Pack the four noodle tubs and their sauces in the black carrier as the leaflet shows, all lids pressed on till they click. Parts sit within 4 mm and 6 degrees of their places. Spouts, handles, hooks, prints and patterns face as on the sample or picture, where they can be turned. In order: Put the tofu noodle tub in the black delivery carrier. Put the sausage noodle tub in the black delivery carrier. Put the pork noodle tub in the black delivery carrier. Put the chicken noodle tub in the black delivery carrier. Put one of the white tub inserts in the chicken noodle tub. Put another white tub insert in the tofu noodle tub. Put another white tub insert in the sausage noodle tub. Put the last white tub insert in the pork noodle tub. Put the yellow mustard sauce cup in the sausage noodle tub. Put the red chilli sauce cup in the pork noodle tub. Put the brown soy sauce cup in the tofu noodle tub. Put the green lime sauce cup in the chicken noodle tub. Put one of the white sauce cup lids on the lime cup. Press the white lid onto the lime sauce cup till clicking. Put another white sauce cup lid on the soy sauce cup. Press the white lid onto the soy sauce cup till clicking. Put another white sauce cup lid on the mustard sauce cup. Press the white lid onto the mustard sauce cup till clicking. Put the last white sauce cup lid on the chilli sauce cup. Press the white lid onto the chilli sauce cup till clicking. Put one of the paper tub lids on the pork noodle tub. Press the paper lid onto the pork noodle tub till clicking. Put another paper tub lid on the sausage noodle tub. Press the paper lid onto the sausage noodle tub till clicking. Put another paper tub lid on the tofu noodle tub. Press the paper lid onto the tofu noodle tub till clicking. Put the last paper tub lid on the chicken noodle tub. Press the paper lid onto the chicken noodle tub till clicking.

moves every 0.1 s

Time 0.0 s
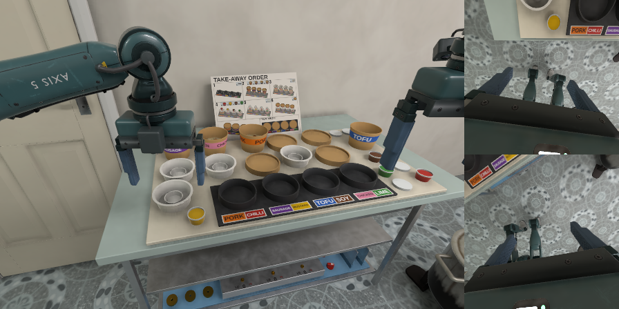C532 R565549316500600499600500500110e606493253 L465568331500600500600500501110e400527297 E500532

hold
R500497500 L500497500
R500490500e500491500 L500490500e500491500
R500482500e500482500 L500482500e500482500
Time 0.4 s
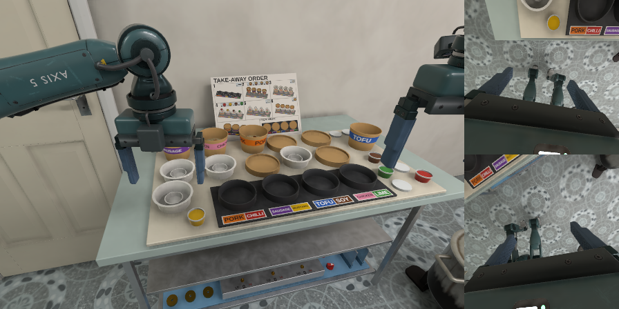C532 R565548316500600499600500500110e606494253 L465567331500600500600500501110e400528297 E500532

R500476500e500477500 L500476500e500477500
R500475500e499477500 L500475500e501477500
R500477500e499478500 L500477500e500478500
R500482500e501480500 L500482500e500480500
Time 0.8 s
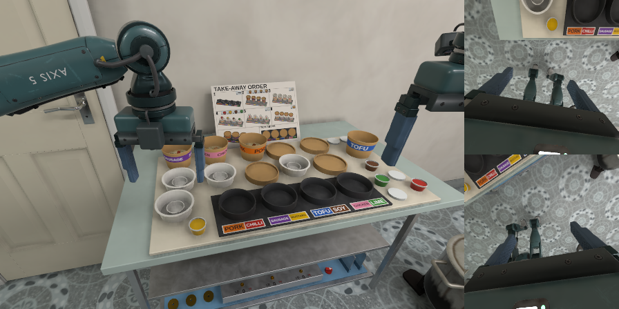C532 R565547316500600499600500500110e605494253 L465567332500600500600500501110e400527297 E500532

R500490500e501486501 L500491500e499486500
R500498500 L500498500
hold
hold
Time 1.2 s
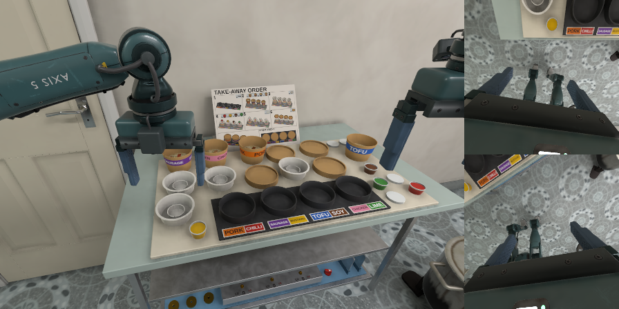C532 R565549316500600499600500500110e606493253 L465568331500600500600500501110e400527297 E500532

hold
hold
B501499500
B504496502
B508492504
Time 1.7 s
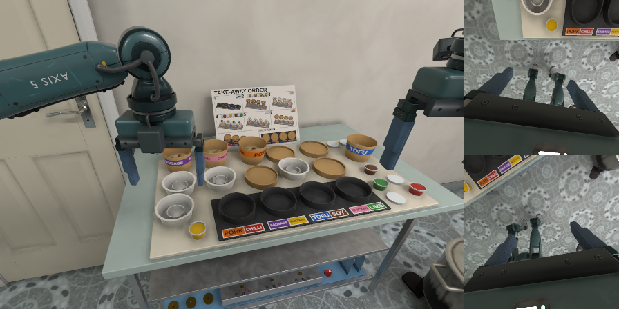C532 R565548316500600499600500500110e605493253 L465568332500600500600500501110e399527297 E500532

B512487505
B516484506
B519480508
B522477509
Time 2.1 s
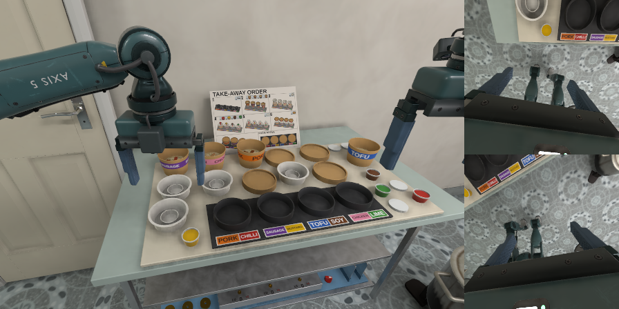C532 R565549316500600499600500500110e605493252 L465568332500600500600500501110e399527296 E500532

B525474510
B529471511
B531469513
B533467514
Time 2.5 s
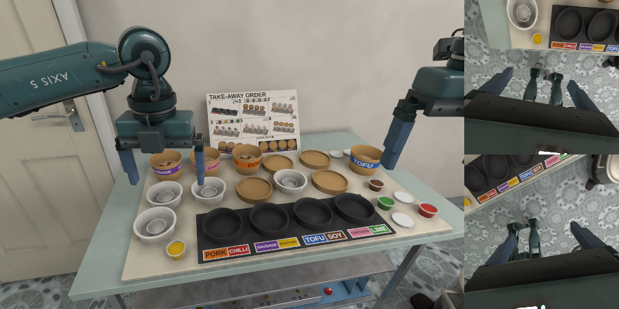C532 R565549316500600499600500500110e604493251 L465568332500600500600500501110e398527296 E500532

B535465514
B536463514
B537462515
B538461516
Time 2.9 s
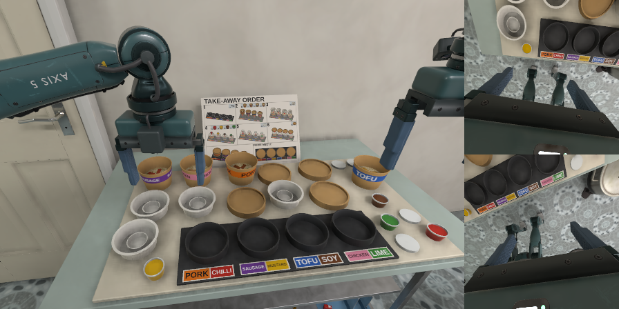C532 R565549316500600499600500500110e604493250 L465568332500600500600500501110e398527295 E500532

B538462516
B538462516
B537462515
B536463515
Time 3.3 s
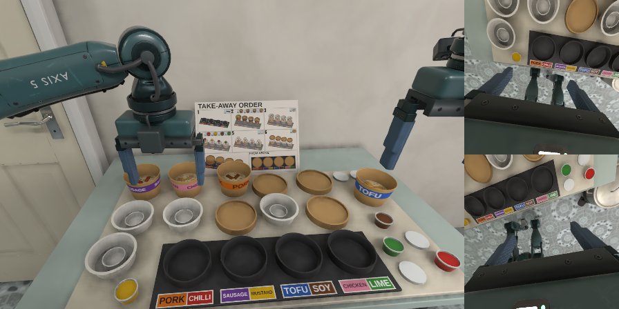C532 R565549316500600499600500500110e604493251 L465568332500600500600500501110e398527295 E500532

B535465514
B533466513
B531468513
B529471512
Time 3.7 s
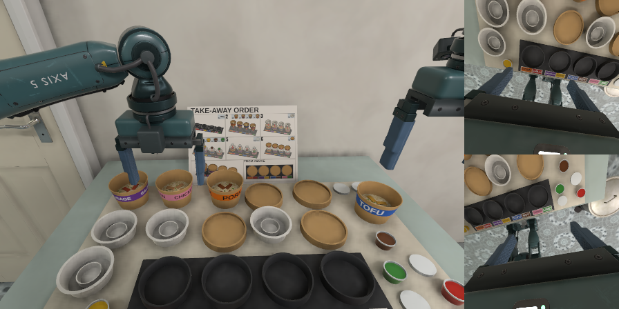C532 R565549316500600499600500500110e604493251 L465568332500600500600500501110e398527296 E500532

B526474511
B523476509
B520480508
B516483507
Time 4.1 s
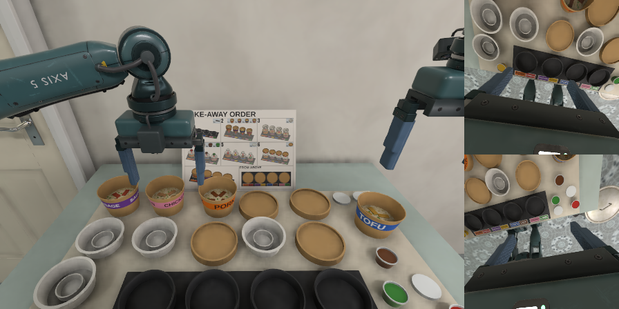C532 R565549316500600499600500500110e605493252 L465568331500600500600500501110e399527296 E500532

B512487505
B509491504
B505495502
hold
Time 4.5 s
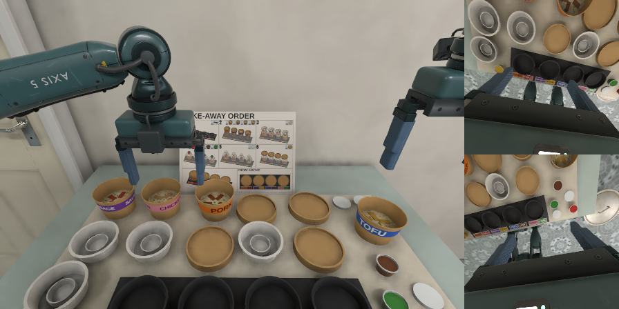C532 R565549316500600499600500500110e605493253 L465568331500600500600500501110e399527297 E500532

hold
hold
E500512
E499531
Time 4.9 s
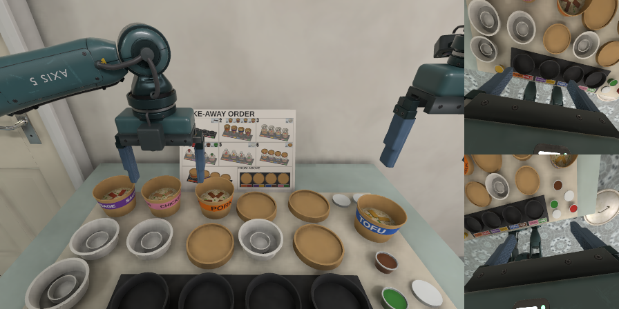C533 R565548316500600499600500500110e606493253 L465568332500600500600500501110e400526297 E500533

E499548
E499546
hold
hold
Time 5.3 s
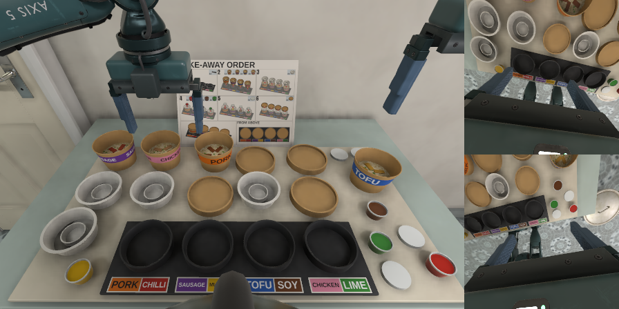C543 R565544318500600499600500500110e606489255 L464564333500600500600500501110e399522298 E500543

hold
hold
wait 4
R503499500500501500500
R509498500501503500500
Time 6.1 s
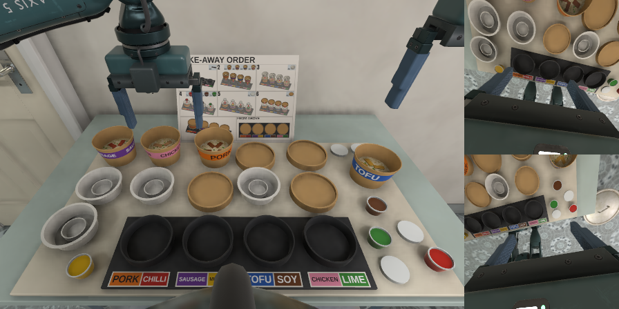C543 R566544318500600499600500499110e606488255 L464563333500600500600500501110e399522298 E500543

R515497500502505500500
R521497500503506501500e508504487
R527496499503508501500e510505483
R532496498503510501500e513509481
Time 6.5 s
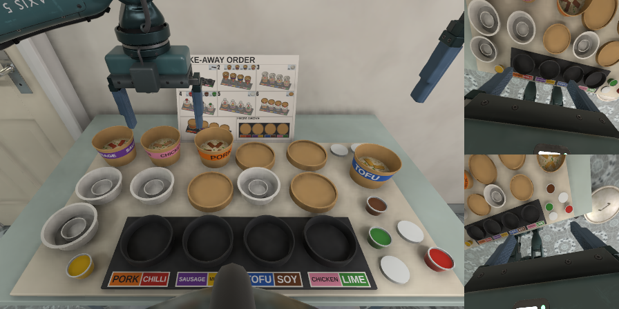C543 R575542318499600504599501489110e609490250 L464563333500600500600500501110e399522298 E500543

R536497496503512502500e515512479
R540500494504513503500e516516477
R542502492503514503500e517519476
R542506491503514504500e517523478
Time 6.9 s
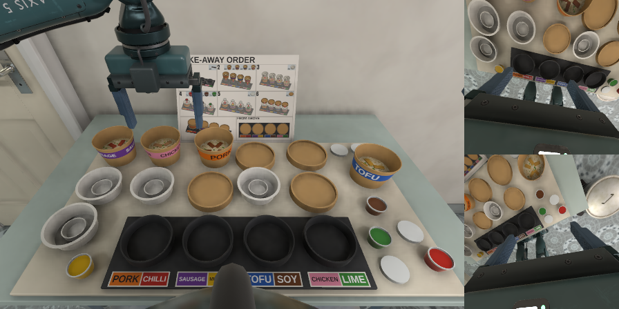C543 R592542315496600509595507470110e616497240 L464563333500600500600500501110e399522298 E500543

R541511490502514505500e517527479
R539517490501513506500e517531481
R534522491500512506500e516534485
R529527493500511507500
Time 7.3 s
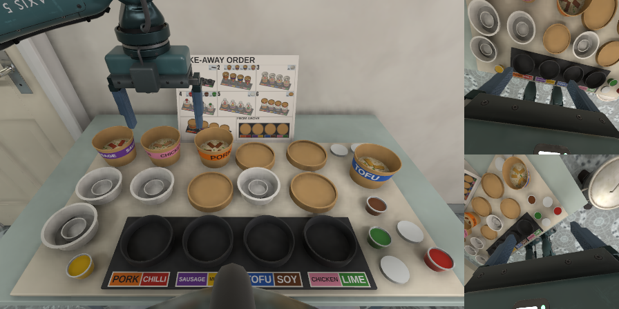C543 R608550311488599512587516453110e624511232 L464563333500600500600500501110e399522298 E500543

R522531496499509507500
R514534500498507507500e510539502
R506535504497505507500e509543508
R499535508497502506500e507542514
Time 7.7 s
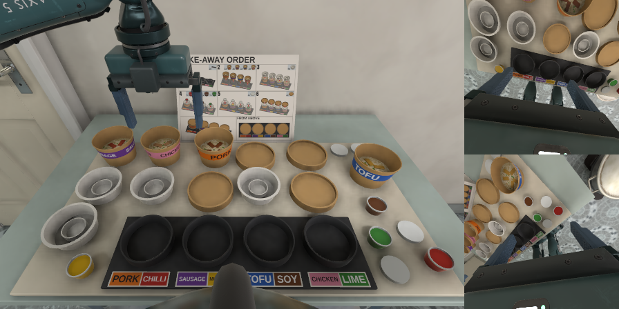C543 R613565312478597511580524445110e628528232 L464563333500600500600500501110e399522298 E500543

R491533513497500505500e503536519
R485531517496499504500e501534525
R480528519496497502500e498529530 Le501498500
R476522522497495500500e496521532
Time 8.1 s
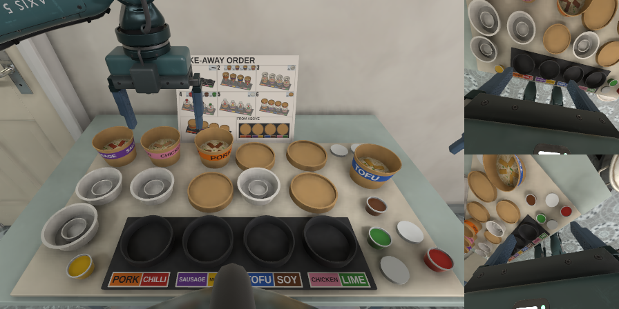C543 R606578319474596505580525446110e629543242 L464563333500600500600500501110e399522298 E500543

R474516523497494498500e493516535
R473512524498493496500e491511536
R473509523499493495500e490506534
R474504521499493494500e489501533
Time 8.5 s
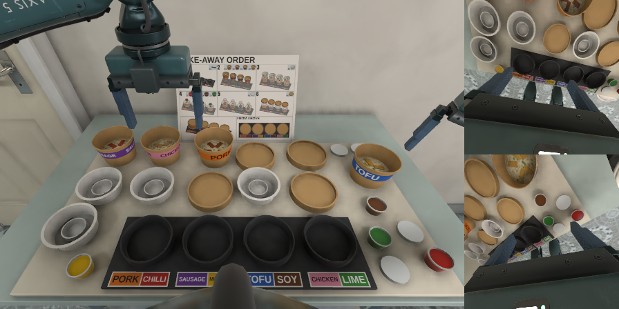C543 R594582329479598500587518454110e625548257 L464563333500600500600500501110e399522298 E500543

R476500520500494493500e488498532
R479498518500494492500e489496526
R482496516501494492500e489494524
R485495514501495493500e490493520
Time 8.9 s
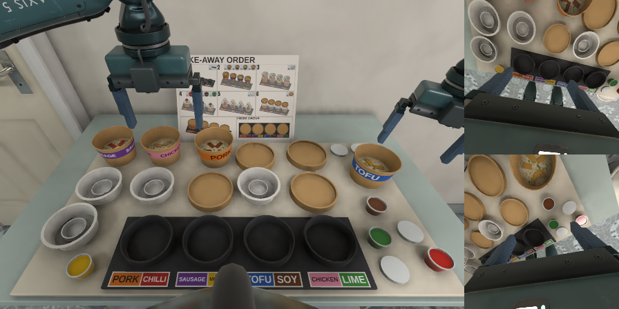C543 R585581336491600499592508462110e620546269 L464563333500600500600500501110e399522298 E500543

R487495512501497493500e491492517
R490495509501497494500e492493514
R492495507501498496500e494495510
R495497505501498497500e496494507
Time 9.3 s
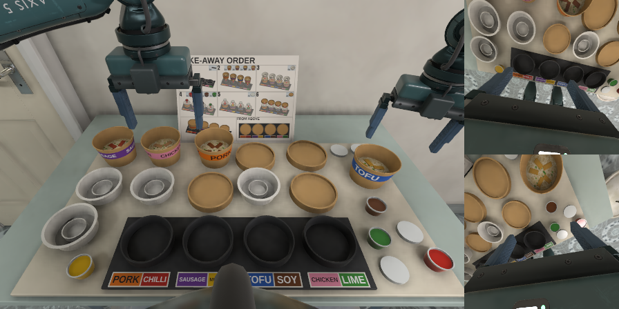C543 R581579340499600500594501465110e617544276 L464564333500600500600500501110e399522298 E500543

R498499503
hold
hold
hold
R501501500500500500460 L499501500
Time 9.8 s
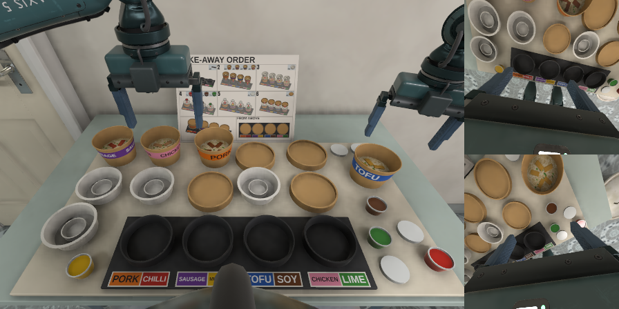C543 R581579341500600500594500466110e616542276 L464563333500600500600500501110e399522298 E500543

R506505503500501500460 L492503499
R512510507500502501460 L482505499
R521518512501503502460 L470508498
R529525516502505503460 L460511498
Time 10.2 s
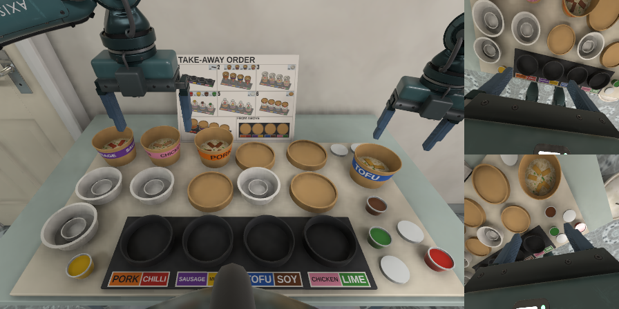C543 R586583344498600501593502464081e617544276 L457565333500600500600500501110e393524295 E500543

R535529518502506504460 L453514497
R536530520502506505460 L450514496
R535532520502506504460 L450514496
R534532519502506504466 L450514497
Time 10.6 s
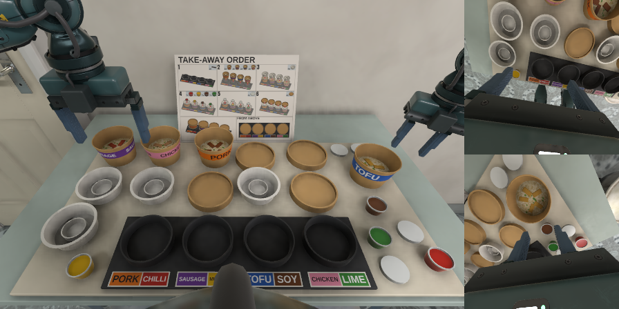C543 R601596352492600503589509456045e616548276 L436571331500600500600500501110e379529283 E500543

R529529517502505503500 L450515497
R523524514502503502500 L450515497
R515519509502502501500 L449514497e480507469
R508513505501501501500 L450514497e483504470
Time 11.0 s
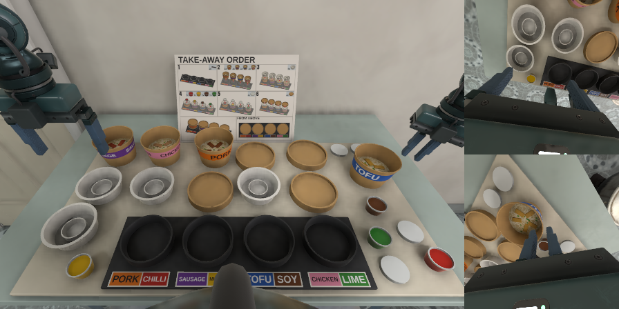C543 R611607357488599506586513451020e613551279 L415578329500600500600500501110e370534270 E500543

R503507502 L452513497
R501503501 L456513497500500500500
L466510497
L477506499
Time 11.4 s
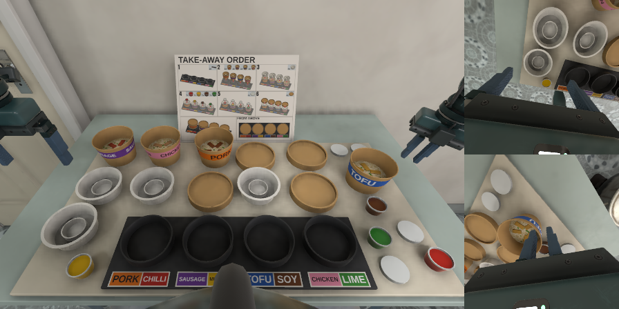C543 R612609358488599506586514451020e613552279 L396583328500600500600500501110e365536260 E500543

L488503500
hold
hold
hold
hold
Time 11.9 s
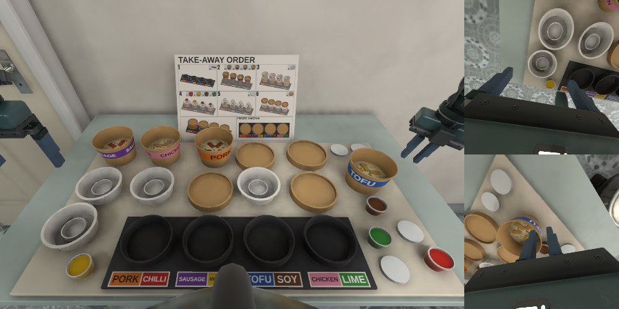C543 R612609358488599506586514451020e613552279 L393584328500600500600500501110e364536259 E500543

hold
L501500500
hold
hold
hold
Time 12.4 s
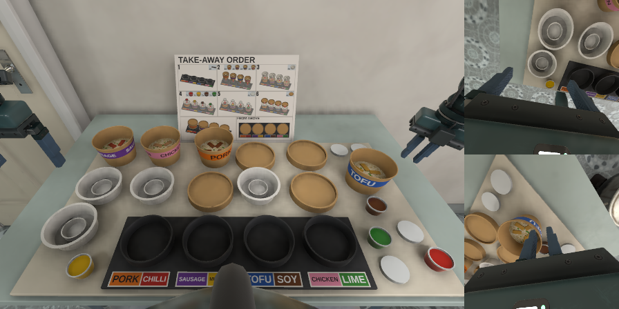C543 R612609358488599506586514451020e613552279 L393584328500600500600500501110e364536259 E500543

R495498496
R491496492
R488496489
R487498488
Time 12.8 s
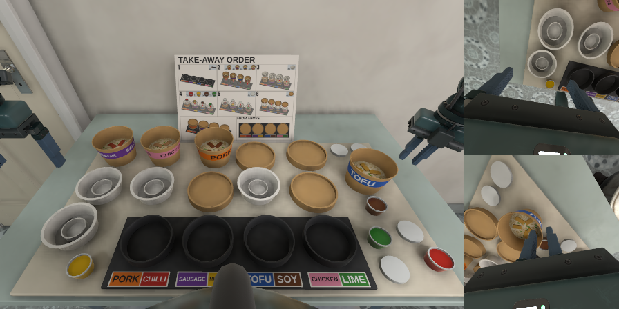C543 R608608354488599506586514451020e615551276 L393584328500600500600500501110e364536259 E500543

R489502491
R493505495
R497505498
hold
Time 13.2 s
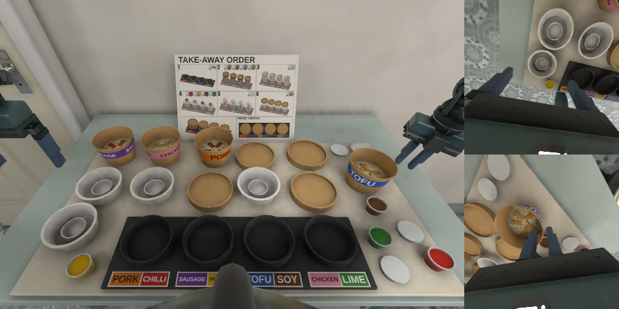C543 R606609352488599506586514451020e617552274 L393584328500600500600500501110e364536259 E500543

hold
hold
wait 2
R500507500
R499515501
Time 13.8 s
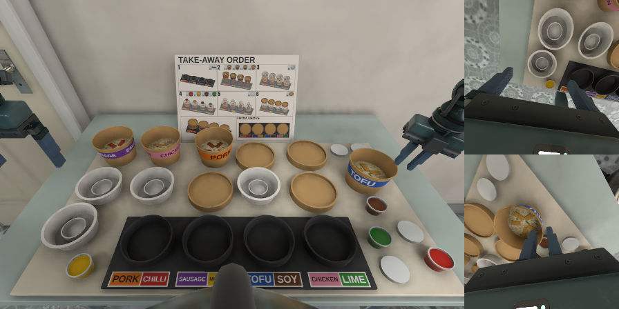C543 R606611352488599506586514451020e617552274 L393584328500600500600500501110e364536259 E500543

R498521501
R498523502500500499500
R498519502
R498514501
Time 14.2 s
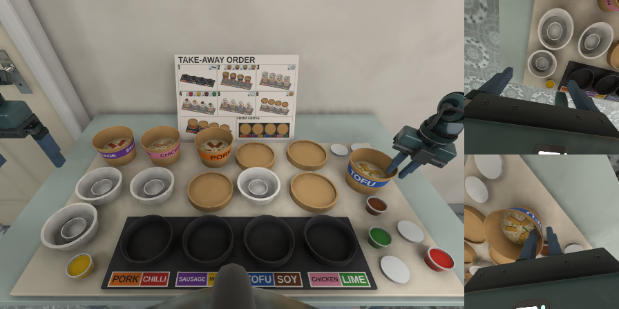C543 R605619353489599506586513451020e615555275 L393584328500600500600500501110e364536259 E500543

R499507500
hold
hold
hold
R500500500500500500480
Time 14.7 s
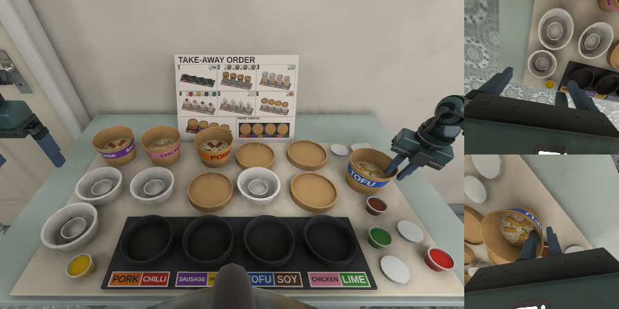C543 R604621353489599506586513451020e615556275 L393584328500600500600500501110e364536259 E500543

hold
hold
hold
hold
hold
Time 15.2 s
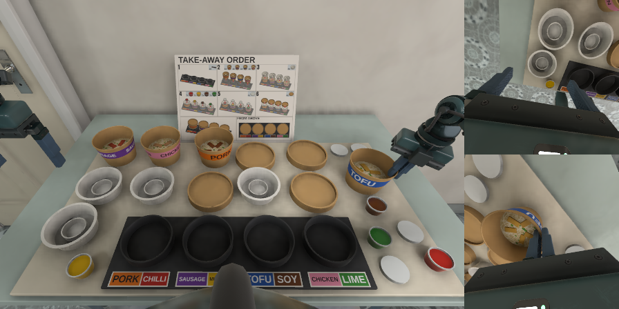C543 R604621353488599506586513451004e615556275 L393584328500600500600500501110e364536259 E500543

hold
hold
hold
R501500500
R501500501
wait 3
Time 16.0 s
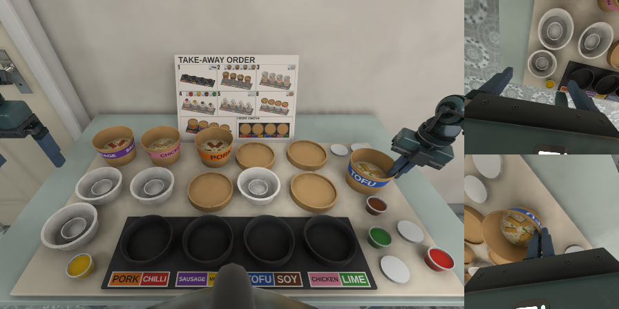C543 R604621353488599506586513452004e615556275 L393584328500600500600500501110e364536259 E500543

R500491500500500500505
R498481499
R490467496500497500500
R482460491500494500500
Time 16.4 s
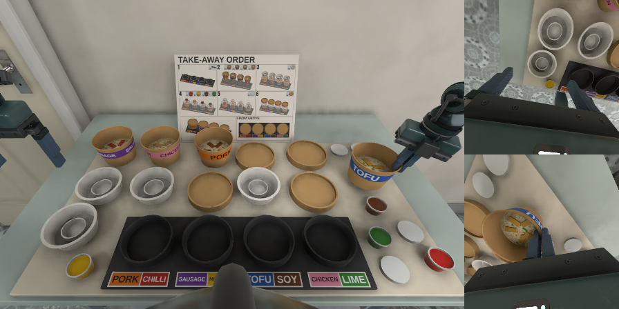C543 R602611352489599505588512454004e616554274 L393584328500600500600500501110e364536259 E500543

R470465485501491501500
R460476480501488501500
R453487477500486501500
R451495476500486501500
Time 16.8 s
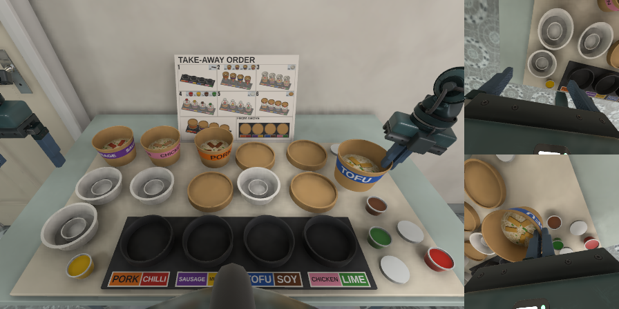C543 R585602343488599504595513470004e619551271 L393584328500600500600500501110e364536259 E500543

R450500475500485502500
R450501476500485502500
R450502476500485501500e496500507
R450502475499485501500e494501510
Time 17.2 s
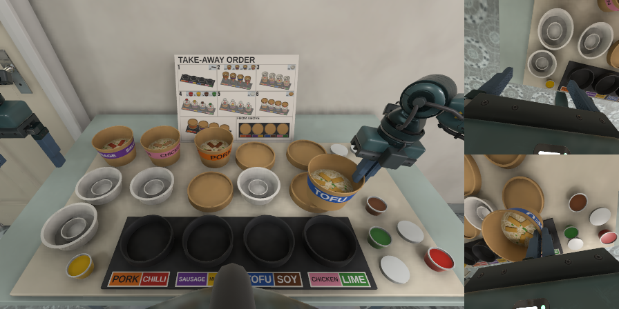C543 R564603332487599501599513492004e618551272 L393584328500600500600500501110e364536259 E500543

R451501475499485501500
R451501476500485501500
R451502476500485501500
R452502476500486502500 L500500500
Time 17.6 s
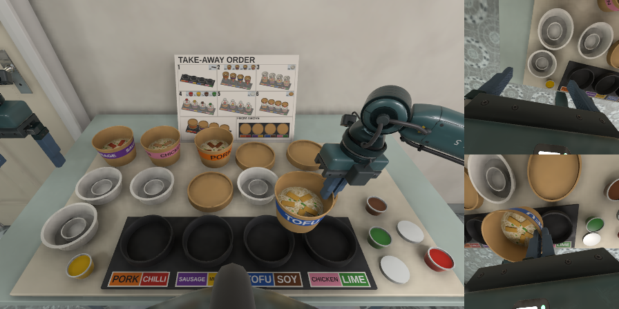C543 R543604322486599498598514514004e613554279 L393584328500600500600500501110e364536259 E500543

R458504479500489502500
R466506483500491501500
R477508489499494501500
R487508494500497501500
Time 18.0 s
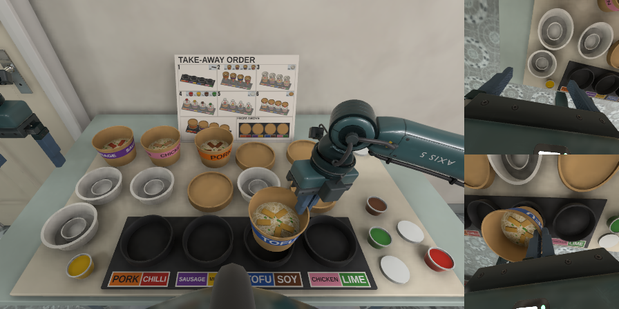C543 R530607315486599496596515525004e606558285 L393584328500600500600500501110e364536259 E500543

R495505497500499501500
hold
R500499500
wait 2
R499506499500501501500
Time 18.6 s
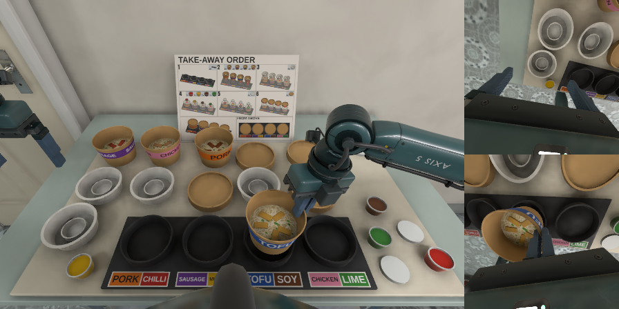C543 R529608315485599496595515526004e606558286 L393584328500600500600500501110e364536259 E500543

R498514498500502502500
R499518498
R500518499499501501500
R500515500
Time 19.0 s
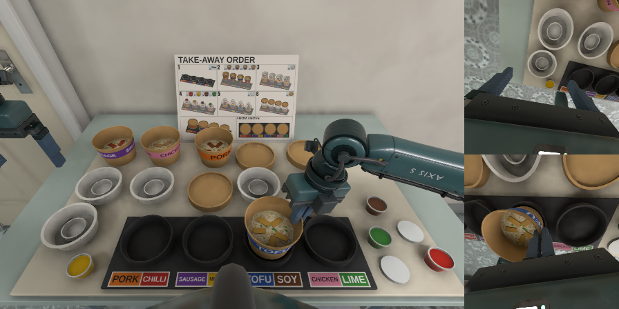C543 R529615314484599496596517523004e606562284 L393584328500600500600500501110e364536259 E500543

R500511500
R499505499
R499501499
hold
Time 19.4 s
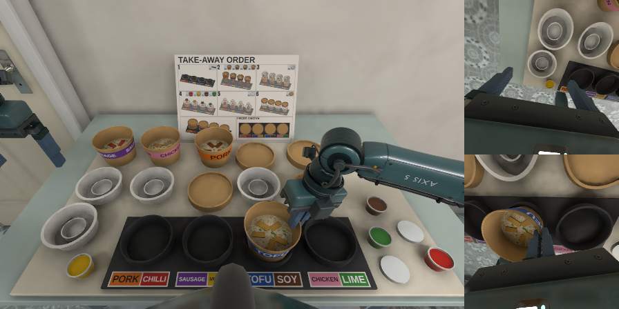C543 R529618314484599496596517523004e606563284 L393584328500600500600500501110e364536259 E500543

hold
R500500500500500500516
hold
hold
hold
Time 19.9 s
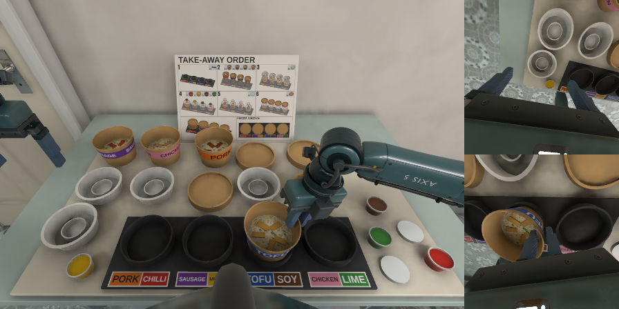C543 R529618314484599496596516523020e606563284 L393584328500600500600500501110e364536259 E500543

hold
hold
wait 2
R500491500 L499503509501497500460
R500480500 L498508520502493499460
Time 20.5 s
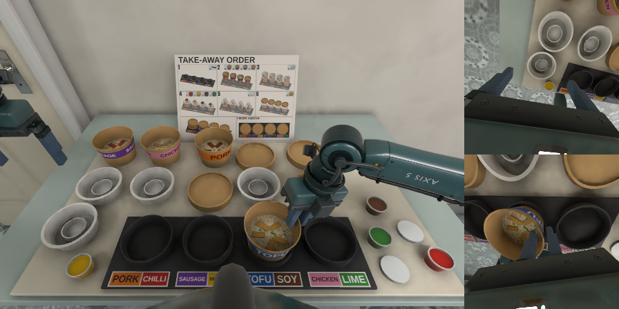C543 R529616314484599496596517523020e606562284 L393585331500600501600500504105e365537260 E500543

R502467500500501500500 L497513531503489499460
R507459500500502499500 L497516539505485499460
R522461500500503498500 L496517543506483498460
R537470500500503497500 L496518543506482498460
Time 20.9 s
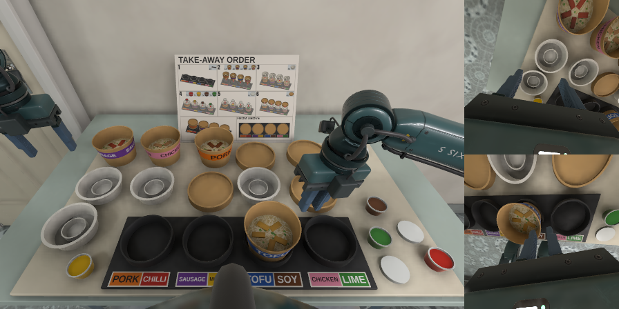C543 R535600314486599497597515520020e609556283 L391592347502600508597496526069e369538269 E500543

R549482500500504497500 L496518543506482498460
R554492500500505497500 L496518543506481499460
R556497500500505496500 L495518544506481499465e519503526
R556497500500505496500 L496519543506482499500
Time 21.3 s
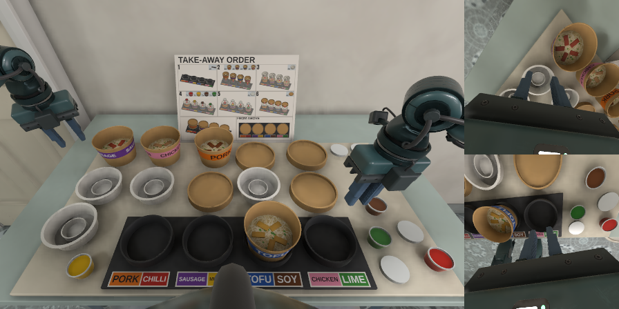C543 R558596314491600498599510514020e620550269 L389600365501599516586492550033e376540281 E500543

R555496500500505496500 L496519539506484499500
R555497500500505496500 L496519533505487499500
R555497500500505496500 L497515524504491499500
R556497500501504496500 L498512515503494499500
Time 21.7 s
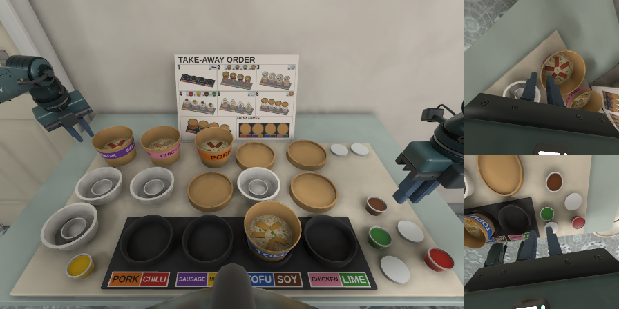C543 R582595315496600499600504506020e626545255 L388607377499598521576487563020e385544290 E500543

R553496500501504497500 L499507507
R549497500500504497500
R538498500500503497500
R526499500500502498500
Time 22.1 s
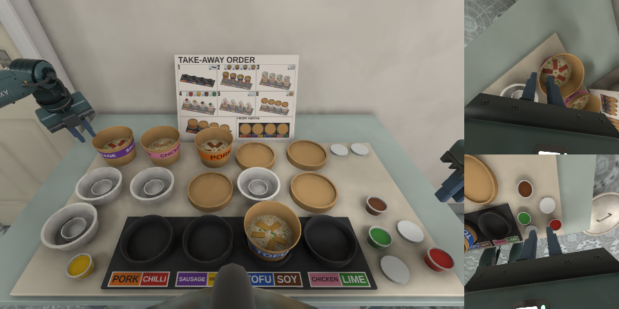C543 R601594315499600499600501502020e628542246 L388608378499597522575486564020e387545291 E500543

R513499500
R504499501
hold
hold
hold
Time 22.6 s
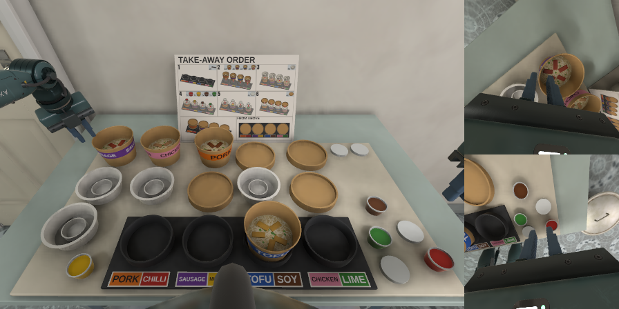C543 R603593315500600499600500501020e629542245 L388608378499597522575486564020e386545291 E500543

hold
hold
R499500500
hold
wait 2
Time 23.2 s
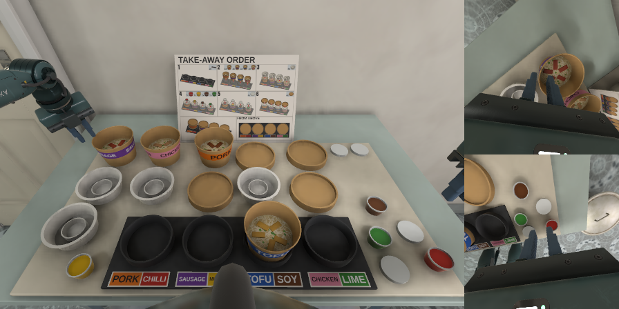C543 R602593315500600499600500501020e628542245 L388608378499597522575486564020e387545291 E500543

L500508501
L500516501
L502522501499500501500
L502522502
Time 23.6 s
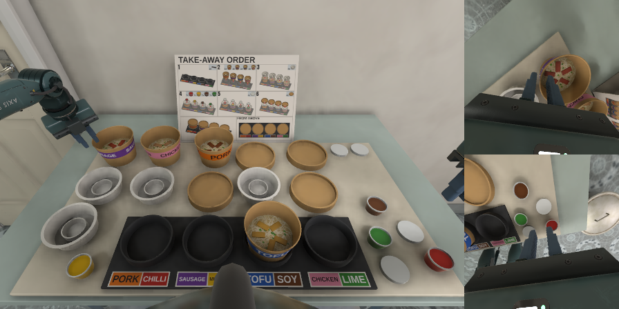C543 R602593315500600499600500501020e629542245 L388615378498598522575487564020e388548292 E500543

L502520502
L501514501
L502507500
L500502500
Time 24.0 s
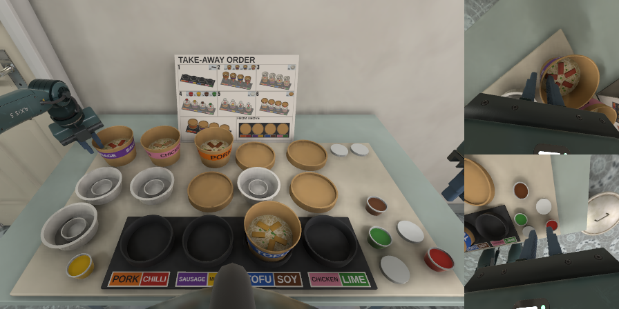C543 R602593315500600499600500501020e629542245 L389620379498598522575487564020e390551293 E500543

hold
hold
L500500500500500500480
hold
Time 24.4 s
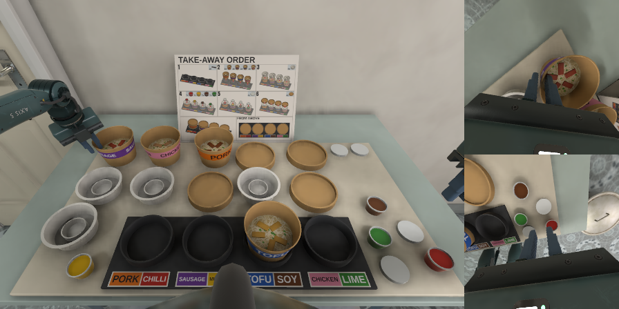C543 R602593315500600499600500501020e628542245 L389620379498598522575487564010e390551294 E500543

hold
L500500500
hold
hold
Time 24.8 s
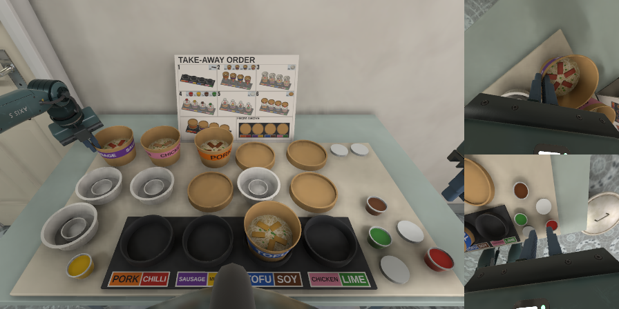C543 R602593315500600499600500501020e628542245 L389620379499597522575486564004e390551293 E500543

L500491499499500501497
L501480499499500501505
L505463497
L509452492501499499500
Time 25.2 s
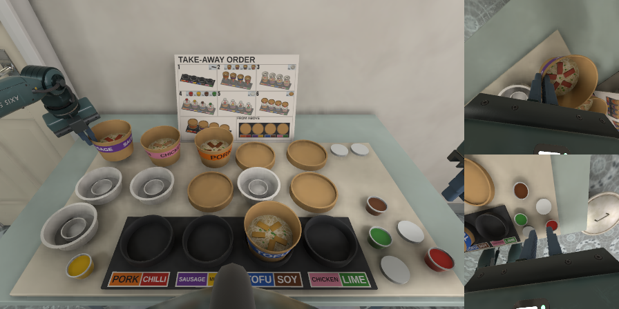C544 R602593315500600499600500501020e629542244 L390610378497598521576488564004e388547292 E500543

L516449485501497499500
L523455478500495499500
L531467471500495499500
L537478466500495499500
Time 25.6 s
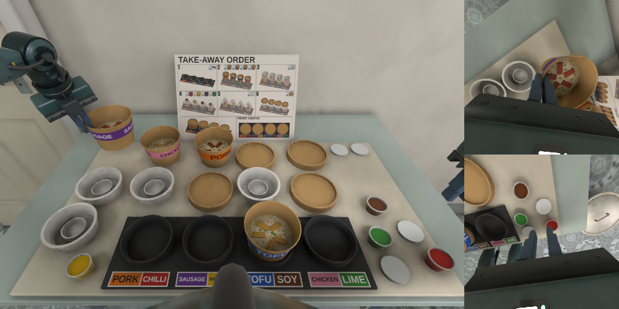C543 R602593315500600499600500501020e628542245 L401593368496598521571487569004e380539285 E500543

L540489462500495499500
L541498461500494499500
L541504461500494499500
L541507462500494499500
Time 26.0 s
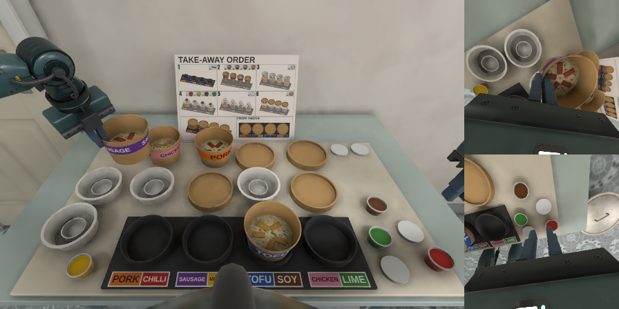C543 R602593315500600499600500501020e629542245 L418592351495598522565487575004e376538280 E500543

L542509461501494499500
L542509461501494499500e502498502
L541508461500495499500e506499507
L541507462500495499500e509502511
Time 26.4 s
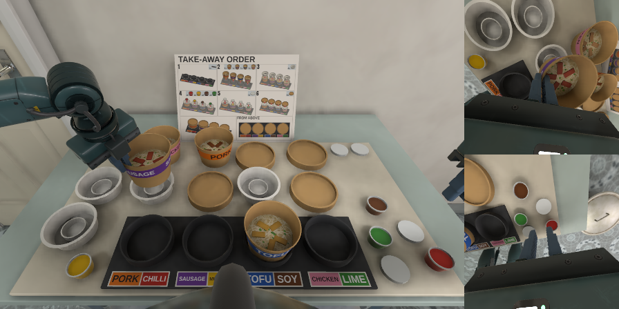C543 R602593315500600499600500501020e628542245 L436596335493597522558486580004e376537281 E500543

L541508462500494499500e513503515
L541508462500494499500
L541509462501494499500
L541509462501494499500
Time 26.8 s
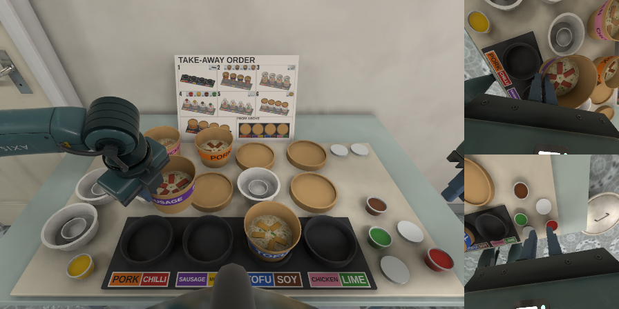C543 R602594315500600499600500501020e629542245 L454600319492597522551485585004e383540289 E500543

L540509462500495499500
L539510463500495499500
L535511468501496499500
L528511474501497499500
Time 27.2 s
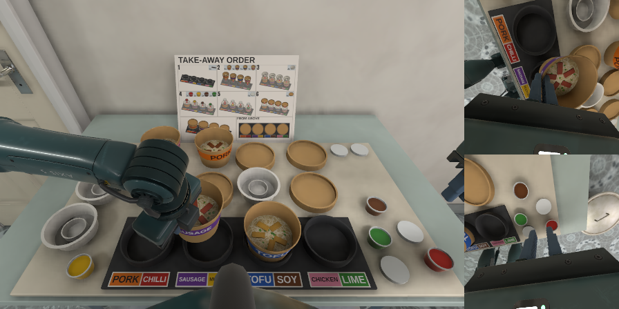C543 R602594315500600499600500501020e628542245 L469605304492597522545484588004e398544300 E500543

L519510482500498499500
L511508489500498500500
L505505496
L502501499
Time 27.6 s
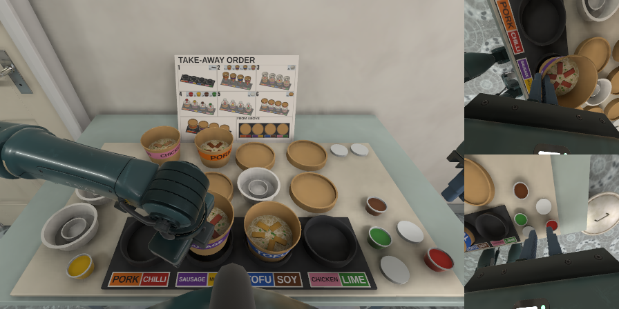C543 R602594315500600499600500501020e628542245 L474608300491597521543485589004e405547303 E500543

hold
hold
hold
L500506500502500499500
L501514499
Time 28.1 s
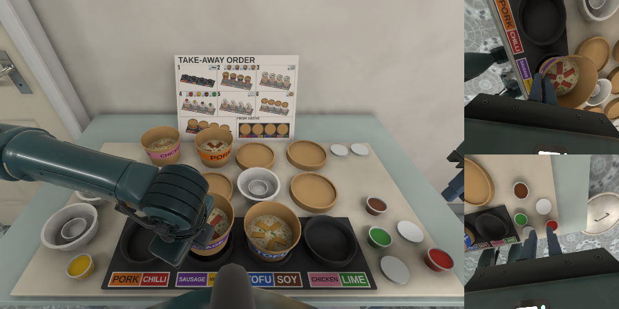C543 R602594315500600499600500501020e628542245 L474610300492597522543483589004e405548303 E500543

L501518499502500499500
L500518500
L500515500501500499500
L500511499
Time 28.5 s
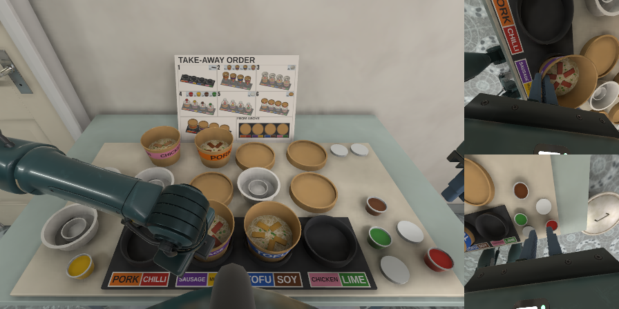C543 R602594315500600499600500501020e629542245 L474617299493597523543482588004e405553302 E500543

L500505500
hold
hold
L500499500
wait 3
L500500500500500500516
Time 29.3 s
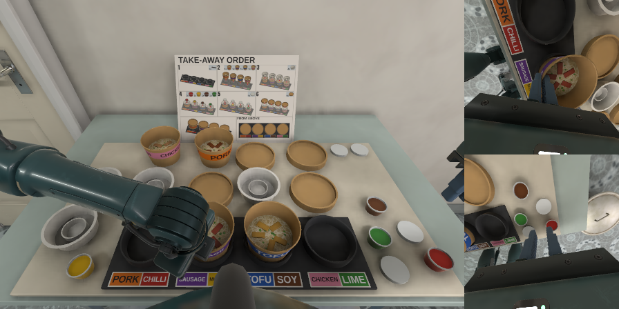C543 R602594315500600499600500501020e628542245 L474618299493597523543482588004e405553302 E500543

hold
hold
hold
hold
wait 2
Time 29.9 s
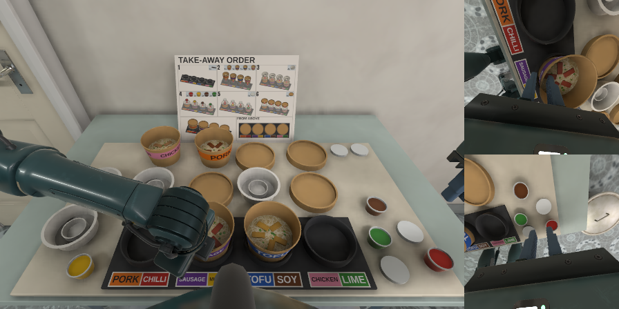C543 R602594315500600499600500501020e628542245 L474618299493597523543482588020e405553302 E500543

hold
hold
L499500499
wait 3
L500492500
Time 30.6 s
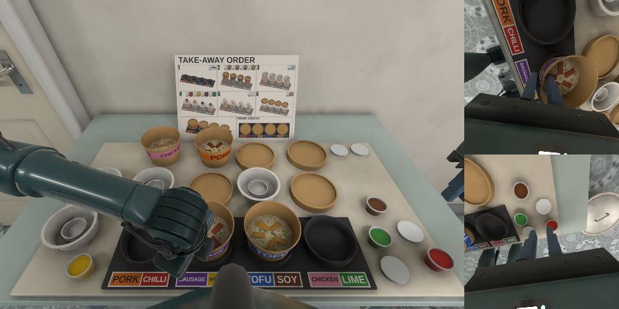C543 R602594315500600499600500501020e628542245 L474618299493597523543482589020e405553302 E500543

L500481501
L500468503500501500500
L500460507499503499500
L499464521499505499500
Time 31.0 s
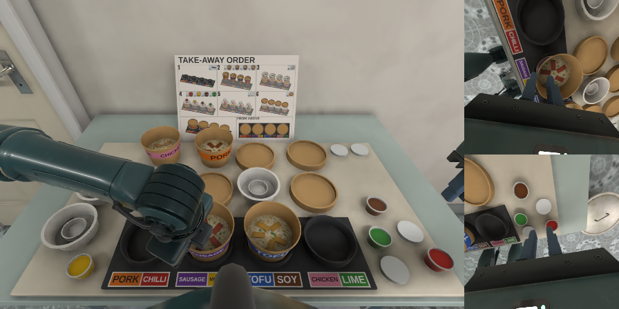C543 R602594315500600499600500501020e628542245 L474606301494597523545482588020e403546302 E500543

L498476537498507498500
L497490548497508498500
L496500552497508498500
L497504554498508498500
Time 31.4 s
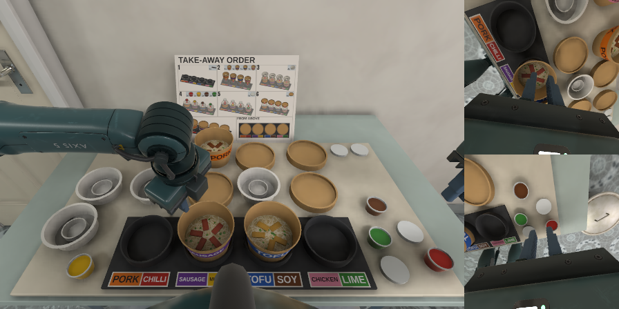C543 R602594315500600499600500501020e629542245 L472600319498598520553484583020e399543300 E500543

L496505554498509497500
L496505553498509497500
L496506553498509498500
L497506553498509498500
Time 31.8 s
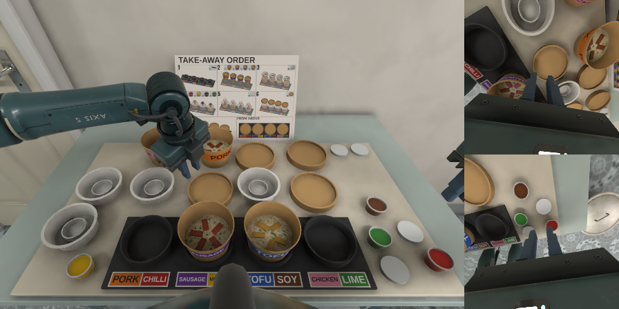C543 R602594315500600499600500501020e629542245 L470602342504599516563485576020e400544301 E500543

L497505553498509498500
L497505553498509498500
L497505552498508498500
L498507545499507498500
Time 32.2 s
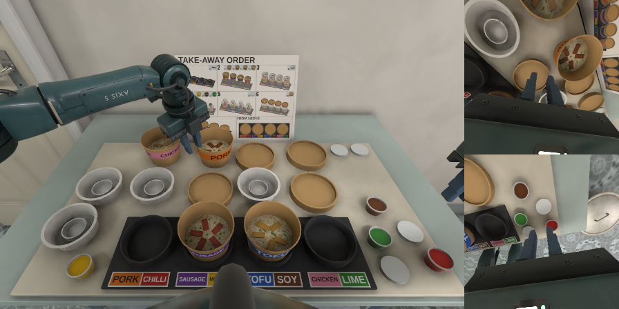C543 R602594315500600499600500501020e629542245 L468604365509599511572486568020e411546305 E500543

L499509535499506498500
L500511523
L500511513500502500500
L500508505
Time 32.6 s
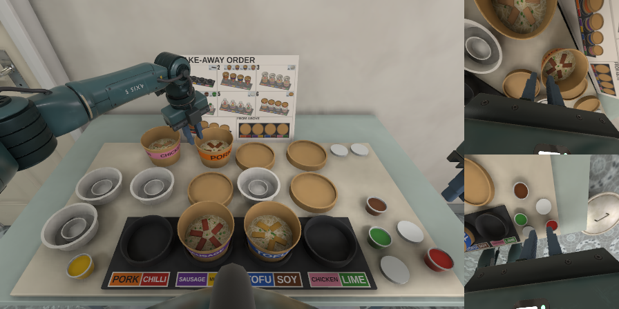C543 R602594315500600499600500501020e628542245 L468608376511599509575486564020e420548308 E500543

hold
hold
hold
hold
L501507501
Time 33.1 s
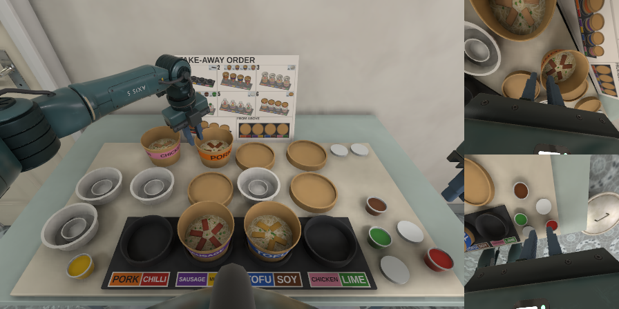C543 R602594315500600499600500501020e628542245 L468609376511599509576486564020e421548308 E500543

L502515501
L503521502
L503522502500499501500
L503520502
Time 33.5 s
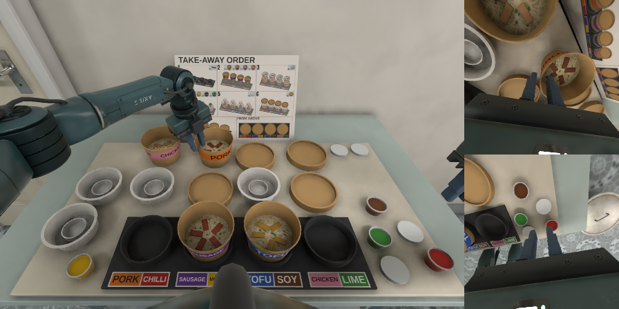C543 R602594315500600499600500501020e629542245 L469617376510599509575486564020e424552308 E500543

L501514501
L500507501
hold
hold
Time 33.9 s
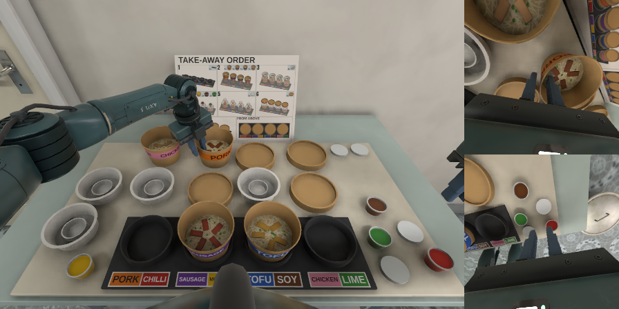C543 R602594315500600499600500501020e628542245 L469621377510599509575486565020e426554308 E500543

hold
L500500500500500500480
hold
hold
hold
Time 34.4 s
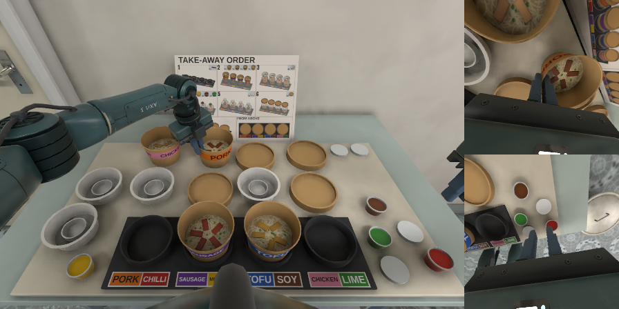C543 R602594315500600499600500501020e628542245 L469621377510599509575486565004e426554308 E500543

hold
hold
hold
hold
L499491498500500500505
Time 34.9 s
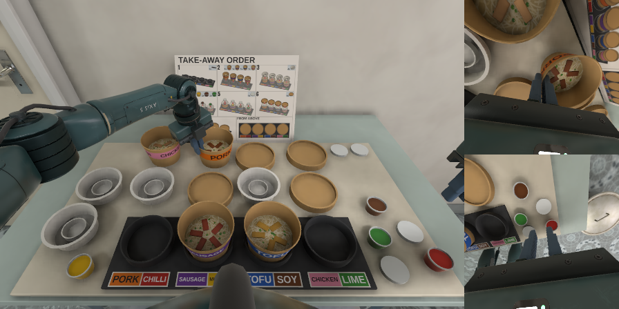C543 R602594315500600499600500501020e628542245 L469621377510599509575486565004e425554308 E500543

L498480495500501500500
L494469488500503500500
L487464477500505500500
L479471465500508499500
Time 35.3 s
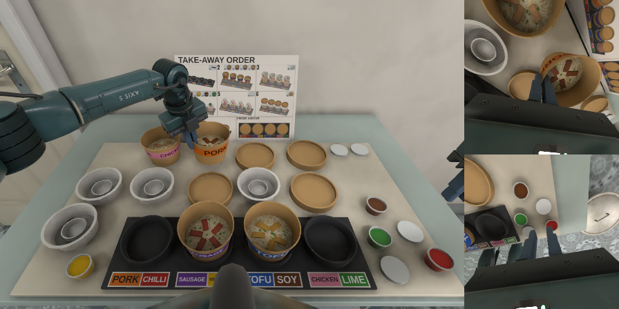C543 R602594315500600499600500501020e628542245 L465608370510599509579487560004e416549307 E500543

L474482456500510499500
L472492452500511499500
L472496451500512499500e450495471
L472499451500512499500e456496470
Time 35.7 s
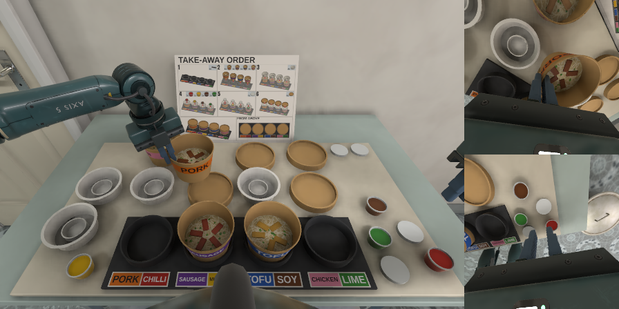C543 R602594315500600499600500501020e628542245 L453605349512599507588486546004e394546297 E500543

L473499451500512499500e459497467
L473498450500512499500
L472499450500513499500
L472499451500512499500
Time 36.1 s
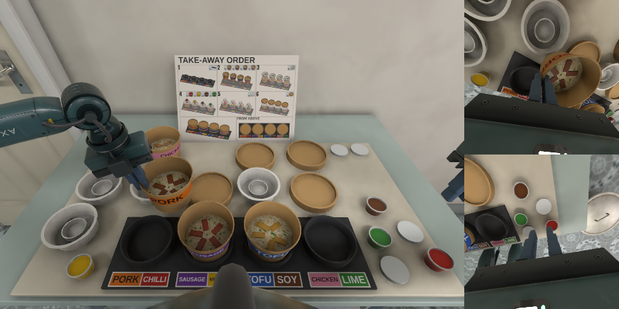C543 R602594315500600499600500501020e629542245 L442605328514599505594485530004e377545281 E500543

L473500452500511499500
L476502458500510499500
L481504466500508499500
L487507476500505499500
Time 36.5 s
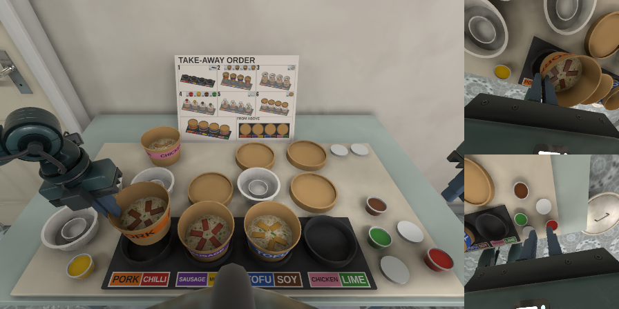C543 R603594315500600499600500501020e629542245 L432606312515599504597484517004e367545264 E500543

L492508485
L496505494499501499500
hold
hold
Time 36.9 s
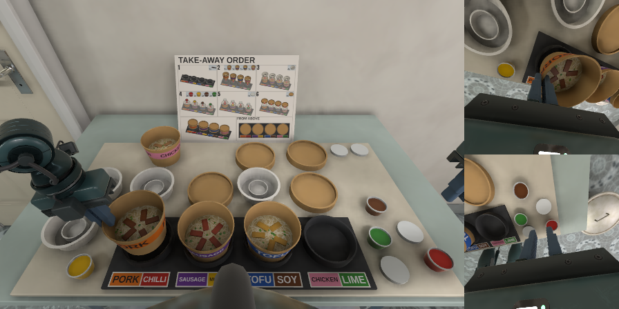C543 R602594315500600499600500501020e628542245 L431608309516599502597484516004e365545260 E500543

hold
hold
L501507500
L501514500501500499500
L500519499
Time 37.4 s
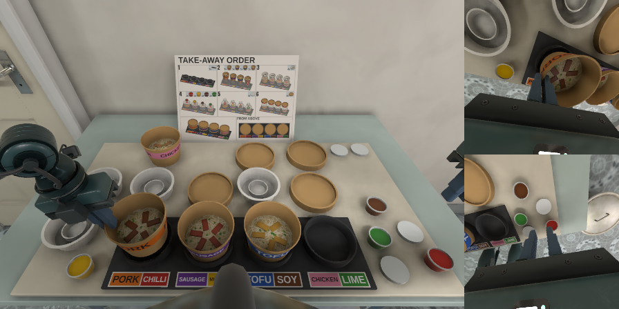C543 R602594315500600499600500501020e628542245 L431611309516599503597484516004e365546261 E500543

L499518499500500499500
L500515500
L500511500
L500505500
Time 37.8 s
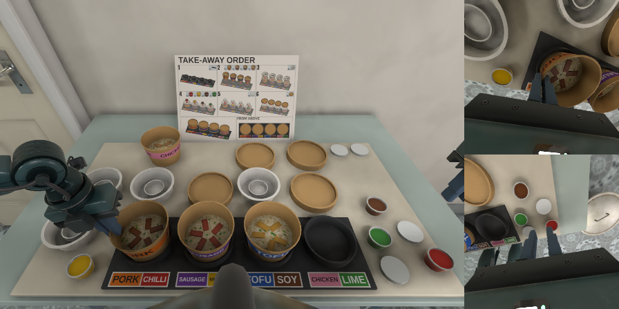C543 R602594315500600499600500501020e629542245 L431618309516599503597484516004e365548261 E500543

hold
hold
L500500500500500500516
hold
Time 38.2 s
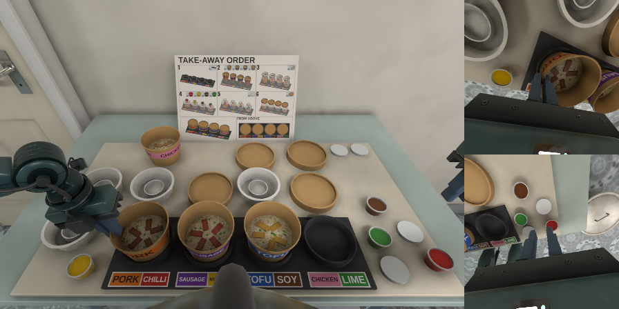C543 R602594315500600499600500501020e628542245 L431618309516599503597483516010e365548261 E500543

hold
hold
hold
hold
L500492500
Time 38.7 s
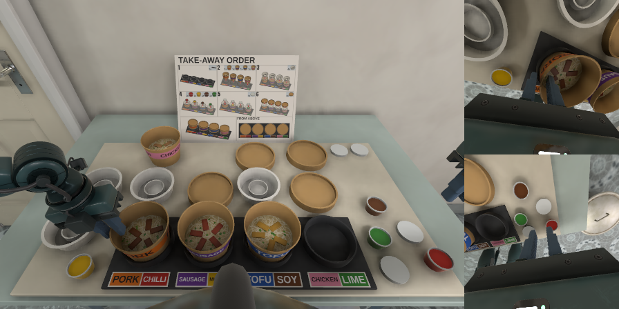C543 R602594315500600499600500501020e628542245 L431618309516599503597483516020e365548261 E500543

L500481500
L500468501
L500461506501500500500e499488500
L498464521502500501500e502487509
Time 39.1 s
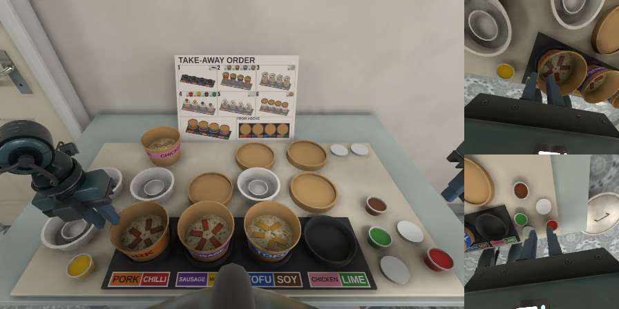C543 R602594315500600499600500501020e628542245 L431606310516599504597483516020e365545260 E500543

L496474536502499501500
L495488547502499501500
L495499552503499501500
L494505554504499501500
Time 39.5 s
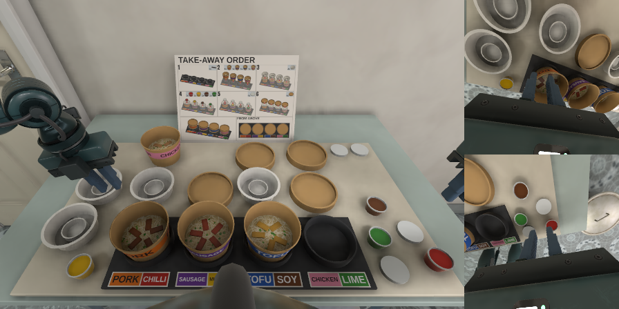C543 R602594315500600499600500501020e628542245 L429600329515599507597484516020e369543270 E500543

L494505554504499501500
L494505554504499501500
L494505554504499502500
L494506554504499502500
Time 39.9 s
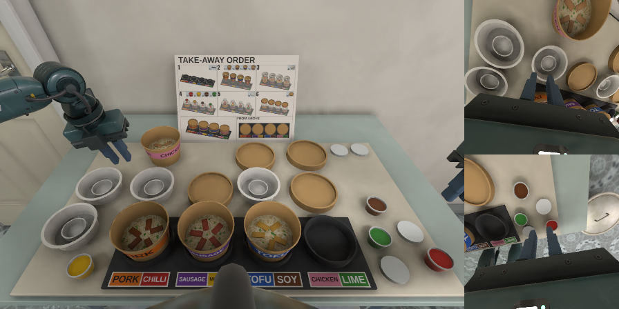C543 R602594315500600499600500501020e629542245 L426602351513598512597485517020e378545282 E500543

L494505554504499501500e527501528
L494505554504499501500e531500529
L494505553504499502500
L495508546504499502500
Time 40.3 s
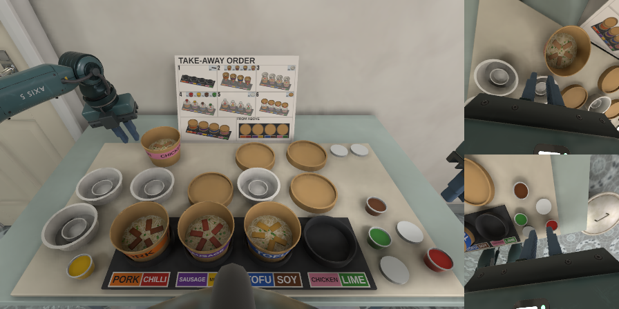C543 R602594315500600499600500501020e629542245 L423604374511598516597486518020e391546295 E500543

L496509536504499501500
L497511523
L498511513
L499508506
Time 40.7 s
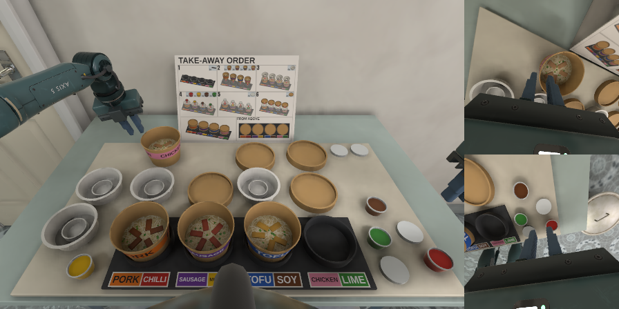C543 R602594315500600499600500501020e628542245 L422608385510598519597486518020e401548301 E500543

hold
hold
hold
hold
L501508501
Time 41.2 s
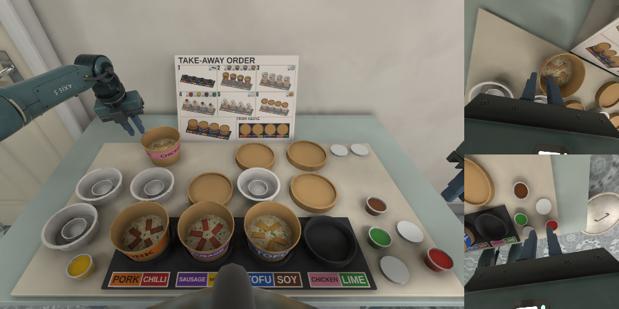C543 R602594315500600499600500501020e628542245 L422609385510598519597486518020e402548301 E500543

L501515501
L502521501
L502523501
L503520500
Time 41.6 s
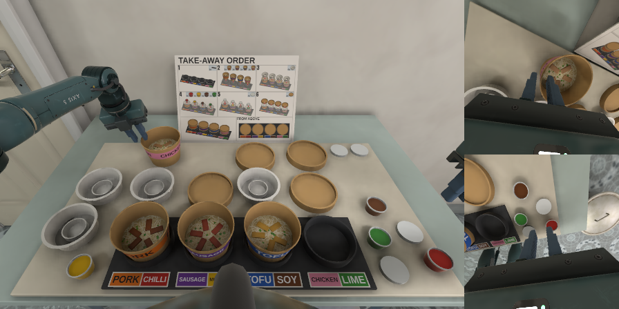C543 R602594315500600499600500501020e628542245 L423617386510598519597486518020e404552302 E500543

L503514500
L501507500
hold
hold
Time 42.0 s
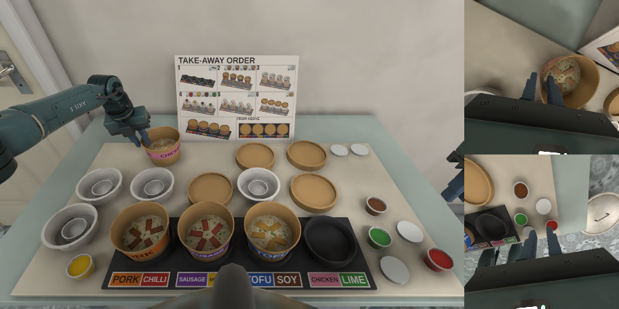C543 R602594315500600499600500501020e628542245 L423621386510598519597486518020e405554302 E500543

L500500500500500500480
hold
hold
hold
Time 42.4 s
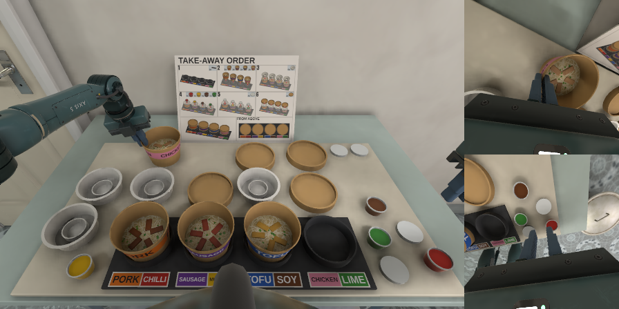C543 R602594315500600499600500501020e628542245 L424621386510597520597486518004e405554302 E500543

L499501500500500501500
L499501500
hold
hold
L500491499500500501505
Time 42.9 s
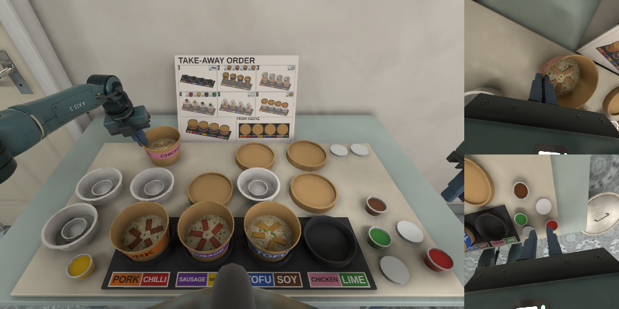C543 R602594315500600499600500501020e628542245 L424621386511597520597486518004e405554302 E500543

L503481498
L512468494500502500500
L523462488500505499500
L534465482500507499500
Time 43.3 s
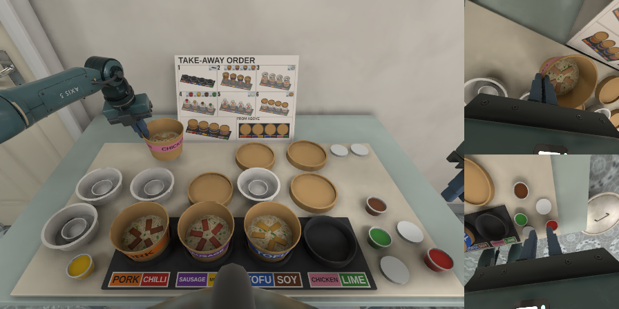C543 R602594315500600499600500501020e629542245 L430608382510598519598487513004e401548301 E500543

L542474477500508499500
L546484474500509499500
L548488473500510499500
L549491473499510499500
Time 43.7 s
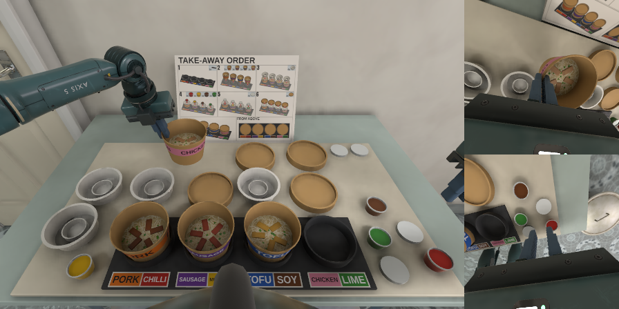C543 R602594315500600499600500501020e629542245 L450601371513598517599487500004e399545300 E500543

L549491473499510499500
L549491473500510499500
L549491473500511499500
L549491473500511499500
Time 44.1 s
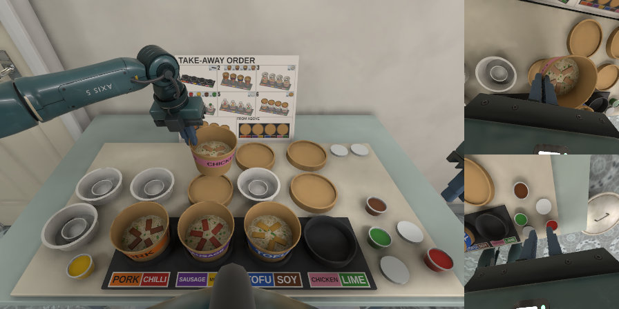C543 R602594315500600499600500501020e629542245 L471598360516598515598486484004e404544303 E500543

L549491474500511499500
L548491474500511499500
L548491473499511499500e524492509
L549490472499511499500e527493508
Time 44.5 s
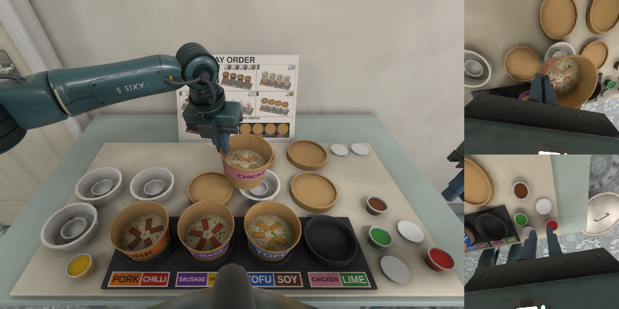C543 R603593315500600499600500501020e629542245 L492593348519598512594486469004e414541307 E500543

L549490473500511499500e529496507
L549490473500511499500e532496507
L548492473500510499500
L548491473500510499500
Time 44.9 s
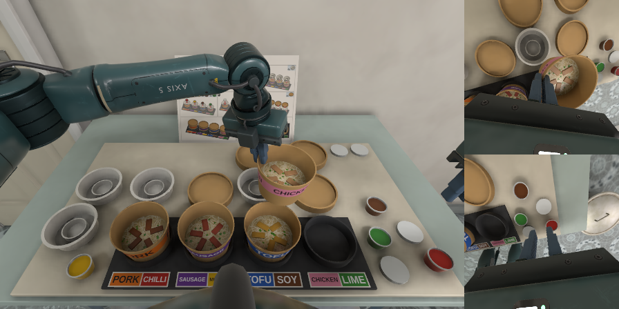C543 R602594315500600499600500501020e628542245 L513590337521597509588485455004e428540310 E500543

L548491473499510499500
L548495473499510498500
L547502474500510498500
L541516477500509499500
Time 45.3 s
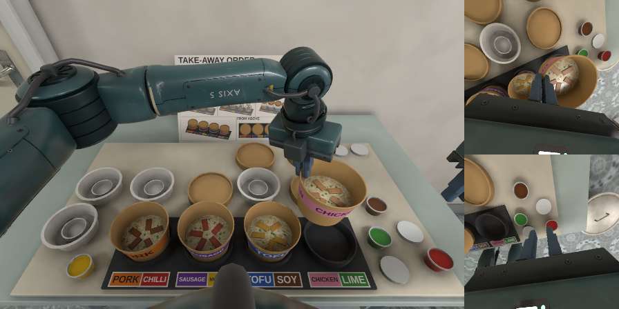C543 R602594315500600499600500501020e628542245 L533590326523597505580484442004e445539310 E500543

L534529481500508499500
L521536489500506499500
L510534495499504499500
L502526499
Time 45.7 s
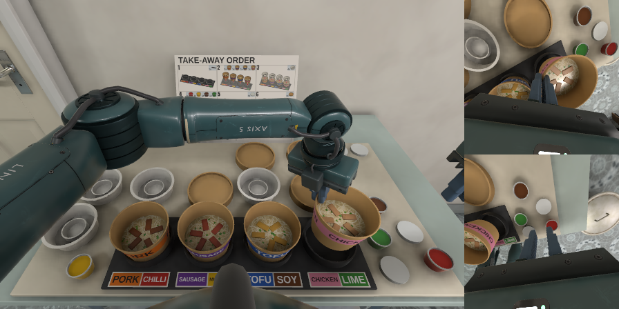C543 R602594315500600499600500501020e628542245 L541604321524597503575484436004e454546308 E500543

L500517500
L500508500
L500502500
hold
hold
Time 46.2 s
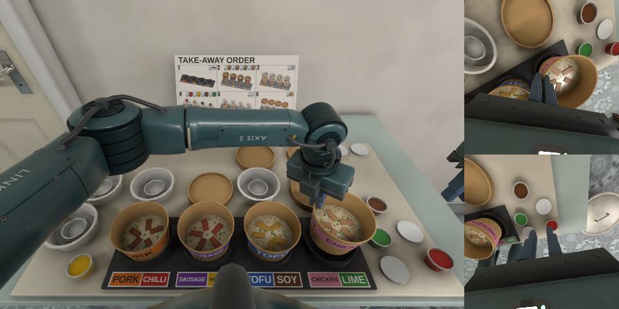C543 R602594315500600499600500501020e628542245 L541608321524597503575483436004e454549308 E500543

hold
L500506499499500499500
L500513499
L500518499499500499500
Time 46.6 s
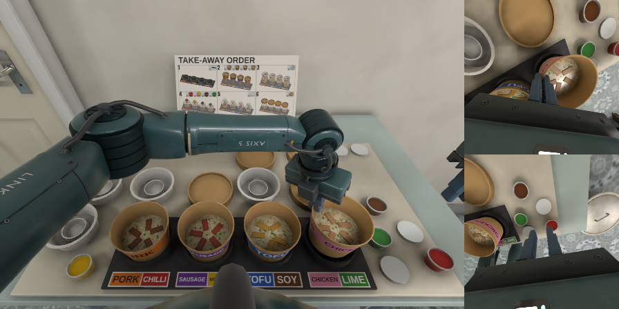C543 R602594315500600499600500501020e628542245 L541612321524597502575483436004e454550308 E500543

L500518499499500499500
L500515499
L500510500
L500505500
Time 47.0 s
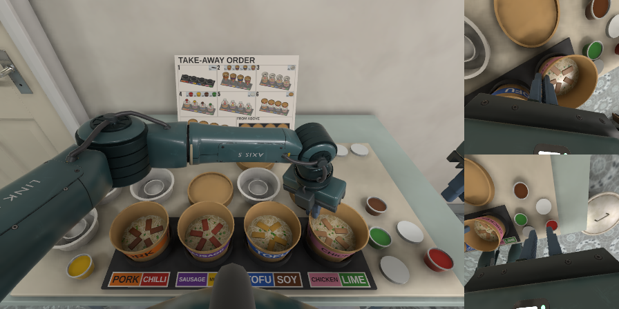C543 R602594315500600499600500501020e628542245 L541618321525597502575482436004e454554307 E500543

hold
hold
L500500500499500500516
hold
hold
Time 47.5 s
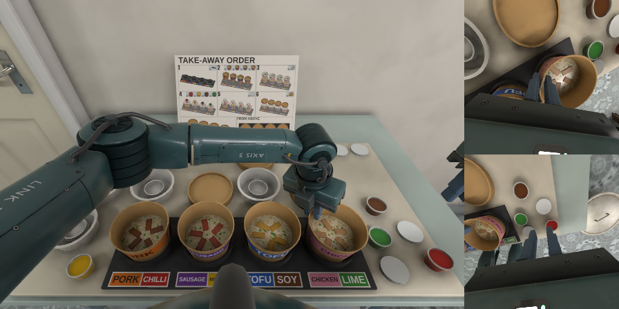C543 R602594315500600499600500501020e628542245 L542618321525597501575482436016e455554307 E500543

hold
hold
hold
L500491500500500500540
L500480500501500500540
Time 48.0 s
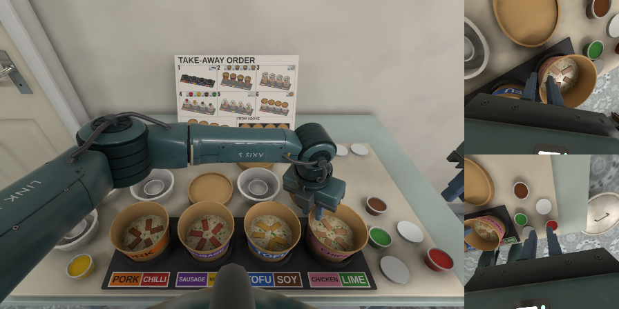C543 R602594315500600499600500501020e628542245 L541617321525597501575481436023e454554307 E500543

L498467502501501500540
L494461505502502501500
L484473518504503502500
L473492530505504502500
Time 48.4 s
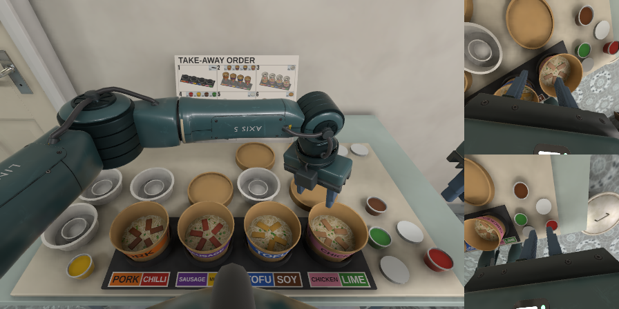C543 R602594315500600499600500501020e628542245 L538603325524597504573485434059e451546309 E500543

L467510537505505502500
L466519539506505502500
L466524538507505502500
L467524537507505502500
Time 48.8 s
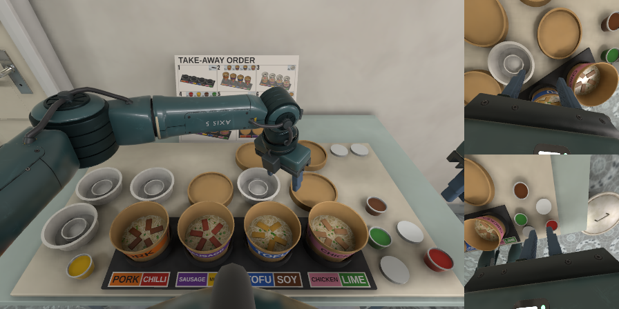C543 R602594315500600499600500501020e628542245 L524610340522597511569493428063e442548310 E500543

L472522532505504502500
L479520525504503501500
L487518515503502501500
L493514508
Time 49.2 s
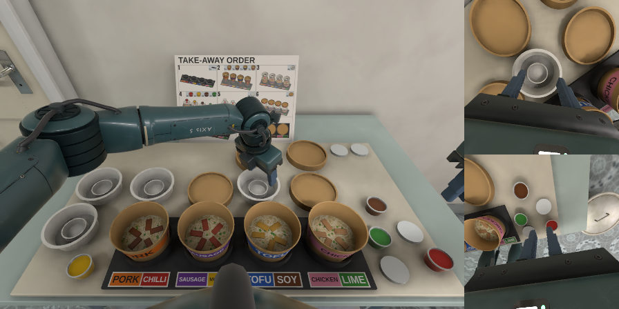C543 R602594315500600499600500501020e629542245 L514619351520597516565499424063e437552309 E500543

L498508503
hold
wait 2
L500499500
hold
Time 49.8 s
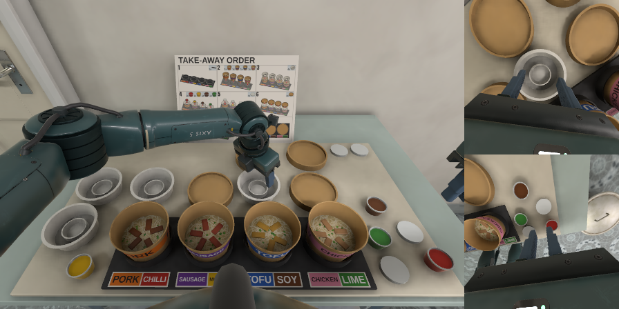C543 R602594315500600499600500501020e628542245 L514621352520597516565500424063e437553309 E500543

hold
hold
L500508500
L500517500
L500524500
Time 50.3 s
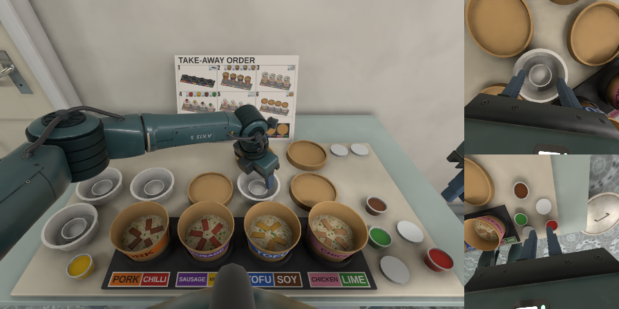C543 R602594315500600499600500501020e628542245 L514624352520597516565499424063e438555309 E500543

L499526500501501500500
L500522500
L500516500
L500508500
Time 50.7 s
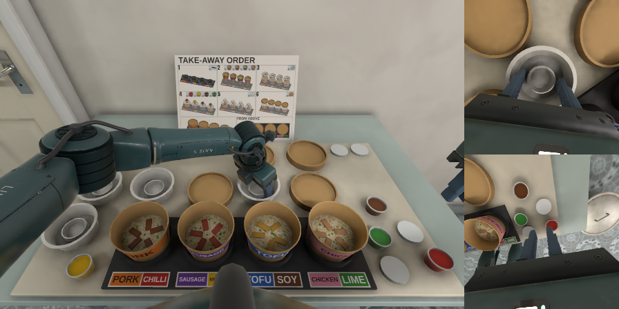C543 R602594315500600499600500501020e628542245 L514633352520597517564500423063e439559308 E500543

hold
hold
L500499500500499500497
L500499500500499500496
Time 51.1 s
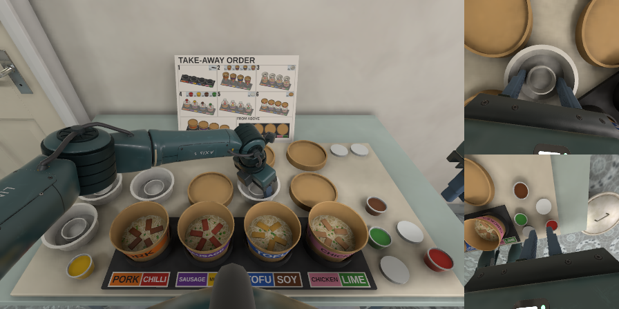C543 R602594315500600499600500501020e628542245 L514634352520597517565500424059e439560308 E500543

L500500500500500500500
L500500500500501500497
hold
L500500500500500500497
hold
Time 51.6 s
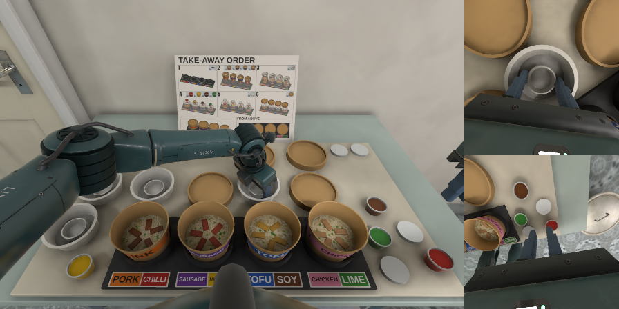C543 R602594315500600499600500501020e628542245 L514634352520597517564500423055e439560308 E500543

hold
hold
L500500500500500500497
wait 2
L500491500
L501479499
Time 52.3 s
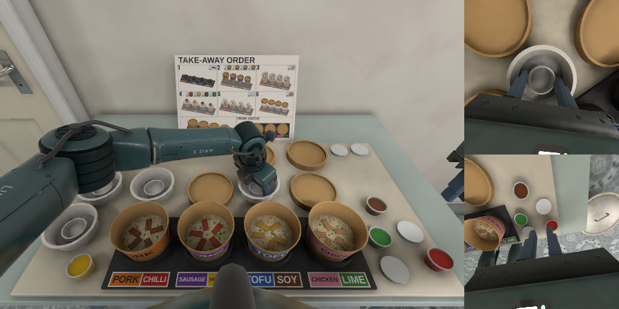C543 R602594315500600499600500501020e628542245 L514631352520596517564500423053e439559308 E500543

L504465496500501500500
L507456492500503500500
L514453485500505500497
L520457478500507500496
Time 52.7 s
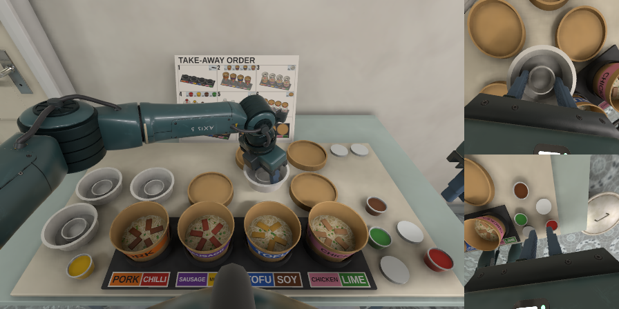C543 R603594315500600499600500501020e629542245 L518613347521596516560500420052e438550310 E500543

L528465470499509500508
L533475465499510500500
L537486461500510500500
L539494461500509500500
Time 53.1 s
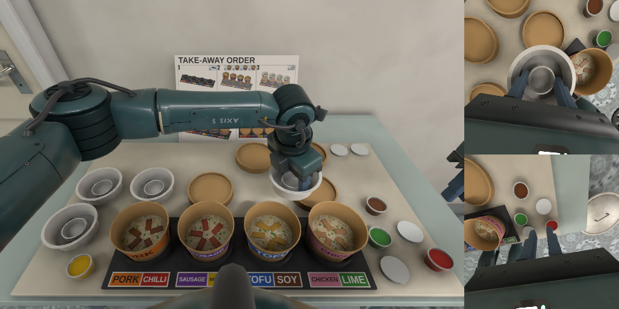C543 R602594315500600499600500501020e628542245 L533604332523596513548500412051e445544310 E500543

L539500460500509500500
L538502461500509500500
L533503465500508500500
L527505471500506500500
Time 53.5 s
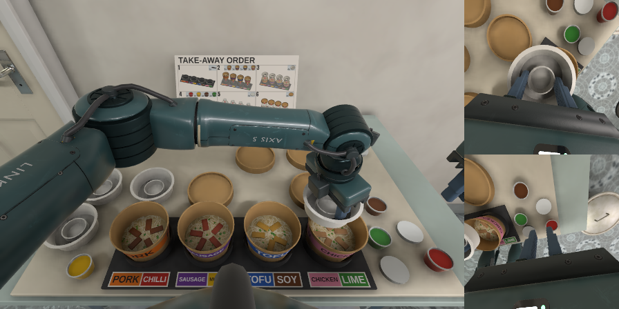C543 R602594315500600499600500501020e628542245 L548604316524597510537500407051e458544307 E500543

L519507480500504500500
L512508488
L505505495
hold
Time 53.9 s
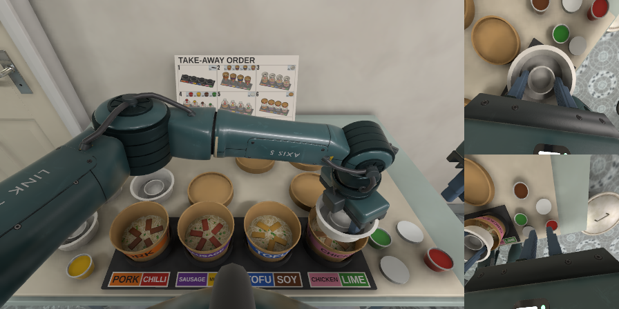C543 R602594315500600499600500501020e628542245 L552607312525596509535500406051e464546305 E500543

L500500500
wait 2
L500509500
L500518501
L500523501499500499500
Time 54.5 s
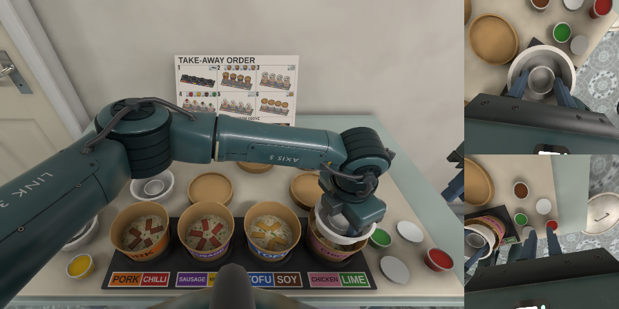C543 R602594315500600499600500501020e628542245 L552611312525596509535500406051e464548305 E500543

L499523500
L499520500
L500514500
L500507500
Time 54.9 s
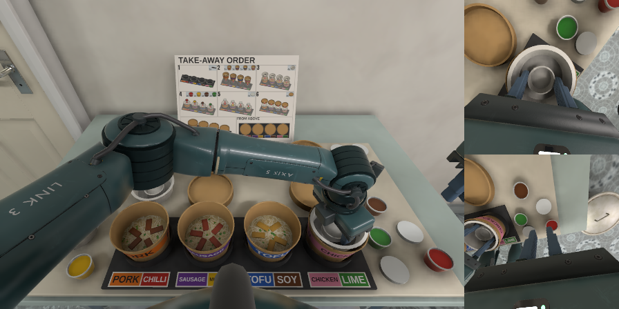C543 R602594315500600499600500501020e628542245 L552619312525596508535499406051e464552304 E500543

L500502500
hold
hold
L500500500500500500512
hold
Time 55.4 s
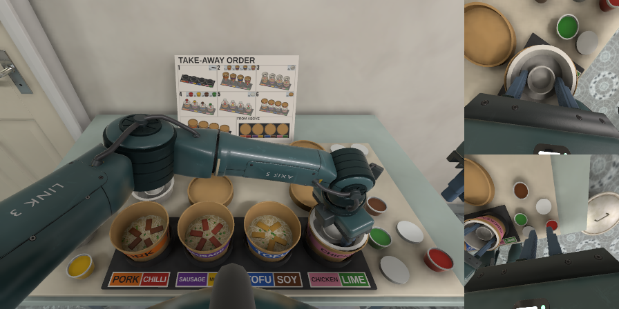C543 R602594315500600499600500501020e628542245 L552619312525596509535499406060e464552304 E500543

hold
hold
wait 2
L500491500
L500480500
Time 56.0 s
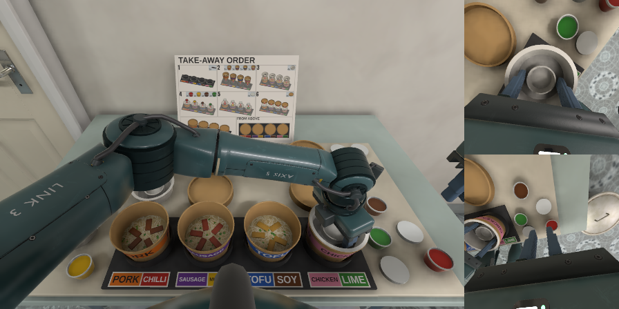C543 R602594315500600499600500501020e628542245 L552618312525596509535499406063e464552305 E500543

L499467500
L495458501
L485455505499497501500
L474460509498493502500e476480508
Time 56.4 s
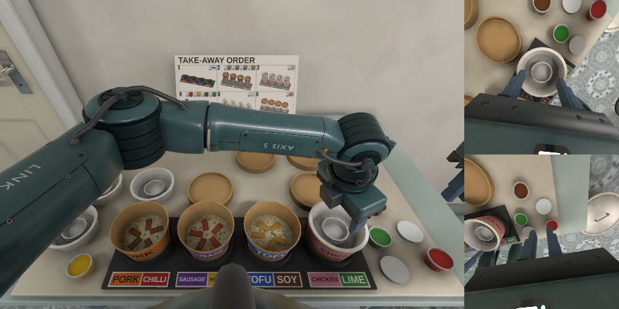C543 R602594315500600499600500501020e628542245 L549602313525596509536499407063e461543307 E500543

L461475514498490503500e467489509
L452492517498490503500
L449504518497490502500
L449510518497489502500
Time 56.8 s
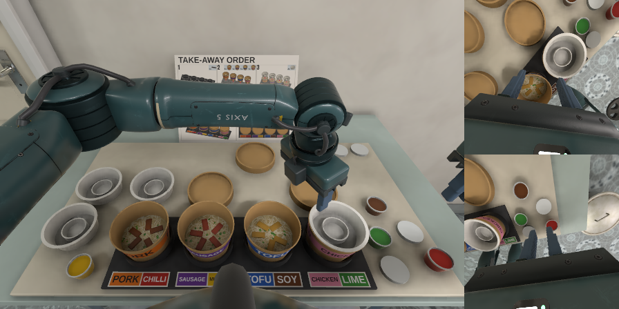C543 R602594315500600499600500501020e629542245 L530596320521597509550498413063e444540310 E500543

L449512518497489503500
L449512518497489503500
L449513517497488503500
L449513517498488503500
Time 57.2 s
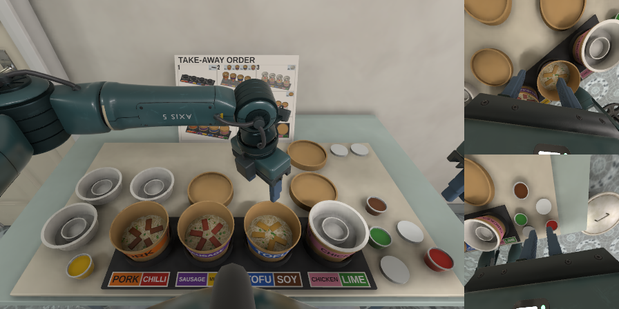C543 R602594315500600499600500501020e629542245 L508601327515599508564496423063e426542310 E500543

L450512518498488503500
L449511518497488503500
L449512518497489503500
L449512518497489503500
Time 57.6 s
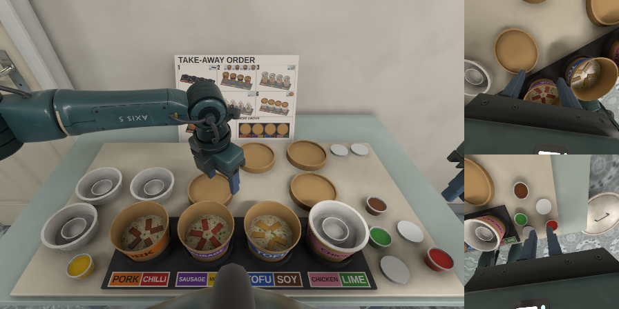C543 R602594315500600499600500501020e628542245 L486606335510599506576496435063e411544306 E500543

L450512518497488503500
L450511518498488503500
L449512518498489503500
L449512518498490503500
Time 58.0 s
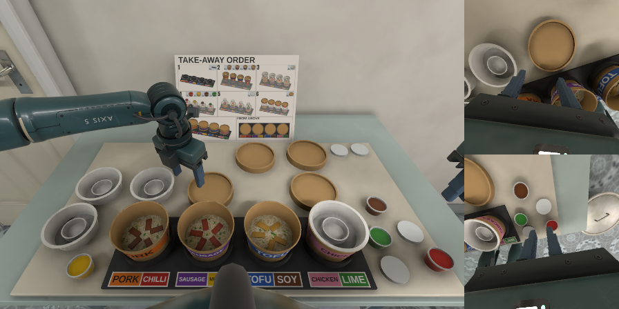C543 R602594315500600499600500501020e628542245 L465611342505600504586498450063e399545300 E500543

L449512518498490502500
L452513517498490502500
L458513514498491502500
L467513511499494502500
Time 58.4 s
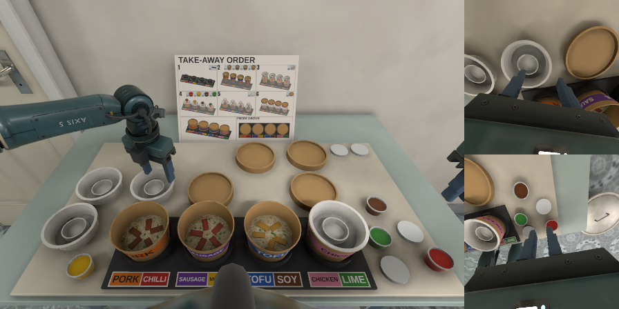C543 R603594315500600499600500501020e629542245 L444617349502600501593499462063e392547296 E500543

L479512508500496501500
L488511505500498501500
L495507502
hold
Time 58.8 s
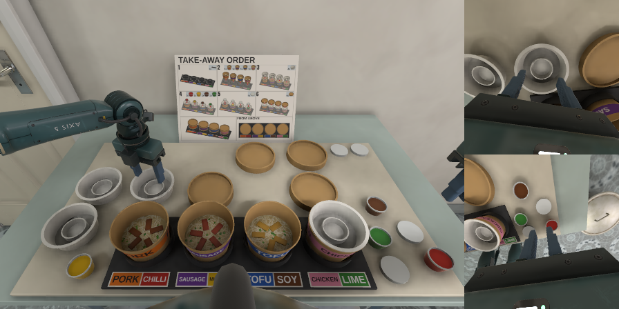C543 R602594315500600499600500501020e629542245 L438622351500600500594500466063e391549295 E500543

hold
hold
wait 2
L500508501
L500516501499499500500
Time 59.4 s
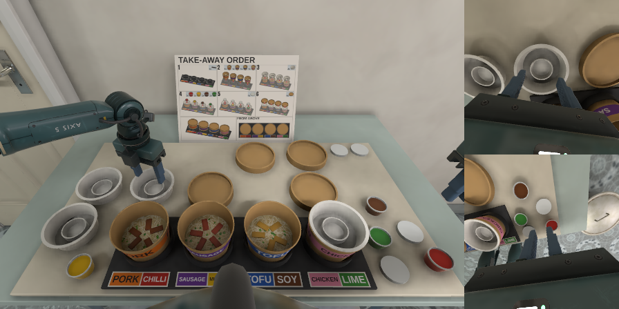C543 R602594315500600499600500501020e628542245 L438623351500600501594500466063e391549295 E500543

L500524500
L501525500
L500521500
L500515500
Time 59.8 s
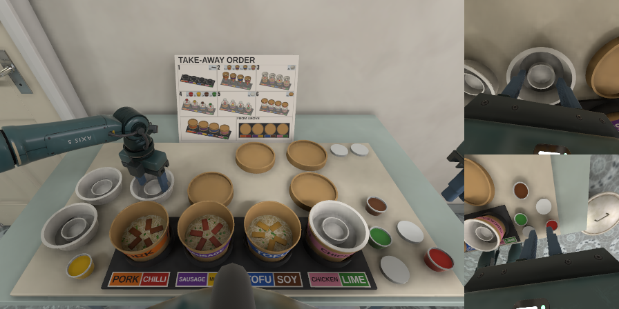C543 R602594315500600499600500501020e628542245 L438632351500600499594500467063e394554296 E500543

L500508500
L500503500
hold
hold
L500500500500500500497
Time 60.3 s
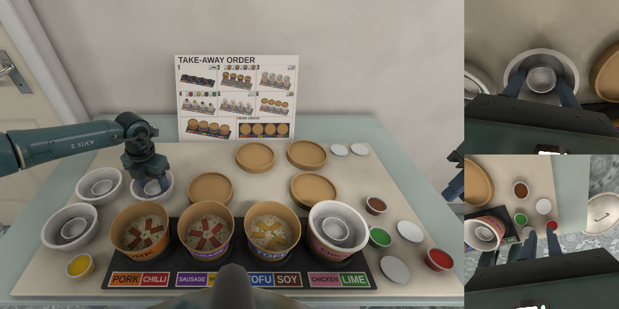C543 R602594315500600499600500501020e628542245 L438634351500600500594500466063e394555296 E500543

L500500500500500500496e500495501
Le500495501
L500499500500500500497
hold
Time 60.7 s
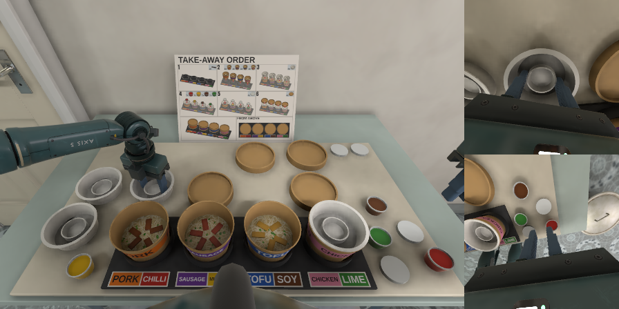C543 R602593315500600499600500501020e628542245 L438634351500600500594500466056e394554296 E500543

L500500500500500500497
hold
hold
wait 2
L500491500
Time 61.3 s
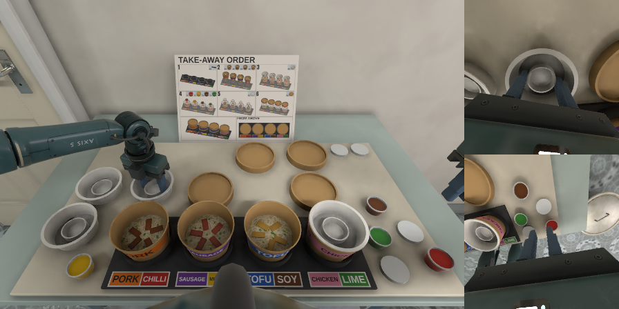C543 R602593315500600499600500501020e628542245 L438634351500600500594500466054e394554296 E500543

L502481499500500500497
L506469497500500500496
L512462493500500500508
L521459489
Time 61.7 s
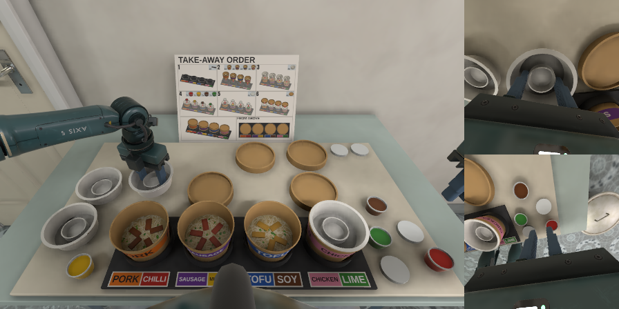C543 R602593315500600499600500501020e629542245 L441622350500600500594500466052e392548295 E500543

L529462485
L537470481499500500508
L541478478
L544485477
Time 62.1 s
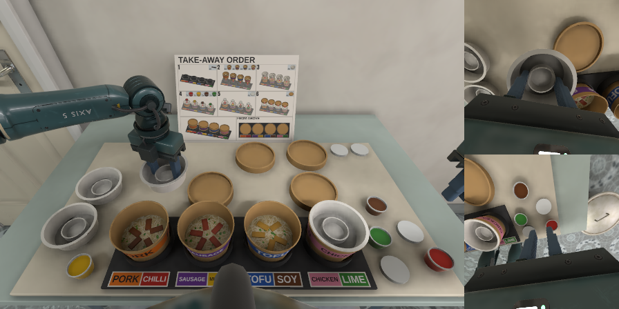C543 R602593315500600499600500501020e628542245 L455609342500600500594500467052e396543298 E500543

L546490476500500500500
L547495476
L547497476
L546497476
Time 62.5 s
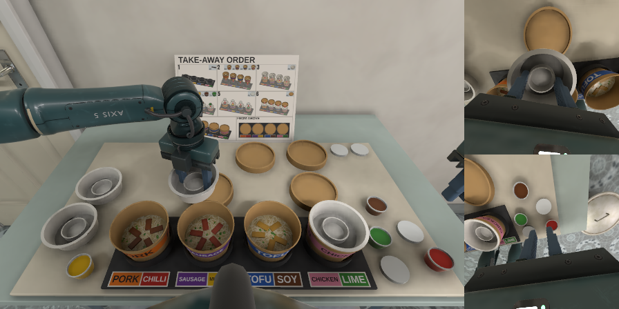C543 R602593315500600499600500501020e628542245 L475606332500600500594500467051e406542304 E500543

L546498476
L547498476
L547499476
L547499476
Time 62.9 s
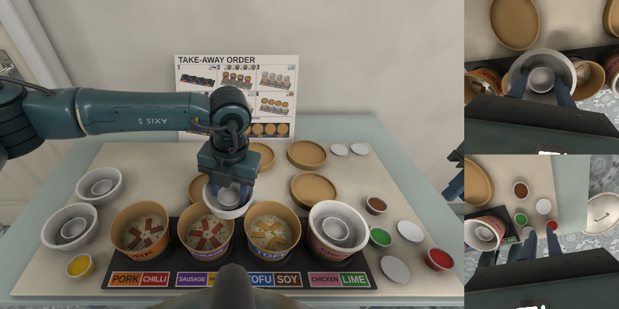C543 R602593315500600499600500501020e628542245 L495605322500600499594500467051e422543309 E500543

L546500477
L540502480
L531504484
L521505490
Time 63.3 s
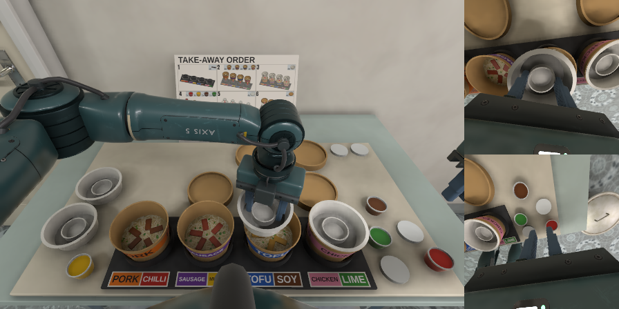C543 R602593315500600499600500501020e628542245 L512605313500600499594499467051e437544310 E500543

L513506494
L506504497
hold
L500500500
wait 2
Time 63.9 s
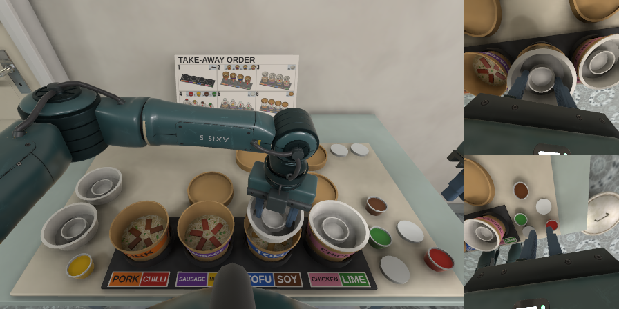C543 R602593315500600499600500501020e628542245 L516607312501600499594499467051e441545310 E500543

L500509500
L500518500501500500500
L500524500
L500523500
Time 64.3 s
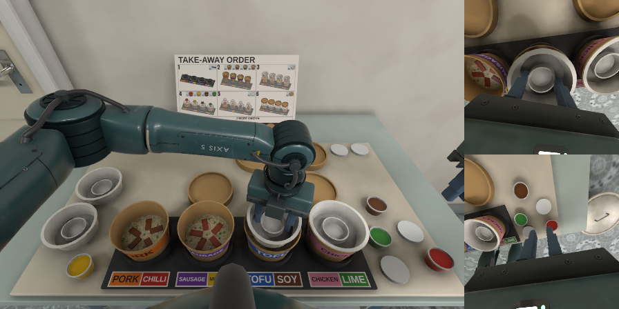C543 R602593315500600499600500501020e628542245 L516613312501600500594499467051e441548310 E500543

L500520500
L500514500
hold
L500502500
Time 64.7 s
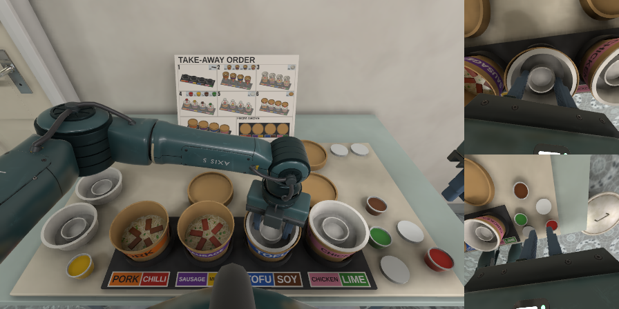C543 R602593315500600499600500501020e628542245 L516620311501600500594499467051e442551309 E500543

hold
hold
L500500500500500500512
hold
hold
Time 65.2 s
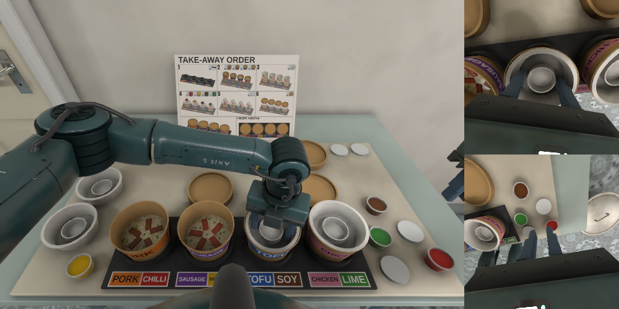C543 R602593315500600499600500501020e628542245 L516620311501600500594499467063e442551309 E500543

hold
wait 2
L500491500
L499480500
L498466500
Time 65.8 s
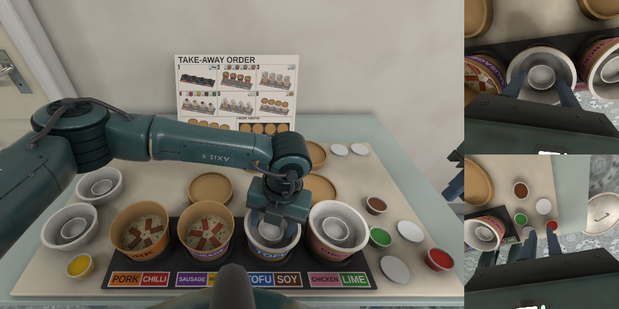C543 R602593315500600499600500501020e628542245 L516616311501600500594499467063e441549310 E500543

L495456501
L485455505500498501500
L472460509500497501500
L460476514500496500500
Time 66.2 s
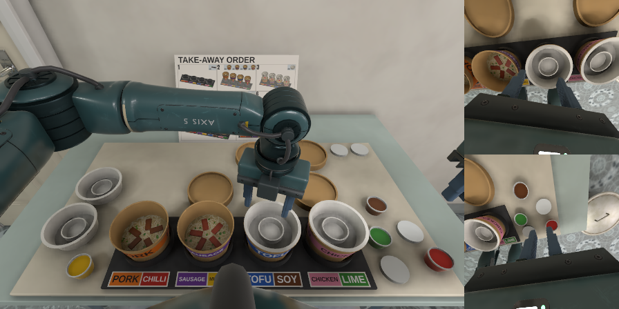C543 R602594315500600499600500501020e628542245 L510598314500600501595500469063e434539310 E500543

L452493517499496500500
L449505518499496500500
L448510518500496500500
L448512517500496501500e456503487
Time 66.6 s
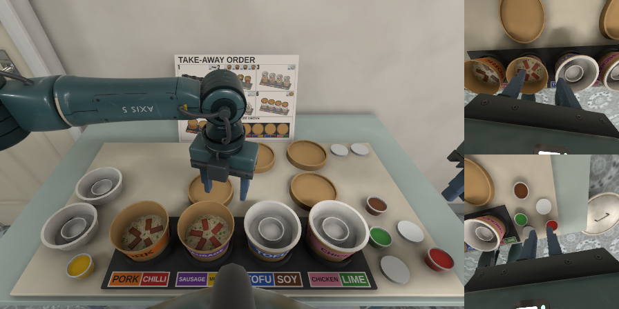C543 R602593315500600499600500501020e628542245 L488597321501600500597499475063e414539307 E500543

L449512517500495501500e459501484
L449512518500495500500
L449512518500495500500
L448512518500495501500
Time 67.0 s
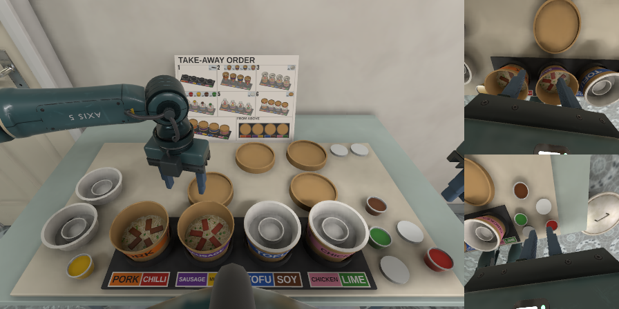C543 R602594315500600499600500501020e629542245 L466603328500600500598500482063e397541299 E500543

L449511518500496501500
L449511518500496500500
L449512518500495500500
L449512518500495500500
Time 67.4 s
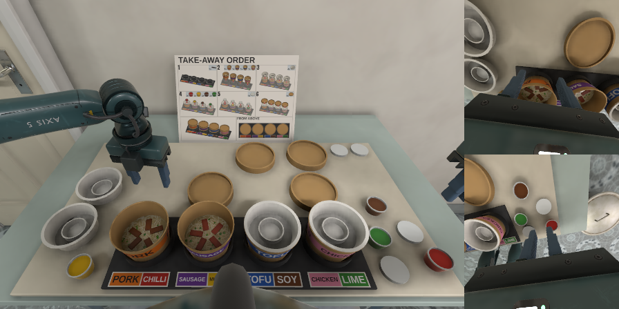C543 R602594315500600499600500501020e629542245 L444608336500600500599500488063e385543290 E500543

L449511518500495500500
L449511518500495500500
L450511518500496500500
L450512518500496501500e493500492
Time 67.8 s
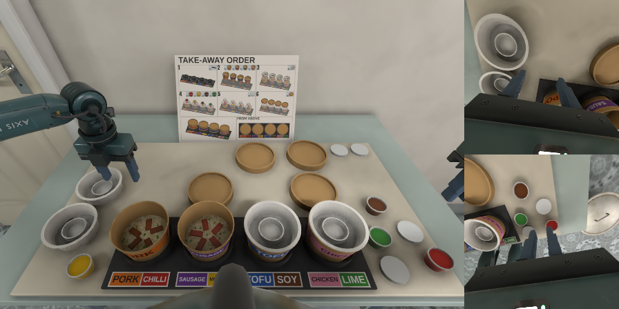C543 R602594315500600499600500501020e629542245 L422613344500600500600500495063e379545284 E500543

L451513518501496501500
L457513516501497500500
L465514512500497500500
L478512508
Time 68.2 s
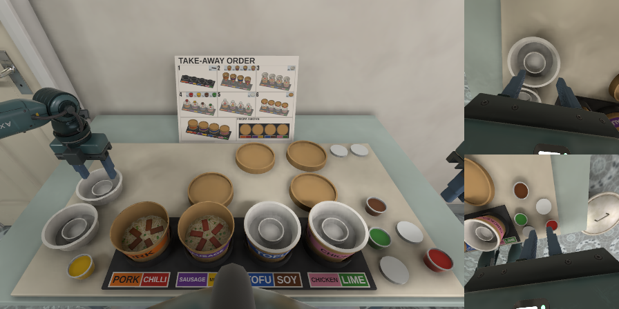C543 R602594315500600499600500501020e629542245 L403619350500600500600500500063e378547282 E500543

L488511505
L495506502
hold
L500500500
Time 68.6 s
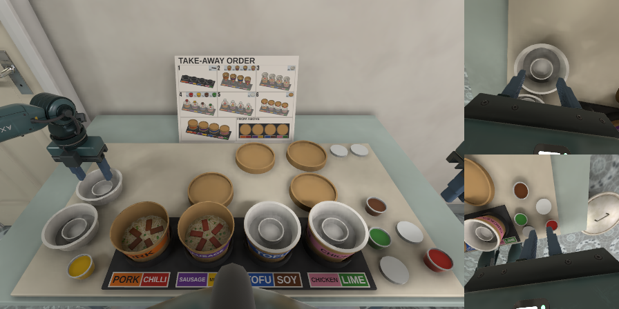C543 R602594315500600499600500501020e628542245 L400622351499600500600501500063e378548282 E500543

hold
hold
L500508500
L500517500
L500524500
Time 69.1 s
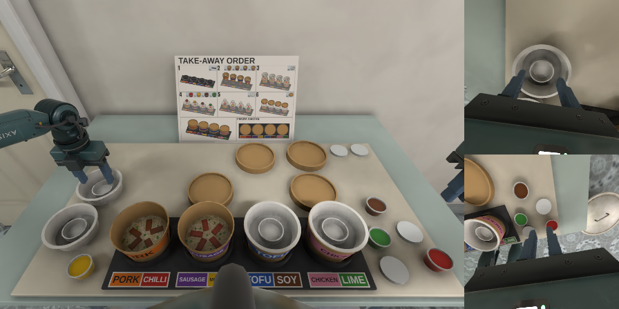C543 R602594315500600499600500501020e628542245 L400627351499600500600501500063e378549283 E500543

L501525500
L501521500501499500500
L500515500
L499508500
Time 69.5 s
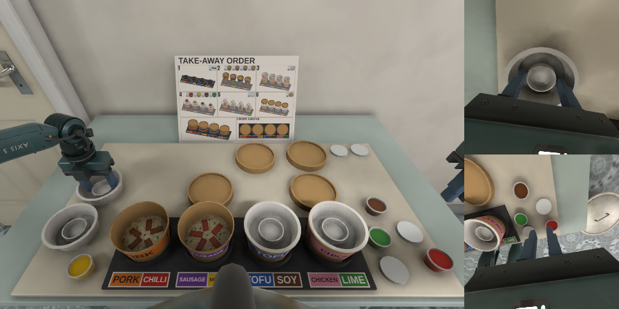C543 R602594315500600499600500501020e628542245 L400635351499600500600501501063e380553283 E500543

hold
hold
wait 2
L500499500500500500497
hold
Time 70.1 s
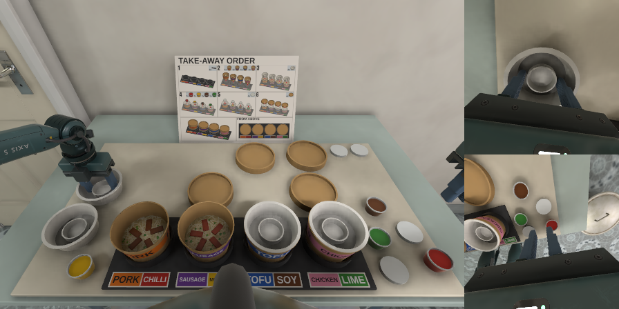C543 R602594315500600499600500501020e628542245 L400635351499600500600501501060e380553283 E500543

L500500500500500500497
hold
L500500500500500500497
hold
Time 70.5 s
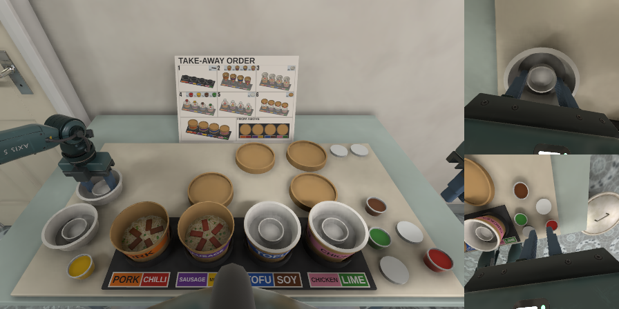C543 R602594315500600499600500501020e628542245 L400635351499600500600501501055e380553283 E500543

hold
L500500500500500500497
hold
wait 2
L501491500
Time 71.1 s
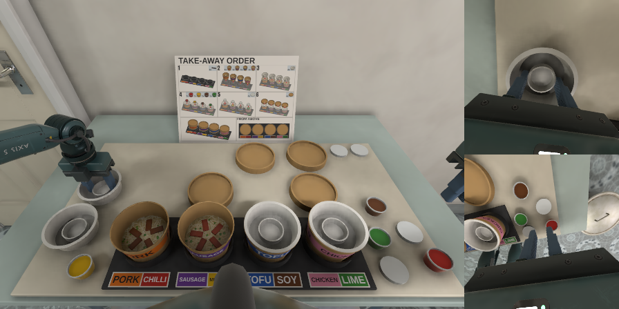C543 R602594315500600499600500501020e628542245 L400635351499600500600501501053e380553283 E500543

L502481499500500500497
L506468497500500500496
L512461493500500500508
L522459489
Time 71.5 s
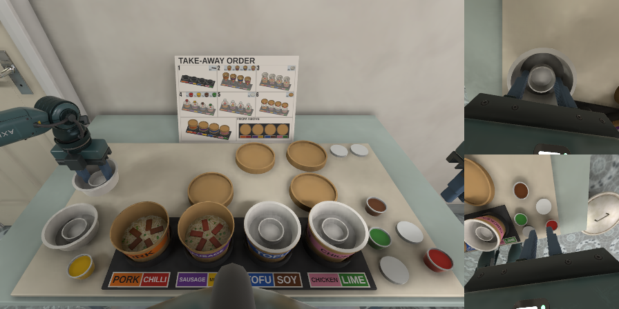C543 R602594315500600499600500501020e629542245 L404621349499600501600501501051e377549281 E500543

L530462484499500500500
L538470481e498486499
L543478478
L546486477
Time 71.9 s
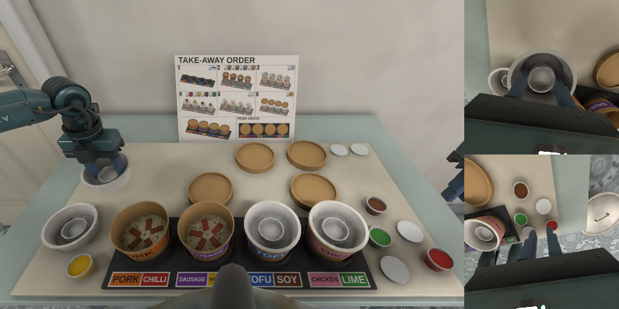C543 R602594315500600499600500501020e628542245 L421608341499600501600501501051e376543281 E500543

L546491477
L547495476
L548497476
L548498476
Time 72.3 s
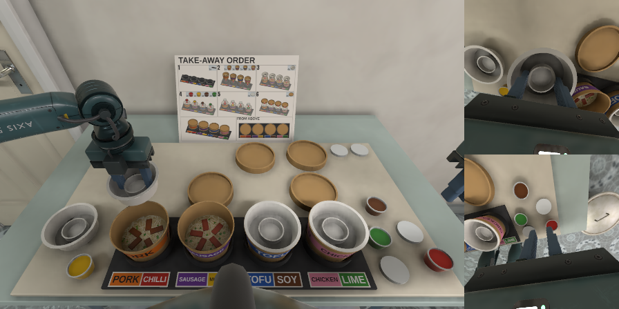C543 R602594315500600499600500501020e628542245 L441606331500600501600500501051e380542286 E500543

L548498477e519498519
L548498477
L548498476
L547499476
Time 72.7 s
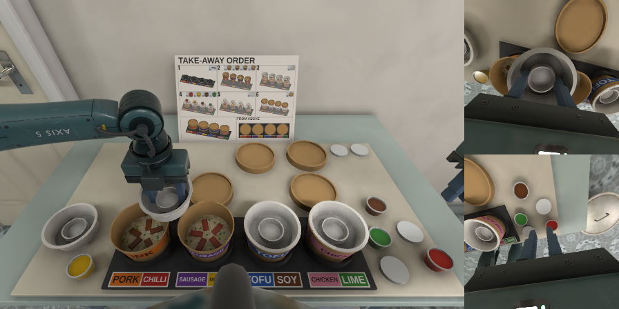C543 R602594315500600499600500501020e628542245 L462605321500600500600500501051e390542294 E500543

L546500477
L541502480
L532504484
L522506489
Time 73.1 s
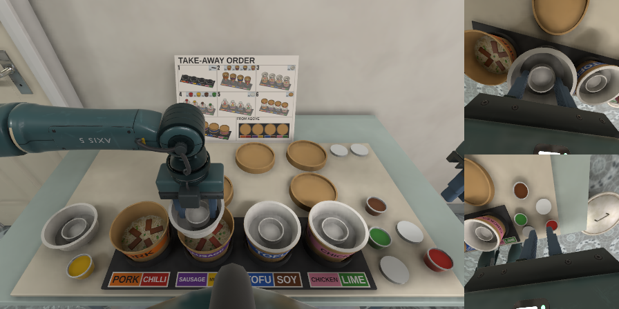C543 R602594315500600499600500501020e628542245 L478606313500600500600500501051e403544302 E500543

L514506493
L506504497
hold
hold
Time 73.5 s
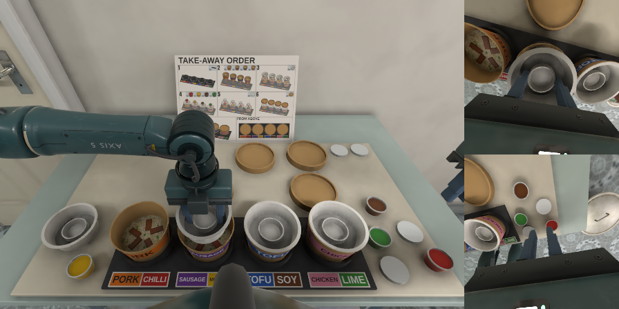C543 R602594315500600499600500501020e629542245 L481608311501600500600499501051e406545304 E500543

L500500500
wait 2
L500509501
L500518501500501500500
L500523500
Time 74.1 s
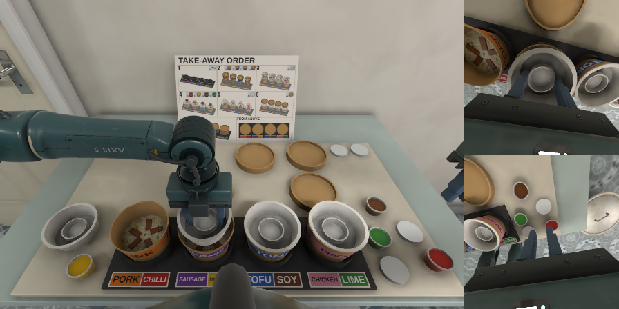C543 R602594315500600499600500501020e628542245 L481611312501600500600499501051e406547304 E500543

L500523500
L500519500
L500514500
L500507500
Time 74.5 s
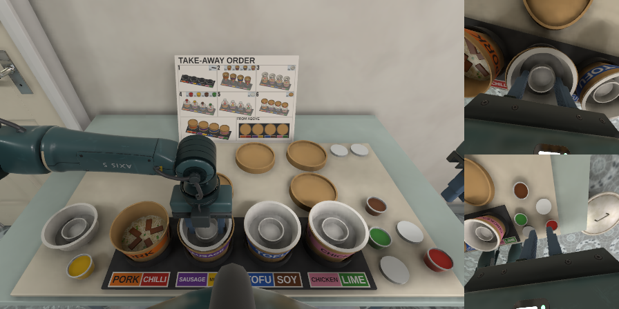C543 R602594315500600499600500501020e628542245 L481620312501600500600499501051e407551303 E500543

hold
hold
L500500500500500500512
hold
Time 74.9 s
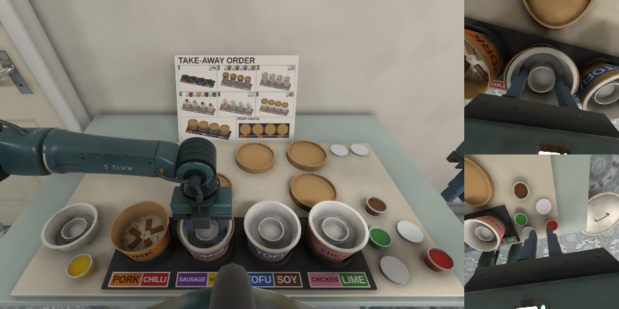C543 R602594315500600499600500501020e628542245 L481620311501600500600499500059e407552303 E500543

hold
hold
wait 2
L500491500
L499480500
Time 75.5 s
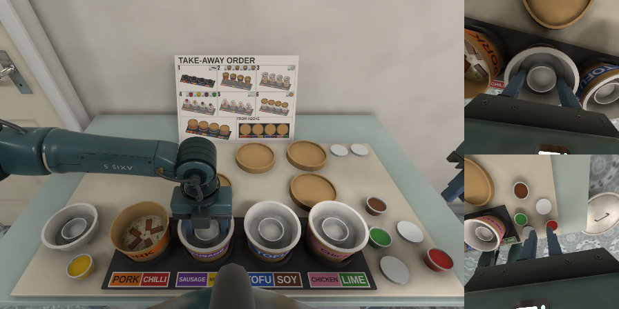C543 R602594315500600499600500501020e629542245 L481619311501600500600499500063e407551303 E500543

L498466500e496479501
L495456500
L484455501
L470461502
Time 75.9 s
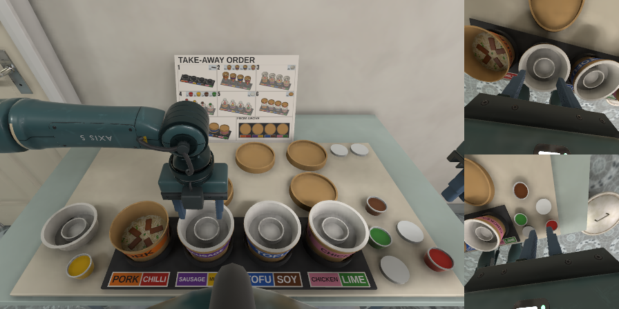C543 R602594315500600499600500501020e628542245 L477602312501600500600499501063e402541302 E500543

L457479503
L449496505
L446508505
L446512505
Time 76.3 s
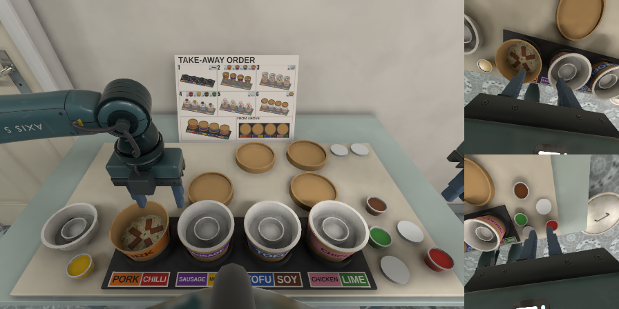C543 R602594315500600499600500501020e629542245 L457598314501600500600499501063e385540290 E500543

L447514505
L447515506e469501463
L446515506
L446514505
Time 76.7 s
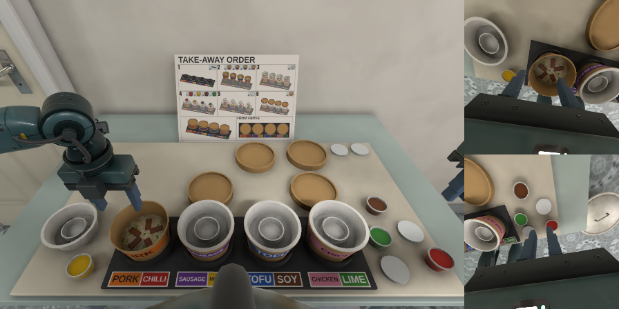C543 R602593315500600499600500501020e628542245 L434603316500600500600500500063e372541274 E500543

L447514505
L447515505
L448516506
L450518505
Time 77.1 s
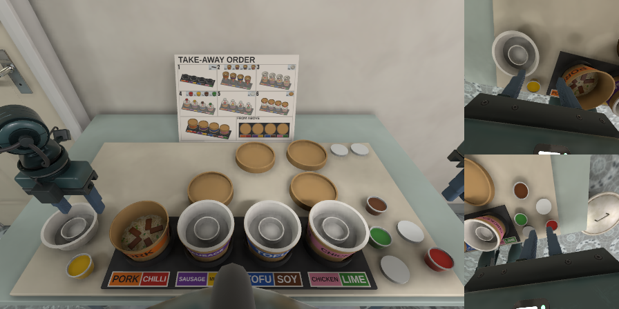C543 R602593315500600499600500501020e628542245 L411610318500600500600500500063e365542260 E500543

L458521505
L469522503
L482519502
L491515501
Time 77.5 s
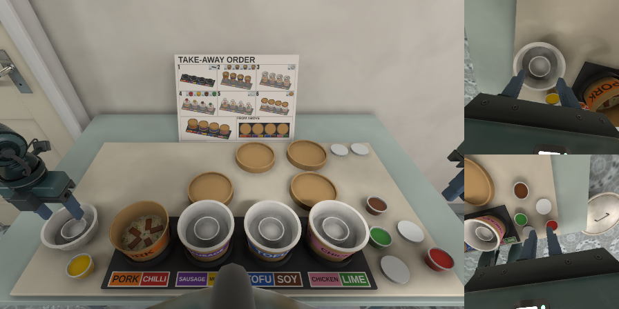C543 R602593315500600499600500501020e629542245 L397619319500600500600500500063e363544255 E500543

L497509501
hold
hold
hold
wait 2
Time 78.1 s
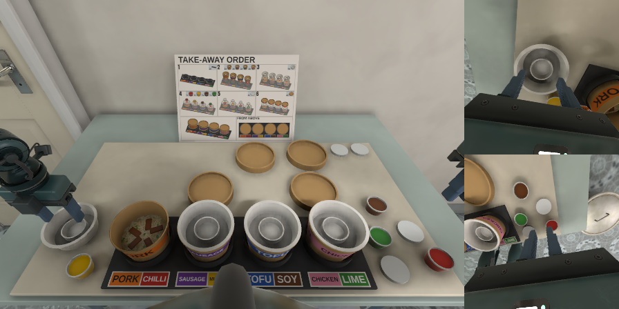C543 R602593315500600499600500501020e628542245 L396621319499600500600501500063e363544255 E500543

L500508500
L500517500
L500523499e502502506
L500524500
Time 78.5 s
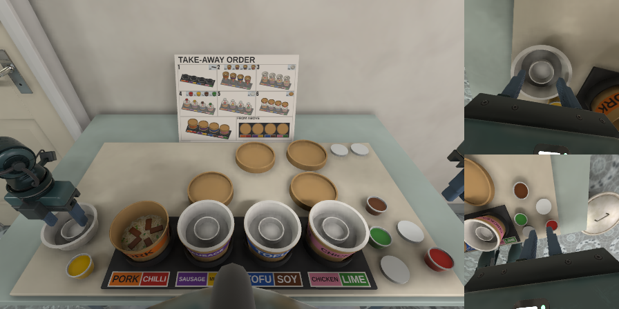C543 R602593315500600499600500501020e629542245 L396627319499600500600501500063e364545257 E500543

L500521500
L500516499
L500508500
hold
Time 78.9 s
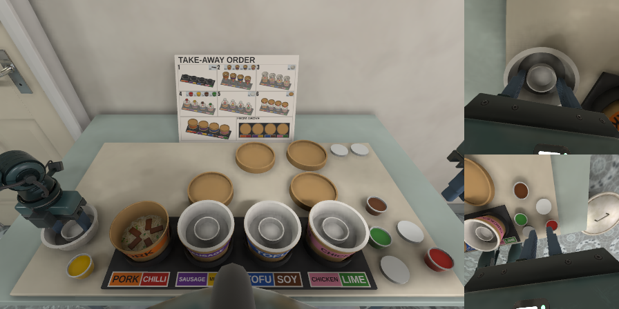C543 R602594315500600499600500501020e629542245 L396634319500600500600500500063e365547259 E500543

hold
hold
L500500500500500500497
hold
hold
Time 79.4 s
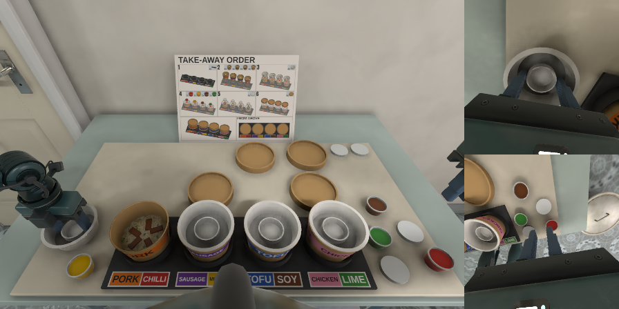C543 R602594315500600499600500501020e628542245 L396634319500600500600500500060e364547259 E500543

L500500500500500500497
hold
L500499500500500500497
hold
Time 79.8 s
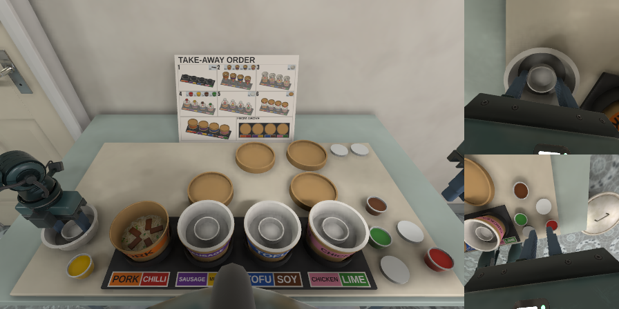C543 R602594315500600499600500501020e628542245 L396634319500600500600500500055e364547259 E500543

L500500500
L500500500500500500497
hold
L500500500
hold
L500500500500500500497
L500495500500500500496
L501487500500500500508
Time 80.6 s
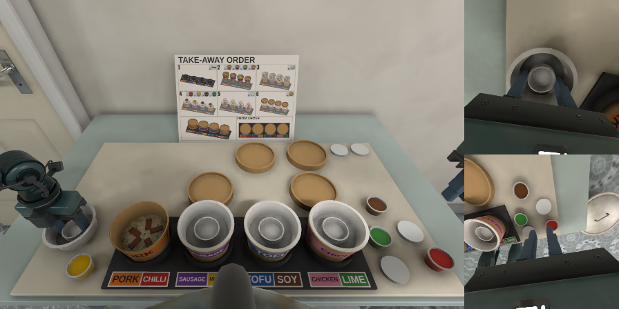C543 R602594315500600499600500501020e629542245 L396633319500600500600500500052e364547259 E500543

L502476499
L505464499500500500508
L512456498
L519455496
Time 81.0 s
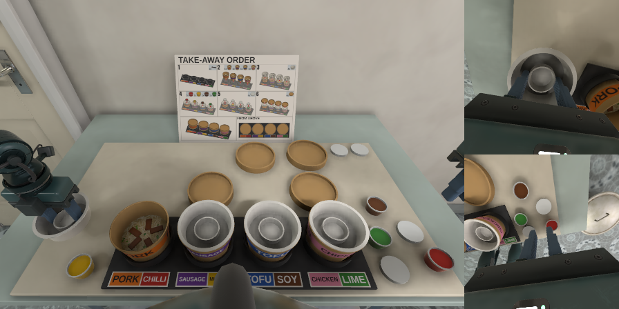C543 R602593315500600499600500501020e629542245 L399619319500600501600500500051e363544256 E500543

L528460495
L538467494
L545478493
L549488492e511495528
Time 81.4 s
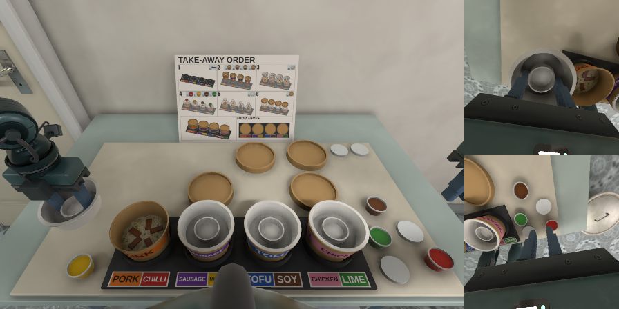C543 R602594315500600499600500501020e628542245 L414605316499600501600501500050e365542260 E500543

L551496491
L552500491
L548503492
L540505494
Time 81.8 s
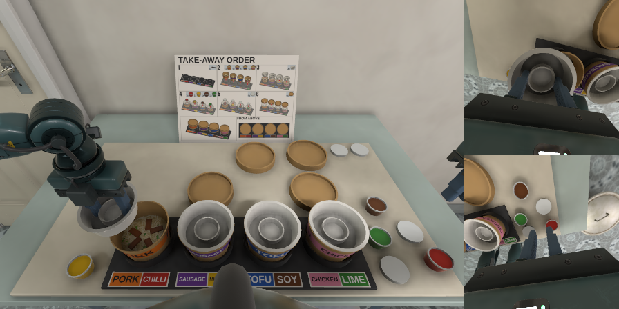C543 R602594315500600499600500501020e628542245 L436604313499600500600500500050e372541274 E500543

L529506495
L519508497
L510507498
hold
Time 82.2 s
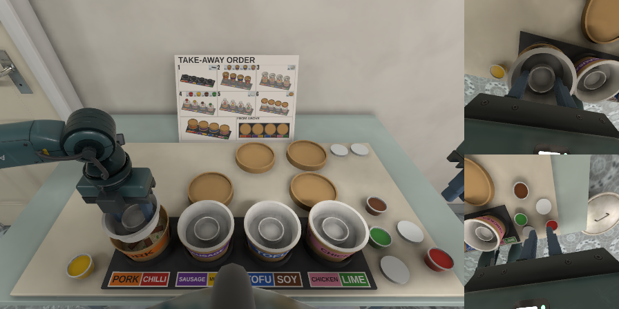C543 R602594315500600499600500501020e628542245 L445607311500600500600500500050e376543281 E500543

hold
hold
hold
hold
L500509501
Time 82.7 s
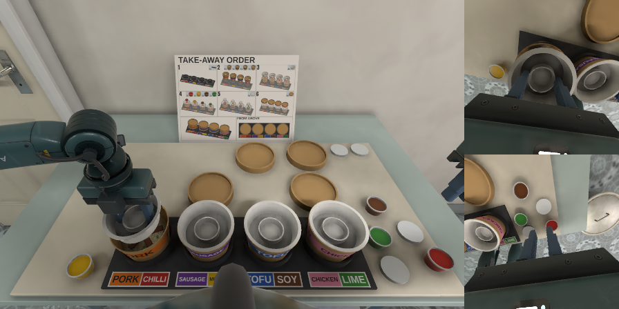C543 R602594315500600499600500501020e628542245 L445607311500600500600500500050e376543281 E500543

L499518501
L499524500
L500524500500499500500
L501519500
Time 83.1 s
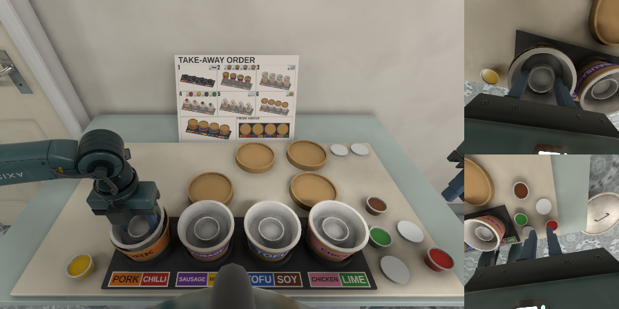C543 R602594315500600499600500501020e629542245 L445617311500600500600500501050e377547281 E500543

L500513500
L500507500
hold
hold
hold
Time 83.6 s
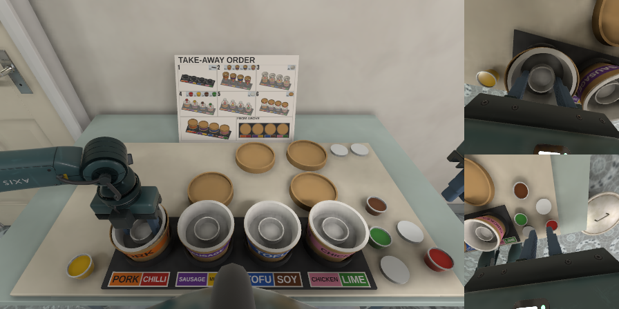C543 R602594315500600499600500501020e628542245 L445620311500600500600500501050e377549281 E500543

L500500500500500500513
hold
hold
hold
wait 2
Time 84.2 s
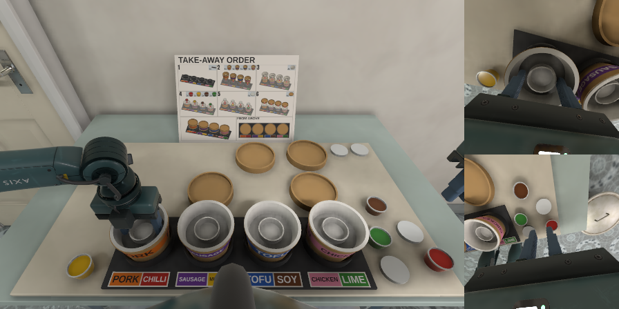C543 R602594315500600499600500501020e628542245 L445620311500600500600500501063e377549281 E500543

L500492500
L500482500
L499469500e498484499
L496462497
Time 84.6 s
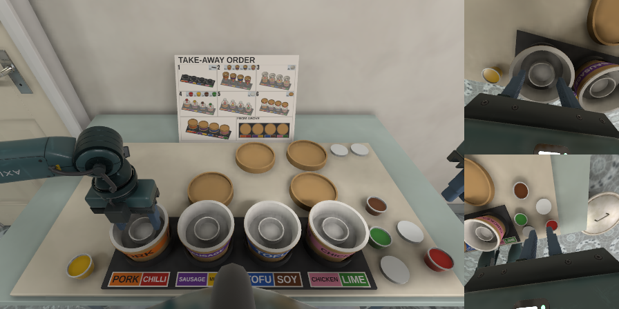C543 R602594315500600499600500501020e629542245 L445613311500600500600500501063e377545281 E500543

L484463492
L471472487
L460487482
L455501480
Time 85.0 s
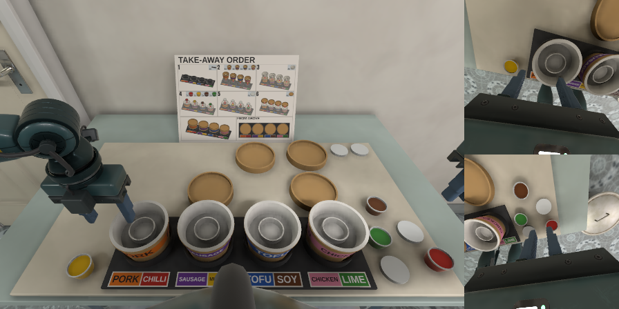C543 R602594315500600499600500501020e628542245 L434601306500600501600500501063e368540269 E500543

L454509479
L456513480
L464524484
L474535488
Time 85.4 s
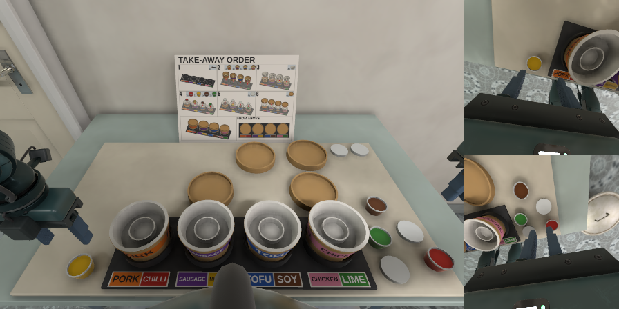C543 R602593315500600499600500501020e629542245 L415607298500600500600500501063e361542247 E500543

L486537494
L494532498
L499524500
L500517500
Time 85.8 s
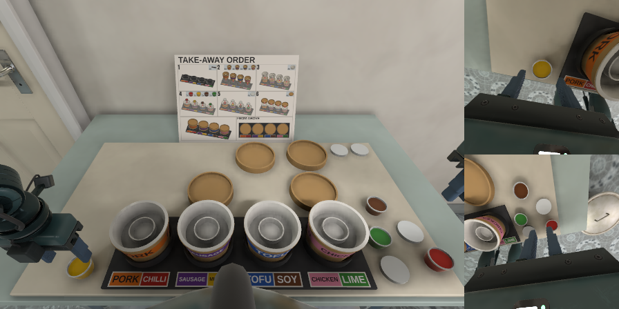C543 R602593315500600499600500501020e629542245 L411621296500600500600500501063e361543245 E500543

L500508501
hold
L501500500
hold
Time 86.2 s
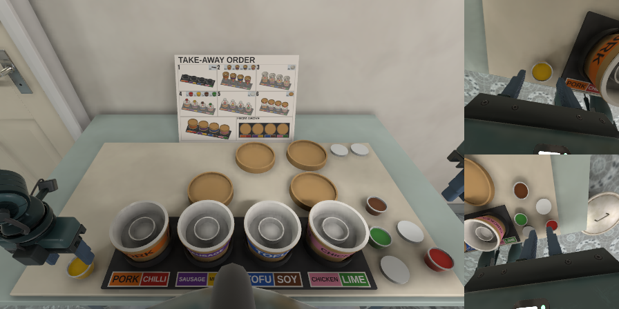C543 R602593315500600499600500501020e628542245 L411623296500600500600500501063e361544246 E500543

hold
hold
L500509500
L500518500
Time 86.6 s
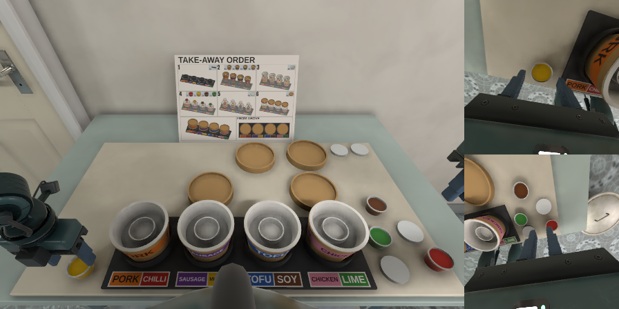C543 R602594315500600499600500501020e628542245 L412625296500600500600500501063e361544247 E500543

L500520500499501500500
L500516500
L500510500
hold
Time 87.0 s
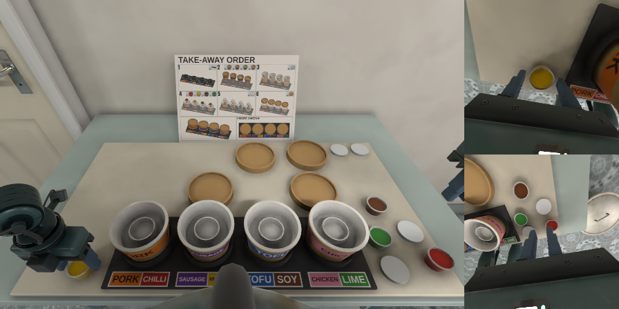C543 R602593315500600499600500501020e628542245 L412631296500600499600500500063e362546249 E500543

hold
hold
L500500500500500500483
hold
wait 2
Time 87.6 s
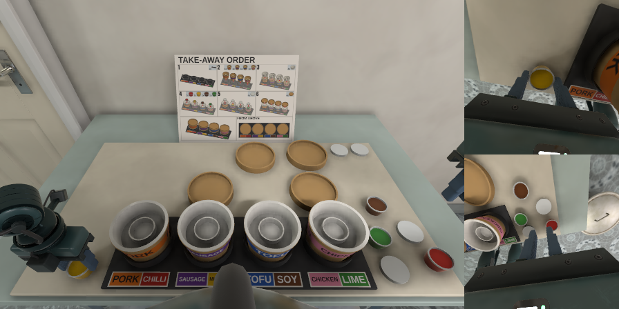C543 R602594315500600499600500501020e628542245 L412631296500600500600500500049e362546249 E500543

hold
hold
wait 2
L501491500
L501481500
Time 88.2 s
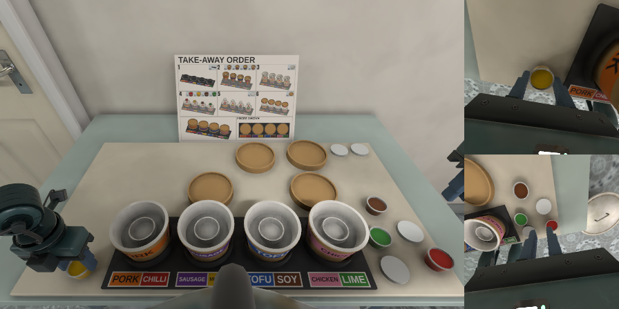C543 R602593315500600499600500501020e629542245 L412630296500600499600500500048e362546249 E500543

L504469501
L508460501
L515456503e500490506
L523456505
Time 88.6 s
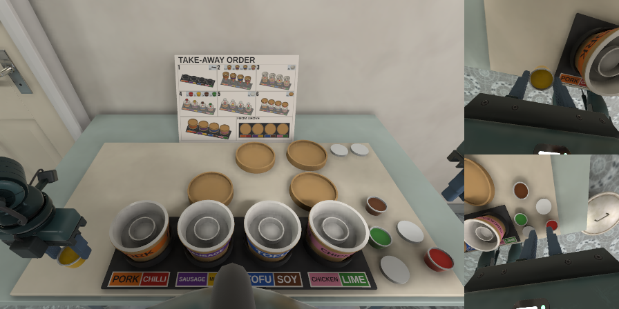C543 R602594315500600499600500501020e629542245 L415614297500600500600500500048e361543248 E500543

L532462507
L539470508
L545479510
L549486511e524495554
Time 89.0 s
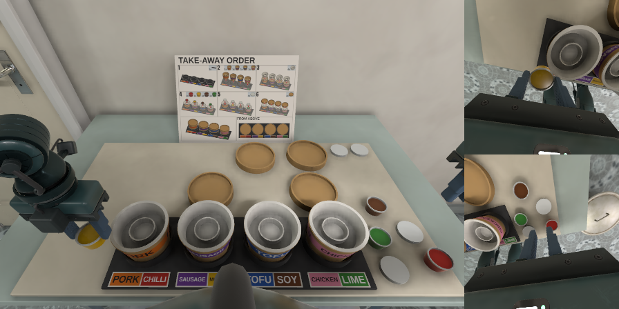C543 R602594315500600499600500501020e629542245 L431601301500600500600500500048e366541264 E500543

L551493511e530496554
L550498511e535498550
L551502511
L551504511
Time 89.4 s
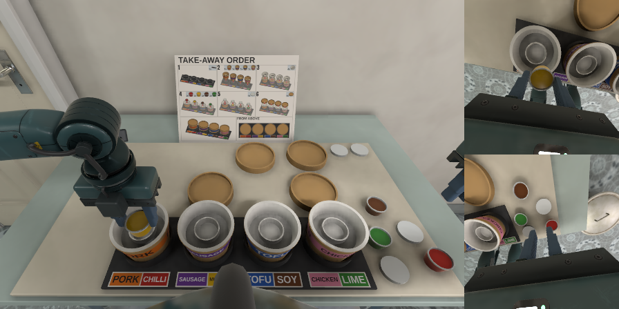C543 R602594315500600499600500501020e629542245 L453599305500600499600500500048e381540286 E500543

L551504512
L549505511
L542506509
L533506508
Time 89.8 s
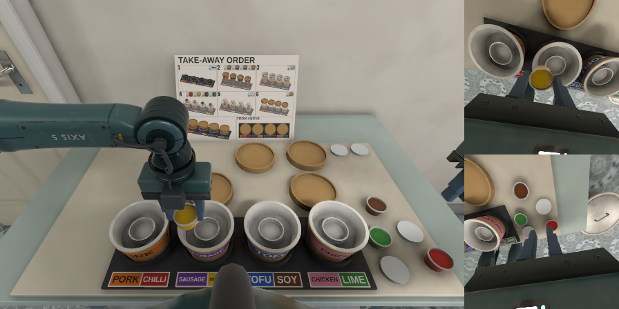C543 R602594315500600499600500501020e628542245 L473602310500600499600500500048e399542300 E500543

L523507506
L514507503
L506505501
hold
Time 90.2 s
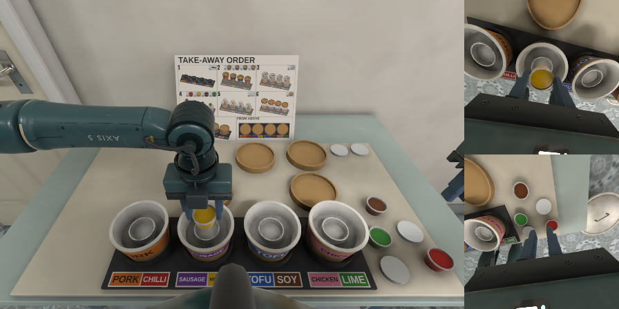C543 R602594315500600499600500501020e628542245 L481604311500600499600500500048e406544304 E500543

hold
hold
hold
L500508500
L500517500501499500500
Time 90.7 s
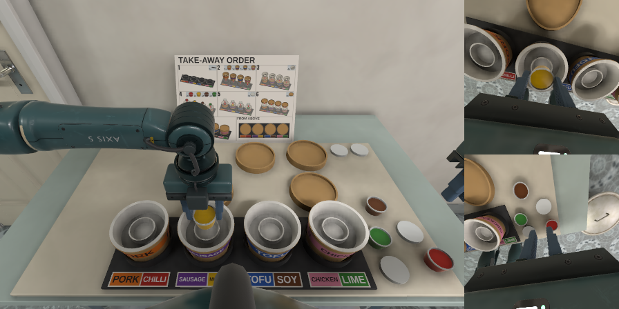C543 R602594315500600499600500501020e628542245 L481606312501600499600499500048e406544304 E500543

L500523500
L500522500e502507500
L500519500
L500513500
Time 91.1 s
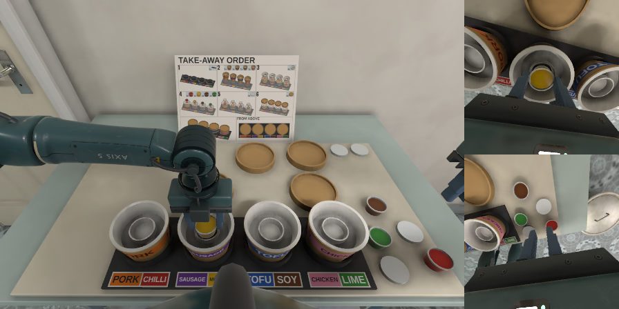C543 R602594315500600499600500501020e628542245 L481615311500600500600500501048e407548304 E500543

hold
L500502500
hold
L500500500
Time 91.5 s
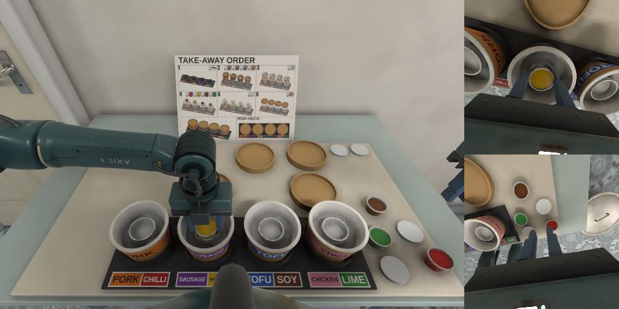C543 R602594315500600499600500501020e628542245 L481617312501600500600499501048e407549304 E500543

L500500500500500500516
hold
hold
hold
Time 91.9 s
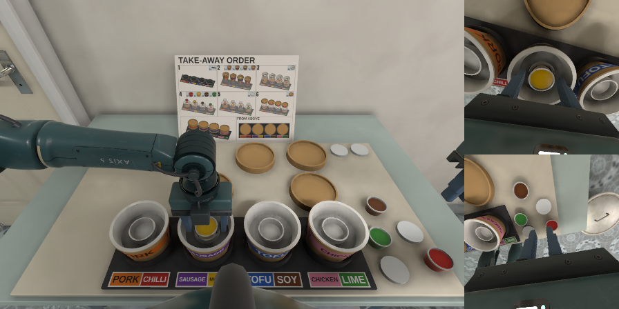C543 R602594315500600499600500501020e628542245 L481617311501600500600499501064e407549303 E500543

hold
hold
R502506495502500500540 L500491500
R505514490503500500540 L499480500
R508523483506500500540 L496466500
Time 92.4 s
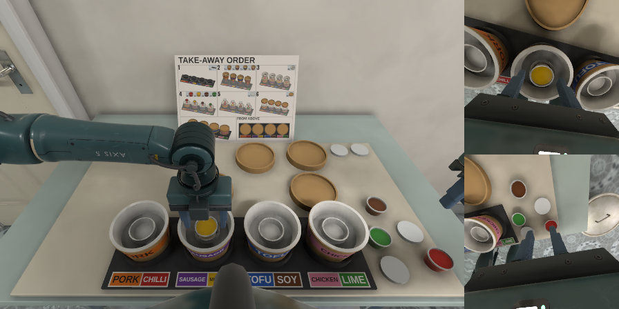C543 R604598312500600502600500501036e629541241 L480611311501600500600499501064e406547304 E500543

R510530479508500500532 L490459499
R510537477509500500500 L474464499
R510540478510500500500 L458476500
R507536483509500500500 L448487501
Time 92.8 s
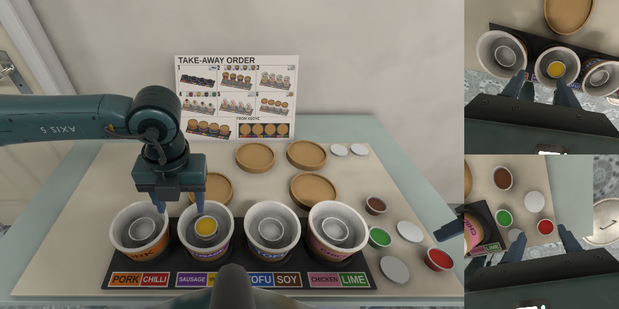C543 R608614302500599516600500501064e629535227 L467598312501600501600499501064e396540298 E500543

R504530490506500500500 L446494500
R502523495503500500500 L445497500
R502516498 L445498500
R501508499 L445498500
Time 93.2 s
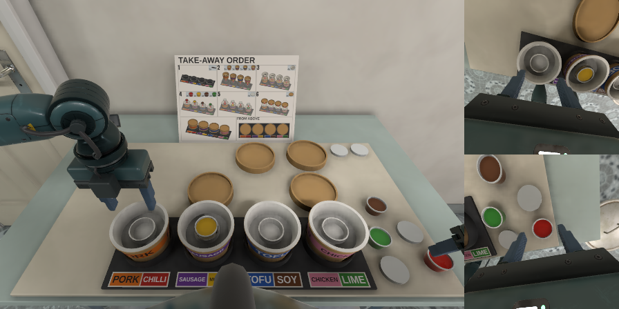C543 R609623300499598520600500501064e629533225 L443596311501600501600499501064e377539282 E500543

L445498500
L445497500
L444497500
R500500501 L445498500
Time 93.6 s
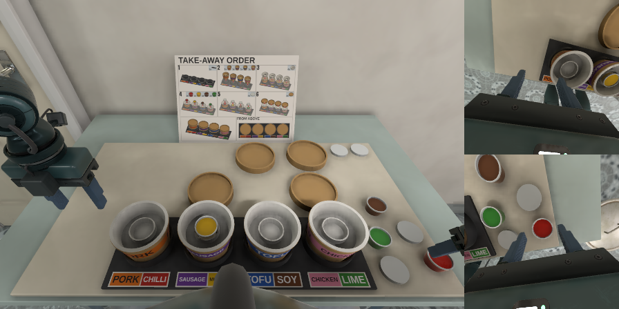C543 R609623300499598520600500501064e629534226 L419595311500600501600500501064e365540262 E500543

L446498500
L447497501
L451497501
L462498500
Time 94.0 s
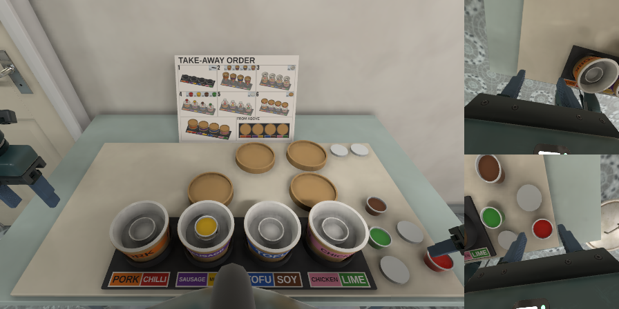C543 R609623300499598520600500501064e629534226 L398594311500600500600500501064e361540247 E500543

L474499500
L487500501
L496500501
hold
hold
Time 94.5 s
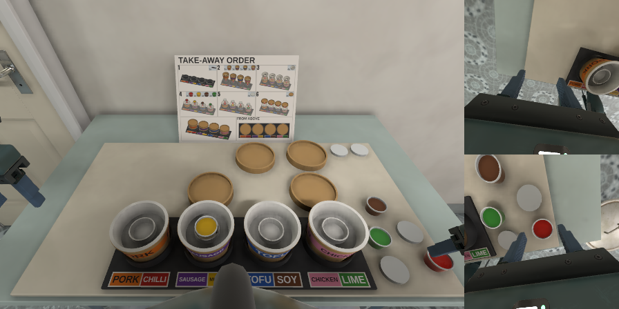C543 R609623300499598520600500501064e629534226 L393594312499600500600501501064e360540244 E500543

hold
R500506499 L500500500
R500511499
R500515499
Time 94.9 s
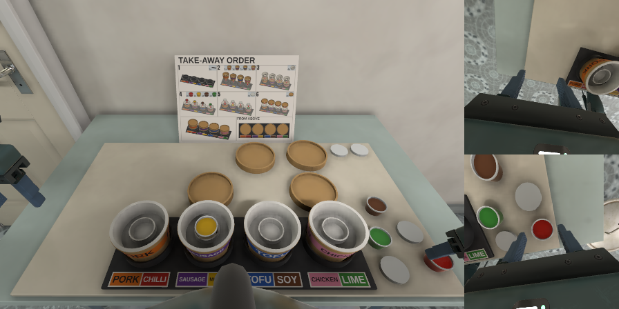C543 R609626300499598520600500501064e629534227 L393594312499600500600501501064e360540244 E500543

R500516500
R501514500
R500510500
R500505500
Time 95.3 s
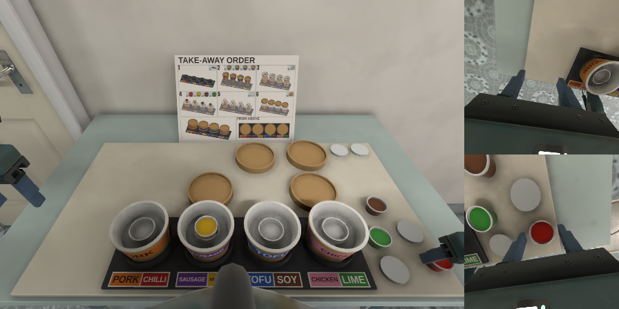C543 R609631300499598520600500501064e629536229 L393594312499600500600501501064e360540244 E500543

R500502500
hold
hold
R500500500500500500482
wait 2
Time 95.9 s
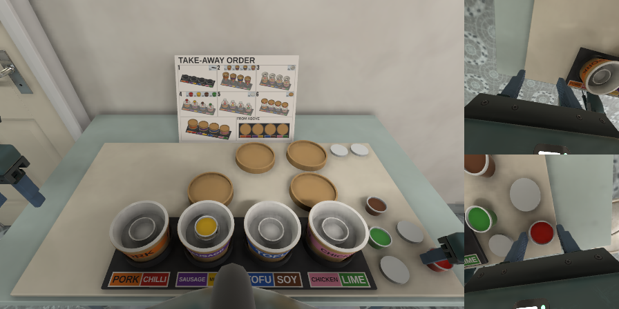C543 R609631300499598520600500501054e629536229 L393594312499600500600501501064e360540244 E500543

hold
hold
hold
R500490500
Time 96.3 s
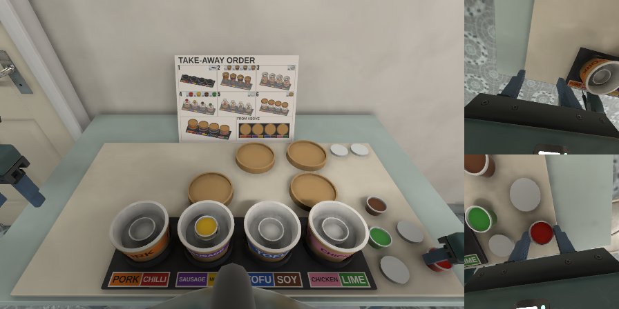C543 R609631300499598520600500501048e629536229 L393594312499600500600501501064e360540244 E500543

R498479500
R493466500501498500500
R487457501501497500500e498493483
R477455501500496500500
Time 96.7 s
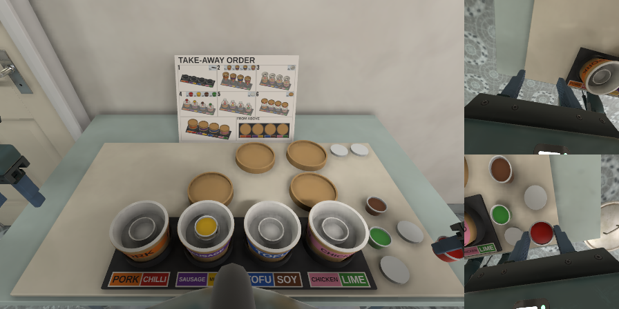C543 R605615300499598521600500504048e629533224 L393594312499600500600501501064e360540244 E500543

R467458502499496500500
R457467503499496500500
R451476504500495500500
R447485504500495500500
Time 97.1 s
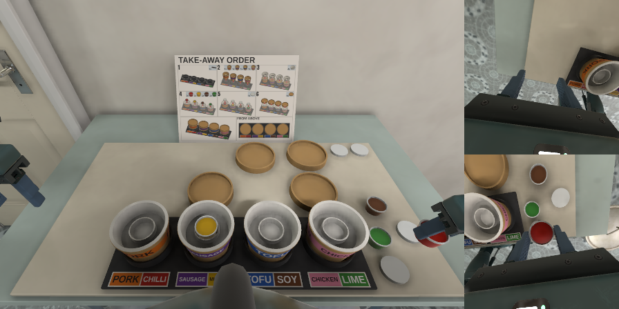C543 R586602302498598520599500511048e629535227 L393594312499600500600501501064e360540244 E500543

R445492504500495500500
R444497504500495500500
R444499504500495501500
R444500504500495501500e485526558
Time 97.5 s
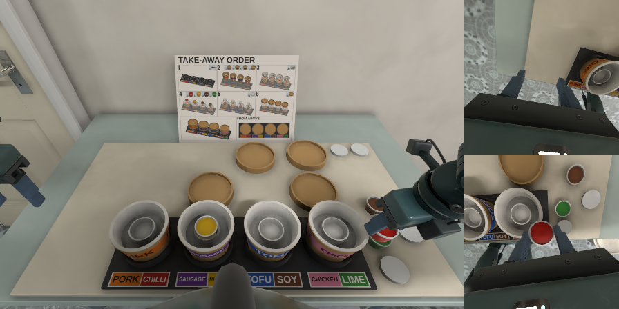C543 R562601303496598520598500518048e628545247 L393594312499600500600501501064e360540244 E500543

R444500504500495500500e478525562
R443500504500495500500e471523563
R443500504500495501500
R444500504500494501500
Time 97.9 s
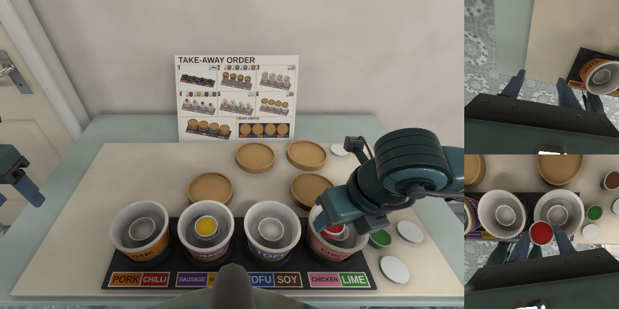C543 R538601305495598520597500525048e616555274 L393594312499600500600501501064e360540244 E500543

R444500504500494500500
R443499504500495500500
R443499504500495500500
R444500503500494501500
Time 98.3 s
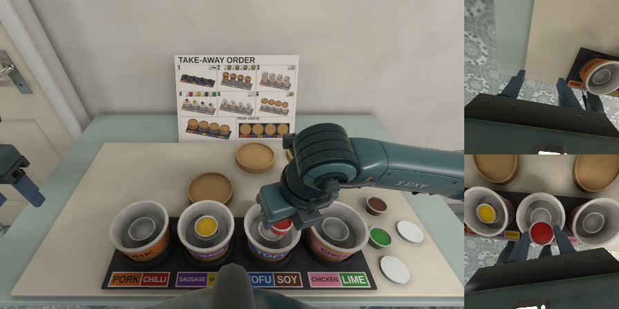C543 R514601306494598519595500533048e594561294 L393594312499600500600501501064e360540244 E500543

R444499503500494501500
R444499504500495500500
R443500504501495500500
R444500504501495501500
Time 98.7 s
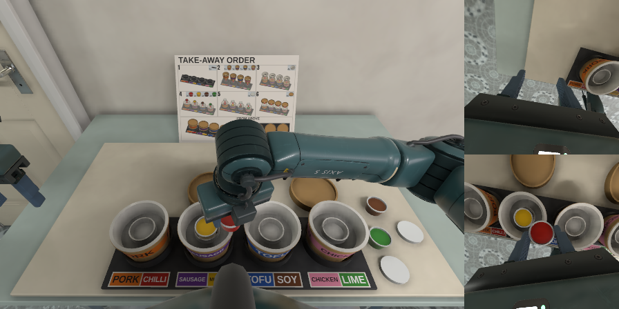C543 R490601308492598519592499540048e571562305 L393594312499600500600501501064e360540244 E500543

R444499503500495501500
R444499504500495501500
R443500504500495501500e448496502
R444501504500495501500e447499497
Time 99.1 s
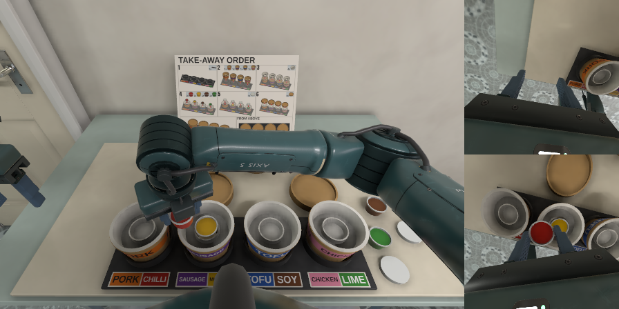C543 R466601309491598518589500546048e548560308 L393594312499600500600501501064e360540244 E500543

R445502504500495501500
R452504504500496501500
R462505503501497500500
R474506503
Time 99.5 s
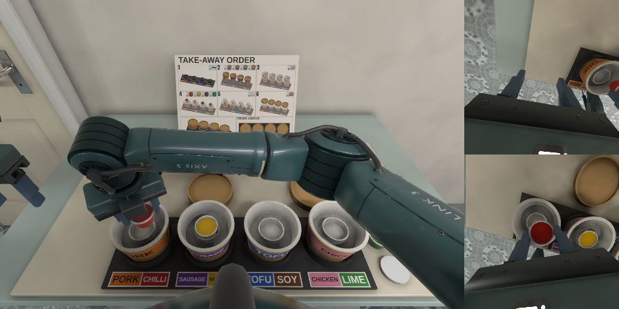C543 R447602310490598518586499550048e529558305 L393594312499600500600501501064e360540244 E500543

R484507502500499501500
R493505501
hold
hold
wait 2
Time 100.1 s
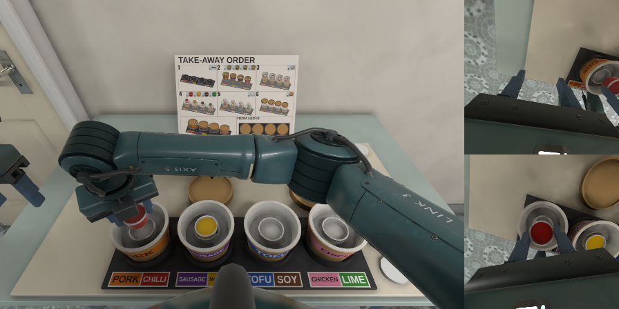C543 R444604311489598518586500551048e525558304 L393594312499600500600501501064e360540244 E500543

R500509500
R500517500
R500522501
R500522501
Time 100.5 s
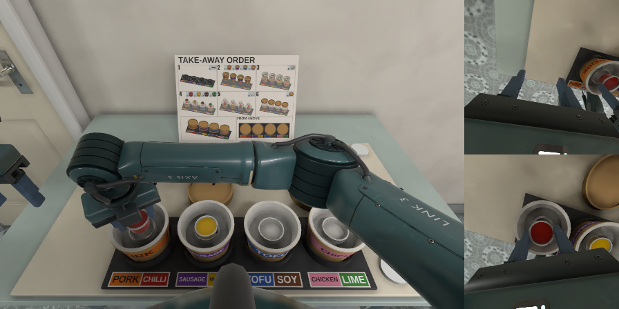C543 R444610311489598518586500551048e525561303 L393594312499600500600501501064e360540244 E500543

R500518500501500500500
R500513499
R500507500
hold
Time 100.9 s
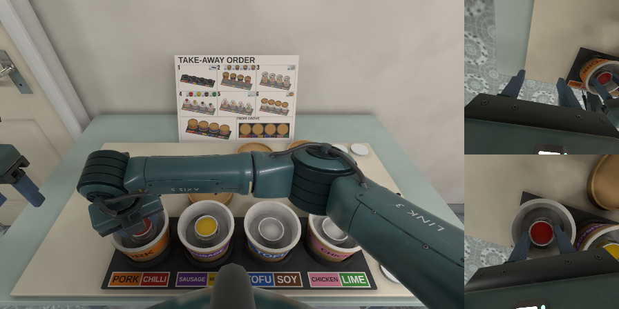C543 R444616311489598518586500551048e526563302 L393594312499600500600501501064e360540244 E500543

hold
hold
R500500500500500500516
hold
hold
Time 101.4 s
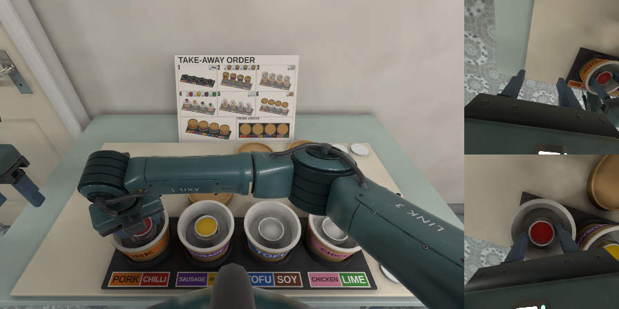C543 R444616311489598518586500551061e526563302 L393594312499600500600501501064e360540244 E500543

hold
hold
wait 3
R500490500e499499500
R501479500
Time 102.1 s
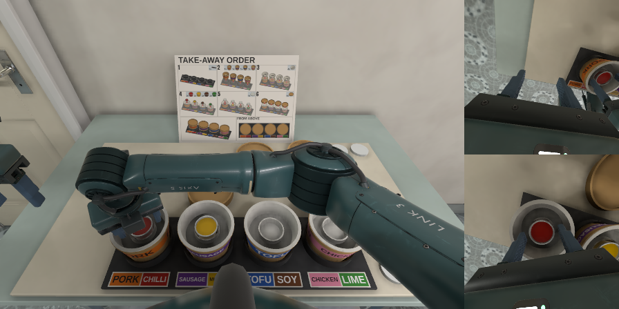C543 R444613311489598518586500551064e526563302 L393594312499600500600501501064e360540244 E500543

R503465500499501500500
R508456501499502499500
R521457503499503499500
R536465505498504499500
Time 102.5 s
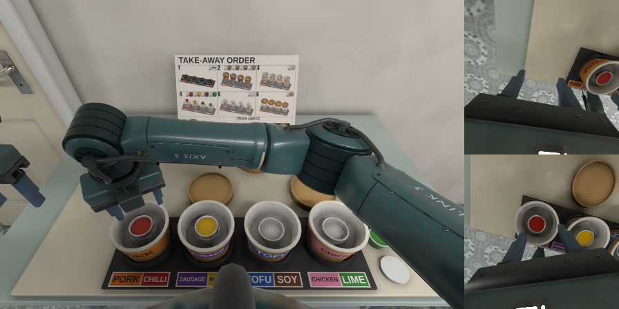C543 R451596312491598518588500548064e529556305 L393594312499600500600501501064e361540244 E500543

R547480508498505500500e543486513
R553495509498505500500
R556504509497505499500
R556508509497506499500
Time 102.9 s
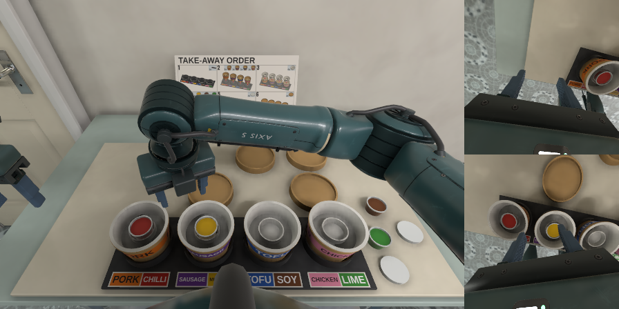C543 R473594316492599515591501541064e549553309 L393594312499600500600501501064e360540244 E500543

R556510510497506499500
R556510509497506499500
R556509509498506499500e550508488
R556508509498505498500
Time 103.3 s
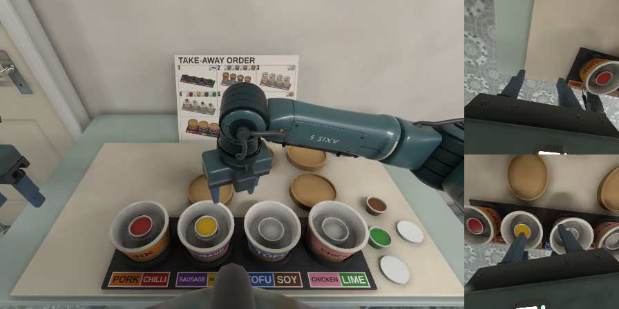C543 R497598320494599512594502533064e572556306 L393594312499600500600501501064e360540244 E500543

R555508509498505498500
R555509509497506499500
R555509509497506499500
R556508510498506499500
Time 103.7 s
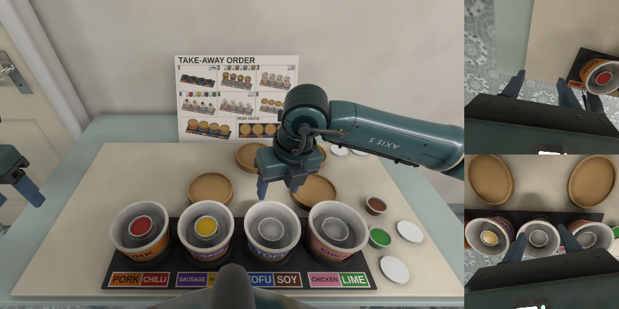C543 R521602324496600509597501525064e592557297 L393594312499600500600501501064e360540244 E500543

R555508510498506499500
R555508509497506499500
R555508509497506499500
R555508509498506499500
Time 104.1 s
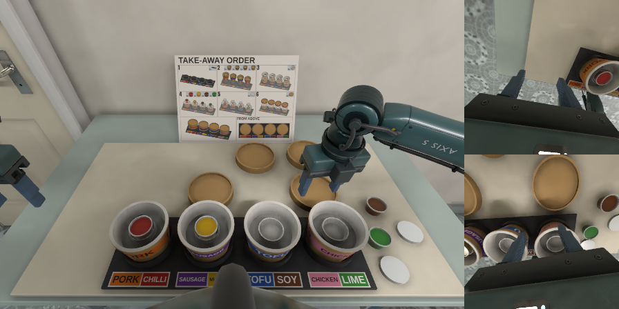C543 R545605328498600505599501516064e607556285 L393594312499600500600501501064e360540244 E500543

R555508509498505499500
R555508510498505499500
R556509509498505499500
R555510509498506499500
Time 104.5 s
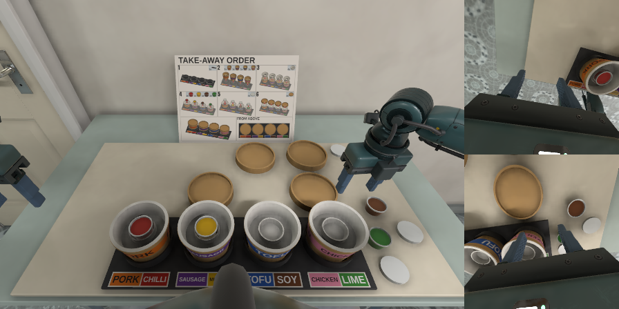C543 R568609332500600502600500509064e616554274 L393594312499600500600501501064e360540244 E500543

R554513509498506499500
R550518509499505500500
R539523507499504500500
R528526505499503499500
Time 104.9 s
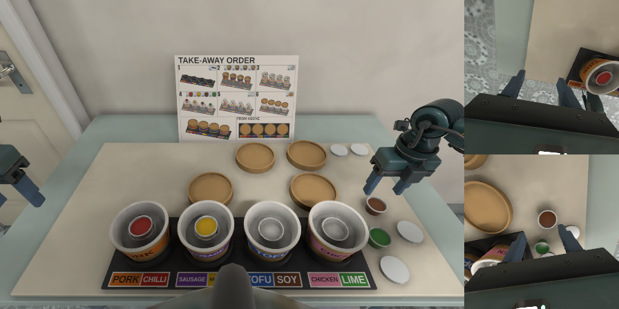C543 R587617335500600500600500502064e620554268 L393594312499600500600501501064e360540244 E500543

R514523503
R505517501
R501509500
hold
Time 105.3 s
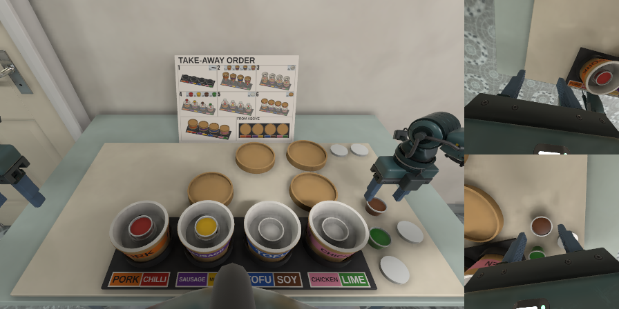C543 R590624336500600499600500501064e619556268 L393594312499600500600501501064e360540244 E500543

hold
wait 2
R500509500
R499518500
R499521500
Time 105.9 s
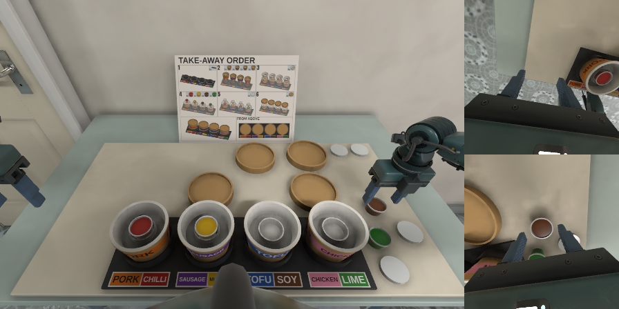C543 R590627335500600499600500501064e619557268 L393594312499600500600501501064e360540244 E500543

R500517501
R500510500
hold
hold
hold
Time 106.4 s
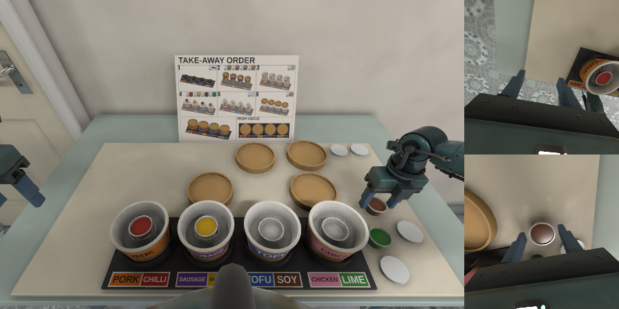C543 R590632336500600500600500501064e618559269 L393594312499600500600501501064e360540244 E500543

hold
R500500500500500500482
hold
hold
hold
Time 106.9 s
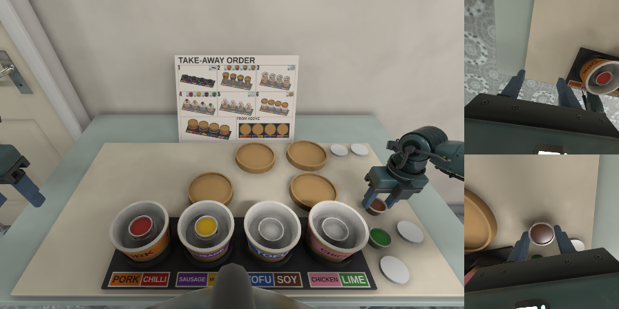C543 R590632336500600500600500501049e618559269 L393594312499600500600501501064e360540244 E500543

hold
hold
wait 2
R500491500
R498480499
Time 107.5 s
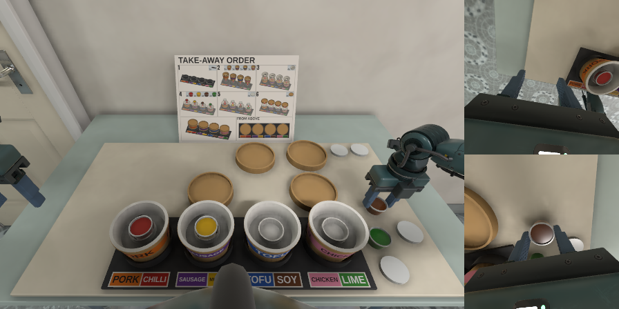C543 R590629335500600500600500501048e618558268 L393594312499600500600501501064e360540244 E500543

R494466498
R488458496
R480454493
R470458490
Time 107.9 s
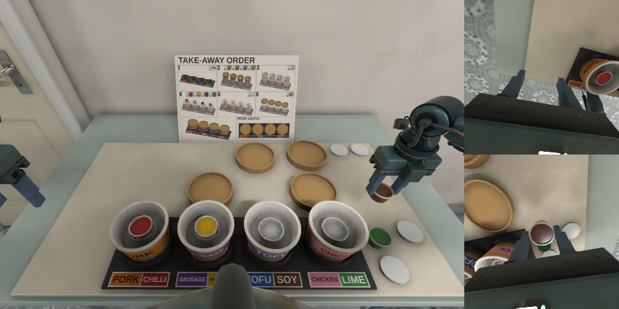C543 R583612333501600500600499501048e620553268 L393594312499600500600501501064e360540244 E500543

R461466487
R454475486
R451484484
R449491483e488500520
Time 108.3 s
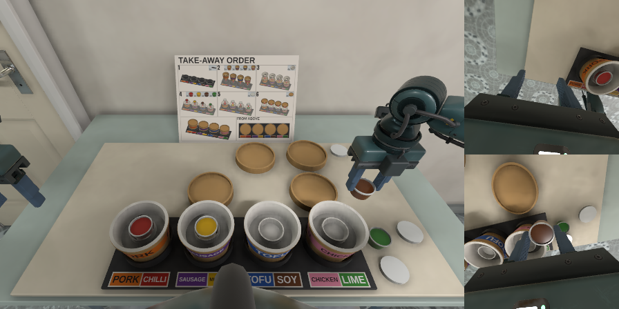C543 R564602327501600500600499501048e617552273 L393594312499600500600501501064e360540244 E500543

R448496483
R448498484
R448500484
R448500483
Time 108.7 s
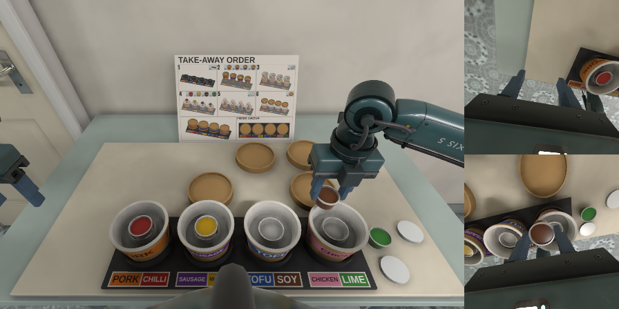C543 R541601320501600500600499501048e609554284 L393593312499600500600501501064e360540244 E500543

R448501483
R448502484
R455504486
R464505489
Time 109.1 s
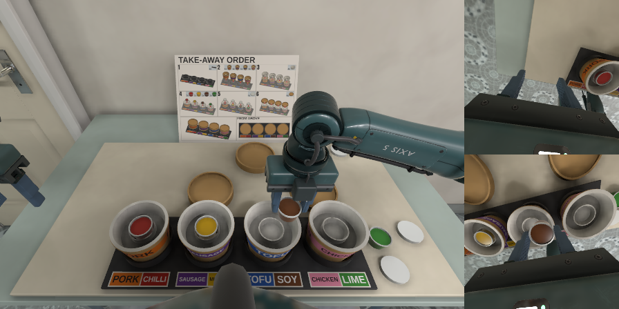C543 R521602313501600500600499501048e595558295 L393593312499600500600501501064e360540244 E500543

R475507492
R485507495
R493505498
hold
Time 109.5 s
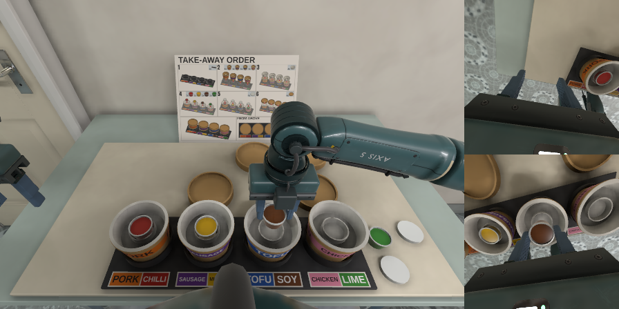C543 R515604311500600500600500501048e589560298 L393593312499600500600501501064e360540244 E500543

hold
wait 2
R500508499
R500517499
R501522499
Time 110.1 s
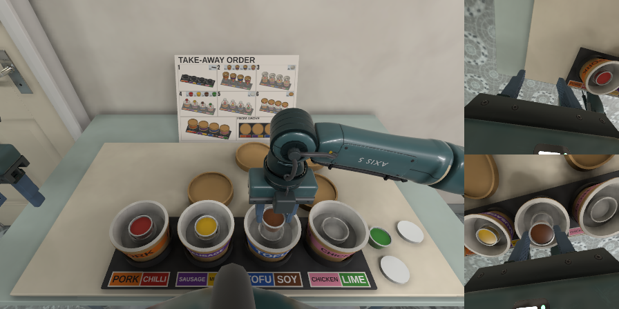C543 R515608311500600500600500501048e589561298 L393593312499600500600501501064e360540244 E500543

R501522500
R500519500
R500513500
R500507500
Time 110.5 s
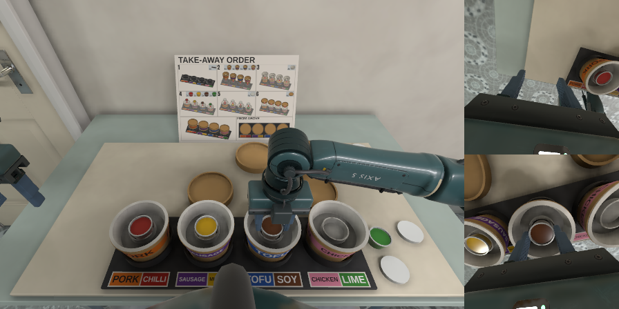C543 R515616311500600500600500501048e589565296 L393593312499600500600501501064e360540244 E500543

hold
hold
R500500500500500500516
hold
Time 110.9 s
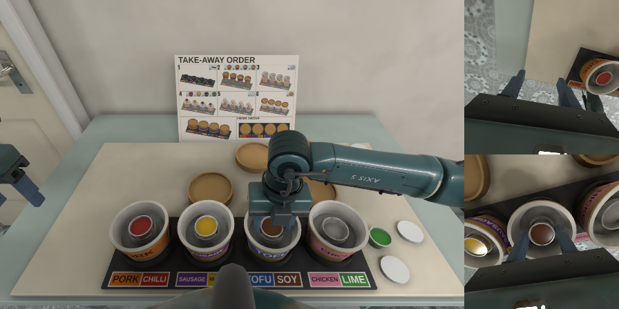C543 R515616311500600500600500501057e589565296 L393593312499600500600501501064e360540244 E500543

hold
hold
hold
hold
R500491500
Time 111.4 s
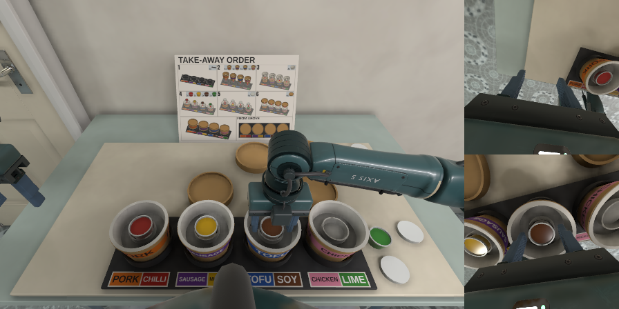C543 R515616311500600500600500501064e589565296 L393593312499600500600501501064e360540244 E500543

R500481500
R502468500
R505459500501498501500
R516457500502496501500
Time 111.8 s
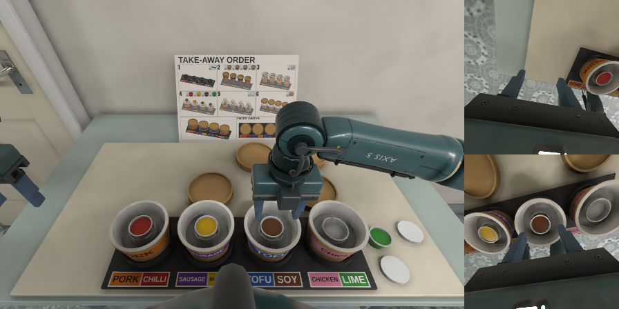C543 R517601311499600501600501503064e590559298 L393594312499600500600501501064e360540244 E500543

R529462500503495500500e525472490
R541474501503494500500e539471478
R548487501503494501500
R551498501503494501500
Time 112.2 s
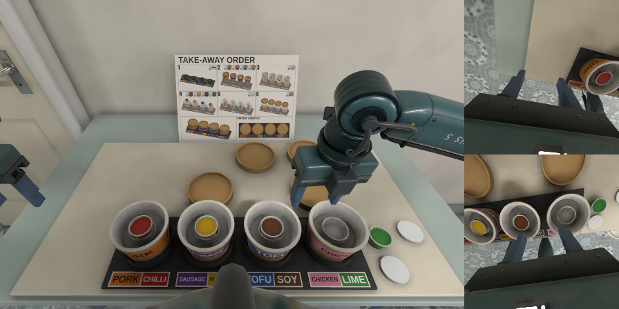C543 R535592311498600506599501512064e605549289 L393593312499600500600501501064e360540244 E500543

R553503501504494500500
R553505501504493500500
R552505501504493501500
R552506501504493501500
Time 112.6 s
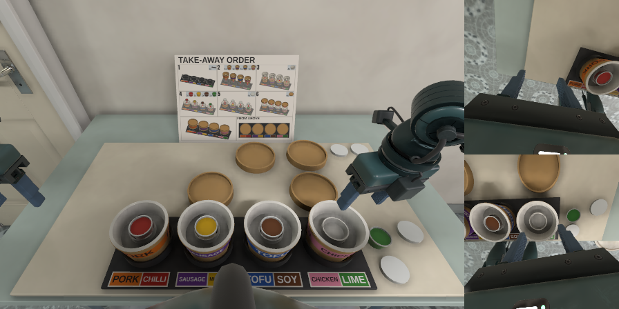C543 R558594312496599511598502522064e621547267 L393593312499600500600501501064e360540244 E500543

R552509501504494500500
R549516501504494500500
R543525502504494500500
R533536501503494500500
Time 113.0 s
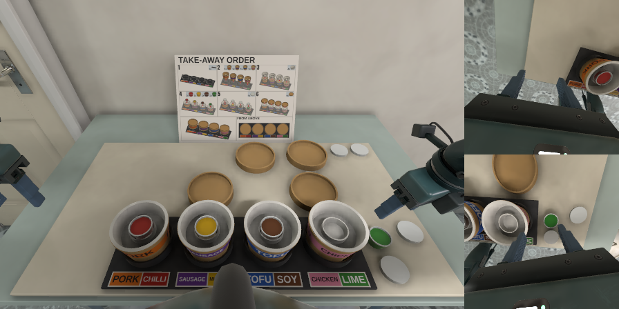C543 R577603313494598516595501530064e628544247 L393593312499600500600501501064e360540244 E500543

R523544501503494500500
R512542501
R505535501502498500500
R500525501
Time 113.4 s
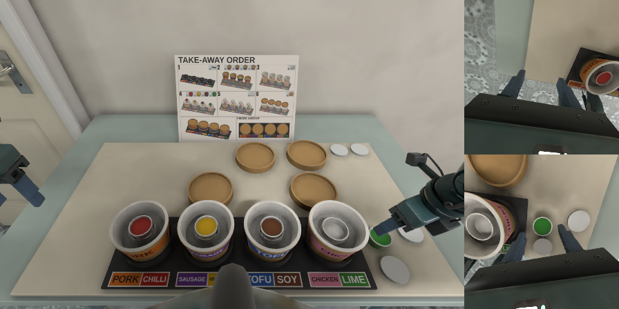C543 R582619313492598519593501536064e629545243 L393593312499600500600501501064e360540244 E500543

R500517500
R499509500
hold
R500500500
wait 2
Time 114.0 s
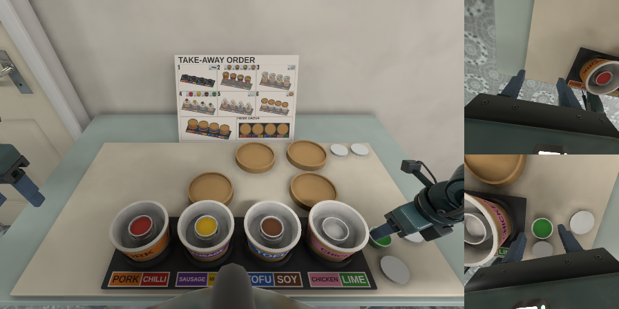C543 R582623313492598519593500535064e628546244 L393593312499600500600501501064e360540244 E500543

R500509500
R500518500500501499500
R500521500
R500517501
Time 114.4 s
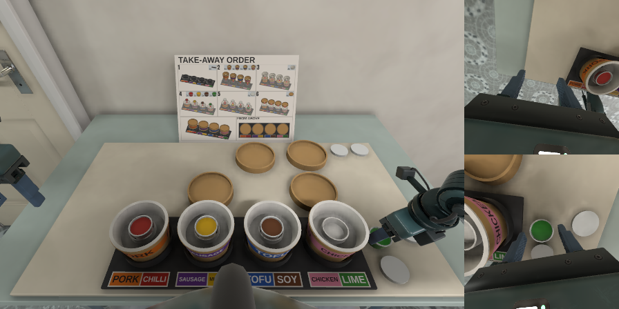C543 R582628313493598519594500535064e628548246 L393593312499600500600501501064e360540244 E500543

R499510500
R500503500
hold
hold
R500500500500500500482
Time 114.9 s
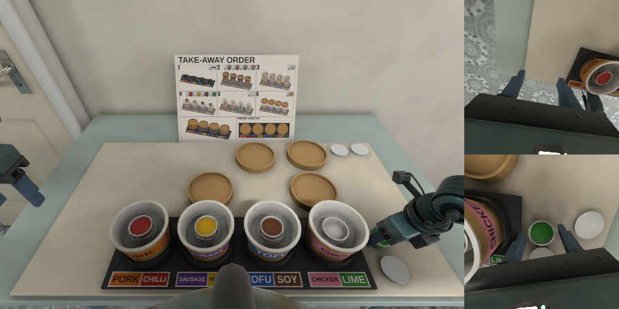C543 R582631313493598519594500535064e628549247 L393593312499600500600501501064e360540244 E500543

hold
hold
hold
hold
hold
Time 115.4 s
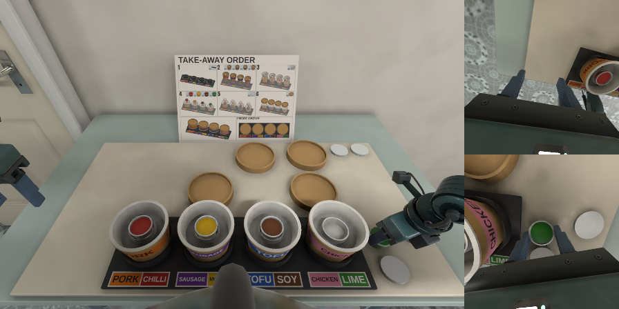C543 R582631313493598519594500535048e628549247 L393593312499600500600501501064e360540244 E500543

hold
hold
R500492500
R499482500
R498470500
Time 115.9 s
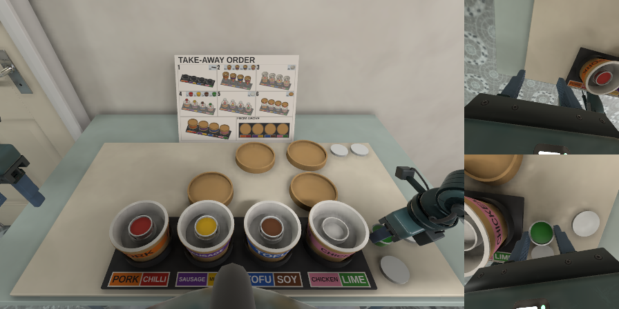C543 R581626313493598519594500535048e628548246 L393593312499600500600501501064e360540244 E500543

R496462500
R491456499
R485455499
R475460499
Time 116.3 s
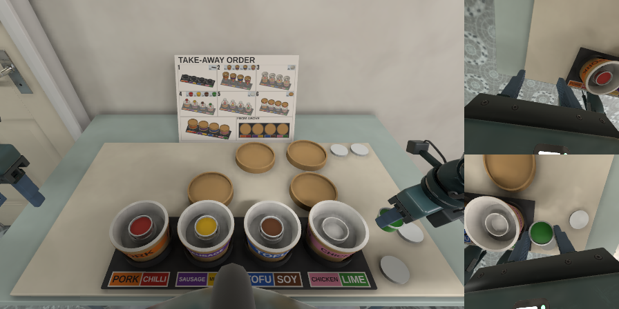C543 R577607313494598519594499535048e628544244 L393593312499600500600501501064e360540244 E500543

R466468498
R458482498e493508531
R455494498e489509538
R460501498e487510536
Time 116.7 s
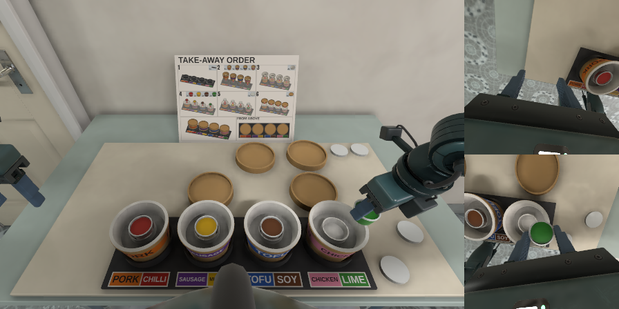C543 R559601312494598519594499535048e625547257 L393593312499600500600501501064e360540244 E500543

R468505499
R479508499
R488509499
R495505499
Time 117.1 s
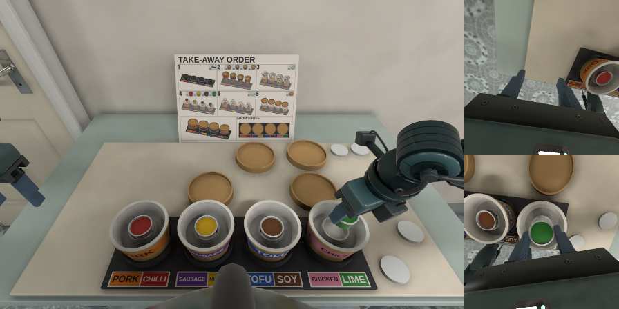C543 R551604311494598519594499535048e621551266 L393593312499600500600501501064e360540244 E500543

R498502500
hold
hold
hold
R501508500
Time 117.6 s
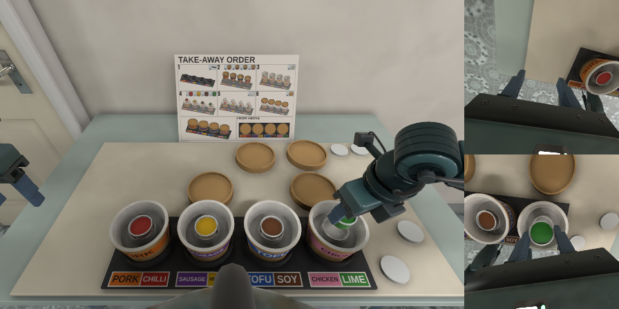C543 R551604311493598519594500535048e621551266 L393593312499600500600501501064e360540244 E500543

R501517500500499500500
R501522500
R500522500
R499518500500500501500
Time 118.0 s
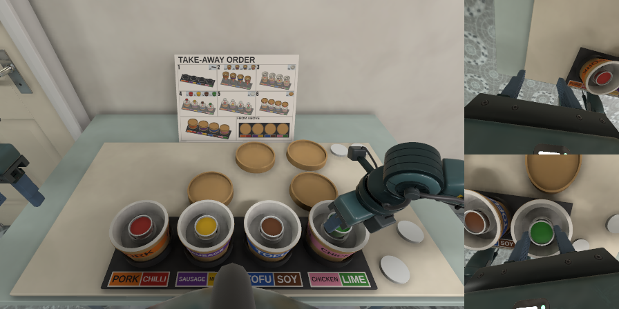C543 R551613311493598519594500535048e621554265 L393593312499600500600501501064e360540244 E500543

R499513500
R500507500500500500500
hold
hold
R500500500500500500516
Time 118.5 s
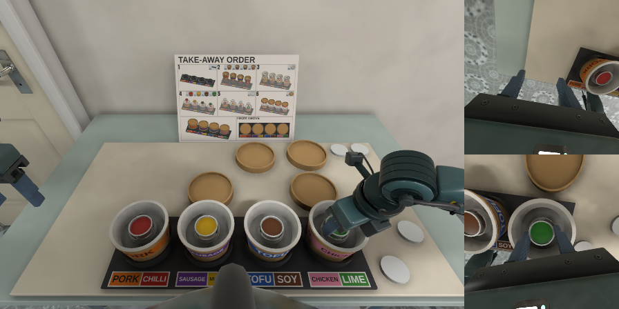C543 R551616311493598519594500535048e621555265 L393593312499600500600501501064e360540244 E500543

hold
hold
hold
hold
hold
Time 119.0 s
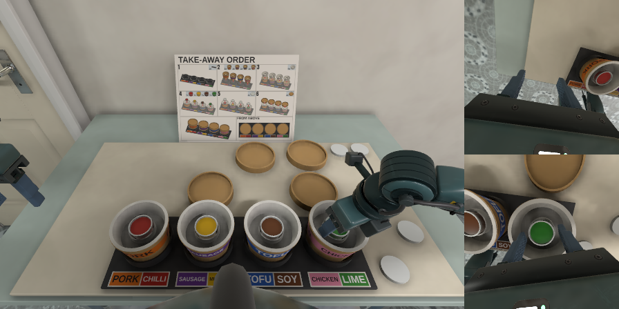C543 R551616311493598519594500535064e621555265 L393593312499600500600501501064e360540244 E500543

R500492500500500500507
R501482500
R503470500499502500500
R508463501498504500500
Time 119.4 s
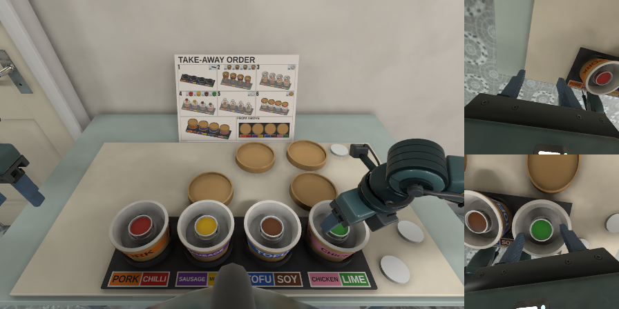C543 R551609311493598519594500534071e621553265 L393593312499600500600501501064e360540244 E500543

R523472503497507500500
R538489505496510500500
R548504506495511499500
R549513507495512499500
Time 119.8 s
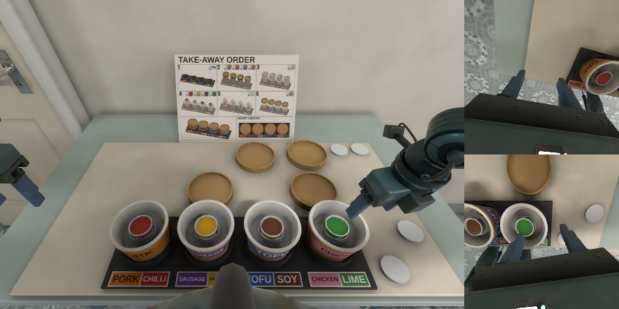C543 R565602313496599514598501522071e625548257 L393593312499600500600501501064e360540244 E500543

R548517507495512499500
R548517507495513499500
R549517506495513500500
R549518507495512500500
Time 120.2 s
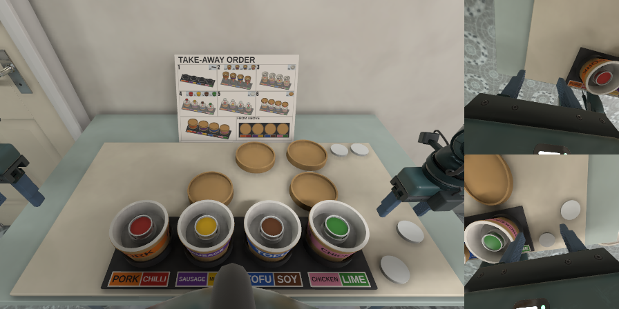C543 R586610316498600507600502503071e627546249 L393593312499600500600501501064e360540244 E500543

R546521506495512499500
R540525506496511499500
R529528504497509499500
R517528502498506499500
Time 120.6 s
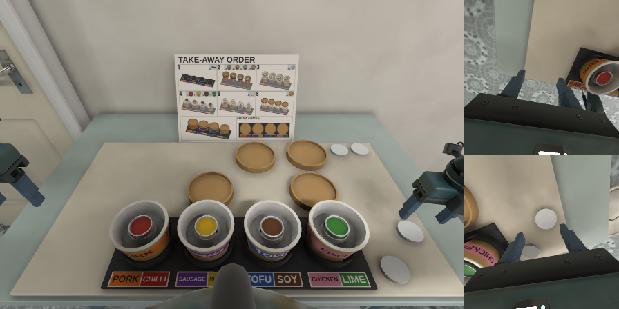C543 R603620318499600500599501487071e627547249 L393593312499600500600501501064e360540244 E500543

R507523501499503499500
R503517501
R501509501
R499503500500500500500
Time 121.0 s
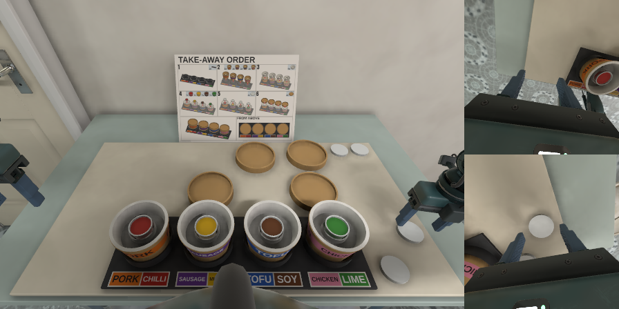C543 R605628319500600499599500484071e627549251 L393593312499600500600501501064e360540244 E500543

hold
hold
hold
R500508500
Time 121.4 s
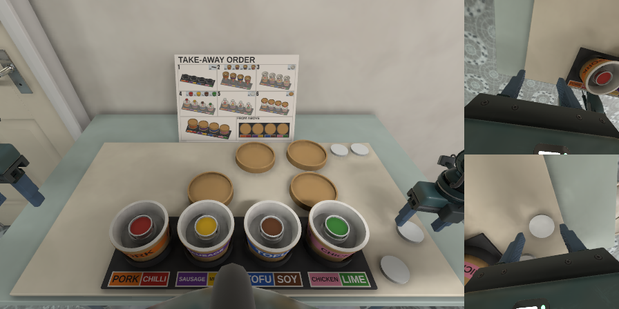C543 R605628319500600499599500484071e627549251 L393593312499600500600501501064e360540244 E500543

R500516499
R500519499500501500500e498502506
R500516500
R499509501
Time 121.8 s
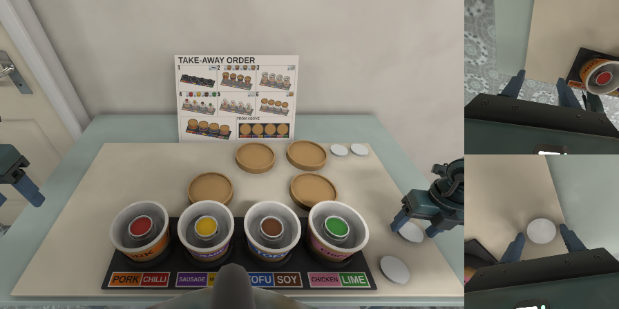C543 R605635319500600499599500483071e626551253 L393594312499600500600501501064e360540244 E500543

hold
hold
hold
hold
R501500500500500500484
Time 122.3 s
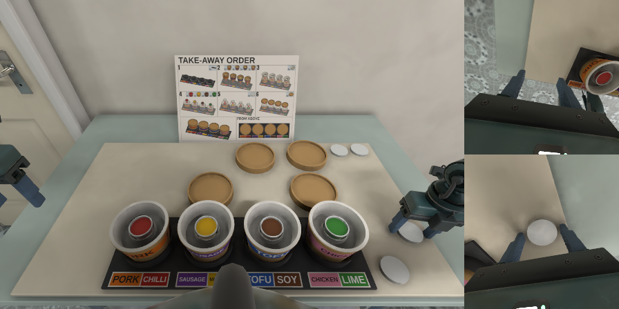C543 R605636318500600499599500483070e626551253 L393594312499600500600501501064e360540244 E500543

hold
R500500500
hold
R500500500500500500497
R500500500
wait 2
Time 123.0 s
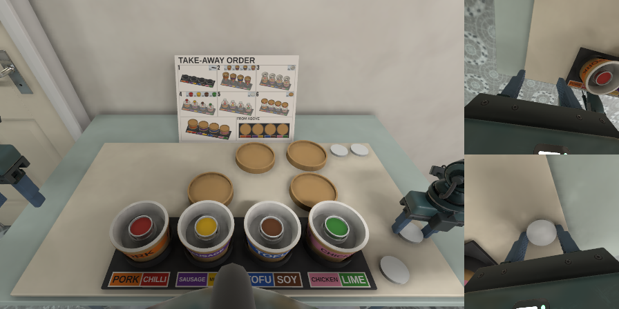C543 R605636319500600499599500483057e626551253 L393594312499600500600501501064e360540244 E500543

R499491500
R498481500
R493469499
R486461498
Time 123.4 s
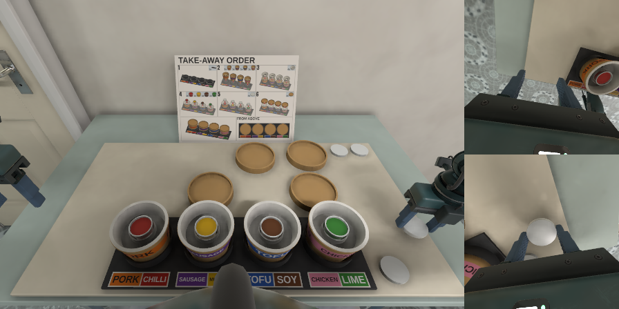C543 R603626318500600500599500483057e627549251 L393594312499600500600501501064e360540244 E500543

R475459496
R466462495
R458470494
R453478494
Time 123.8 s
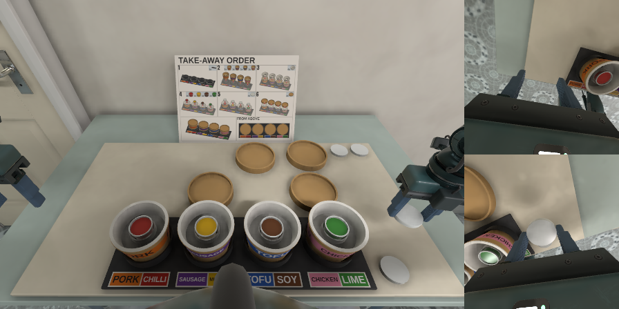C543 R587611316500600500599500483057e627547252 L393594312499600500600501501064e360540244 E500543

R450484494
R449488494
R448491494
R449493493e485508532
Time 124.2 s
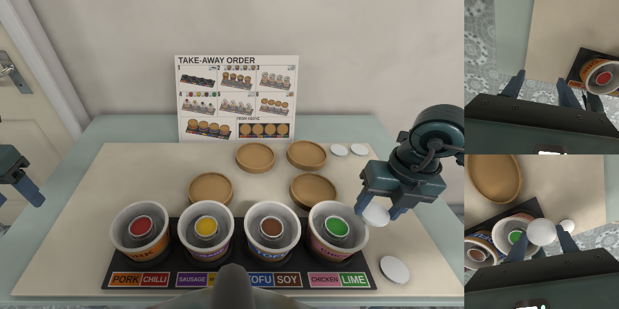C543 R566606313500600500599500483057e623551262 L393594312499600500600501501064e360540244 E500543

R456496493e484507530
R463499495e485507526
R474503497e489506518
R484505498
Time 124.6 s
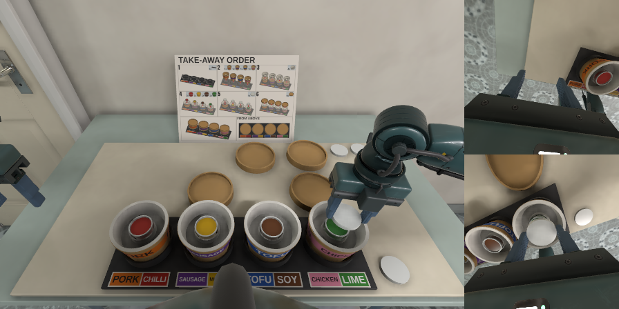C543 R552606311500600500599500483057e617553273 L393594312499600500600501501064e360540244 E500543

R493504499
hold
hold
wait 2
R500506500
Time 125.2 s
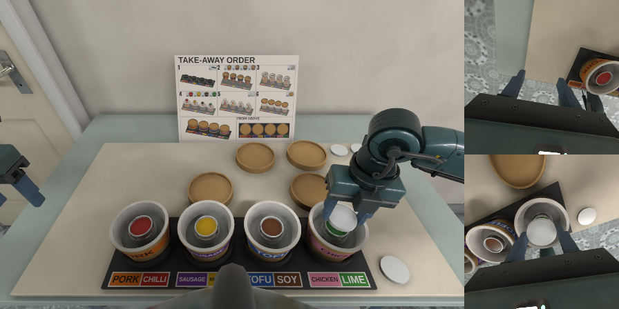C543 R551607311500600500599500483057e616554274 L393594312499600500600501501064e360540244 E500543

R500512500
R500515500
R500515500
R500513500500499500500
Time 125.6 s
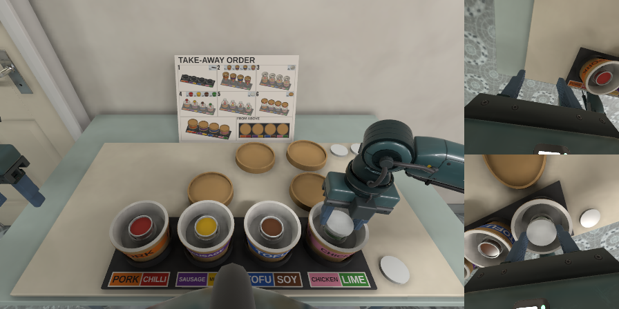C543 R551612311500600500599500483057e616556274 L393594312499600500600501501064e360540244 E500543

R500510500
R500505500
hold
hold
R500501500500500500508
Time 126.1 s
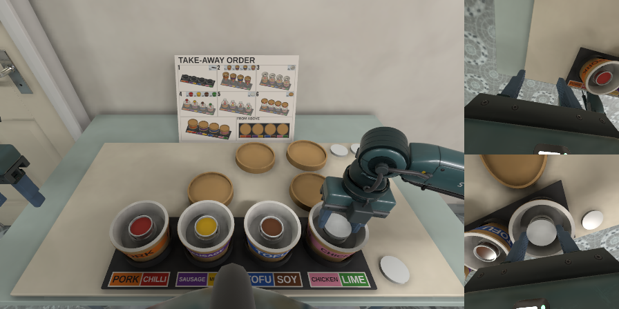C543 R551615311500600500599500484057e616557274 L393594312499600500600501501064e360540244 E500543

hold
hold
hold
R500498501
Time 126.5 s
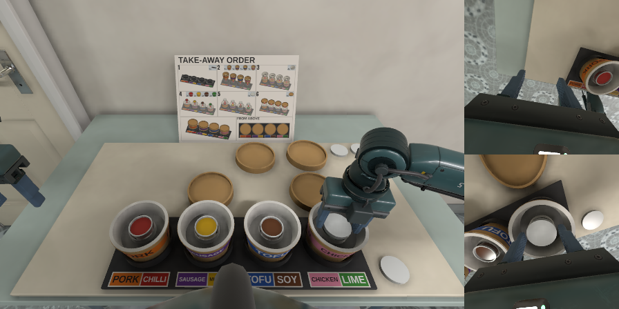C543 R551615311500600500599500484065e616557273 L393594312499600500600501501064e360540244 E500543

R500496501
R500494500
R500493499
R500494500
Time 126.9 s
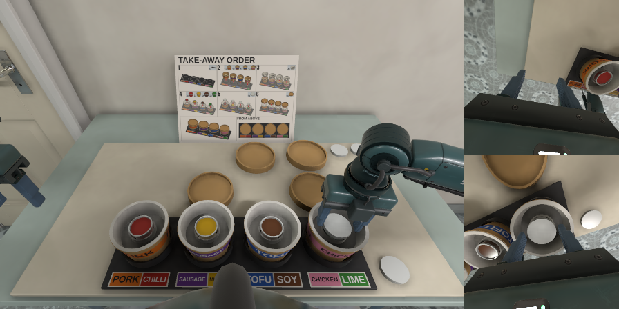C543 R551613311500600500599500484065e616556274 L393594312499600500600501501064e360540244 E500543

R500497500
R500499500
hold
hold
R500500500500500500465
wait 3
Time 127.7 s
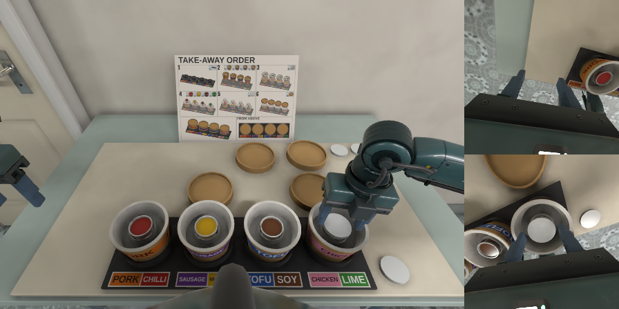C543 R551612311500600500599500484065e616556274 L393594312499600500600501501064e360540244 E500543

hold
hold
hold
hold
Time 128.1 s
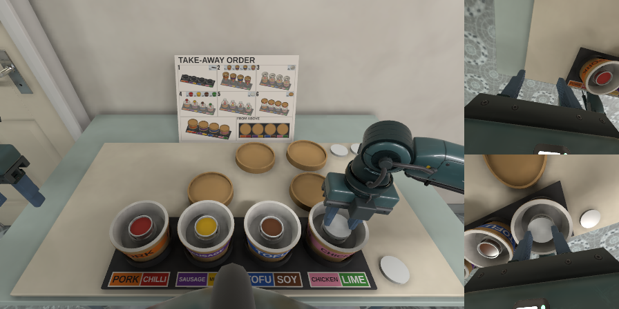C543 R551612311500600500599500484034e616556274 L393594312499600500600501501064e360540244 E500543

hold
hold
R500501500
hold
R500503500500501500500
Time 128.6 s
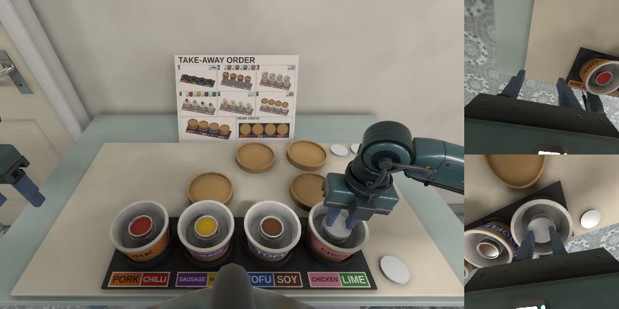C543 R551612311500600500599500484030e616556274 L393594312499600500600501501064e360540244 E500543

R500504501
R500505501
R500506500
R500508500
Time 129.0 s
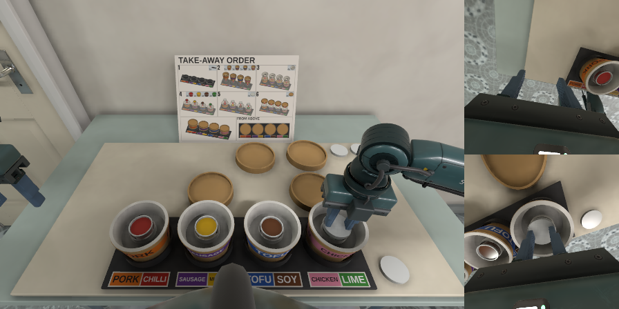C543 R551614312500600500599500483030e616557274 L393594312499600500600501501064e360540244 E500543

R501510500
R500511500
hold
hold
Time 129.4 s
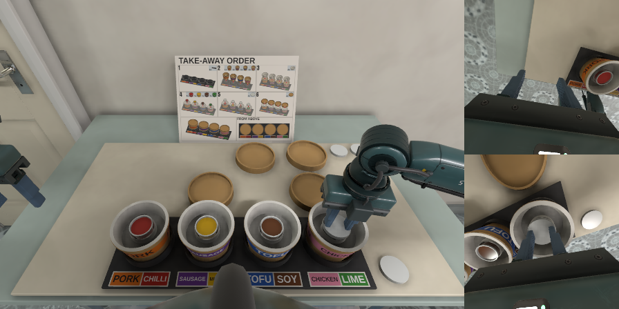C543 R551614312500600500599500483030e616557274 L393594312499600501600501501064e361540244 E500543

R500504499
R501497499
R500491499
R500486500
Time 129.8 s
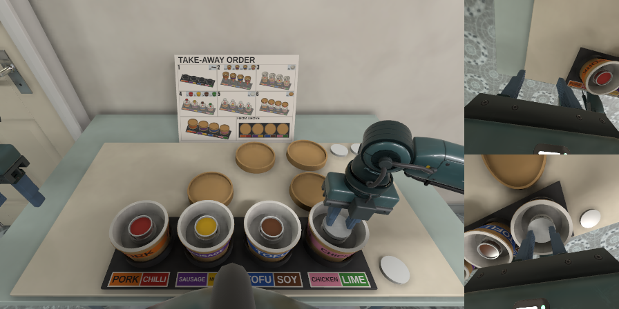C543 R551611311500600499599500483030e616556274 L393593312499600500600501501064e360540244 E500543

R500490500
R500496500
hold
hold
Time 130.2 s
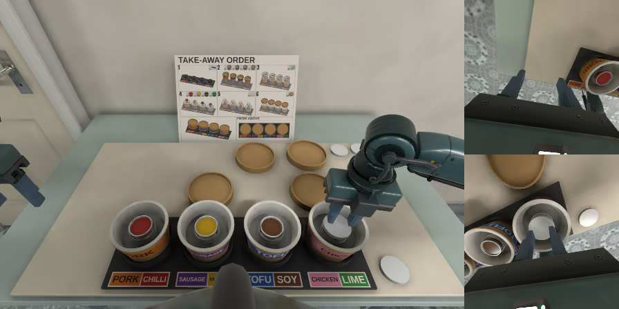C543 R551610311500600500599500483030e616555274 L393594312499600500600501501064e360540244 E500543

R507499497500500500540
R515497493500500500540
R526494488500500500539
R534492484
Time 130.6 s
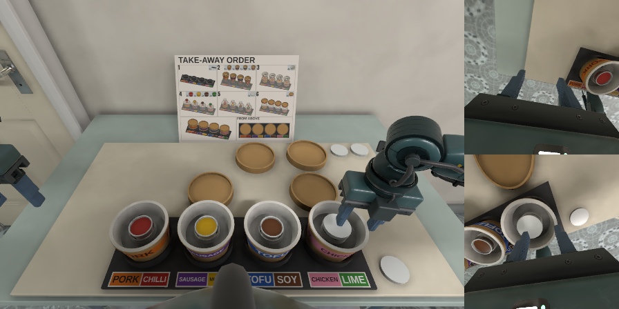C543 R559608308500600500599500483055e620553268 L393594312499600500600501501064e360540244 E500543

R540491481
R542494480
R542503481
R539515482
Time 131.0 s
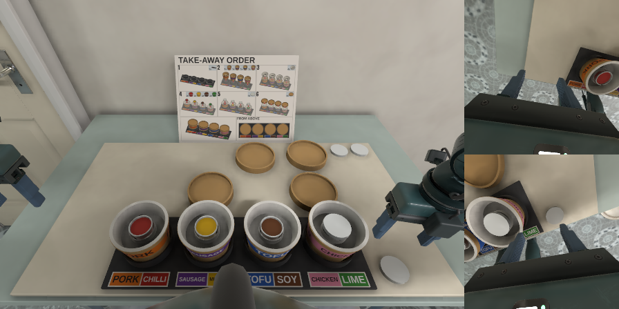C543 R576607300500600500599500483071e628545248 L393594312499600500600501501064e360540244 E500543

R530529486
R520539492
R510538497
R503532499
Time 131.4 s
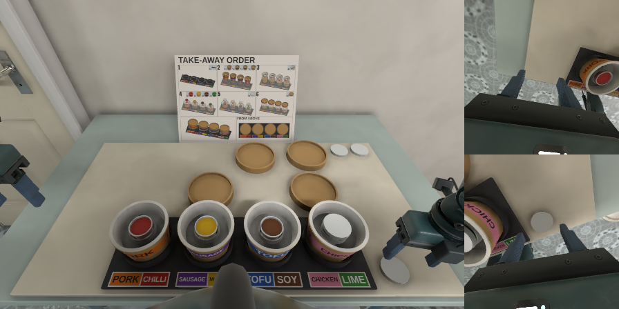C543 R584622296500600499599500483071e629543240 L393594312499600500600501501064e360540244 E500543

R500523500
R500515500
R500507500
R500502500
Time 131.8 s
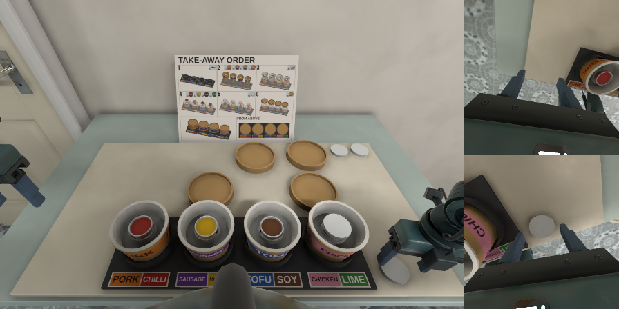C543 R584628296500600499599500483071e629546242 L393594312499600500600501501064e360540244 E500543

hold
R500500500
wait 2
R500508500
R500517500
R500519500
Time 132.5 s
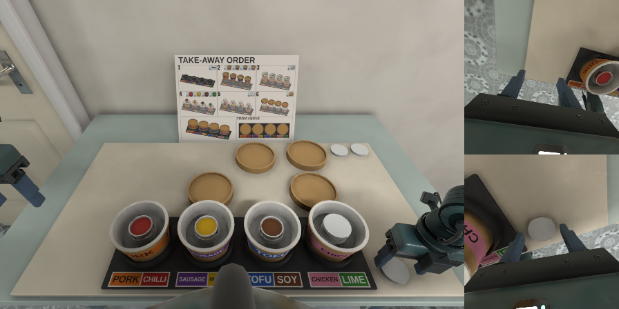C543 R584632296500600499599500483071e628547243 L393594312499600500600501501064e360540244 E500543

R499515499
R500509499
R500503500
hold
hold
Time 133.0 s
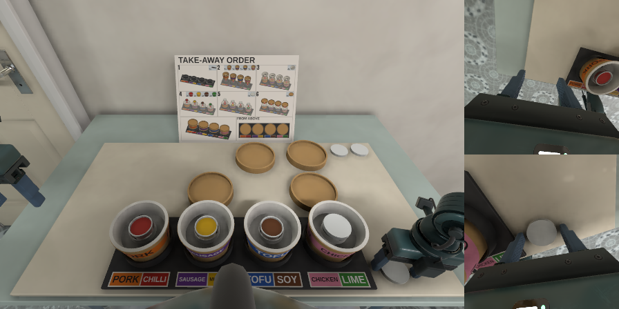C543 R584636296500600499599500483071e628548245 L393594312499600500600501501064e360540244 E500543

R500500500500500499483
hold
hold
hold
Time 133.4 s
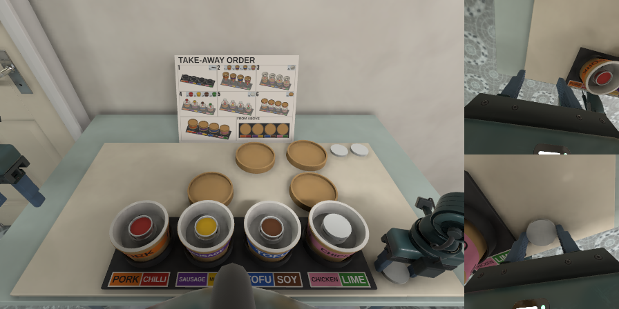C543 R584636296501600499599499483057e628548245 L393594312499600500600501501064e360540244 E500543

hold
hold
R500491500500499500497
R500480500
R499467500
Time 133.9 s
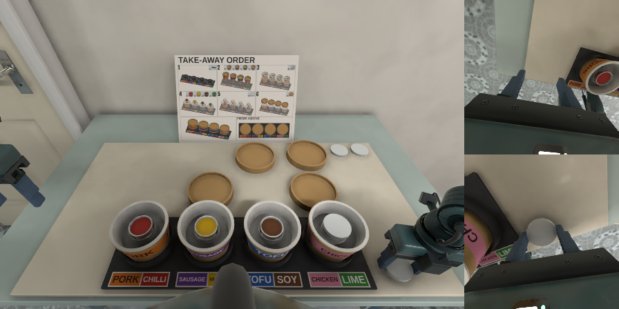C543 R584630296501600499599499484057e628547244 L393594312499600500600501501064e360540244 E500543

R497458500
R491453502
R482454504
R469463507
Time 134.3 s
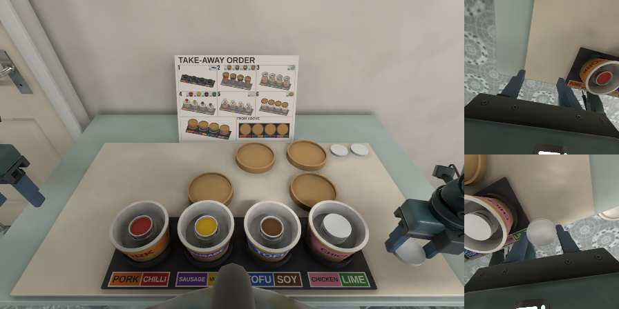C543 R578610297501600500599499484057e629544242 L393594312499600500600501501064e360540244 E500543

R458473509e494510537
R452485511
R449492512
R447498511
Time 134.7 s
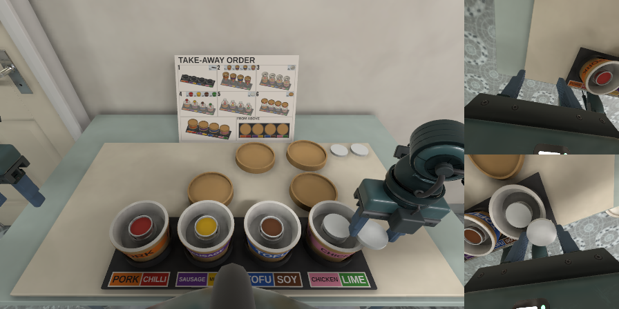C543 R558604302501600500599499484057e623549261 L393594312499600500600501501064e360540244 E500543

R447499511
R448499512
R448498512
R448499512
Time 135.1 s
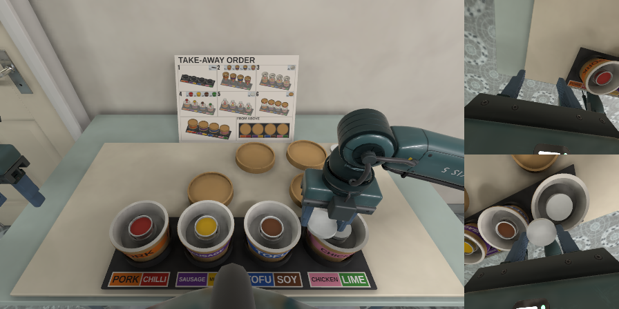C543 R535604307501600499599499484057e609556283 L393594312499600500600501501064e360540244 E500543

R449500511
R456502509
R465504508
R477507506
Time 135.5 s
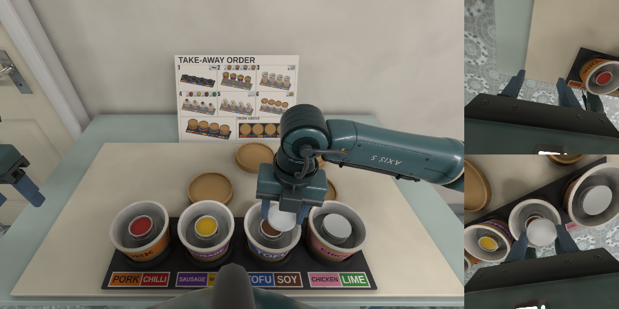C543 R518605310501600499599499484057e592560296 L393594312499600500600501501064e360540244 E500543

R486508503
R494505501
hold
R500500500
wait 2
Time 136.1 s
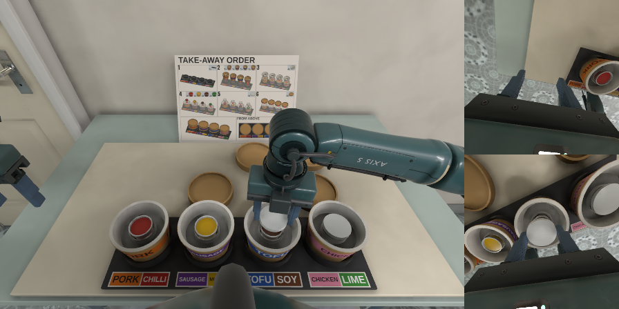C543 R515607311501600500599499484057e588561298 L393594312499600500600501501064e360540244 E500543

hold
hold
R501500500
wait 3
R500506500500501501500
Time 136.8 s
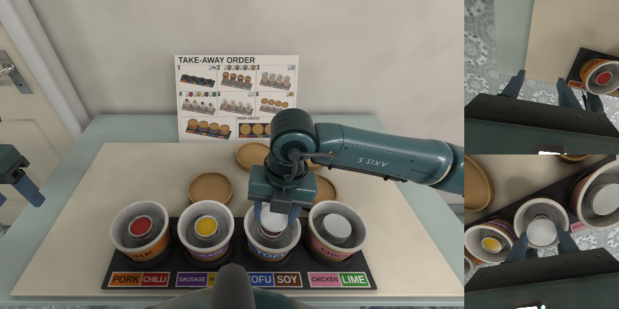C543 R516607311501600500599499484057e589561298 L393594312499600500600501501064e360540244 E500543

R500512499
R500515499
R500514500
R500512500
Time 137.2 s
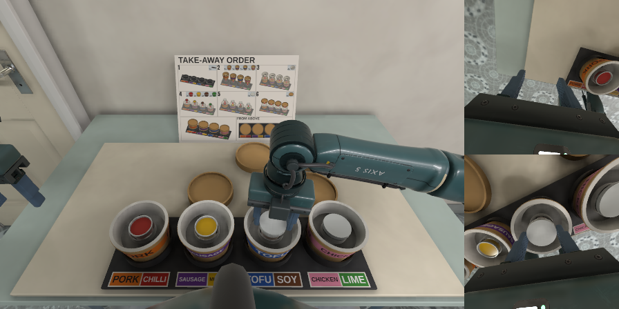C543 R516612311500600500599500483057e589564297 L393594312499600500600501501064e360540244 E500543

R500509500
R500505500
R500502500
hold
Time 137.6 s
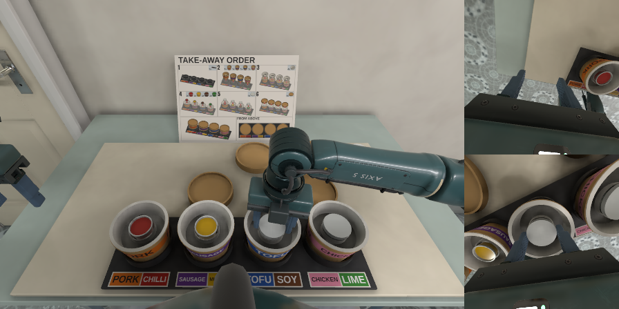C543 R516615311500600500599500483057e589565296 L393594312499600500600501501064e360540244 E500543

hold
R500500500500500500508
hold
hold
hold
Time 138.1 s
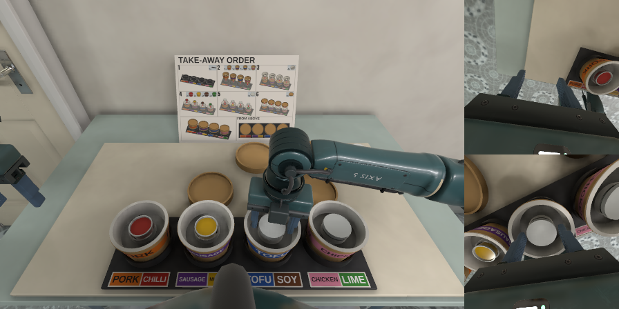C543 R515615311500600500599500483065e589565296 L393594312499600500600501501064e360540244 E500543

R500499500
R500496500
R500494500
R500493500
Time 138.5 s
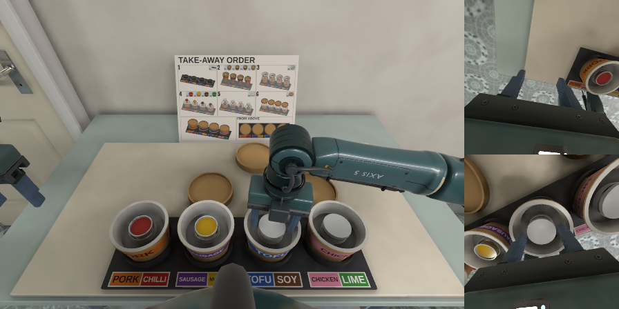C543 R516613311500600500599500483065e589564296 L393594312499600500600501501064e360540244 E500543

R500494500
hold
R500499500
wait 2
R500500500500500500465
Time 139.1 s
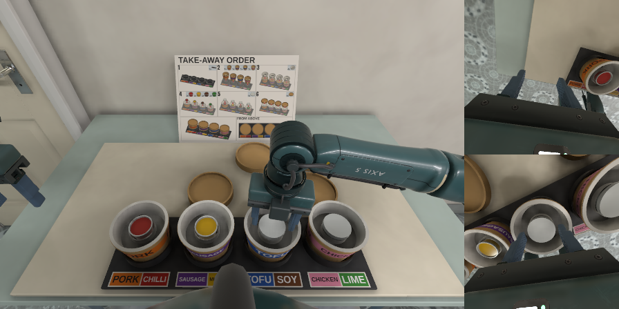C543 R516612311500600500599500483065e589563297 L393594312499600500600501501064e360540244 E500543

hold
hold
hold
hold
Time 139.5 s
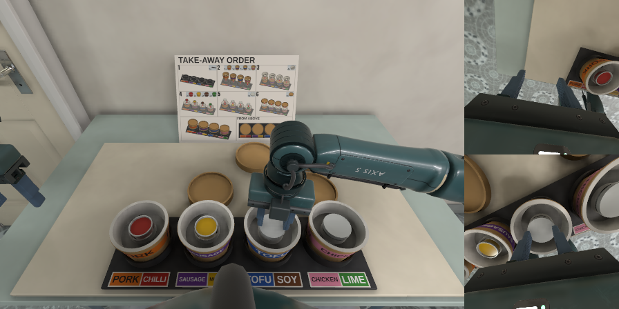C543 R516612311500600500599500483038e589563297 L393594312499600500600501501064e360540244 E500543

hold
hold
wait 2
R500501500
R500502500
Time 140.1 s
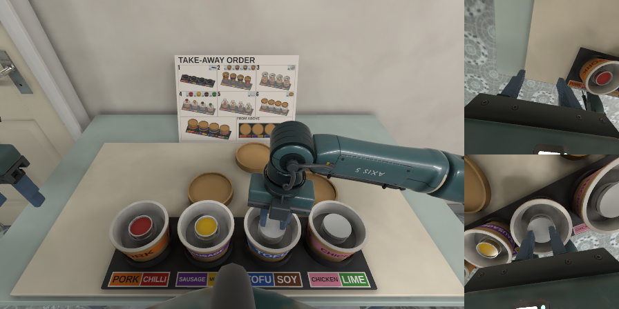C543 R516612311500600500599500483030e589563297 L393594312499600500600501501064e360540244 E500543

R500504500
R500505501
R500507501
R500508500
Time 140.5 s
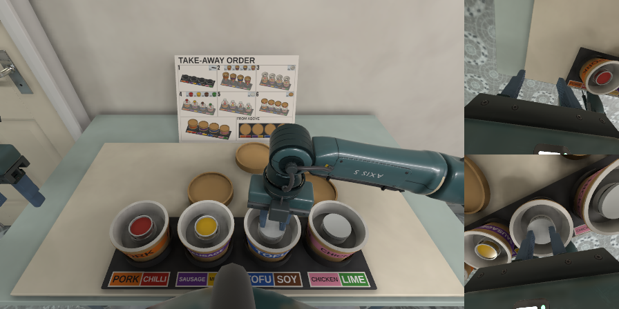C543 R516614311500600500599500483030e589564297 L393594312499600500600501501064e360540244 E500543

R500511500
R501513500
hold
R501509500
R501505500
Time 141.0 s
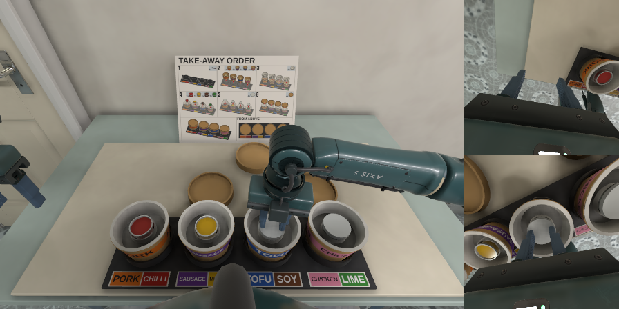C543 R516614311500600500599500483030e589564297 L393594312499600501600501501064e360540244 E500543

R501500500
R501494500
R500491500
hold
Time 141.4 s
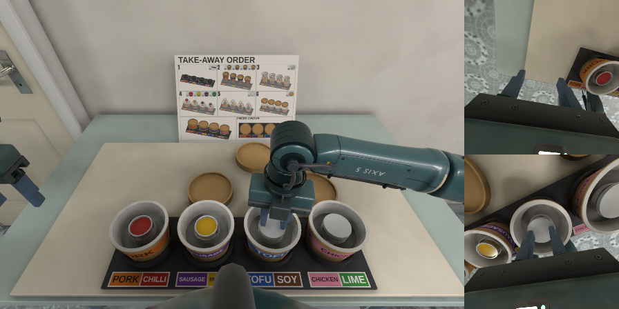C543 R516612311500600500599500483030e589563297 L393593312499600500600501501064e360540244 E500543

R500498500500499500500
hold
hold
R505495503500501500540
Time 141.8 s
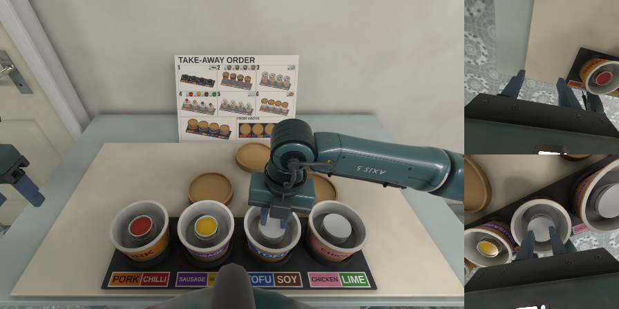C543 R516611311500600500599500484030e589563297 L393594312499600500600501501064e360540244 E500543

R512490506500502500540
R525489513501505500540
R536492518501509499500
R543495522501512499500
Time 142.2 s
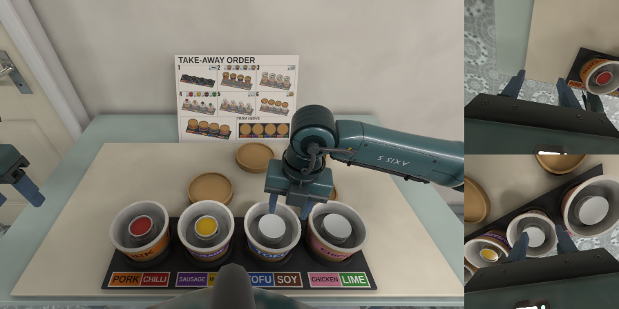C543 R525607316500600501597500476058e597560293 L393594312499600500600501501064e360540244 E500543

R545498524501512499500
R547500525501513499500
R547502525501514499500
R547502525501514499500
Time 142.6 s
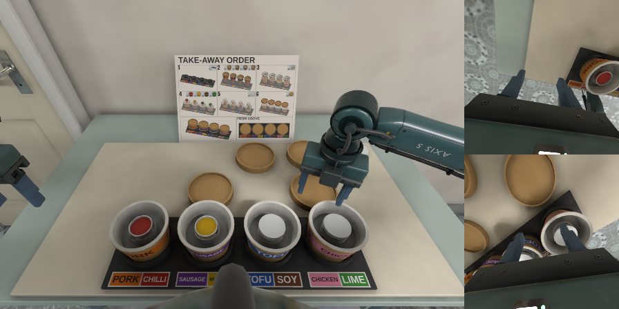C543 R545607327502600502591499458071e607557285 L393594312499600500600501501064e360540244 E500543

R547502524502514498500
R547502524502514498500
R547502524502514499500
R547502525501515499500
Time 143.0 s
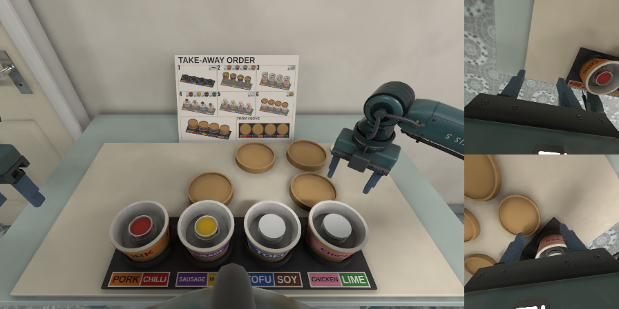C543 R565608337504600503580498440071e613555279 L393594312499600500600501501064e360540244 E500543

R547503525501515499500
R547502524502514499500
R548502524502514498500
R547502524502514498500
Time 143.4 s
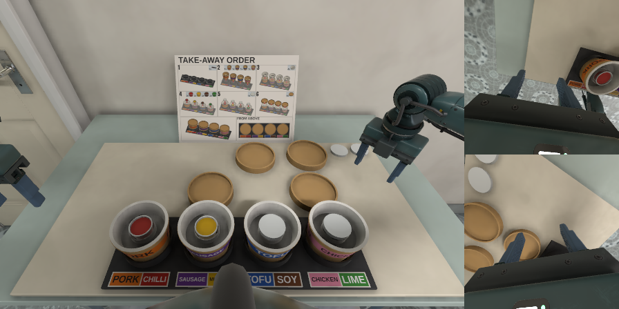C543 R586609348507600503565498424071e614554277 L393594312499600500600501501064e360540244 E500543

R546503525501513499500
R547504525501513499500
R545505524502512499500
R538506520502510499500
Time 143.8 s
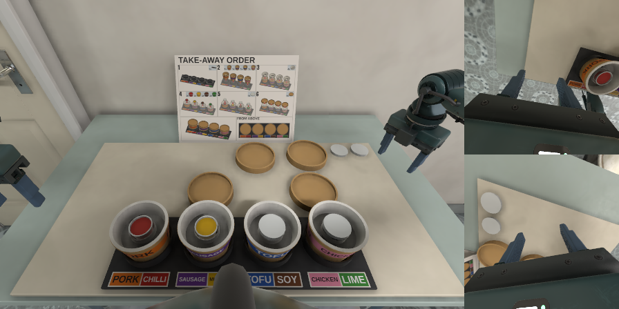C543 R606611358508600503549499413071e611553281 L393594312499600500600501501064e360540244 E500543

R530507516501508499500
R520507512501505499500
R512507508
R505505503500501499500
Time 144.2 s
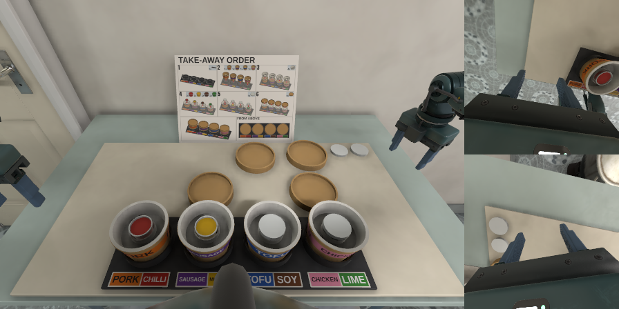C543 R616614363509599504542499409071e607554286 L393594312499600500600501501064e360540244 E500543

R501502501
hold
hold
B500498505
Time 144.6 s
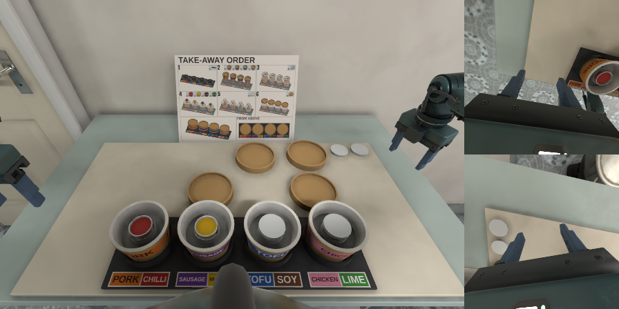C543 R616614363510599503542499409071e606554287 L393594312499600500600501501064e360540244 E500543

B501493518
R500500500 B501486535
B502480551
B502477560
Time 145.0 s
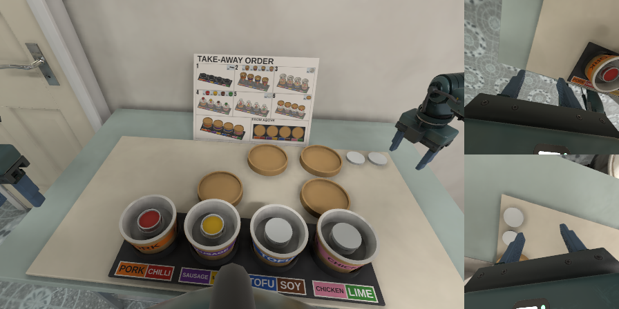C543 R616614363510599503542499409071e606554284 L393594312499600500600501501064e360540247 E500543

B503476562
B503478556
B502483544
B501490527
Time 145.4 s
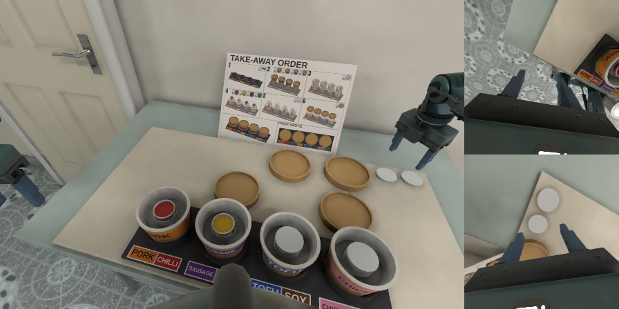C543 R616615363510599503542499409071e606554285 L392593312499600500600501501064e360540245 E500543

hold
hold
hold
hold
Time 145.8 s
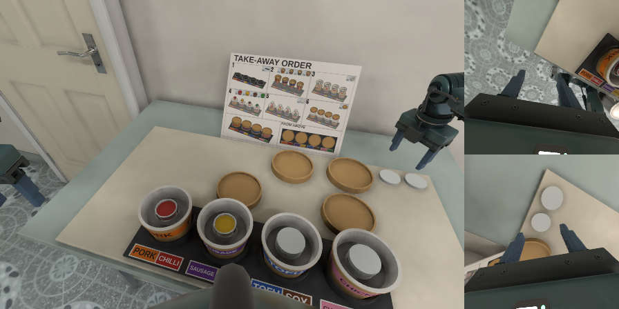C543 R616614363510599503542499409071e606554287 L393594312499600500600501501064e360540244 E500543

hold
R499508501
R498516501
R497524501
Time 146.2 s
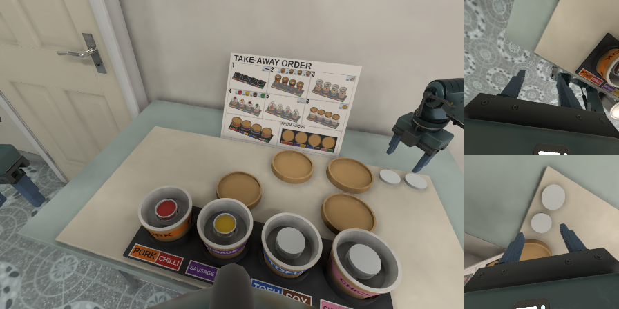C543 R615619364510599503542499409071e605555287 L393594312499600500600501501064e360540244 E500543

R498526500
R499523500
R500516500
R500508500
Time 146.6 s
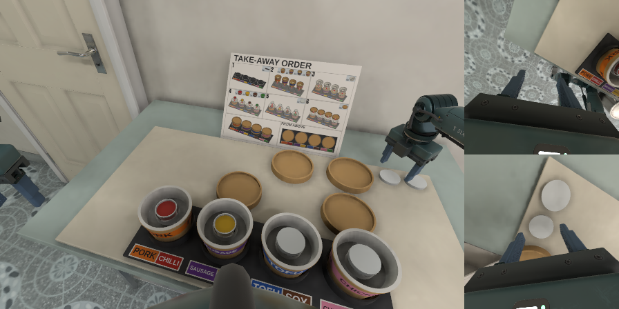C543 R615628364510599503542499409071e603559288 L393594312499600500600501501064e360540244 E500543

hold
R500500500
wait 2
R500509501
R500518501
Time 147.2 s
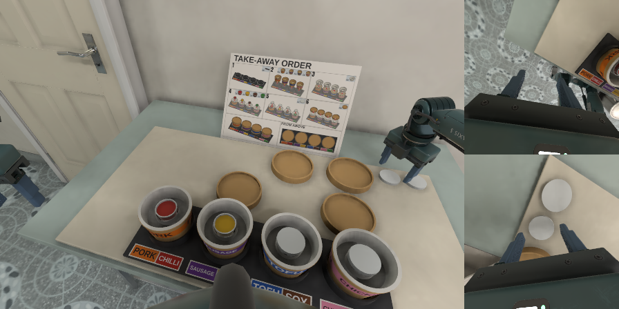C543 R615630364510599503542499409071e602560289 L393594312499600500600501501064e360540244 E500543

R500520501500499500500
R500516500
R500509500
hold
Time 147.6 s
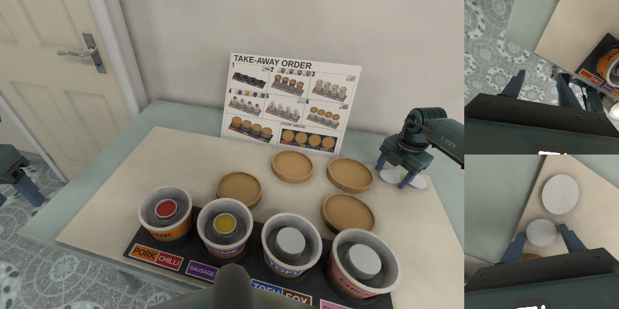C543 R615636364510599503542499409071e600563290 L393594312499600500600501501064e360540244 E500543

hold
hold
R500500500501500500483
hold
hold
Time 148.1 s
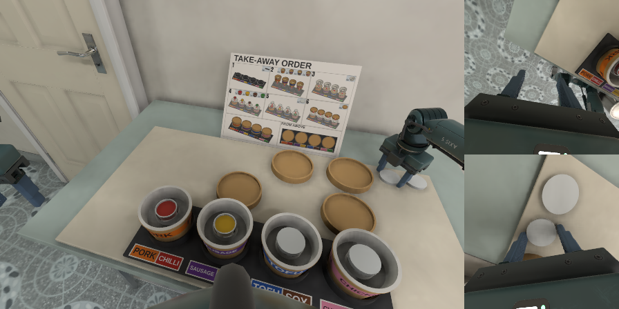C543 R615636364510599504542500409057e600563289 L393594312499600500600501501064e360540244 E500543

hold
hold
R500500500500500500497
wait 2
R499491500
R496480498
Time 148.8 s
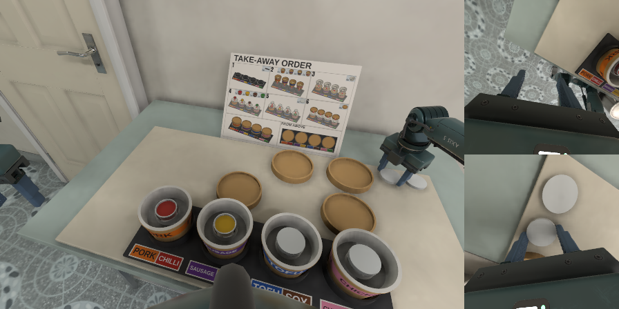C543 R614633364510599504542500409057e601562289 L393594312499600500600501501064e360540244 E500543

R487469495500499500500
R477464490499497500500
R466466486499494500500
R458473483500493500500
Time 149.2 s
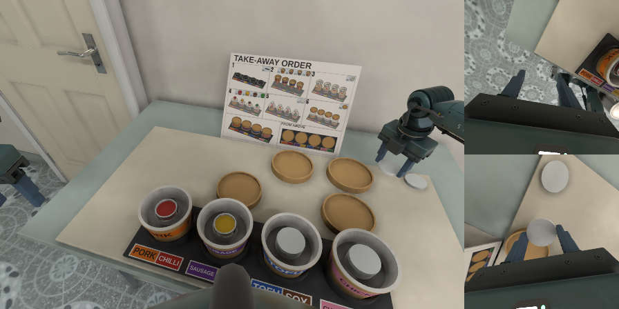C543 R603619359510599505548499412057e608557283 L393594312499600500600501501064e360540244 E500543

R452480481500493501500
R450485479499492501500
R448490479499492500500
R448493479500492500500
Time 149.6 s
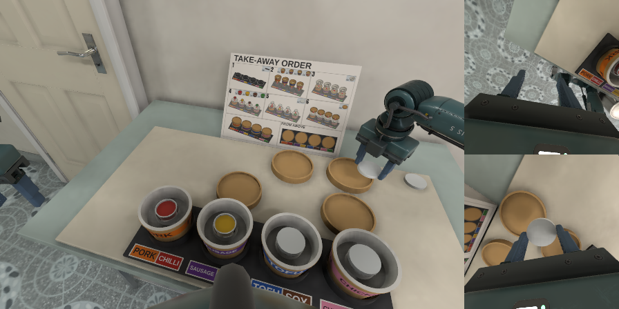C543 R582613350510599506557499418057e611556280 L393594312499600500600501501064e360540244 E500543

R447495479500491501500
R448495479499491501500
R448495480499491500500
R448495480500491500500
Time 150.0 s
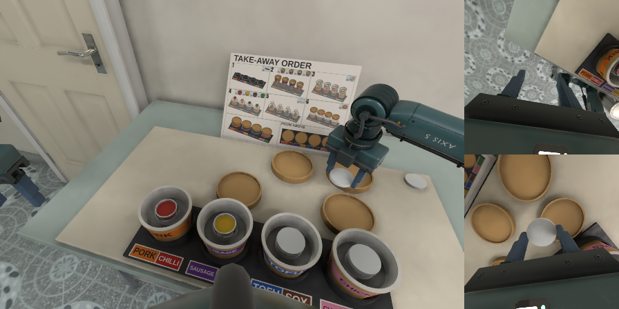C543 R560611341509599507568499427057e609557283 L393594312499600500600501501064e360540244 E500543

R448495479500491501500
R449495479499491501500
R448495480499491500500
R448494479500491500500
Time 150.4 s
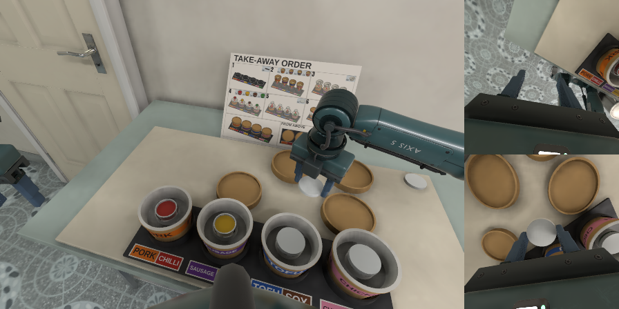C543 R538608332507599508577500436057e601559290 L393594312499600500600501501064e360540244 E500543

R448494479500491500500
R449495479500491500500
R449495479500492500500
R448495479500492501500e464497520
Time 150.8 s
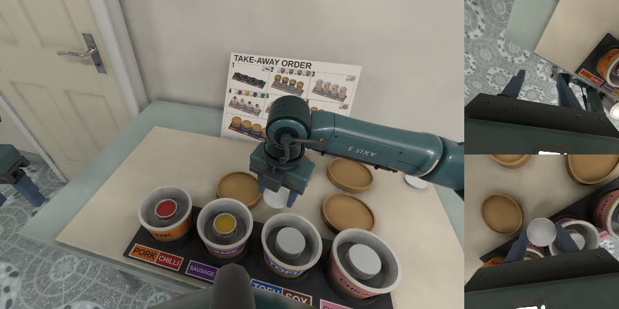C543 R516606323506599509584500446057e587561299 L393594312499600500600501501064e360540244 E500543

R448496480499492501500e460492520
R450497480499493500500e458492518
R456499482500494500500e462500512
R464501485500495500500e468504507
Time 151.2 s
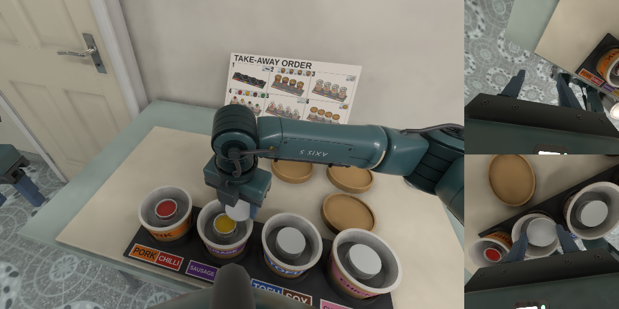C543 R496605315505599509589500455057e570559306 L393594312499600500600501501064e361540244 E500543

R475504490500497501500e477503504
R485506494500498501500
R493504498
R498502499
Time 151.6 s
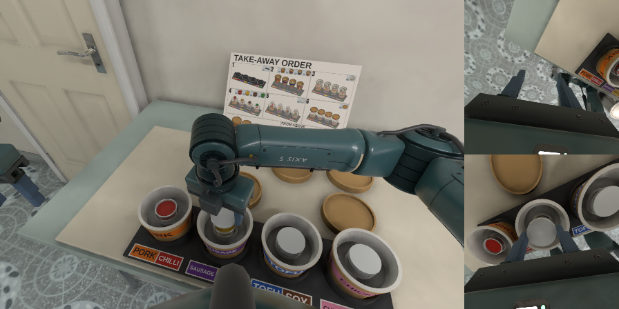C543 R490607313504599509590500457057e563559307 L393593312499600500600501501064e360540244 E500543

hold
hold
hold
R500505500
R500511500500500499500
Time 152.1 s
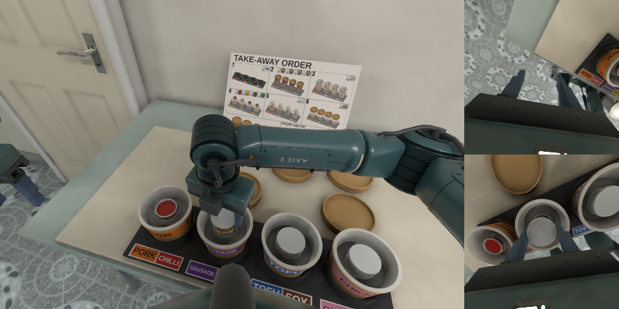C543 R490607313504599509590500457057e563560307 L393593312499600500600501501064e360540244 E500543

R501514500
R500514500
R500513500
R500509500
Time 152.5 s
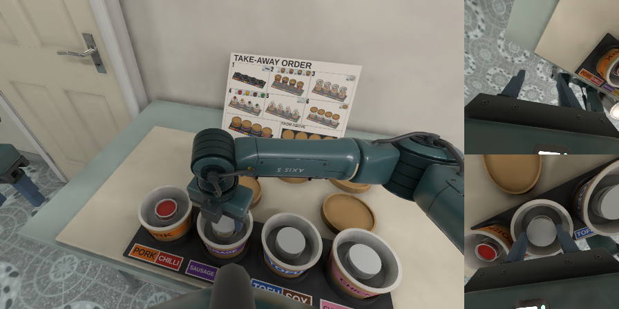C543 R490613313505599509590500457057e563562306 L393593312499600500600501501064e360540244 E500543

R500505500
hold
hold
hold
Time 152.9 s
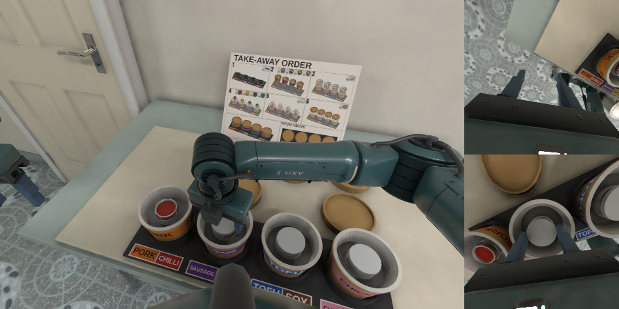C543 R490615313505599509590500457057e563563306 L393593312499600500600501501064e360540244 E500543

R500500500500500500508
hold
hold
hold
R500498500
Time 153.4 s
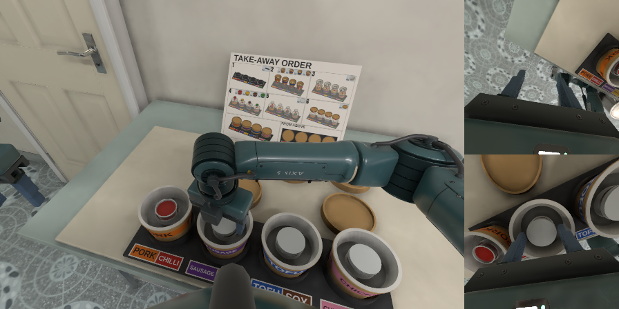C543 R490615313505599509590500457065e563563306 L393593312499600500600501501064e360540244 E500543

R500496500
R500494500
R500493500
R500494500
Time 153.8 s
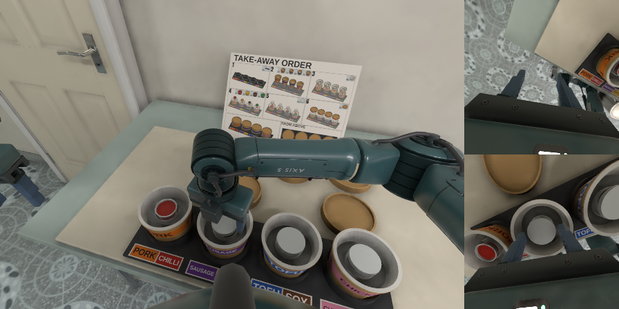C543 R490612313505599509590500457065e563562307 L393593312499600500600501501064e360540244 E500543

hold
R500499500
hold
hold
R500500500500500500465
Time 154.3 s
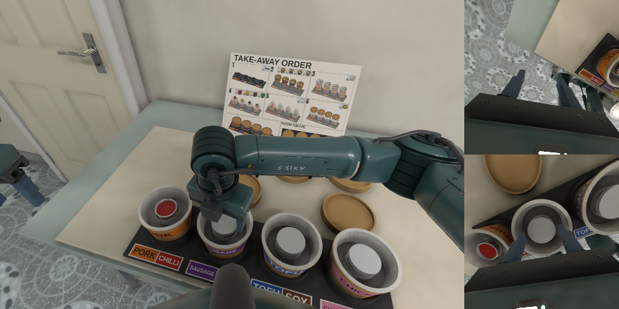C543 R490612312505599509590500457065e563561307 L393593312499600500600501501064e360540244 E500543

hold
hold
hold
hold
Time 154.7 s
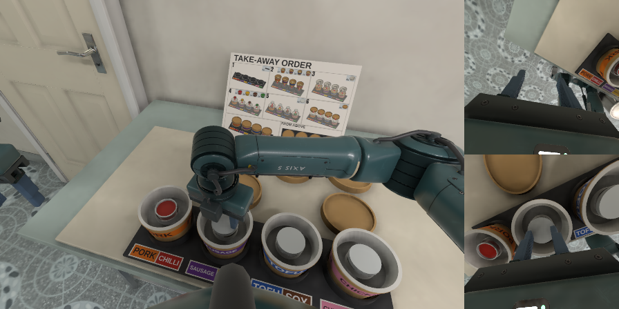C543 R490612312505599509590500457031e563561307 L393593312499600500600501501064e360540244 E500543

hold
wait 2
R501500501
R502501503
R502502505
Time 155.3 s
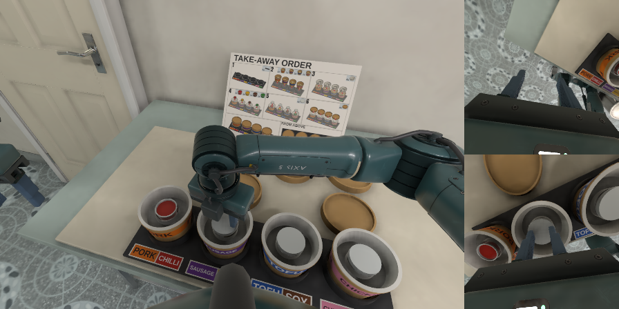C543 R491612313505599509590500457030e563561307 L393593312499600500600501501064e360540244 E500543

R502504505500500501500
R502505504
R502507502
R501508501
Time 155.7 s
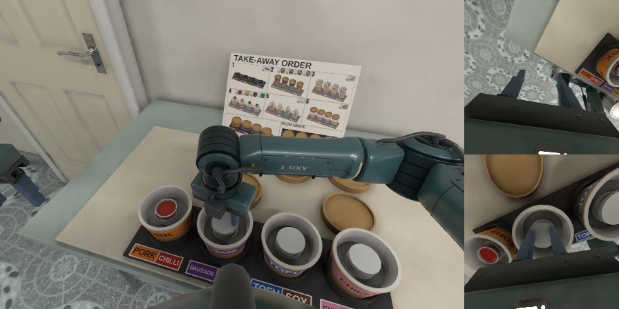C543 R491613315504599510591501457030e564562307 L393593312499600500600501501064e360540244 E500543

R501511500
R501513500
hold
R501509501
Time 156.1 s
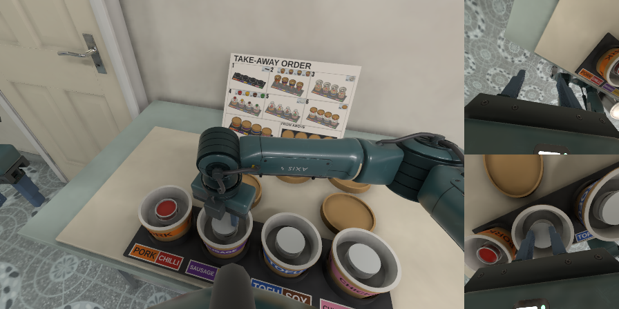C543 R491614315504599509591501458030e564562307 L393593312499600501600501501064e360540244 E500543

R501504501
R501499500
R501493500
R500491500
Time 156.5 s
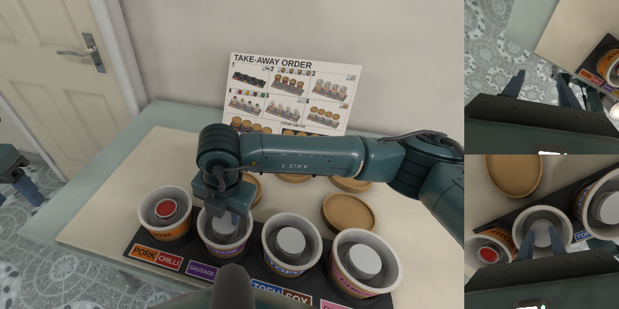C543 R491612315504600509590500457030e564561306 L393593312499600500600501501064e360540244 E500543

hold
hold
R500500500
hold
R502496501500500500540
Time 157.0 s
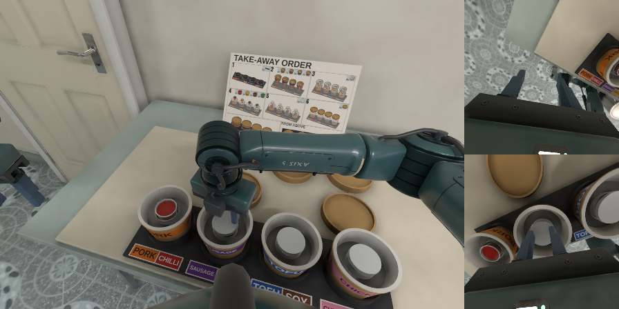C543 R491611315504599509590500457031e564561307 L393593312499600500600501501064e360540244 E500543

R506489502500500500540
R517485505500501500536
R531487510
R543491514501501499500
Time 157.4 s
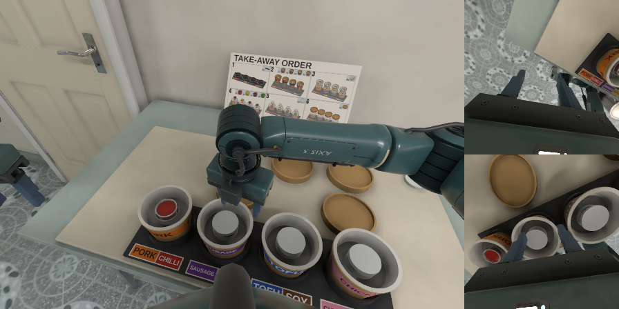C543 R501605318504599510590500456066e571558306 L393593312499600500600501501064e360540244 E500543

R549497515501501499500
R551502516501502499500
R552505516
R552507516501502499500
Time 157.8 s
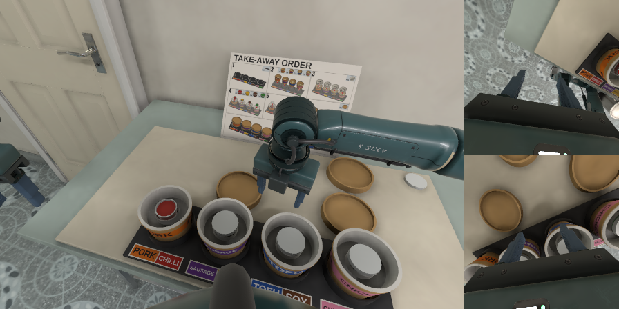C543 R523606325506599511589500455071e590555299 L393593312499600500600501501064e360540244 E500543

R551508516501502499500
R551508516501502499500
R551508516501502499500
R552508516501502499500
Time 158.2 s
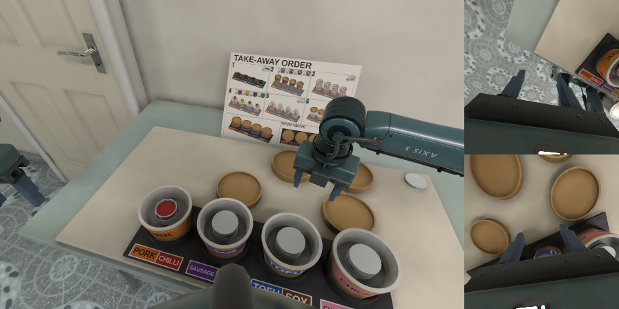C543 R545610332507599512588500452071e604554288 L393593312499600500600501501064e360540244 E500543

R551508516501502499500
R551508516501502499500
R551508516501502499500
R551508516501502499500
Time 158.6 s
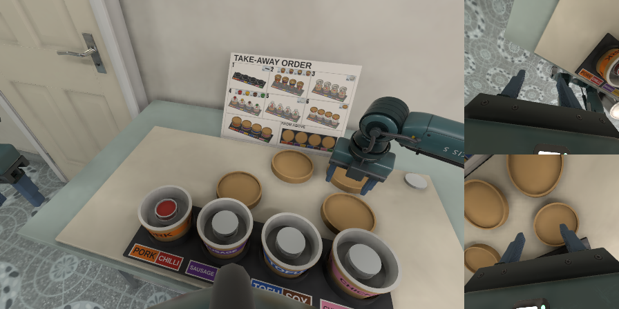C543 R567613339508599513586499450071e613553278 L393593312499600500600501501064e360540244 E500543

R551508516501502499500
R551508516501502499500
R552508516501502500500
R552508516502502500500
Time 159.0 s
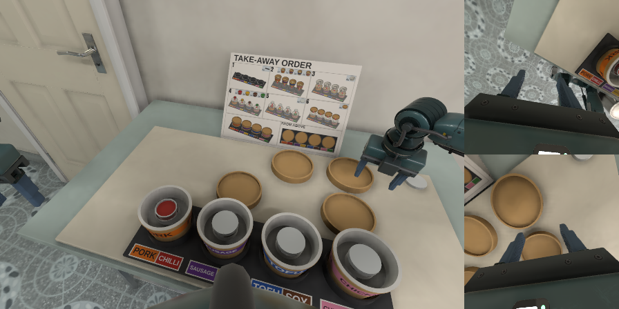C543 R589617346509599514585499447071e618552272 L393593312499600500600501501064e360540244 E500543

R551507516502502499500
R550507516501502499500
R550508516501502499500
R551510516501502499500
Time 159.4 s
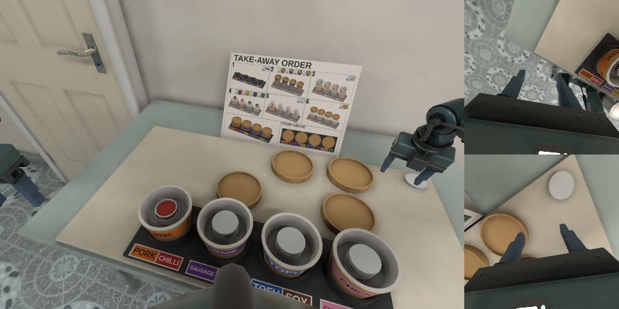C543 R611620353511598515583499445071e618553271 L393593312499600500600501501064e360540244 E500543

R550511516501502499500
R546510515
R537510513501501499500
R527510509
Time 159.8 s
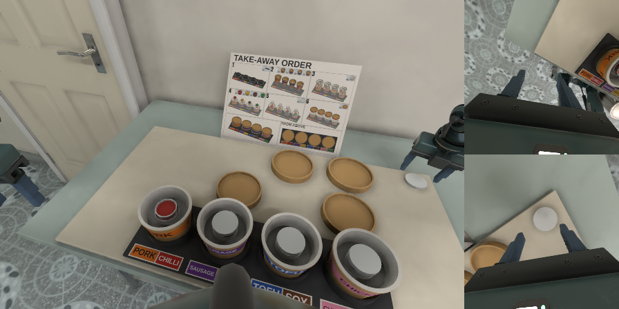C543 R629625358512598515582499443071e615555276 L393593312499600500600501501064e360540244 E500543

R517510506501501499500
R510507504
hold
hold
hold
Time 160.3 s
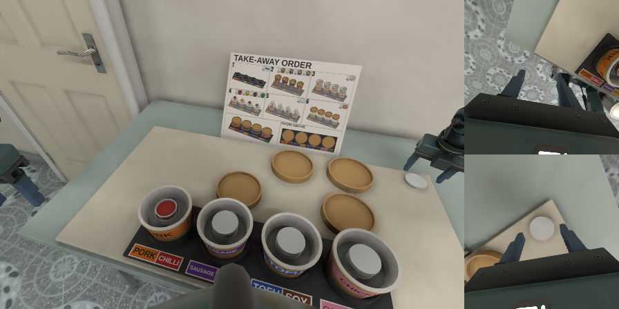C543 R632627360512598516582499442071e612556279 L393593312499600500600501501064e360540244 E500543

hold
hold
R499509500
R499518500
R499520500
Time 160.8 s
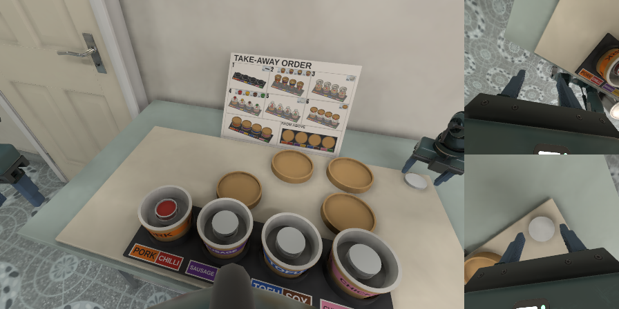C543 R632631360512598516582499442071e611558279 L393593312499600500600501501064e360540244 E500543

R499516501
R500509500
R500503500
hold
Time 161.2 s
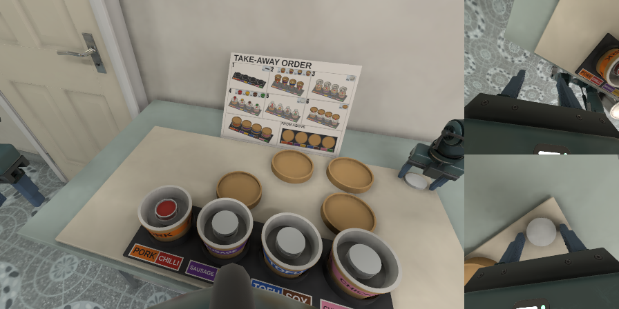C543 R632635360512598516582499442071e610560280 L393593312499600500600501501064e360540244 E500543

hold
R500500500500500500483
hold
hold
hold
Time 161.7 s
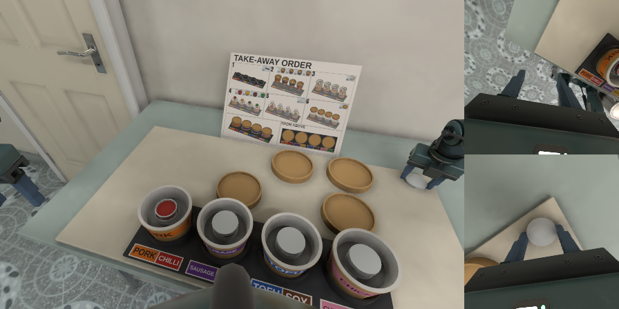C543 R632635360512598516582499442057e610560280 L393593312499600500600501501064e360540244 E500543

hold
hold
R495493499
R489485498
R476480495
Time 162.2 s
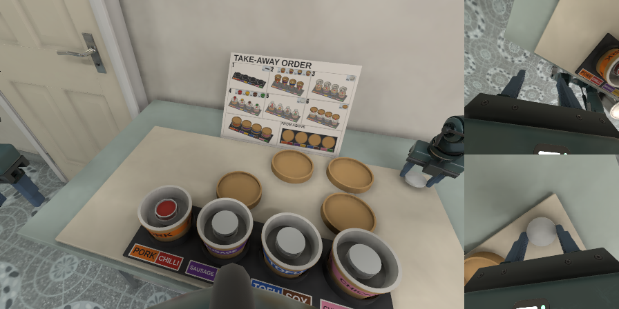C543 R629631359513598516582499442057e612558279 L393593312499600500600501501064e360540244 E500543

R463481492500499500500
R454483490
R450486490500499501500
R449488490500498501500
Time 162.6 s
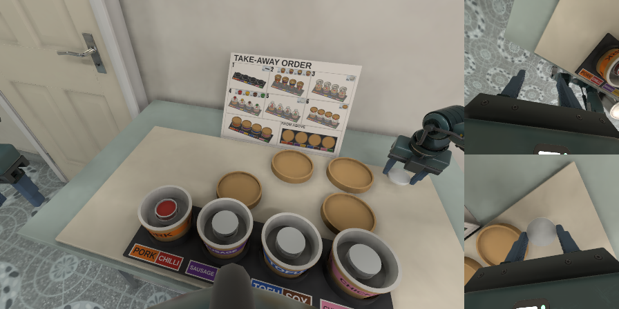C543 R609624355512598517583499444057e616555273 L393593312499600500600501501064e360540244 E500543

R448490489
R448491489499499500500
R447492489499498500500
R447492489e494499509
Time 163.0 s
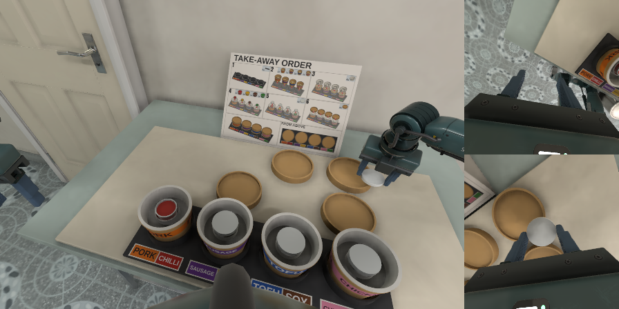C543 R587620350512598517584499446057e616555275 L393593312499600500600501501064e360540244 E500543

R447492489500498501500e492498512
R448492490
R448492489500498500500
R448492489
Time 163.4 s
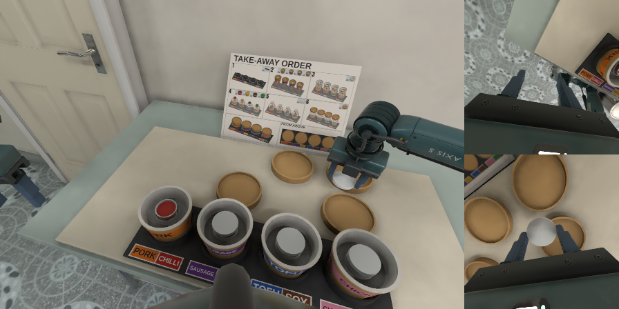C543 R564617345511598518585500448057e611555281 L393594312499600500600501501064e360540244 E500543

R447491489500498500500
R447492489
R448492489499498500500
R448492490
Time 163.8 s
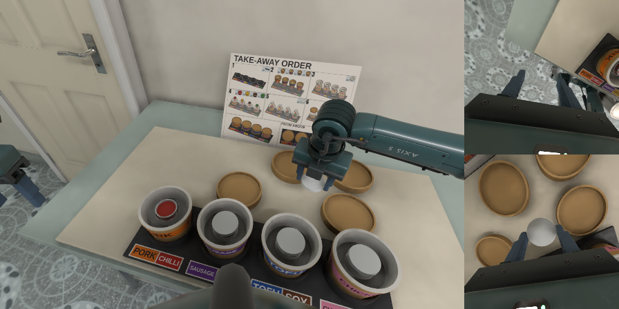C543 R542613340511598518587499450057e602557290 L393594312499600500600501501064e360540244 E500543

R447491490500498501500
R448491489500498501500
R448492489500498501500
R448492489500498500500
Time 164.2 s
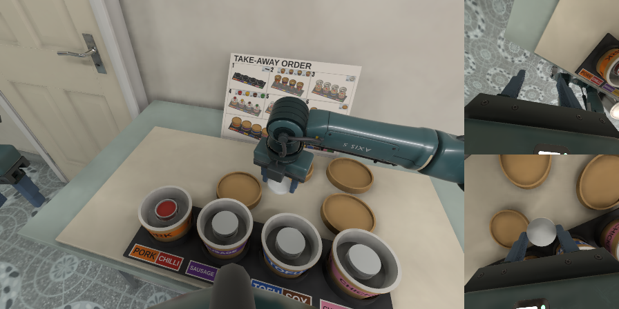C543 R519610336510598518588500452057e587558300 L393594312499600500600501501064e360540244 E500543

R447492489
R447491489500499500500
R448491489500498500500
R448492489
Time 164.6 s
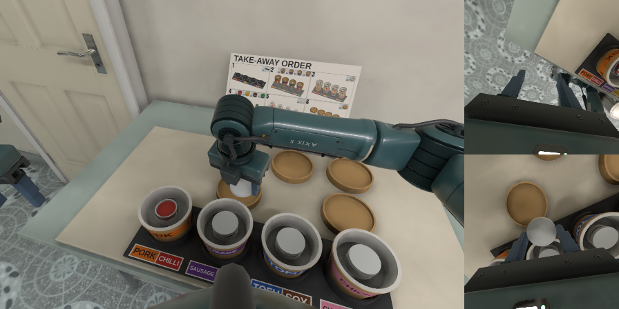C543 R497606331510598518589499454057e568557307 L393594312499600500600501501064e360540244 E500543

R448492489500498501500
R448492489
R448493489500498500500
R447496489
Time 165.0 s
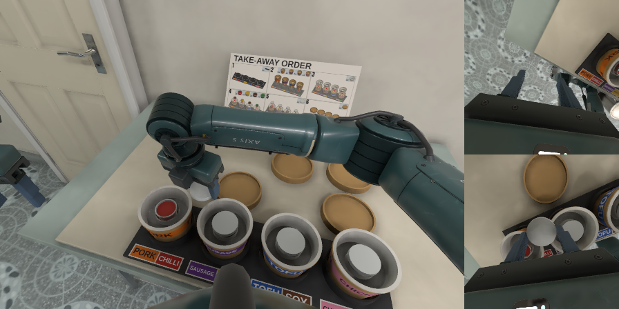C543 R475603326510598518590499456057e547555309 L393594312499600500600501501064e360540244 E500543

R448498490501499501500
R456502491501499501500e459502491
R466506493
R479510496
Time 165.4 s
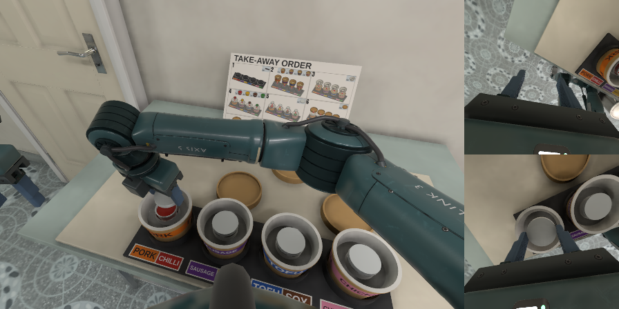C543 R457604322509598519590500457057e528555305 L393594312499600500600501501064e360540244 E500543

R489511498
R496507499
hold
hold
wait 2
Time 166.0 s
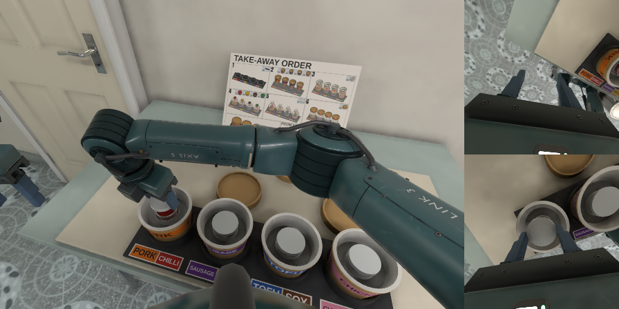C543 R456607322509598519590500457057e526556304 L393594312499600500600501501064e360540244 E500543

R501506500500499500500
R501512500
R500515501
R500515501
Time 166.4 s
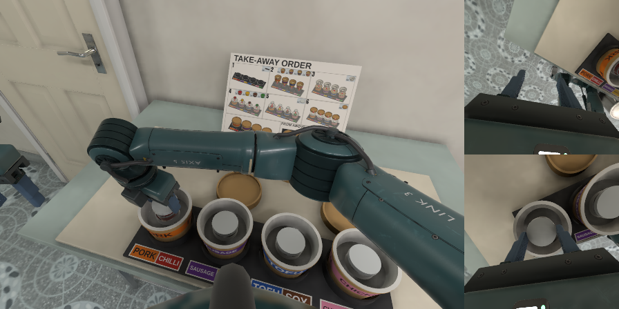C543 R456611322509598519591500458057e526558304 L393594312499600500600501501064e360540244 E500543

R500513500
R500509500
hold
hold
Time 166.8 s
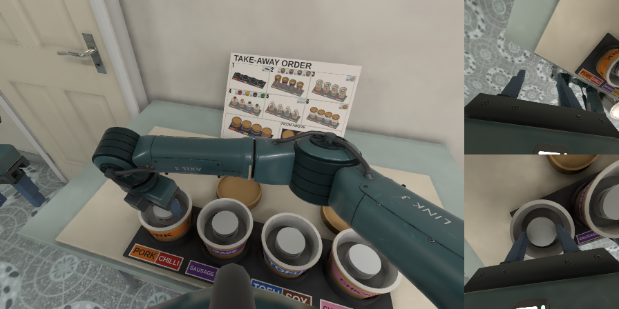C543 R456614322509598519591500458057e526560304 L393594312499600500600501501064e360540244 E500543

hold
R500501500500500500510
R500501500500500500508
hold
hold
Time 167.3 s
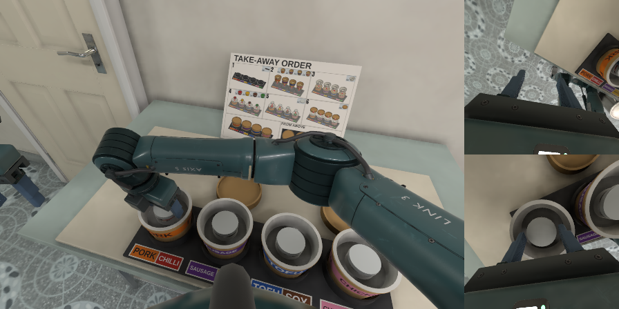C543 R456615322509598519591500458065e526560304 L393594312499600500600501501064e360540244 E500543

R500498500
R500496500
R500494500
R500493500
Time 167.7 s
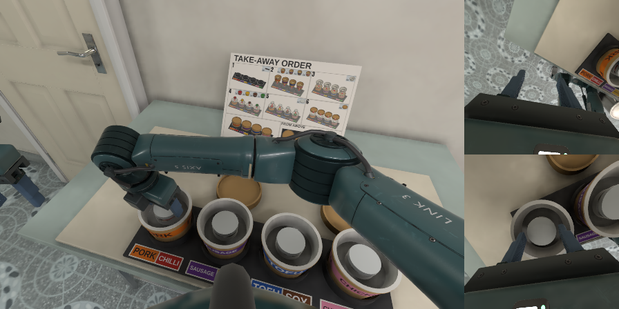C543 R456613322509598519591500458065e526559304 L393594312499600500600501501064e360540244 E500543

R500493500
hold
hold
hold
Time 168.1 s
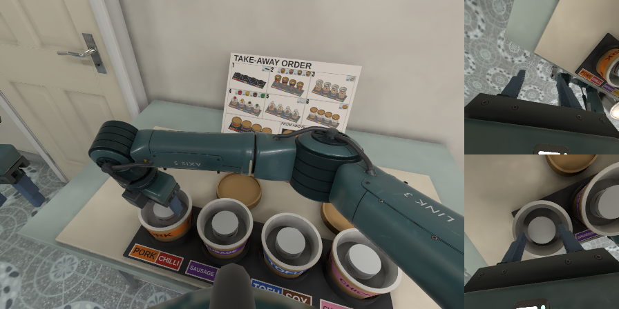C543 R456612322509598519591500458065e526558304 L393594312499600500600501501064e360540244 E500543

R500500500500500500465
hold
hold
hold
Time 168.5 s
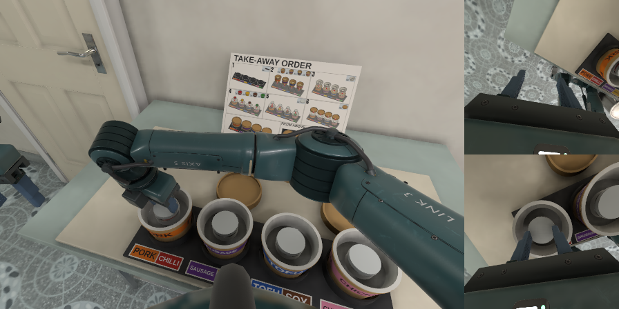C543 R456612322509598519591500458037e526558304 L393594312499600500600501501064e360540244 E500543

hold
hold
R501501501
R502502503
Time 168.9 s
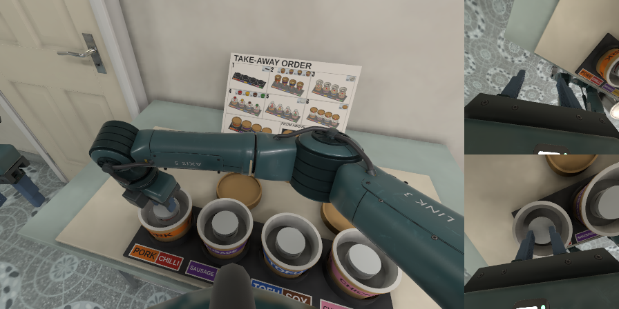C543 R456612322509598519591500458030e526558304 L393594312499600500600501501064e360540244 E500543

R502503504
R502503505500501499500
R502504504
R501506502
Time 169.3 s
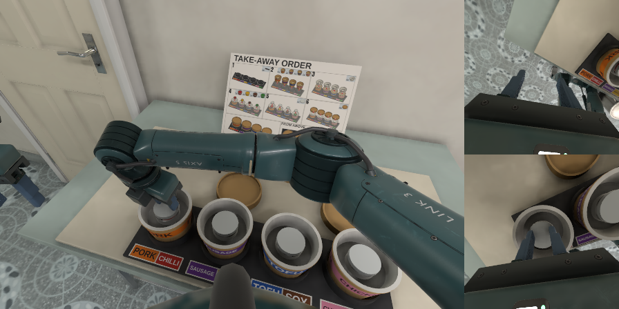C543 R457613324510598519590499457030e526558304 L393594312499600500600501501064e360540244 E500543

R501508501
R501511500
R501512500
R501512500499500500500
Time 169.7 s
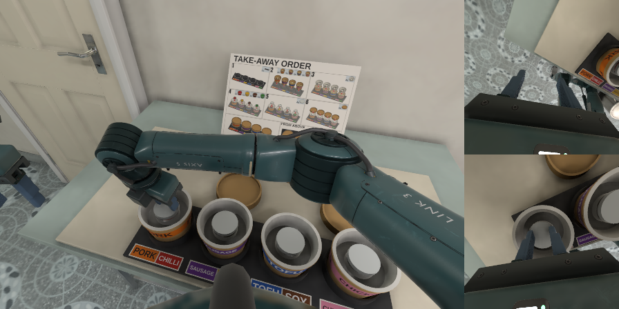C543 R456614325509598520590500457030e526559304 L392594312499600501600501501064e360540244 E500543

R501509500
R501505500
R501499500
R501494500
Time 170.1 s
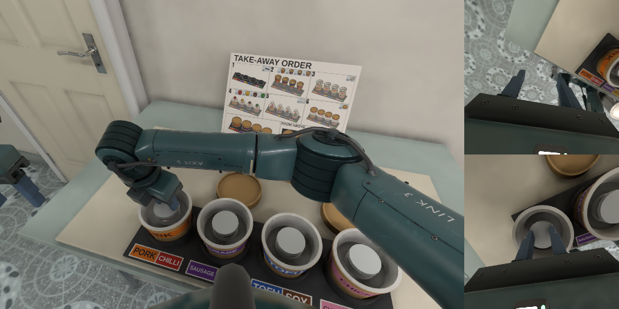C543 R457613324509598518590499457030e527558304 L393594312499600500600501501064e360540244 E500543

R500491500
hold
hold
hold
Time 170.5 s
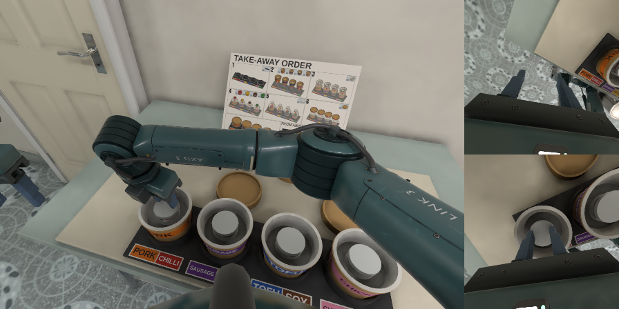C543 R457611324509598518590500457030e527557304 L393594312499600500600501501064e360540244 E500543

R504493504500499500488
R510487510500496500500
R521488519499491500500
R530494527498485500500e531497509
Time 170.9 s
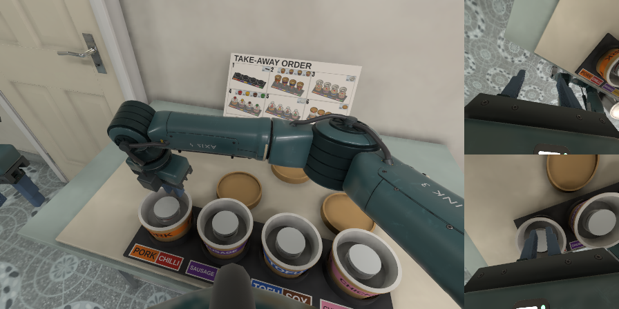C543 R463607330508598518594499466018e531555306 L393594312499600500600501501064e360540244 E500543

R535500532497482501500e536500508
R535505531497481501500e535503505
R533513530498481500500
R530521528498482500500
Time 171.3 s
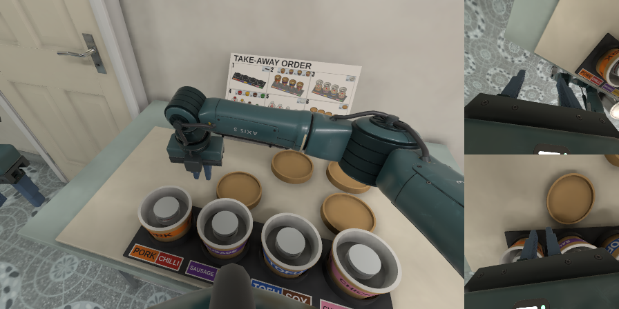C543 R477611343502599516600499493018e546556309 L393594312499600500600501501064e360540244 E500543

R524528521498484500500
R515531513498488500500
R507527507499493500500
R503520503
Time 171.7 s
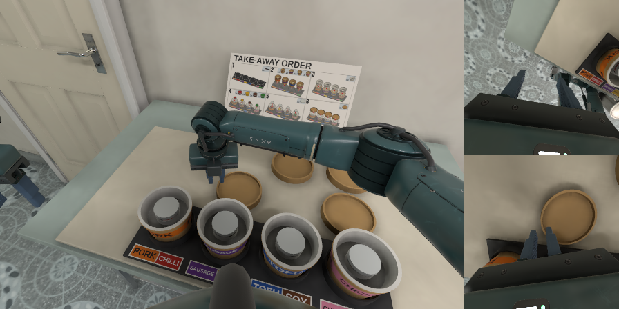C543 R483622348500599513600499508018e551560308 L393594312499600500600501501064e360540244 E500543

R501510501
hold
hold
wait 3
R499509500
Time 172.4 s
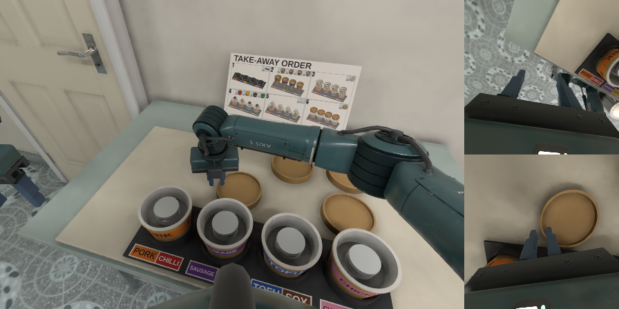C543 R483624348500599514600499508018e551561308 L393594312499600500600501501064e360540244 E500543

R499518500
R499521499
R500517500
R500510500
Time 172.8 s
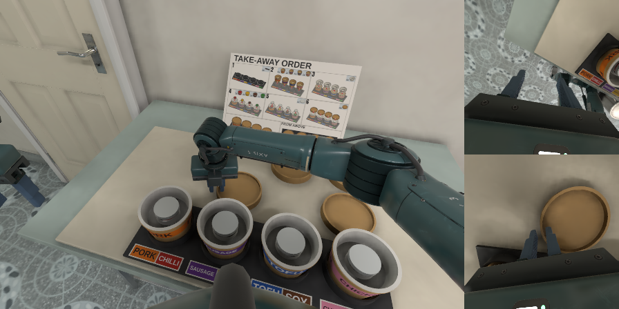C543 R483631348500599513600499508018e549565306 L393594312499600500600501501064e360540244 E500543

R500503500
hold
hold
R500500500500500501482
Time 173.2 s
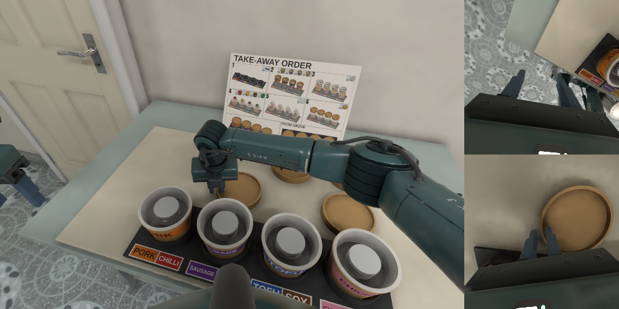C543 R483632348499599514600499508018e549565306 L393594312499600500600501501064e360540244 E500543

hold
hold
hold
hold
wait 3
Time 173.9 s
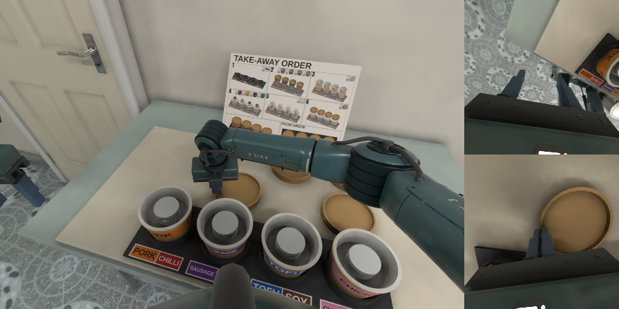C543 R483632348499599514600500508004e550565306 L393594312499600500600501501064e360540244 E500543

R500491500500500500507
R500479500500499500500
R499465499500497500500
R497455497500494499500
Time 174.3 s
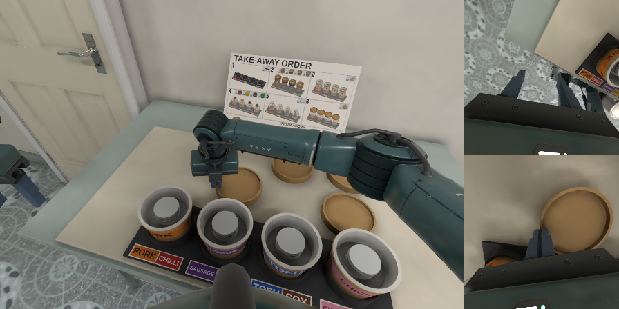C543 R483624348498599514599500510005e551561308 L393594312499600500600501501064e360540244 E500543

R491451492500489499500
R483452485500485500500
R473463476500482500500
R465474470500481500500
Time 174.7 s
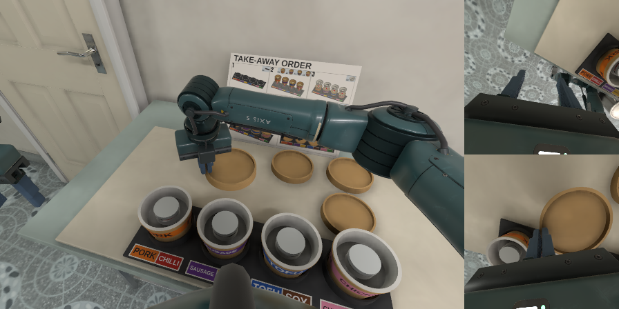C543 R476605342496599514595500530005e549552310 L393594312499600500600501501064e360540244 E500543

R460486466500481500500e473496499
R458493464500482500500e469500497
R458497463500482500500e467501495
R459499464500482500500
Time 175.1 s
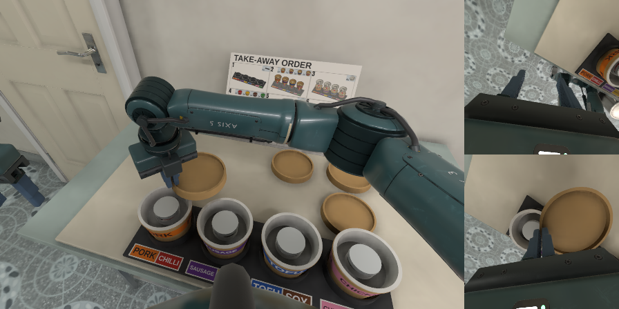C543 R458600327493599512583499555005e537550308 L393593312499600500600501501064e360540244 E500543

R464501469499485500500
R470504474499488500500
R479506482500492500500
R488508489
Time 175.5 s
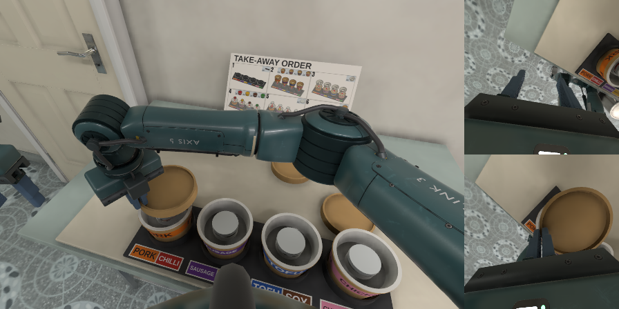C543 R446602315491599510572499570005e526551305 L393594312499600500600501501064e360540244 E500543

R495506496500499501500
R498502499
R500500500
hold
hold
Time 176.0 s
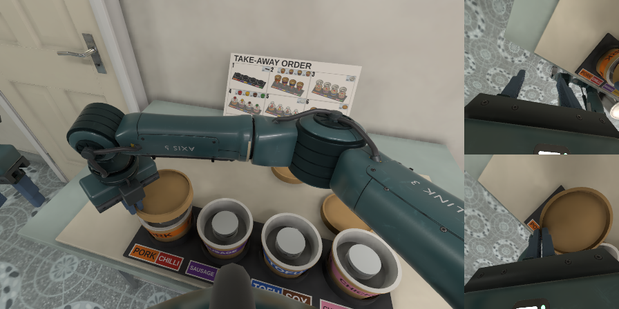C543 R444603314490599510571500570005e525552305 L393594312499600500600501501064e360540244 E500543

hold
R501504496
R501508492
R501512492500499499500
R500514495
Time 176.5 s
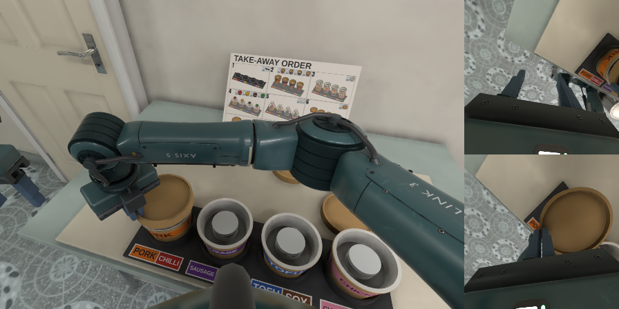C543 R445606312490599510571500571005e525553305 L393594312499600500600501501064e360540244 E500543

R500513497499500500500
R500509499
R500504500
R500502500
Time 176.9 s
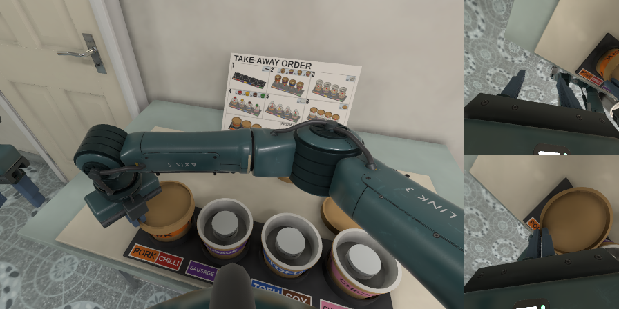C543 R444610311490599509571500571005e525555304 L393594312499600500600501501064e360540244 E500543

hold
R500500500
R500500500500500500513
hold
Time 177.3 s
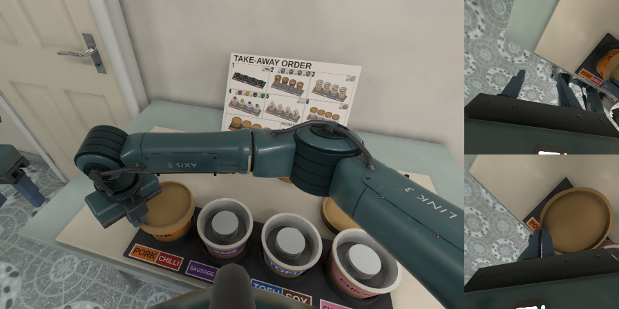C543 R445610311490599509571500571006e525555304 L393594312499600500600501501064e360540244 E500543

hold
hold
hold
hold
R501492501
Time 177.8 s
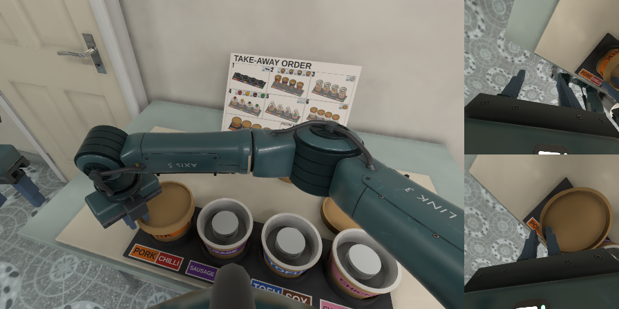C543 R445610311490599509571500571018e525555304 L393594312499600500600501501064e360540244 E500543

R504485504499500499500
R514487513497500497500
R523494522495500494500
R525502524495500494500
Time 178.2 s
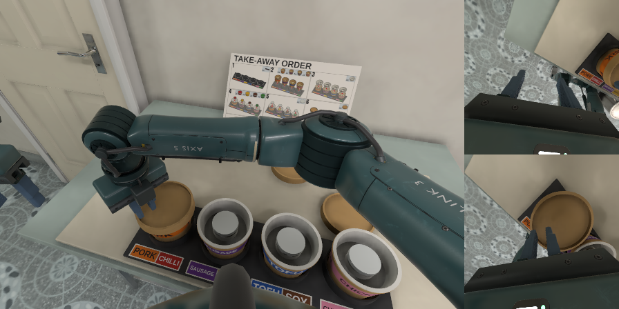C543 R450606316495600505571500571018e528552306 L393594312499600500600501501064e360540244 E500543

R520509519495500495500
R513514511
R505514505499500498500
R501511501
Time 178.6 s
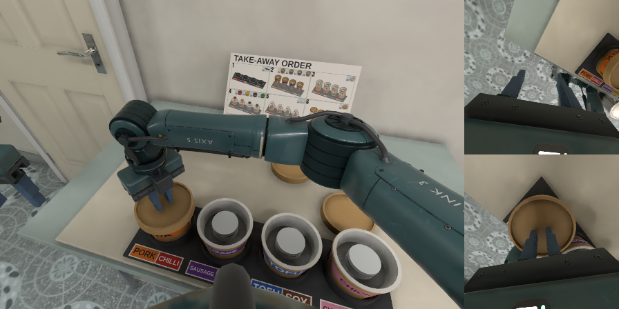C543 R456611322500600500571500571018e529554306 L393594312499600500600501501064e360540244 E500543

R499508500
R500507500
R500510500
hold
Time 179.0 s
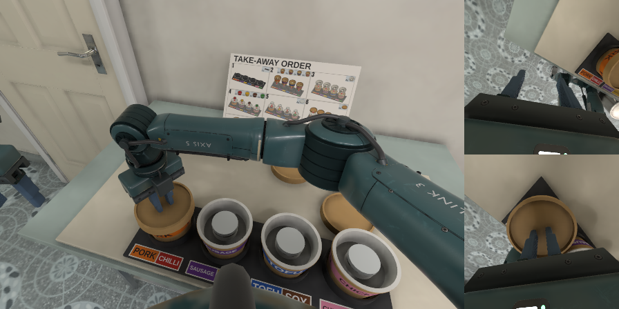C543 R455612322500600501571499571018e529554306 L393594312499600500600501501064e360540244 E500543

hold
R500501500
R501490500
R503474502500502500500e503490503
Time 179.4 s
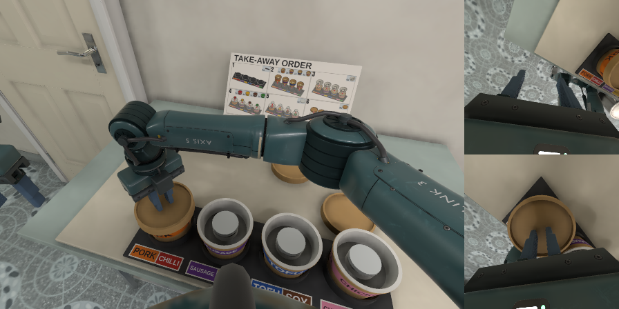C544 R456609322501600500571499571018e529553306 L393594311499600500600501501064e361540244 E500543

R509463505500504500500e508485505
R521472514500506500500e519490506
R534489524500507500500e530496507
R542504529500508500500
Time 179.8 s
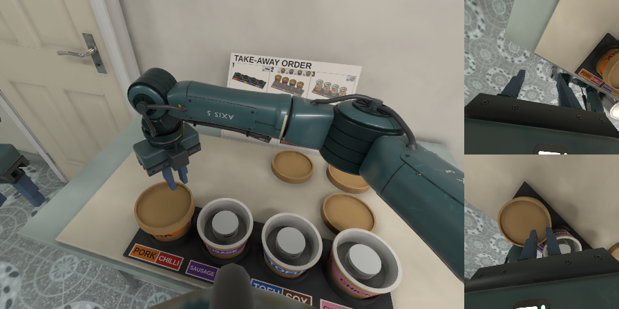C543 R467600329500600501577499564018e537549309 L393593312499600500600501501064e360540244 E500543

R543511529500508500500
R542514528500509500500
R542514528500509500500
R542515529500509500500
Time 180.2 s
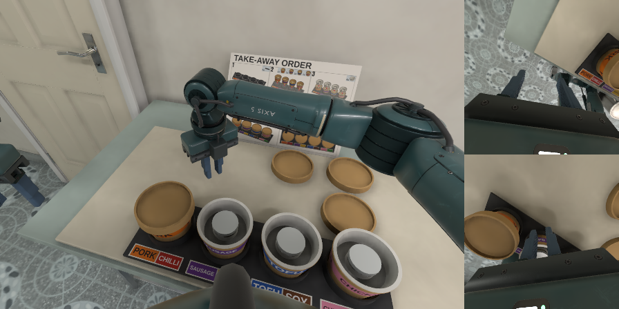C543 R485606342500600500585500553018e551551310 L393593312499600500600501501064e360540244 E500543

R542515529500509500500
R542515529500509500500
R542514528500509500500
R542514528500509500500
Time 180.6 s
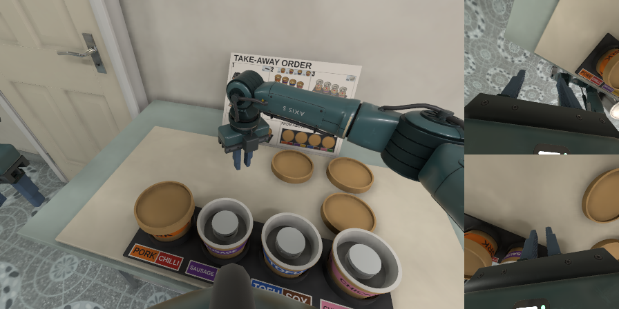C543 R503612354500600500591500541018e562553309 L393593312499600500600501501064e360540244 E500543

R542514528500509500500
R541514528500509500500
R540514528500508499500
R534515524501506499500
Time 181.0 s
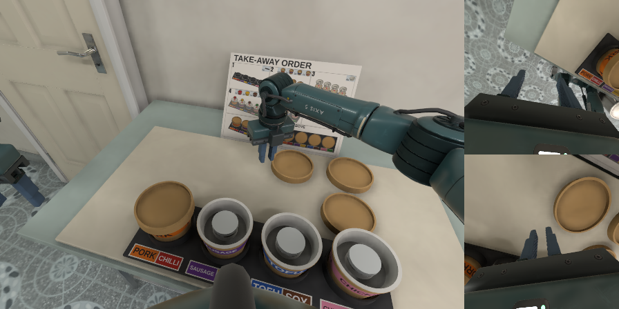C543 R520618366501600499595499530018e566555308 L393593312499600500600501501064e360540244 E500543

R527515518501505500500
R517514511
R509512506500502500500
R503507503
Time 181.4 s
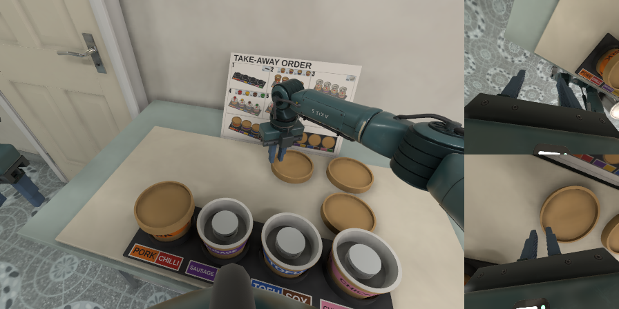C543 R527624370500600500597500526018e566557307 L393593312499600500600501501064e360540244 E500543

hold
hold
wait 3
R500505500
R499511500
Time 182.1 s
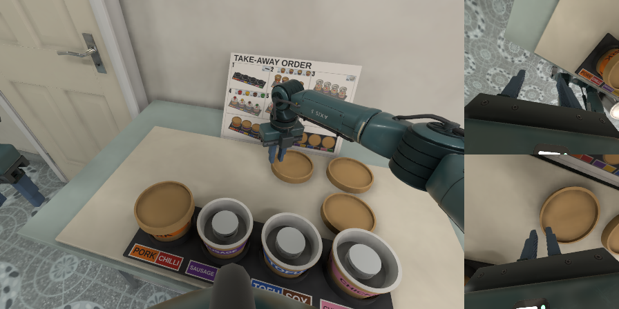C543 R527625370501600500597499526018e566558307 L393593312499600500600501501064e360540244 E500543

R499516500
R499516500
R500514500
R500510500
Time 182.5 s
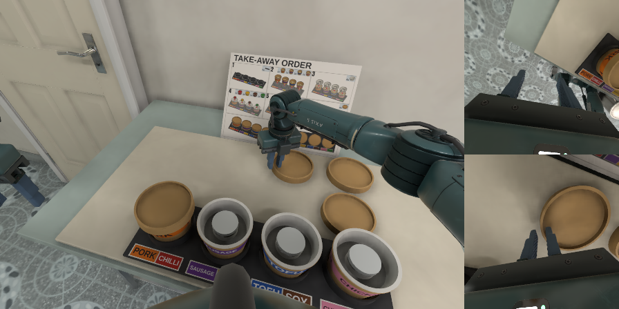C543 R526631370501600500597499526018e563560307 L393593312499600500600501501064e360540244 E500543

R500506500
hold
hold
hold
R500500500500500500482
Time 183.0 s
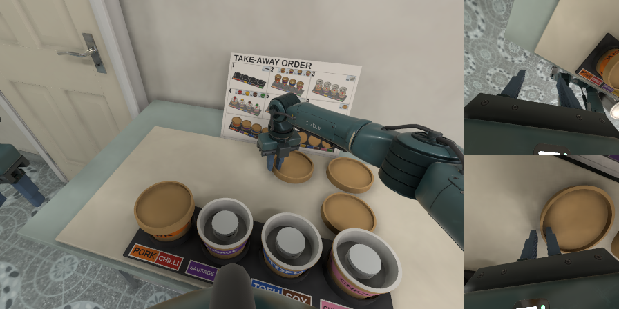C543 R526633370501600500597500526018e563561307 L393593312499600500600501501064e360540244 E500543

hold
hold
hold
hold
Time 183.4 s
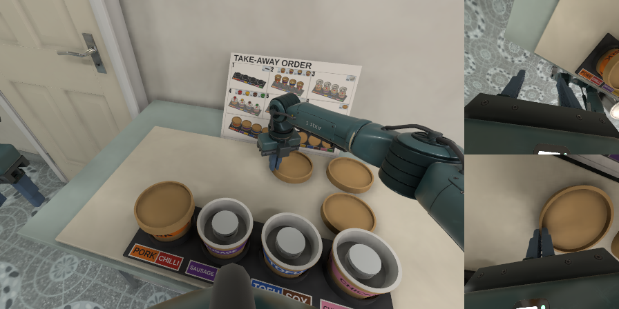C543 R526633370501600500597500526004e563561307 L393593312499600500600501501064e360540244 E500543

hold
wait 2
R500491500500500500507
R499480498
R495468494
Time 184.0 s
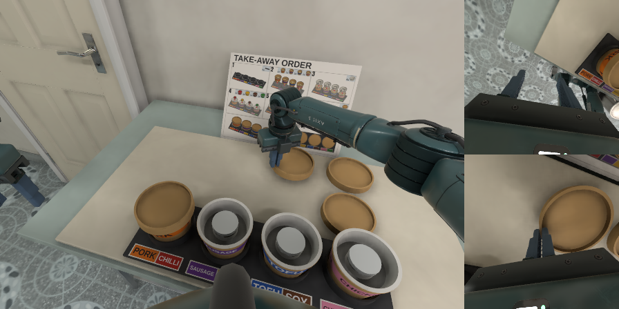C543 R526627370501600500597499526004e565559307 L393593312499600500600501501064e360540244 E500543

R491461489500499500500
R485459481499498500500
R479463473499497500500
R473471467500497500500
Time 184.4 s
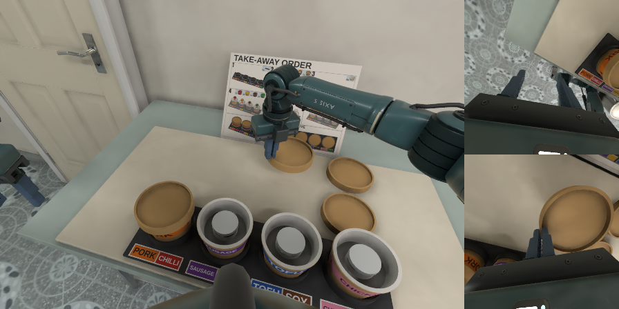C543 R519611361501600500596499529004e571553307 L393593312499600500600501501064e360540244 E500543

R470478463500497500500e503498500
R468486461499496500500
R467492459499496500500
R466496459499497500500
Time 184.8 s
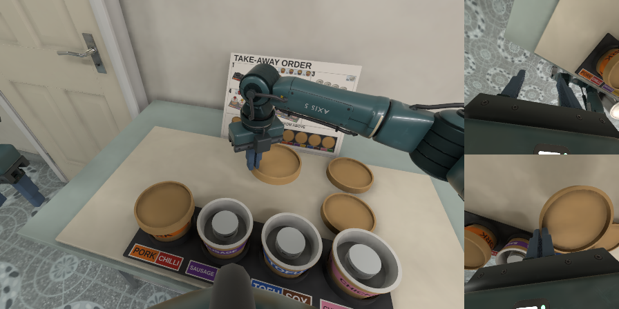C543 R505605344501600500594499534004e571552307 L393594312499600500600501501064e360540244 E500543

R466498459499497500500
R466498459500496500500
R466498458500496500500
R466499458500497500500
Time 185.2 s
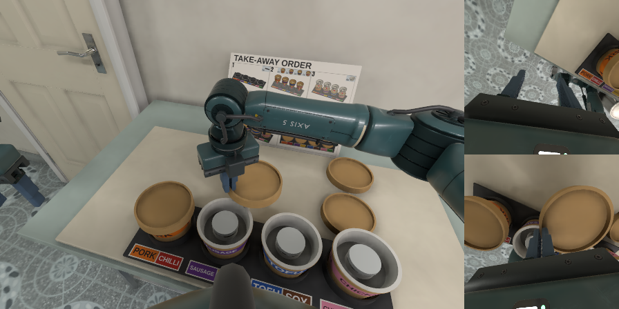C543 R490604326501600500592499538004e565553308 L393593312499600500600501501064e360540244 E500543

R467499460499497500500
R472499465499497500500
R477499471
R483499480500499501500
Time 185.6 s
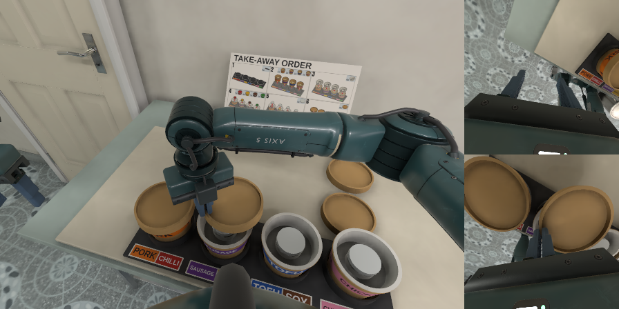C543 R479603312501600500591499541004e555554309 L393594312499600500600501501064e360540244 E500543

R489499487
R494500493
hold
hold
hold
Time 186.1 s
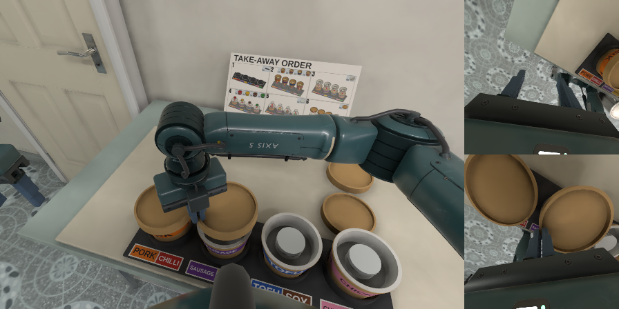C543 R477603309500600500591500542004e552554309 L393593312499600500600501501064e360540244 E500543

hold
R499504496
R497508492500499499500
R497512492
R498513495
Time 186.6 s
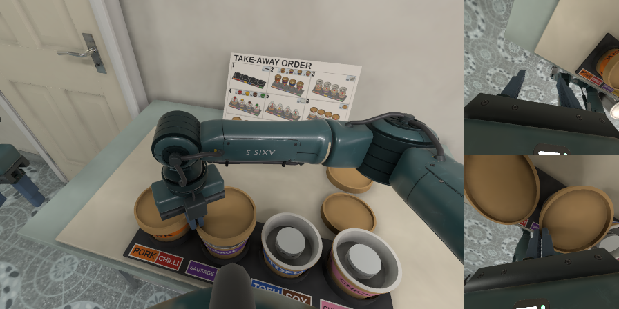C543 R476606307501600500591499542004e551556309 L393594312499600500600501501064e360540244 E500543

R499513497
R500510499
R500505500
hold
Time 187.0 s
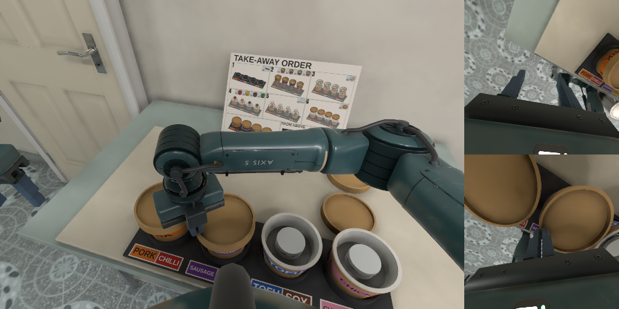C543 R476610306501600500591499543004e551558309 L393594312499600500600501501064e360540244 E500543

hold
R500500500500500500514
hold
hold
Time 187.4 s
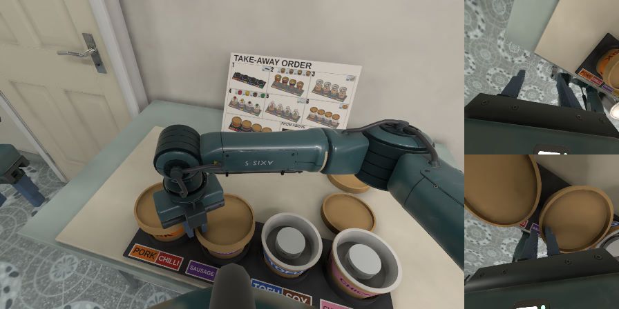C543 R476610306501600500591499543018e551558308 L393594312499600500600501501064e360540244 E500543

hold
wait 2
R501492501
R505485502
R518486508
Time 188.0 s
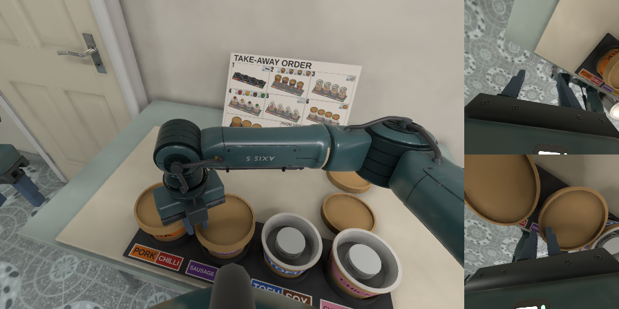C543 R477607306501600500591499542018e552556309 L393594312499600500600501501064e360540244 E500543

R529494513
R531503514500501501500
R525509511
R515513507
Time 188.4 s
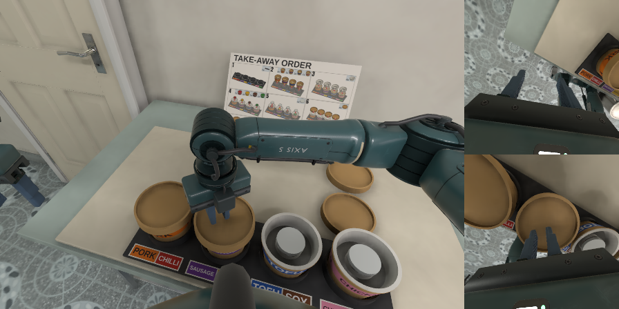C543 R488608312500600500591500542018e564556308 L393593312499600500600501501064e360540244 E500543

R506514503
R502512501
R500508500
R500508500
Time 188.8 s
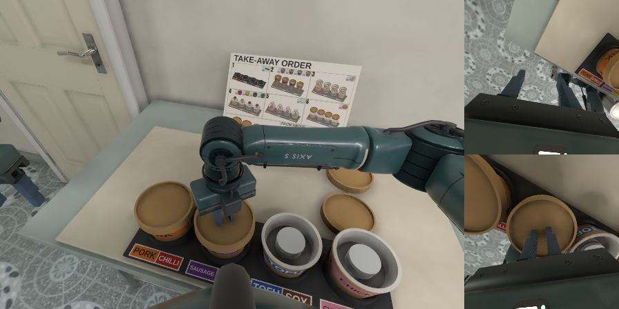C543 R490611313500600500591500542018e565558308 L393593312499600500600501501064e360540244 E500543

R500510500e499509498
R500511500
hold
hold
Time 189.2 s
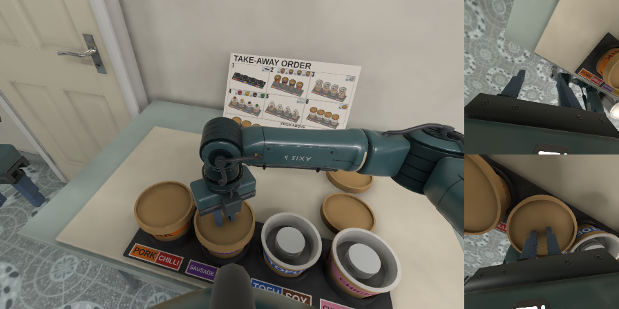C543 R490612313500600500591500542018e565559307 L393593312499600501600501501064e360540244 E500543

R500501500
R500491500
R503474502500501500500
R509462505500502500500
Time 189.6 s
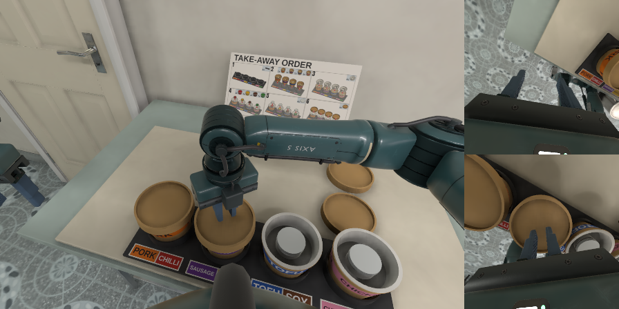C543 R491604313500600500591500541018e566556308 L393593312499600500600501501064e360540244 E500543

R522469514500503500500
R534485523500504500500
R542499528500505500500
R544506529500506500500
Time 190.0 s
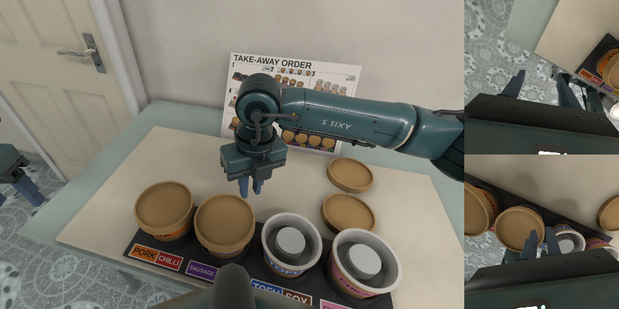C543 R506599323500600500594500535018e577551306 L393593312499600500600501501064e360540244 E500543

R544509529500506500500
R544509529500505500500
R544509528500505499500
R544510528500506499500
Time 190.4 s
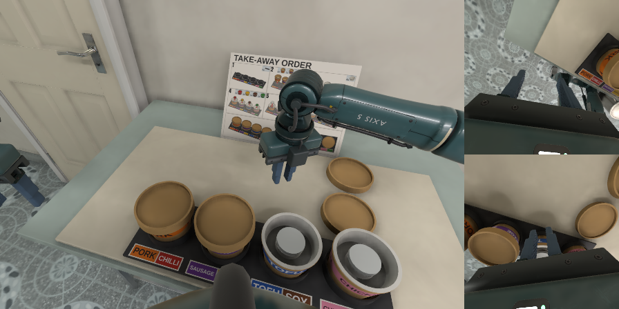C543 R524603335500600500596500527018e589552300 L393593312499600500600501501064e360540244 E500543

R543510529500506500500
R544509529500505500500
R544509529501505500500
R544509528501506500500
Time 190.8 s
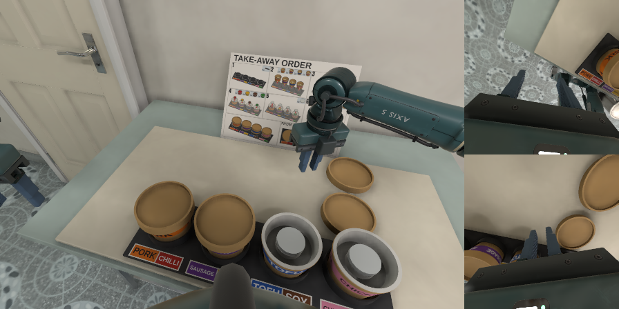C543 R543607348500600500598500519018e596552295 L393593312499600500600501501064e360540244 E500543

R544509528500506500500
R543510529500505500500
R542514528500505499500
R539518525501505499500
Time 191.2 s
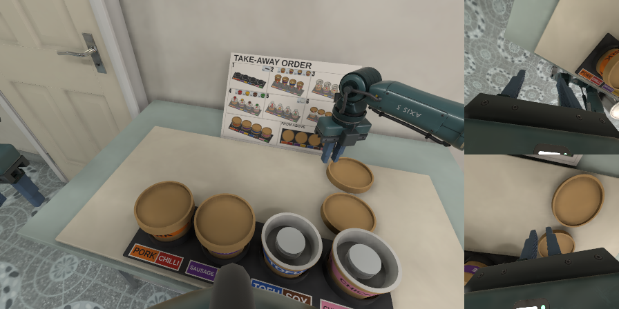C543 R562613360500600499599500511018e598553294 L393593312499600500600501501064e360540244 E500543

R528523518501504500500
R516526511
R507524506500501499500
R503517503
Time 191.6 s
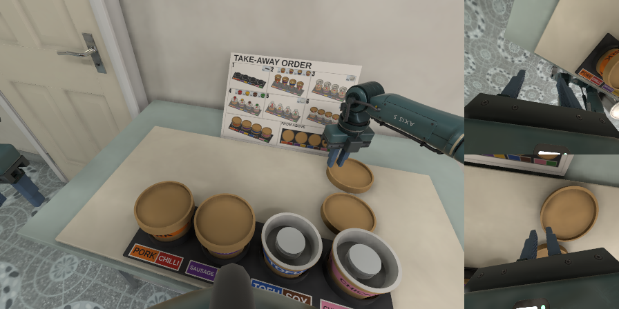C543 R568623364501600499600499508018e595556295 L393593312499600500600501501064e360540244 E500543

R500509501
hold
hold
hold
hold
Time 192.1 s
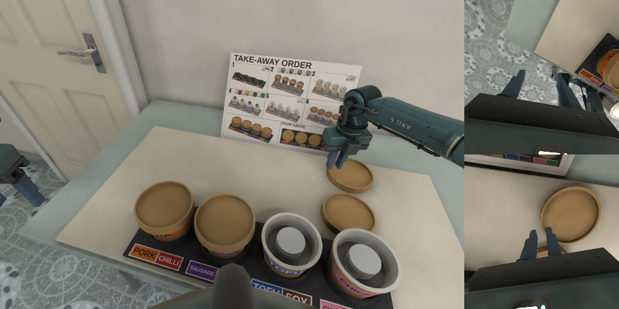C543 R568624364501600499600499508018e595557295 L393593312499600500600501501064e360540244 E500543

R500509500
R500518499
R500521499
R500517500
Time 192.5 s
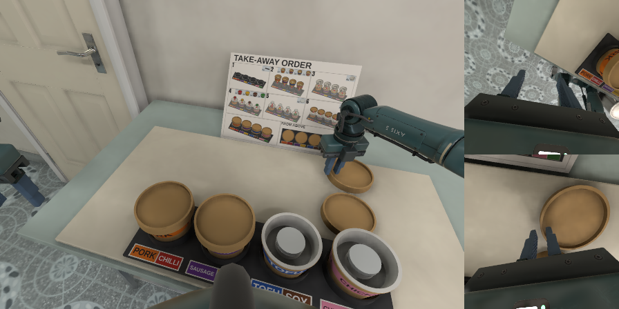C543 R568631364501600499600499508018e594560295 L393593312499600500600501501064e360540244 E500543

R500510500
R500503501501500501500
R500500500
R500500500500500500500
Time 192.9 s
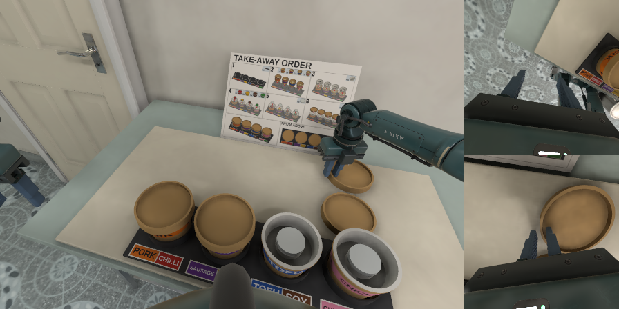C543 R568633364500600500600500508018e593561295 L393593312499600500600501501064e360540244 E500543

hold
hold
R500500500500500500482
hold
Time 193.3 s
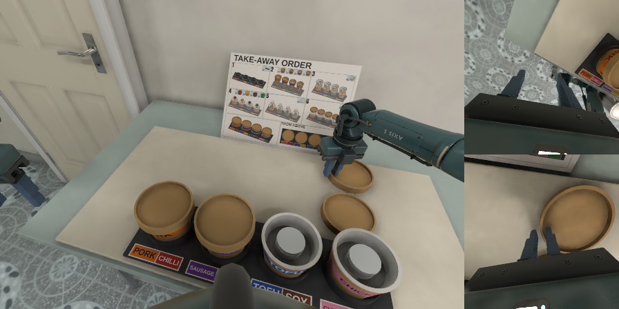C543 R568633364500600500600500508012e593561295 L393593312499600500600501501064e360540244 E500543

hold
hold
hold
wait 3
R499491499500500500507
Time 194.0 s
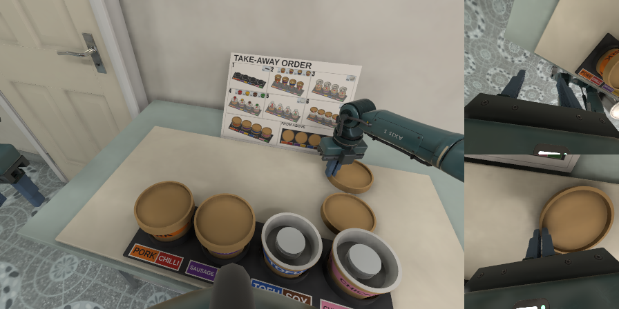C543 R568633364500600500600500508004e593561295 L393593312499600500600501501064e360540244 E500543

R497480497
R492468490500499500500
R485462482500497500500
R477464473500496500500
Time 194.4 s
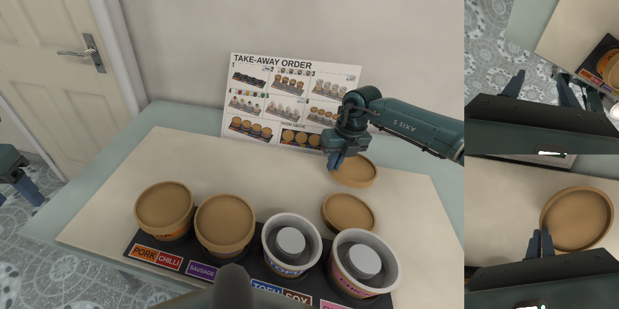C543 R565621360500600500599500510005e598556293 L393593312499600500600501501064e360540244 E500543

R470470467499495500500
R466477463499494500500
R465483461499493501500
R464487459499493501500
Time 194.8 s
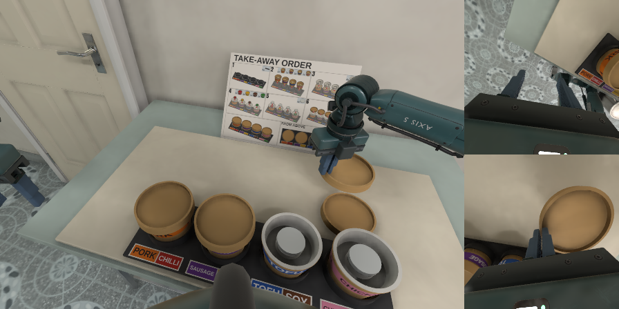C543 R551610345500600500598500519005e603553290 L393593312499600500600501501064e360540244 E500543

R463489458499493500500
R463491459500493500500
R463492459499493500500
R463492459499493500500
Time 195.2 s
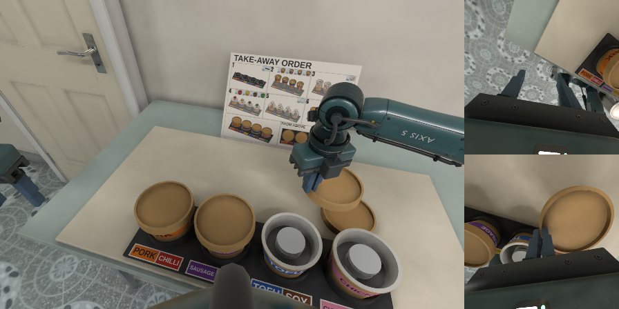C543 R536605327500600500596500529005e602553291 L393593312499600500600501501064e360540244 E500543

R462492459499493500500
R462493459500494501500
R464494460500494501500
R469496464499495500500
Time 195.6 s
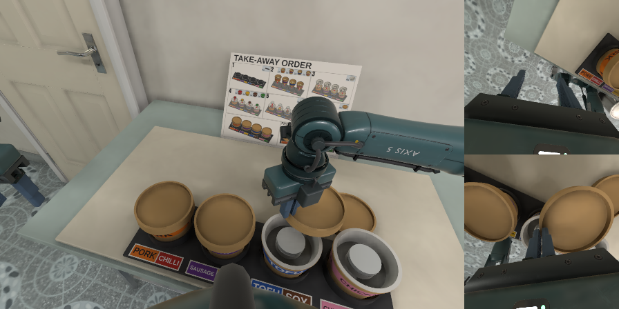C543 R520602310500600501593500537005e594554296 L393593312499600500600501501064e360540244 E500543

R474499470499496500500
R481503479500497500500
R488505487
hold
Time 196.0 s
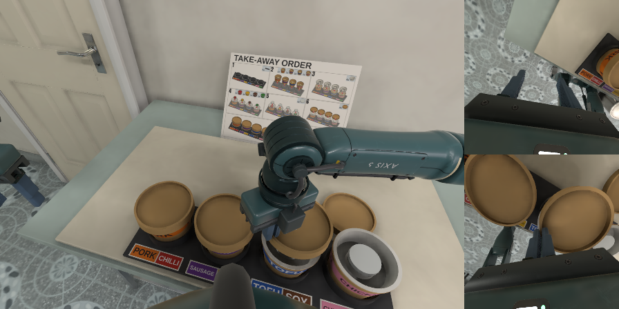C543 R512603300500600500591500542005e587556301 L393593312499600500600501501064e360540244 E500543

R498501499
R500501500
hold
hold
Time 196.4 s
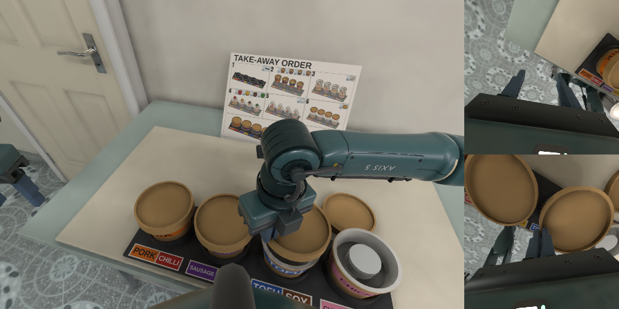C543 R511603299500600500591500542005e586556301 L393593312499600500600501501064e360540244 E500543

hold
R498504496499499500500
R497508492
R497512492
R498514495
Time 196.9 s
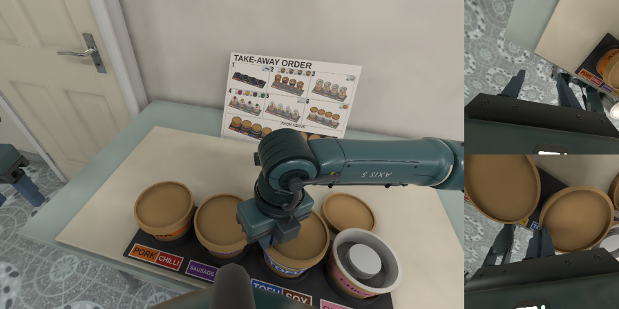C543 R510606297500600499591500542005e585558301 L393593312499600500600501501064e360540244 E500543

R499513498
R499510499
R500505500
hold
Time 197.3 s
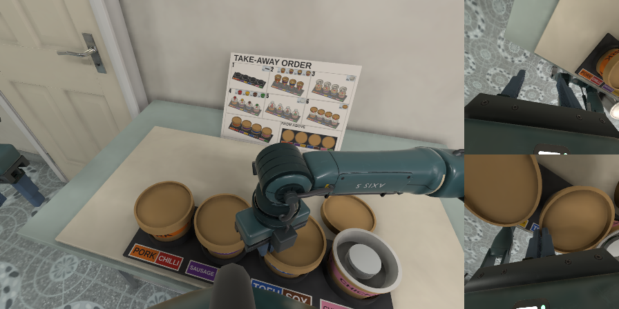C543 R510610296500600499591500542005e585560300 L393593312499600500600501501064e360540244 E500543

R500500500
hold
R500500500500500500513
hold
hold
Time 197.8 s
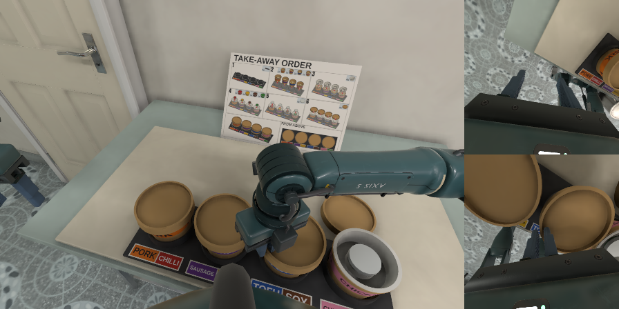C543 R510610296500600499591501542016e585560300 L393593312499600500600501501064e360540244 E500543

hold
hold
hold
R501493501
R505486502
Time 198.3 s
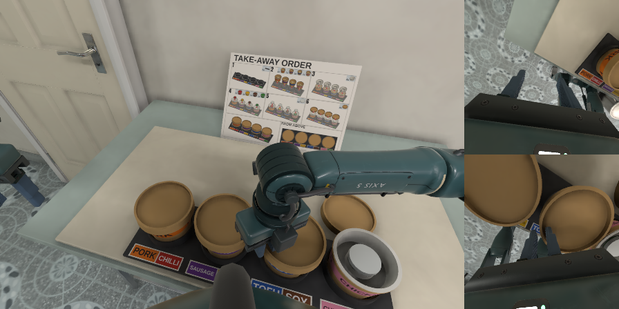C543 R510609296500600499591501542018e585560300 L393593312499600500600501501064e360540244 E500543

R518486508
R530493513
R532502514
R525509511
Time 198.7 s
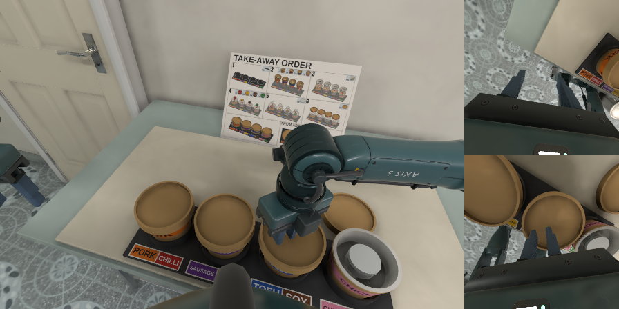C543 R520606301499600499591501542018e595556295 L393593312499600500600501501064e360540244 E500543

R515514507500501499500
R506514503
R501511501
R500508500
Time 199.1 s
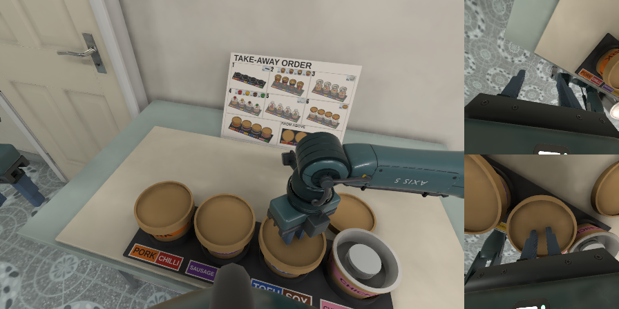C543 R524611303500600500591500542018e599558292 L393593312499600500600501501064e360540244 E500543

R500509500
R500511500
R500511500
hold
hold
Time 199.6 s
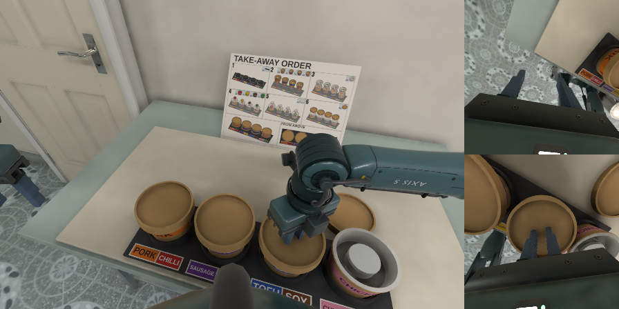C543 R524612303500600500591500542018e599558292 L393594312499600501600501501064e360540244 E500543

R500503500
R500493500
R502476501500501500500
R508464503500502500500
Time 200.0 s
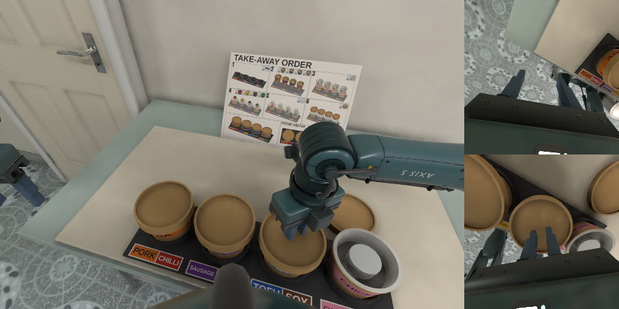C543 R525605303500600500591500541018e599556292 L393593312499600500600501501064e360540244 E500543

R522471509500504500500
R536486516500505500500
R544500520500506500500
R546508521500507500500
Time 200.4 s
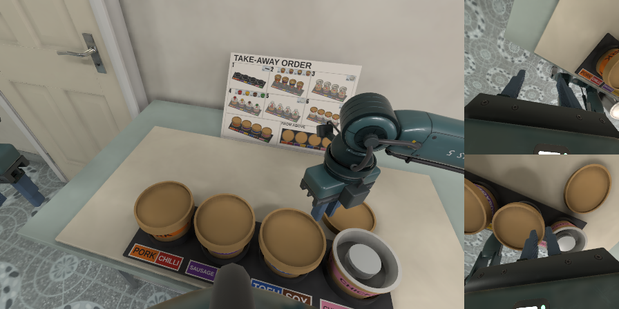C543 R540601310500600499594500533018e609551285 L393593312499600500600501501064e360540244 E500543

R545512521500507500500
R545513521500507500500
R546513521500508500500
R546512520501508500500e513494479
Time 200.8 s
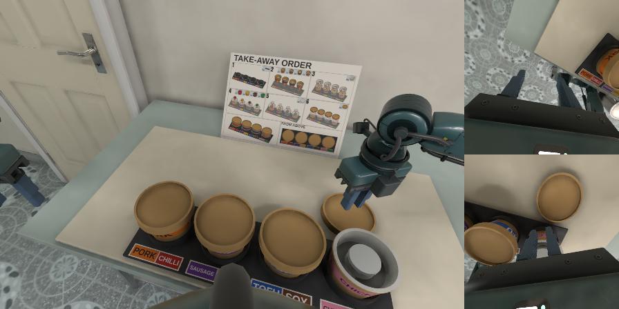C543 R560606319500600499597501523018e617550273 L393593312499600500600501501064e360540244 E500543

R545512520501507499500
R545513521500507499500
R543518520500506500500
R539522518500506500500
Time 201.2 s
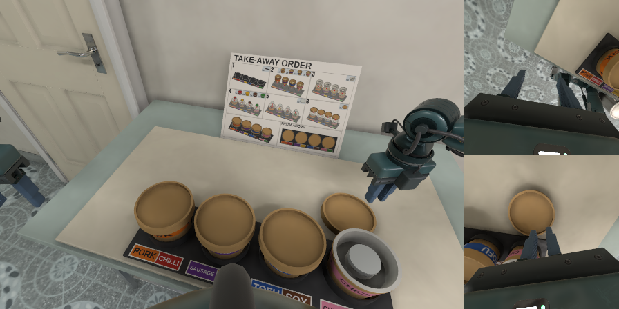C543 R579613328500600499599500513018e621550267 L393594312499600500600501501064e360540244 E500543

R528525512500505499500
R516526507501504499500
R507523504
R502517502
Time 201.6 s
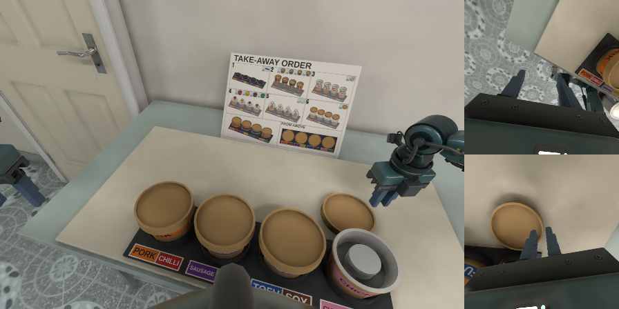C543 R585623331501600499600499509018e621552266 L393594312499600500600501501064e360540244 E500543

R500509500500500500500
hold
hold
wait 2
R500509500
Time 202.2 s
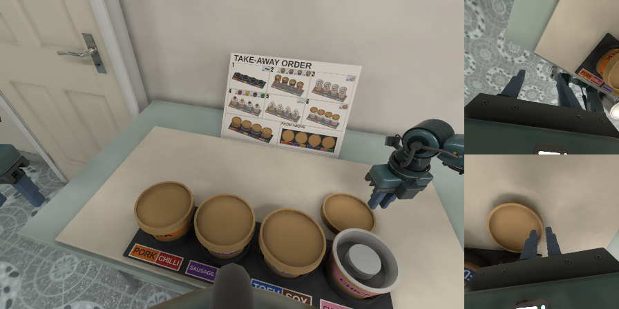C543 R585624331500600499600500509018e620553267 L393594312499600500600501501064e360540244 E500543

R500518501
R500521500
R500516500
R500509500
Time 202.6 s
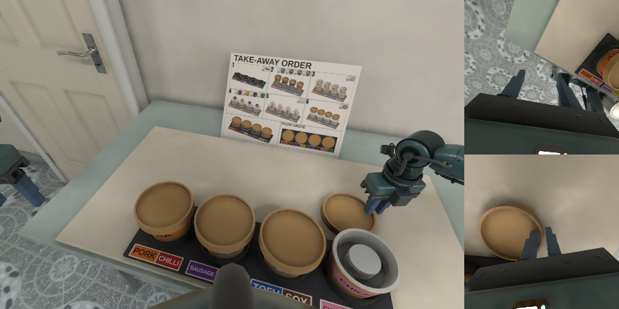C543 R585632331500600499600500508018e619556267 L393594312499600500600501501064e360540244 E500543

hold
hold
R500500500
R500500500500500500482
hold
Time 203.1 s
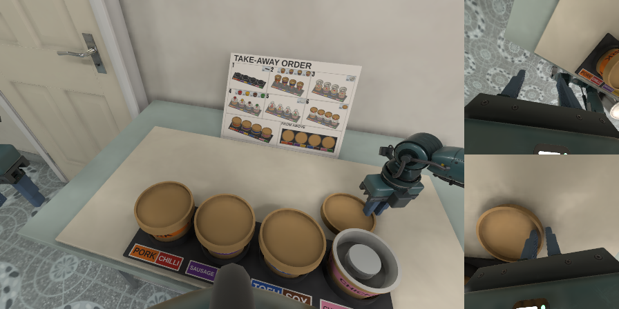C543 R585633331500600499600500509013e619556268 L393594312499600500600501501064e360540244 E500543

hold
hold
hold
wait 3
R500491500500500500507
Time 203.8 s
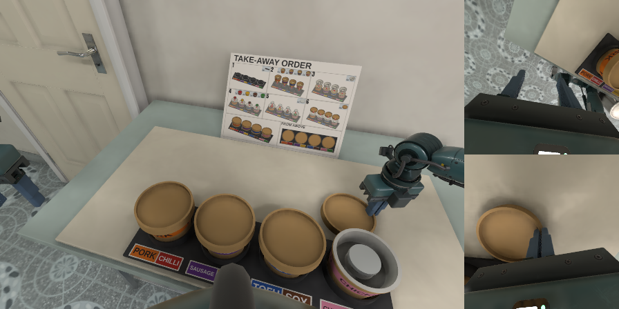C543 R585633331500600499600500509003e619556268 L393594312499600500600501501064e360540244 E500543

R500480499
R499466498
R498456495
R496451490
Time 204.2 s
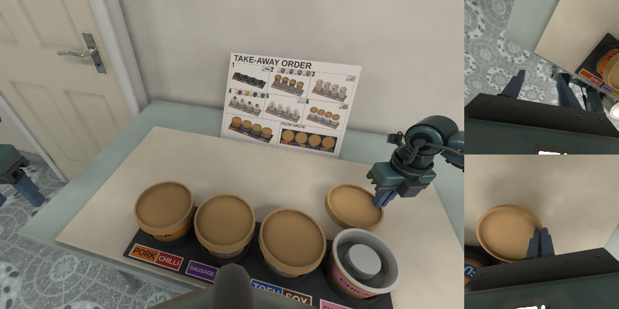C543 R585619330501600500600499509004e621552265 L393594312499600500600501501064e360540244 E500543

R493450484
R489457474
R486467464
R482482456
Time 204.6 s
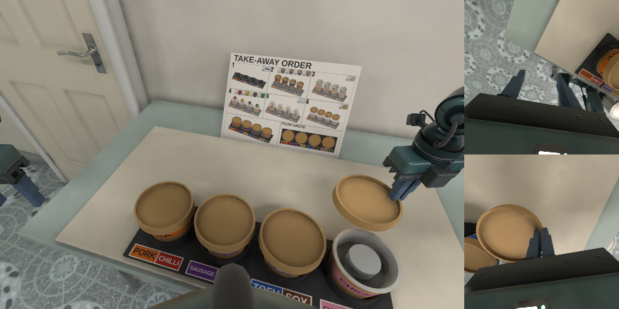C543 R581601319501600500600499508004e625546259 L393594312499600500600501501064e360540244 E500543

R480496453
R482504457
R485507465
R490510476
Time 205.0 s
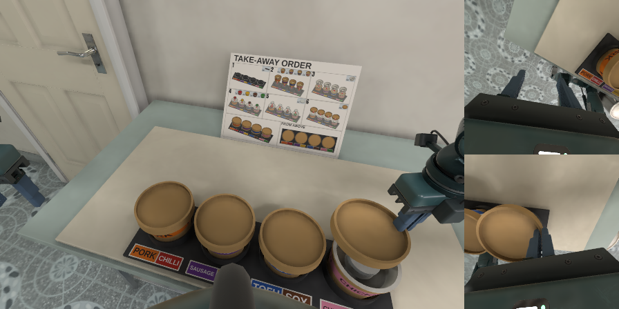C543 R573601301501600500600499508004e627544250 L393594312499600500600501501064e360540244 E500543

R494510486
R497506494
hold
R501501500
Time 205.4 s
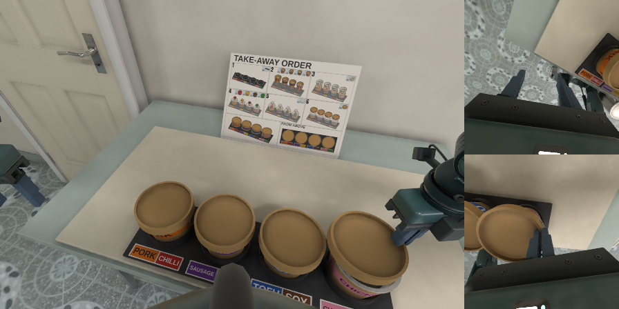C543 R572603298500600499600500508004e628544248 L393594312499600500600501501064e360540244 E500543

hold
R500500500
hold
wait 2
R503504496
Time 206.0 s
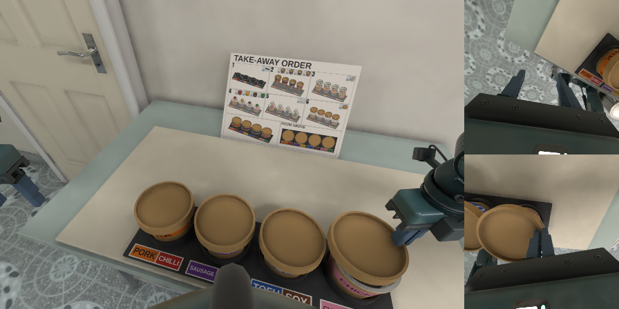C543 R572603298500600499600500508004e628544248 L393594312499600500600501501064e360540244 E500543

R506509493
R505513493
R503514495
R502512498
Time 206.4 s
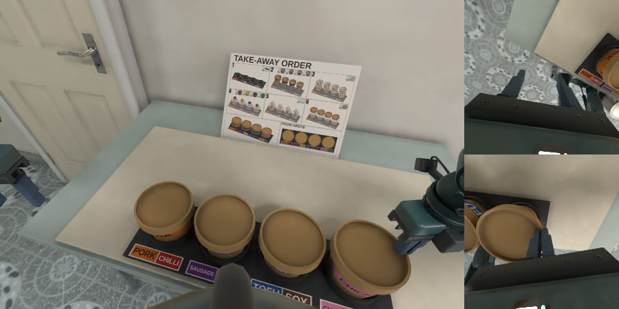C543 R574608295500600499600500508004e628544245 L393594312499600500600501501064e360540244 E500543

R501510499
hold
R500502500
hold
hold
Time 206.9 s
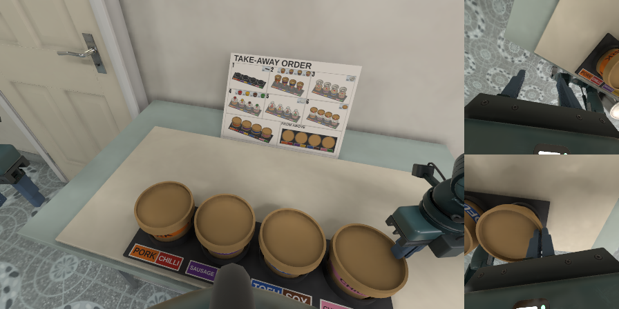C543 R574611295500600499600500508004e628544245 L393594312499600500600501501064e360540244 E500543

R500500500500500500514
hold
hold
hold
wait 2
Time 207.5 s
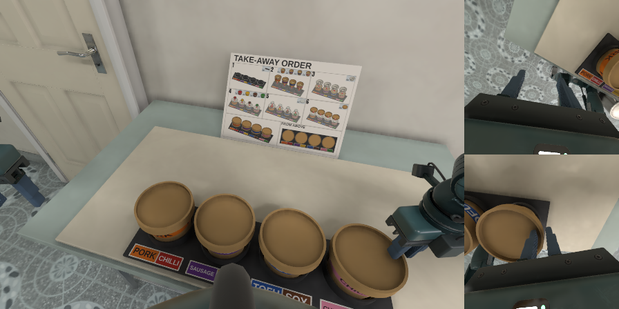C543 R574611295500600499600500508018e628544245 L393594312499600500600501501064e360540244 E500543

R498492500
R494486500
R480487499
R468493497e495506527
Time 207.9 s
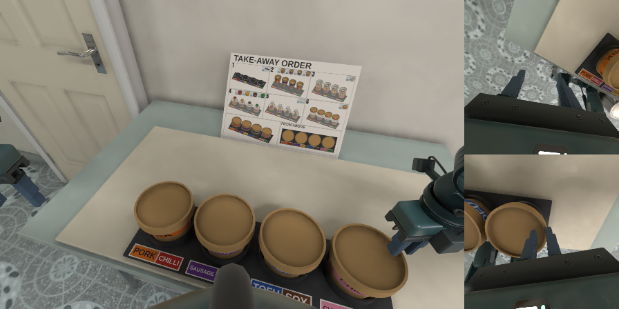C543 R570607295500600500600500508018e628545247 L393594312499600500600501501064e360540244 E500543

R466501497
R471508498
R483513499500500501500
R493514499
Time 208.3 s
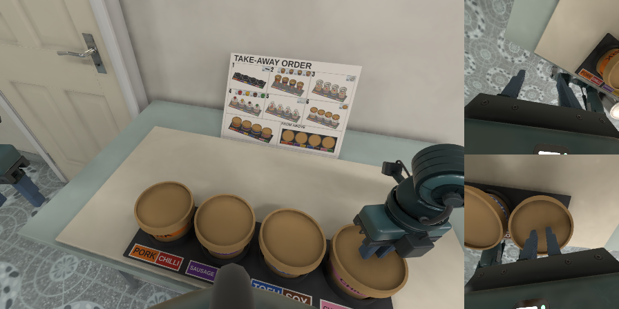C543 R558609294500600499600500508018e625548258 L393594312499600500600501501064e360540244 E500543

R499512500
R500509500
R501509500
R501511500500500500500
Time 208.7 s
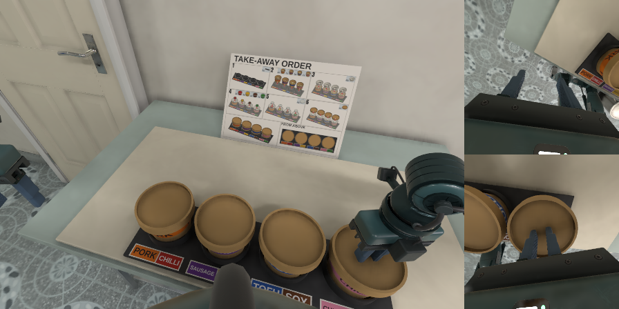C543 R558612294500600500600500509018e625550259 L393594312499600500600501501064e361540244 E500543

hold
hold
R501506500
R501502500
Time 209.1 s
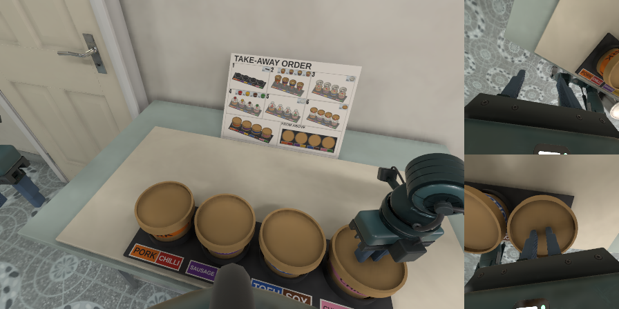C543 R558612294500600500600500508018e625549259 L393594312499600500600501501064e361540244 E500543

R501497500
R501492500
R500492500
hold
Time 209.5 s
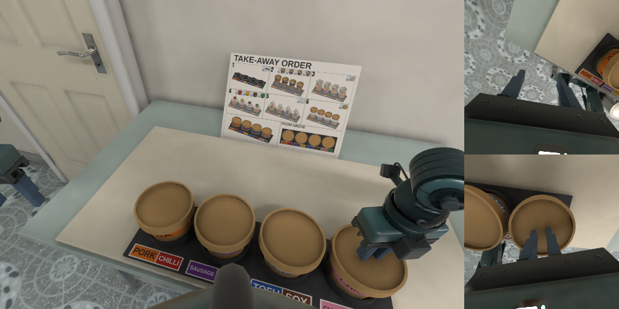C543 R558609293500600500600500508018e625549258 L393594312499600500600501501064e360540244 E500543

R500500500
hold
R500499500500500500540 L500500500500500500526
R501492500500500500540
R504484499500500500540
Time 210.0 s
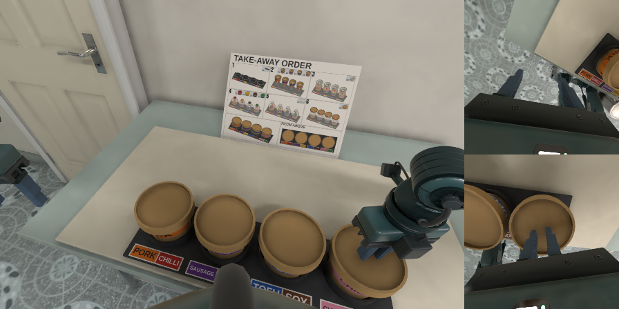C543 R558608293500600500600500508018e625548258 L393594312499600500600501501076e360540244 E500543

R512476496500502500540
R522472493500503500540
R534476491500504500540
R543483488500505500540
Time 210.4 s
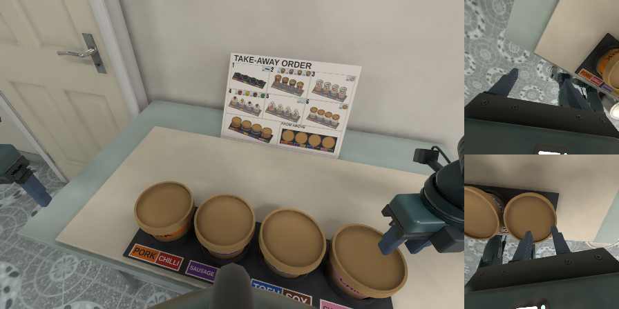C543 R567598291500600500600500505042e628542246 L393594312499600500600501501090e360540244 E500543

R547491487500505500540
R548495486500505500539
R549498486500505500500e495488447
R549498487500505499500e492491455
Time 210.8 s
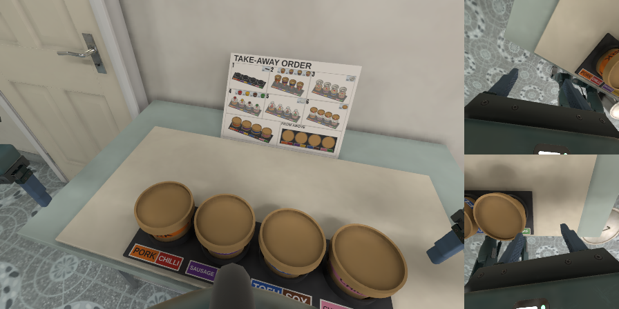C543 R588595285500600500600500497078e628536222 L393594312499600500600501501090e360540244 E500543

R546498487500504500500e490493463
R542498488499503500500e491492470
R532498491500503499500e493495480
R522499494500502499500e496499486
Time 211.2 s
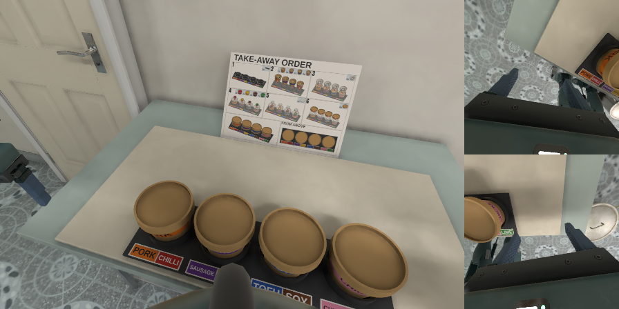C543 R605593281500600500600500492090e625532208 L393593312499600500600501501090e360540244 E500543

R511500497e498500494
hold
R500500500
L500500500
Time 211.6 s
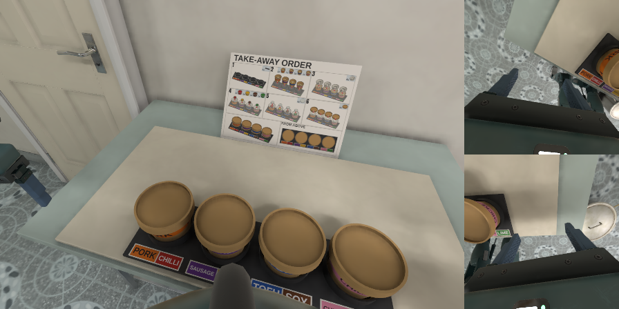C543 R608593280500600500600500491090e624532206 L393593312499600500600501501090e360540244 E500543

hold
hold
hold
hold
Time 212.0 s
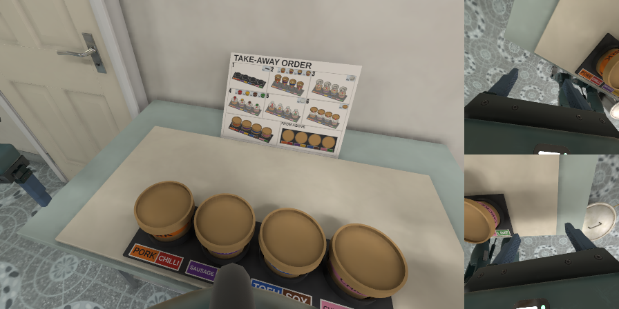C543 R608593280500600500600500491090e624532206 L393593312499600500600501501090e360540244 E500543

hold
hold
hold
hold
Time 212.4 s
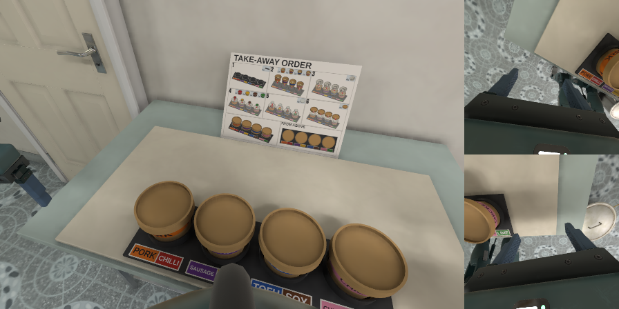C543 R608593280500600500600500491090e624532207 L393593312499600500600501501090e360540244 E500543

done
